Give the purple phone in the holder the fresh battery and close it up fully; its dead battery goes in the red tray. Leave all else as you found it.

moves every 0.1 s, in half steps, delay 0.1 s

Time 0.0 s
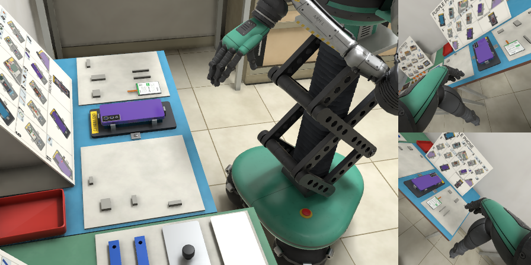C541 R489623551499600500411500454096t515488623i521606624m504606625r487607622l472604602e516613638 L526646479499600500589501546096t515512623i521394624m504394625r487393622l472396602e610627438

hold
Rm500498500
Ri498500500m500481499r500489501l500498501
Ri496500500m500456485r500458494l502476507
Ri495500500m502446462r502437467l506446496
Rm502461457r503452448l507440467
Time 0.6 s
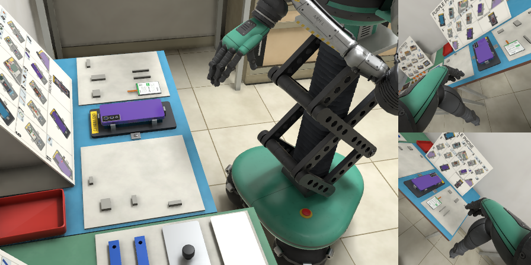C541 R489623551499600500411500454096t515488623i520606624m504592625r487598623l472602604e516613638 L526646479499600500589501546096t515512623i521394624m504394625r487393622l472396602e610627438

Ri498500500m502484471l505464455
Rl501491467
Rm500499494l500501486
Rm500500495r500500498l500501496
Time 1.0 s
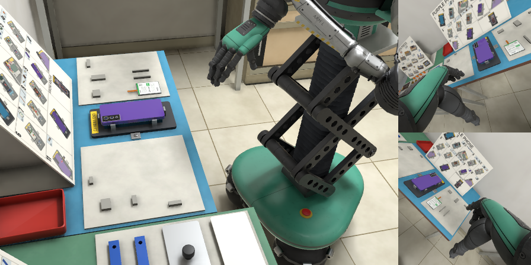C541 R489623551499600500411499454072t515488623i515605624m506543579r490540571l479538566e516613638 L526646479499600500589501546096t515512623i521394624m504394625r487393622l472396602e610627438

Rr500500496l500501497 B502502501
B507508503
B513517506
B520525509
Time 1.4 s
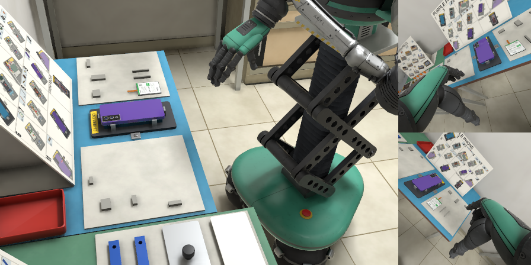C541 R489622549499600500412499453072t515488623i515606624m506543574r490540567l478539560e515613636 L526645478499600500588501547096t515512623i521394624m504394625r487393622l472396602e610627436

B525532512
R499500492 B530538514
B534543515
B537547517
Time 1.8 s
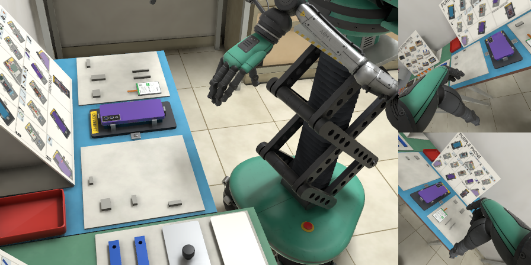C541 R487623528499600500413499450072t515488623i515606624m506543574r490540567l478539560e510613616 L525646457499600500587501550096t515512623i521394624m504394625r487393622l472396602e611627420

B538549518
B538549518
B537547517
B534544516
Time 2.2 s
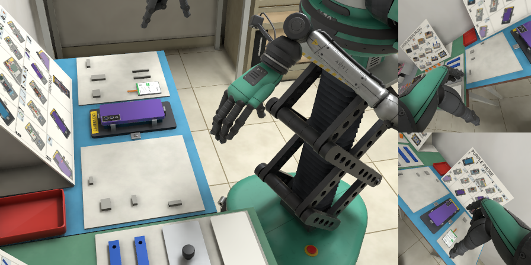C541 R484623499499600500416500446072t515488623i515606624m506543574r490540567l478539560e503613585 L526646430499600500584500554096t515512623i521394624m504394625r487393622l472396602e614627394

B531540514
B527534512
B522527510
B515520507
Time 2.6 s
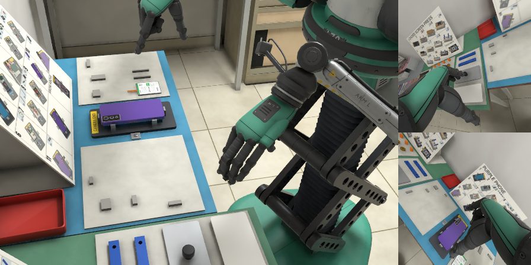C541 R483623467499600500418500442072t515488623i515606624m506543574r490540567l478539560e498613558 L528646401499600500582500558096t515512623i521394624m504394625r487393622l472396602e618627373

B509511504
hold
hold
hold
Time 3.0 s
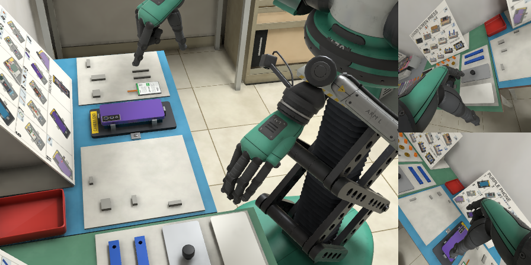C541 R483623458499600500419500441072t515488623i515606624m506543574r490540567l478539560e496613549 L529646392499600501581500559096t515512623i521394624m504394625r487393622l472396602e619627366

hold
hold
hold
hold
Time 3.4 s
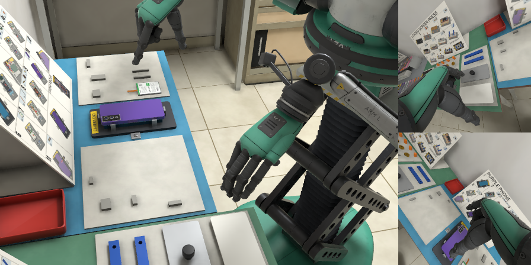C541 R483623459499600500419500441072t515488623i515606624m506543574r490540567l478539560e497613550 L529646393499600500581500559096t515512623i521394624m504394625r487393622l472396602e619627366

hold
R492514513496504499500t500505501i500496501
R481530523489506498500t500510502i500490502
R476538530487508496500t500512501i500488501
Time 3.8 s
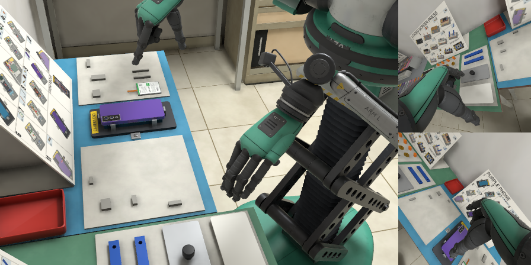C541 R483623459499600500419499441072t515488623i515605624m506543574r490540567l478539560e497613552 L529646393499600500581501559096t515512623i521394624m504394625r487393622l472396602e619627366

R476538530487508496500t500511499i500487495
R478536530487508496500t500510494i500489491
R478536528488508498500t500511488i501489484
R478538528488508498500t501511484i501489487
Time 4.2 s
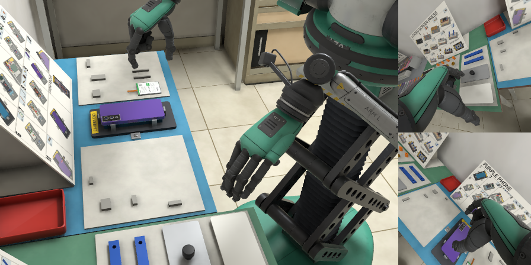C541 R477632466502599489415496447045t515505623i515586620m506543574r490540567l478539560e505610566 L529646393499600500581501559096t515512623i521394624m504394625r487393622l472396602e619627366

R478538528489508496500t501510488i501490493
R478536530487510496500t501512493i501490498
R476536530487510496500t500510498i501489500
R478536530488508498500t501510500i501495500
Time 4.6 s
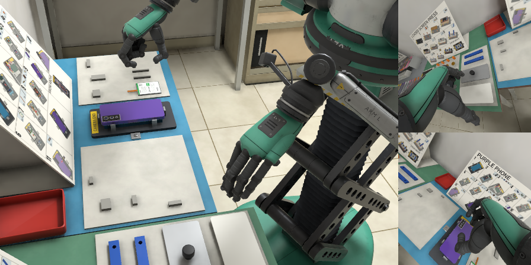C541 R472640471504598480412494453023t517519607i517572608m506543574r490540567l478539560e513602576 L529646393499600500581500559096t515512623i521394624m504394625r487393622l472396602e619627366

R478538528488508498500t501507500i501495500
R478536528487508496500i500497500
R476536528489508496500t499496499i500496499r500500499
R476538530489508498500t500505497i502489495m500500498r500500498l501500498
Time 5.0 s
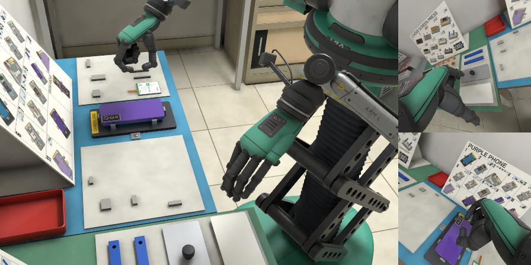C541 R467648477504596471409492459009t518530607i518564608m506543574r490540567l478539560e519593580 L529646393499600500581501559096t515512623i521394624m504394625r487393622l472396602e619627366

R478538530488510498500t500501500i500500499m500500501r500501500l501500500
R480536527487510496500t500502500i499503501m500500501
R478536528487508496500t500499501r500500501
R476538528488508498500
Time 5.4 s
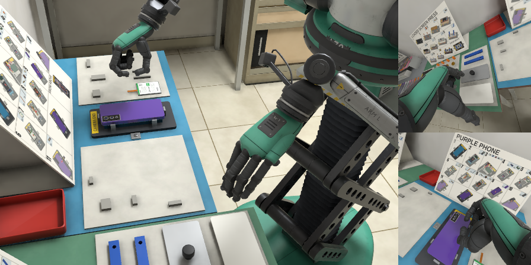C541 R462656483505593463407491466006t517531606i518561607m506543574r490540566l479539559e521590582 L529646393499600500581501559096t515512623i521394624m504394625r487393622l472396602e619627366

R478538530489508498500
R478538528489508496500
R478536528487510496500
R478536528488510498500
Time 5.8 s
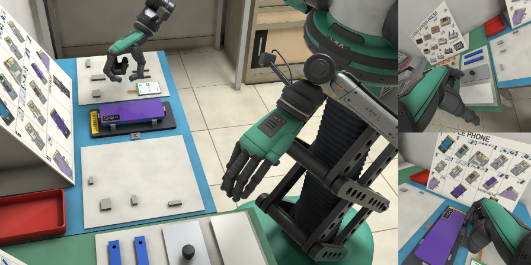C541 R457664489505589454405490472008t517531606i518563607m506543574r490540566l479539560e522590582 L529646393499600500581501559096t515512623i521394624m504394625r487393622l472396602e619627366

R480534527489508498500
R488522516
hold
R500500500
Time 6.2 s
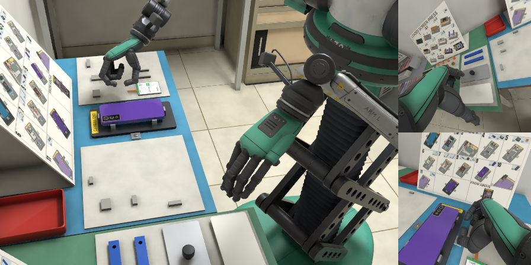C541 R453671494504585447403490477008t517531606i518563607m506543574r490540566l479539560e522592582 L529646393499600500581501559096t515512623i521394624m504394625r487393622l472396602e619627366

hold
hold
R503510479
R506524463500500502500
R503532469
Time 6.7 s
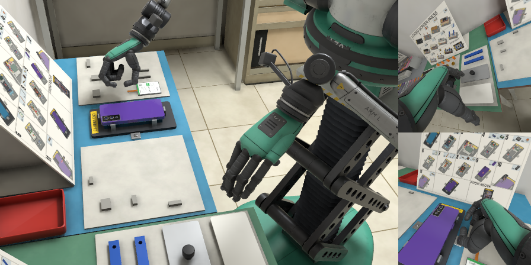C541 R454672492504585448403490478008t517531606i518563607m506543574r490540566l479539560e521594582 L529646393499600500581501559096t515512623i521394624m504394625r487393622l472396602e619627366

R500532488
R500522500
hold
hold
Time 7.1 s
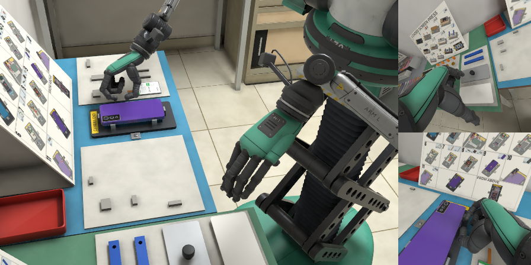C541 R454678488503585448403490478008t517531606i518563607m506543574r490540566l479539560e518600580 L529646393499600500581500559096t515512623i521394624m504394625r487393622l472396602e619627366

hold
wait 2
R500500498
R501502496
R501504496
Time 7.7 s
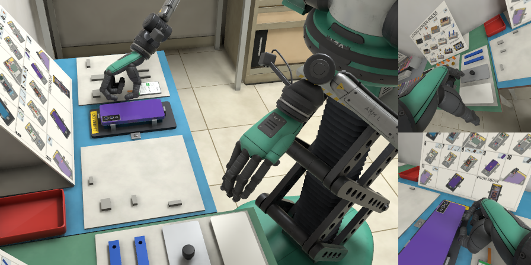C541 R454679488503585448403490478008t517531606i518563607m506543574r490540566l479539560e518600580 L529646393499600500581501559096t515512623i521394624m504394625r487393622l472396602e619627366

R501504496
R501502496
R501502494498500500500
R501502494
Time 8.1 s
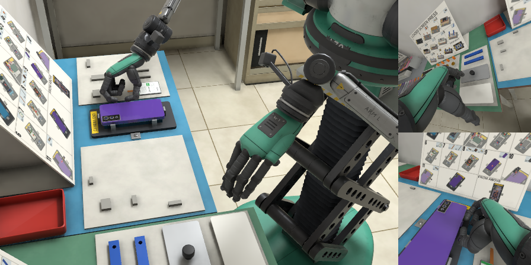C541 R454679487503585448403490478008t517531606i518563607m506543574r490540566l479539560e517601580 L529646393499600500581501559096t515512623i521394624m504394625r487393622l472396602e619627366

R501502496
hold
R500502498
Rt501500501
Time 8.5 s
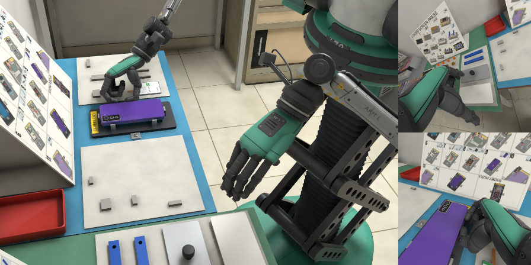C541 R454680486503585447403489478007t517531606i518563607m506543574r490540566l479539560e517601579 L529646393499600500581501559096t515512623i521394624m504394625r487393622l472396602e619627366

hold
Rt501502501i500498501
R502500498t501505500i501496500
Rt501501500i500499500
Rt501504498i501496498m500500498r500500498l500500498
Rt501507496i501493496m500500497r500500497
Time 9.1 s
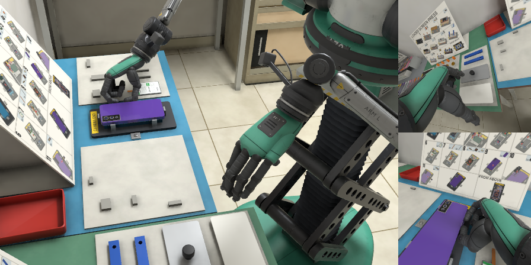C541 R454680486503585447403489478004t517533606i518561608m506543574r490540566l479539560e517601579 L529646393499600500581501559096t515512623i521394624m504394625r487393622l472396602e619627366

Rt501508496i501492496m500500497r500500497l500500497
Rm500500497r500500497
Rm500500497r500500497l501500498
Rm500500497r500500497l501501498
Rm500500497r500500497l500501498
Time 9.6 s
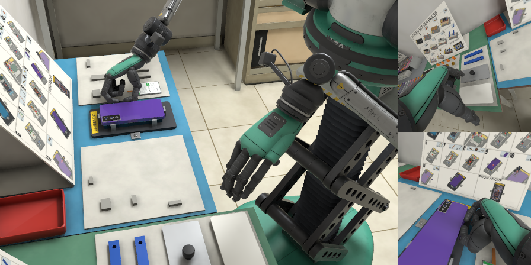C541 R454680486503585447403489478003t517534606i518560607m506543570r491540562l479539556e517601579 L529646393499600500581501559096t515512623i521394624m504394625r487393622l472396602e619627366

hold
Rm500500497r500501497l500500498
R500500500
R498500502m500501497l500501498
R499500504r499501499
R499498506t501505498i501495498r499501499l500501499
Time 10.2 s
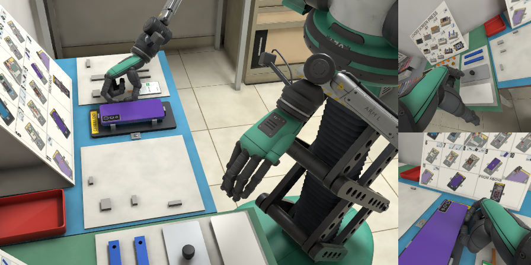C541 R454680486503585447403489478003t517534606i518560607m506544564r491541557l479541552e517601579 L529646393499600500581501559096t515512623i521394624m504394625r487393622l472396602e619627366

R497498509t501503499i501497499m500501499r499501499
R498500511m500501500r500501500
R498500512m500500501
R498500512t500504498
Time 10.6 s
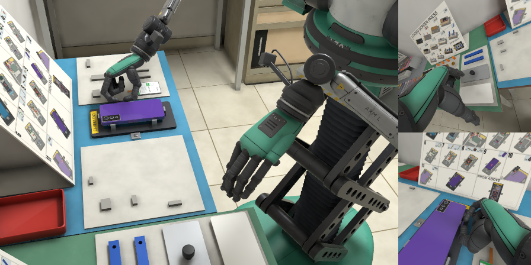C541 R454680488503585447403489478004t518534606i519560608m506545563r490542556l478542552e518600580 L529646393499600500581501559096t515512623i521394624m504394625r487393622l472396602e619627366

R497500509
hold
R500498502
hold
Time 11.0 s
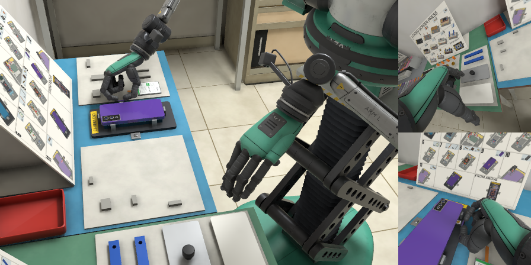C541 R453680490503585447403489478004t517534606i519560608m506545564r490542557l478542552e518600580 L529646393499600500581501559096t515512623i521394624m504394625r487393622l472396602e619627366

Rt500503499i500497499
Rt500501500i500499500
Rt500499500i500501500
Rt500498500i500502500
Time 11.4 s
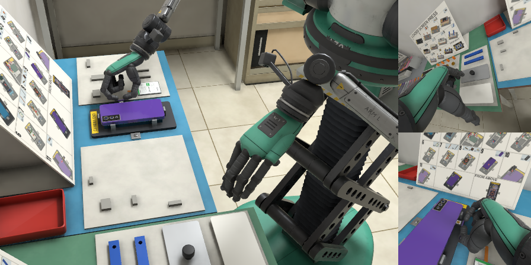C541 R453680490503585447403489478004t517534606i518560608m506545564r490542557l478542552e518599580 L529646393499600500581501559096t515512623i521394624m504394625r487393622l472396602e619627366

Rt500497500i500503500
Rm500499504r500500503l500499503
Rm500500506r500499504
Ri499501500m500500506r500499503l501497504
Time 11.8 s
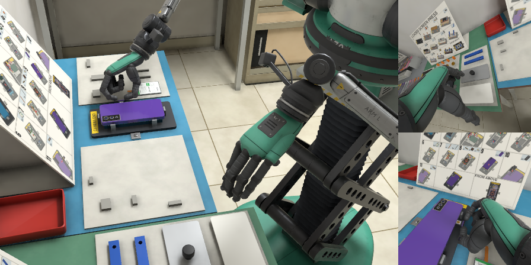C541 R453680490503585447403489478007t517531606i518563608m506544565r490542558l478541552e518599580 L529646393499600500581501559096t515512623i521394624m504394625r487393622l472396602e619627366

Rt500499500m500500506r500497504l501498503
Rl501499503
Rr500499503l500500502
R500498498502502502500m500500501l500500502
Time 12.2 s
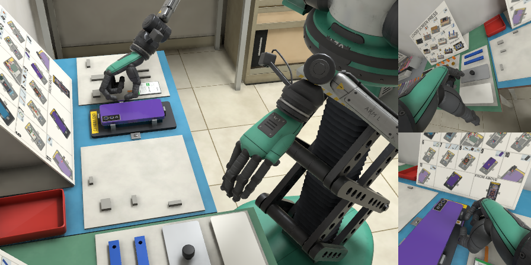C541 R453680490503585447403489478008t517531606i518564608m506544573r490539563l479539557e518599580 L529646393499600500581501559096t515512623i521394624m504394625r487393622l472396602e619627366

R500496498515502504500m500500501r500501501
R499494496529502505500r500501501l500500501
R501494496535502506500r500501501l500500501
R501494496537502506500r500500501
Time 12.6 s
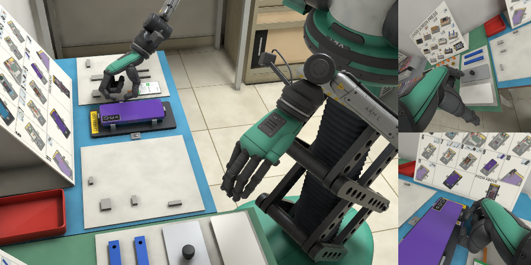C541 R453679490500590456403489478009t517530606i518564608m506544574r490540565l479539559e517600580 L529646393499600500581501559096t515512623i521394624m504394625r487393622l472396602e619627366

R501492494537502506500r500500501
R501494496537504506500
R501494496535504506500
R499494496533502507500
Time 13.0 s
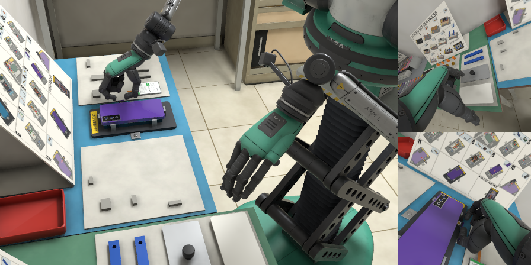C541 R453679490495598483403491478009t517530606i518564608m506544574r490540566l479539560e514604577 L529646393499600500581501559096t515512623i521394624m504394625r487393622l472396602e619627366

R501496496523502502500
hold
hold
hold
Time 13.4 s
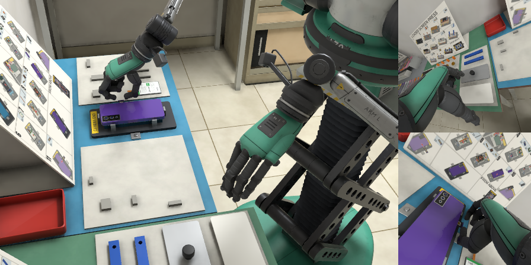C541 R453678490493600499403493478009t517530606i518564608m506544574r490540566l479539560e511609573 L529646393499600500581501559096t515512623i521394624m504394625r487393622l472396602e619627366

R500502500
R500504500
R500506500500498500500
R500506500
R500506502
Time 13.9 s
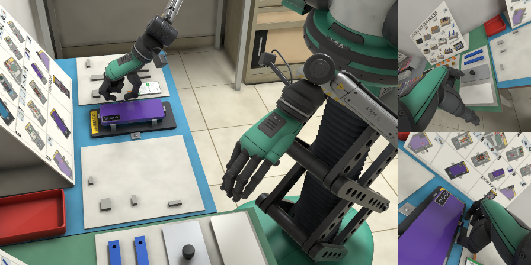C541 R453678490493600499403493478009t517530606i518564608m506544574r490540566l479539560e511609573 L529646393499600500581501559096t515512623i521394624m504394625r487393622l472396602e619627366

R500504502
R500502500
hold
hold
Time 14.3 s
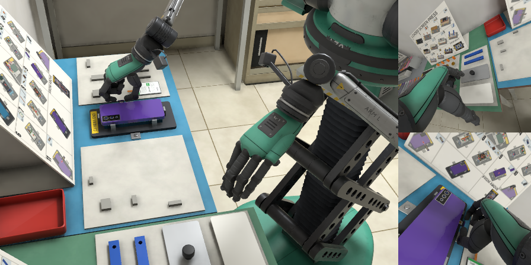C541 R453680490493600499403493477009t517530606i518564608m506544574r490540566l479539560e511609573 L529646393499600500581501559096t515512623i521394624m504394625r487393622l472396602e619627366

hold
Rt500505500i500495500
hold
Ri501495500
Rt500498500i500499500
R500500500t501500499i501497498r500500499
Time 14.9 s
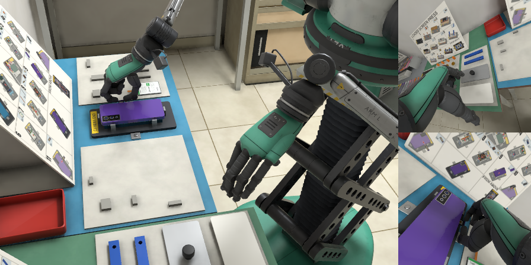C541 R453680490493600499403493477004t517533607i518560609m506544574r490540566l479539560e511609573 L529646393499600500581501559096t515512623i521394624m504394625r487393622l472396602e619627366

Rt501502498i501496497m500500497r500500497l501501498
hold
Rt500504498i500495498m500500497r500500497l501500497
Rt500504498m500500497r500500497l500500498
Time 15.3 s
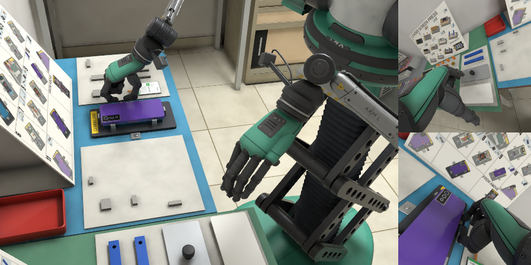C541 R453680490493600499403493477004t518533606i519560608m506544572r490540564l479539558e511609573 L529646393499600500581501559096t515512623i521394624m504394625r487393622l472396602e619627366

Rt500505498i501494498m500500497r500500497l500500498
Rm500500497r500500497l500500498
R500500502
R499500506i501494497m500500497r500501497l500501498
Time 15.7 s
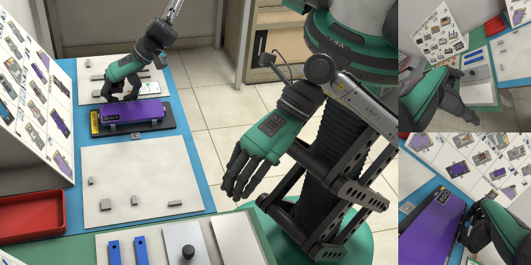C541 R453680490493600499403493477004t518533606i518559608m506544568r490540560l479539555e511609573 L529646393499600500581501559096t515512623i521394624m504394625r487393622l472396602e619627366

R498500511
R498500512m500500497l500501498
R496500515m500501498r499501499l500501498
R497498519
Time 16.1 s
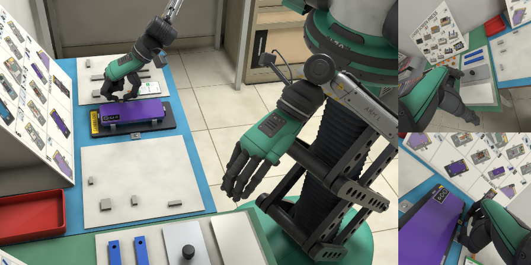C541 R453680492493600499403493477004t518533607i518559608m506544565r491541557l479541553e512608574 L529646393499600500581501559096t515512623i521394624m504394625r487393622l472396602e619627366

R495498521
R495498521m500501499r500501499l500501499
R497500517
hold
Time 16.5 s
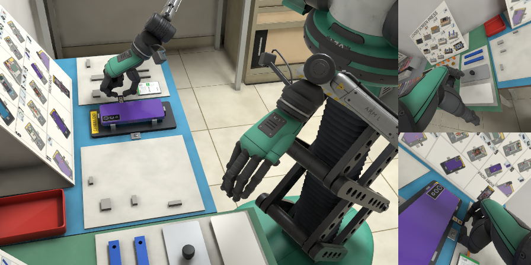C541 R452679496493600499403493477005t518533607i518559608m506545563r490542557l478542551e513605576 L529646393499600500581501559096t515512623i521394624m504394625r487393622l472396602e619627366

hold
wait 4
R500498498
hold
hold
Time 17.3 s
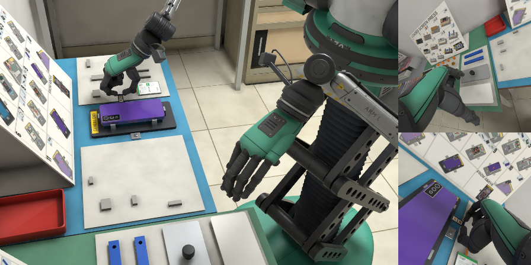C541 R452680497493600499403493477005t518533607i518559608m506546563r490542556l478542551e514605576 L529646393499600500581501559096t515512623i521394624m504394625r487393622l472396602e619627366

hold
R486500537
R475502569
R479512560
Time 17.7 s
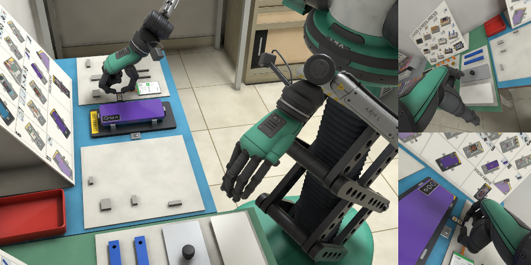C541 R449680502492600499403492477005t518533607i518559608m506546563r490542556l478542551e515603577 L529646393499600500581500559096t515512623i521394624m504394625r487393622l472396602e619627366

R491522530
R495518509
hold
hold
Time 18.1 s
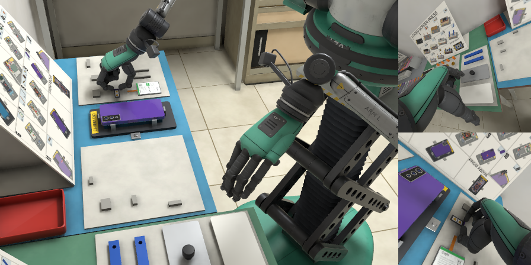C541 R447683508493600499403493477005t518533607i518559608m506546563r490542556l478542551e517600579 L529646393499600500581501559096t515512623i521394624m504394625r487393622l472396602e619627366

hold
R502502500
R502506500
R500508500
R500506500
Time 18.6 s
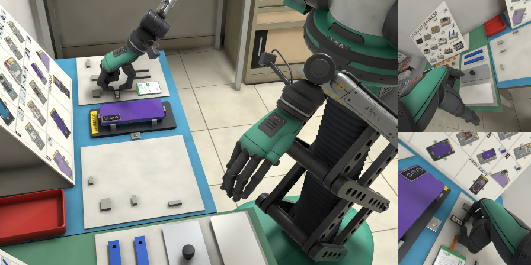C541 R447684507492600499403492477005t518533607i518559608m506546563r490542556l478542551e517601579 L529646393499600500581501559096t515512623i521394624m504394625r487393622l472396602e619627366

hold
hold
hold
Rt500503499i501497499
Rt501500500i500499500
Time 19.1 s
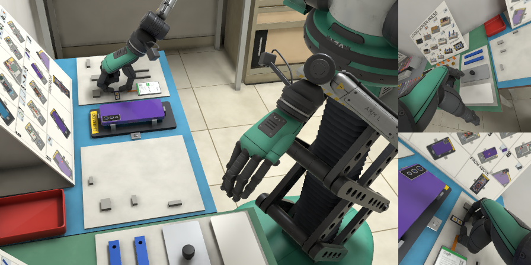C541 R447684507493600499403492477005t518533607i518559608m506546563r490542556l478542551e516601579 L529646393499600500581501559096t515512623i521394624m504394625r487393622l472396602e619627366

Rt500499500i500501500
Rt500498500i500502500
Rt500497500i500503500
Rt500498500i499504500m500499505r500500503l500498503
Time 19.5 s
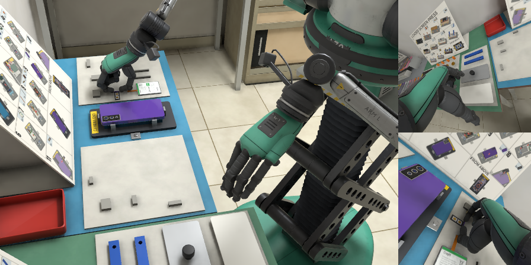C541 R447684507493600499403492477006t518532607i518560608m506546563r490542556l478542551e516601579 L529646393499600500581501559096t515512623i521394624m504394625r487393622l472396602e619627366

Rm500498507r500499504l501497505
Rm500498507r500498507l500499503
Rm500500506l501499505
Rm500500504r500500504
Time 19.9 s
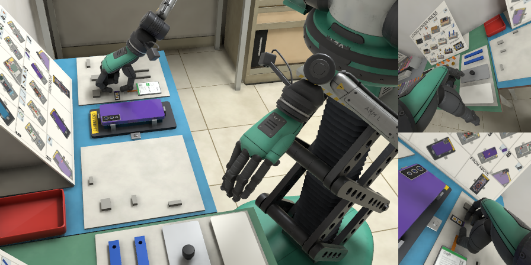C541 R447684507493600499403492477009t518530607i518564608m506544568r490541560l478540554e516601579 L529646393499600500581501559096t515512623i521394624m504394625r487393622l472396602e619627366

Rm500500503r500500502l501499504
Rr500500502
Rl500500501
R500490500
R502472500
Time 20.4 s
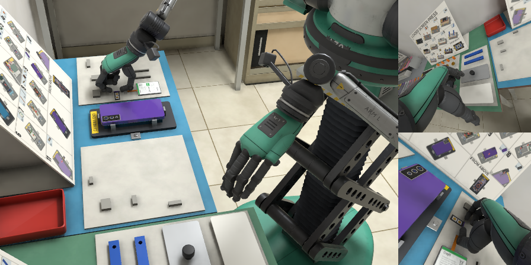C541 R447684507493600499403492477009t518530607i517564608m506543574r490540566l479539560e516601579 L529646393499600500581501559096t515512623i521394624m504394625r487393622l472396602e619627366

R502458500
R500456500
R500456500
R500456500
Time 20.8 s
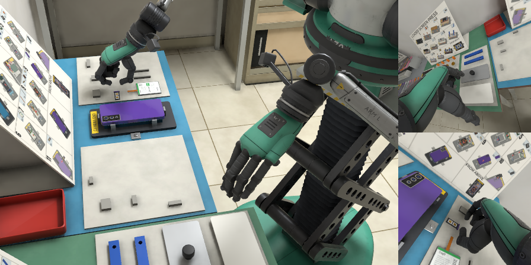C541 R448677507492600499403492477009t518530607i517564608m506543574r490540566l479539560e518598580 L529646393499600500581501559096t515512623i521394624m504394625r487393622l472396602e619627366

R500466500
R500482500
hold
hold
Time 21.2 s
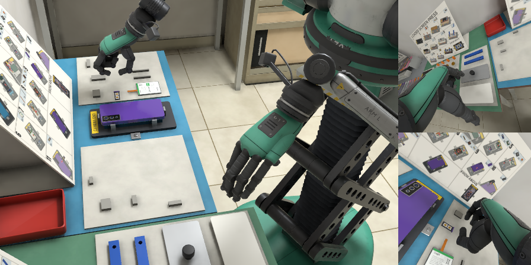C541 R448670507493600499403492477009t518530607i517564608m506543574r490540566l479539560e520595581 L529646393499600500581501559096t515512623i521394624m504394625r487393622l472396602e619627366

hold
Rt500499501i500501502m500500501
Rt500493509i499509510m499501512
Rt501479517i501524517m498513534
Rt499468515i505534512m499544546
Rt500468506i505527504m501557535
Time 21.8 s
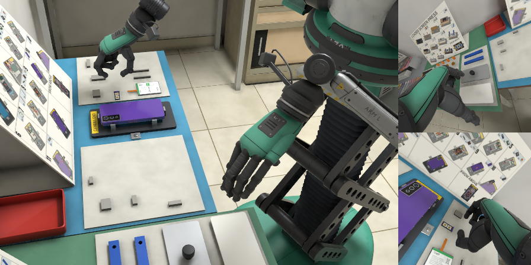C541 R448670508493600499403493477025t518521617i517577621m505545591r490540566l479539560e520595581 L529646393499600500581501559096t515512623i521394624m504394625r487393622l472396602e619627366

Rt497480500i505512500m502540515
Rt498491498i503506499m501524501
Rt498497499m500510499
hold
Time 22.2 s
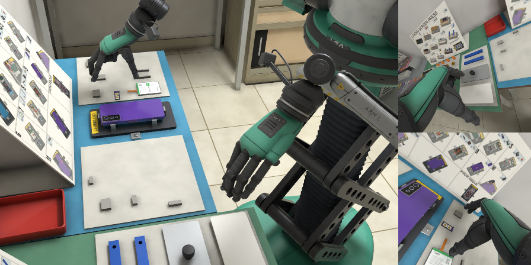C541 R448670508493600499403493477096t516489623i523604625m506600626r490540566l479539560e520595581 L529646393499600500581501559096t515512623i521394624m504394625r487393622l472396602e619627366

hold
R502496498500498500500
R503492493500492500500t500508501i500497501m500497500
R506494485500480500500i500495501m500494500
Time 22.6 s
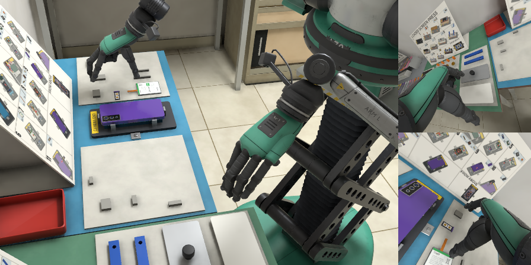C541 R448670507493600499403493477096t515488623i524605624m506606625r490540566l479539560e520595581 L529646393499600500581501559096t515512623i521394624m504394625r487393622l472396602e619627366

R509498480500468500500i500495501
R511498478502464500500m500494500
R510498476502464500500
R510500474500464498500i500504498m500498500
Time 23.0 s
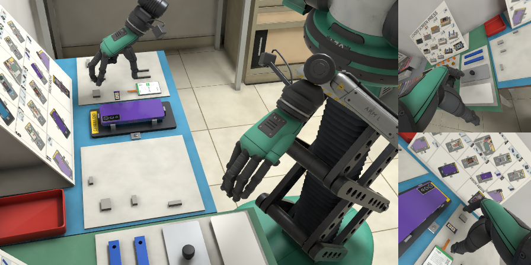C541 R450669504493600499410493457087t515496624i523596627m506599625r490540566l479539560e520594581 L529646393499600500581501559096t515512623i521394624m504394625r487393622l472396602e619627366

R510500476500464498500
R511500478502464500500
R510498476502464500500i501505498
R512498476500464498500i501505498
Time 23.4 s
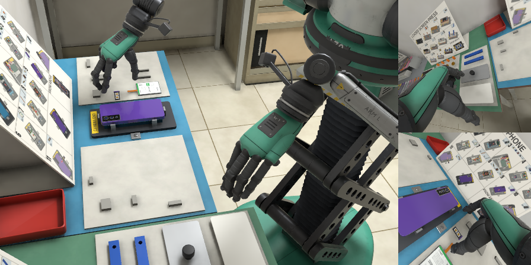C541 R452669498494600498425494435086t515496624i523595627m506597625r490540566l479539560e519595581 L529646393499600500581501559096t515512623i521394624m504394625r487393622l472396602e619627366

R512500476502464498500i501505498
R510500476502464500500
R510500476502464500500i500504498
R511500478502464500500i500504498
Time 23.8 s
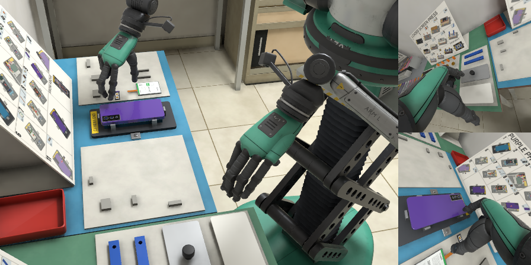C541 R454669493496600498445496417086t515496624i524596627m506597625r490540566l479539560e517598579 L529646393499600500581501559096t515512623i521394624m504394625r487393622l472396602e619627366

R510498476502464500500i500504498
R510498476500464500500i501504498
R510500476500464498500i501504498
R510500476502464498500i501505498
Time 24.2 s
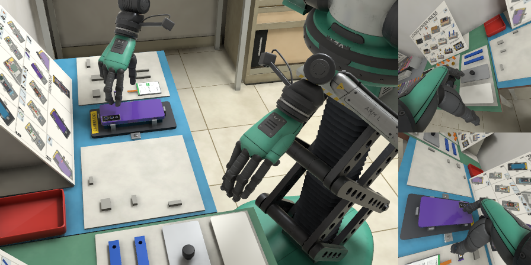C541 R456669488497600499466497406086t515496624i523596627m506597625r490540566l479539560e514603576 L529646393499600500581501559096t515512623i521394624m504394625r487393622l472396602e619627366

R510500476502464500500i500505498
R510500476502464500500e480520477
R512500476502464500500i500504498
R510498476502464500500i500504498
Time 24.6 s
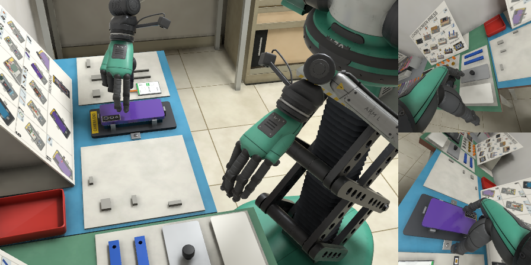C541 R459670483498600499496499400086t515496624i524596627m506597625r490540566l479539560e510609572 L529646393499600500581501559096t515512623i521394624m504394625r487393622l472396602e619627366

R511502478502466498500i500504498
R507512483502476498500i501504498
R504520489502486500500i501504498
R503514495500494500500i501504498
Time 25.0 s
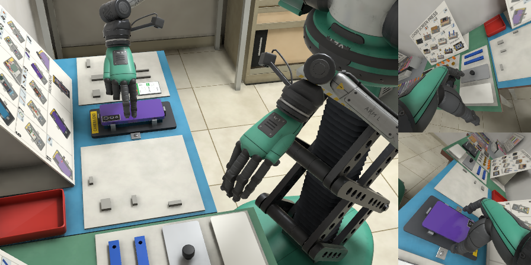C541 R461670478499600500519500402086t515496624i523596627m506597625r490540566l479539560e506614566 L529646393499600500581501559096t515512623i521394624m504394625r487393622l472396602e619627366

R502504500500498500500i500504498
Ri500504498
R500500500i500504498
Ri500505498
R500504500
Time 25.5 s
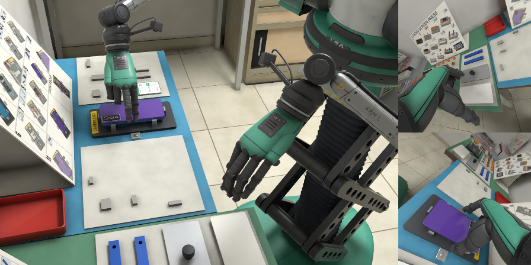C541 R462672477499600500522501403086t515496624i523596627m506597625r490540566l479539560e505615565 L529646393499600500581501559096t515512623i521394624m504394625r487393622l472396602e619627366

R502510500
R502512500i501504498
R502512500i501504498
R502512500498500500500i501504498
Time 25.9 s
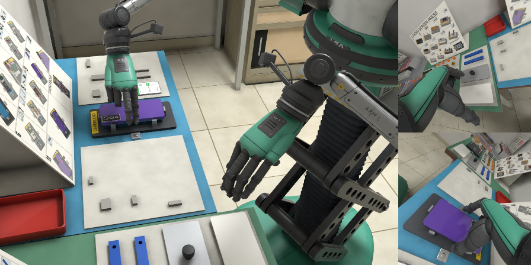C541 R462674477499600500522501403086t515496624i524596627m506597625r490540566l479539560e505615564 L529646393499600500581501559096t515512623i521394624m504394625r487393622l472396602e619627366

R502512502i500504498
Ri500504498
R500502500i500504498
Ri500504498
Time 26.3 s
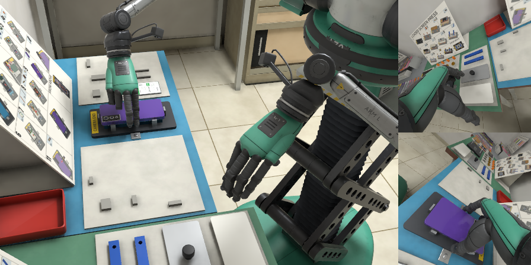C541 R462677477499600499522500403086t515496624i523596627m506597625r490540566l479539560e505616565 L529646393499600500581501559096t515512623i521394624m504394625r487393622l472396602e619627366

Ri500504498
Rt500505500i500506498m500497500
Rt500507500i501504498m500494500
Rt500507500
Rt500507500m500495500
Rt499502500m500495500
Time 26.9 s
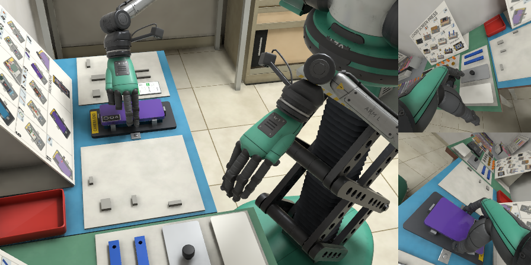C541 R462677477499600499522500403077t516502624i524596627m506592625r490540566l479539560e505616564 L529646393499600500581501559096t515512623i521394624m504394625r487393622l472396602e619627366

Ri500504498m500499500
Rt500510501i500505499m500497500
Rt501525499i499498500m500490499r500500498l500501498
Rt502538495i499490502m500483498r500500497l501500497
Rt502539494i499488502m500481498r500500497l501500497
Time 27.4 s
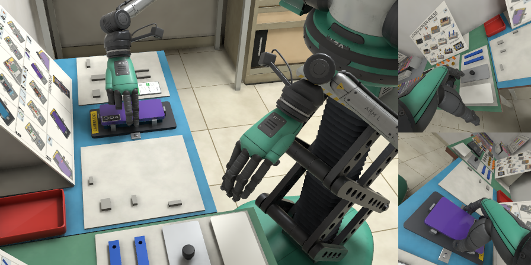C541 R462677477499600500522500403074t515505624i523596627m506591625r490540565l479539559e505616565 L529646393499600500581501559096t515512623i521394624m504394625r487393622l472396602e619627366

Rt502538493m500479497r500500497l501501497
Rr500500497l501500498
Rr500500497l500500498
Rr500500497l500500498
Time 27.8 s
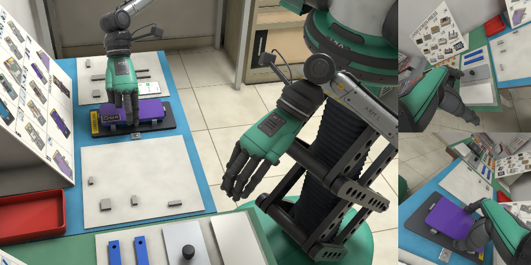C541 R462677478499600500522500403071t515506624i523593628m506591625r490540561l479540555e505616565 L529646393499600500581501559096t515512623i521394624m504394625r487393622l472396602e619627366

hold
Ri500491501r500501498l500501498
R502496498
R502492498
R503488495r499501499l500501499
R503486495
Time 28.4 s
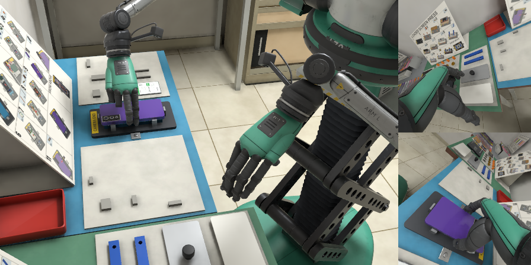C541 R462676478499600500522500403070t515507624i523593628m506591625r490541558l479541552e505616565 L529646393499600500581500559096t515512623i521394624m504394625r487393622l472396602e619628366

R501484496
R501486496r500501499
R502484498
R504482497
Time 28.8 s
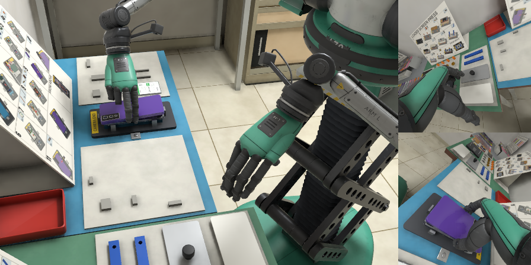C541 R462674478499600500522500402070t516507624i523593628m506591625r490542557l478541551e505615565 L529646393499600500581501559096t515512623i521394624m504394625r487393622l472396602e619627366

hold
R500496502
hold
hold
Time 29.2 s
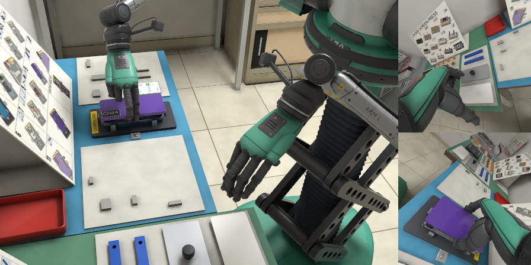C541 R462672477499600499522500403070t516508624i523593628m506592625r490542556l478542551e505615565 L529646393499600500581501559096t515512623i521394624m504394625r487393622l472396602e619627366

R494498539
R489498581
R488500599
R489502599
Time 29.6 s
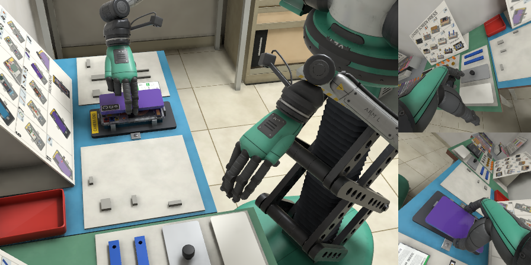C541 R461672486499600499522500403070t516508624i523594628m506592625r490542556l478542551e508611570 L529646393499600500581500559096t515512623i521394624m504394625r487393622l472396602e619627366

R487500597
R487500595
R489500595
R487500597
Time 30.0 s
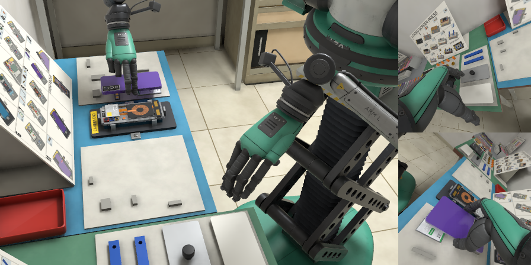C541 R458672507498600499522499403070t516508624i523594628m506592625r490542556l478542551e514602577 L529646393499600500581500559096t515512623i521394624m504394625r487393622l472396602e619627366

R487500597
R487500597502498500500
R489502597
R489502595
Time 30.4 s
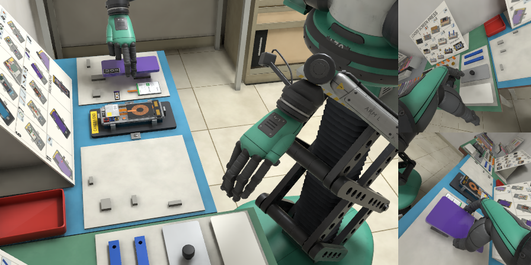C541 R456672525498600499523499403070t516508624i523594628m506592625r490542556l478542551e519596580 L529646393499600500581501559096t515512623i521394624m504394625r487393622l472396602e619627366

R489504593
R488508587
R493526556
R498542525
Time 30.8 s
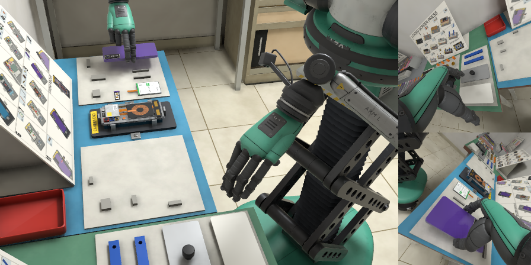C541 R453673545498600499523500403070t516508624i523594628m506592625r490542556l478542551e520595581 L529646393499600500581501559096t515512623i521394624m504394625r487393622l472396602e619627366

R501532506
R500512500
hold
hold
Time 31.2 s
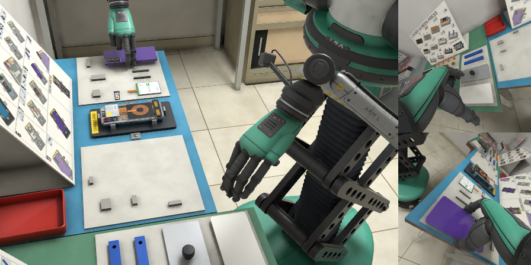C541 R452679551499600500523500403070t516508624i523594628m506592625r490542556l478542551e518597580 L529646393499600500581500559096t515512623i521394624m504394625r487393622l472396602e619627366

R502502500
R502504498
R502506498
R504506499
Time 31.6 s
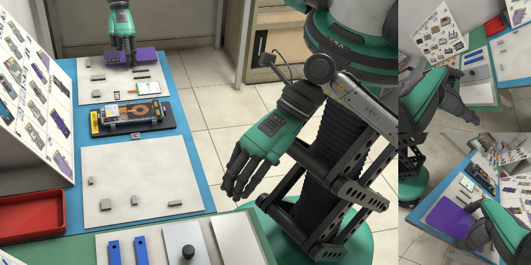C541 R452680551498600500523500403070t516508624i523594628m506592625r490542556l478542551e518598580 L529646393499600500581501559096t515512623i521394624m504394625r487393622l472396602e619627366

hold
R502502500
hold
hold
Rt500518499i500495501m500488499
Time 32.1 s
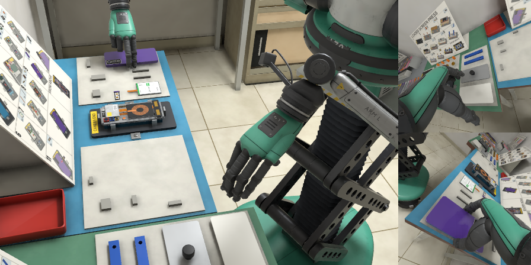C541 R453680551498600500523500403070t516508624i523594628m506592625r490542556l478542551e518598580 L529646393499600500581501559096t515512623i521394624m504394625r487393622l472396602e619627366

Rt500499500i500499500m500499500
Ri500501500m500501500
Rt500499500i500502500m500502500
Ri500503499m500503500
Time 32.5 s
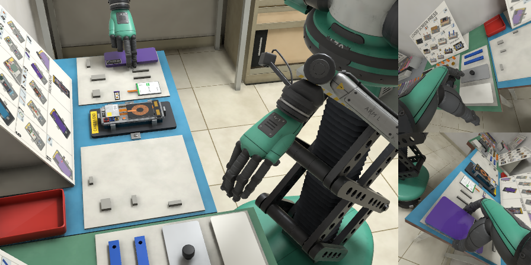C541 R453680551498600499523500403075t516504624i523594628m506593625r490542556l478542551e518598580 L529646393499600500581501559096t515512623i521394624m504394625r487393622l472396602e619627366

Rt500499500m500504501
Rt500494499i501507498m500508500r500500503l500499501
Rt500490499i501511497m500509500r500499504l500498505
Rt500493500i501514496m500509500r500497504l500499504
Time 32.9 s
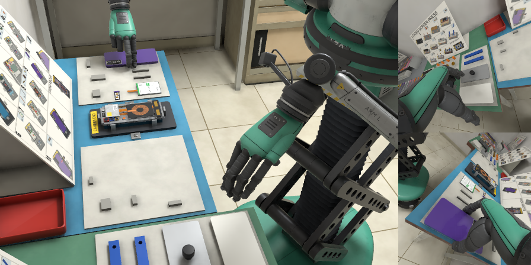C541 R453680551498600499523500403082t515500624i523596627m506597625r490542558l478541552e518598580 L529646393499600500581501559096t515512623i521394624m504394625r487393622l472396602e619627366

Rt500498500i501511496r500499505
Rt500502501i500503499r500500504l501500502
Rm500505499r500501503
Rt500502500r500500502l500500502
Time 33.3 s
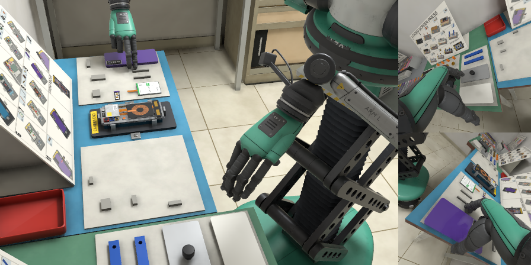C541 R453680551498600499523500403092t515496624i524606624m506600626r490540564l478540556e518598580 L529646393499600500581501559096t515512623i521394624m504394625r487393622l472396602e619627366

Ri500499500r500500502l500500502
Ri500498501m501501500
Ri500497501
R500486500i500496501m501500501l501499501
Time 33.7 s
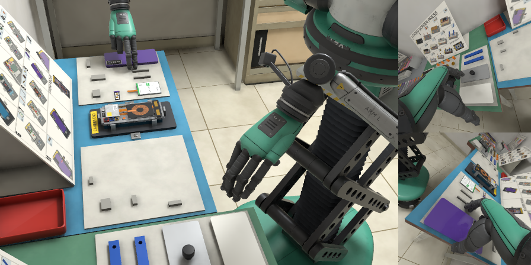C541 R453681551498600500523500403091t515498624i524605625m506603625r490541566l478540559e518598580 L529646393499600500581501559096t515512623i521394624m504394625r487393622l472396602e619627366

R500462500i500496500m500499500
R502448489i500496500m500496500
R507450468t500502500m499499500
R513466443t500508500i500495500m500495500
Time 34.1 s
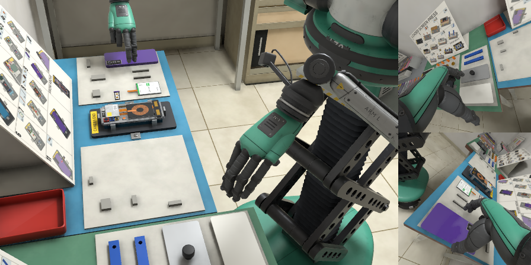C541 R453673549498600500523500403087t515498624i523599625m507601625r490541566l479539559e520595581 L529646393499600500581501559096t515512623i521394624m504394625r487393622l472396602e619627366

R519486418t500514500i500491500m500490500
R521496403t500514500i500488500m500488500
R520498400498500498500t500506500i500488500m500488500
R520498400t500504500i500490500m500488500
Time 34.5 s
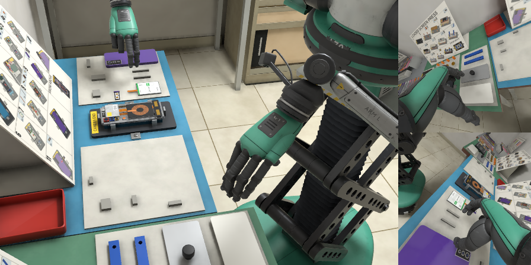C541 R457670531499600500523501403062t515512624i523587625m506590625r490541566l479539559e521592582 L529646393499600500581501559096t515512623i521394624m504394625r487393622l472396602e619627366

R523498401t500508500i500498500m500498500
R523498401t501525496i499492499m500492499r500500498l500501498
R521498401t499500500i500498500m500496500r500499500l500501500
R520498400t500507499i500492499m500491499r500500499l500500499
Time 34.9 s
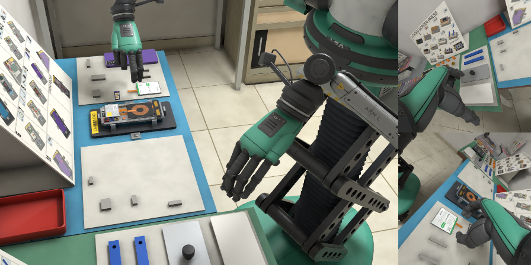C541 R462670510499600500523500403036t516527623i523578625m506580625r490540565l479539558e518597580 L529646393499600500581501559096t515512623i521394624m504394625r487393622l472396602e619627366

R522498399t499488502i501502501m500500501r500500501l500500501
R523498401
R523498401t500491501l500500501
R518506422i500501500e475534468
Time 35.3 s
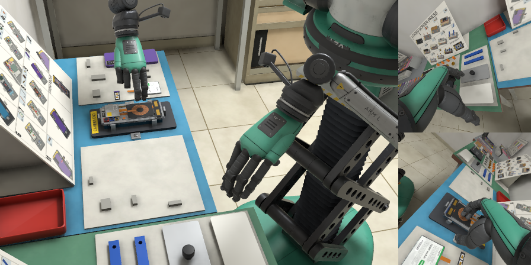C541 R467670488499600500523500403046t515517625i524578626m506578626r490540566l479540559e512606574 L529646393499600500581501559096t515512623i521394624m504394625r487393622l472396602e619627366

R511514452
R503514479
hold
hold
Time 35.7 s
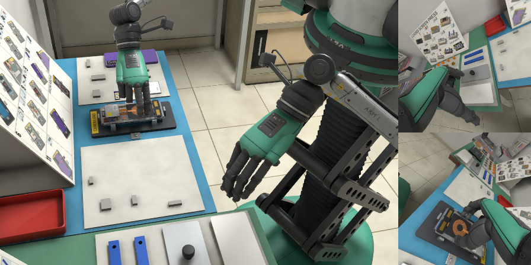C541 R468672479499600500523500403049t515515625i524579626m506578626r490540566l478539559e508612569 L529646393499600500581501559096t515512623i521394624m504394625r487393622l472396602e619627366

hold
hold
R500502500
R500504500
R500506500
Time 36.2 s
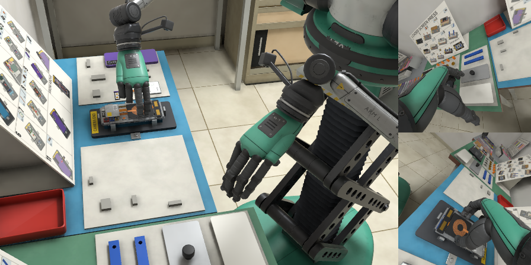C541 R468672479499600499523500403049t515515625i524579626m506578626r490540566l478539559e508612569 L529646393499600500581501559096t515512623i521394624m504394625r487393622l472396602e619627366

R500506500
R498506500498500502500
R498506500
R500506500
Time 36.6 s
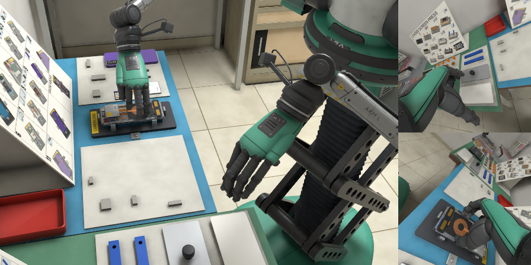C541 R468674479498600499523499403049t515515625i524579626m506578626r490540566l478539559e508613569 L529646393499600500581501559096t515512623i521394624m504394625r487393622l472396602e619627366

R500504498
R500504500
hold
R500502500m500501500
hold
Ri500500499
R500504500
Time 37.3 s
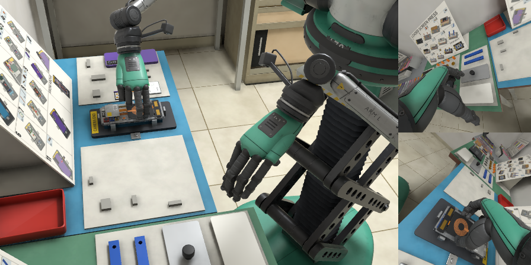C541 R468674478498600499523499403050t515514625i524579625m506579626r490540566l478539559e508613569 L529646393499600500581501559096t515512623i521394624m504394625r487393622l472396602e619627366

hold
Rt500501499
hold
Rm500499500
hold
Rt500503501i500498501
Rt500508501i500492501
Rt500504500i500499500m500498499
Rt500507499i499498499m500496499r500500498l501500499
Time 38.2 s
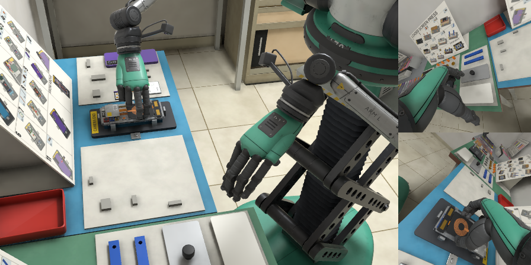C541 R468674478498600499523499403049t515515625i524578626m506579626r490540566l478539559e508613569 L529646393499600500581501559096t515512623i521394624m504394625r487393622l472396602e619627366

Rt500509499i499496499m500494499r500500497l501500498
Rt500509499l500500497
Rt501509499i500496500r500501498
Rt501510499i500496500m500494499r500501498l500501498
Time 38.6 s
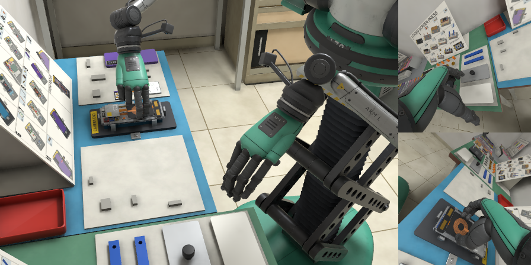C541 R468674478498600499523499403042t515519624i523575625m507576625r490540563l478539557e508613569 L529646393499600500581501559096t515512623i521394624m504394625r487393622l472396602e619627366

Rt501511499r500501498
Rt501512498i500495499m499493498r500501498l500501498
R500504502
R500500500t501514497i500495499m500492498r500500498
R500498500t501515497l500500499
R500496500t501516497i500494499m500491498r500500498
R502492500t501518497i499493499m499490498l501500499
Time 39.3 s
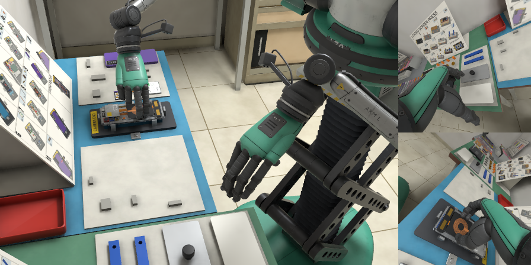C541 R468674478498600499523499403041t515519624i524574625m507576625r490542559l478541554e508613569 L529646393499600500581500559096t515512623i521394624m504394625r487393622l472396602e619627366

R502490500
R500492502t502520496i499492499m499489497r499501499l500501499
R500492502
R500488500t502522494i499491498m500488496r500501498l500501499
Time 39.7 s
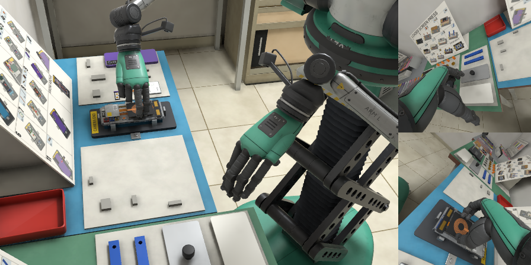C541 R468673478498600499523499403041t515520625i523574625m506576626r490542558l479541553e508613569 L529646393499600500581501559096t515512623i521394624m504394625r487393622l472396602e619627366

R500484500
hold
R500496500
hold
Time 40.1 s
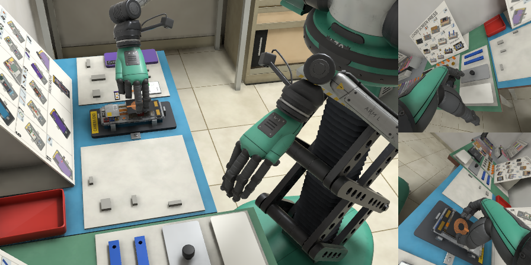C541 R468670479498600499523499403041t514520624i523574625m506576625r490543557l478542552e508612569 L529646393499600500581501559096t515512623i521394624m504394625r487393622l472396602e619627366

hold
R496500539500502500500
R493500580
R491500599
R493500598
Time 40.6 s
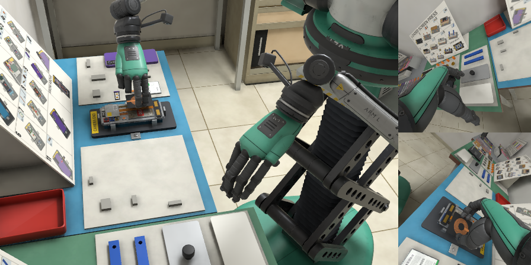C541 R467670487498600499522499403041t514520624i523574625m506576625r490543556l478542552e511607574 L529646393499600500581500559096t515512623i521394624m504394625r487393622l472396602e619627366

R493500596502502498500
R491500597502502498500
R491500597
R493502596
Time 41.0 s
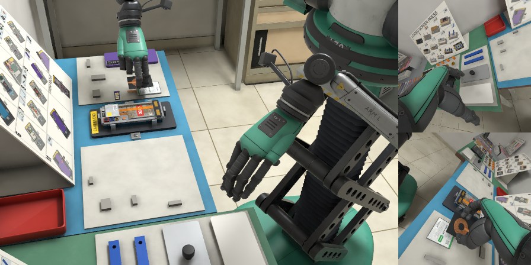C541 R466670505498600499522499402040t514520624i523574625m506576625r490543556l478542552e519595580 L529646393499600500581501559096t515512623i521394624m504394625r487393622l472396602e619627366

R492506592
R493512584500502500500
R494528554
R498540523
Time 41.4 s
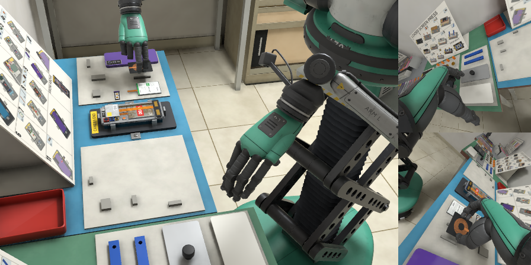C541 R464672527498600498521499402040t514520624i523574625m506576625r490543556l478542552e524589583 L529646393499600500581501559096t515512623i521394624m504394625r487393622l472396602e619627366

R501532504
hold
hold
hold
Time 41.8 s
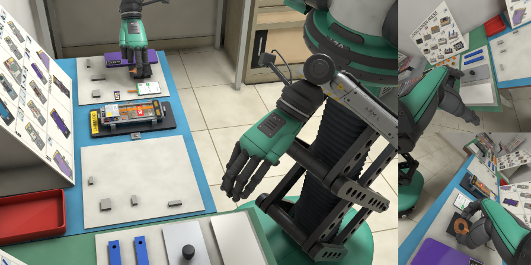C541 R463678530498600498521499402040t514520624i523574625m506576625r490543556l478542552e523591583 L529646393499600500581500559096t515512623i521394624m504394625r487393622l472396602e619627366

hold
R500504500
R502508500500498500500
R502510502
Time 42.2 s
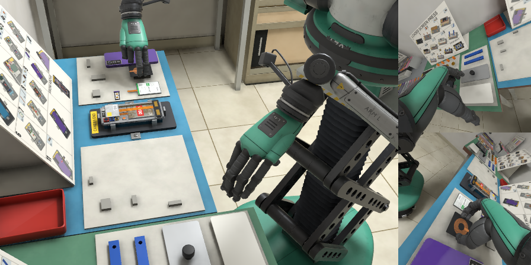C541 R463678530498600499521499402040t514520624i523574625m506576625r490543556l478542552e522591583 L529646393499600500581501559096t515512623i521394624m504394625r487393622l472396602e619627366

R502508502
R502506502
hold
hold
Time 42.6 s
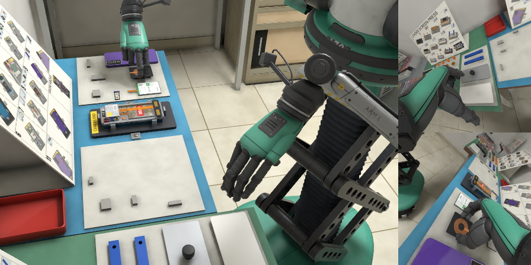C541 R464679530498600498521499402040t514520624i523574625m506576625r490543556l478542552e522591582 L529646393499600500581501559096t515512623i521394624m504394625r487393622l472396602e619627366

Rt503519496i500492499m500489498
Rt502510499i500497500m500494499r500499502l501498502
Rt501499500i500503500m500500499r500498506l501497504
Rt501496500i500505500m500502500r500498508l500499504
Rt501495500l500499503
Rt501494500i501505501m500502501r500500504
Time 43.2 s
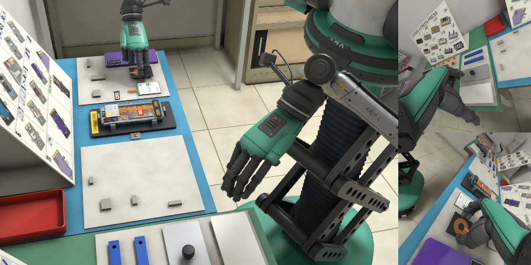C541 R463679530498600498521499402042t514519624i523574625m506577625r490541562l479540555e522591582 L529646393499600500581501559096t515512623i521394624m504394625r487393622l472396602e619627366

Ri501506501m500502501l500500502
Ri501506501l500500502
Rm500502500
Ri500504500l500500501
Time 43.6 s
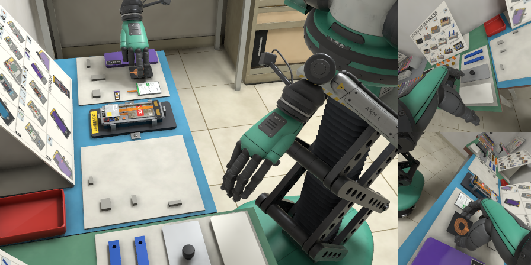C541 R464679530498600498521499402050t515514624i524578625m506578625r490541566l478539558e522591583 L529646393499600500581501559096t515512623i521394624m504394625r487393622l472396602e619627366

Ri500499500m500502501l500500501
Rt500505500m500499501
Rt500509499i499496499m500497500r500500498l501500499
R500502500r500500497l501500498
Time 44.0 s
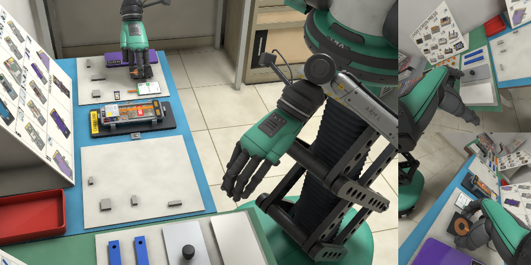C541 R464679530498600498522499402050t515514624i524580626m506578625r490541566l478539559e522591583 L529646393499600500581501559096t515512623i521394624m504394625r487393622l472396602e619627366

R500498500t500508500i500496500l501500497
R500496502t500504500i500498500l500500499
Rt500499500i500501500m500501500r500500501l500500501
R502496500t500494500i500504500m500503500r500500502
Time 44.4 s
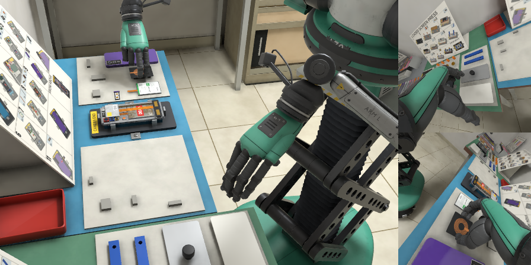C541 R464679530498600499522499402043t515520624i523577625m506577625r490540563l479539557e522591583 L529646393499600500581500559096t515512623i521394624m504394625r487393622l472396602e619627366

Rt500492500i500505500m500505500l500500502
Rr500500502l500500502
hold
hold
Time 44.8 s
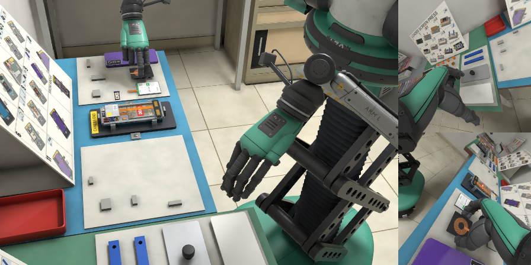C541 R464678530498600499522499402054t515513624i523581625m506582625r490540566l479539559e523591583 L529646393499600500581501559096t515512623i521394624m504394625r487393622l472396602e619627366

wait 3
R500496500
R500488500
R500486500
hold
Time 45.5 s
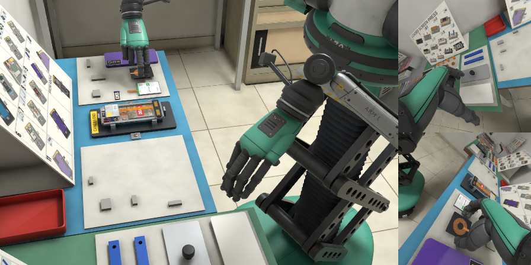C541 R464677530498600499522499402055t515512624i523582625m506582625r490540566l479539560e523590583 L529646393499600500581501559096t515512623i521394624m504394625r487393622l472396602e619627366

hold
hold
R500476500
R500456500
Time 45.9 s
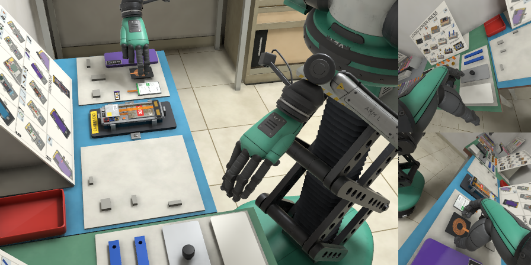C541 R464676530499600499522499402055t515512624i523582625m506582625r490540566l479539560e523590583 L529646393499600500581501559096t515512623i521394624m504394625r487393622l472396602e619627366

R500464500
hold
hold
hold
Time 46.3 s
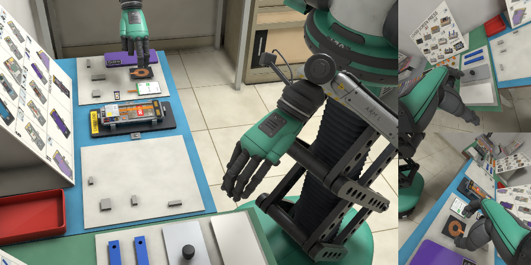C541 R464670530498600499522499402055t515512624i523582625m506582625r490540566l479539560e525588584 L529646393499600500581501559096t515512623i521394624m504394625r487393622l472396602e619627366

hold
hold
Rt500497501i499504501m500495499
Rt500490501i497511501m499480489
Rt500483500i494518500m499467471
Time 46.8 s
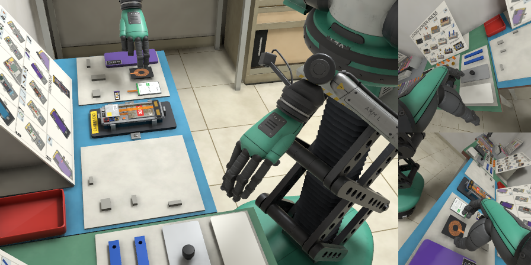C541 R464670530498600499522499402057t515510625i523585626m506578624r490540566l479539560e525588583 L529646393499600500581501559096t515512623i521394624m504394625r487393622l472396602e619627366

Rt500481498i493518498m500470456
Rt500486498m501484464
hold
hold
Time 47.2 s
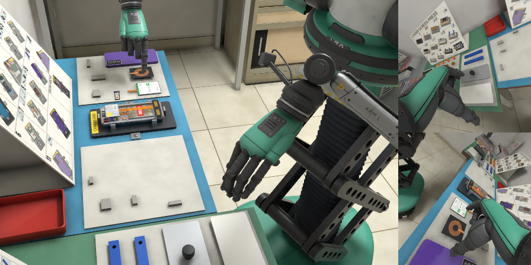C541 R464670530498600499522499402069t515490623i516604624m506544580r490540566l479539560e525588583 L529646393499600500581501559096t515512623i521394624m504394625r487393622l472396602e619627366

Rm500500498
R500500498500502500500t501503501i500498501
R496500486500514500500t501508501i500492501
R492500473500526500500t500511501i500488501
R490502465500532500500t500512500i500490500
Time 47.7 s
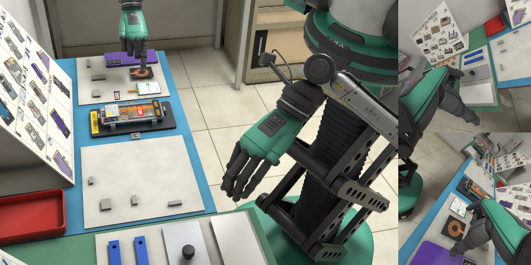C541 R463670529498600499517499402066t515491624i515601625m506544574r490540566l479539560e525587584 L529646393499600500581501559096t515512623i521394624m504394625r487393622l472396602e619627366

R490502463500534500500t500511496i500493497
R488502465498534500500t500511490i500492490
R488502465498534500500t500512483i500488482
R490502465500534500500t501509486i501490485
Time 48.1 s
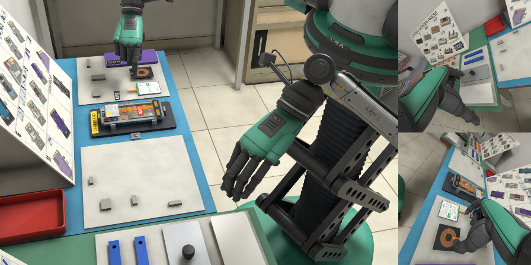C541 R461671522499600499493499400042t516508620i515586622m506544574r490540566l479539560e525586583 L529646393499600500581501559096t515512623i521394624m504394625r487393622l472396602e619627366

R490502465500534500500t499505496i500497497
R491502467500532502500t500508498i501495500m500500499r500500498l500500499
R490502465500532502500t500501499i500500499m501500500r499500500l501500500
R488502465500534500500t501501498i501499497l501500500
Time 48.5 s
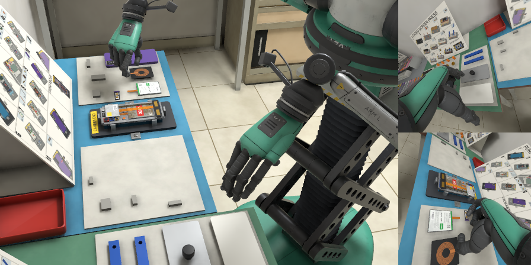C541 R459672514499600499468499405027t516518609i516576610m506544574r490540566l479539560e524585582 L529646393499600500581501559096t515512623i521394624m504394625r487393622l472396602e619627366

R488502465498534500500t500501499i500498498m500500501r500500501
R490502465498534500500t501509497i502488496m500500498r500500498l500500499
R491502467500534500500t500501500i500499500m499500500r501500500l499500500e478480477
R490502465500534500500r500500501l500500501
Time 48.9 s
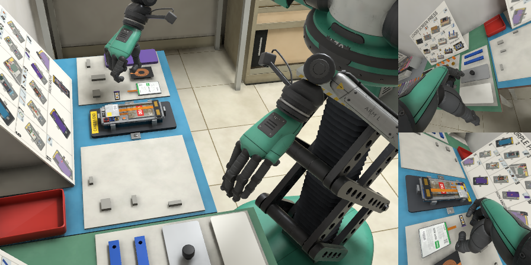C541 R456672507498600499446499416020t516522606i517571606m506544574r490540566l479539559e520582579 L529646393499600500581501559096t515512623i521394624m504394625r487393622l472396602e619627366

R492502463498534500500m500500501r500500501l500500501
R492502463498534500500
R488500463498534500500
R486500466498534502500
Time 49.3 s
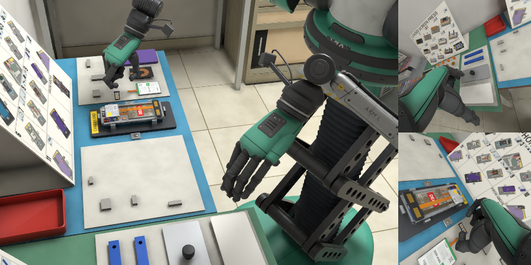C541 R455673499499600499427499432023t516521607i517574607m506544574r490540566l478539560e516584576 L529646393499600500581501559096t515512623i521394624m504394625r487393622l472396602e619627366

R486502466500534502500
R486502466500534502500
R486502466500534502500
R488502463500534500500
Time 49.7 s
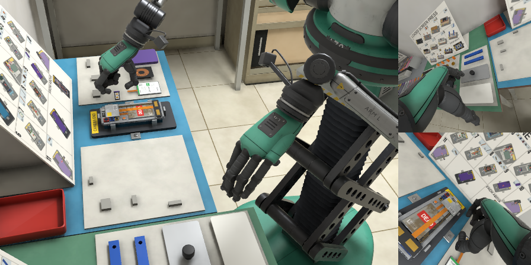C541 R452673492498600499412498453023t516521607i517574607m506544574r490540566l478539560e515606577 L529646393499600500581501559096t515512623i521394624m504394625r487393622l472396602e619627366

R490504465500532500500
R494512473502524500500
R497518482502514502500
R501512492500506502500
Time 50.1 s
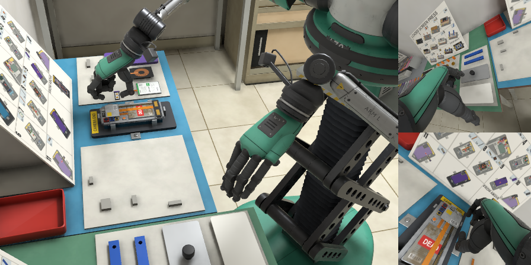C541 R449675485498600499403498474023t516521607i517574607m506544574r490540566l478539560e513628569 L529646393499600500581501559096t515512623i521394624m504394625r487393622l472396602e619627366

R502504498
hold
R500500500
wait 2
R500502500
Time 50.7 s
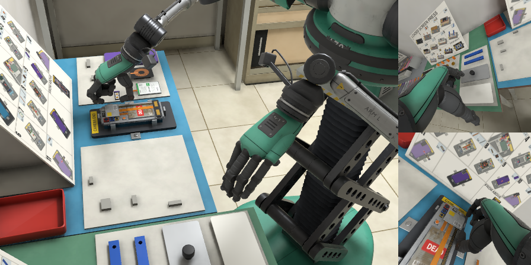C541 R449676484497600499403497477023t516521607i517574607m506544574r490540566l478539560e513630567 L529646393499600500581501559096t515512623i521394624m504394625r487393622l472396602e619627366

R500506500
R498508500
R498508500
R500506500502500498500
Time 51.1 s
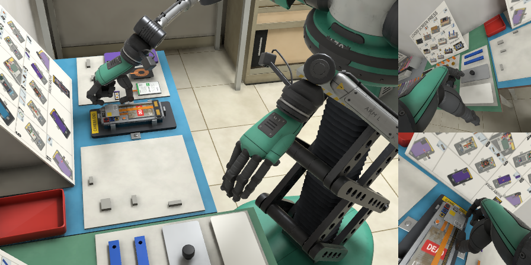C541 R449678484497600499403497477023t516521607i517574607m506544574r490540566l478539560e513630567 L529646393499600500581501559096t515512623i521394624m504394625r487393622l472396602e619627366

R500506500
R498506498
R498506498
hold
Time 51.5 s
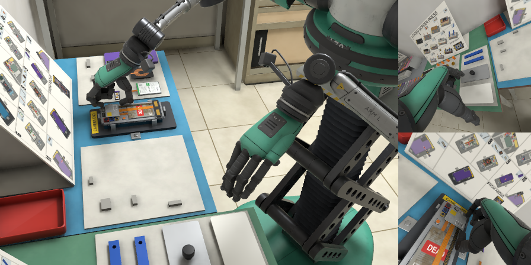C541 R449679484499600500403498477023t516521606i517574607m506544574r490540566l478539560e513631566 L529646393499600500581501559096t515512623i521394624m504394625r487393622l472396602e619627366

R500504500
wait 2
Rt501505500i500495500
hold
Ri501495500
Rt501500500i500499500
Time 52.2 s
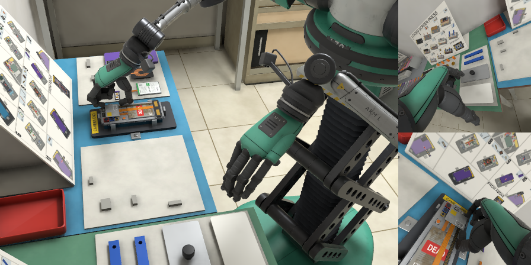C541 R449679484499600500403498477019t516523606i517570608m506544574r490540566l478539560e513632566 L529646393499600500581501559096t515512623i521394624m504394625r487393622l472396602e619627366

Rt500500499i500498499m500500499r500500499l500500499
Rt500501500i500497499m500500497r500500497l501500497
Rt500503500i501496499
Rm500500497r500500497l501500497
Ri501496499m500500497r500500497l500501498
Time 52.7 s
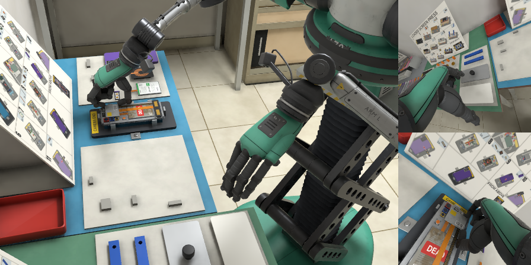C541 R448679484498600500403498477017t517525606i517569607m506544571r490540564l479539558e513632566 L529646393499600500581501559096t515512623i521394624m504394625r487393622l472396602e619627366

Rr500501498
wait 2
R502502500
R502498500
R502496500
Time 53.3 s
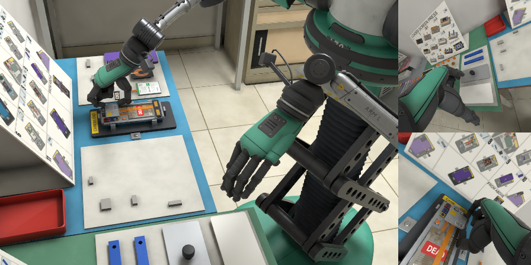C541 R448679484498600500403498477016t517525606i517569607m506544569r490541561l479540555e513632566 L529646393499600500581501559096t515512623i521394624m504394625r487393622l472396602e619627366

R500496500t500503499i500495499r500500499l500500499
R502494500
R502492502t501503499
R502490502m500500499
R500488500
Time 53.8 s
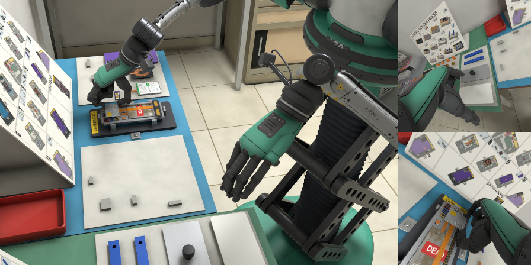C541 R448679484499600500403499477016t517525607i517568608m506544569r490541560l478540555e513631566 L529646393499600500581500559096t515512623i521394624m504394625r487393622l472396602e619627366

R500486500m500500498r499501499l500500499
R500486500m500501498r499501498l500501499
R500490500t500503499
Rt500502499i501497499
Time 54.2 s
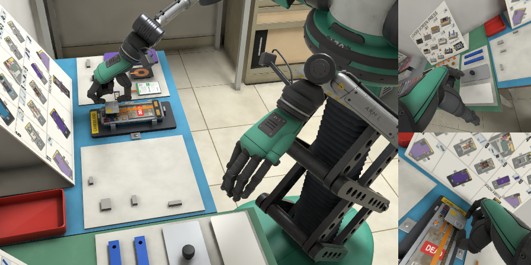C541 R449676484498600500403498477016t517525607i517568608m506544566r490542559l478540554e513631566 L529646393499600500581501559096t515512623i521394624m504394625r487393622l472396602e619627366

Rm500500501
Rr500500501l501499501
R500498502i500497499m500499502
R497498509t500501499r500500502
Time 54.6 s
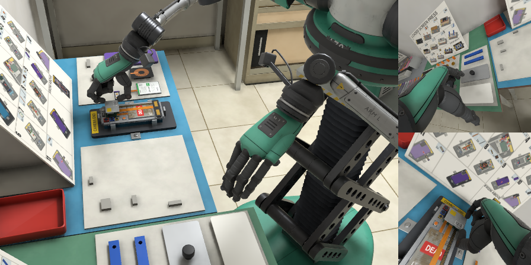C541 R449676484498600500403498477016t517525607i518568608m506544567r490542559l478541554e513630566 L529646393499600500581501559096t515512623i521394624m504394625r487393622l472396602e619627366

R493496517l500500501
R484498539i500498499m500500501
R479500558
R475500569502500500500
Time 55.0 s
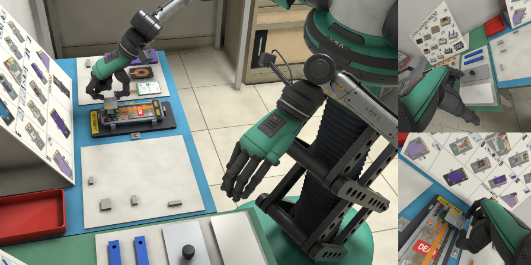C541 R447675488498600500403498477016t517525606i517568608m506544568r490542561l478540555e513627569 L529646393499600500581500559096t515512623i521394624m504394625r487393622l472396602e619627366

R473498571t500502499i501497499
R475498569500498500500
R474500567500498500500m500500499r500500499
R474500567l501500499
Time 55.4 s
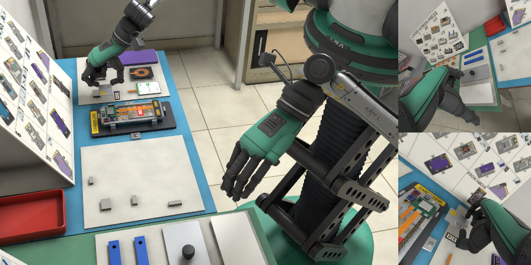C541 R441675503498600500403498476016t517525606i518568608m506544569r490542561l478540555e515610577 L529646393499600500581501559096t515512623i521394624m504394625r487393622l472396602e619627366

R474498567
R474496567502498500500
R475498569
R474502567
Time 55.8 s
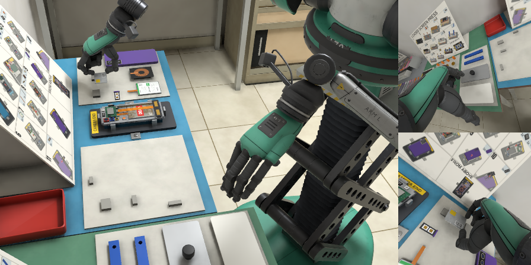C541 R435675517498600501403498475016t517525606i518568608m506544568r490542560l479540554e514587575 L529646393499600500581501559096t515512623i521394624m504394625r487393622l472396602e619627366

R477510560
R486530539
R495544517
R499532506
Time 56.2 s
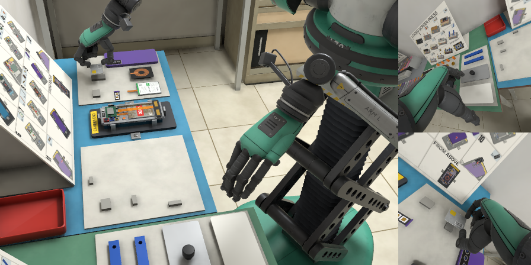C541 R431676528498600501403499475016t517525606i518568608m506544568r490542560l479540554e514585575 L529646393499600500581501559096t515512623i521394624m504394625r487393622l472396602e619627366

R500510502
hold
hold
R500502498
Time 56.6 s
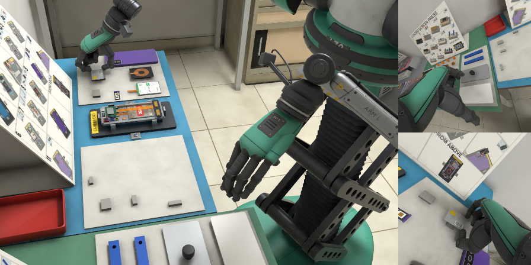C541 R431682530498600502403499475016t517525606i518568608m506544568r490542560l479540554e514589576 L529646393499600500581501559096t515512623i521394624m504394625r487393622l472396602e619627366

R499504496502500502500
R499504496
R501502496500502502500
R502504498500502502500
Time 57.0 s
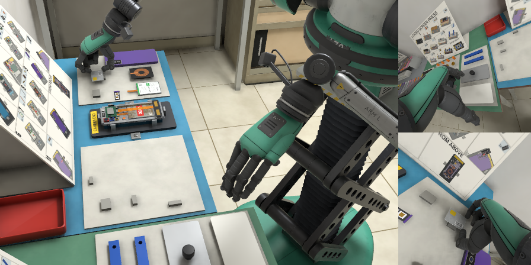C541 R430683529498600502403498475016t517525606i518568608m506544568r490542560l479540554e514590576 L529646393499600500581501559096t515512623i521394624m504394625r487393622l472396602e619627366

R502506498500502502500
hold
hold
hold
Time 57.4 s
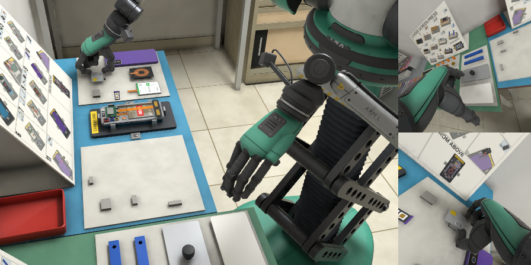C541 R431683529496600503403497476016t517525606i518568608m506544568r490542560l479540554e514592576 L529646393499600500581501559096t515512623i521394624m504394625r487393622l472396602e619627366

Rt500501500i500498500
Rt500499500i500499500
Ri500501500
Rt500498500i500502500
Rt500497500i500503500
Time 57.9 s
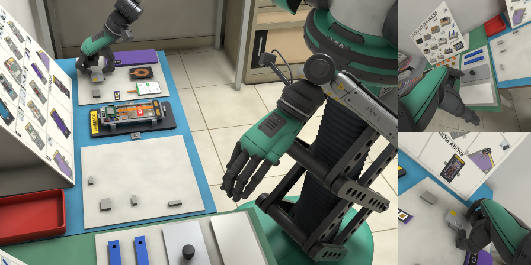C541 R431684529496600503403497476017t517525606i518568607m506544568r490542560l479540554e514592576 L529646393499600500581501559096t515512623i521394624m504394625r487393622l472396602e619627366

Rt500497500i500504500
hold
Rt499499500i499502500m500500502r500500502l500500502
Rm500500504
Rm500500505r500500503
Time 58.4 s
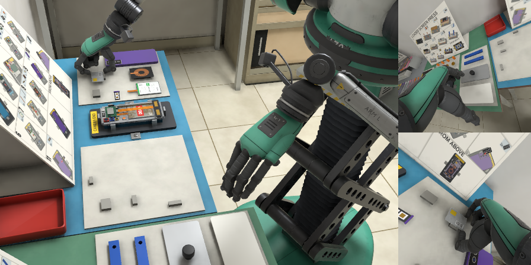C541 R431684529496600503403497476022t517521606i517573607m506544568r490541561l479540555e514592576 L529646393499600500581501559096t515512623i521394624m504394625r487393622l472396602e619627366

Rl500500502
Rm500500502r500500502
Rr500500502l500500502
R500486500m500500501
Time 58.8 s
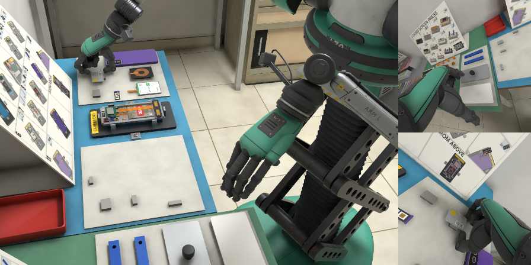C541 R431684529496600503403497476022t516521606i517573607m506543573r490541564l478540558e514592576 L529646393499600500581501559096t515512623i521394624m504394625r487393622l472396602e619627366

R502466500r500499501
R511454492r500499501l501499501
R529460477
R548474460t501505500i501495500
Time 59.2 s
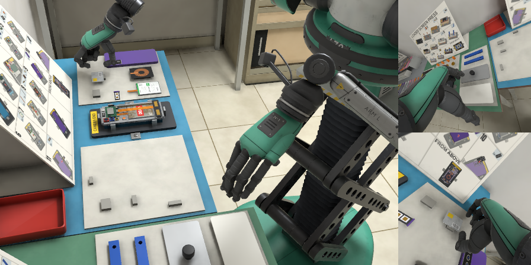C541 R432677527496600503403497476022t516521606i517573607m506543574r490541566l479539559e515585575 L529646393499600500581501559096t515512623i521394624m504394625r487393622l472396602e619627366

R564488445
R571498440498500500500i501495500
R573502438i500496500
R573502436498502500500t500501500
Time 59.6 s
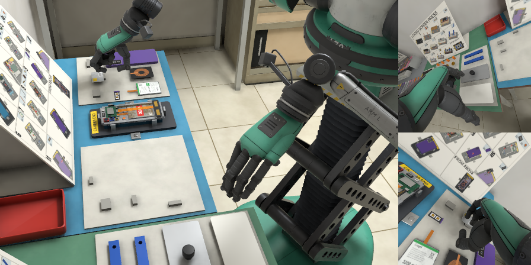C541 R446675516495600502403496476015t517526606i518567608m506543574r490540566l479539559e517581576 L529646393499600500581500559096t515512623i521394624m504394625r487393622l472396602e619627366

R573500436t500502500i500499500
R571500438498500500500t500500499i500498499
R571502438t500504498i501494498m500500498r500500498l500500498
R573502436498500500500t500501500i500499500m499500500r500500501l500500501
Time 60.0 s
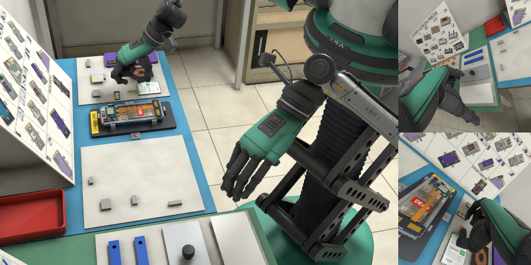C541 R460675504495600501403495477012t517527606i518565607m506543574r490540566l479539559e517586577 L529646393499600500581500559096t515512623i521394624m504394625r487393622l472396602e619627366

R573502438t500504500i500498500m500500499r500500499l500500499
R559504450498500500500t500499501i499503501m500500501r500500501l500500501
R536514470
R514516486
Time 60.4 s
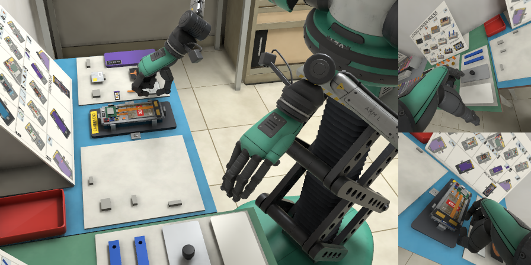C541 R474676491494600500403494478008t517530606i518563607m506543573r490540565l479539559e515601577 L529646393499600500581501559096t515512623i521394624m504394625r487393622l472396602e619627366

hold
R502502500
hold
hold
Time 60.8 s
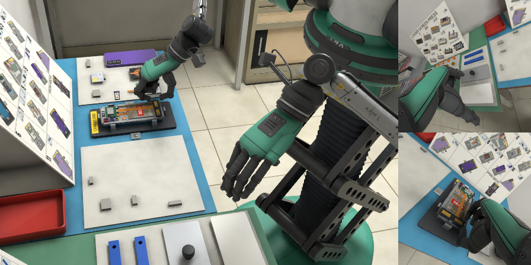C541 R476678490494600500403494478011t517528606i517565607m506543574r490540566l478539560e515606577 L529646393499600500581501559096t515512623i521394624m504394625r487393622l472396602e619627366

R498502500
R498508500
R500510500
R500508502
hold
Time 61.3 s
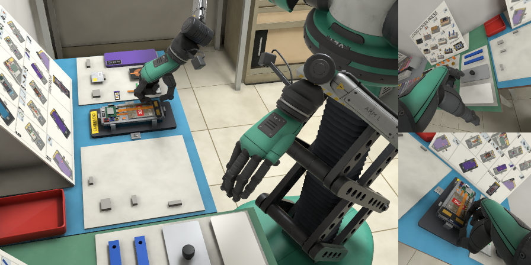C541 R476679489495600500403495477011t517528606i518565607m506543574r490540566l478539560e515607577 L529646393499600500581501559096t515512623i521394624m504394625r487393622l472396602e619627366

Ri500501501
R500502500
hold
Rt500502500i500499501
Rt500505500i500496501
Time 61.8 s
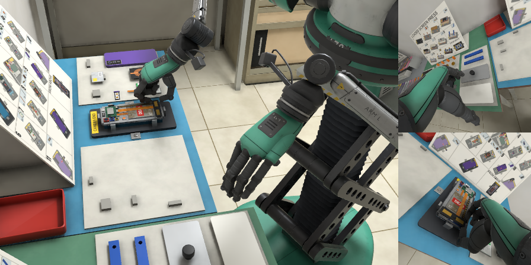C541 R476679490494600499403494477011t517528606i518565607m506543574r490540566l478539560e515607577 L529646393499600500581501559096t515512623i521394624m504394625r487393622l472396602e619627366

hold
Ri500496501
Rt500499500i500500501
Rt500500499i500499499r500500499l501500499
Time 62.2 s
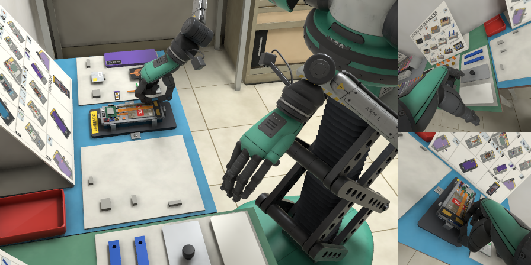C541 R476679490494600499403494477005t517532606i518561607m506543574r490540566l478539560e515607577 L529646393499600500581501559096t515512623i521394624m504394625r487393622l472396602e619627366

Rt501502499i501497499m500500498r500500497l501500498
Rt501503499i501496499m500500497l501500497
Rt501504499i501496499m500500497r500500497
Ri500495499m500500497r500500497l500500498
Rt500505498m500500497r500500497l500500498
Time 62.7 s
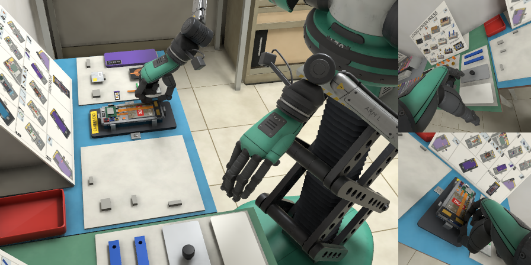C541 R476679490494600499403494478004t518533606i519561607m506543571r490540563l479539557e515607577 L529646393499600500581501559096t515512623i521394624m504394625r487393622l472396602e619627366

Rm500500497l500501498
Ri501495498m500500497r500501498l500501498
R500500502
R500498502
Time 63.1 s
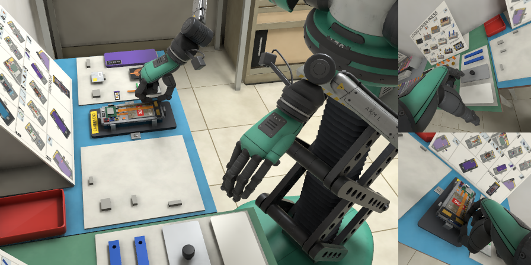C541 R476679490494600499403494477004t517533606i518561607m506543567r490540560l479540554e515607577 L529646393499600500581501559096t515512623i521394624m504394625r487393622l472396602e619627366

R500496500m500501499r500501499l500501499
R502494500
R502492500t500505498i501493497
R500492502
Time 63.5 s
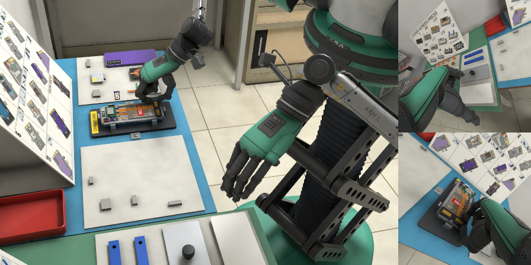C541 R476679489495600500403495477004t518533606i518560608m506544566r490542559l478541553e515607577 L529646393499600500581500559096t515512623i521394624m504394625r487393622l472396602e619627366

R500492500t500503499i501495498
R500488500i501496498m500500501r500500501l501499501
R500486500
R500490500
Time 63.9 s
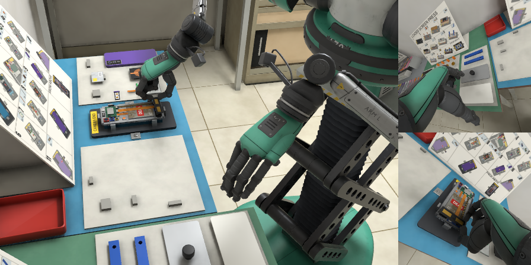C541 R476677490494600500403495477004t518533606i518559608m506544566r490542559l478541553e515605577 L529646393499600500581501559096t515512623i521394624m504394625r487393622l472396602e619627366

hold
R500498500r499500499
Rl500501499
R496500503m500500499
R476500512r500501499
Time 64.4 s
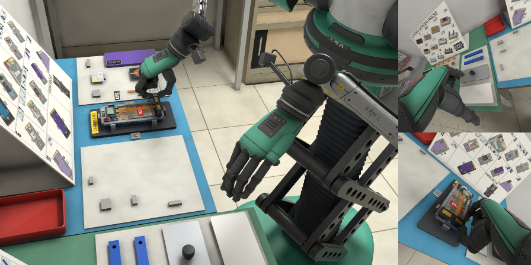C541 R476675490494600500403494477004t518533606i518559608m506544566r490541559l479540553e515604577 L529646393499600500581501559096t515512623i521394624m504394625r487393622l472396602e619627366

R453498522502500498500
R442496528m500500499
R440498528504500499500r500500499
R442498528
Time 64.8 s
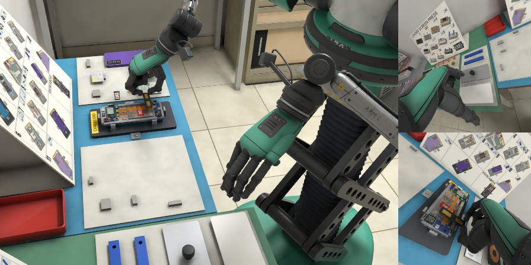C541 R468675494496600500403496477004t518533606i518559608m506544565r490542558l478541553e515600578 L529646393499600500581501559096t515512623i521394624m504394625r487393622l472396602e619627366

R442498528502502500500
R440496528502502500500
R442498528504500499500
R442498528
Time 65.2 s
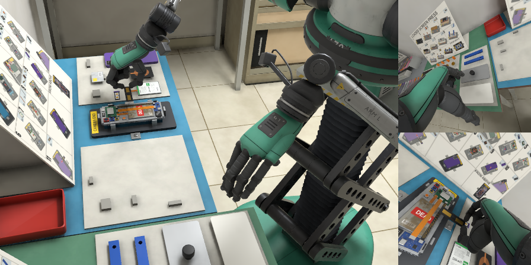C541 R455675500496600503402497478004t518533606i518559608m506544565r490542558l478541553e515599577 L529646393499600500581501559096t515512623i521394624m504394625r487393622l472396602e619627366

R442498528502500500500
R442498528502500500500
R442498528504500501500
R443506525
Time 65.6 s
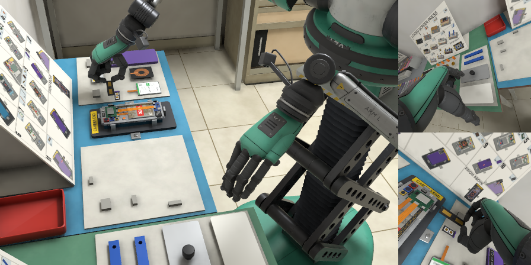C541 R442674506497600505403498478004t518533606i518559608m506544565r490542558l478541553e514603577 L529646393499600500581501559096t515512623i521394624m504394625r487393622l472396602e619627366

R451514522502502500500
R470528513
R488538504
R498528500
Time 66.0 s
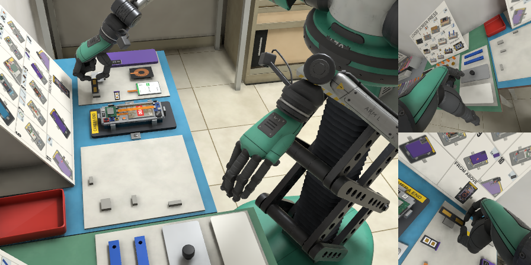C541 R432678510498600506402500478004t518533606i518559608m506544565r490542558l478541553e514613575 L529646393499600500581501559096t515512623i521394624m504394625r487393622l472396602e619627366

R500510500
R500500502500500502500
hold
hold
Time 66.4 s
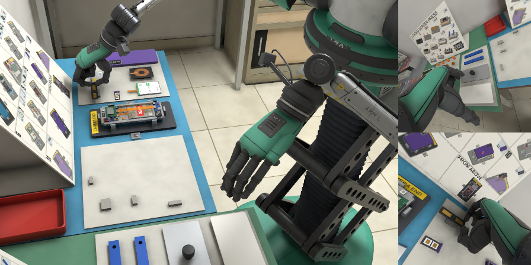C541 R432682510497600507402499478004t518533606i518559608m506544565r490542558l478541553e514615574 L529646393499600500581501559096t515512623i521394624m504394625r487393622l472396602e619627366

R500502500
R500504500502500500500
R502506500
R502506500
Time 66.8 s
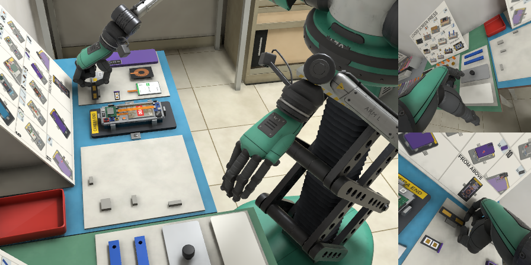C541 R432682511497600507402499478004t518533606i518559608m506544565r490542558l478541553e514615574 L529646393499600500581501559096t515512623i521394624m504394625r487393622l472396602e619627366

R502506500
R500504502
R500504502502500498500
R502506502
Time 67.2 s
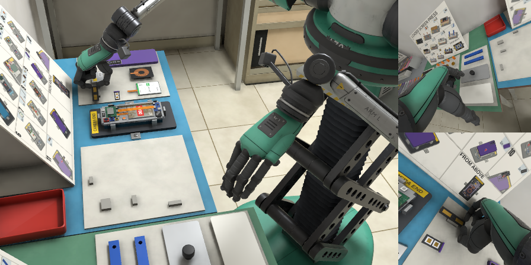C541 R432683511498600508402499478004t518533606i518559608m506544565r490542558l478541553e514616574 L529646393499600500581501559096t515512623i521394624m504394625r487393622l472396602e619627366

hold
hold
hold
Rt500502500i500498499
Rt500500501i500499500
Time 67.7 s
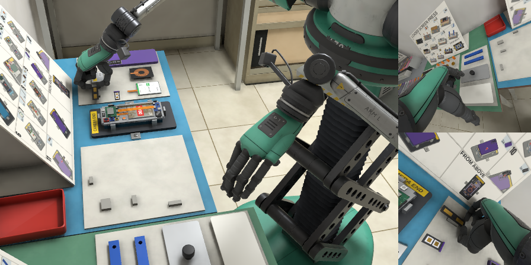C541 R432684511498600508402500478004t518533606i518560608m506544565r490542558l478541553e514617574 L529646393499600500581501559096t515512623i521394624m504394625r487393622l472396602e619627366

Rt500499500i500501500
Rt500498500i500502500
Rt500497500i500503500
Rt500496500i500503500
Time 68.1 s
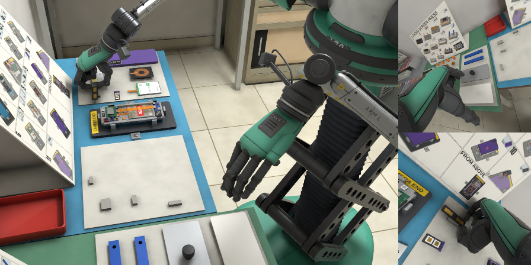C541 R432684511498600508402500478005t518533606i518561608m506544565r490542558l478541553e514617574 L529646393499600500581501559096t515512623i521394624m504394625r487393622l472396602e619627366

Rt500497500i500503500m500500502r500499502l500499501
Ri499502500m500499505r500498503l500499504
Rm500500506r500497504l500499504
Rm500500506r500498503
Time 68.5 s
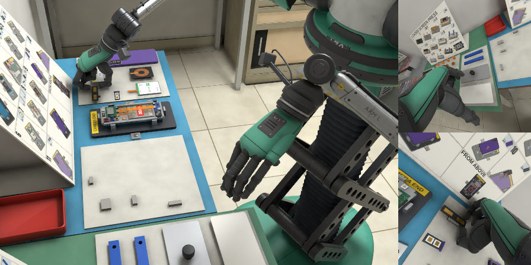C541 R432684511498600508402500478011t518529606i518564608m506544567r490541560l478540554e514617574 L529646393499600500581501559096t515512623i521394624m504394625r487393622l472396602e619627366

Rm500500504r500500502l500500502
Rm500500502r500500502
Rm500500502r500500502l501500502
R500486500r500500502
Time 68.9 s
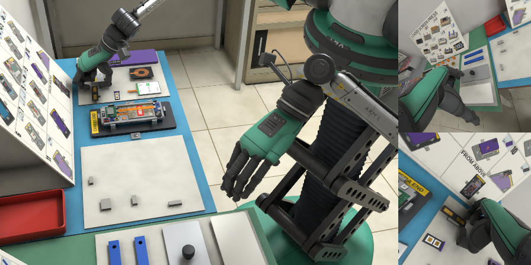C541 R432684511498600508402500478011t518529606i517565608m506544573r490539563l478540558e514617574 L529646393499600500581501559096t515512623i521394624m504394625r487393622l472396602e619627366

R500464500
R502450498500496500500r500501501l500499501
R507450493500488500500r500501501
R511462490498480498500t499494500i499506500
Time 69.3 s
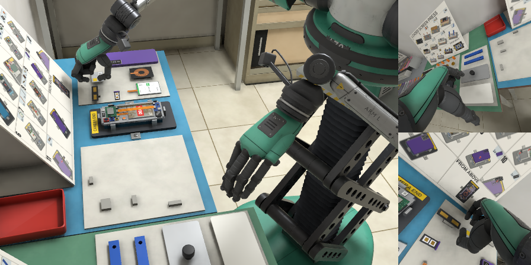C541 R432678511498600508403500477011t518529606i517565608m506544574r490539565l479540559e513613575 L529646393499600500581501559096t515512623i521394624m504394625r487393622l472396602e619627366

R514480486498472498500t499489501i499511500
R516492483500466498500t498486505i498515505
R518498483500464498500t497489506i498511506
R518500483498466498500t498493504i499506504
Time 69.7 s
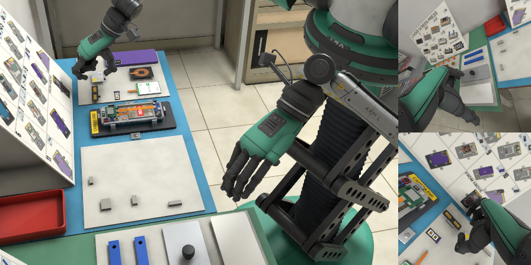C541 R435673507497600507411501455030t516516610i516579611m506544574r490540566l478539560e514606576 L529646393499600500581501559096t515512623i521394624m504394625r487393622l472396602e619627366

R518500483498466498500
R518500483498464498500
R516498485498464498500
R516498483500466498500
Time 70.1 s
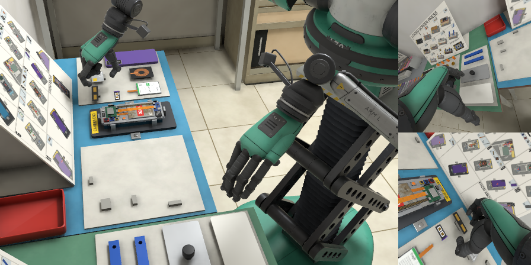C541 R439673504496600506423501436037t515511612i515582613m506544574r490540566l478539560e514603577 L529646393499600500581501559096t515512623i521394624m504394625r487393622l472396602e619627366

R518500483500466498500
R517500481497464496500
R518500483497464496500
R518500483498464498500
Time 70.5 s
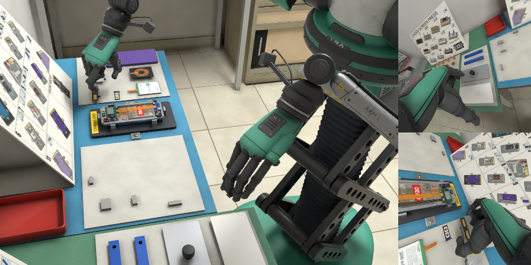C541 R443673499497600504445502416037t515511612i515582613m506544574r490540566l478539560e514605577 L529646393499600500581501559096t515512623i521394624m504394625r487393622l472396602e619627366

R518498483500464498500
R515498481500464498500
R515500481498464498500
R518502483498466498500
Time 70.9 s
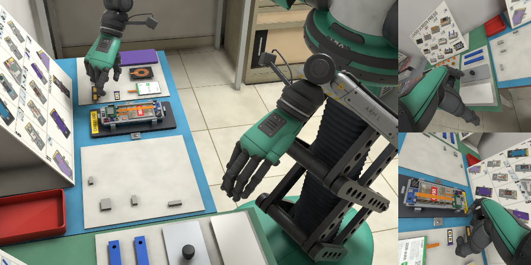C541 R447673496497600503470502405037t515511612i515582613m506544574r490540566l478539560e513611575 L529646393499600500581501559096t515512623i521394624m504394625r487393622l472396602e619627366

R518500483500466498500
R516498483500464498500
R515498481500464498500
R517500481500466498500
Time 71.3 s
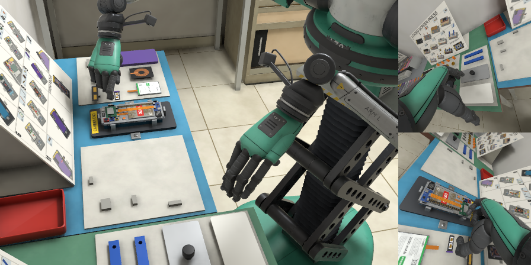C541 R450673492498600501496501400037t515511612i515582613m506544574r490540566l478539560e512619571 L529646393499600500581501559096t515512623i521394624m504394625r487393622l472396602e619627366

R518500483500466498500
R514504486500470498500
R509512491500480498500
R505514495500490500500
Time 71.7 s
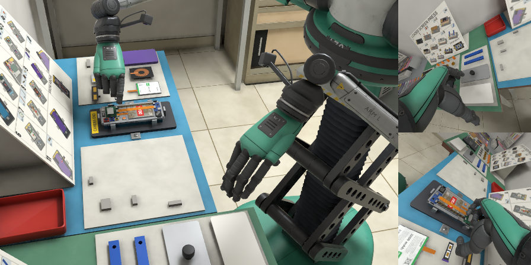C541 R453673489499600501518501402037t515511612i515582613m506544574r490540566l478539560e509625566 L529646393499600500581501559096t515512623i521394624m504394625r487393622l472396602e619627366

R502508500500496500500
R502502500
hold
hold
R500502500
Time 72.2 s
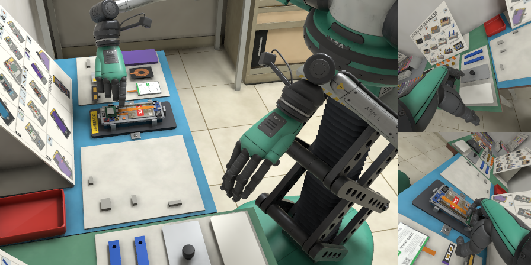C541 R454675488499600501522501403037t515511612i515582613m506544574r490540566l478539560e509626564 L529646393499600500581501559096t515512623i521394624m504394625r487393622l472396602e619627366

R500504502
R502506502
R502506500498500500500
R502506500
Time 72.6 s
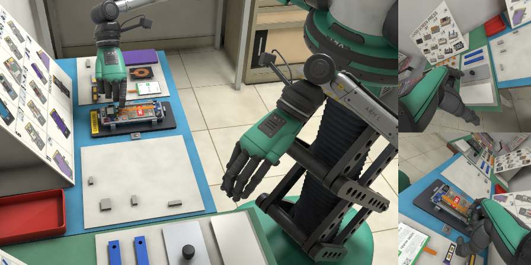C541 R454676488499600500522501403037t515511612i515582613m506544574r490540566l478539560e509626564 L529646393499600500581501559096t515512623i521394624m504394625r487393622l472396602e619627366

R500504502
R500502502
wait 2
R500500502
R499500504i500501500
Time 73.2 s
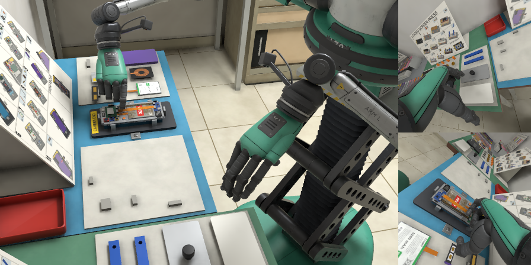C541 R454677488499600500522500403037t515511612i515582613m506544574r490540566l478539560e510627565 L529646393499600500581501559096t515512623i521394624m504394625r487393622l472396602e619627366

R499500504
R499500506
R499500506
R499500506
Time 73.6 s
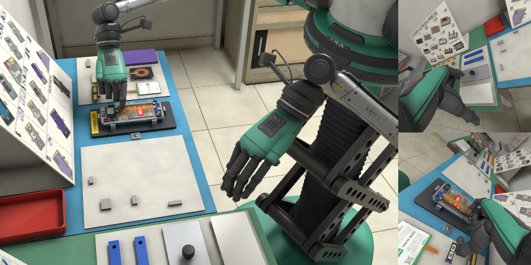C541 R454677489499600500523500403037t515511612i515583613m506544574r490540566l478539560e510626565 L529646393499600500581501559096t515512623i521394624m504394625r487393622l472396602e619627366

R499500506i500499500
R499500506
R499500506
R499500504
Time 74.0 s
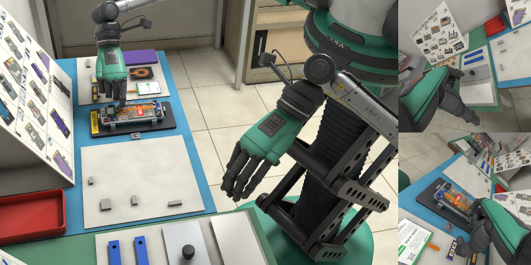C541 R454677490499600500522500403037t515511612i515583613m506544574r490540566l478539560e510626566 L529646393499600500581501559096t515512623i521394624m504394625r487393622l472396602e619627366

hold
Ri500498500
hold
hold
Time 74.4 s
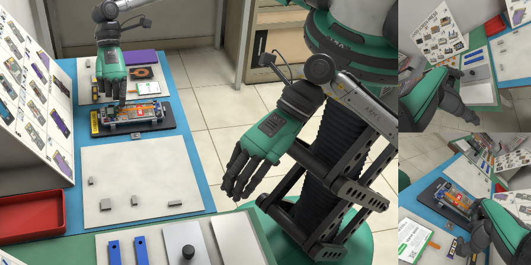C541 R454677491499600500522500403037t515511612i515583613m506544574r490540566l478539560e510626566 L529646393499600500581501559096t515512623i521394624m504394625r487393622l472396602e619627366

hold
R500498500
R502496498
R502490498
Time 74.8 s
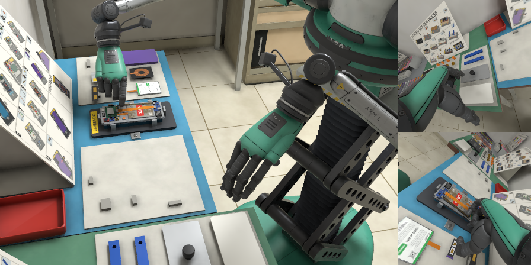C541 R454677491499600500522500403037t515511612i515581613m506544574r490540566l478539560e510626566 L529646393499600500581501559096t515512623i521394624m504394625r487393622l472396602e619627366

R500486498i500501500
R500488500
hold
hold
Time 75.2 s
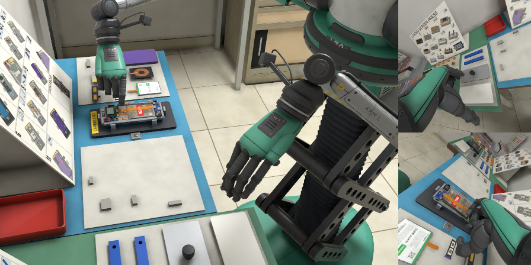C541 R454675491499600500522500403037t514511612i515582613m506544574r490540566l478539560e510625566 L529646393499600500581501559096t515512623i521394624m504394625r487393622l472396602e619627366

hold
R495504483498508498500t502506494i501495494
R491508467496518499500t502512494i502489494
R488512465496520501500t502511496i502489496
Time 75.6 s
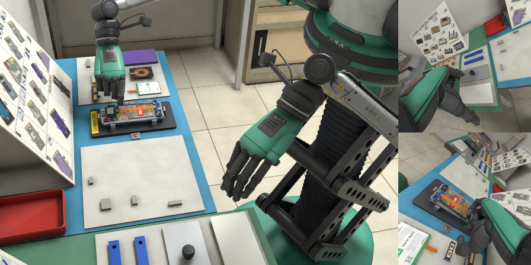C541 R453676488500600499518499402031t516515609i516578610m506544574r490540566l478539560e510626565 L529646393499600500581501559096t515512623i521394624m504394625r487393622l472396602e619627366

R490510473496516501500t501510499i501491500
R494506485496510501500t501508499i501489500
Rt501506500i501490500
Ri501494500
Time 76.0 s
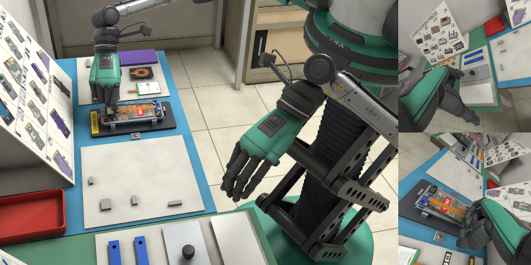C541 R451678483500600496508496400011t517528606i518564608m506544574r490540566l478539560e509629563 L529646393499600500581501559096t515512623i521394624m504394625r487393622l472396602e619627366

Rt500506500i500497500
Rt500499499i501496498
Rt500506496i502488494m500500497r500500498l501501498
Rt500501500i500500501m499500500r500500501l501500500
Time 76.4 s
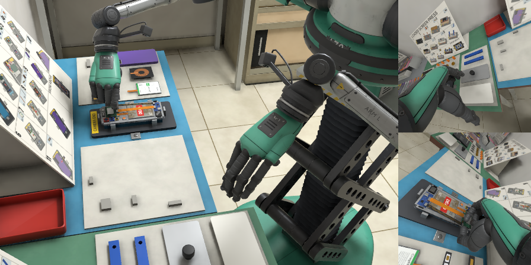C541 R451678483499600496508496400004t518531606i519558607m506544574r490540566l478539560e509629563 L529646393499600500581501559096t515512623i521394624m504394625r487393622l472396602e619627366

Rt500502501i499504502m500500501r500500501
Rl500500501
hold
hold
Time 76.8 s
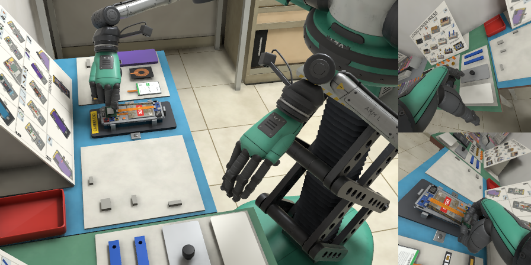C541 R451678483499600496508496400002t518534606i518559608m506544574r490540566l479539560e509629563 L529646393499600500581501559096t515512623i521394624m504394625r487393622l472396602e619627366

R502504500
R502506500
R502508498502498500500
R500508498
R500506500500500500500
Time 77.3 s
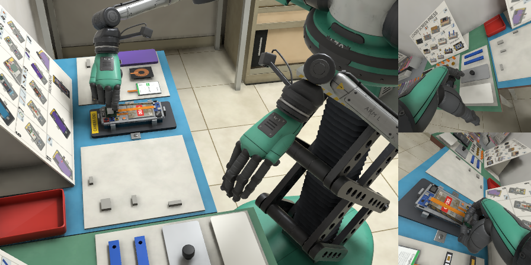C541 R451678483499600496508496400002t518534606i518559608m506544574r490540566l479539560e509629563 L529646393499600500581501559096t515512623i521394624m504394625r487393622l472396602e619627366

hold
hold
Ri500500501
Rt500503500i500498501
Rt500505500i500496501
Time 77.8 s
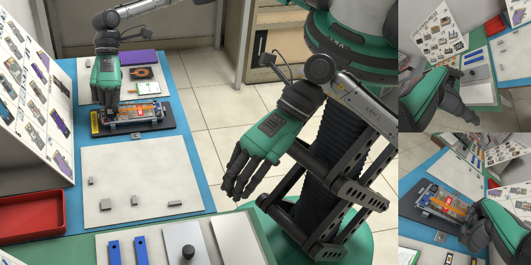C541 R451679483499600496509496400002t518534606i518559608m506544574r490540566l479539560e509629563 L529646393499600500581501559096t515512623i521394624m504394625r487393622l472396602e619627366

Ri501495500
Rt500498500i501495500
Rt500498500i500499500
Rt500501498i500497498m500500499r500500499l500500499
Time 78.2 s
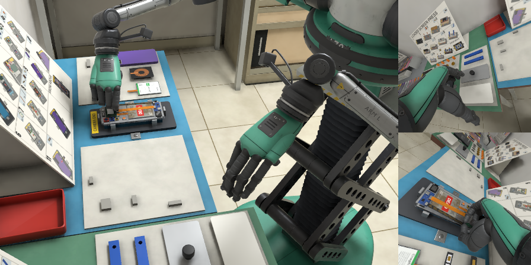C541 R451679483499600496509496400000t517536607i519554608m506544574r490540566l479539560e509629563 L529646393499600500581501559096t515512623i521394624m504394625r487393622l472396602e619627366

Rt501506497i501496497m500500497r500500497l500500497
Ri501495497m500500497l501500497
Rm500500497r500500497
Rm500500497r500500497l501501498
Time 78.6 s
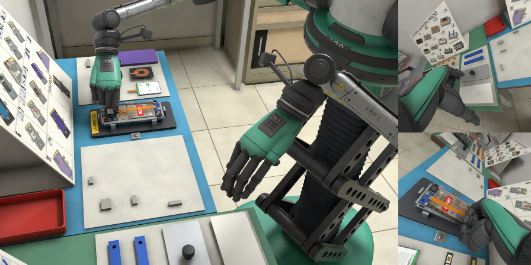C541 R451679483499600496509496400000t518536606i519554608m506544571r490540563l479539557e509629563 L529646393499600500581501559096t515512623i521394624m504394625r487393622l472396602e619627366

Rm500500497r500500497l500500498
Rm500500497r500500497l500500498
Rm500500497r500500497l500500498
R500500500
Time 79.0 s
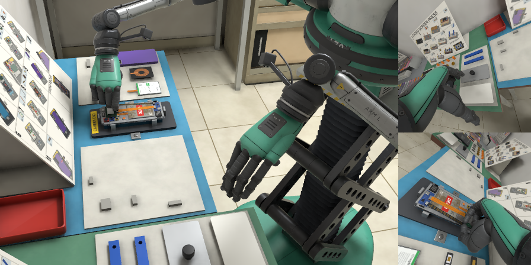C541 R451679483499600496509496400000t518536606i519554608m507544568r490540560l479540554e509629563 L529646393499600500581501559096t515512623i521394624m504394625r487393622l472396602e619627366

R500498500m500500497r500501498l500501498
R500494500
R500490500
R500484500m500501498r499501499l500501499
R500482500t500504498i501496498
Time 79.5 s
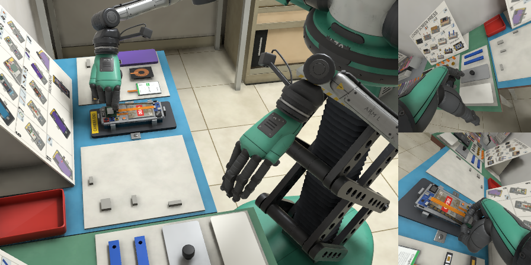C541 R451679483500600497509497400000t518536606i519554608m507544564r491541558l479541552e509629563 L529646393499600500581500559096t515512623i521394624m504394625r487393622l472396602e619627366

R502484500t500503499i501498499m500500501r500502500
R502490500i500498499m500500503r500501501l500499501
Rr500500502l501499502
Rm500500502r500499502
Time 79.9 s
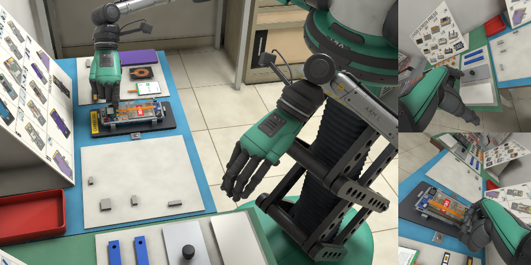C541 R452675483499600497509497400000t518536606i519554608m507544565r490542557l478541552e509628563 L529646393499600500581501559096t515512623i521394624m504394625r487393622l472396602e619627366

hold
hold
R501496496
R502494488
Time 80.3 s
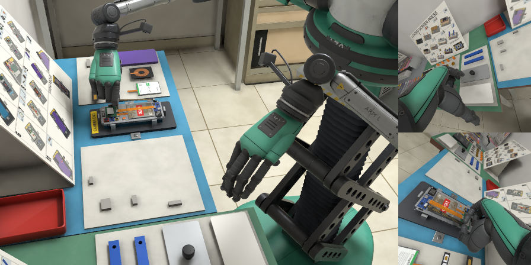C541 R451675483499600496509497400000t517536607i519554608m507544566r490541559l479541553e509628563 L529646393499600500581501559096t515512623i521394624m504394625r487393622l472396602e619627366

R507494467500498500500
R514498447500496500500
R516498437500496500500
R516498435500496500500
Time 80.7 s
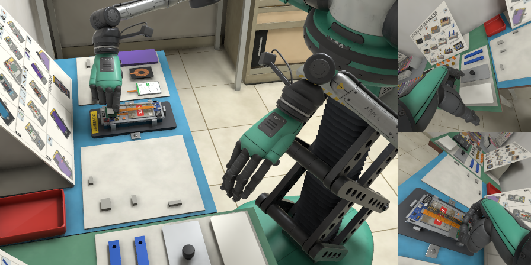C541 R454675475500600497511497401000t517536607i519554608m507544566r490541559l479541553e508630559 L529646393499600500581501559096t515512623i521394624m504394625r487393622l472396602e619627366

R514498435
R514498435500496500500m500500501r500500501l500500501
R514498435500496502500
R514500437498496502500
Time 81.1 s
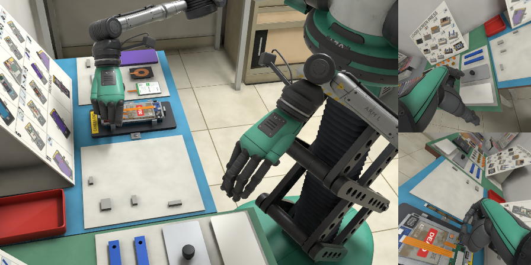C541 R457674461500600497514497401000t517536607i519554608m507544567r490541560l479541554e505635550 L529646393499600500581501559096t515512623i521394624m504394625r487393622l472396602e619627366

R515508443
R512520451500498500500
R507532470500498500500
R502542489
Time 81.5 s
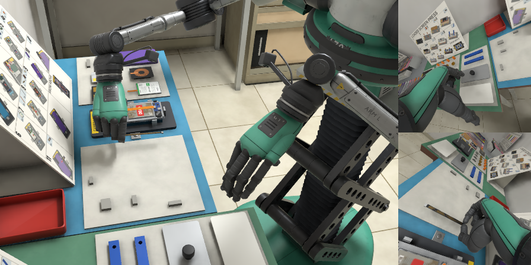C541 R459678449500600497516497401000t517536607i519554608m507544567r490541560l479541554e503638540 L529646393499600500581501559096t515512623i521394624m504394625r487393622l472396602e619627366

R500530500
hold
hold
hold
R500502500
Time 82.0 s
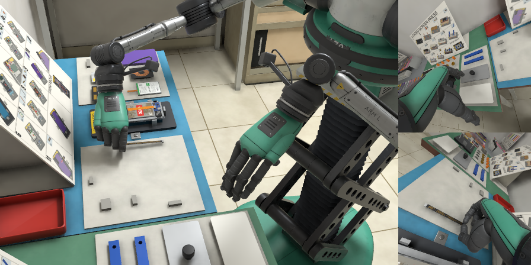C541 R459683449500600497516497401000t517536607i519554608m507544567r490541560l479541554e504640539 L529646393499600500581501559096t515512623i521394624m504394625r487393622l472396602e619627366

R500506500
R500508500
R500506500
R500506500500502500500
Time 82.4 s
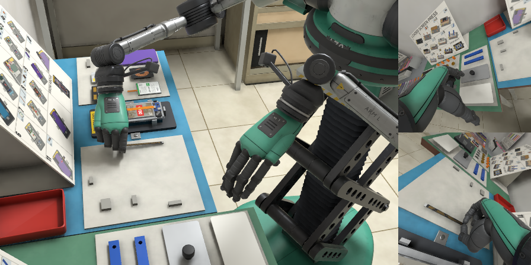C541 R459684449500600497516497401000t517536607i519554608m507544567r490541560l479541554e504640539 L529646393499600500581501559096t515512623i521394624m504394625r487393622l472396602e619627366

R500506500
R500504500
hold
hold
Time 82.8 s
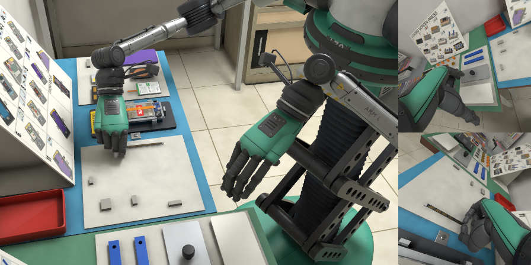C541 R459685448500600497515497401000t517536607i519554608m507544567r490541560l479541554e504641539 L529646393499600500581501559096t515512623i521394624m504394625r487393622l472396602e619627366

hold
Rt500501499i500499500
Rt501500500i500499500
Rt500499500i500501500
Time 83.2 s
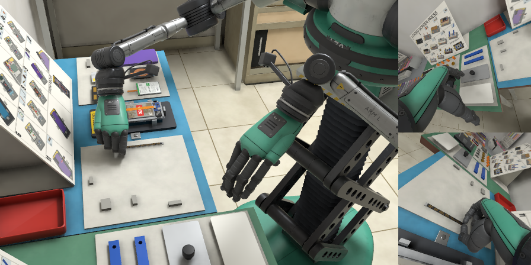C541 R459685448500600497515497401000t517536607i519554608m507544567r490541560l479541554e504641539 L529646393499600500581501559096t515512623i521394624m504394625r487393622l472396602e619627366

Rt500498500i500502499
Rt500497500i500504500
Ri499505500m500499503r500500502l500500502
Ri499504500m500499505
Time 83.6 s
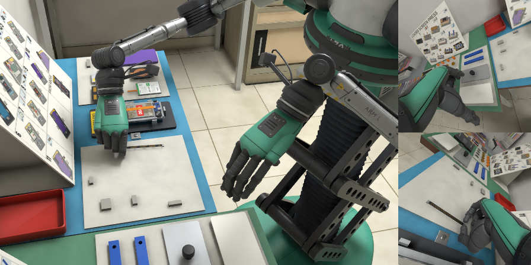C541 R459685448500600497515497401002t518534606i519557608m507544567r490541560l479541555e504641539 L529646393499600500581501559096t515512623i521394624m504394625r487393622l472396602e619627366

Rm500500505r500500502
Ri500501500m500500502r500500502l500500502
Rm499500502
Rr500500502
Rl500499501
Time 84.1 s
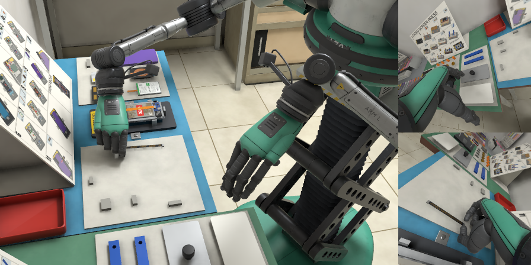C541 R459685449500600497515497401004t518533606i518561608m506543574r490541564l478540558e504641539 L529646393499600500581501559096t515512623i521394624m504394625r487393622l472396602e619627366

hold
R500488500r500499501
R500466500l501500501
R499448506r500499501
R498444514l501500501
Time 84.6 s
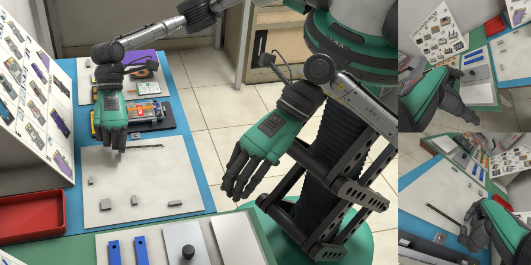C541 R459680449500600497515497401004t518533607i518561608m506543574r490540566l479539559e504640539 L529646393499600500581500559096t515512623i521394624m504394625r487393622l472396602e619627366

R498458537500498500500t499494501i499506500
R493478568502494500500t499489500i499511500
R490494591502494500500t499485502i498515500e510474563
R489500597502494500500t498484505i498516505e515470567
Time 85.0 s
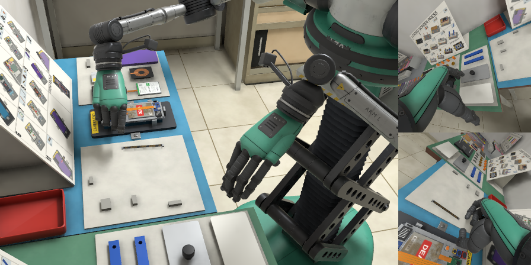C541 R458673457499600497517497401013t517527607i518567608m506543574r490540566l479539560e504636546 L529646393499600500581500559096t515512623i521394624m504394625r487393622l472396602e619627366

R489500599502494500500t497489505
R489500597502494500500i499505504
R490504579504494499500t499498501
R493512548
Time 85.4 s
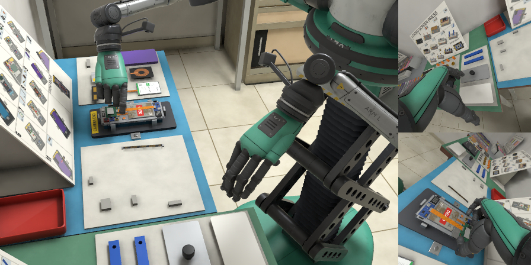C541 R456673480499600498521499402036t514512612i515582613m506543574r490540566l479539560e507629560 L529646393499600500581501559096t515512623i521394624m504394625r487393622l472396602e619627366

R497514521t501500500
R499508506
R500502502
hold
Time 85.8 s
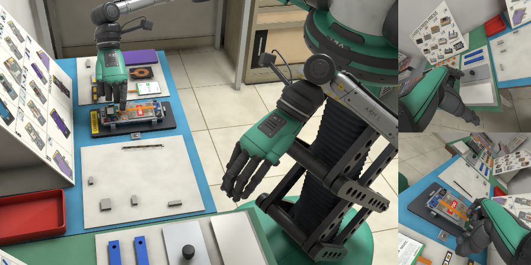C541 R455675484499600499523500403037t515511612i515582613m506543574r490540566l479539560e509628563 L529646393499600500581500559096t515512623i521394624m504394625r487393622l472396602e619627366

hold
hold
R500502498
R502504498
R502506498
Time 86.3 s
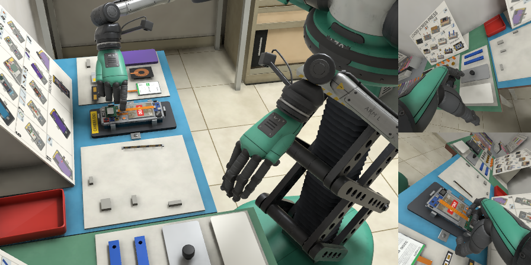C541 R455676484499600500522500403036t515511612i515582613m506543574r490540566l479539560e509628563 L529646393499600500581501559096t515512623i521394624m504394625r487393622l472396602e619627366

R502506500
R500506500
R500504500
hold
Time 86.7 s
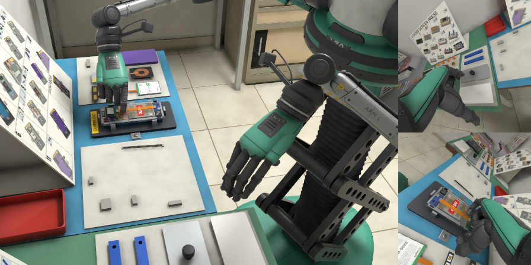C541 R455677484499600500522500403036t515511612i515582613m506543574r490540566l479539560e509628563 L529646393499600500581501559096t515512623i521394624m504394625r487393622l472396602e619627366

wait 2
R501500504
hold
R499500504
R499500506
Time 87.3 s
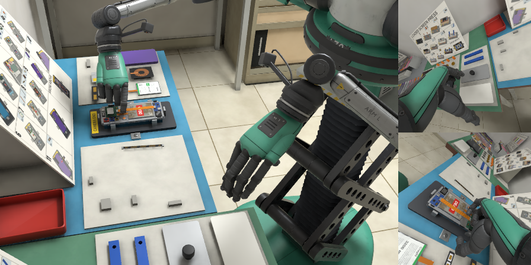C541 R455677485499600499522500403037t515511612i515582614m506543574r490540566l479539560e509628563 L529646393499600500581501559096t515512623i521394624m504394625r487393622l472396602e619627366

R499500506
R499500506
R499500506
R499500506i500496499
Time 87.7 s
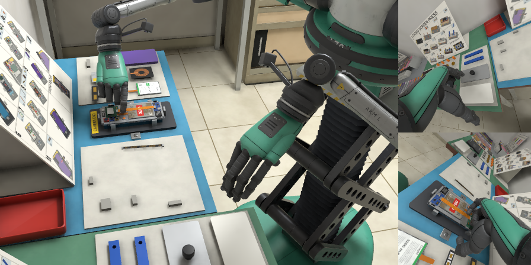C541 R455677485499600499523500403038t515511612i515585614m506543574r490540566l479539560e509628563 L529646393499600500581501559096t515512623i521394624m504394625r487393622l472396602e619627366

R497500507
R497500507500500500500i501494499
hold
Ri500499500
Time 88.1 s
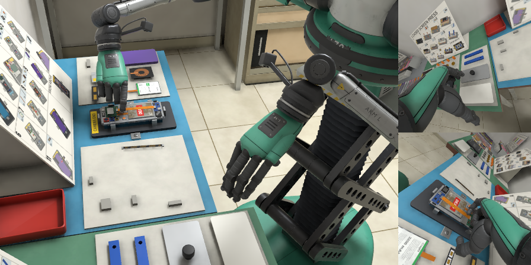C541 R455677487499600499523500403036t515511612i515582613m506543574r490540566l479539560e509628564 L529646393499600500581501559096t515512623i521394624m504394625r487393622l472396602e619627366

Ri500501501
Ri500502501
R502498498
R501496496
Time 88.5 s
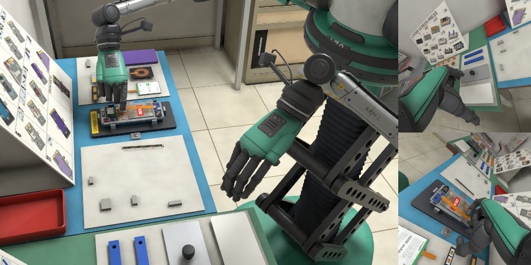C541 R455677487499600499523499403036t515511612i515581613m506543574r490540566l479539560e509628564 L529646393499600500581501559096t515512623i521394624m504394625r487393622l472396602e619627366

R501490496
R502486498
R500490500
R500496502
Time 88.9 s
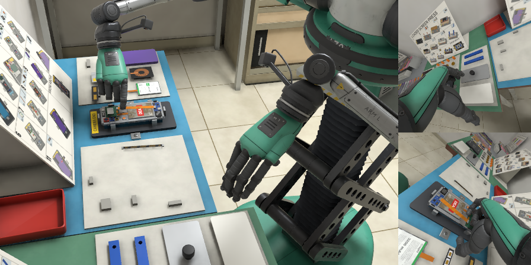C541 R455675486499600499523499403037t515511612i515582614m506543574r490540566l479539560e509627564 L529646393499600500581501559096t515512623i521394624m504394625r487393622l472396602e619627366

hold
hold
R494504487498510498500t500503496i500498496
R488508476496520499500t501509494i501492494
R487510472496522501500t502512495i502489495
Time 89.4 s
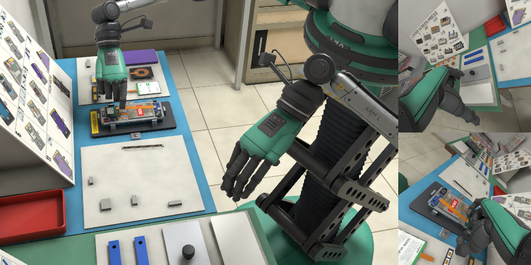C541 R454675485500600499520499402035t515512611i515581613m506543574r490540566l479539560e509628563 L529646393499600500581501559096t515512623i521394624m504394625r487393622l472396602e619627366

R492510475496520501500t502511498i502490498
R496506486498512500500t501510499i501490499
Ri501490500
Ri500495500
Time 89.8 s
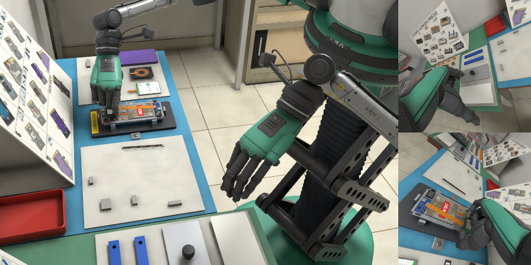C541 R452678480500600496506496400015t517526607i518568608m506543574r490540566l479539560e509630562 L529646393499600500581501559096t515512623i521394624m504394625r487393622l472396602e619627366

Rt500505500i500496500
R500500500t500500498i501494497r500500499l500500499
Rt500497500i500498500r499500500l500499500
Rt501501501
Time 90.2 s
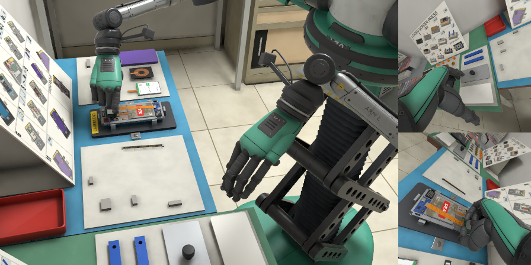C541 R452678480499600496506496400005t517532606i518561607m506543574r490540566l479539559e509630562 L529646393499600500581501559096t515512623i521394624m504394625r487393622l472396602e619627366

Rr500500501
Rt500503500i500498500
Rt501509495i502490495m500500498r500501498l500501498
Rt500501500i500501500m500500501r500501500l500501500
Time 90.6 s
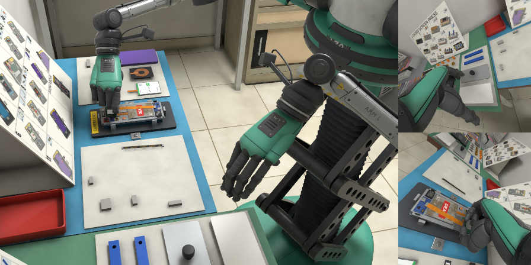C541 R452678480499600496506496400005t518532607i518560608m506543574r490540566l479539560e509630562 L529646393499600500581501559096t515512623i521394624m504394625r487393622l472396602e619627366

Ri500503501
Ri499505502r500500501
hold
R500502500
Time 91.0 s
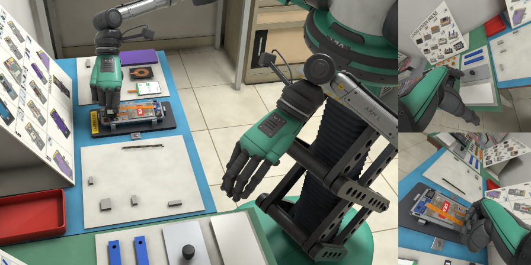C541 R452678480499600496506496400003t518534607i518560607m506543575r490541566l479539560e509630562 L529646393499600500581501559096t515512623i521394624m504394625r487393622l472396602e619627366

R500506500500502500500
R500508500
R500508500
hold
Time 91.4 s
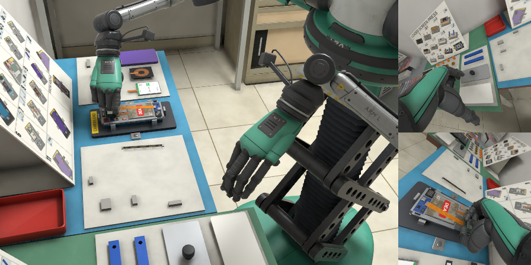C541 R452679480499600496505496400004t518533607i518560607m506543575r490541566l479540560e509630562 L529646393499600500581501559096t515512623i521394624m504394625r487393622l472396602e619627366

R500502498
hold
R500502500
R500502500
hold
R500502498
R499502496
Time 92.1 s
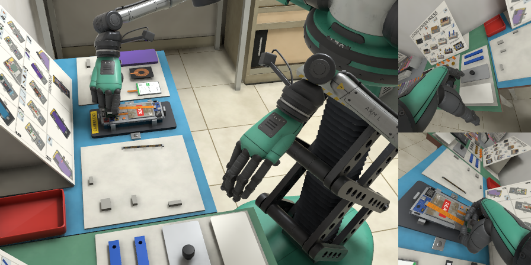C541 R452679480499600496505497400003t518534606i518560607m506543575r490541566l479540560e509630562 L529646393499600500581501559096t515512623i521394624m504394625r487393622l472396602e619627366

Rt499499500
hold
Rt499499501
Rt500500501i500499500
Rt500504501i500496501
Ri500496500
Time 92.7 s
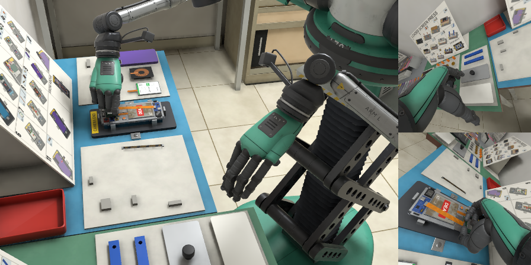C541 R452679480499600496505496400004t517533606i518560607m506543575r490541566l479540560e509631561 L529646393499600500581501559096t515512623i521394624m504394625r487393622l472396602e619627366

Rt500504500i500495500
Ri501495500
Rt500498500i500499500
Rt501500499i501497498m500501499r500500499l500500499
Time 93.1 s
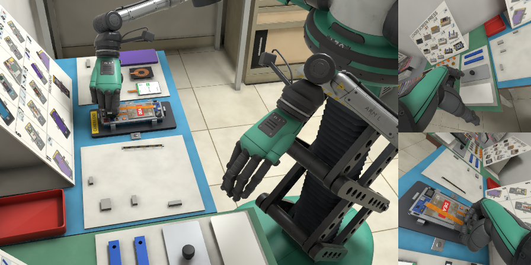C541 R452679480499600496505496400000t517536607i518556609m506543574r490541566l479540560e509631561 L529646393499600500581501559096t515512623i521394624m504394625r487393622l472396602e619627366

Rt501503497i501496496m500500497r500500497l500500497
Rt501504498i501496497m500500497l501500497
Rt501506498i501495498m500500497r500500497
Rt500505498m500500497r500500497l501501498
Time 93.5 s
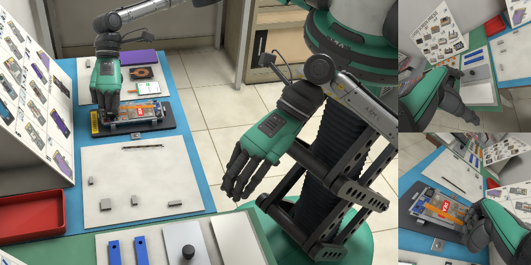C541 R452679480499600496505496400000t518535605i519556607m506543572r490541564l479540557e509631561 L529646393499600500581501559096t515512623i521394624m504394625r487393622l472396602e619627366

Rm500500497l501500498
Rm500500497r500500497l500500498
hold
R502498500m500500497r500501497l500500498
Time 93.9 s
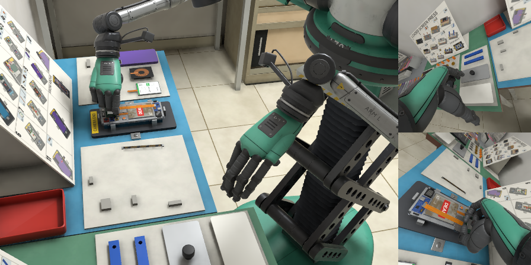C541 R452679480499600496505496400000t518535606i519556608m506543568r490540560l479540554e509631561 L529646393499600500581501559096t515512623i521394624m504394625r487393622l472396602e619627366

R502496500
R500492500i500495497m500500497r500501498l500501498
R500486500t500503499i500496498m500501498
R500482502t500502499i500497498m500501500r499501500l500501500
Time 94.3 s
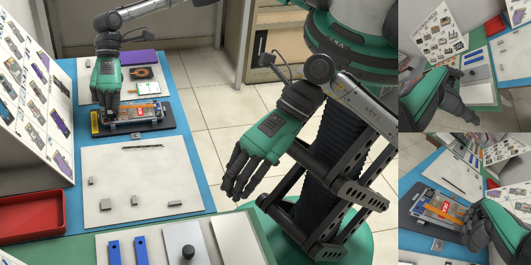C541 R452678480499600496505496400000t518535606i519556608m506544564r490541557l478541552e509630562 L529646393499600500581500559096t515512623i521394624m504394625r487393622l472396602e619627366

R500482502m500500502r500500501l500500501
R500488500m500500503r500500502l501500502
hold
hold
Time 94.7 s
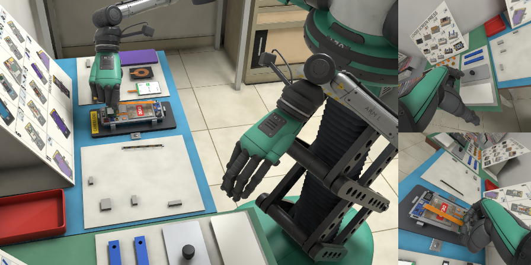C541 R452675480499600496505496400000t517535606i519555608m506544566r490542559l479541553e509629562 L529646393499600500581501559096t515512623i521394624m504394625r487393622l472396602e619627366

R501496494
R503494483
R510494460498498500500
R515496439498496500500
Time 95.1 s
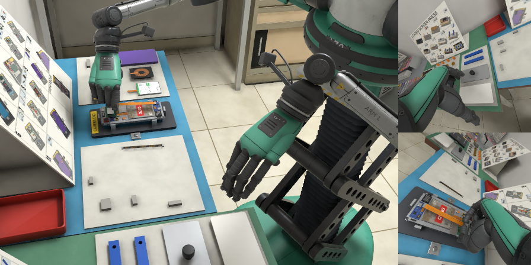C541 R453675477499600496506496400000t517535606i519555608m506544567r490542559l479541554e509630561 L529646393499600500581501559096t515512623i521394624m504394625r487393622l472396602e619627366

R515498429500494500500
R515498429
R517498428500496502500
R517498428500496502500
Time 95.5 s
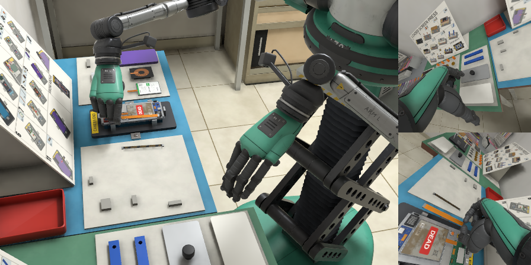C541 R456674462500600496509496400000t517535606i519555608m506544567r490542559l479541554e506634552 L529646393499600500581501559096t515512623i521394624m504394625r487393622l472396602e619627366

R517498428500496500500
R515500431498496500500e486508450
R514506435498496500500
R513516441500496500500t501503499m500500501r500500501l500499501
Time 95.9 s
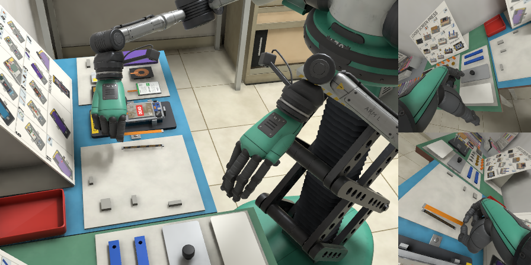C541 R459675447500600496512496401000t517535606i519555608m506544567r490542559l479541554e503637540 L529646393499600500581501559096t515512623i521394624m504394625r487393622l472396602e619627366

R508534462
R504544485
R502532500498500502500
Rl500500499
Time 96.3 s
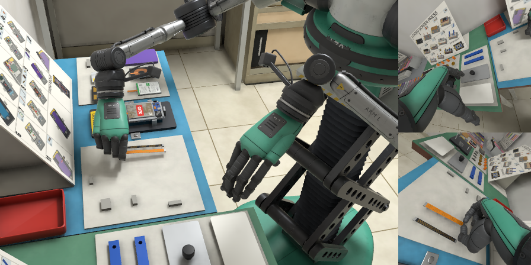C541 R461682440500600496514497401000t518535606i519555608m506544567r490542560l479540555e503640533 L529646393499600500581501559096t515512623i521394624m504394625r487393622l472396602e619627366

Rr500500499
hold
R500500500
R500504500500498500500
R500506500
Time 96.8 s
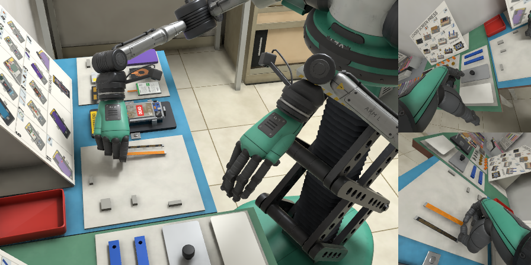C541 R461682440499600496514496401000t518535606i519555608m506544567r490541559l478540554e503640533 L529646393499600500581501559096t515512623i521394624m504394625r487393622l472396602e619627366

R500508498500496500500
R500508500500496500500
R500508500500496500500
R498508500
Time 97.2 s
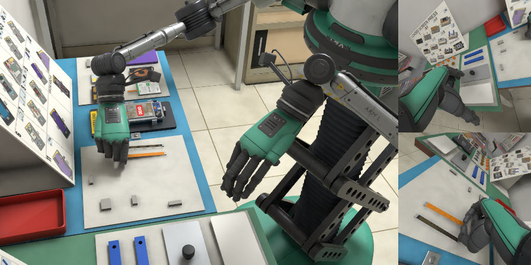C541 R461684440500600496516496401000t518535606i519555608m506544567r490541559l478540554e503641532 L529646393499600500581501559096t515512623i521394624m504394625r487393622l472396602e619627366

hold
R500500500
hold
hold
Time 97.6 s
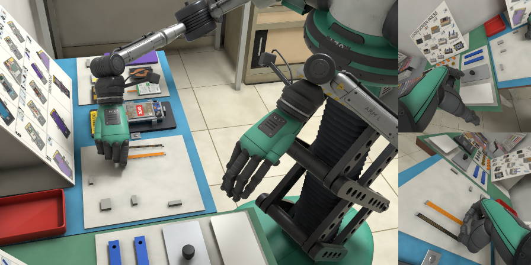C541 R461685440500600496517496402000t518535606i519555608m506544567r490541559l478540554e503641532 L529646393499600500581501559096t515512623i521394624m504394625r487393622l472396602e619627366

Rt500501499i500499499
Rt500500501i500499500
Rt500499500i500501500
Rt500498500i500502500
Rt500497500i500503500
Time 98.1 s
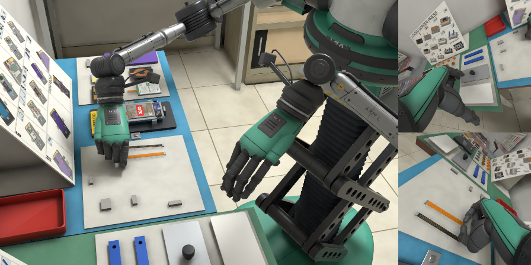C541 R461685440500600496517496402000t518535606i519556608m506544567r490541559l478540554e503641532 L529646393499600500581501559096t515512623i521394624m504394625r487393622l472396602e619627366

Rt500496500i499506500m500500502r500500502l500500502
Rt500498500m500499503r500499503
Rm500500502r500500502
Rm500500502r500500502l500500501
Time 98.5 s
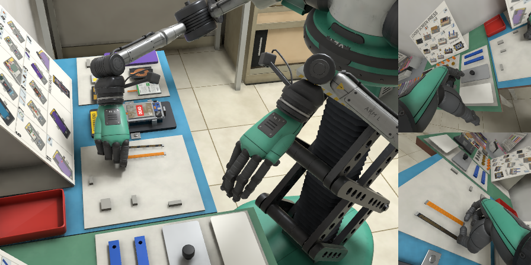C541 R461685440500600496517496402006t518532606i518561608m506544569r490541561l478540555e503641532 L529646393499600500581501559096t515512623i521394624m504394625r487393622l472396602e619627366

Rm500500501r500500501
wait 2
R500478500
R500456502
R502448514m500500502r500499501l501500501
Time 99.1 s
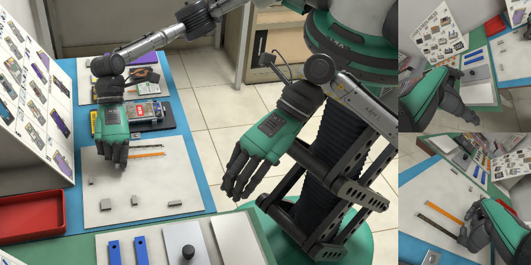C541 R461684440500600496517496402007t518531606i518563608m506543571r490541563l478540556e503641532 L529646393499600500581500559096t515512623i521394624m504394625r487393622l472396602e619627366

R507456531502498500500t500497500i500503500r500500502l500500502
R513474557t499492501i499508500m500500502l500500502
R515490581502496500500t498487501i498513500m500500502r500500502
R517500591t497486505i498516505
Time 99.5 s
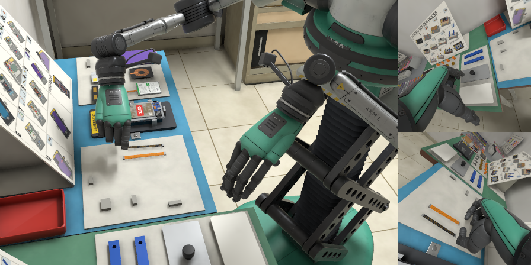C541 R462675447499600496518497402012t518528606i517566608m506543573r490541565l478540558e503638539 L529646393499600500581500559096t515512623i521394624m504394625r487393622l472396602e619627366

R517502593502496498500t497488505l501499501
R519502592504496497500
R518502588504496499500e523454577
R514504577t500499501
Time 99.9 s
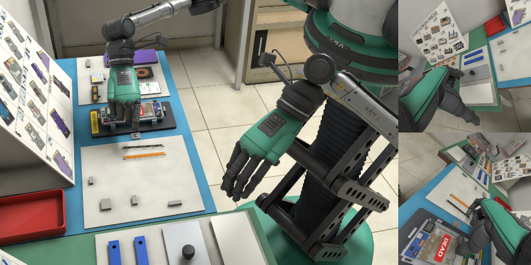C541 R466675466499600498521498402035t514512612i515582613m506543574r490540566l479539559e507633557 L529646393499600500581500559096t515512623i521394624m504394625r487393622l472396602e619627366

R509506559502498498500t501500500
R505506532502498498500t501500500
R502504510
hold
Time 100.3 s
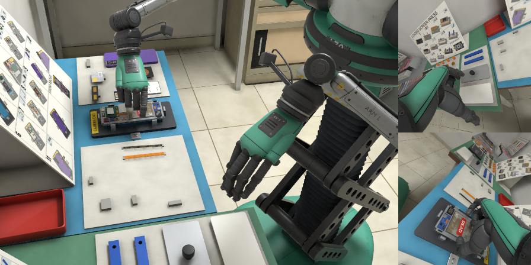C541 R468676479499600499522499403036t515511612i515582613m506543574r490540566l479539559e511625567 L529646393499600500581501559096t515512623i521394624m504394625r487393622l472396602e619628366

hold
hold
R500502502
R502504502
R502504500
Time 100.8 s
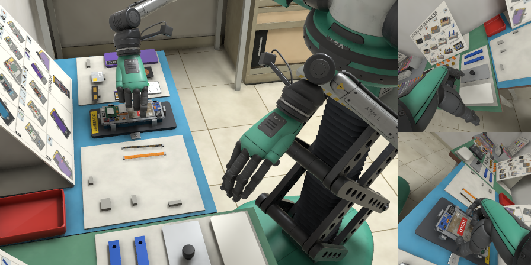C541 R468676479499600499523499403036t515511612i515582613m506543574r490540566l479539559e511625567 L529646393499600500581501559096t515512623i521394624m504394625r487393622l472396602e619628366

R502506500
R502506500
R502506502
hold
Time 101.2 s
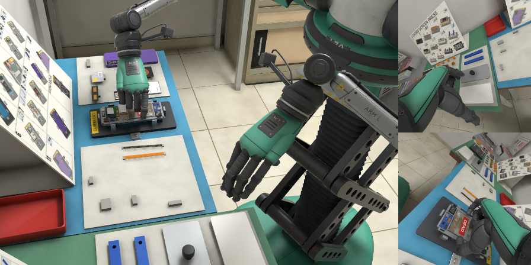C541 R468677479499600499523499403036t515511612i515582613m506543574r490540566l479539559e511625568 L529646393499600500581501559096t515512623i521394624m504394625r487393622l472396602e619628366

hold
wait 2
R500504500t500502497i500498497
R500506500t500503500i500497500
Rt500507499i500493499m500500497r500500498l500501498
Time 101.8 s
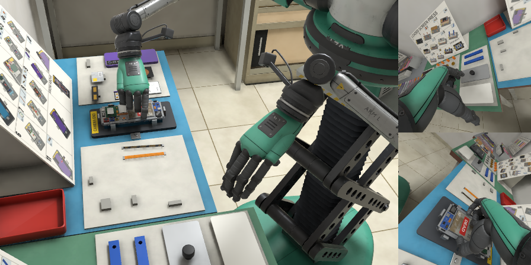C541 R468678479499600499523500403035t515512611i516581612m506543574r490540566l479539559e511625568 L529646393499600500581501559096t515512623i521394624m504394625r487393622l472396602e619628366

R500504500r500500497l500500497
Rt500505499i500496499m500500497
R500504500502500500500m500500497r500500497l500501498
Rt501505499i501496499l500501498
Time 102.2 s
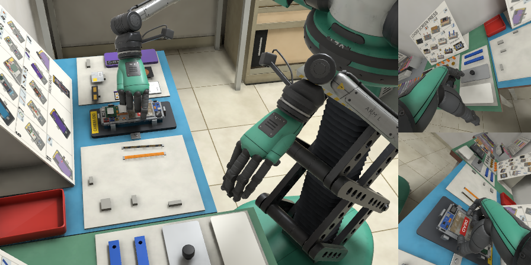C541 R468678479499600499523499403032t515514610i515579612m506543571r490540563l479539557e511626568 L529646393499600500581501559096t515512623i521394624m504394625r487393622l472396602e619628366

Ri501495499m500501498
Rm500501498r499501498l500500499
Rt500507499i501494499l500500499
hold
Rt500508499i501492499m500500498r500501498l500501499
hold
Rt500510498i501491498m500500498r500501498l501501498
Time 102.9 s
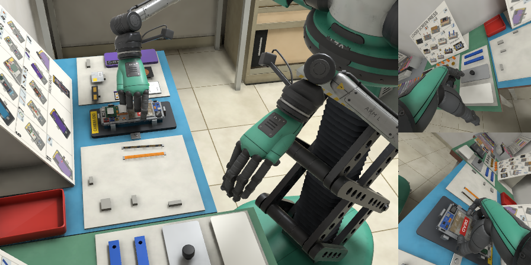C541 R468678479499600500522500403033t515514610i516579611m506544566r490542559l478541554e511626567 L529646393499600500581501559096t515512623i521394624m504394625r487393622l472396602e619628366

hold
Rt500512498i501489497m500500498r500501498
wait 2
R500500502
R500498502m500501499l500500499
R500496500
R500492500
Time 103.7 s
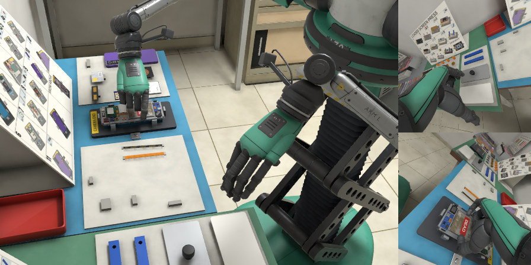C541 R468678479499600500523500403033t515515610i515579611m506545563r490543557l479542552e511626567 L529646393499600500581500559096t515512623i521394624m504394625r487393622l472396602e619628366

R500488500
R500484500
R500482500
R500482500
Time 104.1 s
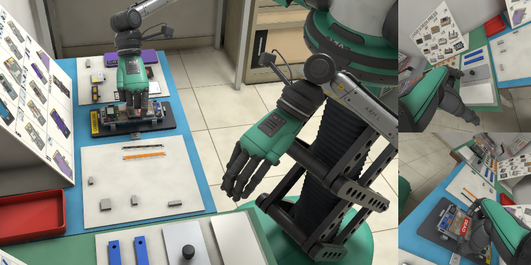C541 R468676479499600500523500403033t515515610i515579611m506545563r490543556l478542551e511625568 L529646393499600500581501559096t515512623i521394624m504394625r487393622l472396602e619628366

R500488500
hold
hold
hold
B500500505
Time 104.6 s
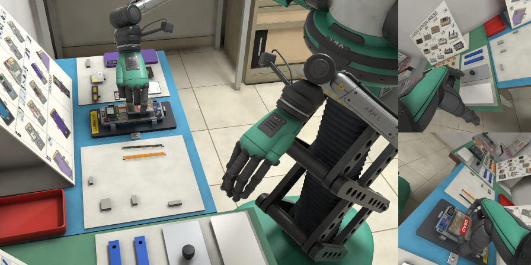C541 R468674479499600500523500403033t515515610i515579611m506545563r490543556l478542551e511624568 L529646393499600500581501559096t515512623i521394624m504394625r487393622l472396602e619628366

B500500519
B500500536
B500500550
B500500558
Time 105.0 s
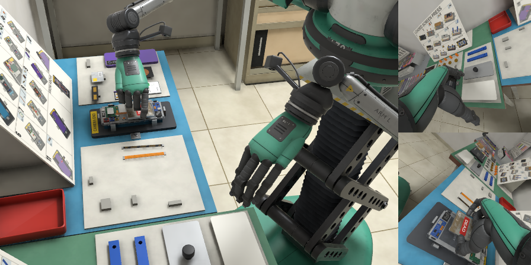C541 R469674472499600500528500404033t515515610i515579611m506545563r490543556l478541551e506624562 L534646389499600500577501563096t515512623i521394624m504394625r487393622l472396602e625628367

B500500557
B500500549
B500500534
B500500516
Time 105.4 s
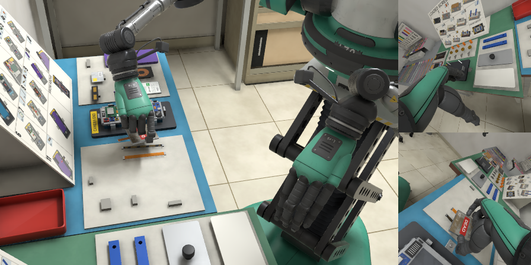C541 R472674451499600500542500409033t515515610i515579611m506545563r490543556l478542551e495624545 L549646380499600500567500574096t515512623i521394624m504394625r487393622l472396602e644628371

hold
hold
hold
hold
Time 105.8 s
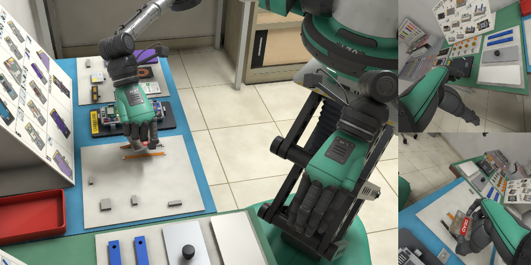C541 R474674446499600500546500411033t515515610i515579611m506545563r490543556l478542551e493624542 L554646378499600500564501577096t515512623i521394624m504394625r487393622l472396602e647628373

R490498475500514502500
R480496449500528502500
R476496437500532502500
R476496437499534504500
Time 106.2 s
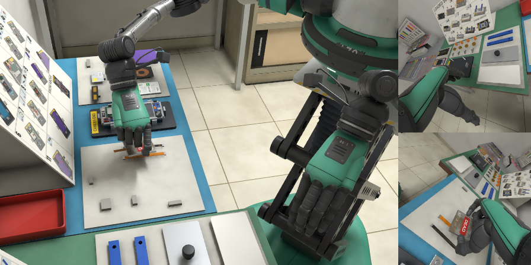C541 R471674439499600500534501406033t515515610i515579611m506545563r490543556l478542551e493627539 L554646378499600500564501577096t515512623i521394624m504394625r487393622l472396602e647628373

R476496439499534504500
R476496439499534504500
R474496439499534504500
R470498438499534504500
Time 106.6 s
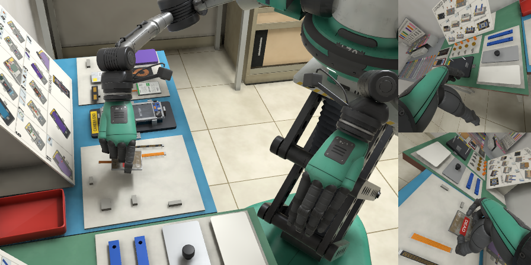C541 R466673426497600501509501400033t515515610i515579611m506545563r490543556l478542551e492632529 L554646378499600500564501577096t515512623i521394624m504394625r487393622l472396602e647628373

R464498439499534504500
R458498440499534504500
R450498441499534504500
R440500441501532504500
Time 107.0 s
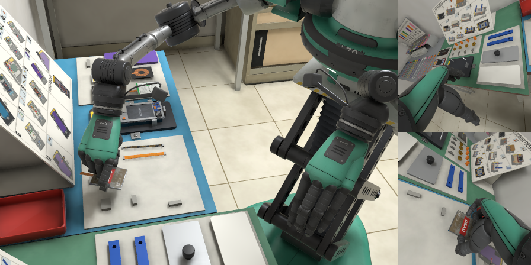C541 R457673413495600501484500401033t515515610i515579611m506545563r490543556l478542551e491636516 L554646377499600500564501577096t515512623i521394624m504394625r487393622l472396602e647628373

R429502447501530504500
R421502452499528504500
R416502459499526504500
R415504463499524504500
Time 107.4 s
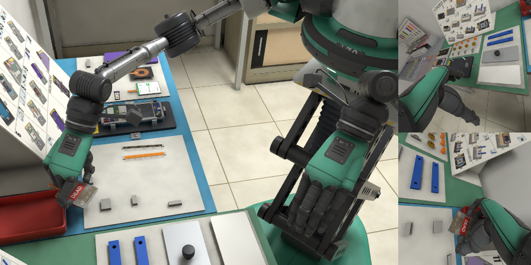C541 R442673402495600502464500407033t515515610i515579611m506545563r490543556l478542551e492635499 L554646377499600500564501577096t515512623i521394624m504394625r487393622l472396602e647628373

R420504468499522504500
R427502471499518504500
R444500479501514504500
R474500488501508504500
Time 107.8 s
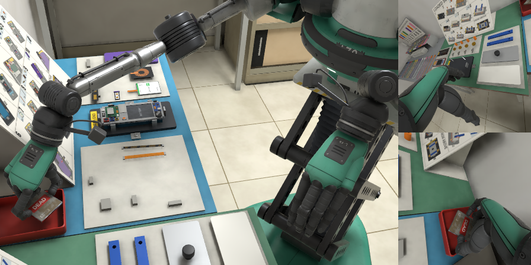C541 R426674395495600503450500413033t515515610i515579611m506545563r490543556l478541551e494627481 L554646377499600500564501577096t515512623i521394624m504394625r487393622l472396602e647628373

hold
R498498502
R498498502
hold
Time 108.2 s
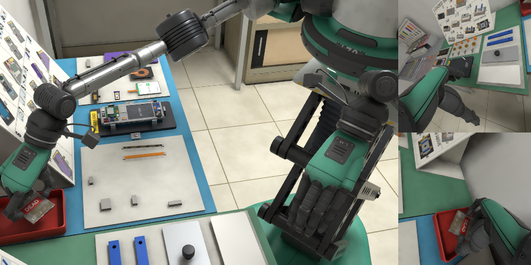C541 R424674395493600503449499414033t515515610i515579611m506545563r490543556l478542551e495623476 L554646378499600500564501577096t515512623i521394624m504394625r487393622l472396602e647628373

hold
R500510502
R499522504
R499526504
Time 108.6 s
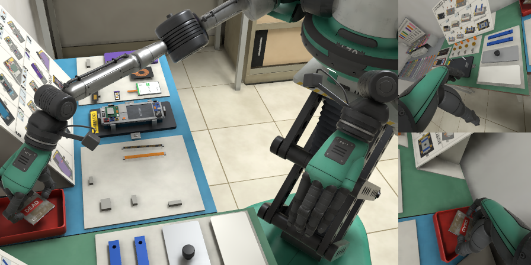C541 R424676395493600503449499414033t515515610i515579611m506545563r490543556l478541551e495623476 L554646377499600500564501577096t515512623i521394624m504394625r487393622l472396602e647628373

R500522502
R500520502
R500518500
R500516500
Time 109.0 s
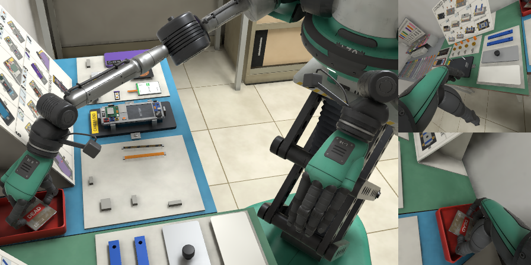C541 R424681395493600503449499414033t515515610i515579611m506545563r490543556l478542551e496624475 L554646377499600500564501577096t515512623i521394624m504394625r487393622l472396602e647628373

R500516500
hold
R500502500
hold
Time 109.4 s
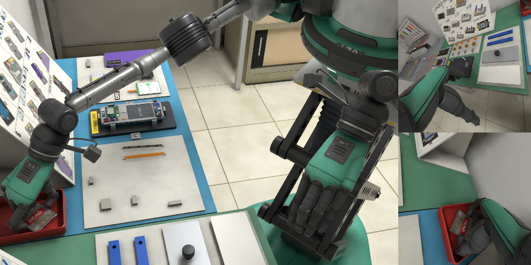C541 R424684395493600503449499414033t515515610i515579611m506545563r490543556l478542551e497624473 L554646378499600500564501577096t515512623i521394624m504394625r487393622l472396602e647627373

hold
Rt500506499i501494499
Rt500501500i500499500
Rt500499502i500501502
Rt500498503i500502503
Rt500498504i500503505
Rt499499502
Rt499499502
Rt500499502i500503502
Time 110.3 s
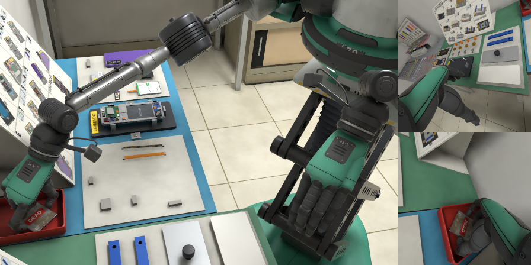C541 R424683395493600503449499414036t514512614i515581615m506545563r490543556l478541551e497624473 L554646378499600500564501577096t515512623i521394624m504394625r487393622l472396602e647627373

Rt501499501
Rt500499501
hold
Rt501499500i500503500
hold
R500502502t501498500i499503500
R500488502
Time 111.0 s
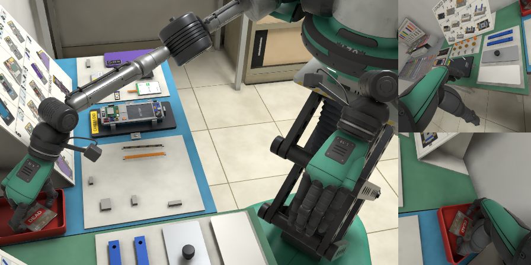C541 R424683395493600503449499414037t514512615i515583616m506545563r490543556l478541551e497624473 L554646378499600500564501577096t515512623i521394624m504394625r487393622l472396602e647628373

R498472500
R500462500m500499503r500499502l500499501
R509462503500498500500i500499500m500498507r500497504l500499503
R524466508500494500500m500498507r500498506l501497504
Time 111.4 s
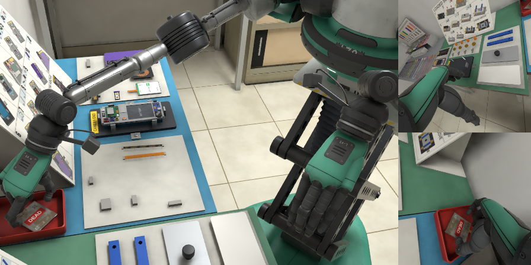C541 R424677395493600503449499414039t515510615i514585617m506545565r490542558l478541552e495624476 L554646377499600500564501577096t515512623i521394624m504394625r487393622l472396602e647628373

R545472517500488498500t500499500i501500500m500500506r500500504l501499505e480530568
R571486529499482496500m500500505r500500502e481538586
R589498536501478496500r500500502l500500503
R593498540499476496500m500500502r500500502
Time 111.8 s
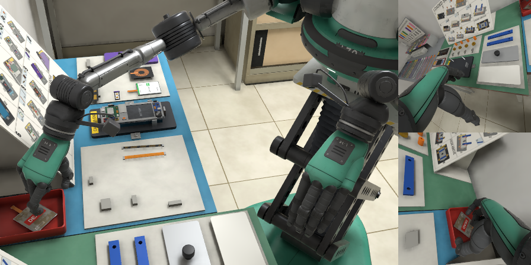C541 R435673399493600502457499409039t515510615i515584617m506543573r490541563l479539557e492630489 L554646377499600500564500577096t515512623i521394624m504394625r487393622l472396602e647628373

R592498544499472496500r500500502l500500502
R585498551501468496500r500500502
R574500559501466494500
R563498563501464494500
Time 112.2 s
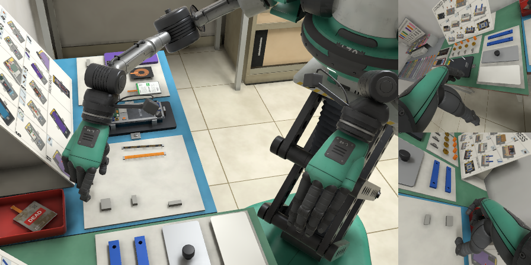C541 R454672409493600501478500403040t515509615i515584617m506543574r490540565l479539559e491636508 L554646377499600500564500577096t515512623i521394624m504394625r487393622l472396602e647628373

R551498563501464494500
R541498564501464496500
R535498565501464496500
R530498564501464494500
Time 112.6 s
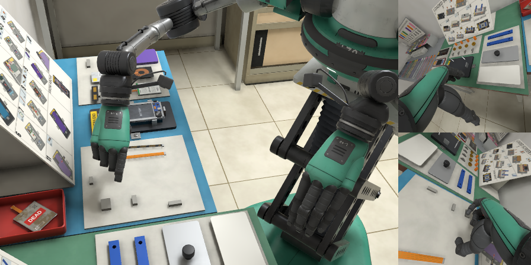C541 R464672423495600500504501400040t515509615i515584617m506543574r490540566l479539559e491634523 L554646378499600500564500577096t515512623i521394624m504394625r487393622l472396602e647628373

R527498565501464494500
R525498567501464496500
R525498567499464496500
R525498565499464496500
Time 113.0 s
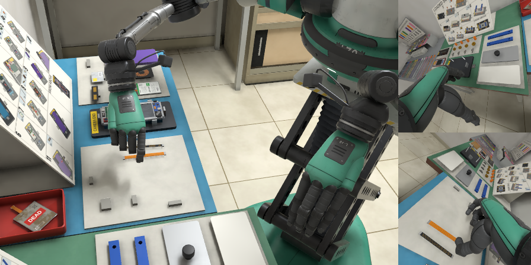C541 R470672437497600500530501405040t515509615i515584617m506543574r490540566l479539559e492629535 L554646378499600500564500577096t515512623i521394624m504394625r487393622l472396602e647628373

R518498552501472496500e503468532
R510498527501484496500
hold
hold
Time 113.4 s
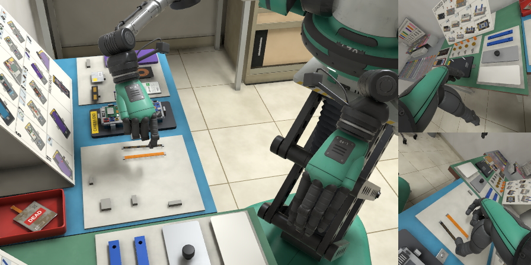C541 R474671446499600500546500411040t515509615i515584617m506543574r490540566l479539559e493623542 L554646378499600500564501577096t515512623i521394624m504394625r487393622l472396602e647627373

hold
hold
hold
B500500491
B499500475
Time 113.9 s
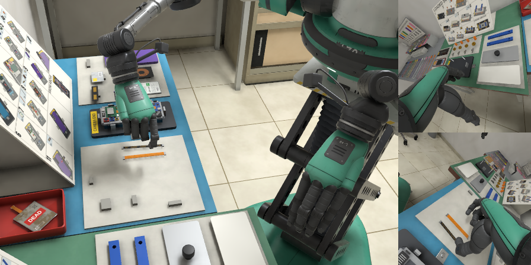C541 R474671446500600500546500411040t515509615i515584617m506543574r490540566l479539559e493623542 L554646378499600500564501577096t515512623i521394624m504394625r487393622l472396602e647627373

B499500458
B499500447
B499500442
B498500446
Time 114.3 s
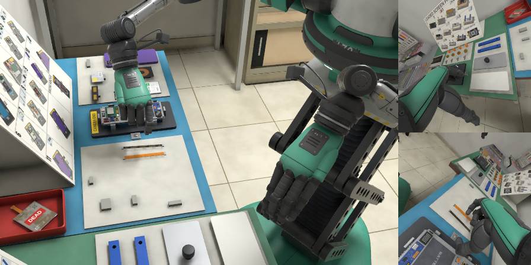C541 R471671461500600500536500407040t515509615i515584617m506543574r490540566l479539559e501623555 L542646384499600500572501569096t515512623i521394624m504394625r487393622l472396602e635627369

B499500457
B499500473
hold
hold
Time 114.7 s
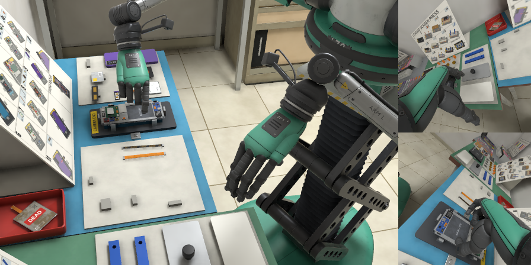C541 R469671479500600500523500403040t515509615i515584617m506543574r490540566l479539559e511623568 L530646394499600500581501559096t515512623i521394624m504394625r487393622l472396602e620627367

hold
hold
hold
R501494504
R500492514t500502497i500498497
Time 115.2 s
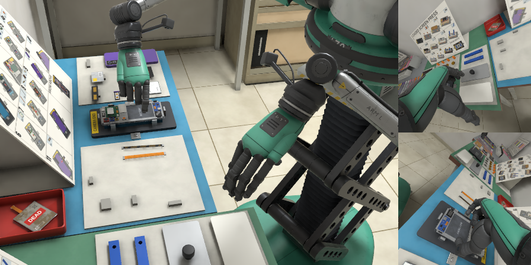C541 R469671479500600500523500403040t515509615i515584617m506543574r490540566l479539559e511623568 L530646394499600500581501559096t515512623i521394624m504394625r487393622l472396602e620627367

R503494546t500504500i500495500
R504498576t500501498i500499498
R504500590i500500498
R506500588t500499498e513340520
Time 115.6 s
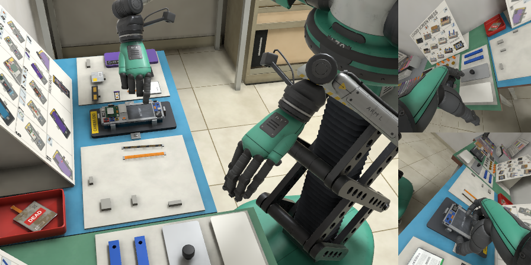C541 R469670488499600500523500403035t515512614i515581616m506543574r490540566l479539559e514613575 L530646394499600500581500559096t515512623i521394624m504394625r487393622l472396602e620627367

R503500585e517362505
R501504583498502500500
R502520562
R502540540
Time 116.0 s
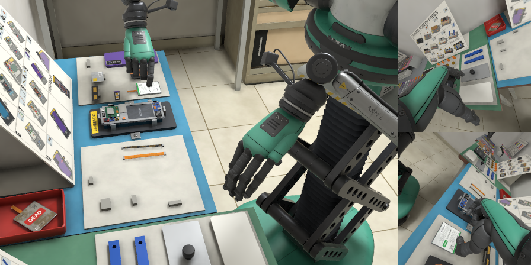C541 R470671504499600500523500403036t515511612i515582613m506543574r490540566l479539559e518585578 L530646394499600500581501559096t515512623i521394624m504394625r487393622l472396602e620627367

R501548518
R501546504
R500528500502500500500
hold
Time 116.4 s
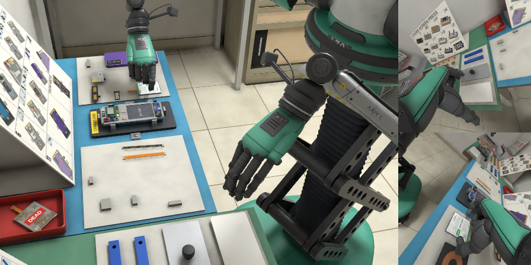C541 R470680512499600499523499403036t515511612i515582613m506543574r490540566l479539559e517589579 L530646394499600500581501559096t515512623i521394624m504394625r487393622l472396602e620627367

hold
hold
hold
hold
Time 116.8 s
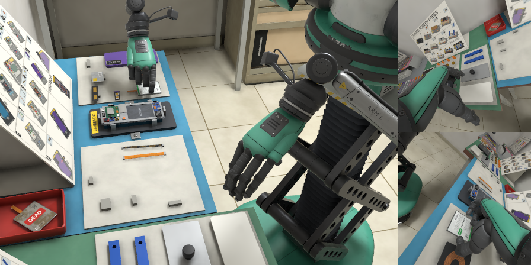C541 R470681512499600500523500403036t515511612i515582613m506543574r490540566l479539559e517590579 L530646394499600500581501559096t515512623i521394624m504394625r487393622l472396602e620627367

hold
R500500502
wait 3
R500502498
R502504498
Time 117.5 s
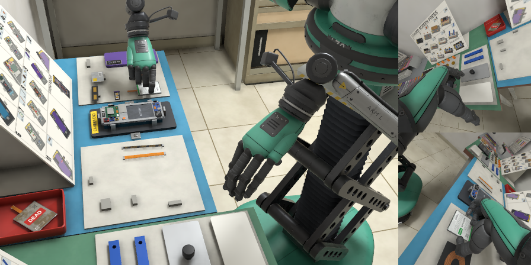C541 R470681512499600500523500403036t515511612i515582613m506543574r490540566l479539559e517590579 L530646394499600500581501559096t515512623i521394624m504394625r487393622l472396602e620627367

R502506500
R502508500
R502508498
R502506498
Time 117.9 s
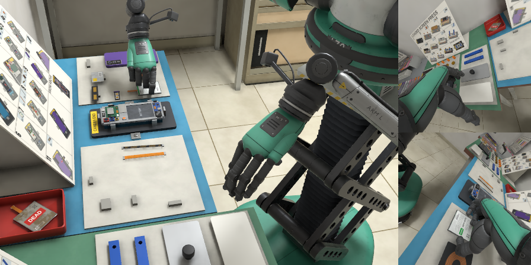C541 R470683512499600500523500403036t515511612i515582613m506543574r490540566l479539559e517591579 L530646394499600500581501559096t515512623i521394624m504394625r487393622l472396602e620627367

hold
hold
R500504500t500503500i500498500
R500508500t500508499i500493499m500500498r500500498l500500498
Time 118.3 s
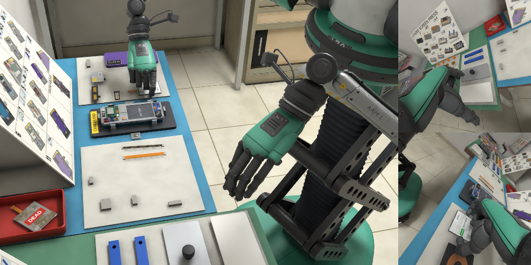C541 R470683511499600500523500403037t515511612i515582613m506543574r490540566l479539559e517592579 L530646394499600500581501559096t515512623i521394624m504394625r487393622l472396602e620627367

Rt501512498i501488497m500500497r500500497l501500497
Ri501489498m500500497r500500497
R500506500498500500500t501506500i501496500m500500497r500500497l501501497
Rt500503501i500499501m500500497r500500497
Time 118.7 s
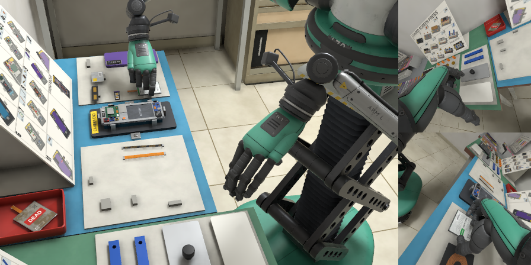C541 R470684511499600500523500403032t515514611i515578612m506544571r490540563l479539557e517592579 L530646394499600500581501559096t515512623i521394624m504394625r487393622l472396602e620627367

R502506502500500500500i500499500r500501498l500501498
hold
hold
Rr500500501l500499501
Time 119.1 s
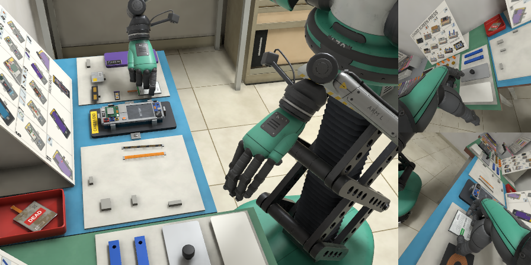C541 R470684511499600499523500403032t515514611i515579612m506544568r490541560l479541554e517591579 L530646394499600500581501559096t515512623i521394624m504394625r487393622l472396602e620627367

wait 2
R500504500
R500502500
R500498500
R500496500m500500501
R500492500t500503499i500497499
R502486500
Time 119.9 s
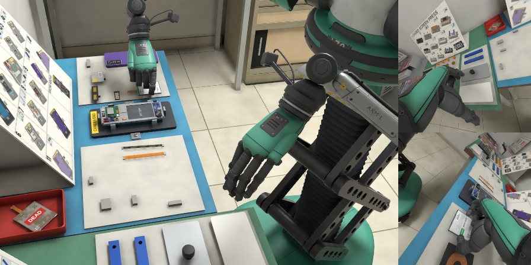C541 R470683512499600499523500403032t515515612i515579612m506544569r490541561l479540555e517591579 L530646394499600500581501559096t515512623i521394624m504394625r487393622l472396602e620627367

R502482500t500504498i501496499m500500499
R500482500t500505499i501495499r500500499l500501499
R500488500t500506499i501494499m500500498
Rr499501498l500501499
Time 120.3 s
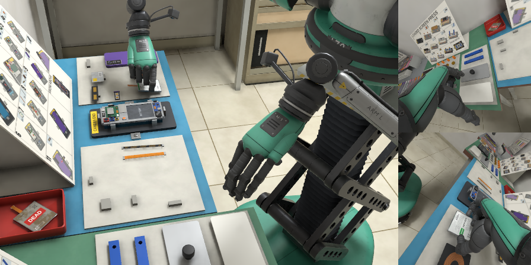C541 R471680512499600499523499403032t515515611i515579612m506544568r490541561l478540555e518588579 L530646394499600500581501559096t515512623i521394624m504394625r487393622l472396602e620627367

Rt501508498i501493498m500501498l500500499
Ri501492498m500501498r500501498l500500499
R500496500t501509498i501491498l501500498
R500476500t500510498i501490497m500500498r500501498
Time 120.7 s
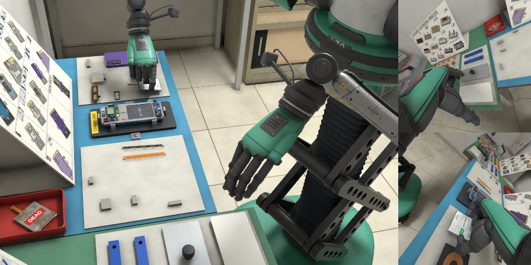C541 R471680511499600499523499403032t516515611i516579612m506544566r490542559l478541554e518588579 L530646394499600500581501559096t515512623i521394624m504394625r487393622l472396602e620627367

R499456494i501489497l500501499
R497458466t500511498m500500498l500501499e497488494
R497474434500498500500
R497488417
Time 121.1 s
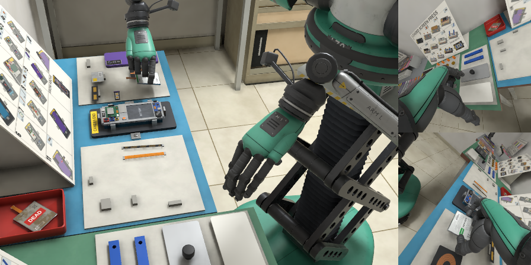C541 R470673508498600499523499403032t516515611i515579612m506544564r490543557l478541552e518585578 L530646394499600500581501559096t515512623i521394624m504394625r487393622l472396602e620627367

R493494418500498500500
R491498420e491674483
R488498413
R492500412498498502500
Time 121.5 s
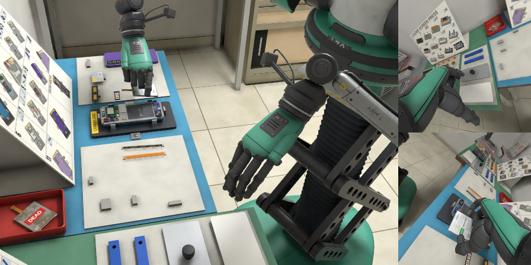C541 R469672492500600499524500403032t516515611i515579612m506545563r490543557l478542551e515611576 L530646394499600500581501559096t515512623i521394624m504394625r487393622l472396602e620627366

R496514440
R500518472
R501510492
hold
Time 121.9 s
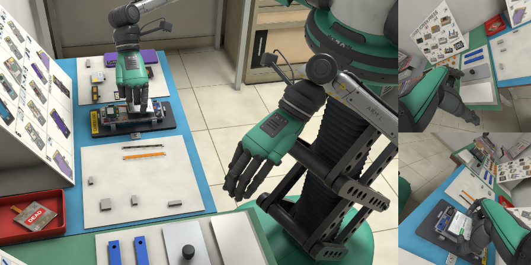C541 R468674478499600499525499403032t516515611i515579612m506545563r490543557l478542551e511627566 L530646393499600500581500559096t515512623i521394624m504394625r487393622l472396602e620627367

hold
hold
R500502500
R500506500
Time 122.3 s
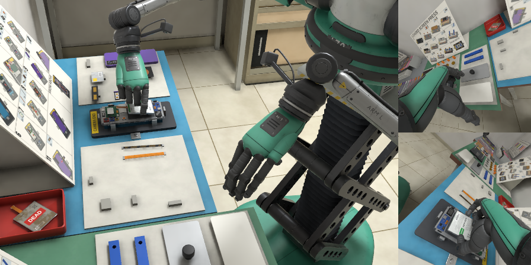C541 R468674478499600499525499403032t516515611i515579612m506545563r490543557l478542551e512627566 L530646394499600500581501559096t515512623i521394624m504394625r487393622l472396602e620627367

R500508500
R500506500
R500506500
R500506502
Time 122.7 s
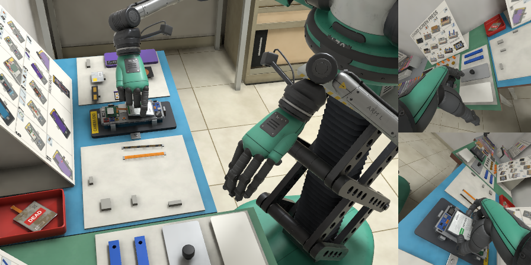C541 R468676478499600499525499403032t516515611i515579612m506545563r490543557l478542551e512628566 L530646394499600500581501559096t515512623i521394624m504394625r487393622l472396602e620627367

R500508502500502500500
R498506500
R500506500
R500506500
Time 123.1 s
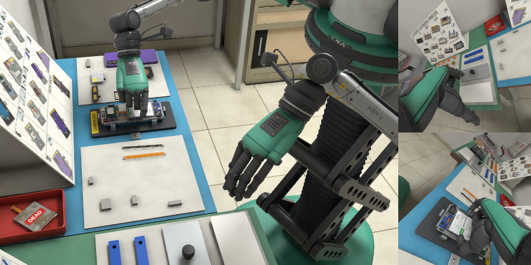C541 R468677479499600499524499403032t516515611i515579612m506545563r490543557l478542551e512628566 L530646394499600500581501559096t515512623i521394624m504394625r487393622l472396602e620627367

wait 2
Rt500506499i501494499r500500499
Rt501500500i500500501r500500499
Rt500499502i500501502r500500501
Rt500498503i500502503r500500501
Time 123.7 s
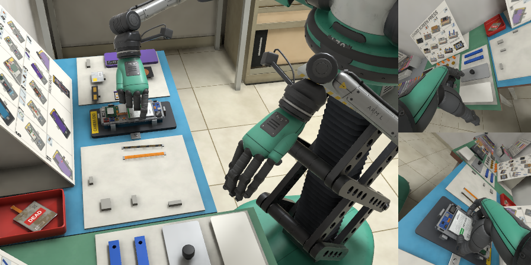C541 R468678479499600499524499403032t516514611i515579612m506545563r490543556l478542551e512628566 L530646394499600500581501559096t515512623i521394624m504394625r487393622l472396602e620627367

Rt499498504i500503504
Rt499498503
Rt498497503
Rt499496502
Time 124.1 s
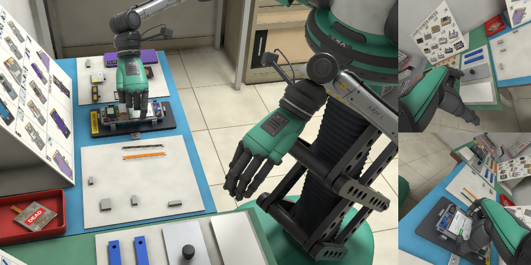C541 R468677479499600499524499403033t516514614i515579616m506545563r490543557l478542551e512628566 L530646394499600500581501559096t515512623i521394624m504394625r487393622l472396602e620627367

Rt498496502i500504501
Rt498495502
Rt498495501i499503500
hold
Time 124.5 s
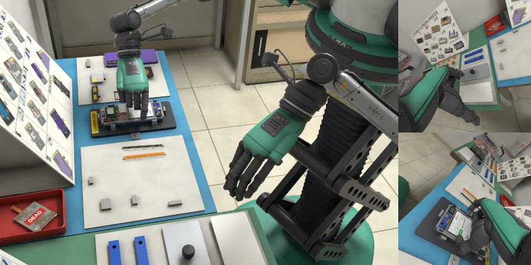C541 R468677478499600499524499403035t516514616i515582617m506545563r490543557l478542551e512628566 L530646394499600500581501559096t515512623i521394624m504394625r487393622l472396602e620627367

Rt499494501i500499500
R498504502t499494501
R498496502
R498492502
Rm500500501
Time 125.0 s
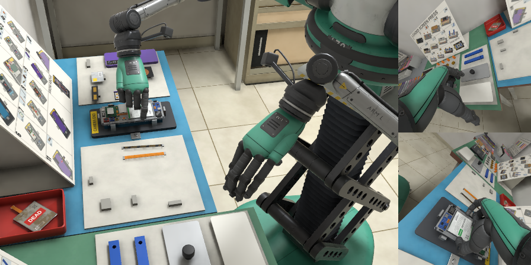C541 R468677479499600499524500403039t515509616i515582617m506545563r490543557l478542551e512628566 L530646394499600500581500559096t515512623i521394624m504394625r487393622l472396602e620627367

Rt501501499i500501499m500499505r500500502l500498504
Rm500498507r500497504l500499503
R500498500m500499507r500497504l501497504
R499498496i500501500m500500505r500500502l501498503
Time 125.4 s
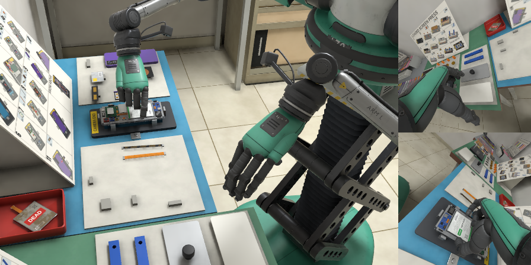C541 R468676479499600499524499403039t515510615i515583616m506543569r490541560l478540554e512628567 L530646394499600500581501559096t515512623i521394624m504394625r487393622l472396602e620627367

R496496488500502500500m500501504r500500502l501499503
R491494467500506500500t500505492i501495492r500500504l500501503
R482496438498510500500t501511491i501489491
R477498417498512500500t501511493i501489494
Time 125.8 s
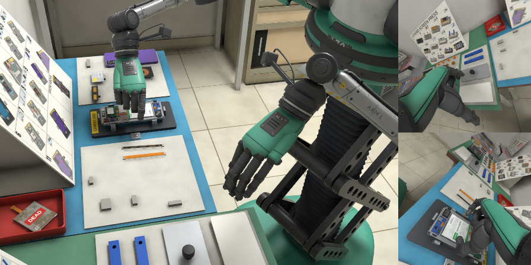C541 R467675475499600499522499402036t516512613i515582614m506543574r490540564l479539558e511630564 L530646394499600500581501559096t515512623i521394624m504394625r487393622l472396602e620627367

R473498409498514500500t501510498i501491499r500500501l500500501
R474502413498514500500t501510499i501489500
R477510421498514500500i501495500
R485522442496510501500t501505500i501494500
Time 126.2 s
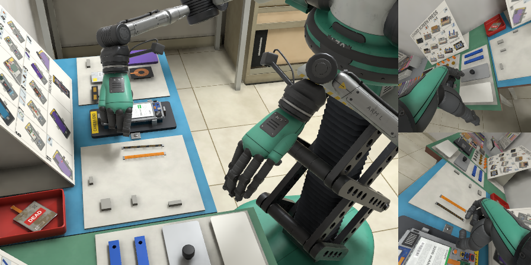C541 R461676455500600498511498401013t517527606i517566608m506544574r490540566l478539560e506637548 L530646394499600500581501559096t515512623i521394624m504394625r487393622l472396602e620627367

R491538471t501505500
R497538492t500500499i501492497m500500499r500500499l500500499
R500520500500502502500t500497500i500498500m500500501r499500500l501500500
R500504500t500501500m500500501r500500501
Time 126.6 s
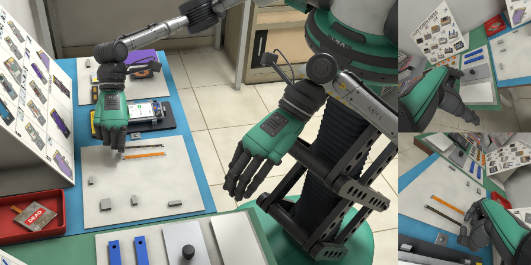C541 R459683449500600496508496400006t518531606i518559607m506544574r490540565l478539559e505641540 L530646394499600500581501559096t515512623i521394624m504394625r487393622l472396602e620627367

Rt501507497i501494497m500500499r500500499l500500499
Rt500501500i500501500m499500500r501500500l500500501
Rt500500501m500500501r500500501l500500501
Rm500500501r500500501
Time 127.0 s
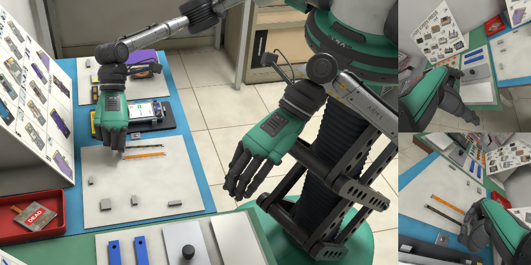C541 R459683449499600497508497400003t518533605i519558607m506543574r490540566l479539560e506641540 L530646394499600500581501559096t515512623i521394624m504394625r487393622l472396602e620627367

R500500500
R500504500l500500499
R500508500
R500508500
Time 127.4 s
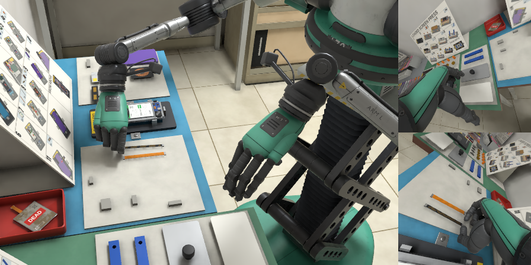C541 R459683449499600496508497400004t518533607i518561608m506543575r490540566l479539560e506641540 L530646394499600500581501559096t515512623i521394624m504394625r487393622l472396602e620627367

R500508498
R500508498
R500506500
hold
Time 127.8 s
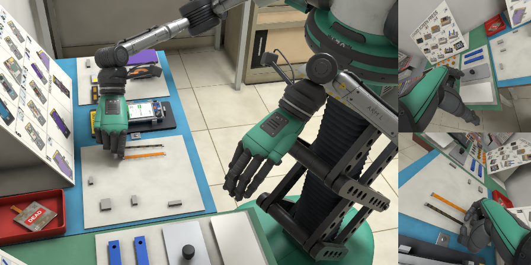C541 R459685449499600496508497400005t518533607i518561608m506543575r490540566l478539559e506641540 L530646394499600500581501559096t515512623i521394624m504394625r487393622l472396602e620627367

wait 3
Rt500505500i501495500
hold
Ri500495500
Ri500495500
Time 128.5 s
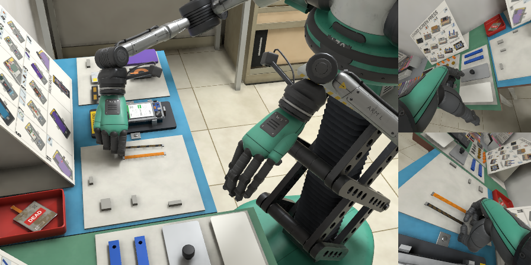C541 R459685449499600497508497400000t518536606i519557608m506543575r490540566l478539559e506642540 L530646394499600500581501559096t515512623i521394624m504394625r487393622l472396602e620627367

Ri500495500
Rt500498499i500499499
Rt500501498i500498498m500500498r500500498l500500499
Rt501504497i501496497m500500497r500500497l501500497
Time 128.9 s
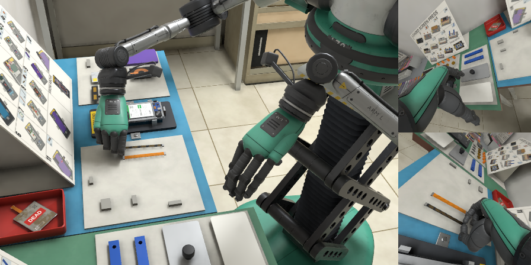C541 R459685449499600497508497400000t518537607i519554608m506543574r490540566l478539559e506642540 L530646394499600500581501559096t515512623i521394624m504394625r487393622l472396602e620627367

R500500500t500503498m500500497r500500497
Rt500505498i501495498m500500497r500500497l501501497
Rm500500497r500500497
Rm500500497r500500497l500500498
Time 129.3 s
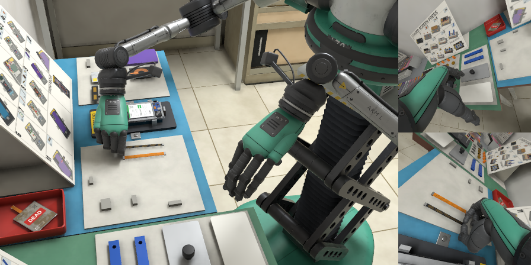C541 R459685449499600496508497400000t518536606i519554608m506543571r490540563l479539556e506642540 L530646394499600500581501559096t515512623i521394624m504394625r487393622l472396602e620627367

Ri501495497m500500497r500500497l500500498
hold
R500496500m500500497r500501497l500501498
R502492500
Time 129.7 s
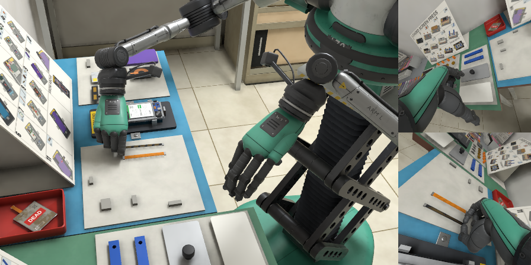C541 R459685449499600496508497400000t518536606i519554608m506544567r491540559l479540554e506642540 L530646394499600500581501559096t515512623i521394624m504394625r487393622l472396602e620627367

R500488500m500500497l500501498
R500486500m500501498r499501499
R500482500
R500486500
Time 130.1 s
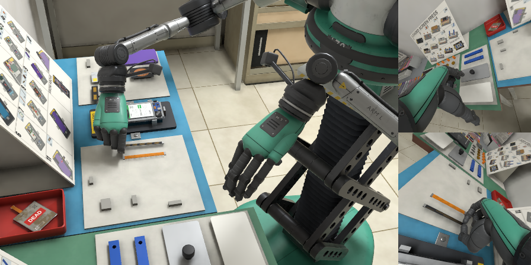C541 R459683449499600497508497400000t518536606i519554608m506544564r490541557l478541551e506641540 L530646394499600500581501559096t515512623i521394624m504394625r487393622l472396602e620627367

R500492500m500501499r500502499l500501500
hold
hold
hold
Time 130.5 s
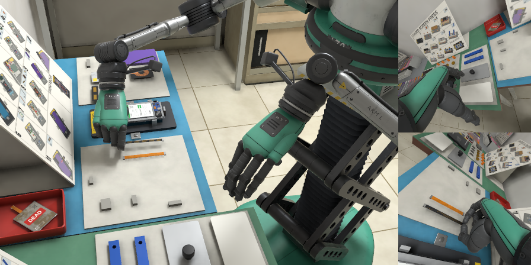C541 R459682449499600497508497400000t518536606i519554608m506545563r490543556l478542551e505640540 L530646394499600500581501559096t515512623i521394624m504394625r487393622l472396602e620627367

R500476502
R499456508
R493462530500498500500
R488482553500496500500
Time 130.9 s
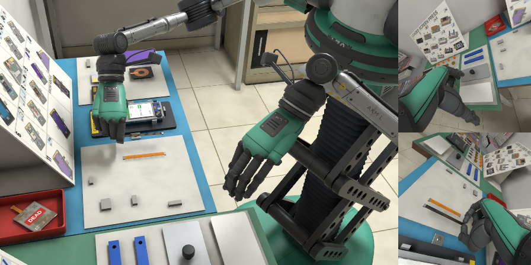C541 R459676450499600496508496400000t518536606i519554608m506545562r490543556l478542551e505639541 L530646394499600500581501559096t515512623i521394624m504394625r487393622l472396602e620627367

R484494567500496498500
R483498572500496498500
R483500570500496500500
R485500569500496500500e507478541
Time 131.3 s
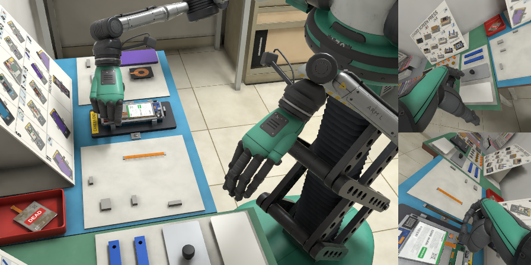C541 R455674464500600496511496401000t518536606i519554608m506545562r490543556l478542551e506636550 L530646394499600500581500559096t515512623i521394624m504394625r487393622l472396602e620627367

R485500569502496500500
R484502567
R488508549500498498500
R492512526
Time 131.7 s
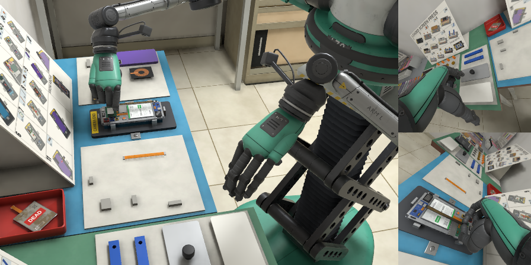C541 R452675479499600496513496401000t518536606i519554608m506545562r490543556l478542551e508632558 L530646394499600500581501559096t515512623i521394624m504394625r487393622l472396602e620627367

R497510509
R500504502
hold
hold
R500502502
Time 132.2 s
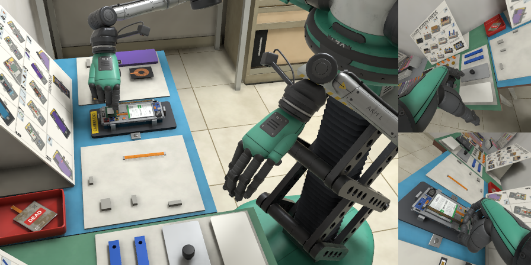C541 R451676481500600496513496401000t518536606i519554608m506545562r490543556l478542551e509632559 L530646394499600500581501559096t515512623i521394624m504394625r487393622l472396602e620627367

R500506500
R500508500
R502508500
R502506502
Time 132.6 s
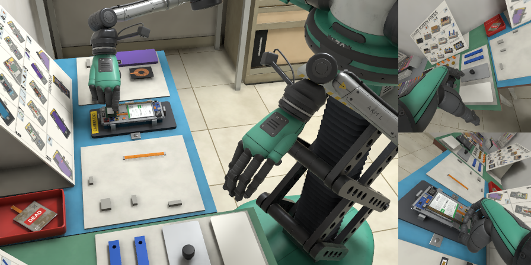C541 R451678481500600496513496401000t518536606i519554608m506545562r490543556l478542551e509632559 L530646394499600500581501559096t515512623i521394624m504394625r487393622l472396602e620627367

R502506500
R500502500
hold
hold
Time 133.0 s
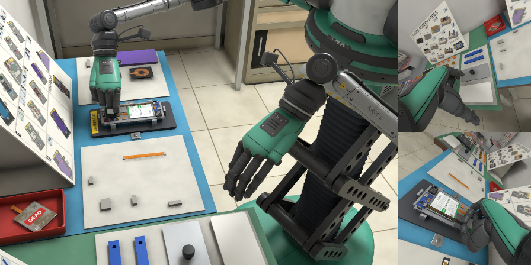C541 R452679481500600496513496401000t518536606i519554608m506545562r490543556l478542551e509632559 L530646394499600500581501559096t515512623i521394624m504394625r487393622l472396602e620627367

hold
Rt501504498i501496498
Rt500501499i500499499
Rt500499500i500501500
Rt500498500i500502500
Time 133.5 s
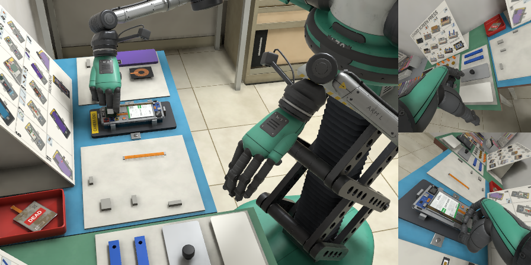C541 R452679481500600496513496401000t518536606i519554608m506545562r490543556l478542551e509632559 L530646394499600500581501559096t515512623i521394624m504394625r487393622l472396602e620627367

Rt500497500i500503500
Rt500497500i499506500m500499505r500500503l500500502
Rt500499500m500499506r500499504l501498505
Rm500500506r500498507l501497504
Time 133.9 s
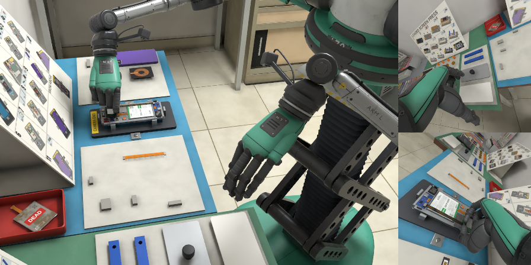C541 R452679481500600496513496401003t518534606i519558608m506545564r490543557l478542552e509632559 L530646394499600500581501559096t515512623i521394624m504394625r487393622l472396602e620627367

Rm500500506r500499504l500498504
Rm500499505r500500503l500500503
Rm500500502r500500502
Rm500500502r500500502l500500502
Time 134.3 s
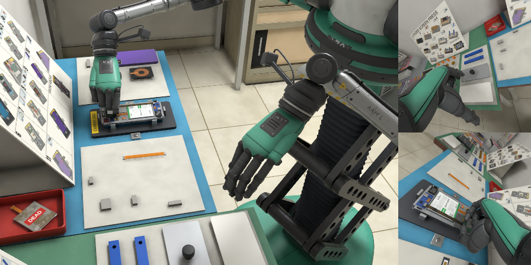C541 R452679481500600496513496401004t518534606i518561608m506544572r490541563l478539557e509632559 L530646394499600500581501559096t515512623i521394624m504394625r487393622l472396602e620627367

hold
Rr500499501
R507492505502498502500r500499501l501500501
R520486511502496502500
R547488529502490502500
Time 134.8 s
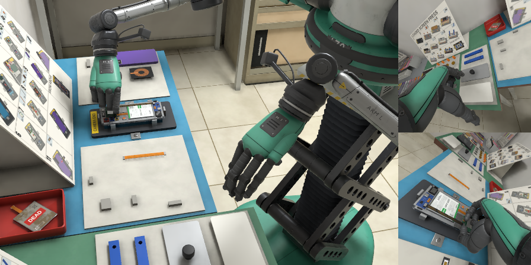C541 R452678481500600497514497401004t518534606i518561608m506544574r490541565l478539559e509632560 L530646394499600500581500559096t515512623i521394624m504394625r487393622l472396602e620627367

R567496542504484499500
R551500530504488499500
R520500511
hold
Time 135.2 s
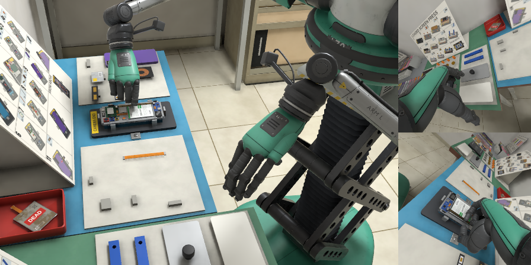C541 R463677488498600499522499402004t518534606i518561608m506544574r490540566l479539560e513625570 L530646394499600500581501559096t515512623i521394624m504394625r487393622l472396602e620627367

hold
R500502498
R502504500500498498500
R500506500
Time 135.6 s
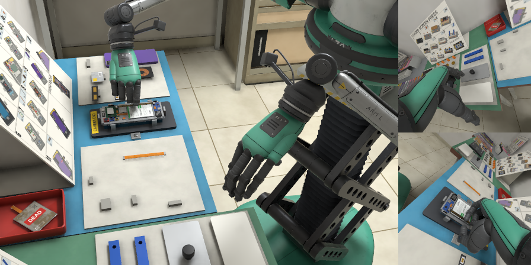C541 R463677487499600499522499403004t518534606i518561608m506544574r490540566l479539560e513625570 L530646394499600500581500559096t515512623i521394624m504394625r487393622l472396602e620627367

R500506498
hold
hold
hold
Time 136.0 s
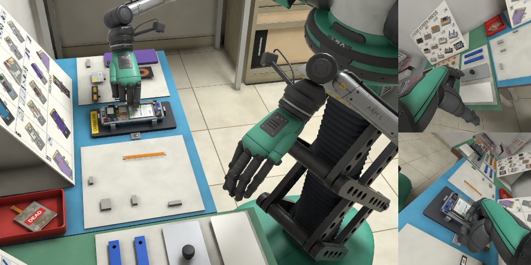C541 R463678487500600499523499403004t518534606i518561608m506544574r490540566l479539560e513626569 L530646394499600500581501559096t515512623i521394624m504394625r487393622l472396602e620627367

R500502500
R500506500
R500508500
R500510500
R500510502i499500501
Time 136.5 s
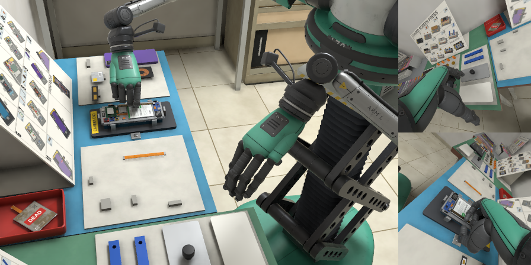C541 R463679487500600499523499403004t518534606i519560607m506544574r490540566l479539560e513627569 L530646394499600500581501559096t515512623i521394624m504394625r487393622l472396602e620627367

R500512502i499501502
R498516502
R498518502i499502503
R499520504
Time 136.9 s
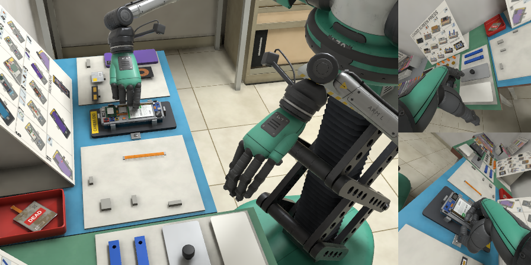C541 R463679487500600498523498403003t518534606i518559606m506544574r490540566l479539560e513627568 L530646394499600500581501559096t515512623i521394624m504394625r487393622l472396602e620627367

R499520504i499503505
hold
Ri498504506
Ri498505506
hold
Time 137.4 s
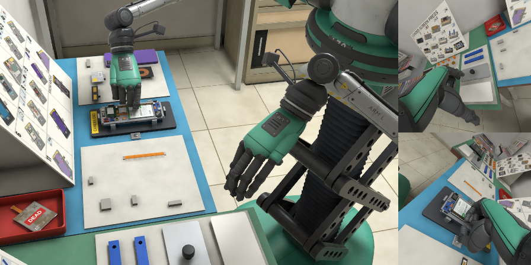C541 R463679486500600498523498403002t518534606i519558605m506544574r490540566l479539560e513628568 L531646394499600500581501559096t515512623i521394624m504394625r487393622l472396602e620627367

R499518506i498506507
R499500506
R499482504i498507507
R498484502
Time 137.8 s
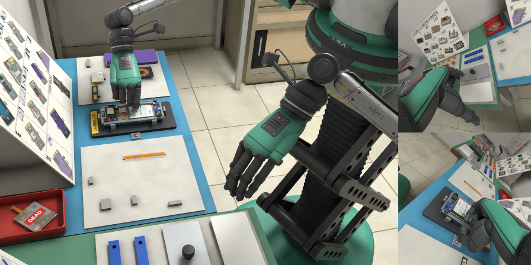C541 R463679487500600498523498403003t518534606i518560608m506544574r490540566l479539560e513627569 L531646394499600500581501559096t515512623i521394624m504394625r487393622l472396602e620627367

R500490500i500502500
Ri501497496
Ri501496496
Ri501497497
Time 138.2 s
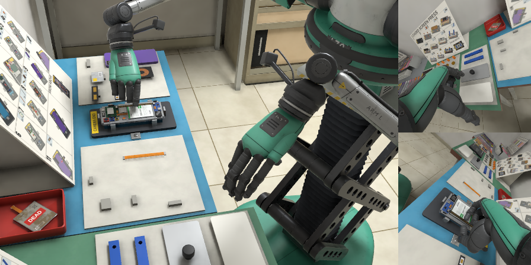C541 R463676487500600499523499403005t518534606i517564611m506544574r490540566l479539560e513626569 L530646394499600500581501559096t515512623i521394624m504394625r487393622l472396602e620627367

R498496490
R498492474500502500500t500498500i500501499
R499494441498504500500
R498496413498504500500
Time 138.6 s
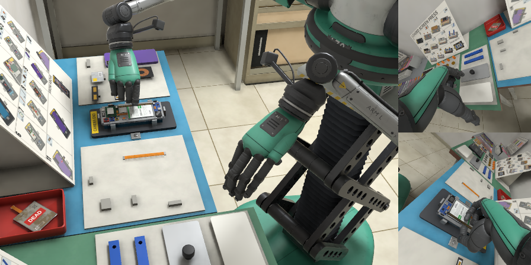C541 R463676485500600499523499403005t518533606i518561608m506544574r490540566l479539560e512627567 L530646394499600500581501559096t515512623i521394624m504394625r487393622l472396602e620627367

R496498399498506500500
R496498397498506500500
R498498397498506502500
R498498397498506502500
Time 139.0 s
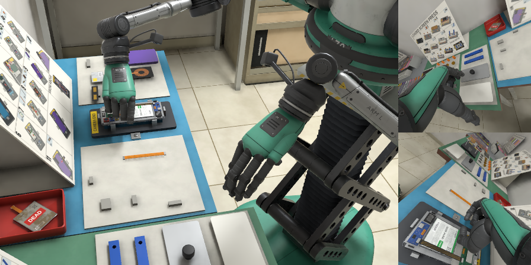C541 R462675465501600498519498402007t518532606i518563608m506544574r490540566l479539560e507636552 L530646394499600500581501559096t515512623i521394624m504394625r487393622l472396602e620627367

R496502401496506503500
R498510411496506501500
R499530443
R498544476498502502500
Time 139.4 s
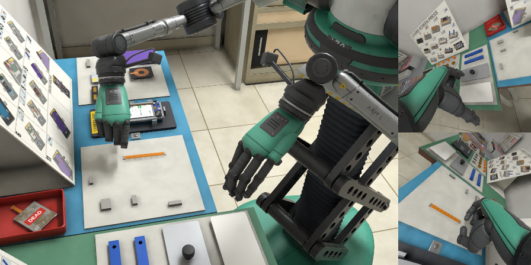C541 R461675446500600497515497401007t518532606i518563608m506544574r490540566l479539560e503640535 L530646394499600500581501559096t515512623i521394624m504394625r487393622l472396602e620627367

R499534496
hold
R500502502
hold
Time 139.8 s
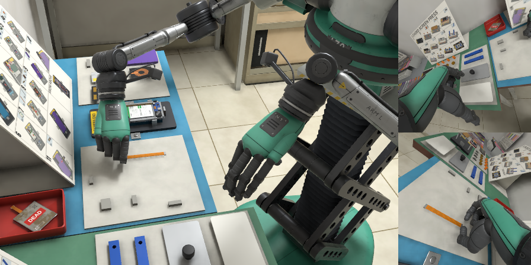C541 R461682440499600496514496401007t518532606i518563608m506544574r490540566l479539560e504642532 L530646394499600500581501559096t515512623i521394624m504394625r487393622l472396602e620627367

hold
hold
R500502500
R500504500
R500506500
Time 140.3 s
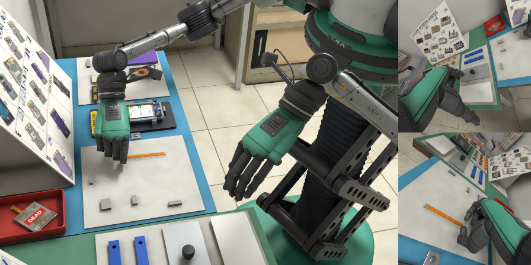C541 R461683440499600496514496401007t518532606i518563608m506544574r490540566l479539560e505642533 L530646394499600500581501559096t515512623i521394624m504394625r487393622l472396602e620627367

R500506500
R500506500502502498500
R500506502
R500506502
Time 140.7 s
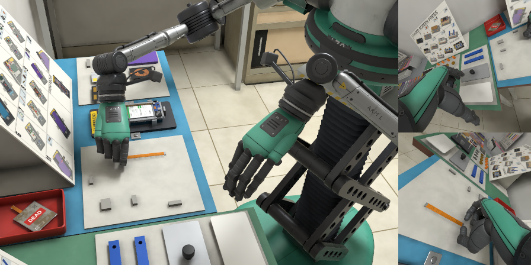C541 R461684440499600496514496401007t518532606i518563608m506544574r490540566l479539560e505642532 L530646394499600500581501559096t515512623i521394624m504394625r487393622l472396602e620627367

R500506500
R500504500
hold
hold
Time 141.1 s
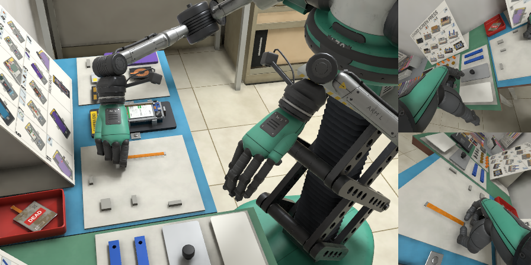C541 R461685440500600497513497401007t518532606i518563608m506544574r490540566l479539560e505643532 L530646394499600500581501559096t515512623i521394624m504394625r487393622l472396602e620627367

hold
Rt500504500i501495500
hold
Ri500495500
Rt500502500i500495500
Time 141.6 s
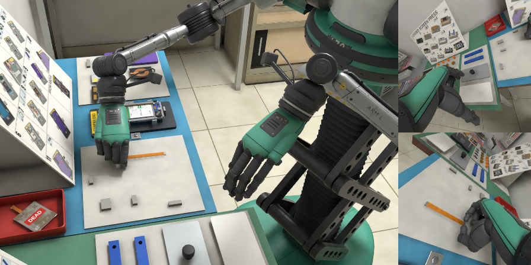C541 R461685440500600497513497401001t518535606i519558608m506544574r490540566l479539560e505643532 L530646394499600500581501559096t515512623i521394624m504394625r487393622l472396602e620627367

Ri500495500
Rt500498500i500499499
Rt500501499i501498498m500500499r500500499l500500499
Rt500504497i501496497m500500497r500500497l500500497
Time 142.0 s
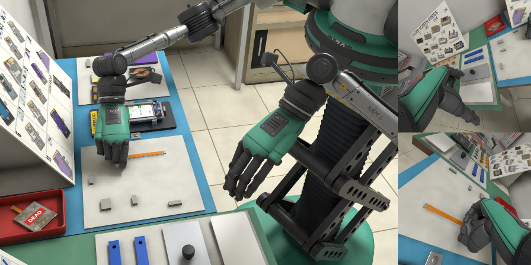C541 R461685440500600497513497401000t518534606i519556608m506544574r490540566l479539560e505643532 L530646394499600500581501559096t515512623i521394624m504394625r487393622l472396602e620627367

Rt500505498i501495498
Rm500500497r500500497l501500497
Ri501494497m500500497r500500497
Rt501506498m500500497l501501498
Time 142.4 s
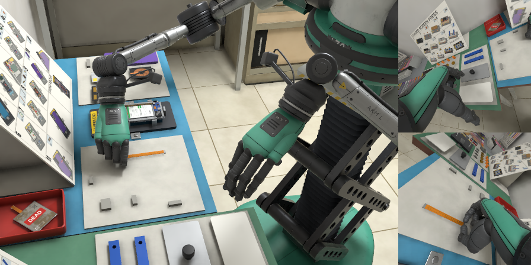C541 R461685440500600497513497401000t518535606i519555608m507544570r490540562l479540556e505643532 L530646394499600500581501559096t515512623i521394624m504394625r487393622l472396602e620627367

Rm500500497r500500497l500500498
R500498500
R500496500m500500497r500501497l500500498e497494505
R500492500
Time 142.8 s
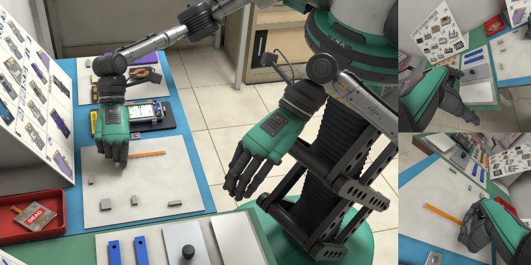C541 R461685440500600497513497401000t518535607i519555608m507544567r490540559l479540554e505643532 L530646394499600500581501559096t515512623i521394624m504394625r487393622l472396602e620627367

R500488500t500506497m500500497l500501498
R500486500m500501498r499501499
R500484500
R502486500
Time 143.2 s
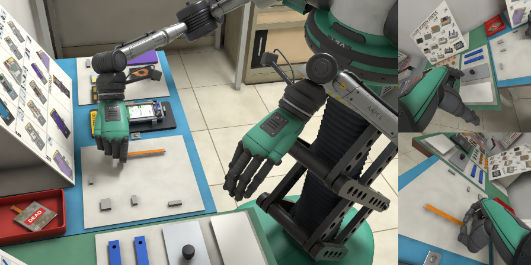C541 R461683440500600497513497401000t518535607i519555608m507545563r490542557l478541552e504641533 L530646394499600500581501559096t515512623i521394624m504394625r487393622l472396602e620627367

Rm500500499r500501499l500501499
R500498500
hold
hold
R500478502
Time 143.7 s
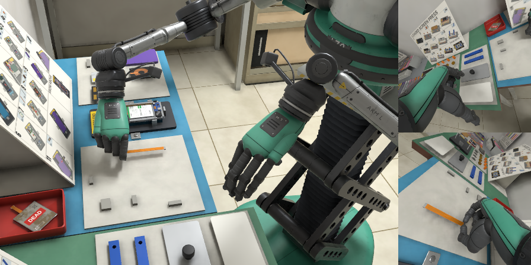C541 R461681440500600497513497401000t518535607i519555608m507545562r490542556l478542551e504641533 L530646394499600500581501559096t515512623i521394624m504394625r487393622l472396602e620627367

R499458506
R494462527
R489480548
R485494561
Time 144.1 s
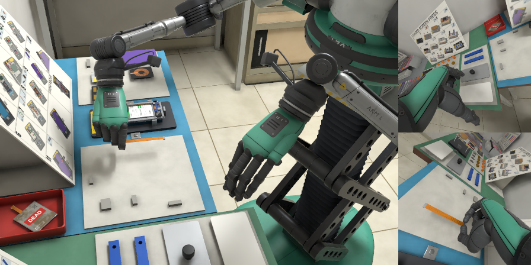C541 R460675444500600497513497401000t518535607i519555608m507545562r490542556l478542551e503639535 L530646394499600500581501559096t515512623i521394624m504394625r487393622l472396602e620627367

R484500565500498500500
R484500567
R486500567
R486500565
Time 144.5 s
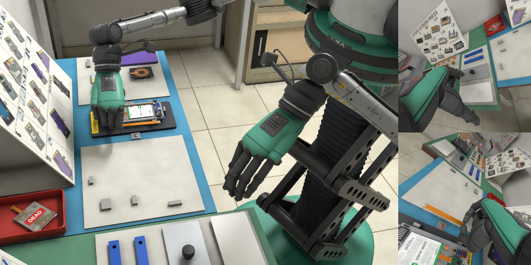C541 R457675458499600496514496401000t518535607i519555608m507545562r490542556l478542551e505637545 L530646394499600500581500559096t515512623i521394624m504394625r487393622l472396602e620627367

R484500565
R484500565
R486502563
R491508542
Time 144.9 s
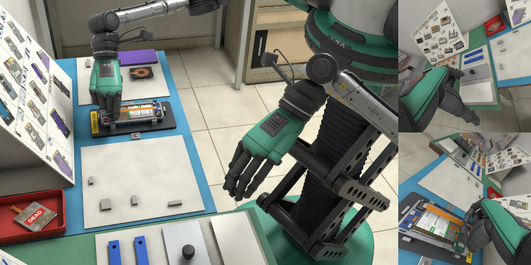C541 R453675472500600496514496401000t518535607i519555608m507545562r490542556l478542551e507634554 L530646394499600500581500559096t515512623i521394624m504394625r487393622l472396602e620627367

R495512521
R499510506
hold
R500500500500498500500
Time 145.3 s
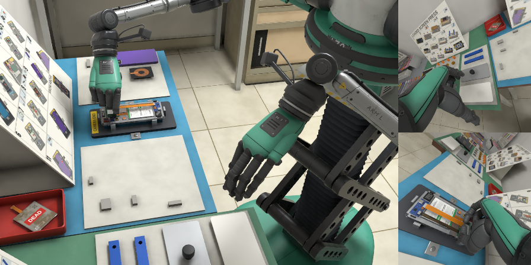C541 R452677477500600496514496401000t518535607i519555608m507545562r490542556l478542551e508633557 L530646394499600500581500559096t515512623i521394624m504394625r487393622l472396602e620627367

hold
hold
R500502500
R502506500
R502506500
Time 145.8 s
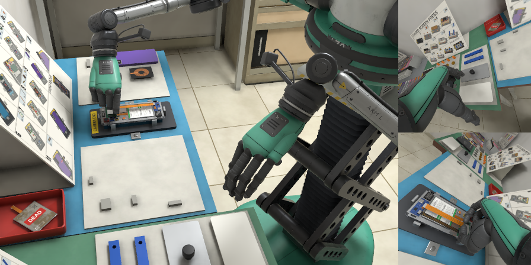C541 R452677477500600496515496401000t518535607i519555608m507545562r490542556l478542551e508634557 L530646394499600500581501559096t515512623i521394624m504394625r487393622l472396602e620627367

R502506500500502500500
R502506500
R502506500
hold
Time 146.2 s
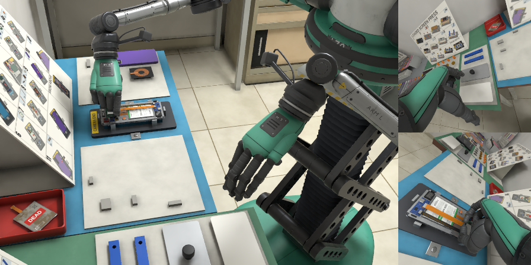C541 R453678477500600496514496401000t518535607i519555608m507545562r490542556l478542551e509634557 L530646394499600500581501559096t515512623i521394624m504394625r487393622l472396602e620627367

hold
hold
Rt500503499i500497499
Rt501500500i500499500
Rt500499500i500501500
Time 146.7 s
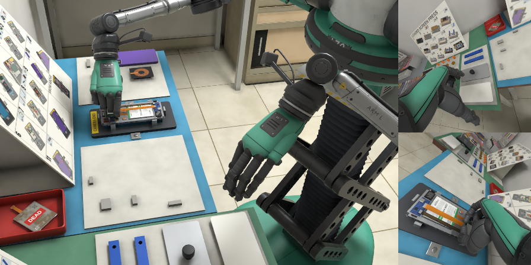C541 R453679477500600496514496401000t518535607i519555608m507545562r490542556l478542551e509634557 L530646394499600500581501559096t515512623i521394624m504394625r487393622l472396602e620627367

Rt500498500i500502500
Rt500497500i500503499
Rt500496500i500503500
Rt500496500
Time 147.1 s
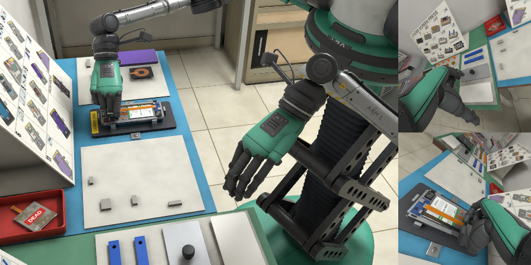C541 R453679477500600496514496401003t518534606i519557608m507545562r490542556l478542551e509634557 L530646394499600500581501559096t515512623i521394624m504394625r487393622l472396602e620627367

hold
Rt500498501
hold
hold
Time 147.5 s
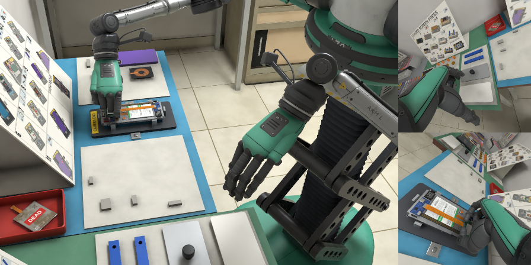C541 R453679477500600496514496401007t518530606i519559608m507545562r490542556l478542551e509634557 L530646394499600500581501559096t515512623i521394624m504394625r487393622l472396602e620627367

R507494505500498500500
R518486511502496500500
R547488527502490502500t500501500i500502500m500499503r500499502l500499501e513470544
R569494538504486501500t500503500i499502500m500499507r500497503l501497503
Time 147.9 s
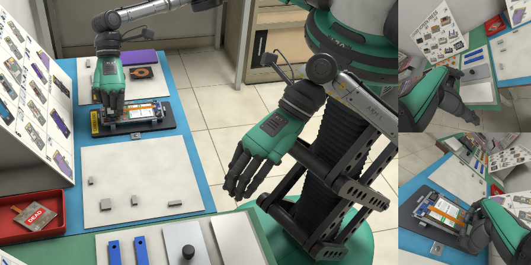C541 R456677478499600497516497401008t518529607i519559608m507545563r490542556l478542551e509633559 L530646394499600500581500559096t515512623i521394624m504394625r487393622l472396602e620627367

R551500528502490500500m500499508r500499506l500499504
R520500511m500500506r500499504l500499503
R502500500500498498500m500500502l500501504
Rm500500502r500500502
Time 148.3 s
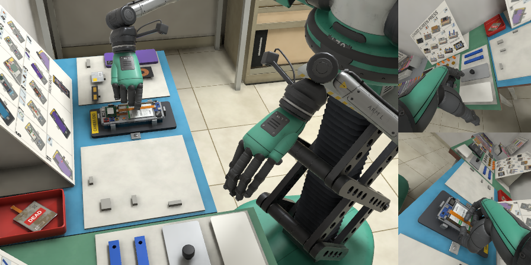C541 R464677483499600498522499402005t518532607i518561608m507543571r490540561l478540555e513627568 L530646394499600500581501559096t515512623i521394624m504394625r487393622l472396602e620627367

R500500500m500500502r500500502
Rr500500502l500500501
R500504500m500500502r500500502
R500508498502500502500r500500502
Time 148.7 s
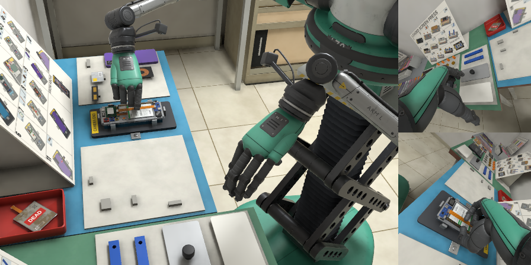C541 R464677483499600499522499403005t518533607i518561608m507543573r490540564l478540558e512627567 L530646394499600500581501559096t515512623i521394624m504394625r487393622l472396602e620627367

Rr500500502l501499501
hold
hold
R500502500l500500501
R500506500
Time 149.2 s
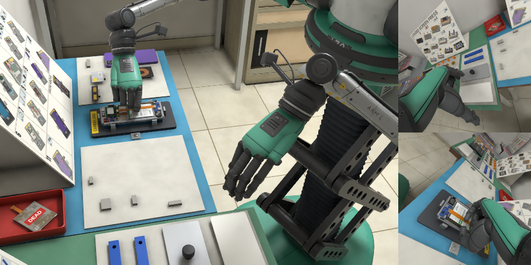C541 R464678483499600500522500403005t518533607i518561608m507543574r490540566l479539559e512628567 L530646394499600500581501559096t515512623i521394624m504394625r487393622l472396602e620627367

R500508500
R500508500
R500510502
R500512502t500500499
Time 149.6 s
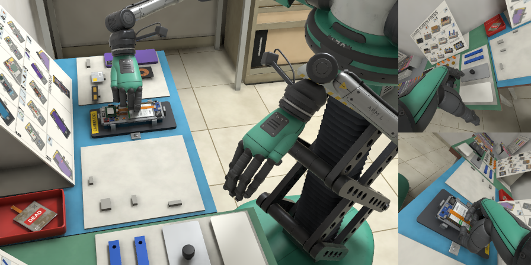C541 R464679483498600499522500403004t518533607i518560607m507543574r490540566l478539560e512628567 L530646394499600500581501559096t515512623i521394624m504394625r487393622l472396602e620627367

R500516502
R500518502i499502502
R501520504t499500501
R501520504i499503504
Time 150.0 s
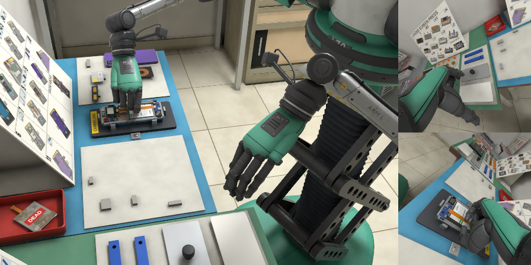C541 R464679482498600499522499403003t518533605i518560605m507543574r490540566l478539560e512629567 L531646394499600500581501559096t515512623i521394624m504394625r487393622l472396602e620627367

R501520504
hold
Rt500498502i499504504
Ri499504505
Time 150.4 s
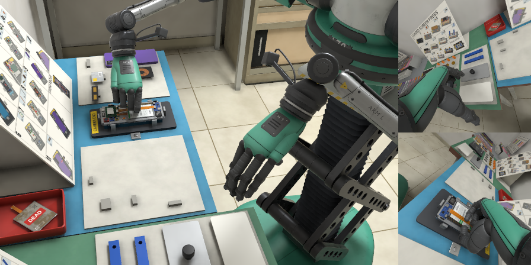C541 R464679482498600498522499403003t517534605i518560606m507543574r490540566l478539560e512629567 L531646394499600500581501559096t515512623i521394624m504394625r487393622l472396602e620627367

R501518504
R501500504t500497503i499504506
R501482504i499505506
R500482502t500499501
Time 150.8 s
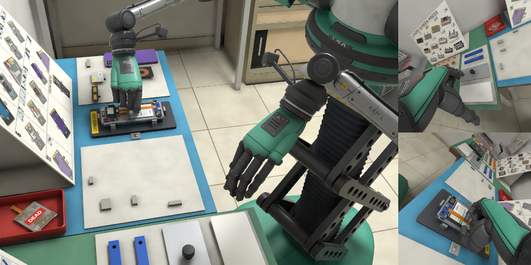C541 R464679483499600499522499403004t518533607i518561608m507543574r490540566l478539560e512628567 L531646394499600500581501559096t515512623i521394624m504394625r487393622l472396602e620627367

R502490500t500501499i500501500
Ri500498497
Ri500497496
hold
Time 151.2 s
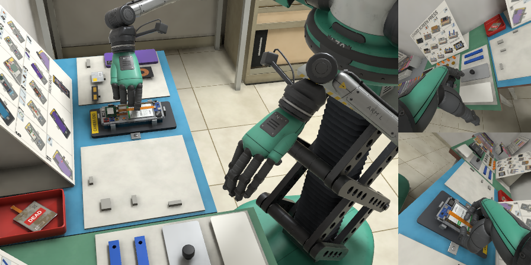C541 R464676483499600499522500403006t518532607i518563611m507543574r490540566l478539560e512627567 L530646394499600500581501559096t515512623i521394624m504394625r487393622l472396602e620627367

R498494500
R502488498498500498500t500497500i500503500
R510490486493500497500t499491501i499509500
R514496475489500498500t499486500i499513499
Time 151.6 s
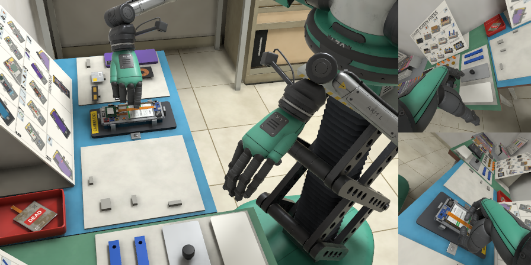C541 R464675482499600498522498403008t517531607i518564608m507543574r490540566l478539560e512627567 L530646394499600500581501559096t515512623i521394624m504394625r487393622l472396602e620627367

R511500480492500499500t498484504i498516504
Rt498488505i498512505
hold
Rt499497502
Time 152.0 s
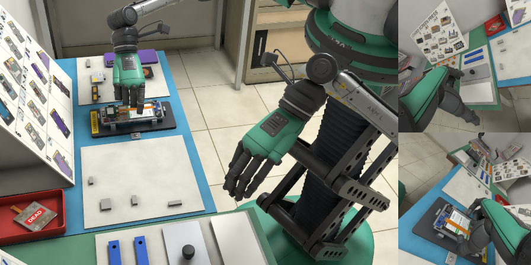C541 R466675479500600494522494403034t515513611i515581612m507543574r490540566l478539560e513628567 L530646394499600500581501559096t515512623i521394624m504394625r487393622l472396602e620627367

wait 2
R500502500
R500506500498498498500
R500508498
R500508498
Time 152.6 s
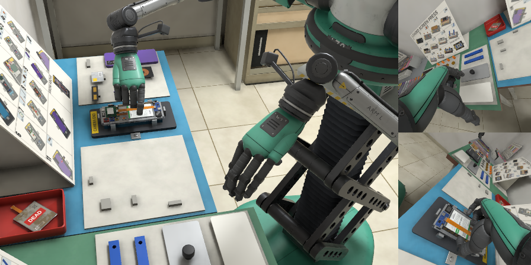C541 R466675479501600493523493403036t515511613i515582613m507543574r490540566l478539560e513629567 L530646394499600500581501559096t515512623i521394624m504394625r487393622l472396602e620627367

hold
hold
hold
R500500498
R501500496
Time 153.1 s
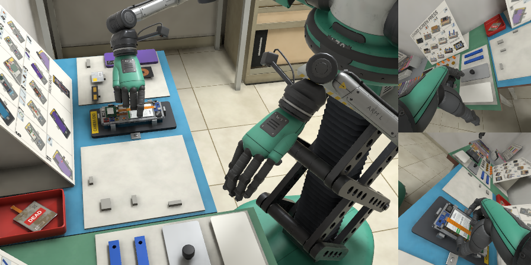C541 R466677479501600493523493403036t515511613i515582613m507543574r490540566l478539560e513630566 L530646394499600500581501559096t515512623i521394624m504394625r487393622l472396602e620627367

R501500496
R499498496
R499498496
R501500496
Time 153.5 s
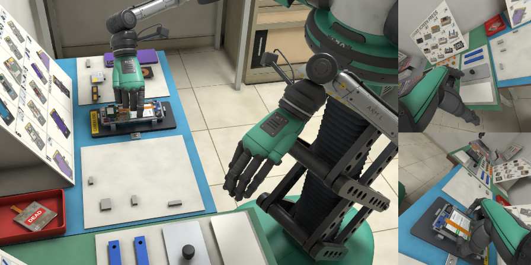C541 R466677478501600493523493403036t515511613i515582613m507543574r490540566l478539560e513630566 L530646394499600500581501559096t515512623i521394624m504394625r487393622l472396602e620627367

R501500496
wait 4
R502500498t501501499
hold
Rt501502499
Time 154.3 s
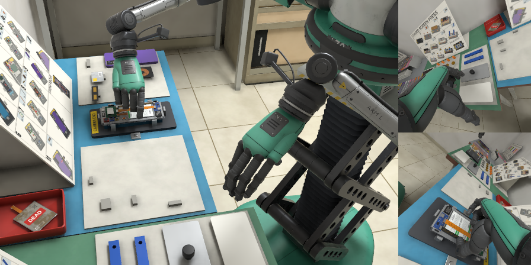C541 R466677477501600493523493403038t515510612i515582613m507543574r490540566l478539560e512631565 L530646394499600500581501559096t515512623i521394624m504394625r487393622l472396602e620627367

hold
R502498498t500502500
hold
R500498502
R499494506t500503499
R498488511
R497480517t499500500
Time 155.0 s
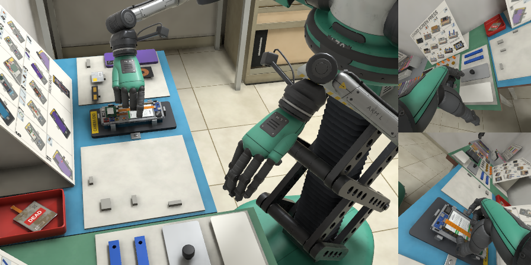C541 R466676478501600493523493403035t515512612i515582613m507543574r490540566l478539560e512630566 L530646394499600500581501559096t515512623i521394624m504394625r487393622l472396602e620627367

R493476532t500499501
R492476540
R494486527t500499500
hold
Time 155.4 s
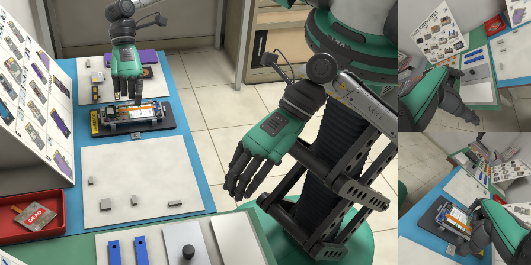C541 R465671484501600493523493403036t515512613i515582613m507543574r490540566l478539560e513626569 L530646394499600500581501559096t515512623i521394624m504394625r487393622l472396602e620627367

hold
hold
Rt501500501i500501502
Rt501496506i499506507
Rt501488511i499515511
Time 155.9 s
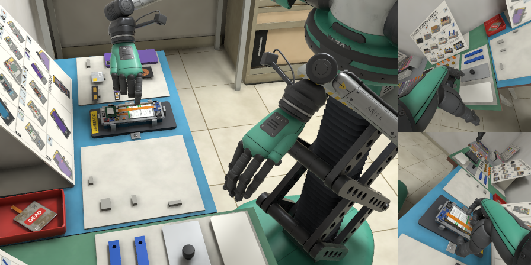C541 R464671484501600493523493403037t515511612i515583613m507543574r490540566l478539560e513625570 L530646394499600500581500559096t515512623i521394624m504394625r487393622l472396602e620627367

Rt500481509i500519508
Rt500483504i501514502
Rt500490500
Rt500495500
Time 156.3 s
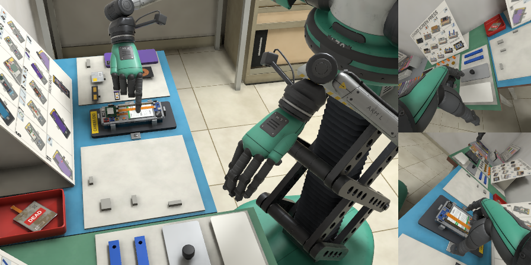C541 R464671484501600493523493403063t516495624i514603624m507543574r490540566l478539560e513625570 L530646394499600500581501559096t515512623i521394624m504394625r487393622l472396602e620627367

Rt499498500
hold
hold
R500498502
Rt500507501i500490502
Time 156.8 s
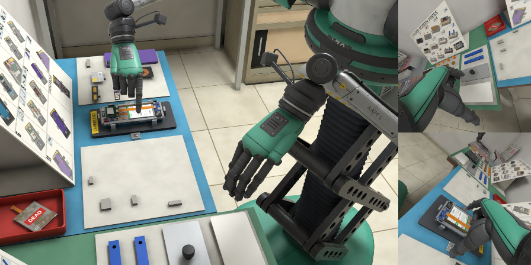C541 R464671484501600493523493403071t515488623i515605623m507543574r490540566l478539560e513625570 L530646394499600500581501559096t515512623i521394624m504394625r487393622l472396602e620627367

R500498502502500500500t500513501i500484502
R498498502t500515501i500483502
R498498502502500502500t500513500i500487500
R500498502t500511500i500496500
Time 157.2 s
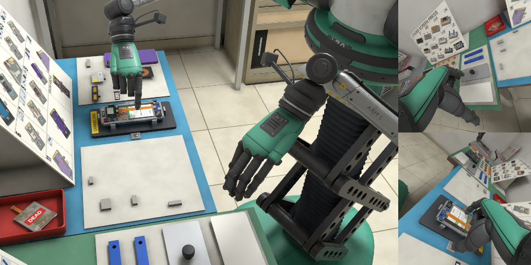C541 R464671485501600494523494403048t515502624i515588626m507543574r490540566l478539560e513625570 L530646394499600500581501559096t515512623i521394624m504394625r487393622l472396602e620627367

R500498502t500506500i500497500
R500498502t500505500i500495500
R499498504502500500500t500512499i501486499m500500498r500500498l501500498
R497496507504500501500t500504500i500496500m499500500r500500499l501500500
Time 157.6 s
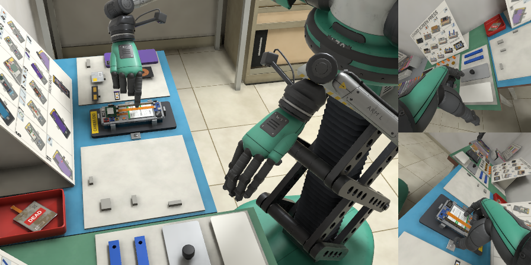C541 R464671485500600494523494403037t515511624i515582626m507543574r490540566l478539560e513624570 L530646394499600500581501559096t515512623i521394624m504394625r487393622l472396602e620627367

R497496509506500501500t500497500i500505500r500500501
R498498511508500501500m500500501r500500501
R496498511509500503500
R496496511507502503500
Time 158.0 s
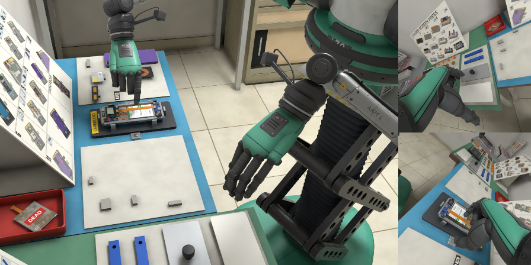C541 R463670488499600500523500403036t515512624i515582625m506543574r490540566l479539560e513623570 L530646394499600500581501559096t515512623i521394624m504394625r487393622l472396602e620627367

R496496511506500501500
R496498511506500501500
R496498511506500501500
R498500511508500501500
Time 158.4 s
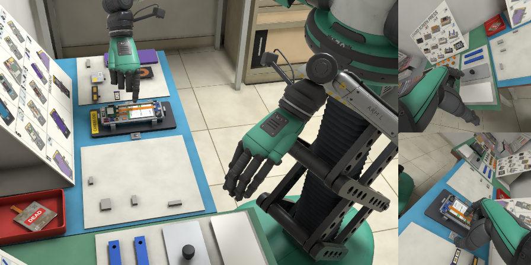C541 R462670490498600504523504403037t515511624i515582625m506543574r490540566l479539560e512622570 L530646394499600500581501559096t515512623i521394624m504394625r487393622l472396602e620627367

R498510511507500503500
R497516509504500501500
R499512504504500501500
hold
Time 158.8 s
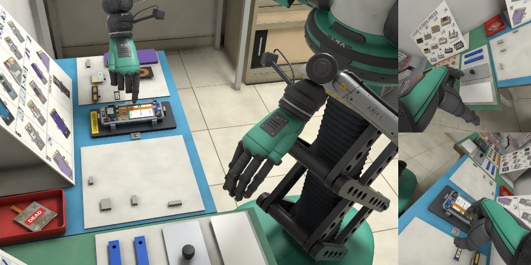C541 R462672492497600509523509403037t515511624i515582625m506543574r490540566l479539560e512622570 L530646394499600500581501559096t515512623i521394624m504394625r487393622l472396602e620627367

R500500500500500500500
hold
hold
hold
R502502500
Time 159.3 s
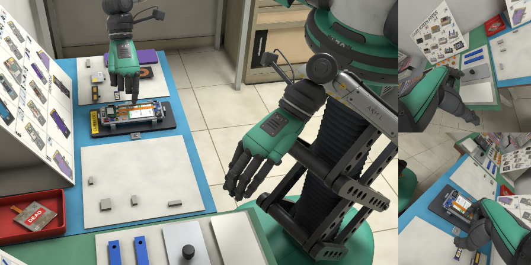C541 R461672492497600509523510403037t515511624i515582625m506543574r490540566l479539560e512622570 L530646394499600500581501559096t515512623i521394624m504394625r487393622l472396602e620627367

R504506499
R504508499
R504506501
R502504502
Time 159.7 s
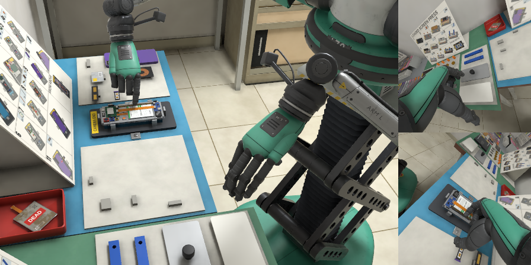C541 R462673492497600509523509403037t515511624i515582625m506543574r490540566l479539560e512622570 L530646394499600500581501559096t515512623i521394624m504394625r487393622l472396602e620627367

hold
hold
R500504498
hold
R500504498
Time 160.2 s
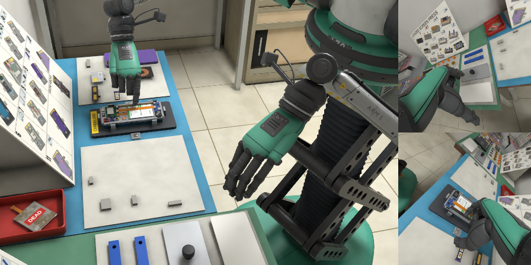C541 R462673492497600509523509403036t515511624i515582625m506543574r490540566l479539560e513622570 L530646394499600500581501559096t515512623i521394624m504394625r487393622l472396602e620627367

R498502498
hold
hold
hold
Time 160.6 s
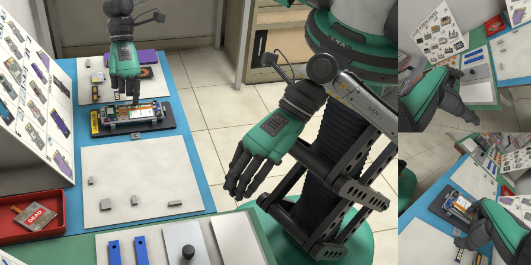C541 R462673492497600509523509403036t515511624i515582625m506543574r490540566l479539560e512623570 L530646394499600500581501559096t515512623i521394624m504394625r487393622l472396602e620627367

R498502500500494500500
R496502499500488500500i500500501
hold
hold
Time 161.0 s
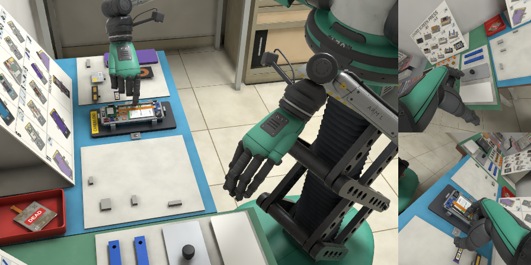C541 R462673492497600508527509404037t515511624i515582625m506543574r490540566l479539560e512624569 L530646394499600500581501559096t515512623i521394624m504394625r487393622l472396602e620627367

Ri499502500
hold
R500504500502498500500
R498504500502494502500
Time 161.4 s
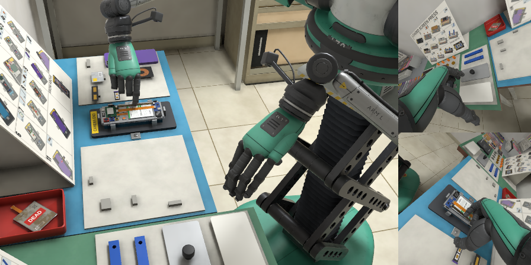C541 R462673491497600508528509404037t515511624i515581626m506543574r490540566l479539560e512624568 L530646394499600500581501559096t515512623i521394624m504394625r487393622l472396602e620627367

R496504501502492502500
R498504500500494500500i500502499
hold
hold
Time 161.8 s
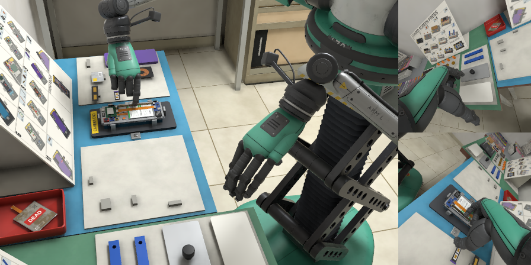C541 R461673491496600508532509406037t515511624i515582625m506543574r490540566l479539560e511625567 L530646394499600500581501559096t515512623i521394624m504394625r487393622l472396602e620627367

Ri500502500
hold
R500504500
R498508500
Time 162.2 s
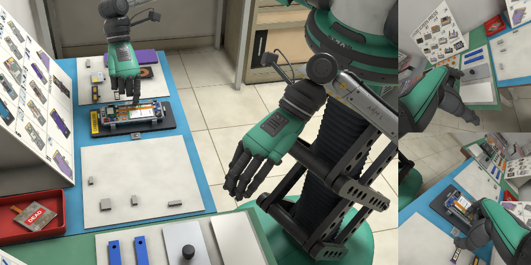C541 R461673491496600508532509406037t515511624i515582625m506543574r490540566l479539560e511625567 L530646394499600500581501559096t515512623i521394624m504394625r487393622l472396602e620627367

R498510500i500502501
R500514502
R500516502
R498518502
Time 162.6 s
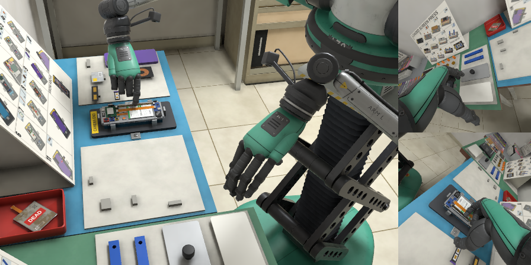C541 R461674491496600507532508406036t515511624i515581625m506543574r490540566l479539560e511625567 L531646394499600500581501559096t515512623i521394624m504394625r487393622l472396602e620627367

R498520502i500504500
Ri499504500
hold
Ri499505501
R498518502506500501500
R498514502
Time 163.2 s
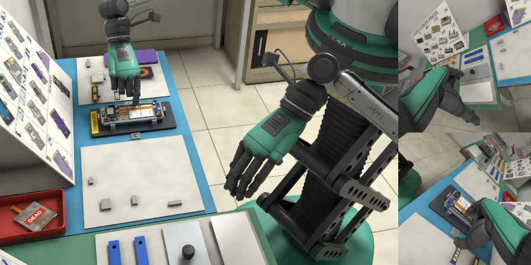C541 R461674491496600506533507406036t515511624i515581625m506543574r490540566l479539560e511626567 L531646394499600500581501559096t515512623i521394624m504394625r487393622l472396602e620627367

R498508502i499506501
R498504502
R500500500
R502494498500504500500
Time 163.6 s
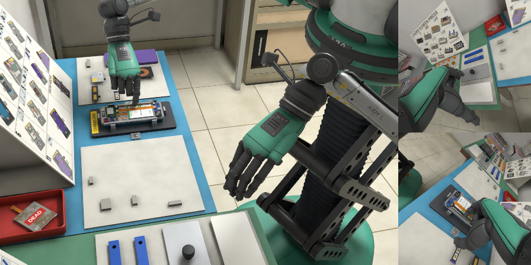C541 R461673492496600507533508406037t515511624i515582626m506543574r490540566l479539560e511625567 L530646394499600500581501559096t515512623i521394624m504394625r487393622l472396602e620627367

R503490493496508499500i500504499
R508486487489514498500i501499499
R512488484485516496500i501496499e509482519
R507492491489512498500
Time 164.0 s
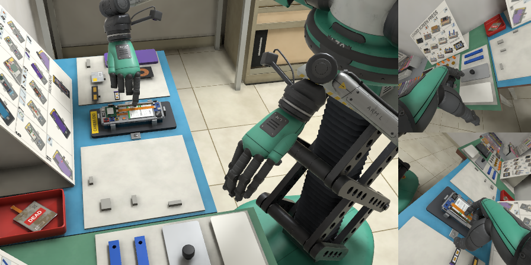C541 R462672490498600504527504404039t515511624i515586626m506543574r490540566l479539560e512624569 L530646394499600500581500559096t515512623i521394624m504394625r487393622l472396602e620627367

Ri500498500
hold
hold
hold
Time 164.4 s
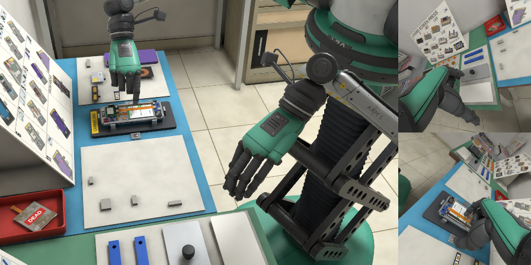C541 R463671488499600499522500403037t515511624i515583625m506543574r490540566l479539560e513622571 L530646394499600500581501559096t515512623i521394624m504394625r487393622l472396602e620627367

hold
hold
R502500500
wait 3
Ri500501500
Rt500495501i500507501
Rt500486501i500515501
Rt500481499i500519498
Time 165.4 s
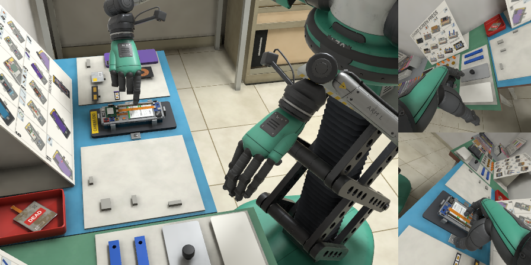C541 R463671488499600499522500403040t515510624i515585626m506543574r490540566l479539560e513622571 L530646394499600500581501559096t515512623i521394624m504394625r487393622l472396602e620627367

Rt500483498i500514497
hold
hold
hold
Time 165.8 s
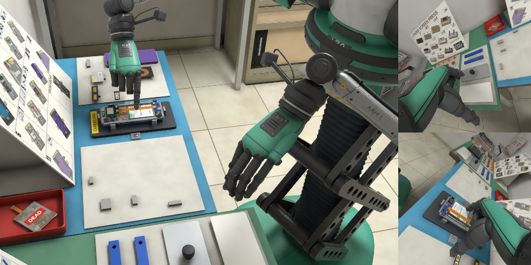C541 R463671488499600499522500403070t515489623i515603625m506543574r490540566l479539560e513622571 L530646394499600500581501559096t515512623i521394624m504394625r487393622l472396602e620627367

hold
R500502500t500507502i500497501
Rt500513501i500492501
R500504502t500515500i500488501
R500504502t500511497i500491500
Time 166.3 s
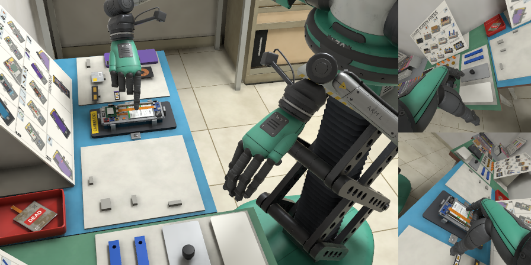C541 R463671488499600499522500403062t515495625i515599626m506543574r490540566l479539560e513622571 L530646394499600500581501559096t515512623i521394624m504394625r487393622l472396602e620627367

R500504500t500509492i500495498
Rt500511484i500493489
R500502500t501509486i501489483
R500504500t501510491i501490485
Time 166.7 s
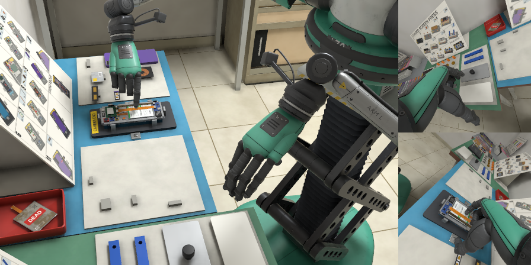C541 R463672488499600499522500403042t516509619i515589625m506543574r490540566l479539560e513622571 L530646394499600500581501559096t515512623i521394624m504394625r487393622l472396602e620627367

Rt501511497i501491492
R500504500t501510499i501490498
Rt501509499i502490499
R500504500i501489500
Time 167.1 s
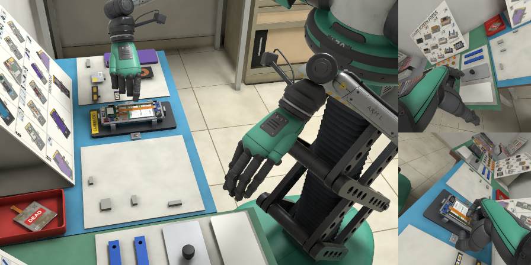C541 R463673488499600499522500403019t517524607i517572608m506543574r490540566l479539560e513623571 L530646394499600500581501559096t515512623i521394624m504394625r487393622l472396602e620627367

Ri500495500
R502502500t500505500i500495500
R502504500t499500498i501494497m500500499r500500499l500500499
Rt499497500i500498500m500501500r500501500l500499500
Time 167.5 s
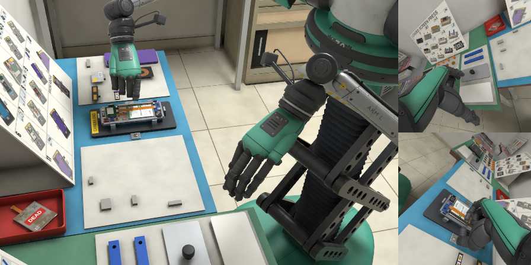C541 R463673488499600499522500403008t518530606i518563608m506543574r490540566l479539560e513623571 L530646394499600500581501559096t515512623i521394624m504394625r487393622l472396602e620627367

R500504500t500501501m500500501r500501500
Rm500500501r500500501
R500502500t501503499i501497499r500499500
R500502500t501510494i502489494m500500497r500500498l500501498
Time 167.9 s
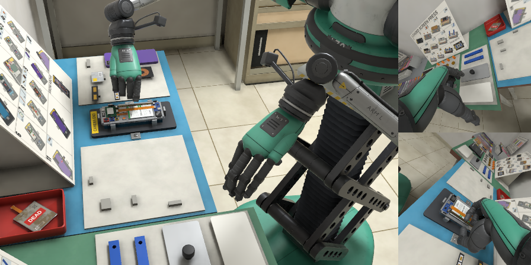C541 R463674488499600499522500403005t517532607i518561608m506543574r490541566l479539560e513623571 L530646394499600500581501559096t515512623i521394624m504394625r487393622l472396602e620627367

R500504500t500501500i500501500m499500500r500500499l500501500
R500504500m500500501
Ri499506503r500500501l500500501
R500504502t500498501
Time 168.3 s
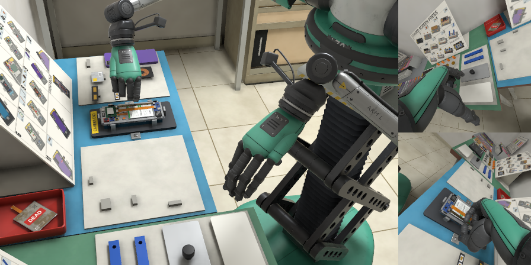C541 R463675488499600499522500403000t518536605i519557606m506543573r490540565l479539559e513624570 L530646394499600500581501559096t515512623i521394624m504394625r487393622l472396602e620627367

R500506502
R502508500
hold
hold
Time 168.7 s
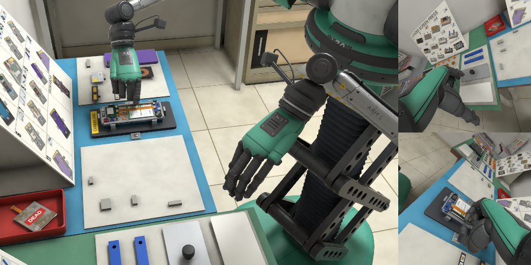C541 R463676488499600499522500403003t518534606i518560608m507543574r490540566l479539560e513624570 L530646394499600500581501559096t515512623i521394624m504394625r487393622l472396602e620627367

hold
hold
R499500496
R499502492500498500500
R499506492
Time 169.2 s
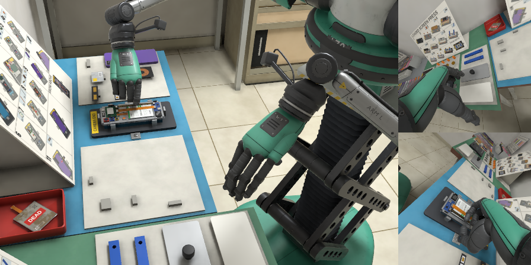C541 R463677488499600499523500403003t518534606i518560608m507543574r490540566l479539560e513625570 L530646394499600500581501559096t515512623i521394624m504394625r487393622l472396602e620627367

R499508494
hold
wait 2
R500502500
R500506500
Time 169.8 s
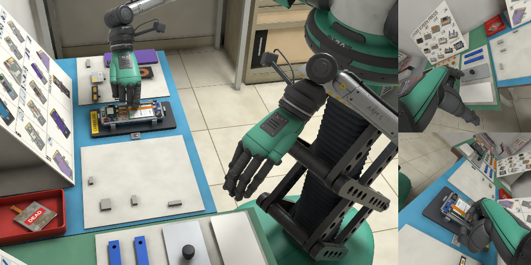C541 R463678487499600499523500403003t518534606i518560608m507543574r490540566l479539560e513626569 L530646394499600500581501559096t515512623i521394624m504394625r487393622l472396602e620627367

R500508500
R500508502
R500510502
R500512502
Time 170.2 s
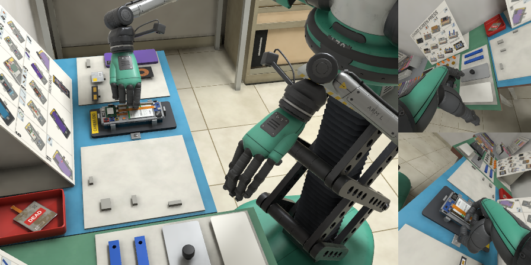C541 R463679487499600499523499403003t518534606i518560607m507543574r490540566l479539560e513627569 L530646394499600500581501559096t515512623i521394624m504394625r487393622l472396602e620627367

R500514502i499501502
R500516502i499502503
R501518504
R501518504i499503504
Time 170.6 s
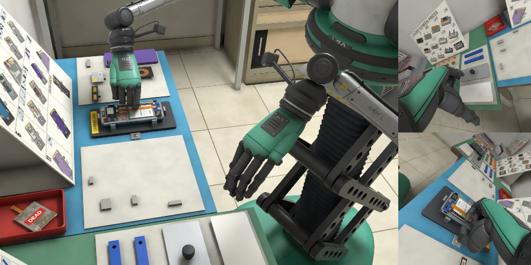C541 R463679486499600499523499403003t518533606i519559605m507543574r490540566l479539560e513627568 L531646394499600500581501559096t515512623i521394624m504394625r487393622l472396602e620627367

R501518504i499504505
hold
Ri498505506
hold
Ri498506507
R501522504
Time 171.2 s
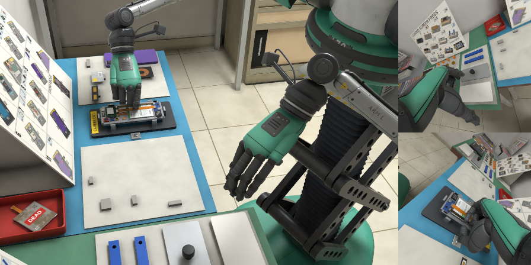C541 R463679486499600498523498403003t518533607i519559606m507543574r490540566l479539560e513627568 L531646394499600500581501559096t515512623i521394624m504394625r487393622l472396602e620627367

Ri498507507
R499524504
Ri497508508
Ri497509508
Ri497510508
R499520506
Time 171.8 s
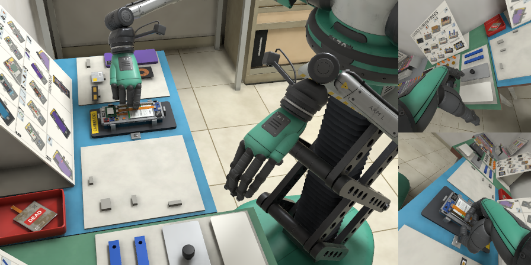C541 R463679486499600498523498403002t518533607i519558606m507543574r490540566l479539560e513628568 L531646394499600500581501559096t515512623i521394624m504394625r487393622l472396602e620627367

R501502506i497511508
R501484504i497511508
R500484500
Ri499505502
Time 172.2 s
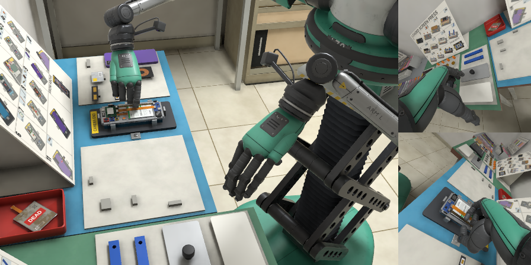C541 R463677487499600499523499403007t518533606i516567614m507543574r490540566l479539560e513626569 L530646394499600500581500559096t515512623i521394624m504394625r487393622l472396602e620627367

R500496500500500500500i501495496
Ri502492494
R500500500i502493495
R498496502500504500500
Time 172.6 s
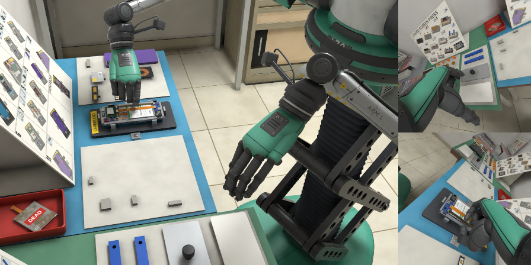C541 R463676487499600499523499403005t518533606i518563610m507543574r490540566l479539560e513626569 L530646394499600500581501559096t515512623i521394624m504394625r487393622l472396602e620627367

R496490503500508500500t500498500i500501499
R489488508500516500500t500495500i499504499
R482496515500528500500
R479500520498536500500
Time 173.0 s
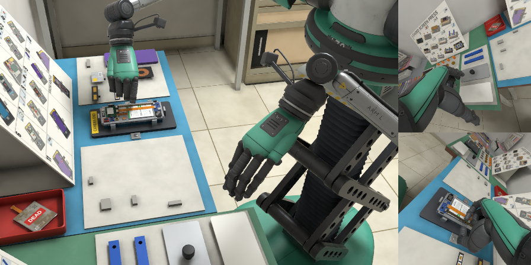C541 R461675488499600499514499401009t518530606i518564608m507543574r490540566l479539560e513624570 L530646394499600500581501559096t515512623i521394624m504394625r487393622l472396602e620627367

R477500522498538500500i500501500
R477500522500536500500
R477500520500536500500e503448518
R477500520498538502500
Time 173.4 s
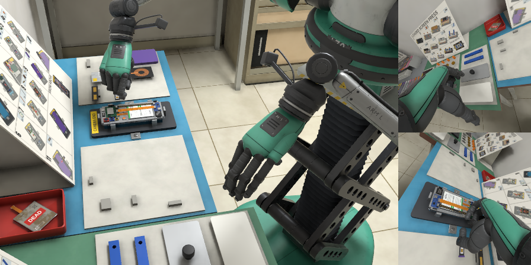C541 R456675493499600499486499401011t518528607i518565608m507543574r490540566l479539560e515617575 L530646394499600500581501559096t515512623i521394624m504394625r487393622l472396602e620627367

R477500520498538502500
R477500518498536500500
R477498518498536500500
R477500520500536500500
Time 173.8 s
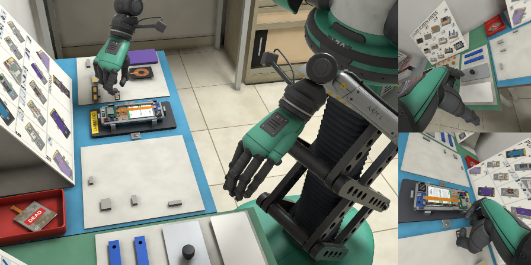C541 R451675496498600498460497409011t518528607i518565608m507543574r490540566l479539560e515602577 L530646394499600500581501559096t515512623i521394624m504394625r487393622l472396602e620627367

R477500522500536500500
R477500522500538500500
R477500520500538502500
R479500518500536502500e487440470
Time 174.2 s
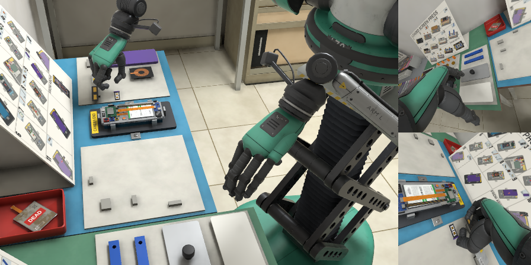C541 R446675501497600498436497423011t518528607i518565608m507543574r490540566l479539560e513589575 L530646394499600500581501559096t515512623i521394624m504394625r487393622l472396602e620627367

R479500518500536500500e490458475
R477498518498536500500e497492494
R475498520498538500500e504520512
R475498520498538500500
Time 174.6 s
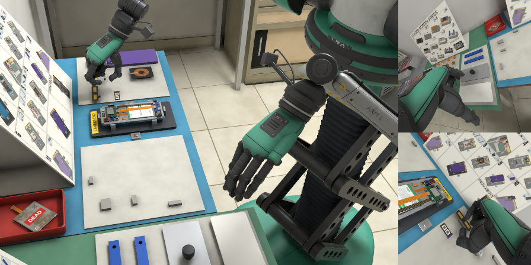C541 R441675505496600498418496443011t518528607i518565608m507543574r490540566l479539560e511581571 L530646394499600500581501559096t515512623i521394624m504394625r487393622l472396602e620627367

R477502520500538500500
R477502518500538502500
R477504518500536502500e502544512
R482520515500528500500e492532499
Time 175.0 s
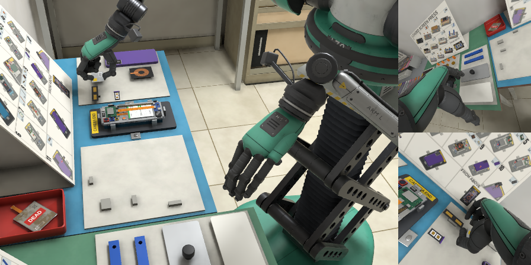C541 R435675509495600498405495468011t518528607i518565608m507543574r490540566l479539560e512590574 L530646394499600500581501559096t515512623i521394624m504394625r487393622l472396602e620627366

R488540512500518500500e481510485
R495538507500510500500
R498516500
hold
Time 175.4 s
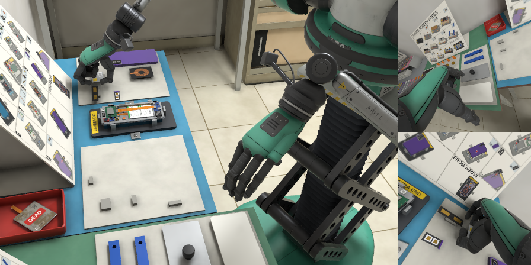C541 R433682511496600498402495480011t518528607i518565608m507543574r490540566l479539560e510594572 L530646394499600500581501559096t515512623i521394624m504394625r487393622l472396602e620628366

R502498500
hold
hold
R500502498
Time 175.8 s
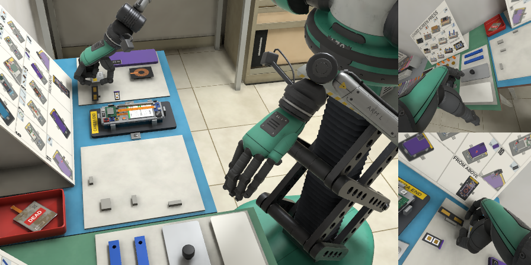C541 R433681511495600498402495480011t518528607i518565608m507543574r490540566l479539560e510593572 L530646394499600500581501559096t515512623i521394624m504394625r487393622l472396602e620628366

R499506496
R499506496502500502500
R500506498
R500506498
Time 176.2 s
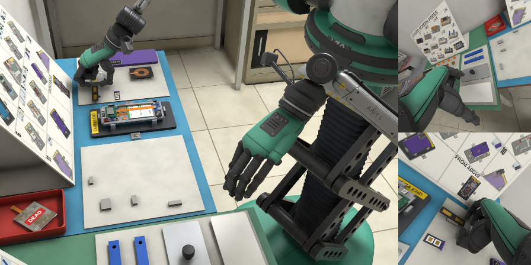C541 R433683510495600499402495480011t518528607i518565608m507543574r490540566l479539560e509593571 L530646394499600500581501559096t515512623i521394624m504394625r487393622l472396602e620628366

R497504496
hold
R500500500
hold
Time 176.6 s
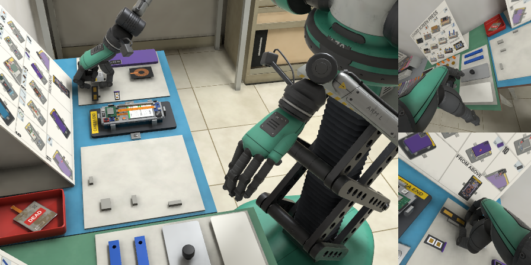C541 R432684510495600499402495480011t518528607i518565608m507543574r490540566l479539560e507592569 L530646394499600500581501559096t515512623i521394624m504394625r487393622l472396602e620628366

hold
Rt500503500i500497500
Rt500505500i500495500
hold
R500500500i500497500
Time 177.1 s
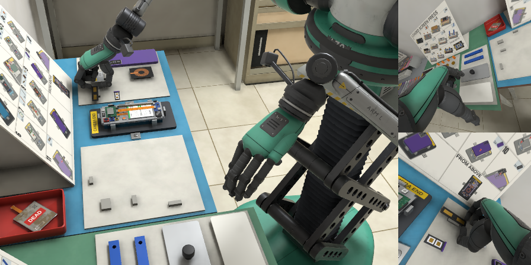C541 R433684510495600499402495480006t518532607i518562608m507543574r490540566l479539560e508592569 L530646394499600500581501559096t515512623i521394624m504394625r487393622l472396602e620628366

Ri500498500
Rt500498499
Rt500500498i501497498m500500498r500500499l500500499
Rm500500497r500500497l501500497
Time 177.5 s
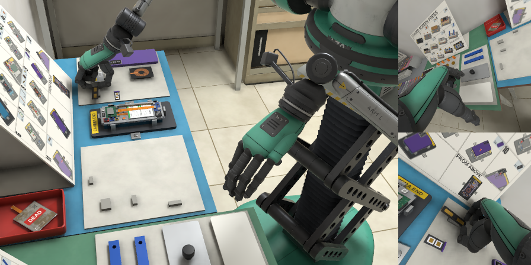C541 R432684510495600499402495480005t518532606i518560608m507543574r490540566l478539560e508592569 L530646394499600500581501559096t515512623i521394624m504394625r487393622l472396602e620628366

Rt501504499i501495498m500500497
Rt500504499m500500497r500500497l501500497
Rt500505498i501494498m500500497r500500497
Rt500503499i501496499m500500497r500500497l500500498
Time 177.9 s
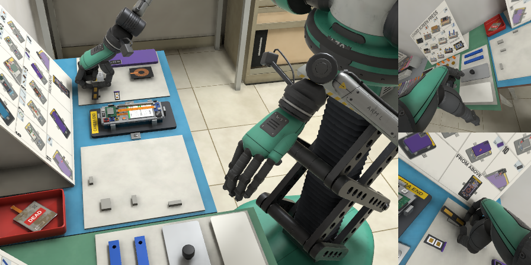C541 R432684510495600499402495480004t518533606i518559608m507543570r490540562l479539556e508592569 L530646394499600500581501559096t515512623i521394624m504394625r487393622l472396602e620628366

Rm500500497r500501498l500501498
Ri500496498
R500498500m500501498r499501499l500501499
R500494500r499501499l500501499
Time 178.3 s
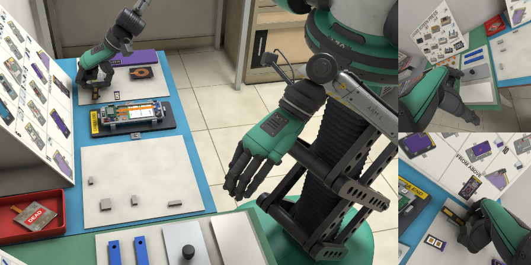C541 R432684510495600499402495480004t518533606i518559608m507544567r491541560l479540554e508592569 L530646394499600500581501559096t515512623i521394624m504394625r487393622l472396602e620628366

R500492500t500502499i501497498
R500490500
R500486500t499501499m500500501r500500501l500499501
R500482500i500498499m500499502
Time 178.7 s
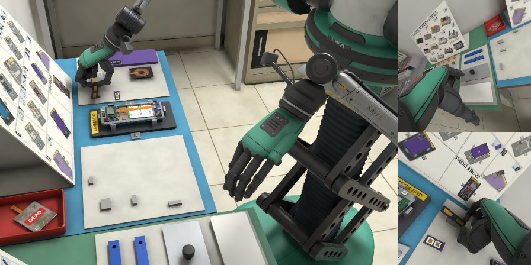C541 R432682510495600499402495480004t518533606i519559608m507544566r490541559l478541553e508592570 L530646394499600500581501559096t515512623i521394624m504394625r487393622l472396602e620628366

hold
Ri500497499
Rt500502499
Rl501500500
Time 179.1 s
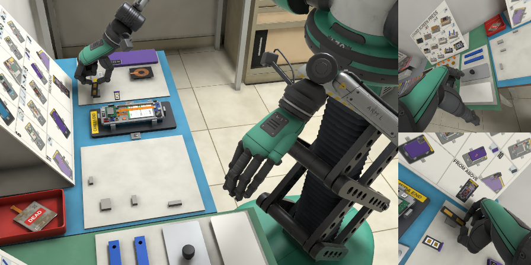C541 R432680510495600499402495480004t518533606i518559608m507543568r490541560l478540554e509592571 L530646394499600500581501559096t515512623i521394624m504394625r487393622l472396602e620628366

R502496500t500501499
R504482497
R509470494i501498499r500500501l500500501
R530476485502496500500m500500501
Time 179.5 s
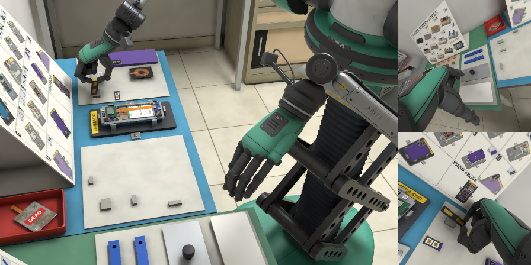C541 R433678509495600499402495480004t518533606i518559608m507543568r490541560l479540554e510593572 L530646394499600500581500559096t515512623i521394624m504394625r487393622l472396602e620628366

R550490474504494499500i500498499r500500501e520526521
R562498468504494499500t499500499m500500501e512512512
R564498470502494500500m500500501r500500501l501499501e505490505 Le504494499
R564500470502494500500e502480500
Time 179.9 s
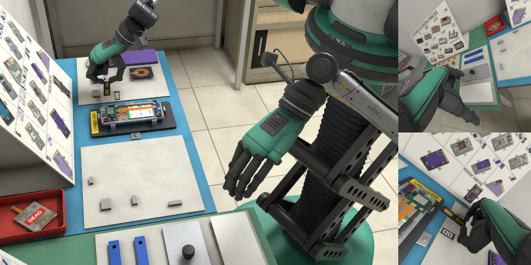C541 R444675504495600501403495476004t518533606i518559608m507543569r490541561l478540555e513597576 L530646394499600500581501559096t515512623i521394624m504394625r487393622l472396602e620627367

R562500468502496500500t500502499i501497498l501500500
R562500470504496499500t500503499i501496498m500501498r500500498l500501498
R562498470504494499500
R564498470502494500500m500500497r500501497l500501498
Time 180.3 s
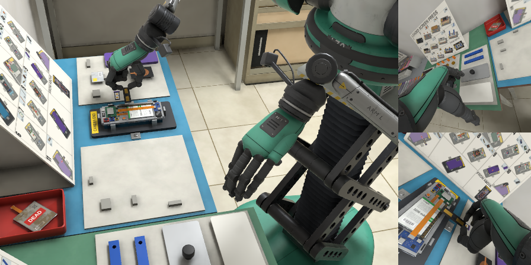C541 R457676497494600503404495473004t518533606i518559608m507544568r490541561l479540555e514595576 L530646394499600500581500559096t515512623i521394624m504394625r487393622l472396602e620627366

R564498470502494500500m500500498
R562498468502494500500e516578510
R558502468502494500500t500502499e517588505
R543506477502496500500i501497498e512566500
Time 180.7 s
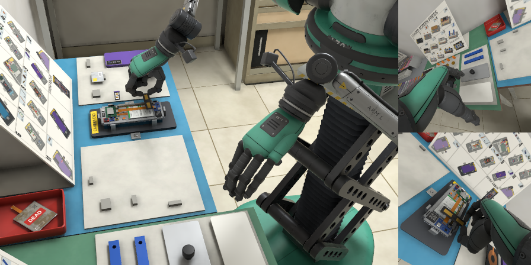C541 R471675491494600505405495468004t518533606i518559608m507544566r490542559l478541553e516605578 L530646394499600500581500559096t515512623i521394624m504394625r487393622l472396602e620627366

R524512488502498500500i500497498m500500501r500500501
R511510494t499501499l500499501
Rm500500502r500499501
hold
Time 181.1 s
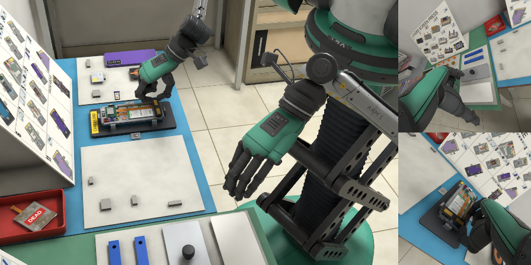C541 R476677488494600506406496467004t518533606i518559608m507544567r490542559l478540554e518616578 L530646394499600500581501559096t515512623i521394624m504394625r487393622l472396602e620627366

Rt500502499
hold
R498502502m500500499
R499506504500500498500r500501499
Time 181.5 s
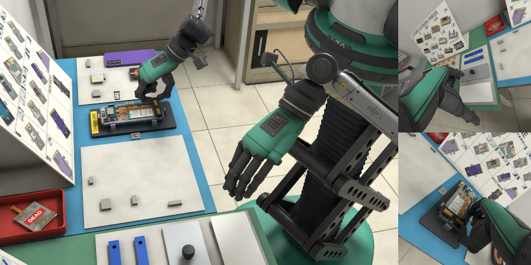C541 R476677488494600506406496467004t518533606i518559608m507544568r490541560l478540554e518616578 L530646394499600500581501559096t515512623i521394624m504394625r487393622l472396602e620627366

R499506504
R498504502500498498500
hold
hold
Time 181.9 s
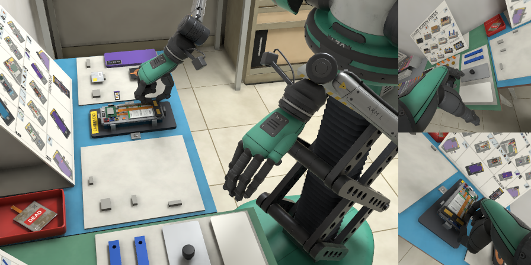C541 R475679489495600506406497466004t518533606i518559608m507544567r490542559l478540554e518615578 L530646394499600500581501559096t515512623i521394624m504394625r487393622l472396602e620627366

hold
Rt500501500i500499500
Rt500499500i500501500
Rt500498500i500502500
Rt500497500i500503500
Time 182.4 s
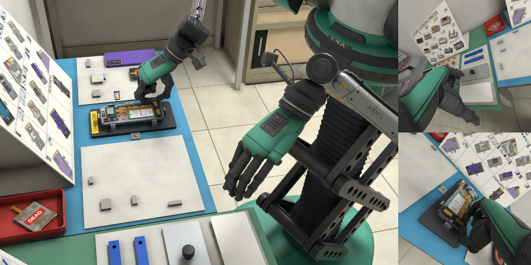C541 R475679489495600506406497466005t518532606i518560608m507544567r490542559l478540554e517615578 L530646394499600500581501559096t515512623i521394624m504394625r487393622l472396602e620627366

Rt500497501i500503500
Rt499496500i499504500
hold
Rt500499500
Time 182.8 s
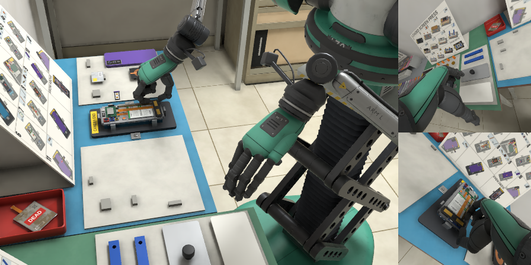C541 R475679489495600506406497466011t518528607i518564608m507544567r490542559l478540554e517615578 L530646394499600500581501559096t515512623i521394624m504394625r487393622l472396602e620627366

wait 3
R502492498500502500500
R505486491498504500500t500503500i501497500m500499508r500498507l501499505
R512488472494514499500t500505500i501495500
R519496454488520498500i501495500
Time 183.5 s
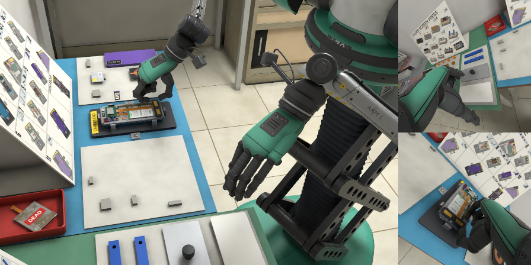C541 R476677488495600505405497468011t518528607i518564608m507543569r490541561l478540555e518616578 L530646394499600500581501559096t515512623i521394624m504394625r487393622l472396602e620627366

R514498463490514500500t500503500i500495500
Ri500495500l500500501
Rt500502500i501495500
Rt500503500i501495500
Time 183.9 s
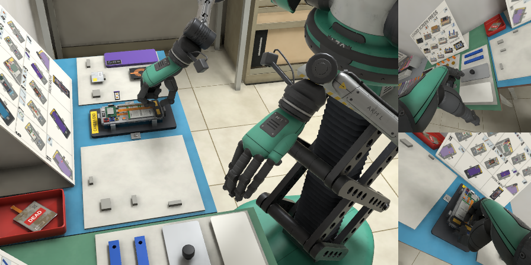C541 R478677482496600499403496477002t518533607i518558608m507543575r490540566l479539559e519630573 L530646394499600500581500559096t515512623i521394624m504394625r487393622l472396602e620627366

Rt500503499i501495499
Rt500503499
Rt500503500i500498500
Rt500503500
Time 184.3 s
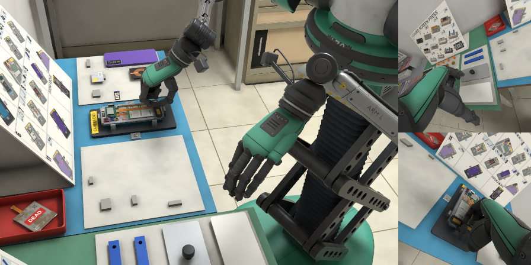C541 R478677482496600499403496477000t518537606i520552608m507543575r490540566l479539560e519630573 L530646394499600500581501559096t515512623i521394624m504394625r487393622l472396602e620627366

Rt500504500
Rt500505500
Rt500503498i500496498m499501499l500500499
Ri500497498m500500497r500500498l500500498
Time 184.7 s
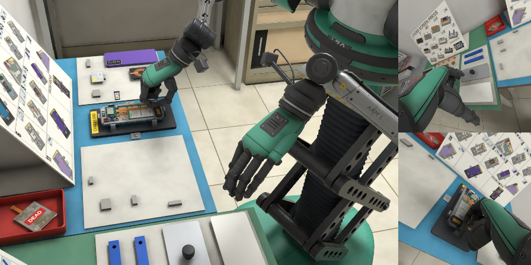C541 R478677482496600499403496477000t518540607i519552609m507543575r490540566l479539560e519630573 L530646394499600500581501559096t515512623i521394624m504394625r487393622l472396602e620627366

Rm500500497r500500497l501500497
Rm500500497r500500497
R500502500m500500497r500500497l500501498
R500506498r500501498
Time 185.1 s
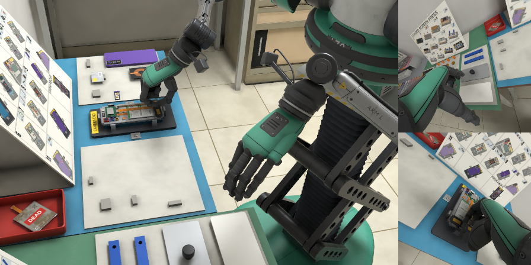C541 R478677482496600499403496477000t517540606i519551608m506544571r490540563l479539557e519630573 L530646394499600500581501559096t515512623i521394624m504394625r487393622l472396602e620627366

R500508498502500500500m500500498l500501499
R500506500r500501499
R500506500t500502499
R500506500l500500499
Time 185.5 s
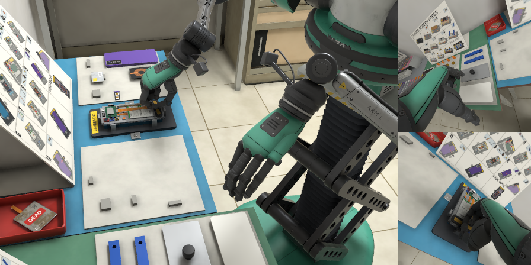C541 R478678482496600500403497477000t517540606i519551608m507544568r490541561l479540555e519631572 L530646394499600500581501559096t515512623i521394624m504394625r487393622l472396602e620627366

hold
Rt501511494i502490494
Rt503520486i504482486m500500499r500500499
Rt505525481i506478481m500500497r499501498l500501498
R502504500r500500497
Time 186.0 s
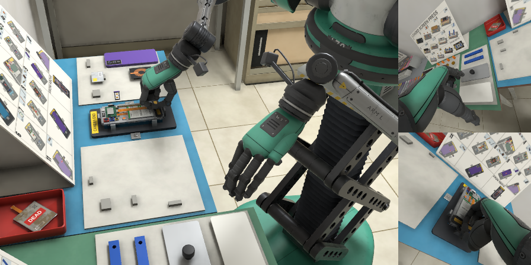C541 R478679482496600500403496477000t517541606i520550607m507544568r490541560l478540555e519631572 L530646394499600500581501559096t515512623i521394624m504394625r487393622l472396602e620627366

R502506500m500500497r500501497l500501498
R500510500m500501498l500501498
R500512500m500501498
R502514500r499501499
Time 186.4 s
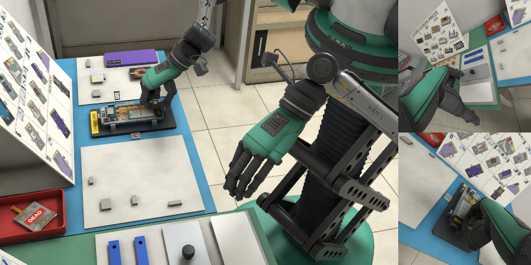C541 R478679481496600500403496477000t517541606i519550607m507544564r490542557l478542552e520632572 L530646394499600500581501559096t515512623i521394624m504394625r487393622l472396602e620627366

R502516500
R500520502
R502520502
R502522500
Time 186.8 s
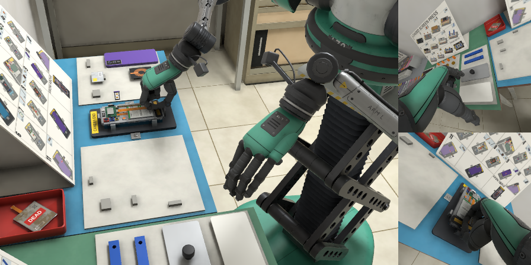C541 R478679482495600499403495477000t517541606i519550607m507545563r489543556l478542551e520632572 L531646394499600500581501559096t515512623i521394624m504394625r487393622l472396602e620627366

hold
hold
R502502500
R502486500
R500482500
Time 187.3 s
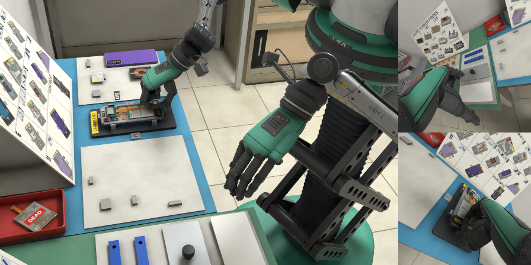C541 R478679482495600499403495477000t517541606i519550607m507545563r489543556l478542551e520632572 L531646394499600500581501559096t515512623i521394624m504394625r487393622l472396602e620627366

Rt504523482i505480482
Rt504522483i505480483
Rt504523483
R500500500
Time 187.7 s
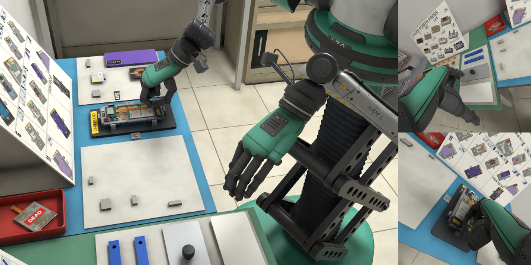C541 R478677481496600500403497477000t517541606i519550607m507545563r489543556l478542551e519631572 L530646394499600500581501559096t515512623i521394624m504394625r487393622l472396602e620627366

Rt504522483
Rt504520485i505482485l501499500
Rt503516488i504485488m500501498r500501498l500500498
Rt502513490i503488491m500501497l500501498
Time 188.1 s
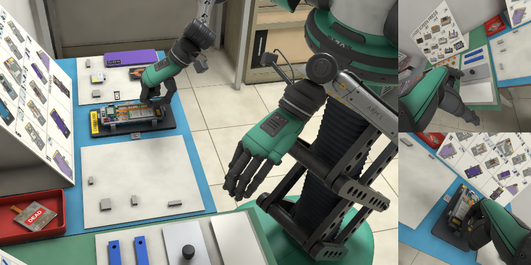C541 R478677482496600500403497477000t517541606i519550607m507545563r489543556l478542551e519631572 L530646394499600500581501559096t515512623i521394624m504394625r487393622l472396602e620627366

Rt502510492i503491493r500501498l500501498
Rt502507494i502495495m500501497r500501498l500501498
Rt501502497i501499498r500501498
R497496505t500499499i500502500m500500501r500501500l500500501
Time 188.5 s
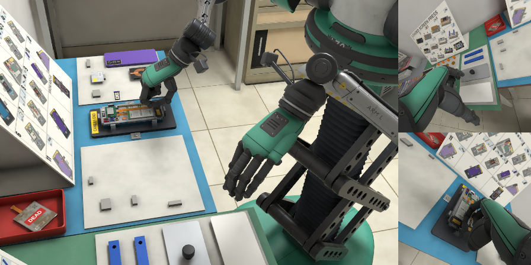C541 R478677482496600500403497477000t518541605i522550606m507546559r490544554l477543548e519631572 L530646394499600500581501559096t515512623i521394624m504394625r487393622l472396602e620627366

R491492509t500498500i498502501m500499504r500499501
R472492529t500497501i499503501m500499505r500498502
R448496555500502500500t499489502i498511502m500499505r500498505l501498503
R441498562t499483501i497520501m500498510r500498509l502496508e493390533
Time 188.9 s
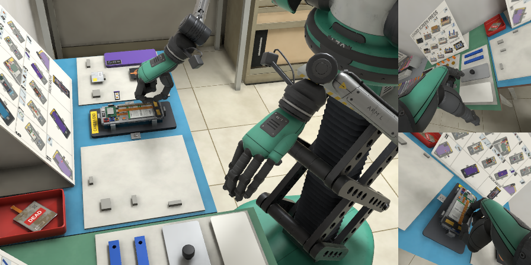C541 R475675484496600500403497477000t518539605i520553607m507545563r490543555l477543549e519626574 L530646394499600500581501559096t515512623i521394624m504394625r487393622l472396602e620627366

R449498549t499484501i497519500m499500508r500498507l501498506e506440523
R458498539500498500500t500489501m499500506r500499503l500499504
R453498548500500502500t500495500i499504500m500500503r500500502l500500502
R443498562t500499499r500500502
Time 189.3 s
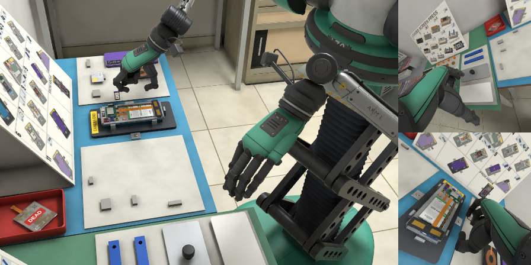C541 R463675496497600500403497477025t517519607i517575608m506544573r490540563l478539557e521614580 L530646394499600500581501559096t515512623i521394624m504394625r487393622l472396602e620627366

R434498569500500502500r500500502l501500502
R430498570t500501500i500499500r500500502
R430498570500500502500e513506506
R430498570l500500501e507498505
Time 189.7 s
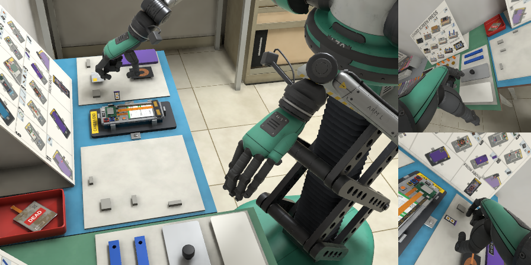C541 R450675509496600500403496477025t517519606i517575608m506544574r490540565l479539559e528622583 L530646394499600500581501559096t515512623i521394624m504394625r487393622l472396602e620627366

R430498570500500502500t500501500i500499500e500494502
R432500568e494492499
R442512558500500502500e489490498
R467532536e489494496
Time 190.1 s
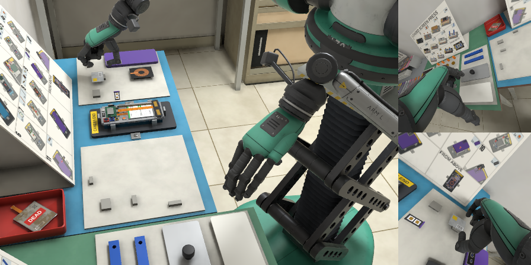C541 R434675526495600500403495477023t516520606i517573608m506544574r490540566l479539560e528620583 L530646394499600500581501559096t515512623i521394624m504394625r487393622l472396602e620627366

R488540514500500502500e491492497
R498524502e496496499
hold
R502500500
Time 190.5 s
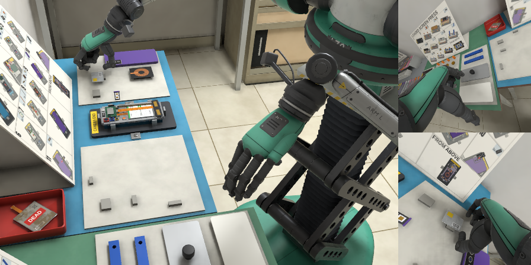C541 R431681529495600500403495477023t516520606i517573608m506544574r490540566l479539560e526619583 L530646394499600500581501559096t515512623i521394624m504394625r487393622l472396602e620627366

hold
R500500500
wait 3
R500498498
hold
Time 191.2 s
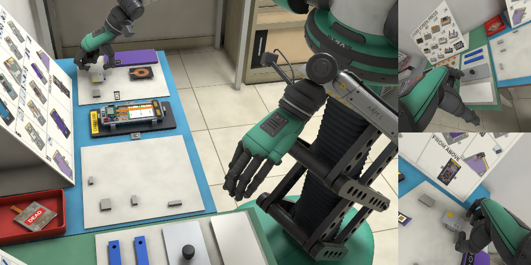C541 R431681529494600500403495477023t516520606i517573608m506544574r490540566l479539560e526619583 L530646394499600500581501559096t515512623i521394624m504394625r487393622l472396602e620627366

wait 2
R502502500
R502506500
R502508498
R500506498
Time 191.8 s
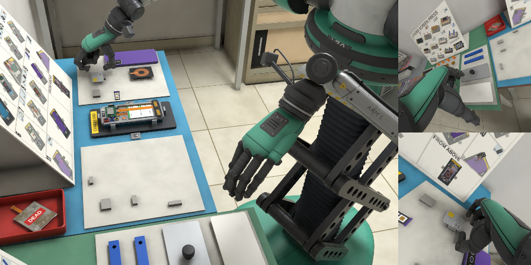C541 R431682529495600500403495477023t516520606i517573608m506544574r490540566l479539560e526619583 L530646394499600500581501559096t515512623i521394624m504394625r487393622l472396602e620627366

R500506500
R502506500
R502506500500502500500
R502504500
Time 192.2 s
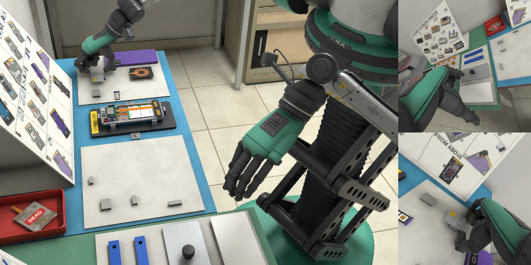C541 R431683528494600500403495477023t516520606i517573608m506544574r490540566l479539560e526619583 L530646394499600500581501559096t515512623i521394624m504394625r487393622l472396602e620627366

R500502500
hold
R500500500
hold
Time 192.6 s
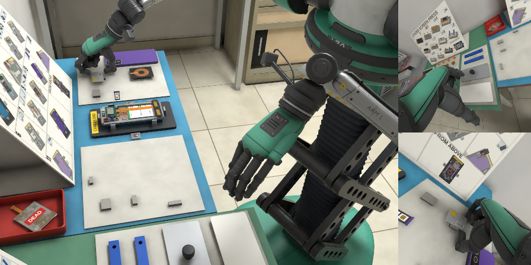C541 R431684528494600500403495478023t516520606i517573608m506544574r490540566l479539560e525619583 L530646394499600500581501559096t515512623i521394624m504394625r487393622l472396602e620627366

Rt500501500i500497500
Rt500503500i500495500
Rt501505500
hold
Rt500501500i500498499
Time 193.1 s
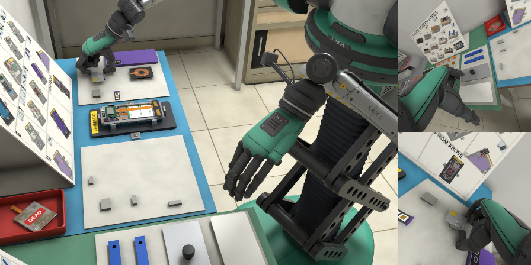C541 R431684528494600500403495478017t517524606i517569608m506544574r490540566l479539560e525619583 L530646394499600500581501559096t515512623i521394624m504394625r487393622l472396602e620627366

Rt500502499i501496498m500500498r500500498l500500498
Rm500500497r500500497
Rt501504499i501495499m500500497r500500497l501500497
Rt500504499m500500497r500500497
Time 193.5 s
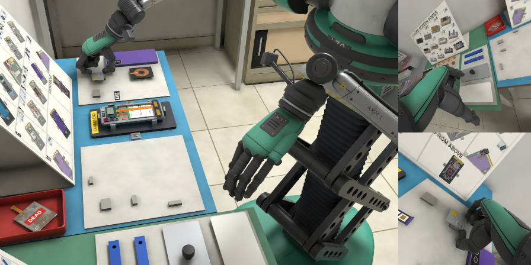C541 R431684528494600500403495478016t517525606i517568607m506544572r490540564l478539558e525619583 L530646394499600500581501559096t515512623i521394624m504394625r487393622l472396602e620627366

Rt500505499i501494499m500500497r500500497l501501498
Rm500500497r500500497l500501498
Rt500503499i500495498m500500497r500500497l500500498
Rm500500497r500501497l500500498
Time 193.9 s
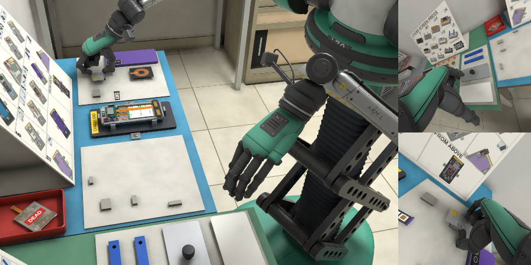C541 R431684528494600500403495478016t517525607i518568608m506544568r490540560l479540555e525619583 L530646394499600500581501559096t515512623i521394624m504394625r487393622l472396602e620627366

Rm500501498l500501498
Ri501496498
Rr500501500
Rm500500501l500500501
Rt500502499
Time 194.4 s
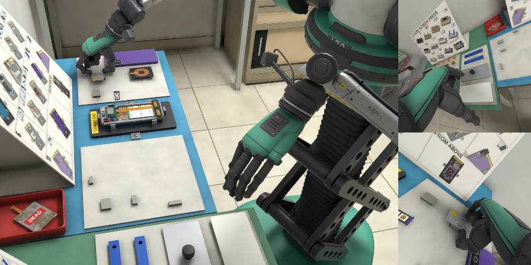C541 R431684528494600500403495478016t517525606i517568608m506545565r490541558l478541553e525619583 L530646394499600500581501559096t515512623i521394624m504394625r487393622l472396602e620627366

Rr500500501
R500498500
R500494500
R500492500
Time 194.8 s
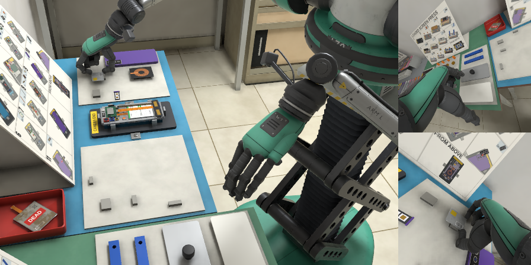C541 R431684528495600500403495478016t517525606i517568608m506545566r490542559l478541554e525619583 L530646394499600500581501559096t515512623i521394624m504394625r487393622l472396602e620627366

R500490500
R500486500m500499501
R502482500
R502488500
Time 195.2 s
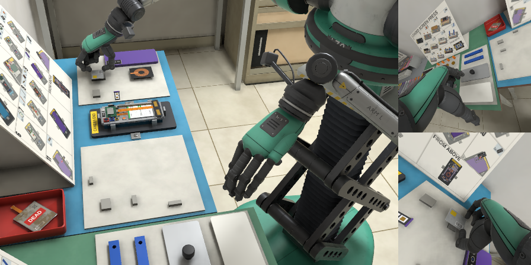C541 R431681528494600500403495478016t517525607i517568608m506544567r490542559l478541554e526619583 L530646394499600500581501559096t515512623i521394624m504394625r487393622l472396602e620627366

hold
hold
R499480496
R502466489
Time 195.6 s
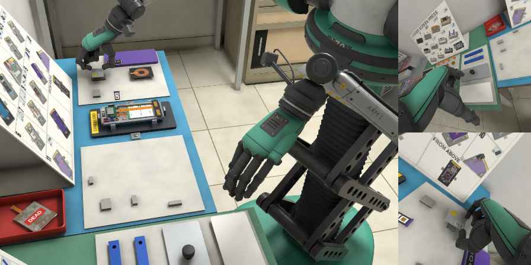C541 R431680528495600500403495478016t517525607i517568608m506544567r490542559l478541554e526619583 L530646394499600500581501559096t515512623i521394624m504394625r487393622l472396602e620627366

R513472468502498500500
R522488446
R524496433504498499500e468462489
R523500431504498499500e457442483
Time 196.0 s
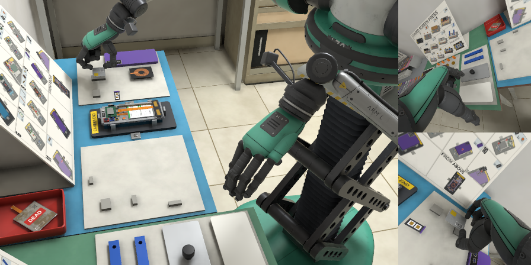C541 R434675522495600501403495477016t517525607i517568608m506544567r490542559l478541554e525618582 L530646394499600500581501559096t515512623i521394624m504394625r487393622l472396602e620627366

R526500433504498499500e450420476
R526498435504498499500e441394461
R526500437504500497500e441390445
R524498435504500497500
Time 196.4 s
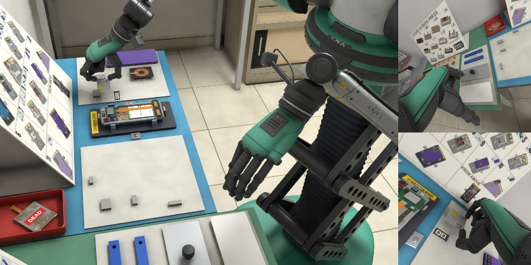C541 R440675506494600505403496475016t518525607i517568608m506544567r490542559l478541554e514600577 L530646394499600500581501559096t515512623i521394624m504394625r487393622l472396602e620627366

R526500433504498499500
R524498433504498499500
R524498433504498499500
R524500437504498499500
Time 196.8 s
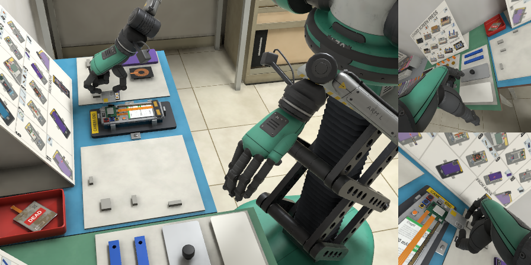C541 R445675491495600508403497474016t518525607i517568608m506544567r490542559l478541554e504585563 L530646394499600500581501559096t515512623i521394624m504394625r487393622l472396602e620627366

R517508457
R508512476
R503508491
hold
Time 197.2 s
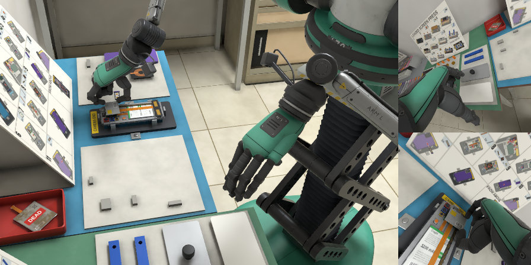C541 R448677483495599510404498474016t518525607i517568608m506544567r490542559l478541554e499582552 L530646394499600500581501559096t515512623i521394624m504394625r487393622l472396602e620627366

hold
hold
R500500500
R500502498
R500504498500498500500
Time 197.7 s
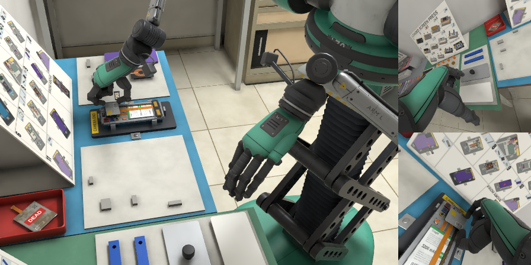C541 R448677483495599509404498473016t518525607i517568608m506544567r490542559l478541554e499582552 L530646394499600500581501559096t515512623i521394624m504394625r487393622l472396602e620627366

R500504498
hold
hold
hold
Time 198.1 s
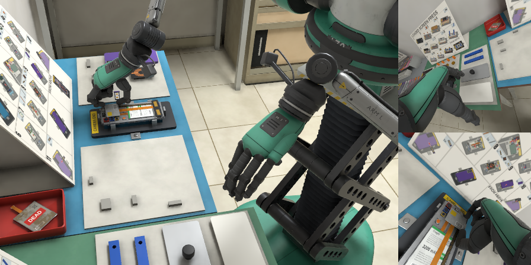C541 R448678482495599509404498473016t518525607i517568608m506544567r490542559l478541554e499582551 L530646394499600500581501559096t515512623i521394624m504394625r487393622l472396602e620627366

Rt500501499i500498499
Rt499500500i500499500
Rt500499500i500501500
Rt500498500i500502500
Rt500497500i500503500
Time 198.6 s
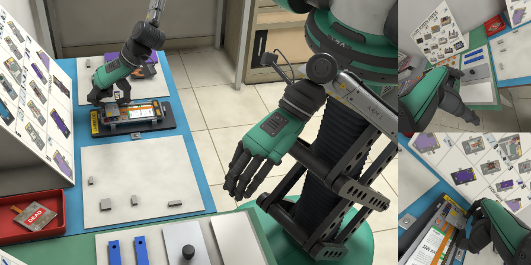C541 R448678482495599509404498473016t517525607i517568608m506544567r490542559l478541554e499582551 L530646394499600500581501559096t515512623i521394624m504394625r487393622l472396602e620627366

Rt500496500i500503500
Rt499496500i499504500
Rt499498500m500500503r500499503l500499502
Rm500500505r500499505l500499504
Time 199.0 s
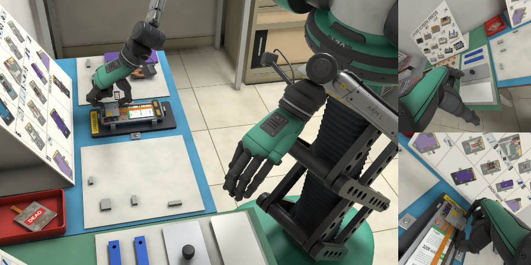C541 R448678482495599509404498473022t517521606i517572608m506544567r490542559l478541554e499582551 L530646394499600500581501559096t515512623i521394624m504394625r487393622l472396602e620627366

Rm500500505
Rm500500504l501499503
Rr500500502l501499502
hold
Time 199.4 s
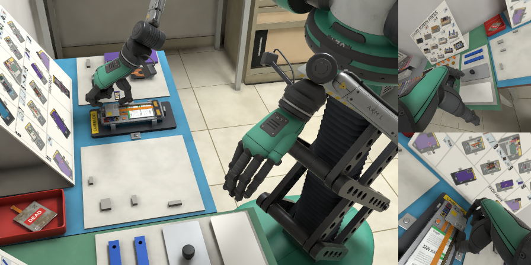C541 R448678482495599509404498473024t517520606i516574608m506543572r490541564l478540557e499582551 L530646394499600500581501559096t515512623i521394624m504394625r487393622l472396602e620627366

Rl500500501
hold
R500496500
R500490500r500500501
R504488489494504499500t501506500i501494500
R511492470483508497500t501512500i502488500
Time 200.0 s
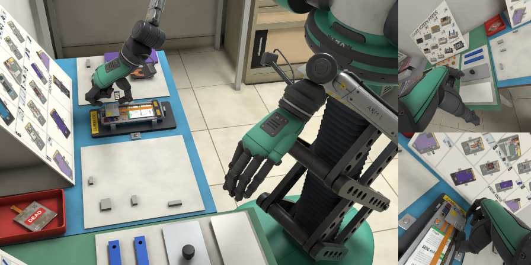C541 R448677482495599509404498473024t517520606i516574608m506543574r490540566l479539560e499582552 L530646394499600500581501559096t515512623i521394624m504394625r487393622l472396602e620627366

R513496468483508497500t501511500i502489500
R507500483492504499500t500507500
Rt500497499i500497498r500500499
Rt500504496i501490494m500500498r500500498l500500498
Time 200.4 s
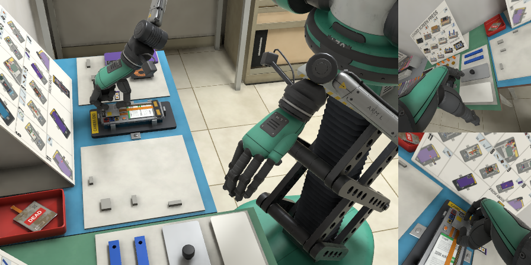C541 R450676477497600500403497477006t517532607i518562608m506543574r490540566l479539560e499583551 L530646394499600500581501559096t515512623i521394624m504394625r487393622l472396602e620627366

Rt500498500i500499500m500500501r499500500l501500500
Rt500502501m500500501r500500501l500500501
Rt501502500i500500501m500500501r500500501l500500501
Rt500501501i499502501
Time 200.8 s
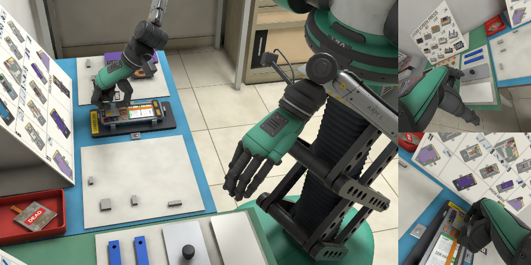C541 R450676477497600500403497477004t517532605i519557606m507543574r490540565l479539559e499583551 L530646394499600500581501559096t515512623i521394624m504394625r487393622l472396602e620627366

Rt500500501
hold
Ri500501500
hold
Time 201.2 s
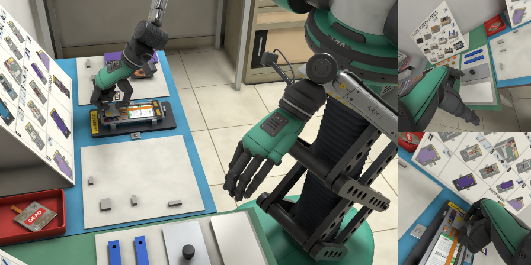C541 R450676477497600500403497477004t518533607i518561608m507543574r490540566l479539560e499583551 L530646394499600500581501559096t515512623i521394624m504394625r487393622l472396602e620627366

hold
R500502500
R500504500
R500506500
R500506500
R500506498
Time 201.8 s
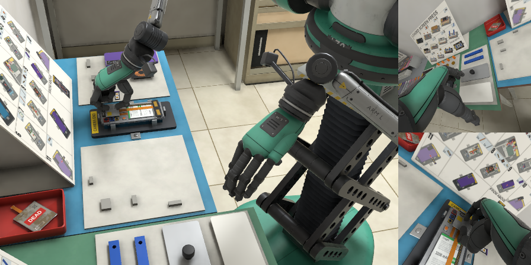C541 R450677477497600500403497477004t518533607i518561608m507543574r490540566l479539560e498583551 L530646394499600500581501559096t515512623i521394624m504394625r487393622l472396602e620627366

R500506498498500500500
hold
hold
hold
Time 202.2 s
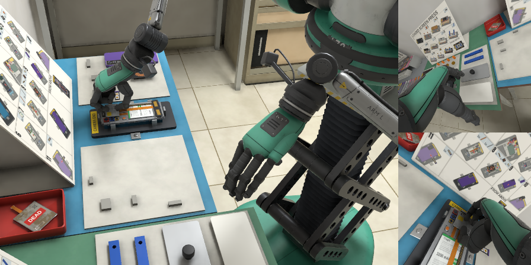C541 R450678477497600499403497477004t517533606i518561608m507543574r490540566l479539560e498583551 L530646394499600500581501559096t515512623i521394624m504394625r487393622l472396602e620627366

R500506500
R500508502
R500510502t500501500
R500512502
R500514500
R500516502t500500501i499500501
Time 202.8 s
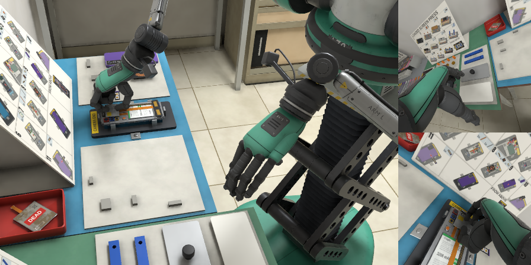C541 R450678477496600499403496477004t517533606i518561607m507543574r490540566l479539560e498584551 L531646394499600500581501559096t515512623i521394624m504394625r487393622l472396602e620627366

R500518502
R500520502502500498500t500502500i500498500m500500499r500500499l500500499
Rt501505499i501496499m500500497r500500497l501500497
Rt501506498i501495498
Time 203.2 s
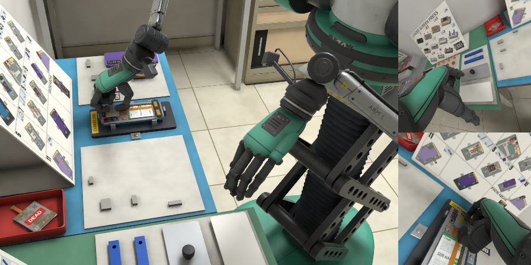C541 R450678477496600499403496477004t517533605i518561607m507543574r490540566l478539559e498584550 L531646394499600500581501559096t515512623i521394624m504394625r487393622l472396602e620627366

R500518502m500500497r500500497l501501497
Rm500500497r500500497
R504516501t500501501i500498501m500500497r500500497l500500498
Rm500500497r500500497l500500498
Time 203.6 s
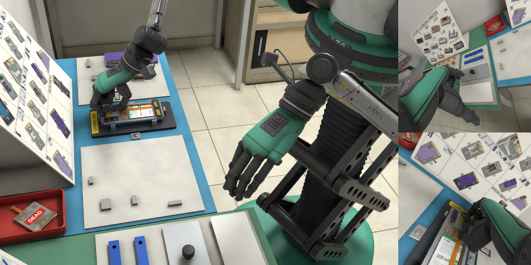C541 R449679477496600499403496478000t518539603i519558604m507543569r490540561l479540555e498584550 L530646394499600500581501559096t515512623i521394624m504394625r487393622l472396602e620627366

R504518501t500499502i500499502m500500497r500500497l500500498
Rt500498502m500500497l500501498
Rt500497502i499500502m500501498r499501499
Ri499501503m500501500r499502500l500501500
Rt500496503m500500502r500501502l500500502
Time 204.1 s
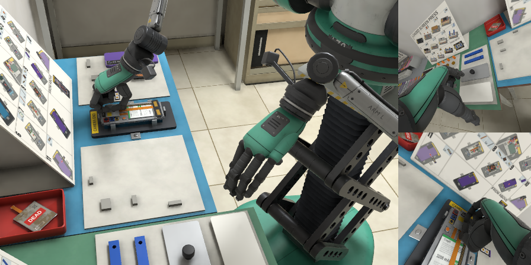C541 R449679476496600499403496478000t518539603i519557604m507544565r490541558l479541553e498584550 L531646394499600500581501559096t515512623i521394624m504394625r487393622l472396602e620627366

Ri499502503m500500503r500500503
R504520501m500500504r500499503l501499503
R504522501t500495503r500499502
Rm500500503r500500502l500499502
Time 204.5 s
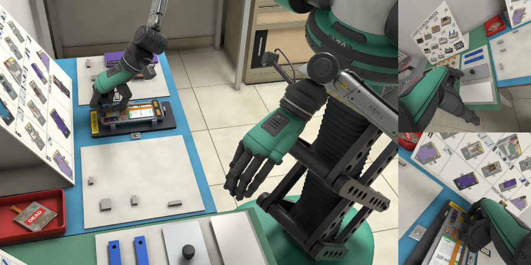C541 R449679476496600499403496478000t518539603i519557604m507544569r490541562l479540556e498584550 L531646394499600500581501559096t515512623i521394624m504394625r487393622l472396602e620627366

hold
Rr500500502l500500501
R507522503t500496503r500500501
R507518503t500497503
R506498501m500500499r500500499l501500499
R506478501i499501503r500500498
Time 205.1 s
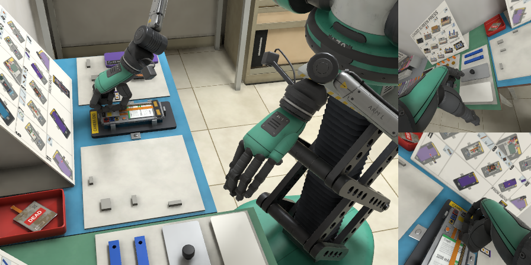C541 R449679477496600499403496477000t518538603i519558605m507544571r490541564l478540557e498584550 L531646394499600500581501559096t515512623i521394624m504394625r487393622l472396602e620627366

R502478500
R500486500t500497501i500501501m499499503r500500502l500500502
Rr500499503
Rm500500502r500500502
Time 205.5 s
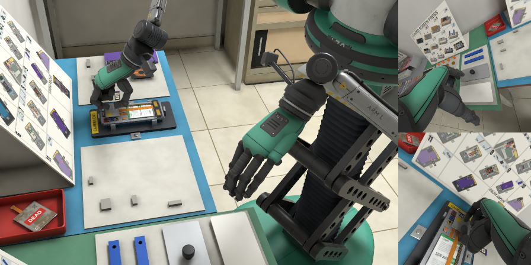C541 R450676477497600499403497477002t518534606i518560608m506543572r490540564l479539558e499583551 L530646394499600500581501559096t515512623i521394624m504394625r487393622l472396602e620627366

Rm500501502r500500502l500500501
hold
hold
R500500502l500500501
hold
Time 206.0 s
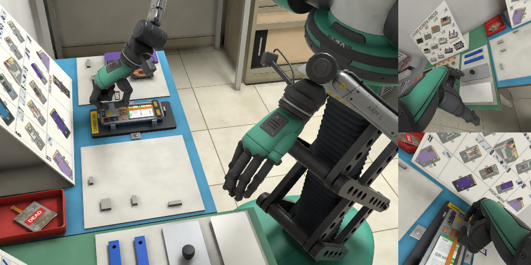C541 R450676477497600499403497477004t518533606i518560608m506544574r490540566l479539559e499583551 L530646394499600500581501559096t515512623i521394624m504394625r487393622l472396602e620627366

hold
hold
R500480500
R502462500
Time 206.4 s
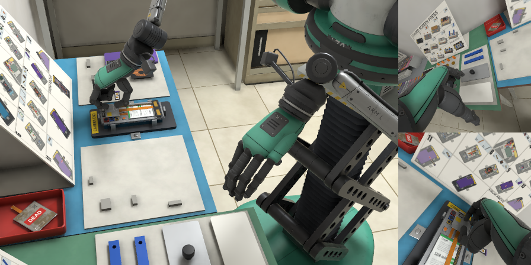C541 R450675477497600500403497477004t518533606i518560608m506544574r490540566l478539560e499583552 L530646394499600500581501559096t515512623i521394624m504394625r487393622l472396602e620627366

R502470500
hold
hold
R500500500
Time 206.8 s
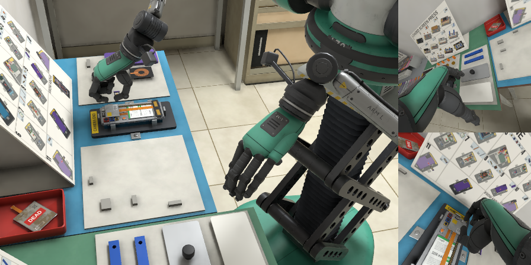C541 R450670477497600499403497477004t518533606i518560608m506544574r490540566l478539560e500581554 L530646394499600500581501559096t515512623i521394624m504394625r487393622l472396602e620627366

Ri500501500
Rt500497505i499505506m500500504
Rt500485514i498518515m499503520
Rt499469517i500532516m498524541
Rt499464511i505534509m499549544
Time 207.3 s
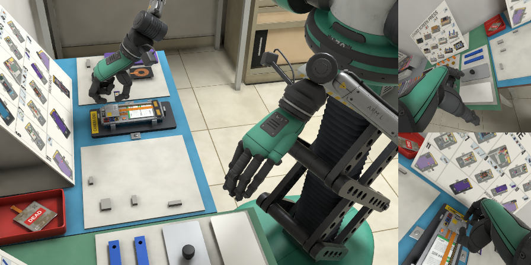C541 R450670477497600499403497477013t518528613i517568617m506543582r490540566l478539560e500581554 L530646394499600500581501559096t515512623i521394624m504394625r487393622l472396602e620627366

Rt499471502i506524500m499556526
Rt498485499i505511498m502535507
Rm502517500
hold
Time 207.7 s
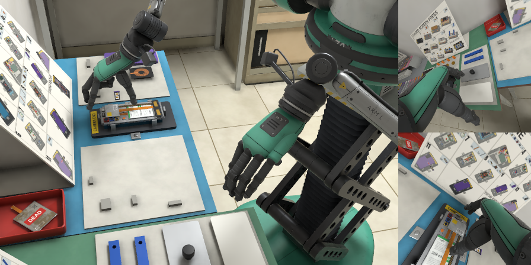C541 R450670477497600499403497477096t516489623i522602625m505600626r490540566l478539560e500581554 L530646394499600500581501559096t515512623i521394624m504394625r487393622l472396602e620627366

R500500502500498500500t500504501i501497501m500496500
R503498516500486500500t500509501i500490501m500489499
R507498531500472500500t500514501i500488501m500489500
R511498541500466500500t500513500i500490499m500489500
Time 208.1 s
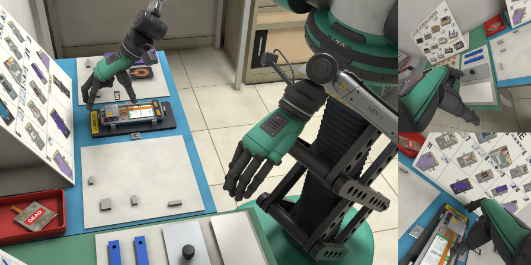C541 R450670478497600500404497473092t515493624i524600626m506599625r490540566l478539560e501582556 L530646394499600500581500559096t515512623i521394624m504394625r487393622l472396602e620627366

R511500541500466500500t500512500i500490499m500488500
R511500541500466500500t500512500i500489500m500488500
R510500537500466500500t500506500i500494500m500495500
R511500529500468500500t500504500i500495500m500495500e560642559
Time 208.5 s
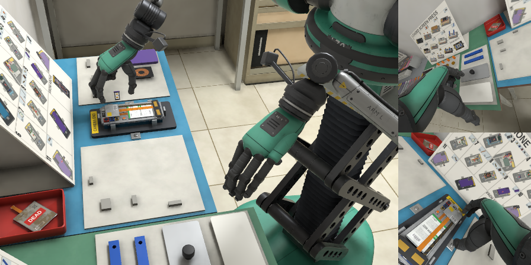C541 R452670487497600499413497450060t515509624i523585625m506584625r490540566l478539560e509590571 L530646394499600500581501559096t515512623i521394624m504394625r487393622l472396602e620627366

R510500527500470500500t500502500i500498500m500498500e561644541
R511502533500470500500t501516498i500492499m500491498r500500498l501500498
R511500541502468500500t500501500i500499500m500499500r500500499l501500500
R509500541502466500500t501512498i500493499m500494499r500500499l500500499
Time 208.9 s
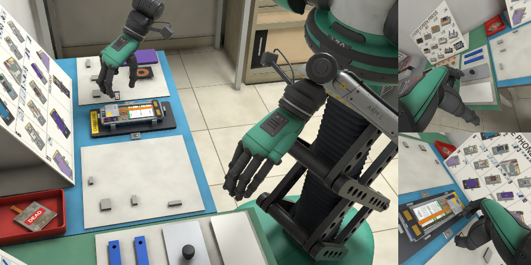C541 R454670494498600498427497431047t515517624i523579625m506578625r490540566l479539559e522616581 L530646394499600500581501559096t515512623i521394624m504394625r487393622l472396602e620627366

R509500541502464500500t499494501i500502501m500503501r500500501l500500501
R509500541500464500500
R508500539500466500500
R510500539502466500500t500497500
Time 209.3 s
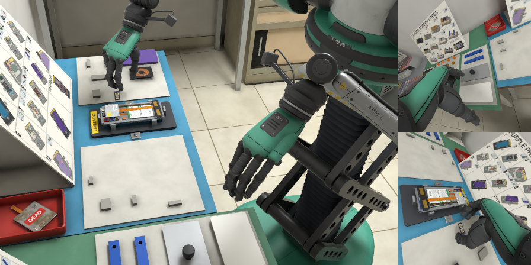C541 R456670503498600498447497415045t515518624i523578626m506578625r490540566l479539559e529623583 L530646394499600500581500559096t515512623i521394624m504394625r487393622l472396602e620627366

R510498539502466500500
R510500539500466500500
R510500539500464500500
R508498539500464500500
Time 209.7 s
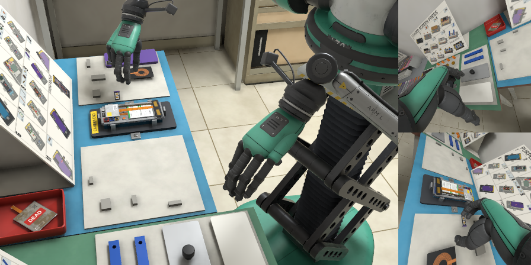C541 R459670511498600498470498405049t515515624i523579626m506579625r490540566l479539560e533627584 L530646394499600500581501559096t515512623i521394624m504394625r487393622l472396602e620627366

R508498539502466500500
R510500539502466500500
R510500539502466500500
R511502541502466500500
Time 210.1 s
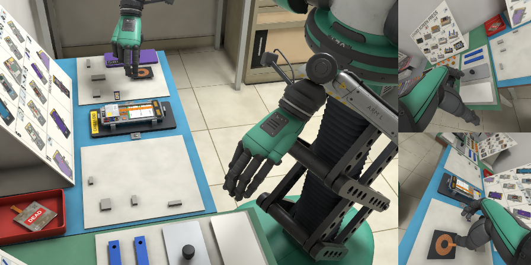C541 R461670520498600498496498400049t515515624i523579626m506579625r490540566l479539560e533627584 L530646394499600500581501559096t515512623i521394624m504394625r487393622l472396602e620627366

R511504541502466500500
R507518531500472500500e490486502
R503538518500482498500e492490499
R504538510502492498500e496498499
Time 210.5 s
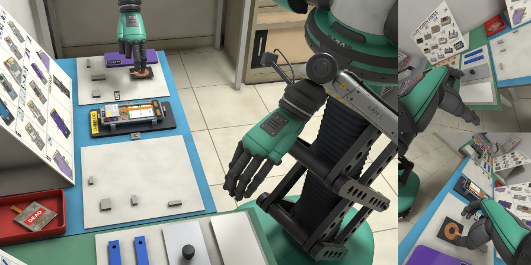C541 R463672528498600498520498402049t515515624i523579626m506579625r490540566l479539560e532626584 L530646394499600500581501559096t515512623i521394624m504394625r487393622l472396602e620627366

R501518504
hold
hold
hold
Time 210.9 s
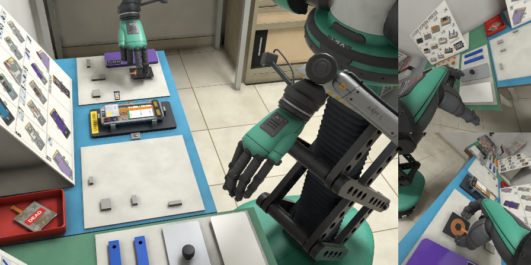C541 R463677529499600498524498403049t515515624i523579626m506579625r490540566l479539560e531625583 L530646394499600500581501559096t515512623i521394624m504394625r487393622l472396602e620627366

hold
R502502500
R502504502
R502504502
R502504502
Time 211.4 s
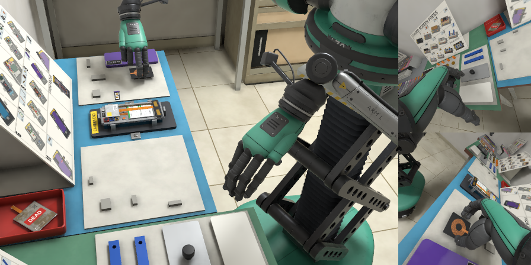C541 R463678529499600498524499403049t515515624i523579626m506579625r490540566l479539560e531626583 L530646394499600500581501559096t515512623i521394624m504394625r487393622l472396602e620627366

R502506502
R502506502498500500500
R502504502
R502504502
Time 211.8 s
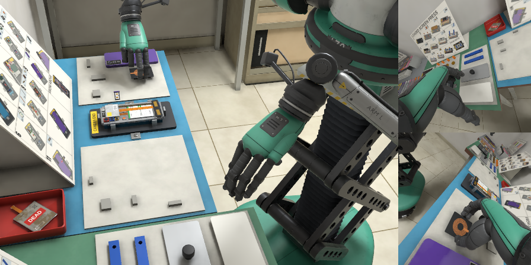C541 R464679529499600498524498403049t515515624i523579626m506579625r490540566l479539560e532626583 L530646394499600500581501559096t515512623i521394624m504394625r487393622l472396602e620627366

hold
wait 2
Rt501505500i500495500m500495500
hold
Rt500505500i500500499m501500500
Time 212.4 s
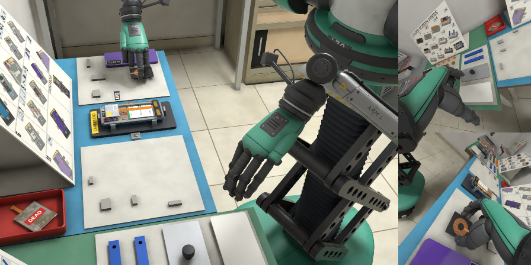C541 R464679530499600498524498403047t515516624i523578626m506577626r490540566l479539560e532627583 L530646394499600500581501559096t515512623i521394624m504394625r487393622l472396602e620627366

Rt500505500m500502500
Ri500496499m500497499
Rt501512497i500490499m500491498r500500497l500500498
Rt502520495i499487499m500487497
Rt502523494i499489498r500500497l501500497
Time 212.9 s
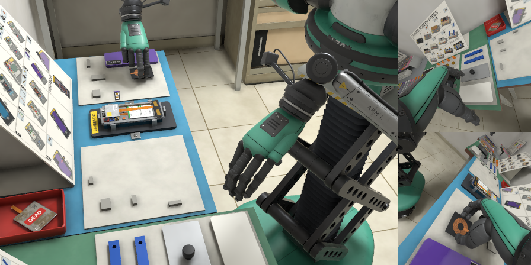C541 R464679530499600498524498403042t515519625i524575625m506577625r490540566l479539560e532627583 L530646394499600500581501559096t515512623i521394624m504394625r487393622l472396602e620627366

Rm499488497r500500497
Rr500500497l501501498
Rr500500497l500500498
hold
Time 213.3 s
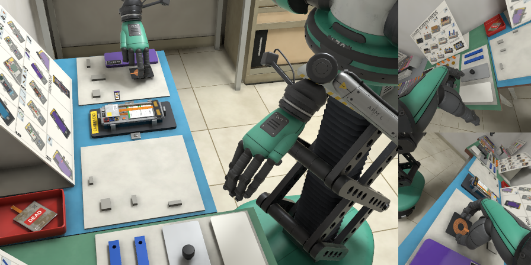C541 R464679530499600497524498403040t514519624i523573625m506575625r490540561l479540556e532627583 L530646394499600500581501559096t515512623i521394624m504394625r487393622l472396602e620627366

Rr500500497l500500498
R500500500
R500496500r500501498l500501498
R500490500
R500482500
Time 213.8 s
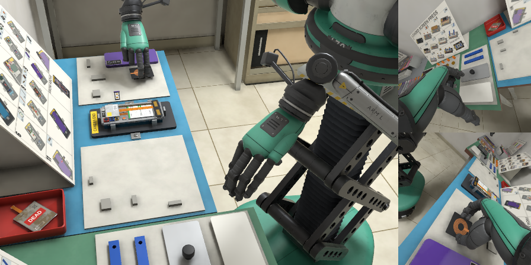C541 R464679530499600497524498403040t514519624i523573625m506575625r491540558l479540553e532627583 L530646394499600500581501559096t515512623i521394624m504394625r487393622l472396602e620627366

R500482500t503522495r499501499l500501499
hold
hold
Rr500501499l500500499
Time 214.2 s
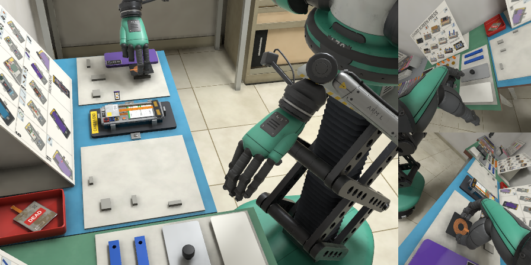C541 R464676530499600498524498403040t514519624i523573625m506575625r490541557l478541552e532626584 L530646394499600500581501559096t515512623i521394624m504394625r487393622l472396602e620627366

hold
R500488500
R502470498
R502468477
R505480444
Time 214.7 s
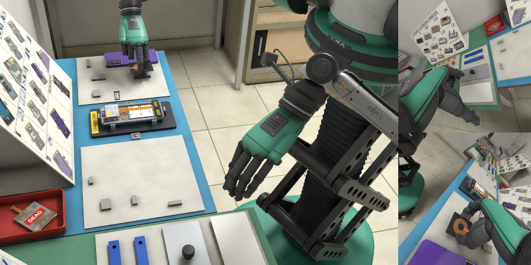C541 R464673529499600497524498403040t514519624i523573625m506575625r490542556l478542551e532626584 L530646394499600500581501559096t515512623i521394624m504394625r487393622l472396602e620627366

R507492420500502500500e473478494
R508496410
R510500409500502500500
R508498408498502500500
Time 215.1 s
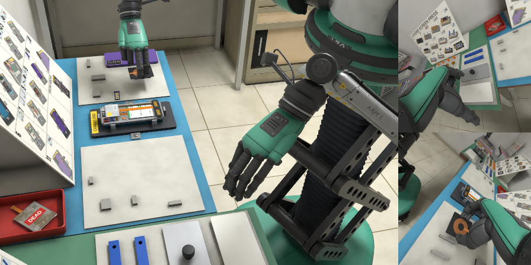C541 R465671514499600498523498403040t514519624i523573625m506575625r490542556l478541551e527622582 L530646394499600500581501559096t515512623i521394624m504394625r487393622l472396602e620627366

R507498418
R506498436498502500500e457420483
R505500453e453372475
R502500459498504500500e453374459
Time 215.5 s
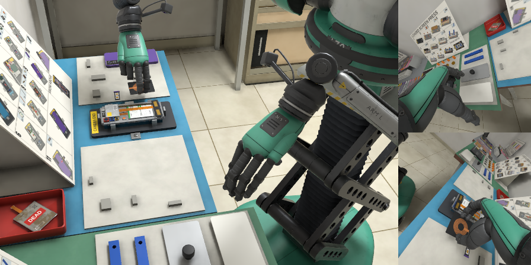C541 R467670497499600498522498403040t514519624i523573625m506575625r490542556l478541551e517609579 L530646394499600500581501559096t515512623i521394624m504394625r487393622l472396602e620627366

R501502445e457408446
R504500424498502500500
R505504430
R503510453
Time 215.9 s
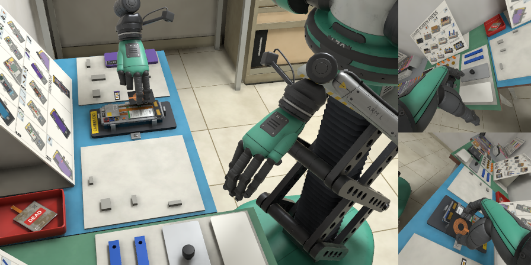C541 R468670485500600498521498402040t514519624i523573625m506575625r490542556l478541551e507587567 L530646394499600500581501559096t515512623i521394624m504394625r487393622l472396602e620627366

R501510480
R501506494
hold
hold
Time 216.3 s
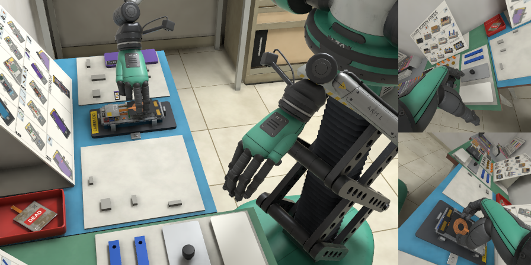C541 R469672478499600498521498402040t514519624i523573625m506575625r490542556l478541551e504585562 L530646394499600500581501559096t515512623i521394624m504394625r487393622l472396602e620627366

hold
R498500498500502500500
R498502498
R498504498
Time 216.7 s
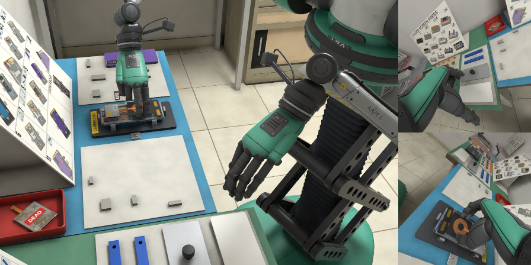C541 R468672478499600497520498402040t514519624i523573625m506575625r490542556l478541551e504585562 L530646394499600500581501559096t515512623i521394624m504394625r487393622l472396602e620627366

R498504498
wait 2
R500500500
hold
Ri499490498r500501500
Rt502517497i499493499m500491498r500500502l500499501
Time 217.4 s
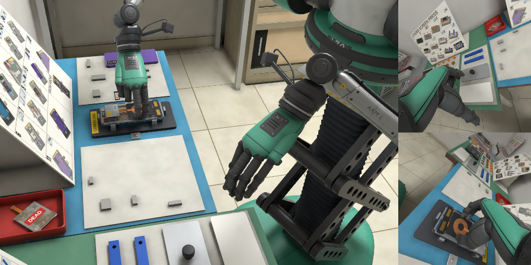C541 R468673478499600497520498402040t514519624i523573625m506575625r490542556l478541551e503585561 L530646394499600500581501559096t515512623i521394624m504394625r487393622l472396602e620627366

Rt502508499i500498500m500496499r500498506l501498506
Rt501501500i500501500m500499500r500498508l501498505
Rt501500500
Ri500501500r500500504l500500502
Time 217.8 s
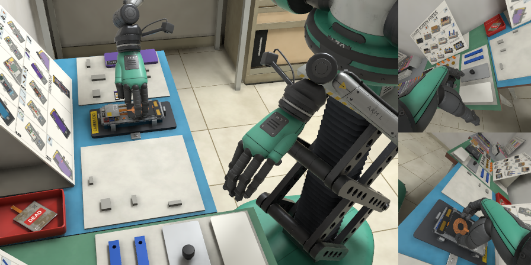C541 R468673478499600497520498402041t515519624i523574625m506575626r490540563l479539556e503585561 L530646394499600500581501559096t515512623i521394624m504394625r487393622l472396602e620627366

hold
Rr500500502l500500502
R500502500
R500506500t501501500m500498499l501500502
R500508500
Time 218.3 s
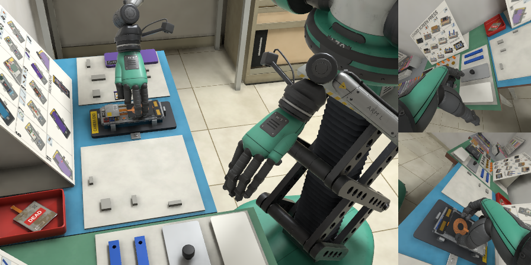C541 R468674478499600497520498402041t515519624i523574625m506575626r490541566l478539558e503585561 L530646394499600500581501559096t515512623i521394624m504394625r487393622l472396602e620627366

R500510502
R500514502
R500516502
R500516502t501502500
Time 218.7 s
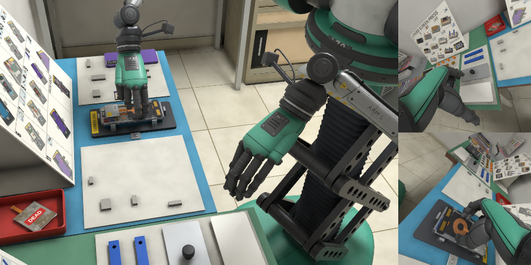C541 R468674477499600497520497402041t515518624i523574625m506575625r490541566l479539559e503586561 L530646394499600500581501559096t515512623i521394624m504394625r487393622l472396602e620627366

hold
Rt500502500
Rt500506500i500498500m500498500r500500499l500500499
Rt501510499i500496500m500496499r500500497l500500497
Rt501512499i500495500m500495499
R500518502t501511499i500496500r500500497l501500497
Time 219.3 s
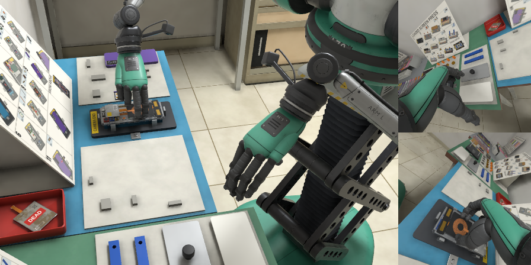C541 R468674477499600497520498402041t515518624i524573625m506574625r490540565l479539558e503585560 L531646394499600500581501559096t515512623i521394624m504394625r487393622l472396602e620627366

Rt500509499i500497500m500496499r500500497
R501520504t500507499i500498499m500498499r500500497l501501498
Rt500506500i500499500r500500497l500500498
Rt500504500m500499500r500501498l500501499
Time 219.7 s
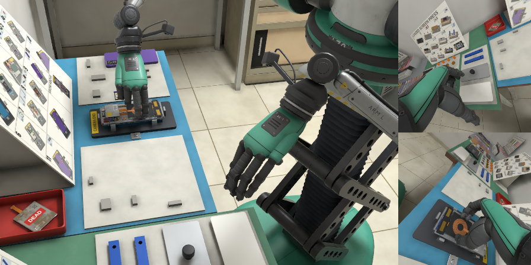C541 R468674477499600497520498402041t515518624i524573625m506574625r490540561l479540554e502586560 L531646394499600500581501559096t515512623i521394624m504394625r487393622l472396602e620627366

R501518504t500507499m500498500
R501514504i500498500r499501499l500501499
R501508504
R500506502t500505500i499500500m500499500r500500501l500500501
R502504502t500501500i500503500m500502500r500500502l501499504
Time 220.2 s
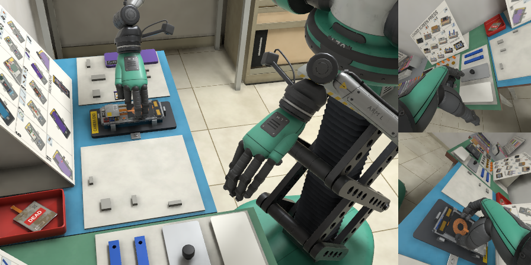C541 R468674477499600497520498402041t515518624i524573625m506575625r490541559l479541553e503586561 L530646394499600500581501559096t515512623i521394624m504394625r487393622l472396602e620627366

Rt500497500i500505500m500504500r500499506l500499503
R502502502
R502498500t500496500i500504500m500504500r500499503l500500502
R500494500t500495501r500500502
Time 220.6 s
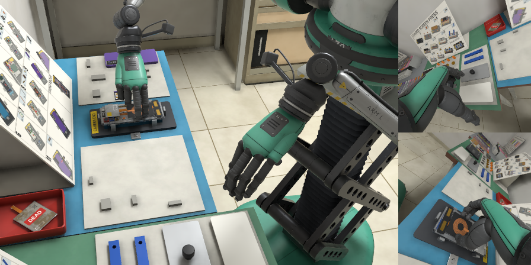C541 R468674478499600498520498402044t515518624i524577625m506577625r490540564l478540556e503586561 L530646394499600500581501559096t515512623i521394624m504394625r487393622l472396602e620627366

R500490502i500501500
R500486502t500499500i500499500m500499500l500500501
Rt500501500i500499500m500499500
Rt500502500
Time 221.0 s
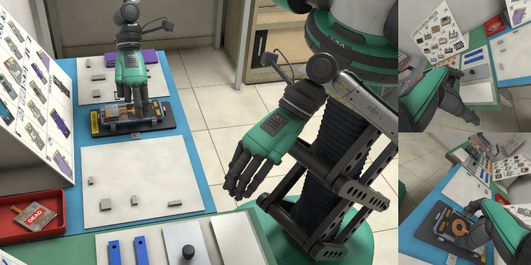C541 R468672478499600497520498402050t515514625i524579625m506579625r490540566l478540558e503585562 L530646394499600500581501559096t515512623i521394624m504394625r487393622l472396602e620627366

Rl501499501
hold
R500498500
R499490504
R497484517t500497500i500503500m500503500
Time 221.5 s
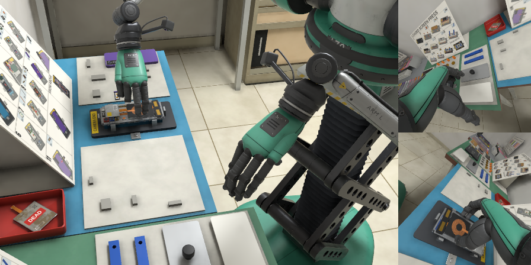C541 R468672478499600497520498402048t515515625i524578625m506578625r490540566l479539559e504585562 L530646394499600500581501559096t515512623i521394624m504394625r487393622l472396602e620627366

R491488548t500492500i500508500m500508500e521508533
R484494577t500486500i500513500m500513500e535530553
R482498580500498500500t500484500i500515500m500515500
R487502571i500511500m500511500e538572549
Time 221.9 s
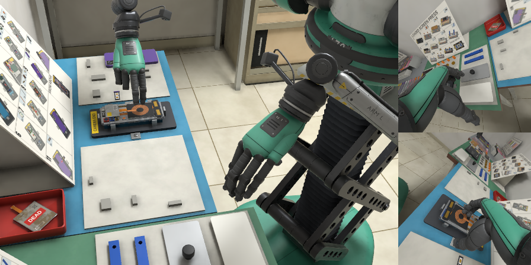C541 R466669487499600497520497402064t515508625i524587625m506587625r490540566l479539559e508588569 L530646394499600500581501559096t515512623i521394624m504394625r487393622l472396602e620627366

R486500565502496500500e546618545
R484500576
R482502590
R482504602504500501500
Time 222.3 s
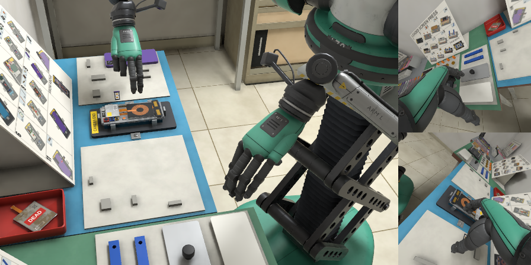C541 R462669505499600496522497402086t515496625i524597625m506597625r490540566l479539559e518611579 L530646394499600500581500559096t515512623i521394624m504394625r487393622l472396602e620627366

R481502598504498501500
R479500597
R479500597504498499500
R479500597
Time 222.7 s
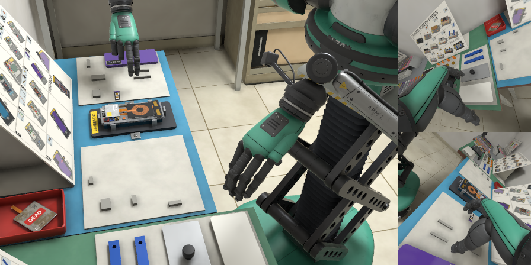C541 R457670526498600497522498403086t515496625i524598625m506597625r490540566l479539559e525622582 L530646394499600500581501559096t515512623i521394624m504394625r487393622l472396602e620627366

R479502597e501492504
R481506594504498499500
R483514582
R488530551
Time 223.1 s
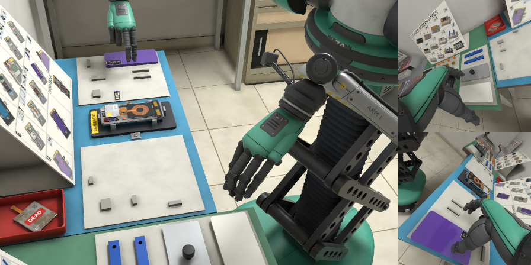C541 R454671544499600498523499403086t515496625i524598625m506597625r490540566l479539559e526621582 L530646394499600500581501559096t515512623i521394624m504394625r487393622l472396602e620627366

R495542521
R499528504
hold
hold
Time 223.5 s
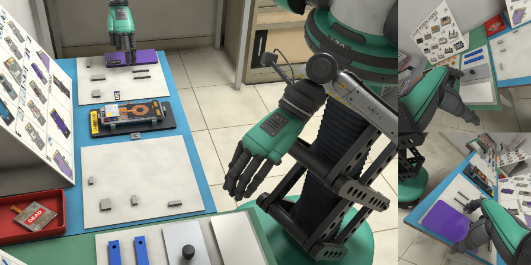C541 R452677550499600499524499403086t515496625i524598625m506597625r490540566l479539559e525621581 L530646394499600500581501559096t515512623i521394624m504394625r487393622l472396602e620627366

hold
hold
R500504502
R502510502
R502512502
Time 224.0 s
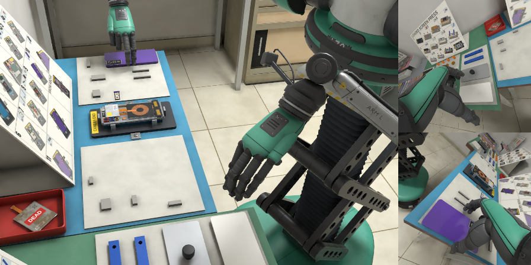C541 R452678550499600499524500403086t515496625i524598625m506597625r490540566l479539559e525621581 L530646394499600500581501559096t515512623i521394624m504394625r487393622l472396602e620627366

R502510500
R502510500
R502510502
R502506502
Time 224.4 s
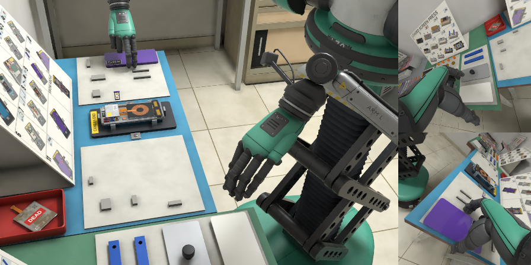C541 R453680551499600499524500403086t515496625i524598625m506597625r490540566l479539559e525622581 L530646394499600500581501559096t515512623i521394624m504394625r487393622l472396602e620627366

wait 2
Rt500501500i500497500m500497500
Rt500504500i500495500m500495500
Ri500495500
Rt500503500i500495500m500494501
Rt500503500i500495500
Rt500503500i500495500m500495500
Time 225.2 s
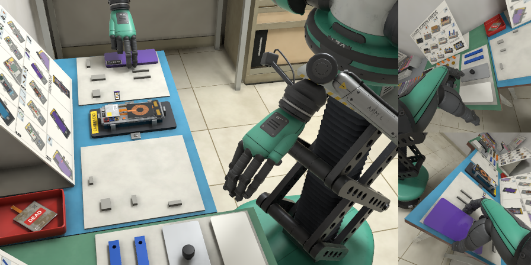C541 R453681550499600499524499403079t515500625i524591625m506596625r490540566l479539559e525623581 L530646394499600500581501559096t515512623i521394624m504394625r487393622l472396602e620627366

Rt500498500i501500500
Ri500501500m500495500
Rm500495500
Rt500499500
Rt500499500m500495500
Rm500495501
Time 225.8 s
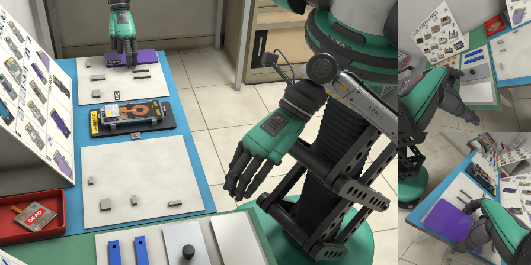C541 R453681550499600499524499403079t515498625i524590625m506592625r490540566l479539559e525623581 L530646394499600500581501559096t515512623i521394624m504394625r487393622l472396602e620627366

Rt500499500
Rm500495500
hold
Rt501499500m500495500
Rm500495500
hold
hold
Rm500495500
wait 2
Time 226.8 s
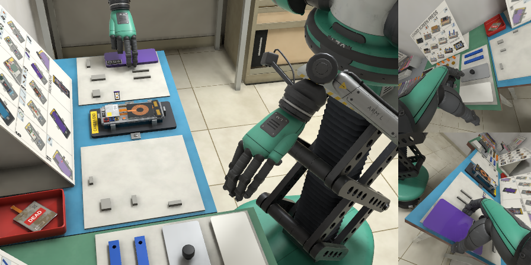C541 R453681550499600499524499403079t515496625i524590625m506589625r490540566l479539559e525623581 L530646394499600500581501559096t515512623i521394624m504394625r487393622l472396602e620627366

Rm500495500
hold
hold
Rm500495500
hold
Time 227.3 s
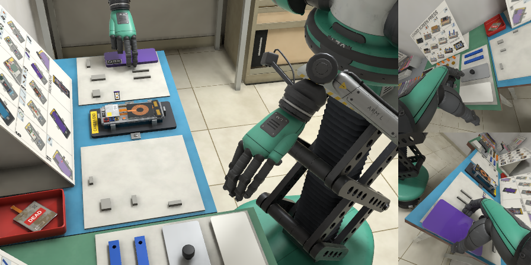C541 R453681550499600499524499403078t515496625i524590625m506587625r490540566l479539559e525623581 L530646394499600500581501559096t515512623i521394624m504394625r487393622l472396602e620627366

hold
Rm500495500
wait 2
Rt500504501i500497500m500498500r500500499
Rt500510501i500495500m500496499r500500497l500501498
Rt500514501i500493500m500494499l501500497
Rt500511501m500492499r500500497l501500497
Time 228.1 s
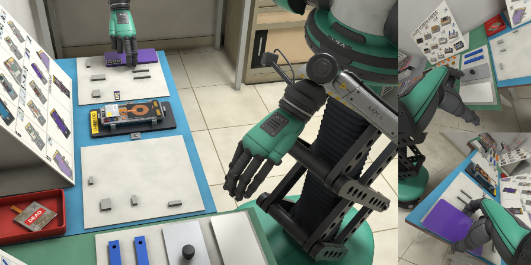C541 R453681551499600499524499403073t515499625i524587625m506586625r490540565l479539558e525623581 L530646394499600500581501559096t515512623i521394624m504394625r487393622l472396602e620627366

Rt500511500i499494500m500490499r500500497l501500498
Rr500500497l500500498
Rr500500497l500500498
Rt499511501r500500497l500500498
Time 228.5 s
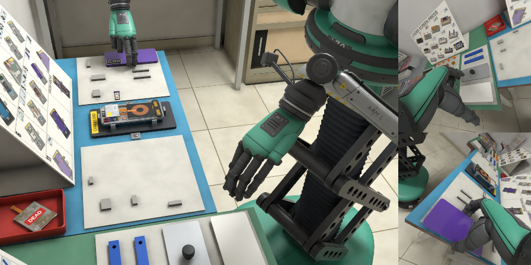C541 R453681550499600499524499403072t516500625i523587625m506586625r490540562l479539555e525623581 L530646394499600500581501559096t515512623i521394624m504394625r487393622l472396602e620627366

hold
R498496500r500501497l500501498
R498492500
R500484500
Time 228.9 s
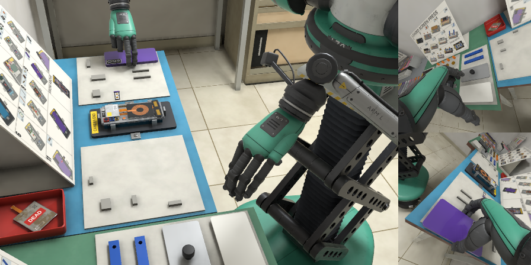C541 R453680551499600499524500403072t515499625i523586625m506585625r490540558l479540553e525623581 L530646394499600500581501559096t515512623i521394624m504394625r487393622l472396602e620627366

R502480500t500513501i500496500m500492499r500501499l500501499
R502486500
R500494500
Rr499501499l500501499
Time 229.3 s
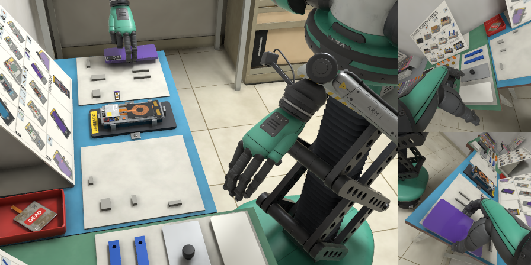C541 R453677551499600499524500403072t515499625i523586625m506585625r490541557l478541551e526622582 L530646394499600500581501559096t515512623i521394624m504394625r487393622l472396602e620627366

hold
R500494500e500492502
R501476496e501490504
R502460488e503492504
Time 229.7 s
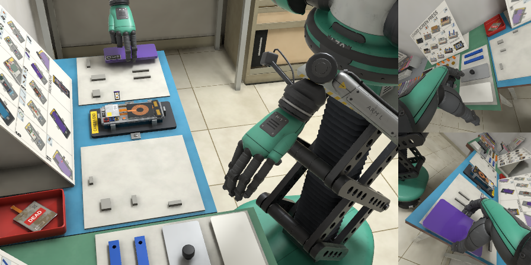C541 R453676551499600499524500403072t515499625i523585625m506585625r490542556l478542551e526622582 L530646394499600500581501559096t515512623i521394624m504394625r487393622l472396602e620627366

R507468456e500498502
R510486423
R511496407
R511498403
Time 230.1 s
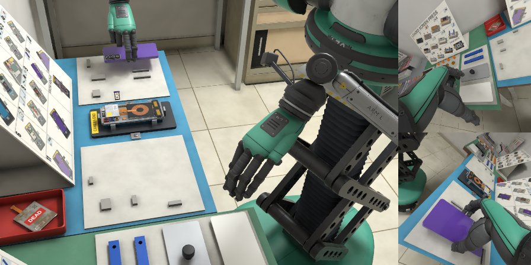C541 R454671539499600500524500403072t515499625i523585625m506585625r490542556l478542551e526621582 L530646394499600500581501559096t515512623i521394624m504394625r487393622l472396602e620627366

R513498405498500500500e485484494
R513498405e479474493
R513498405e472466490
R511500405496500501500
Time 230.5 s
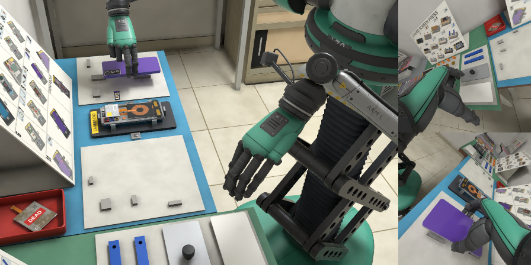C541 R457671519499600500524500403072t515499625i523585625m506585625r490542556l478542551e522617581 L530646394499600500581501559096t515512623i521394624m504394625r487393622l472396602e620627366

R509500416e471472482
R507498430e483518480
R507498430e488556474
R509500420
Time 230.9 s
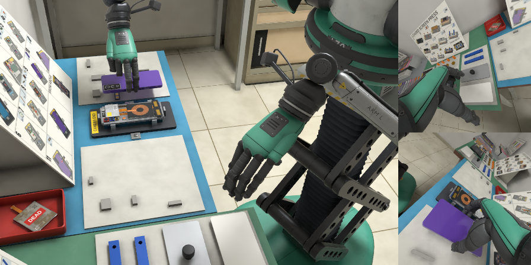C541 R459671501499600499524499403072t515499625i523585625m506585625r490542556l478542551e516613577 L530646394499600500581501559096t515512623i521394624m504394625r487393622l472396602e620627366

R511498407
R513498403
R510500411498500502500
R507506440
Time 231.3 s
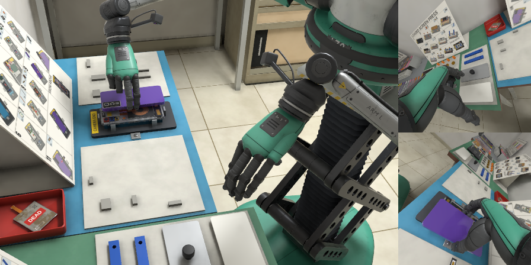C541 R462671482499600499524499403072t515499625i523586625m506585625r490542556l478542551e511627567 L530646394499600500581501559096t515512623i521394624m504394625r487393622l472396602e620627366

R505512471
R502508489
hold
hold
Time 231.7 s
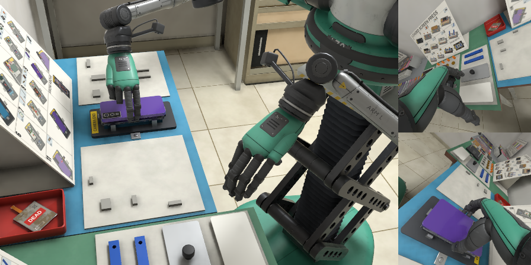C541 R463673476498600498524499403072t515499625i523585625m506585625r490542556l478542551e510631561 L530646394499600500581501559096t515512623i521394624m504394625r487393622l472396602e620627366

R500500502
R500502502
R498504502t499513501i501496500r500501500
R498504502502502500500
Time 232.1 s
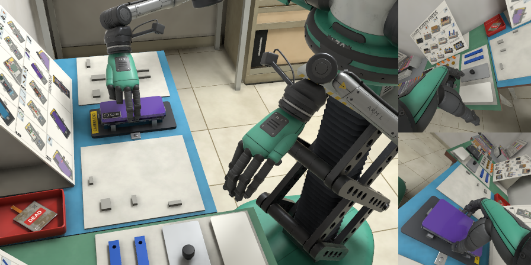C541 R463673476498600498524498403072t515499625i523585625m506585625r490542556l478542551e510631561 L530646394499600500581501559096t515512623i521394624m504394625r487393622l472396602e620627366

R498504502
R498504500
R498504500
R500502500502500502500
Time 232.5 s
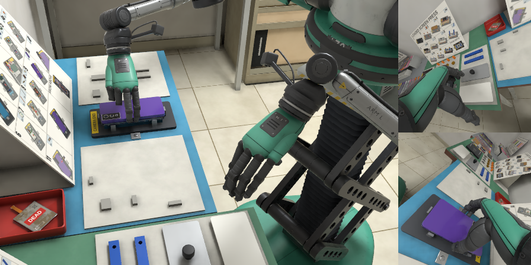C541 R462674476498600499523499403072t515499625i524585625m506585625r490543556l478542551e510631561 L530646394499600500581501559096t515512623i521394624m504394625r487393622l472396602e620627366

hold
R500498500500500500500
hold
hold
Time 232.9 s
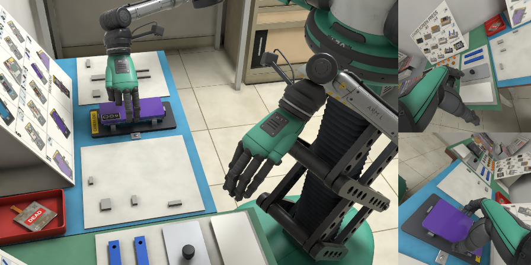C541 R462675476498600500523500403072t515499625i524585625m506585625r490543556l478542551e510632561 L530646394499600500581501559096t515512623i521394624m504394625r487393622l472396602e620627366

R500502500
R500504500
R502506500t501513501i499497500
R502504500500502500500
hold
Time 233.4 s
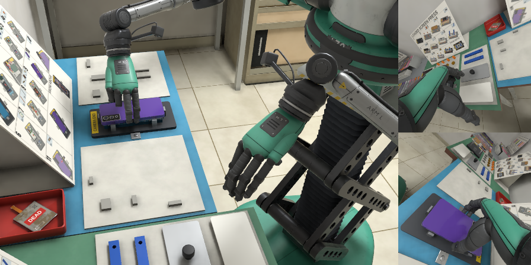C541 R462675476498600500523500403072t515499625i524586625m506585625r490543556l478542551e510632561 L530646394499600500581501559096t515512623i521394624m504394625r487393622l472396602e620627366

hold
Rt500509501m500494500
Rt500503500i500499500m500498500
Rt500499500i500501500m500501500
Rt500499500i500501500m500501500
Rt500498500i500502500m500502500
Rt500498500i500503500m500502500
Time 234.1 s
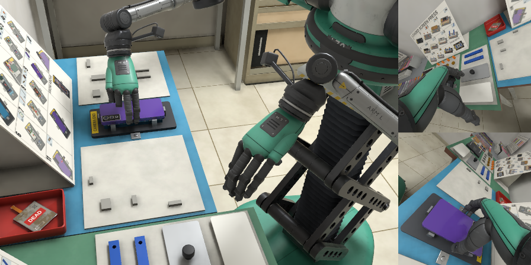C541 R462676476498600499522500402075t515497624i524587625m506586625r490543556l478542551e510632561 L530646394499600500581501559096t515512623i521394624m504394625r487393622l472396602e620627366

Rt500497500i500504500m500503500
R500500500t500499500i500508500m500508500r500499502l500499501
Rt500501500r500498506l501498505
Rt500503500r500499505l500498504
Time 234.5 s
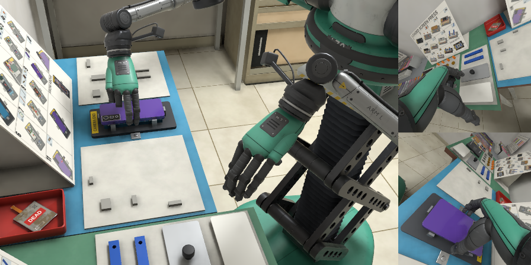C541 R462676476498600500522500402083t515494624i524592625m506591625r490542556l478542551e510632561 L530646394499600500581501559096t515512623i521394624m504394625r487393622l472396602e620627366

Rt500503500l501499505
Rr500500502l501499504
Rr500500502l501499504
Rr500500502l500500502
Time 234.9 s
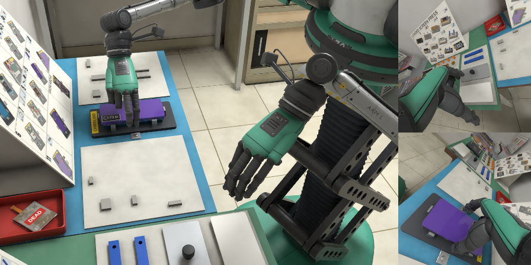C541 R462676476498600500522500402084t515497624i524596625m506595625r490541562l479539557e510632561 L530646394499600500581501559096t515512623i521394624m504394625r487393622l472396602e620627366

Rr500500502l500500501
R500496500
R500482502
R499470508r500499501
R496476537
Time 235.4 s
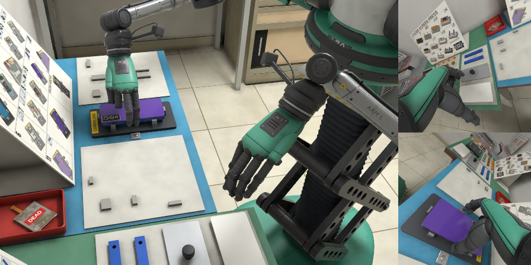C541 R462674476498600500522500402083t515497624i524596625m506596625r490541565l478539559e510631561 L530646394499600500581500559096t515512623i521394624m504394625r487393622l472396602e620627366

R490490564500500498500r500499501
R490502564r500500501
R493508546
R498506523
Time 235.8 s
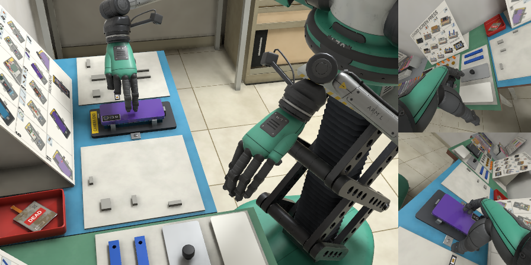C541 R460671487499600499522499402083t515498624i524596625m506596625r490540566l479539559e512626568 L530646394499600500581501559096t515512623i521394624m504394625r487393622l472396602e620627366

hold
R500500500502498500500
hold
hold
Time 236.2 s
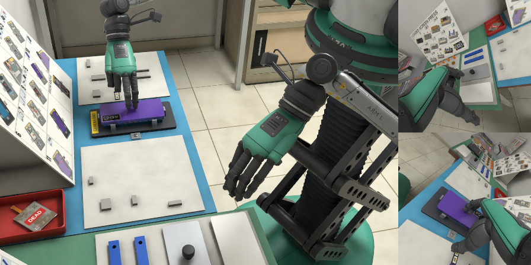C541 R460672490499600500522500403083t515498624i524596625m506596625r490540566l479539559e513625569 L530646394499600500581500559096t515512623i521394624m504394625r487393622l472396602e620627366

R502502502
R502504500
hold
hold
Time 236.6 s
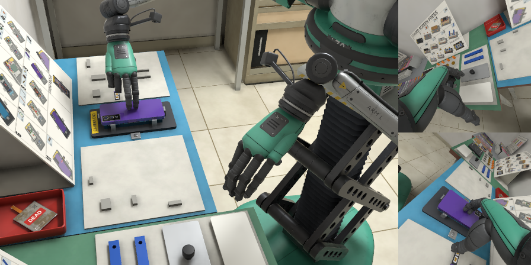C541 R460673490499600500523500403083t515498624i524596625m506596625r490540566l479539559e513625569 L530646394499600500581501559096t515512623i521394624m504394625r487393622l472396602e620627366

hold
R500502500
R500504500
R500506500
R500508502
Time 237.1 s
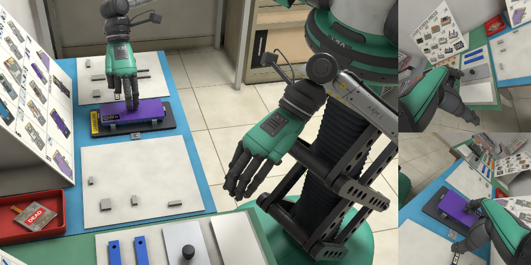C541 R460673490499600500523500403083t515498624i524596625m506595625r490540566l479539559e513625569 L530646394499600500581501559096t515512623i521394624m504394625r487393622l472396602e620627366

R500510502
R500512502m500501501
R500514500
R500516502
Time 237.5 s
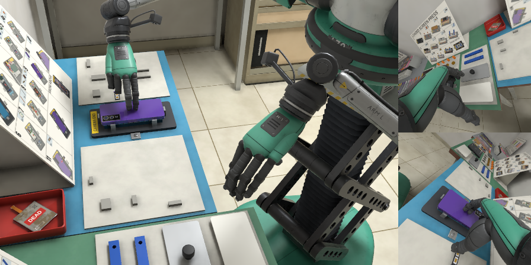C541 R460674490498600498523499403083t515498624i524596625m507595624r490540566l479539559e513625569 L530646394499600500581501559096t515512623i521394624m504394625r487393622l472396602e620627366

R502516502
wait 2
R500516502m500502502
hold
R500518502
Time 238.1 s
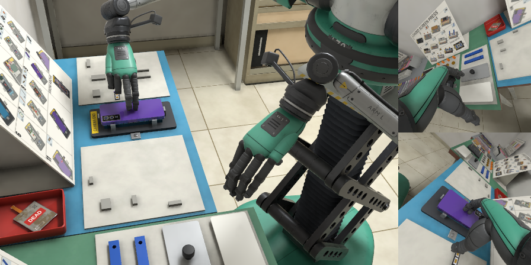C541 R460674489498600497523498403083t515498624i524596625m507595625r490540566l479539559e513626569 L531646394499600500581501559096t515512623i521394624m504394625r487393622l472396602e620627366

Rm499503502
R502520502
hold
hold
R500522502m499504502
hold
Rm499505503
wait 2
R502524502m498506502
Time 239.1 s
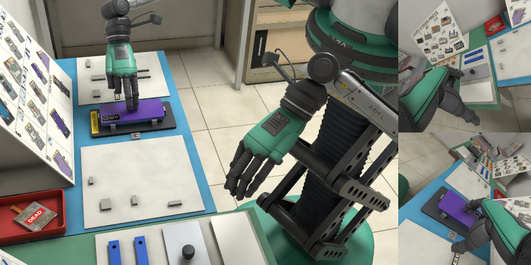C541 R460674489498600496523497403083t515498624i524596625m507594626r490540566l479539559e513626569 L531646394499600500581501559096t515512623i521394624m504394625r487393622l472396602e620627366

hold
R500526502
R500526502m499507501
hold
Rm498507501
Rm498508501
hold
R500522500
R502500500
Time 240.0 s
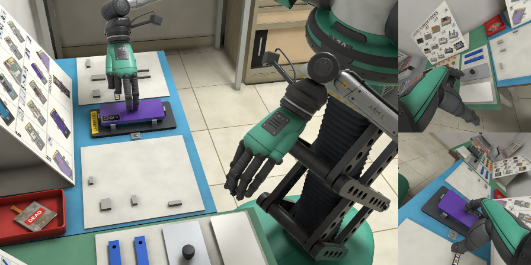C541 R460674490498600496523497403083t515498624i524596625m506595625r490540566l479539559e513626569 L531646394499600500581501559096t515512623i521394624m504394625r487393622l472396602e620627366

R502480500
R500478498m500506501
Rm501496499
R502496502m502494499
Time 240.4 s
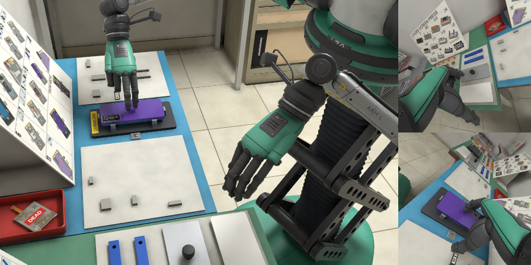C541 R460671489499600499523499403087t515498624i524596625m505603626r490540566l479539559e513625569 L530646393499600500581500559096t515512623i521394624m504394625r487393622l472396602e620627366

Rm501494499
hold
hold
Rm500499500
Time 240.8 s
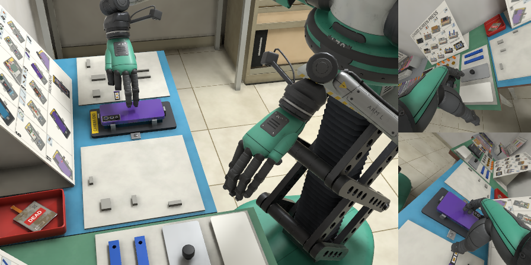C541 R460671490499600500523500403084t515498624i524596625m506596625r490540566l479539559e513624569 L530646394499600500581501559096t515512623i521394624m504394625r487393622l472396602e620627366

Rt500498500i498503500m499486498
Rt500494500i495506500m499461482
Rt500492499i493508499m499455464
Rt500493498i494505498m501467459
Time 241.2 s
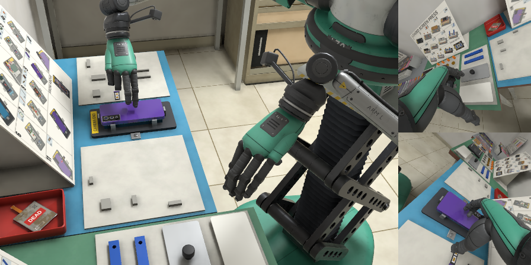C541 R460671490499600500523500403081t515496624i523599625m506585624r490540566l479539559e513624569 L530646394499600500581501559096t515512623i521394624m504394625r487393622l472396602e620627366

Rt500496499i498502499m501487473
Ri498502499m501497489
Rm500499494
Rm500500495
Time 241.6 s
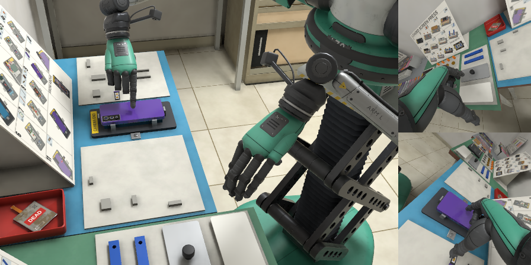C541 R460671490499600500523500403070t515488623i516602625m506544580r490540566l479539559e513624569 L530646394499600500581501559096t515512623i521394624m504394625r487393622l472396602e620627366

hold
Re501512496
R500498498e506532489
Re509544482
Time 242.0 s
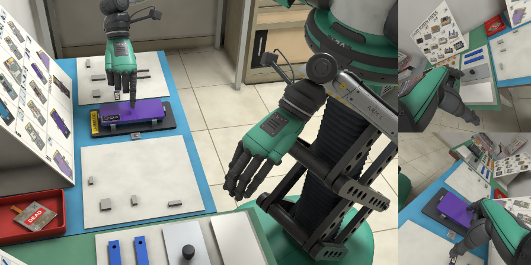C541 R460671490499600500523500403071t515488623i515603624m506544574r490540566l479539559e513625569 L530646394499600500581501559096t515512623i521394624m504394625r487393622l472396602e620627366

R500500500502502500500t500502501i500498501e511546480
R499500506502512500500t500507502i500493501e513530494
R496502511500524500500t500512501i500488500
R492502513500530500500t500513501i500488497
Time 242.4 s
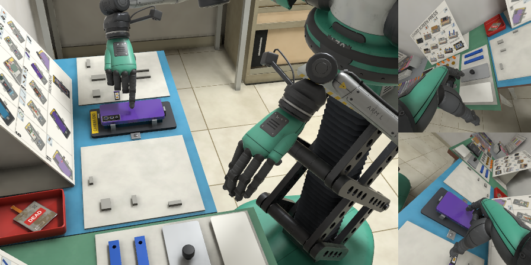C541 R460671490499600500519501402067t515490624i515600625m506544574r490540566l479539559e515634566 L530646394499600500581500559096t515512623i521394624m504394625r487393622l472396602e620627366

R492502513500530500500i500489490
R492502511500532500500i500488483
R494502511500532500500t500502496i501490486
R494502513498532500500t500506492i501490493
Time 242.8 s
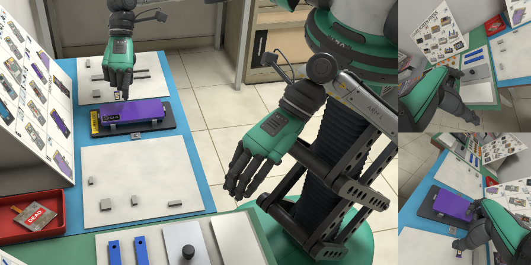C541 R458671493499600500496500400044t515504625i515581615m506544574r490540566l479539559e519633571 L530646394499600500581501559096t515512623i521394624m504394625r487393622l472396602e620627366

R492504513500532500500t501511483i502490498
R492504513500532502500t501510485i502489500
R492502511500530502500t501509490i501495500
R494502513500530500500t501509497i500496500
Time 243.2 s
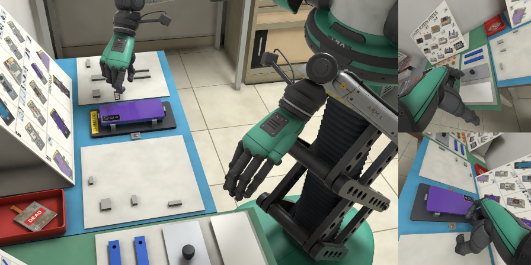C541 R457672496499600500472500404026t516515610i518568608m506544574r490540566l479539559e523633575 L530646394499600500581501559096t515512623i521394624m504394625r487393622l472396602e620627366

R492502513500532500500t501511499
R492502513500532500500t500506500
R494502511500532500500t500506497i501491496m500500498r500500498l500500499
R494502511500532500500t500499500i500499500m500499500r500499500l500500501
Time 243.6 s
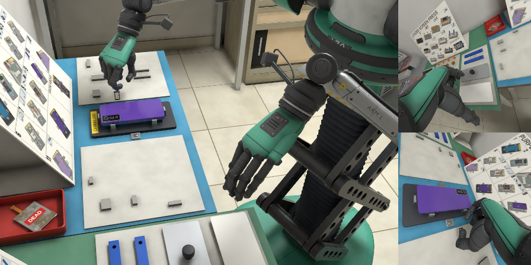C541 R455673498499600500450499413013t517526607i518564608m506544574r490540566l479539559e527634577 L530646394499600500581500559096t515512623i521394624m504394625r487393622l472396602e620627366

R492502511500532500500t501502500i500502501m500500501r500500501l500500501
R492502513500530500500t501505499i501497499m500501500r500500499l501500500
R492504513500530500500t500500501i500502500m500501500r500501500l501500500
R492504513500532500500t500500501i499502501
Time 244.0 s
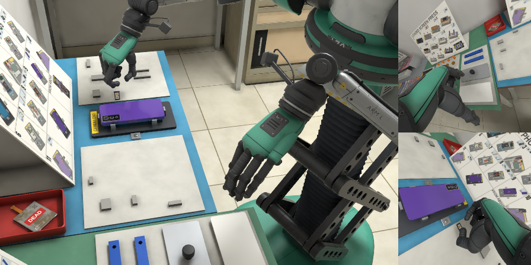C541 R453673501499600499431499427008t518530606i518562607m506544574r490540566l479539560e530636577 L530646394499600500581501559096t515512623i521394624m504394625r487393622l472396602e620627366

R494502511500532500500r500500501
R494502511500532500500
R492502513502532502500
R492502513502530502500
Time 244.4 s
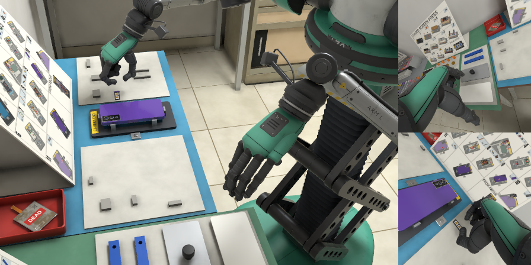C541 R451674504500600499416499446009t518530607i518564608m506544574r490540566l479539560e532638577 L530646394499600500581501559096t515512623i521394624m504394625r487393622l472396602e620627366

R492504511500530500500
R492510511500532500500
R492516513500534500500
R495530509500526500500e503510493
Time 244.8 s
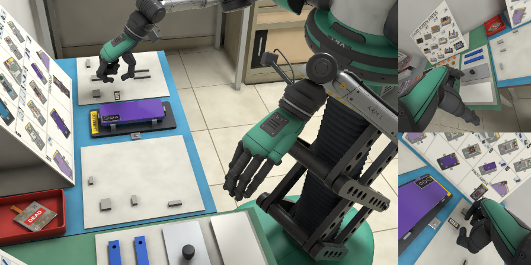C541 R450675507499600499405499467009t518530607i518564608m506544574r490540566l479539560e532641575 L530646394499600500581501559096t515512623i521394624m504394625r487393622l472396602e620627366

R499544504500514500500
R498534502
hold
hold
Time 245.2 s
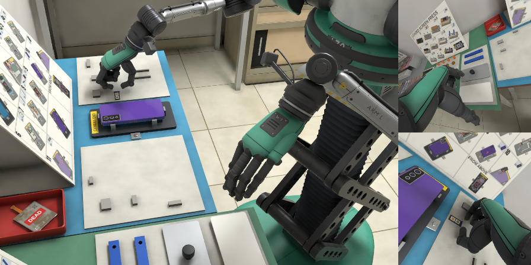C541 R449683508499600499402499480009t518530607i518564608m506544574r490540566l479539560e534643574 L530646394499600500581501559096t515512623i521394624m504394625r487393622l472396602e620627366

hold
hold
R500502500
R500506500
R500508500
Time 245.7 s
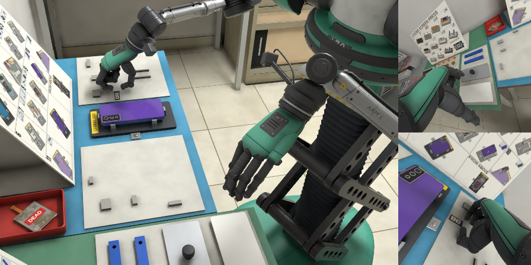C541 R449683508499600499402499480009t518530607i518564608m506544574r490540566l479539560e534643574 L530646394499600500581501559096t515512623i521394624m504394625r487393622l472396602e620627366

R498506500
R498506500502500500500
R500506500
R500506498
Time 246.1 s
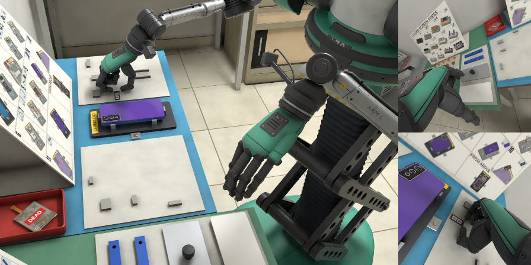C541 R448685508499600500402499480009t518530607i518564608m506544574r490540566l479539560e534644573 L530646394499600500581501559096t515512623i521394624m504394625r487393622l472396602e620627366

R500506498
hold
R500502500i500501500
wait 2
Rt500505500i501496501
R500502500
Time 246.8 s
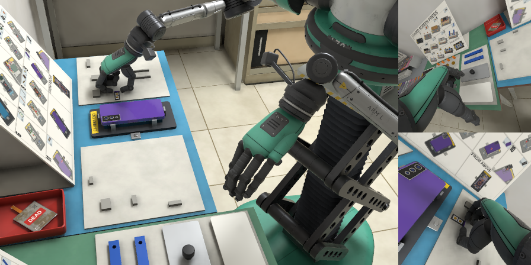C541 R448685508499600500402499480009t518530607i518564607m506544574r490540566l479539560e533644573 L530646394499600500581501559096t515512623i521394624m504394625r487393622l472396602e620627366

Ri500495500
Rt500499500i500497500
Rt500499499i500498499r500500499l500500499
Rt500502498i500496498m500500497r500500497l500500498
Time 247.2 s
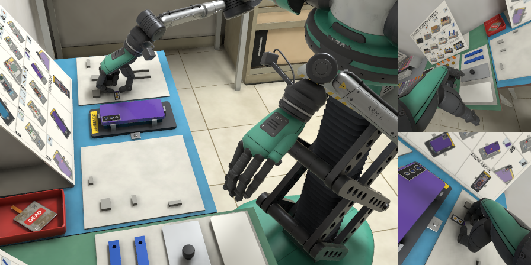C541 R448685508499600500402499480005t518533607i518561608m506544574r490540566l479539560e533644573 L530646394499600500581501559096t515512623i521394624m504394625r487393622l472396602e620627366

Ri500497498l500500497
Rt501503499i501496499m500500497r500500497
Rm500500497r500500497l501500497
Rt500503499m500500497r500500497
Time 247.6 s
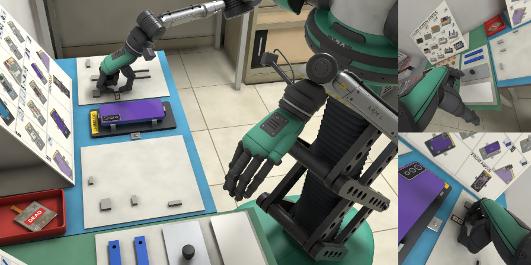C541 R448685508499600500402499480004t518533606i518560607m506544570r490540563l479539557e533644573 L530646394499600500581501559096t515512623i521394624m504394625r487393622l472396602e620627366

Rm500500497l500501498
R502500500m500500497r500501498
R502498500
R500496500l500501499
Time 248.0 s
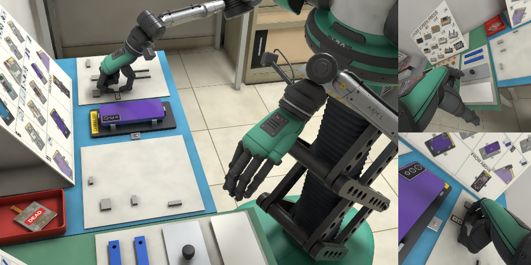C541 R448685508499600500402499480004t517533606i519560608m506544566r490540560l479540554e533644573 L530646394499600500581501559096t515512623i521394624m504394625r487393622l472396602e620627366

R500492500t501505498i501495498m500500499r499501498l500501498
R500488500m500501498
R500484500
R500482500m500501498r500501498l500501499
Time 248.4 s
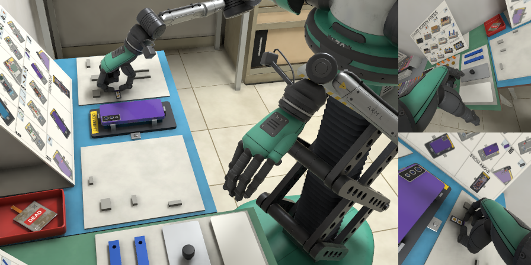C541 R448684508499600500402499480004t518533606i519560608m506545564r490541558l478541552e533644573 L530646394499600500581501559096t515512623i521394624m504394625r487393622l472396602e620627366

R500480500
R500484502
hold
hold
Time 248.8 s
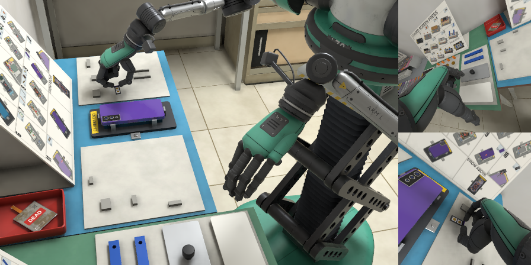C541 R448680508499600500402499480005t518533606i519560608m506545563r490542556l478542551e533643574 L530646394499600500581501559096t515512623i521394624m504394625r487393622l472396602e620627366

hold
R509498478498504500500
R515496457496508503500
R517496453497508505500
R514498461496506503500
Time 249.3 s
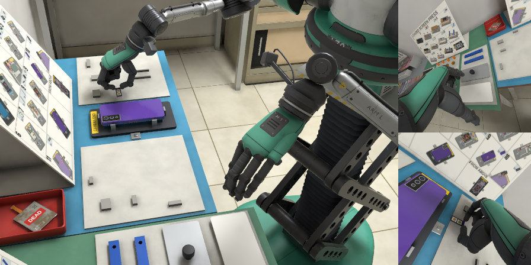C541 R450680503498600499402498483005t518533606i519560608m506545563r490542556l478542551e532644572 L530646394499600500581501559096t515512623i521394624m504394625r487393622l472396602e620627366

R510500472
R505500479
R504502489
hold
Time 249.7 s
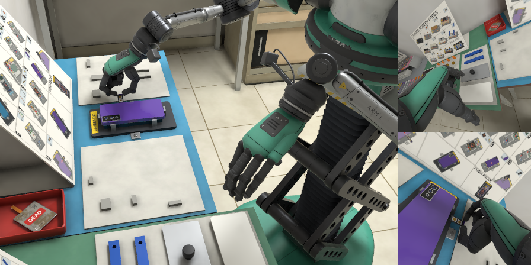C541 R452680497497600498401497485005t518533606i519560608m506545563r490542556l478542551e530647568 L530646394499600500581501559096t515512623i521394624m504394625r487393622l472396602e620627366

hold
R500498500
hold
R500500498
R501500496
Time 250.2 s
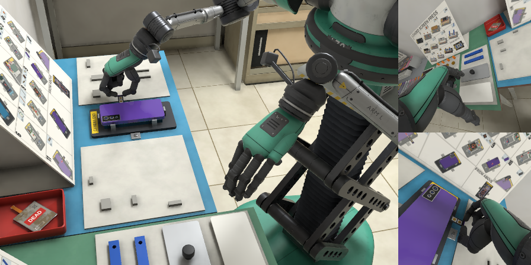C541 R452680496497600497401497485005t518533606i519560608m506545563r490542556l478542551e530647568 L530646394499600500581501559096t515512623i521394624m504394625r487393622l472396602e620627366

R501500494
R501498494
R501498494
hold
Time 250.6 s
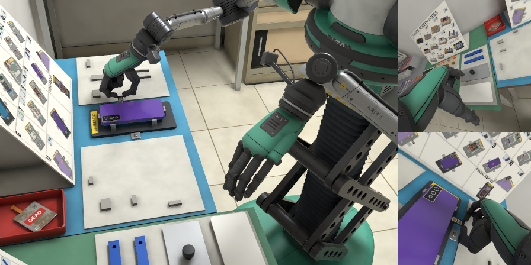C541 R453680495497600498401497485005t517533606i519560608m506545563r490542556l478542551e530647568 L530646394499600500581501559096t515512623i521394624m504394625r487393622l472396602e620627366

hold
hold
R500500502
R499500504
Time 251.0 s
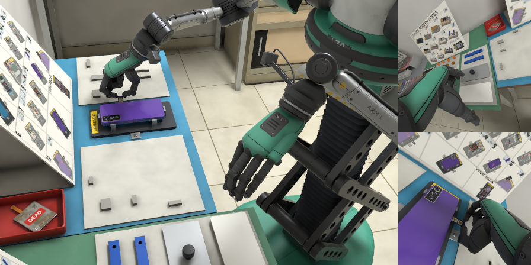C541 R453680495497600497401497485005t517533606i519560608m506545563r490542556l478542551e530647567 L530646394499600500581501559096t515512623i521394624m504394625r487393622l472396602e620627366

R499498506
R499498506
hold
R500500502
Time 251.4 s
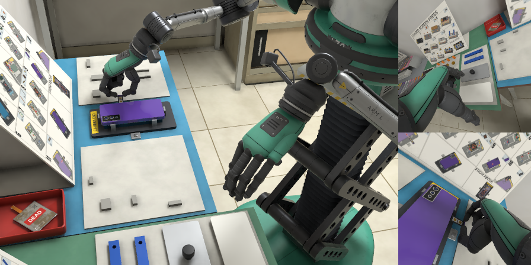C541 R452680496497600497401497485005t518533606i519560608m506545563r490542556l478542551e530647568 L530646394499600500581501559096t515512623i521394624m504394625r487393622l472396602e620627366

R500500502
hold
hold
R502498498502498498500
R501498496
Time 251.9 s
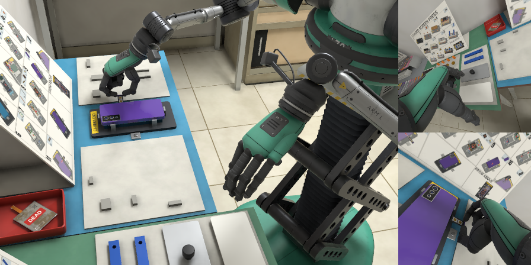C541 R452680496497600498401497485005t518533606i519560608m506545563r490542556l478542551e530647568 L530646394499600500581501559096t515512623i521394624m504394625r487393622l472396602e620627366

R499498496502498498500
R500498498
hold
hold
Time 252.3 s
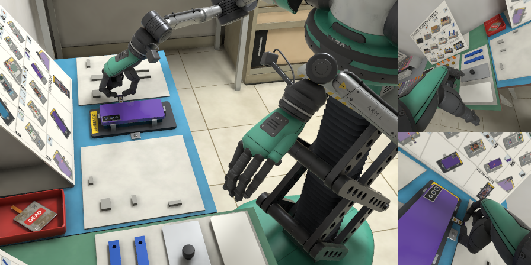C541 R452680495499600499401499484005t518533606i519560608m506545563r490542556l478542551e529647568 L530646394499600500581501559096t515512623i521394624m504394625r487393622l472396602e620627366

R502498498
R501498496
R501500494
R501500494
R502500498
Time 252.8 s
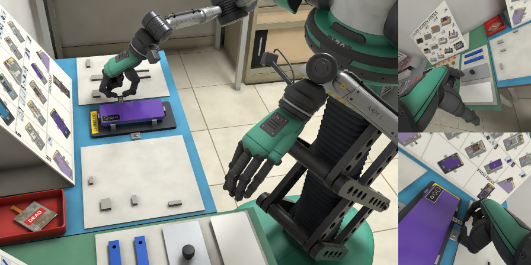C541 R453680495499600499401498484005t518533606i519560608m506545563r490542556l478542551e529647567 L530646394499600500581501559096t515512623i521394624m504394625r487393622l472396602e620627366

hold
hold
hold
R503500491
R504500485
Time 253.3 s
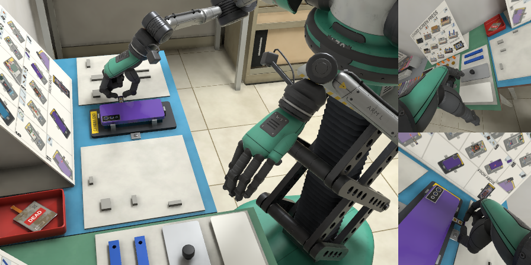C541 R453680494499600499401499484005t518533606i519560608m506545563r490542556l478542551e529647567 L530646394499600500581501559096t515512623i521394624m504394625r487393622l472396602e620627366

R503498481
R505500481
R505498483
R504498485
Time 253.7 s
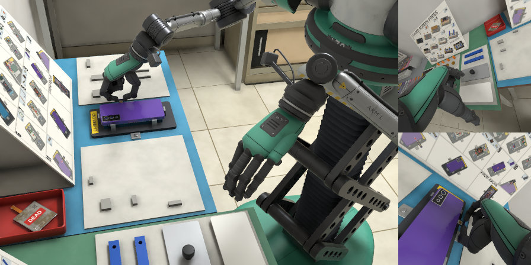C541 R454680491499600499401499484005t518533606i519560608m506545563r490542556l478542551e527648565 L530646394499600500581501559096t515512623i521394624m504394625r487393622l472396602e620627366

R502500489
R501500496
hold
hold
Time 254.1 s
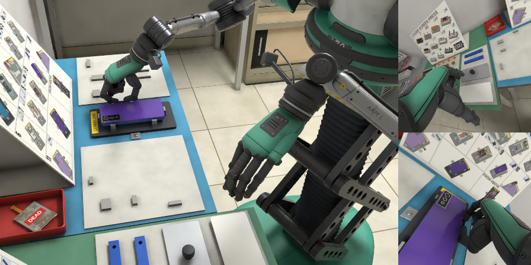C541 R454680488499600499401499484005t518533606i519560608m506545563r490542556l478542551e527649563 L530646394499600500581501559096t515512623i521394624m504394625r487393622l472396602e620627366

Rt501504499i500496498r500501500
Rt500501499i500499499
Rt500499500i500501500r500499500
Ri500502500r500499500
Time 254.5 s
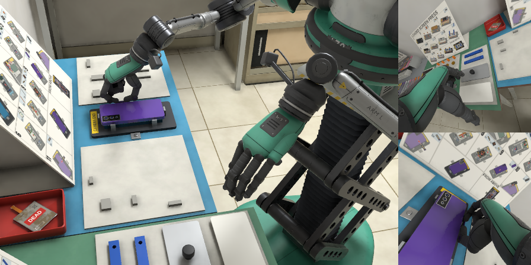C541 R454680489499600499401499484005t518533607i519560608m506545563r490543556l478542551e527649563 L530646394499600500581501559096t515512623i521394624m504394625r487393622l472396602e620627366

Rt500497500i500503500
Rt500498500i500503500m500499504r500499504l500499501
Ri500502500m500500506l501497503
Ri499501500m500500506l501497504
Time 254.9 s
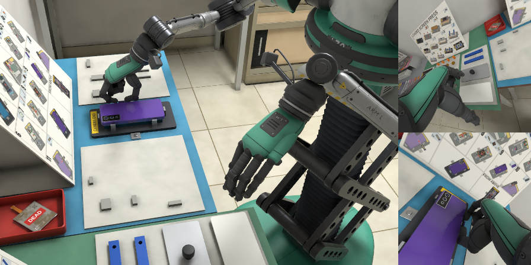C541 R454680489499600499401499484008t518531606i519563608m506545564r490541557l478542552e527649563 L530646394499600500581501559096t515512623i521394624m504394625r487393622l472396602e620627366

Rm500500506r500499505l501499505
Rm500499505
Rr500500504l500500503
Rr500500502
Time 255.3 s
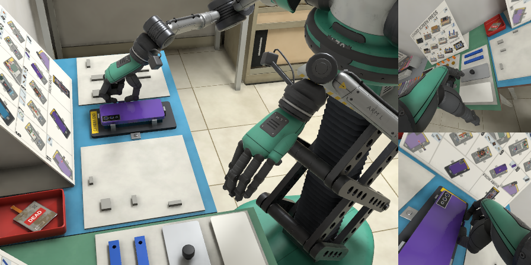C541 R454680489499600499401499484009t518530606i518564608m506544572r490540564l479539557e527649563 L530646394499600500581501559096t515512623i521394624m504394625r487393622l472396602e620627366

Rl500500502
Rm500500501r500500501
R497500509498500500500
R497500517492500499500e509490521
R498500514481498497500
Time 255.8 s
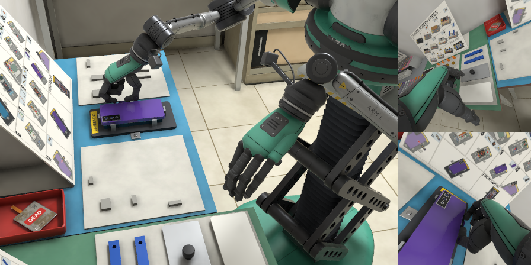C541 R454680489499600498401498484009t518530606i518564608m506544574r490540566l479539560e527649564 L530646394499600500581501559096t515512623i521394624m504394625r487393622l472396602e620627366

R500502510473496496500
R499502508467494495500
R499502506467496495500
R499502504467496495500
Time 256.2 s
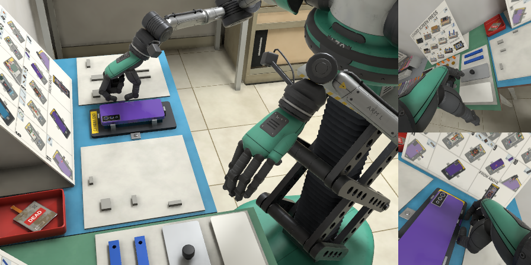C541 R454680491502598480402498481009t518530606i518564608m506544574r490540566l479539560e533648569 L530646394499600500581501559096t515512623i521394624m504394625r487393622l472396602e620627366

R501502504467496495500
R501504504467496493500
R499504504469496495500
R499502504479498497500
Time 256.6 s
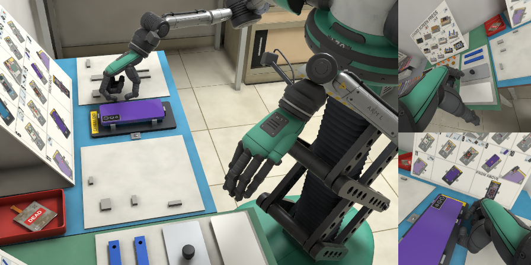C541 R454681491507590457402497479009t518530606i518564608m506544574r490540566l479539560e540651570 L530646394499600500581501559096t515512623i521394624m504394625r487393622l472396602e620627366

hold
hold
Rt499503500i500497500
Rt500505500i501495500
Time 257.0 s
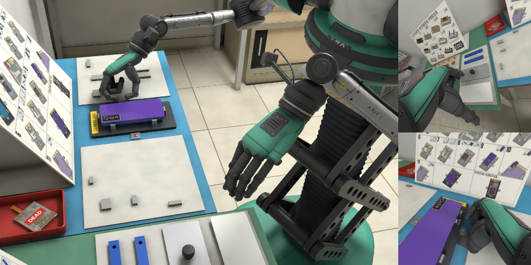C541 R454681491509585449403497478009t518530606i518564608m506544574r490540566l479539560e542652571 L530646394499600500581501559096t515512623i521394624m504394625r487393622l472396602e620627366

Ri501495500
Ri500494500
Ri500495500
Rt500501500i501495500
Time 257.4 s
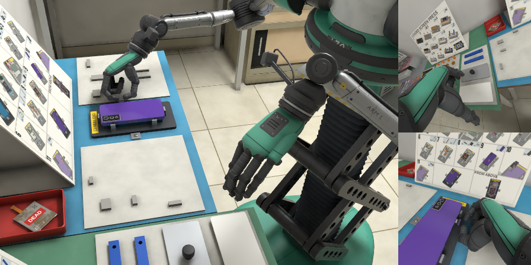C541 R454681491509585449403497478001t518535606i518558608m506544574r490540566l479539560e542652571 L530646394499600500581501559096t515512623i521394624m504394625r487393622l472396602e620627366

Rt500502500i501495499
Rt500503500
Rt500503500
Rt500504500
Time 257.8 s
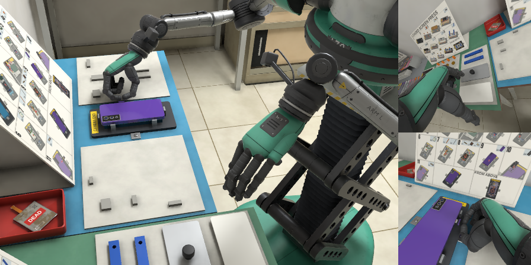C541 R454681491509585449403497478000t518537607i519552608m506544574r490540566l479539560e542652571 L530646394499600500581501559096t515512623i521394624m504394625r487393622l472396602e620627366

Rt500505500
Rt500500499
Rt500502498i500497498m500500498r500500498l500500498
Rm500500497r500500497l501500497
Rm500500497r500500497
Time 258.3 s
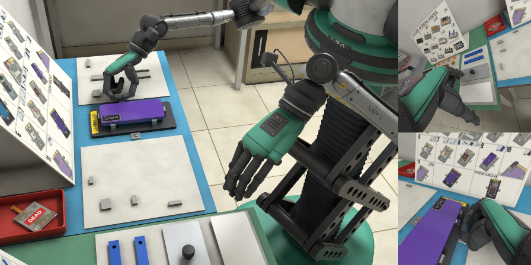C541 R454681491509585449403497478000t518539607i519552608m506544574r490540566l479539560e542652571 L530646394499600500581501559096t515512623i521394624m504394625r487393622l472396602e620627366

Rm500500497r500500497l500501498
Rm500500497r500501498l500501498
Rr500501498
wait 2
R501498496
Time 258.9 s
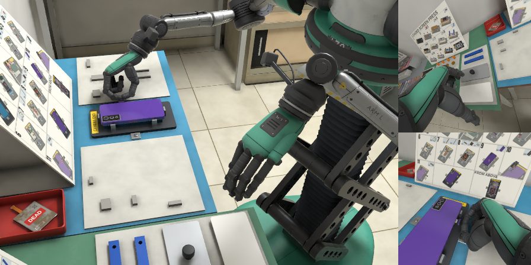C541 R454681491509585449403497478000t518540606i519551607m507544569r490541561l479540555e542652571 L530646394499600500581501559096t515512623i521394624m504394625r487393622l472396602e620627366

R503498491
R503498491
R503500491i500498499
R503500491
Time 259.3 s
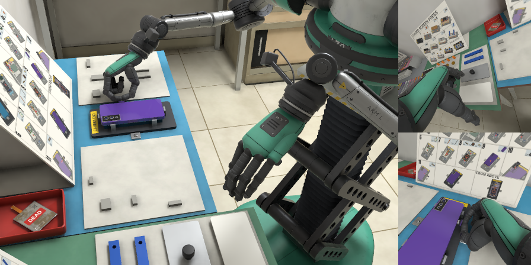C541 R454680490509585449403497478000t517540606i519551607m507544569r490541561l479540555e542652570 L530646394499600500581501559096t515512623i521394624m504394625r487393622l472396602e620627366

R501498492500498502500t500502499
R501498492
R503498491
R502498489
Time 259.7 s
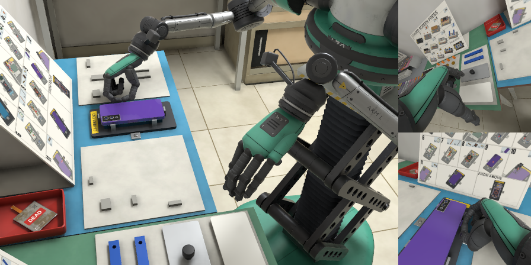C541 R455681488508586449403496477000t517540606i519551607m507544569r490541561l479540555e542652570 L530646394499600500581501559096t515512623i521394624m504394625r487393622l472396602e620627366

R502498489
Rt502511493i502490494
R505498491t503520486i504482487m500500499r500501499l500500499
Rt505525481i506478481m500500497r500501498l500501498
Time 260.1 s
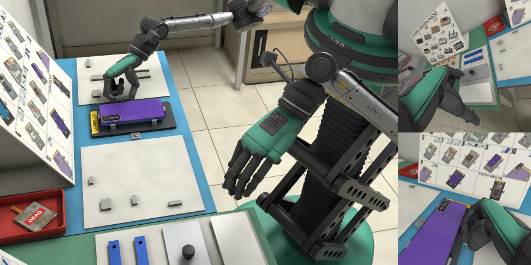C541 R454681487508586449403496477000t517540606i519551607m507544569r490541561l479540555e541653569 L530646394499600500581501559096t515512623i521394624m504394625r487393622l472396602e620627366

Rr500500497
R505498493m500500497r499501497l500501498
R504498497m500500497l500501498
R501498504m500501498r500501498
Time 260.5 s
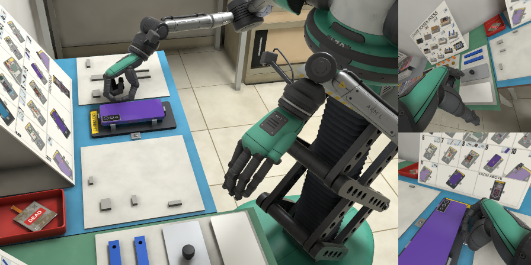C541 R454681487508586449403496477000t517541606i519551607m507544565r490542558l478541553e541653569 L530646394499600500581501559096t515512623i521394624m504394625r487393622l472396602e620627366

R500496510m500501498l500500499
R497492517r500501499l500500499
R495484519
R497480517
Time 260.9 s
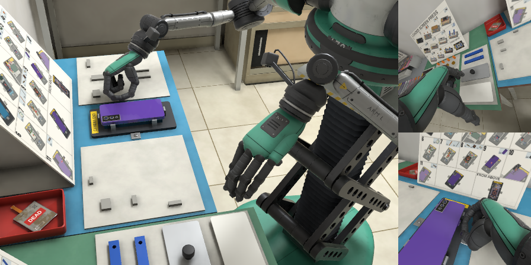C541 R454680489508586449403496477000t517541606i519551607m507545563r490543556l478542551e542652570 L530646393499600500581501559096t515512623i521394624m504394625r487393622l472396602e620627366

R498484511
hold
Rt504521484i505481484m500501498r500501498l500501498
Rt503517487i504485488m500501497
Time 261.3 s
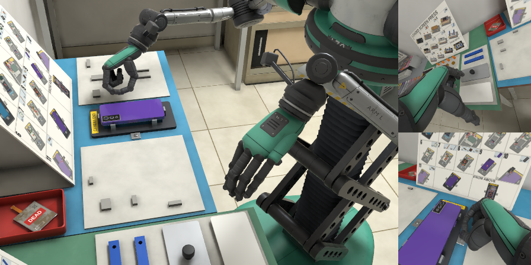C541 R454677492508586449403496477000t517541606i519551607m507545562r490543556l478542551e542651571 L530646394499600500581501559096t515512623i521394624m504394625r487393622l472396602e620627366

R501496504t502512491i503489492r500501498
R499476516t501507494i502493495m500501498r499501498l500501498
R495456531504502501500t501504496i502496497m500501498
R497452543517502503500t501501497i501501498m500499502r500499501l500499501
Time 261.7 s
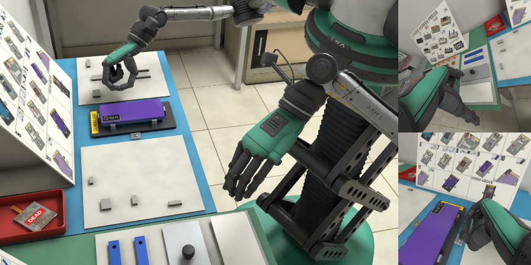C541 R453673494508586449403496477000t517540606i519550607m507547559r490544553l477544548e542650572 L530646394499600500581500559096t515512623i521394624m504394625r487393622l472396602e620627366

R500456549529500503500t500498499i500505500m500497507r500498506l502497506
R502464548535500505500t499490501i498512502m500496512r500497508l502496507
R503472544535500506500t500493502i499509503m499499508r500498510l501497509
R503474542535500506500t500491501i498510501m499500506
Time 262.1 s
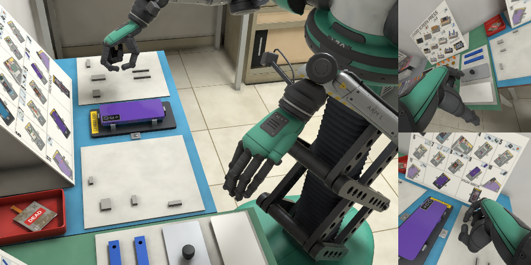C541 R453665505504595468403497477001t517535605i519559607m507542568r490541560l479540554e540643577 L530646394499600500581501559096t515512623i521394624m504394625r487393622l472396602e620627366

R503476544537500504500t500495501i498505500m500501505r500500504
R505476542537502504500t499491502i498508500
R504476540533502505500t499488501i498511500
R502484524521500505500t498486502i498514502
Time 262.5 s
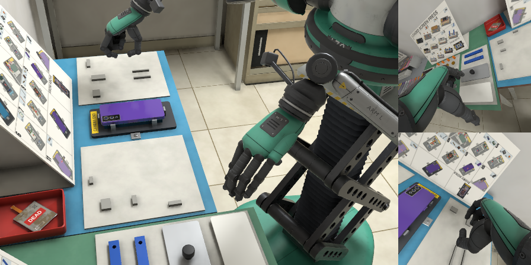C541 R454660515500600494402499478016t517525607i517569608m506544574r490540566l478539559e537637581 L530646394499600500581501559096t515512623i521394624m504394625r487393622l472396602e620627366

Rt497486508i498514508
Rt499491508
Rt499495505
Rt500499501i500500501
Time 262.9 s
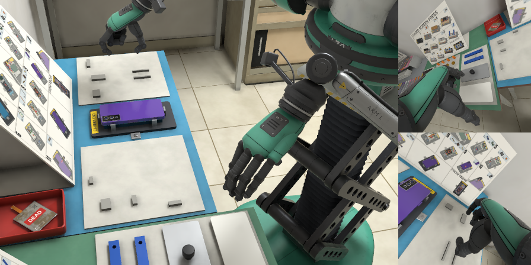C541 R454659517498600500403499478040t515509615i515585616m507544574r490541566l478539559e536635581 L530646394499600500581501559096t515512623i521394624m504394625r487393622l472396602e620627366

hold
hold
hold
hold
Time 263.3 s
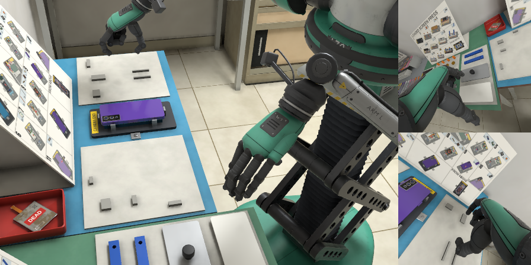C541 R454659517499600500403499478040t515509615i515585616m507544574r490541566l478539559e536635581 L530646394499600500581501559096t515512623i521394624m504394625r487393622l472396602e620627366

hold
hold
hold
hold
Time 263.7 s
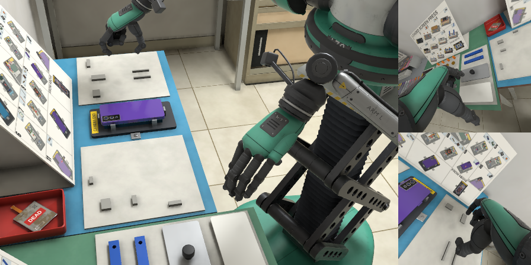C541 R454659517499600500403499478040t515509615i515585616m507544574r490541566l478539559e536635581 L530646394499600500581501559096t515512623i521394624m504394625r487393622l472396602e620627366

done
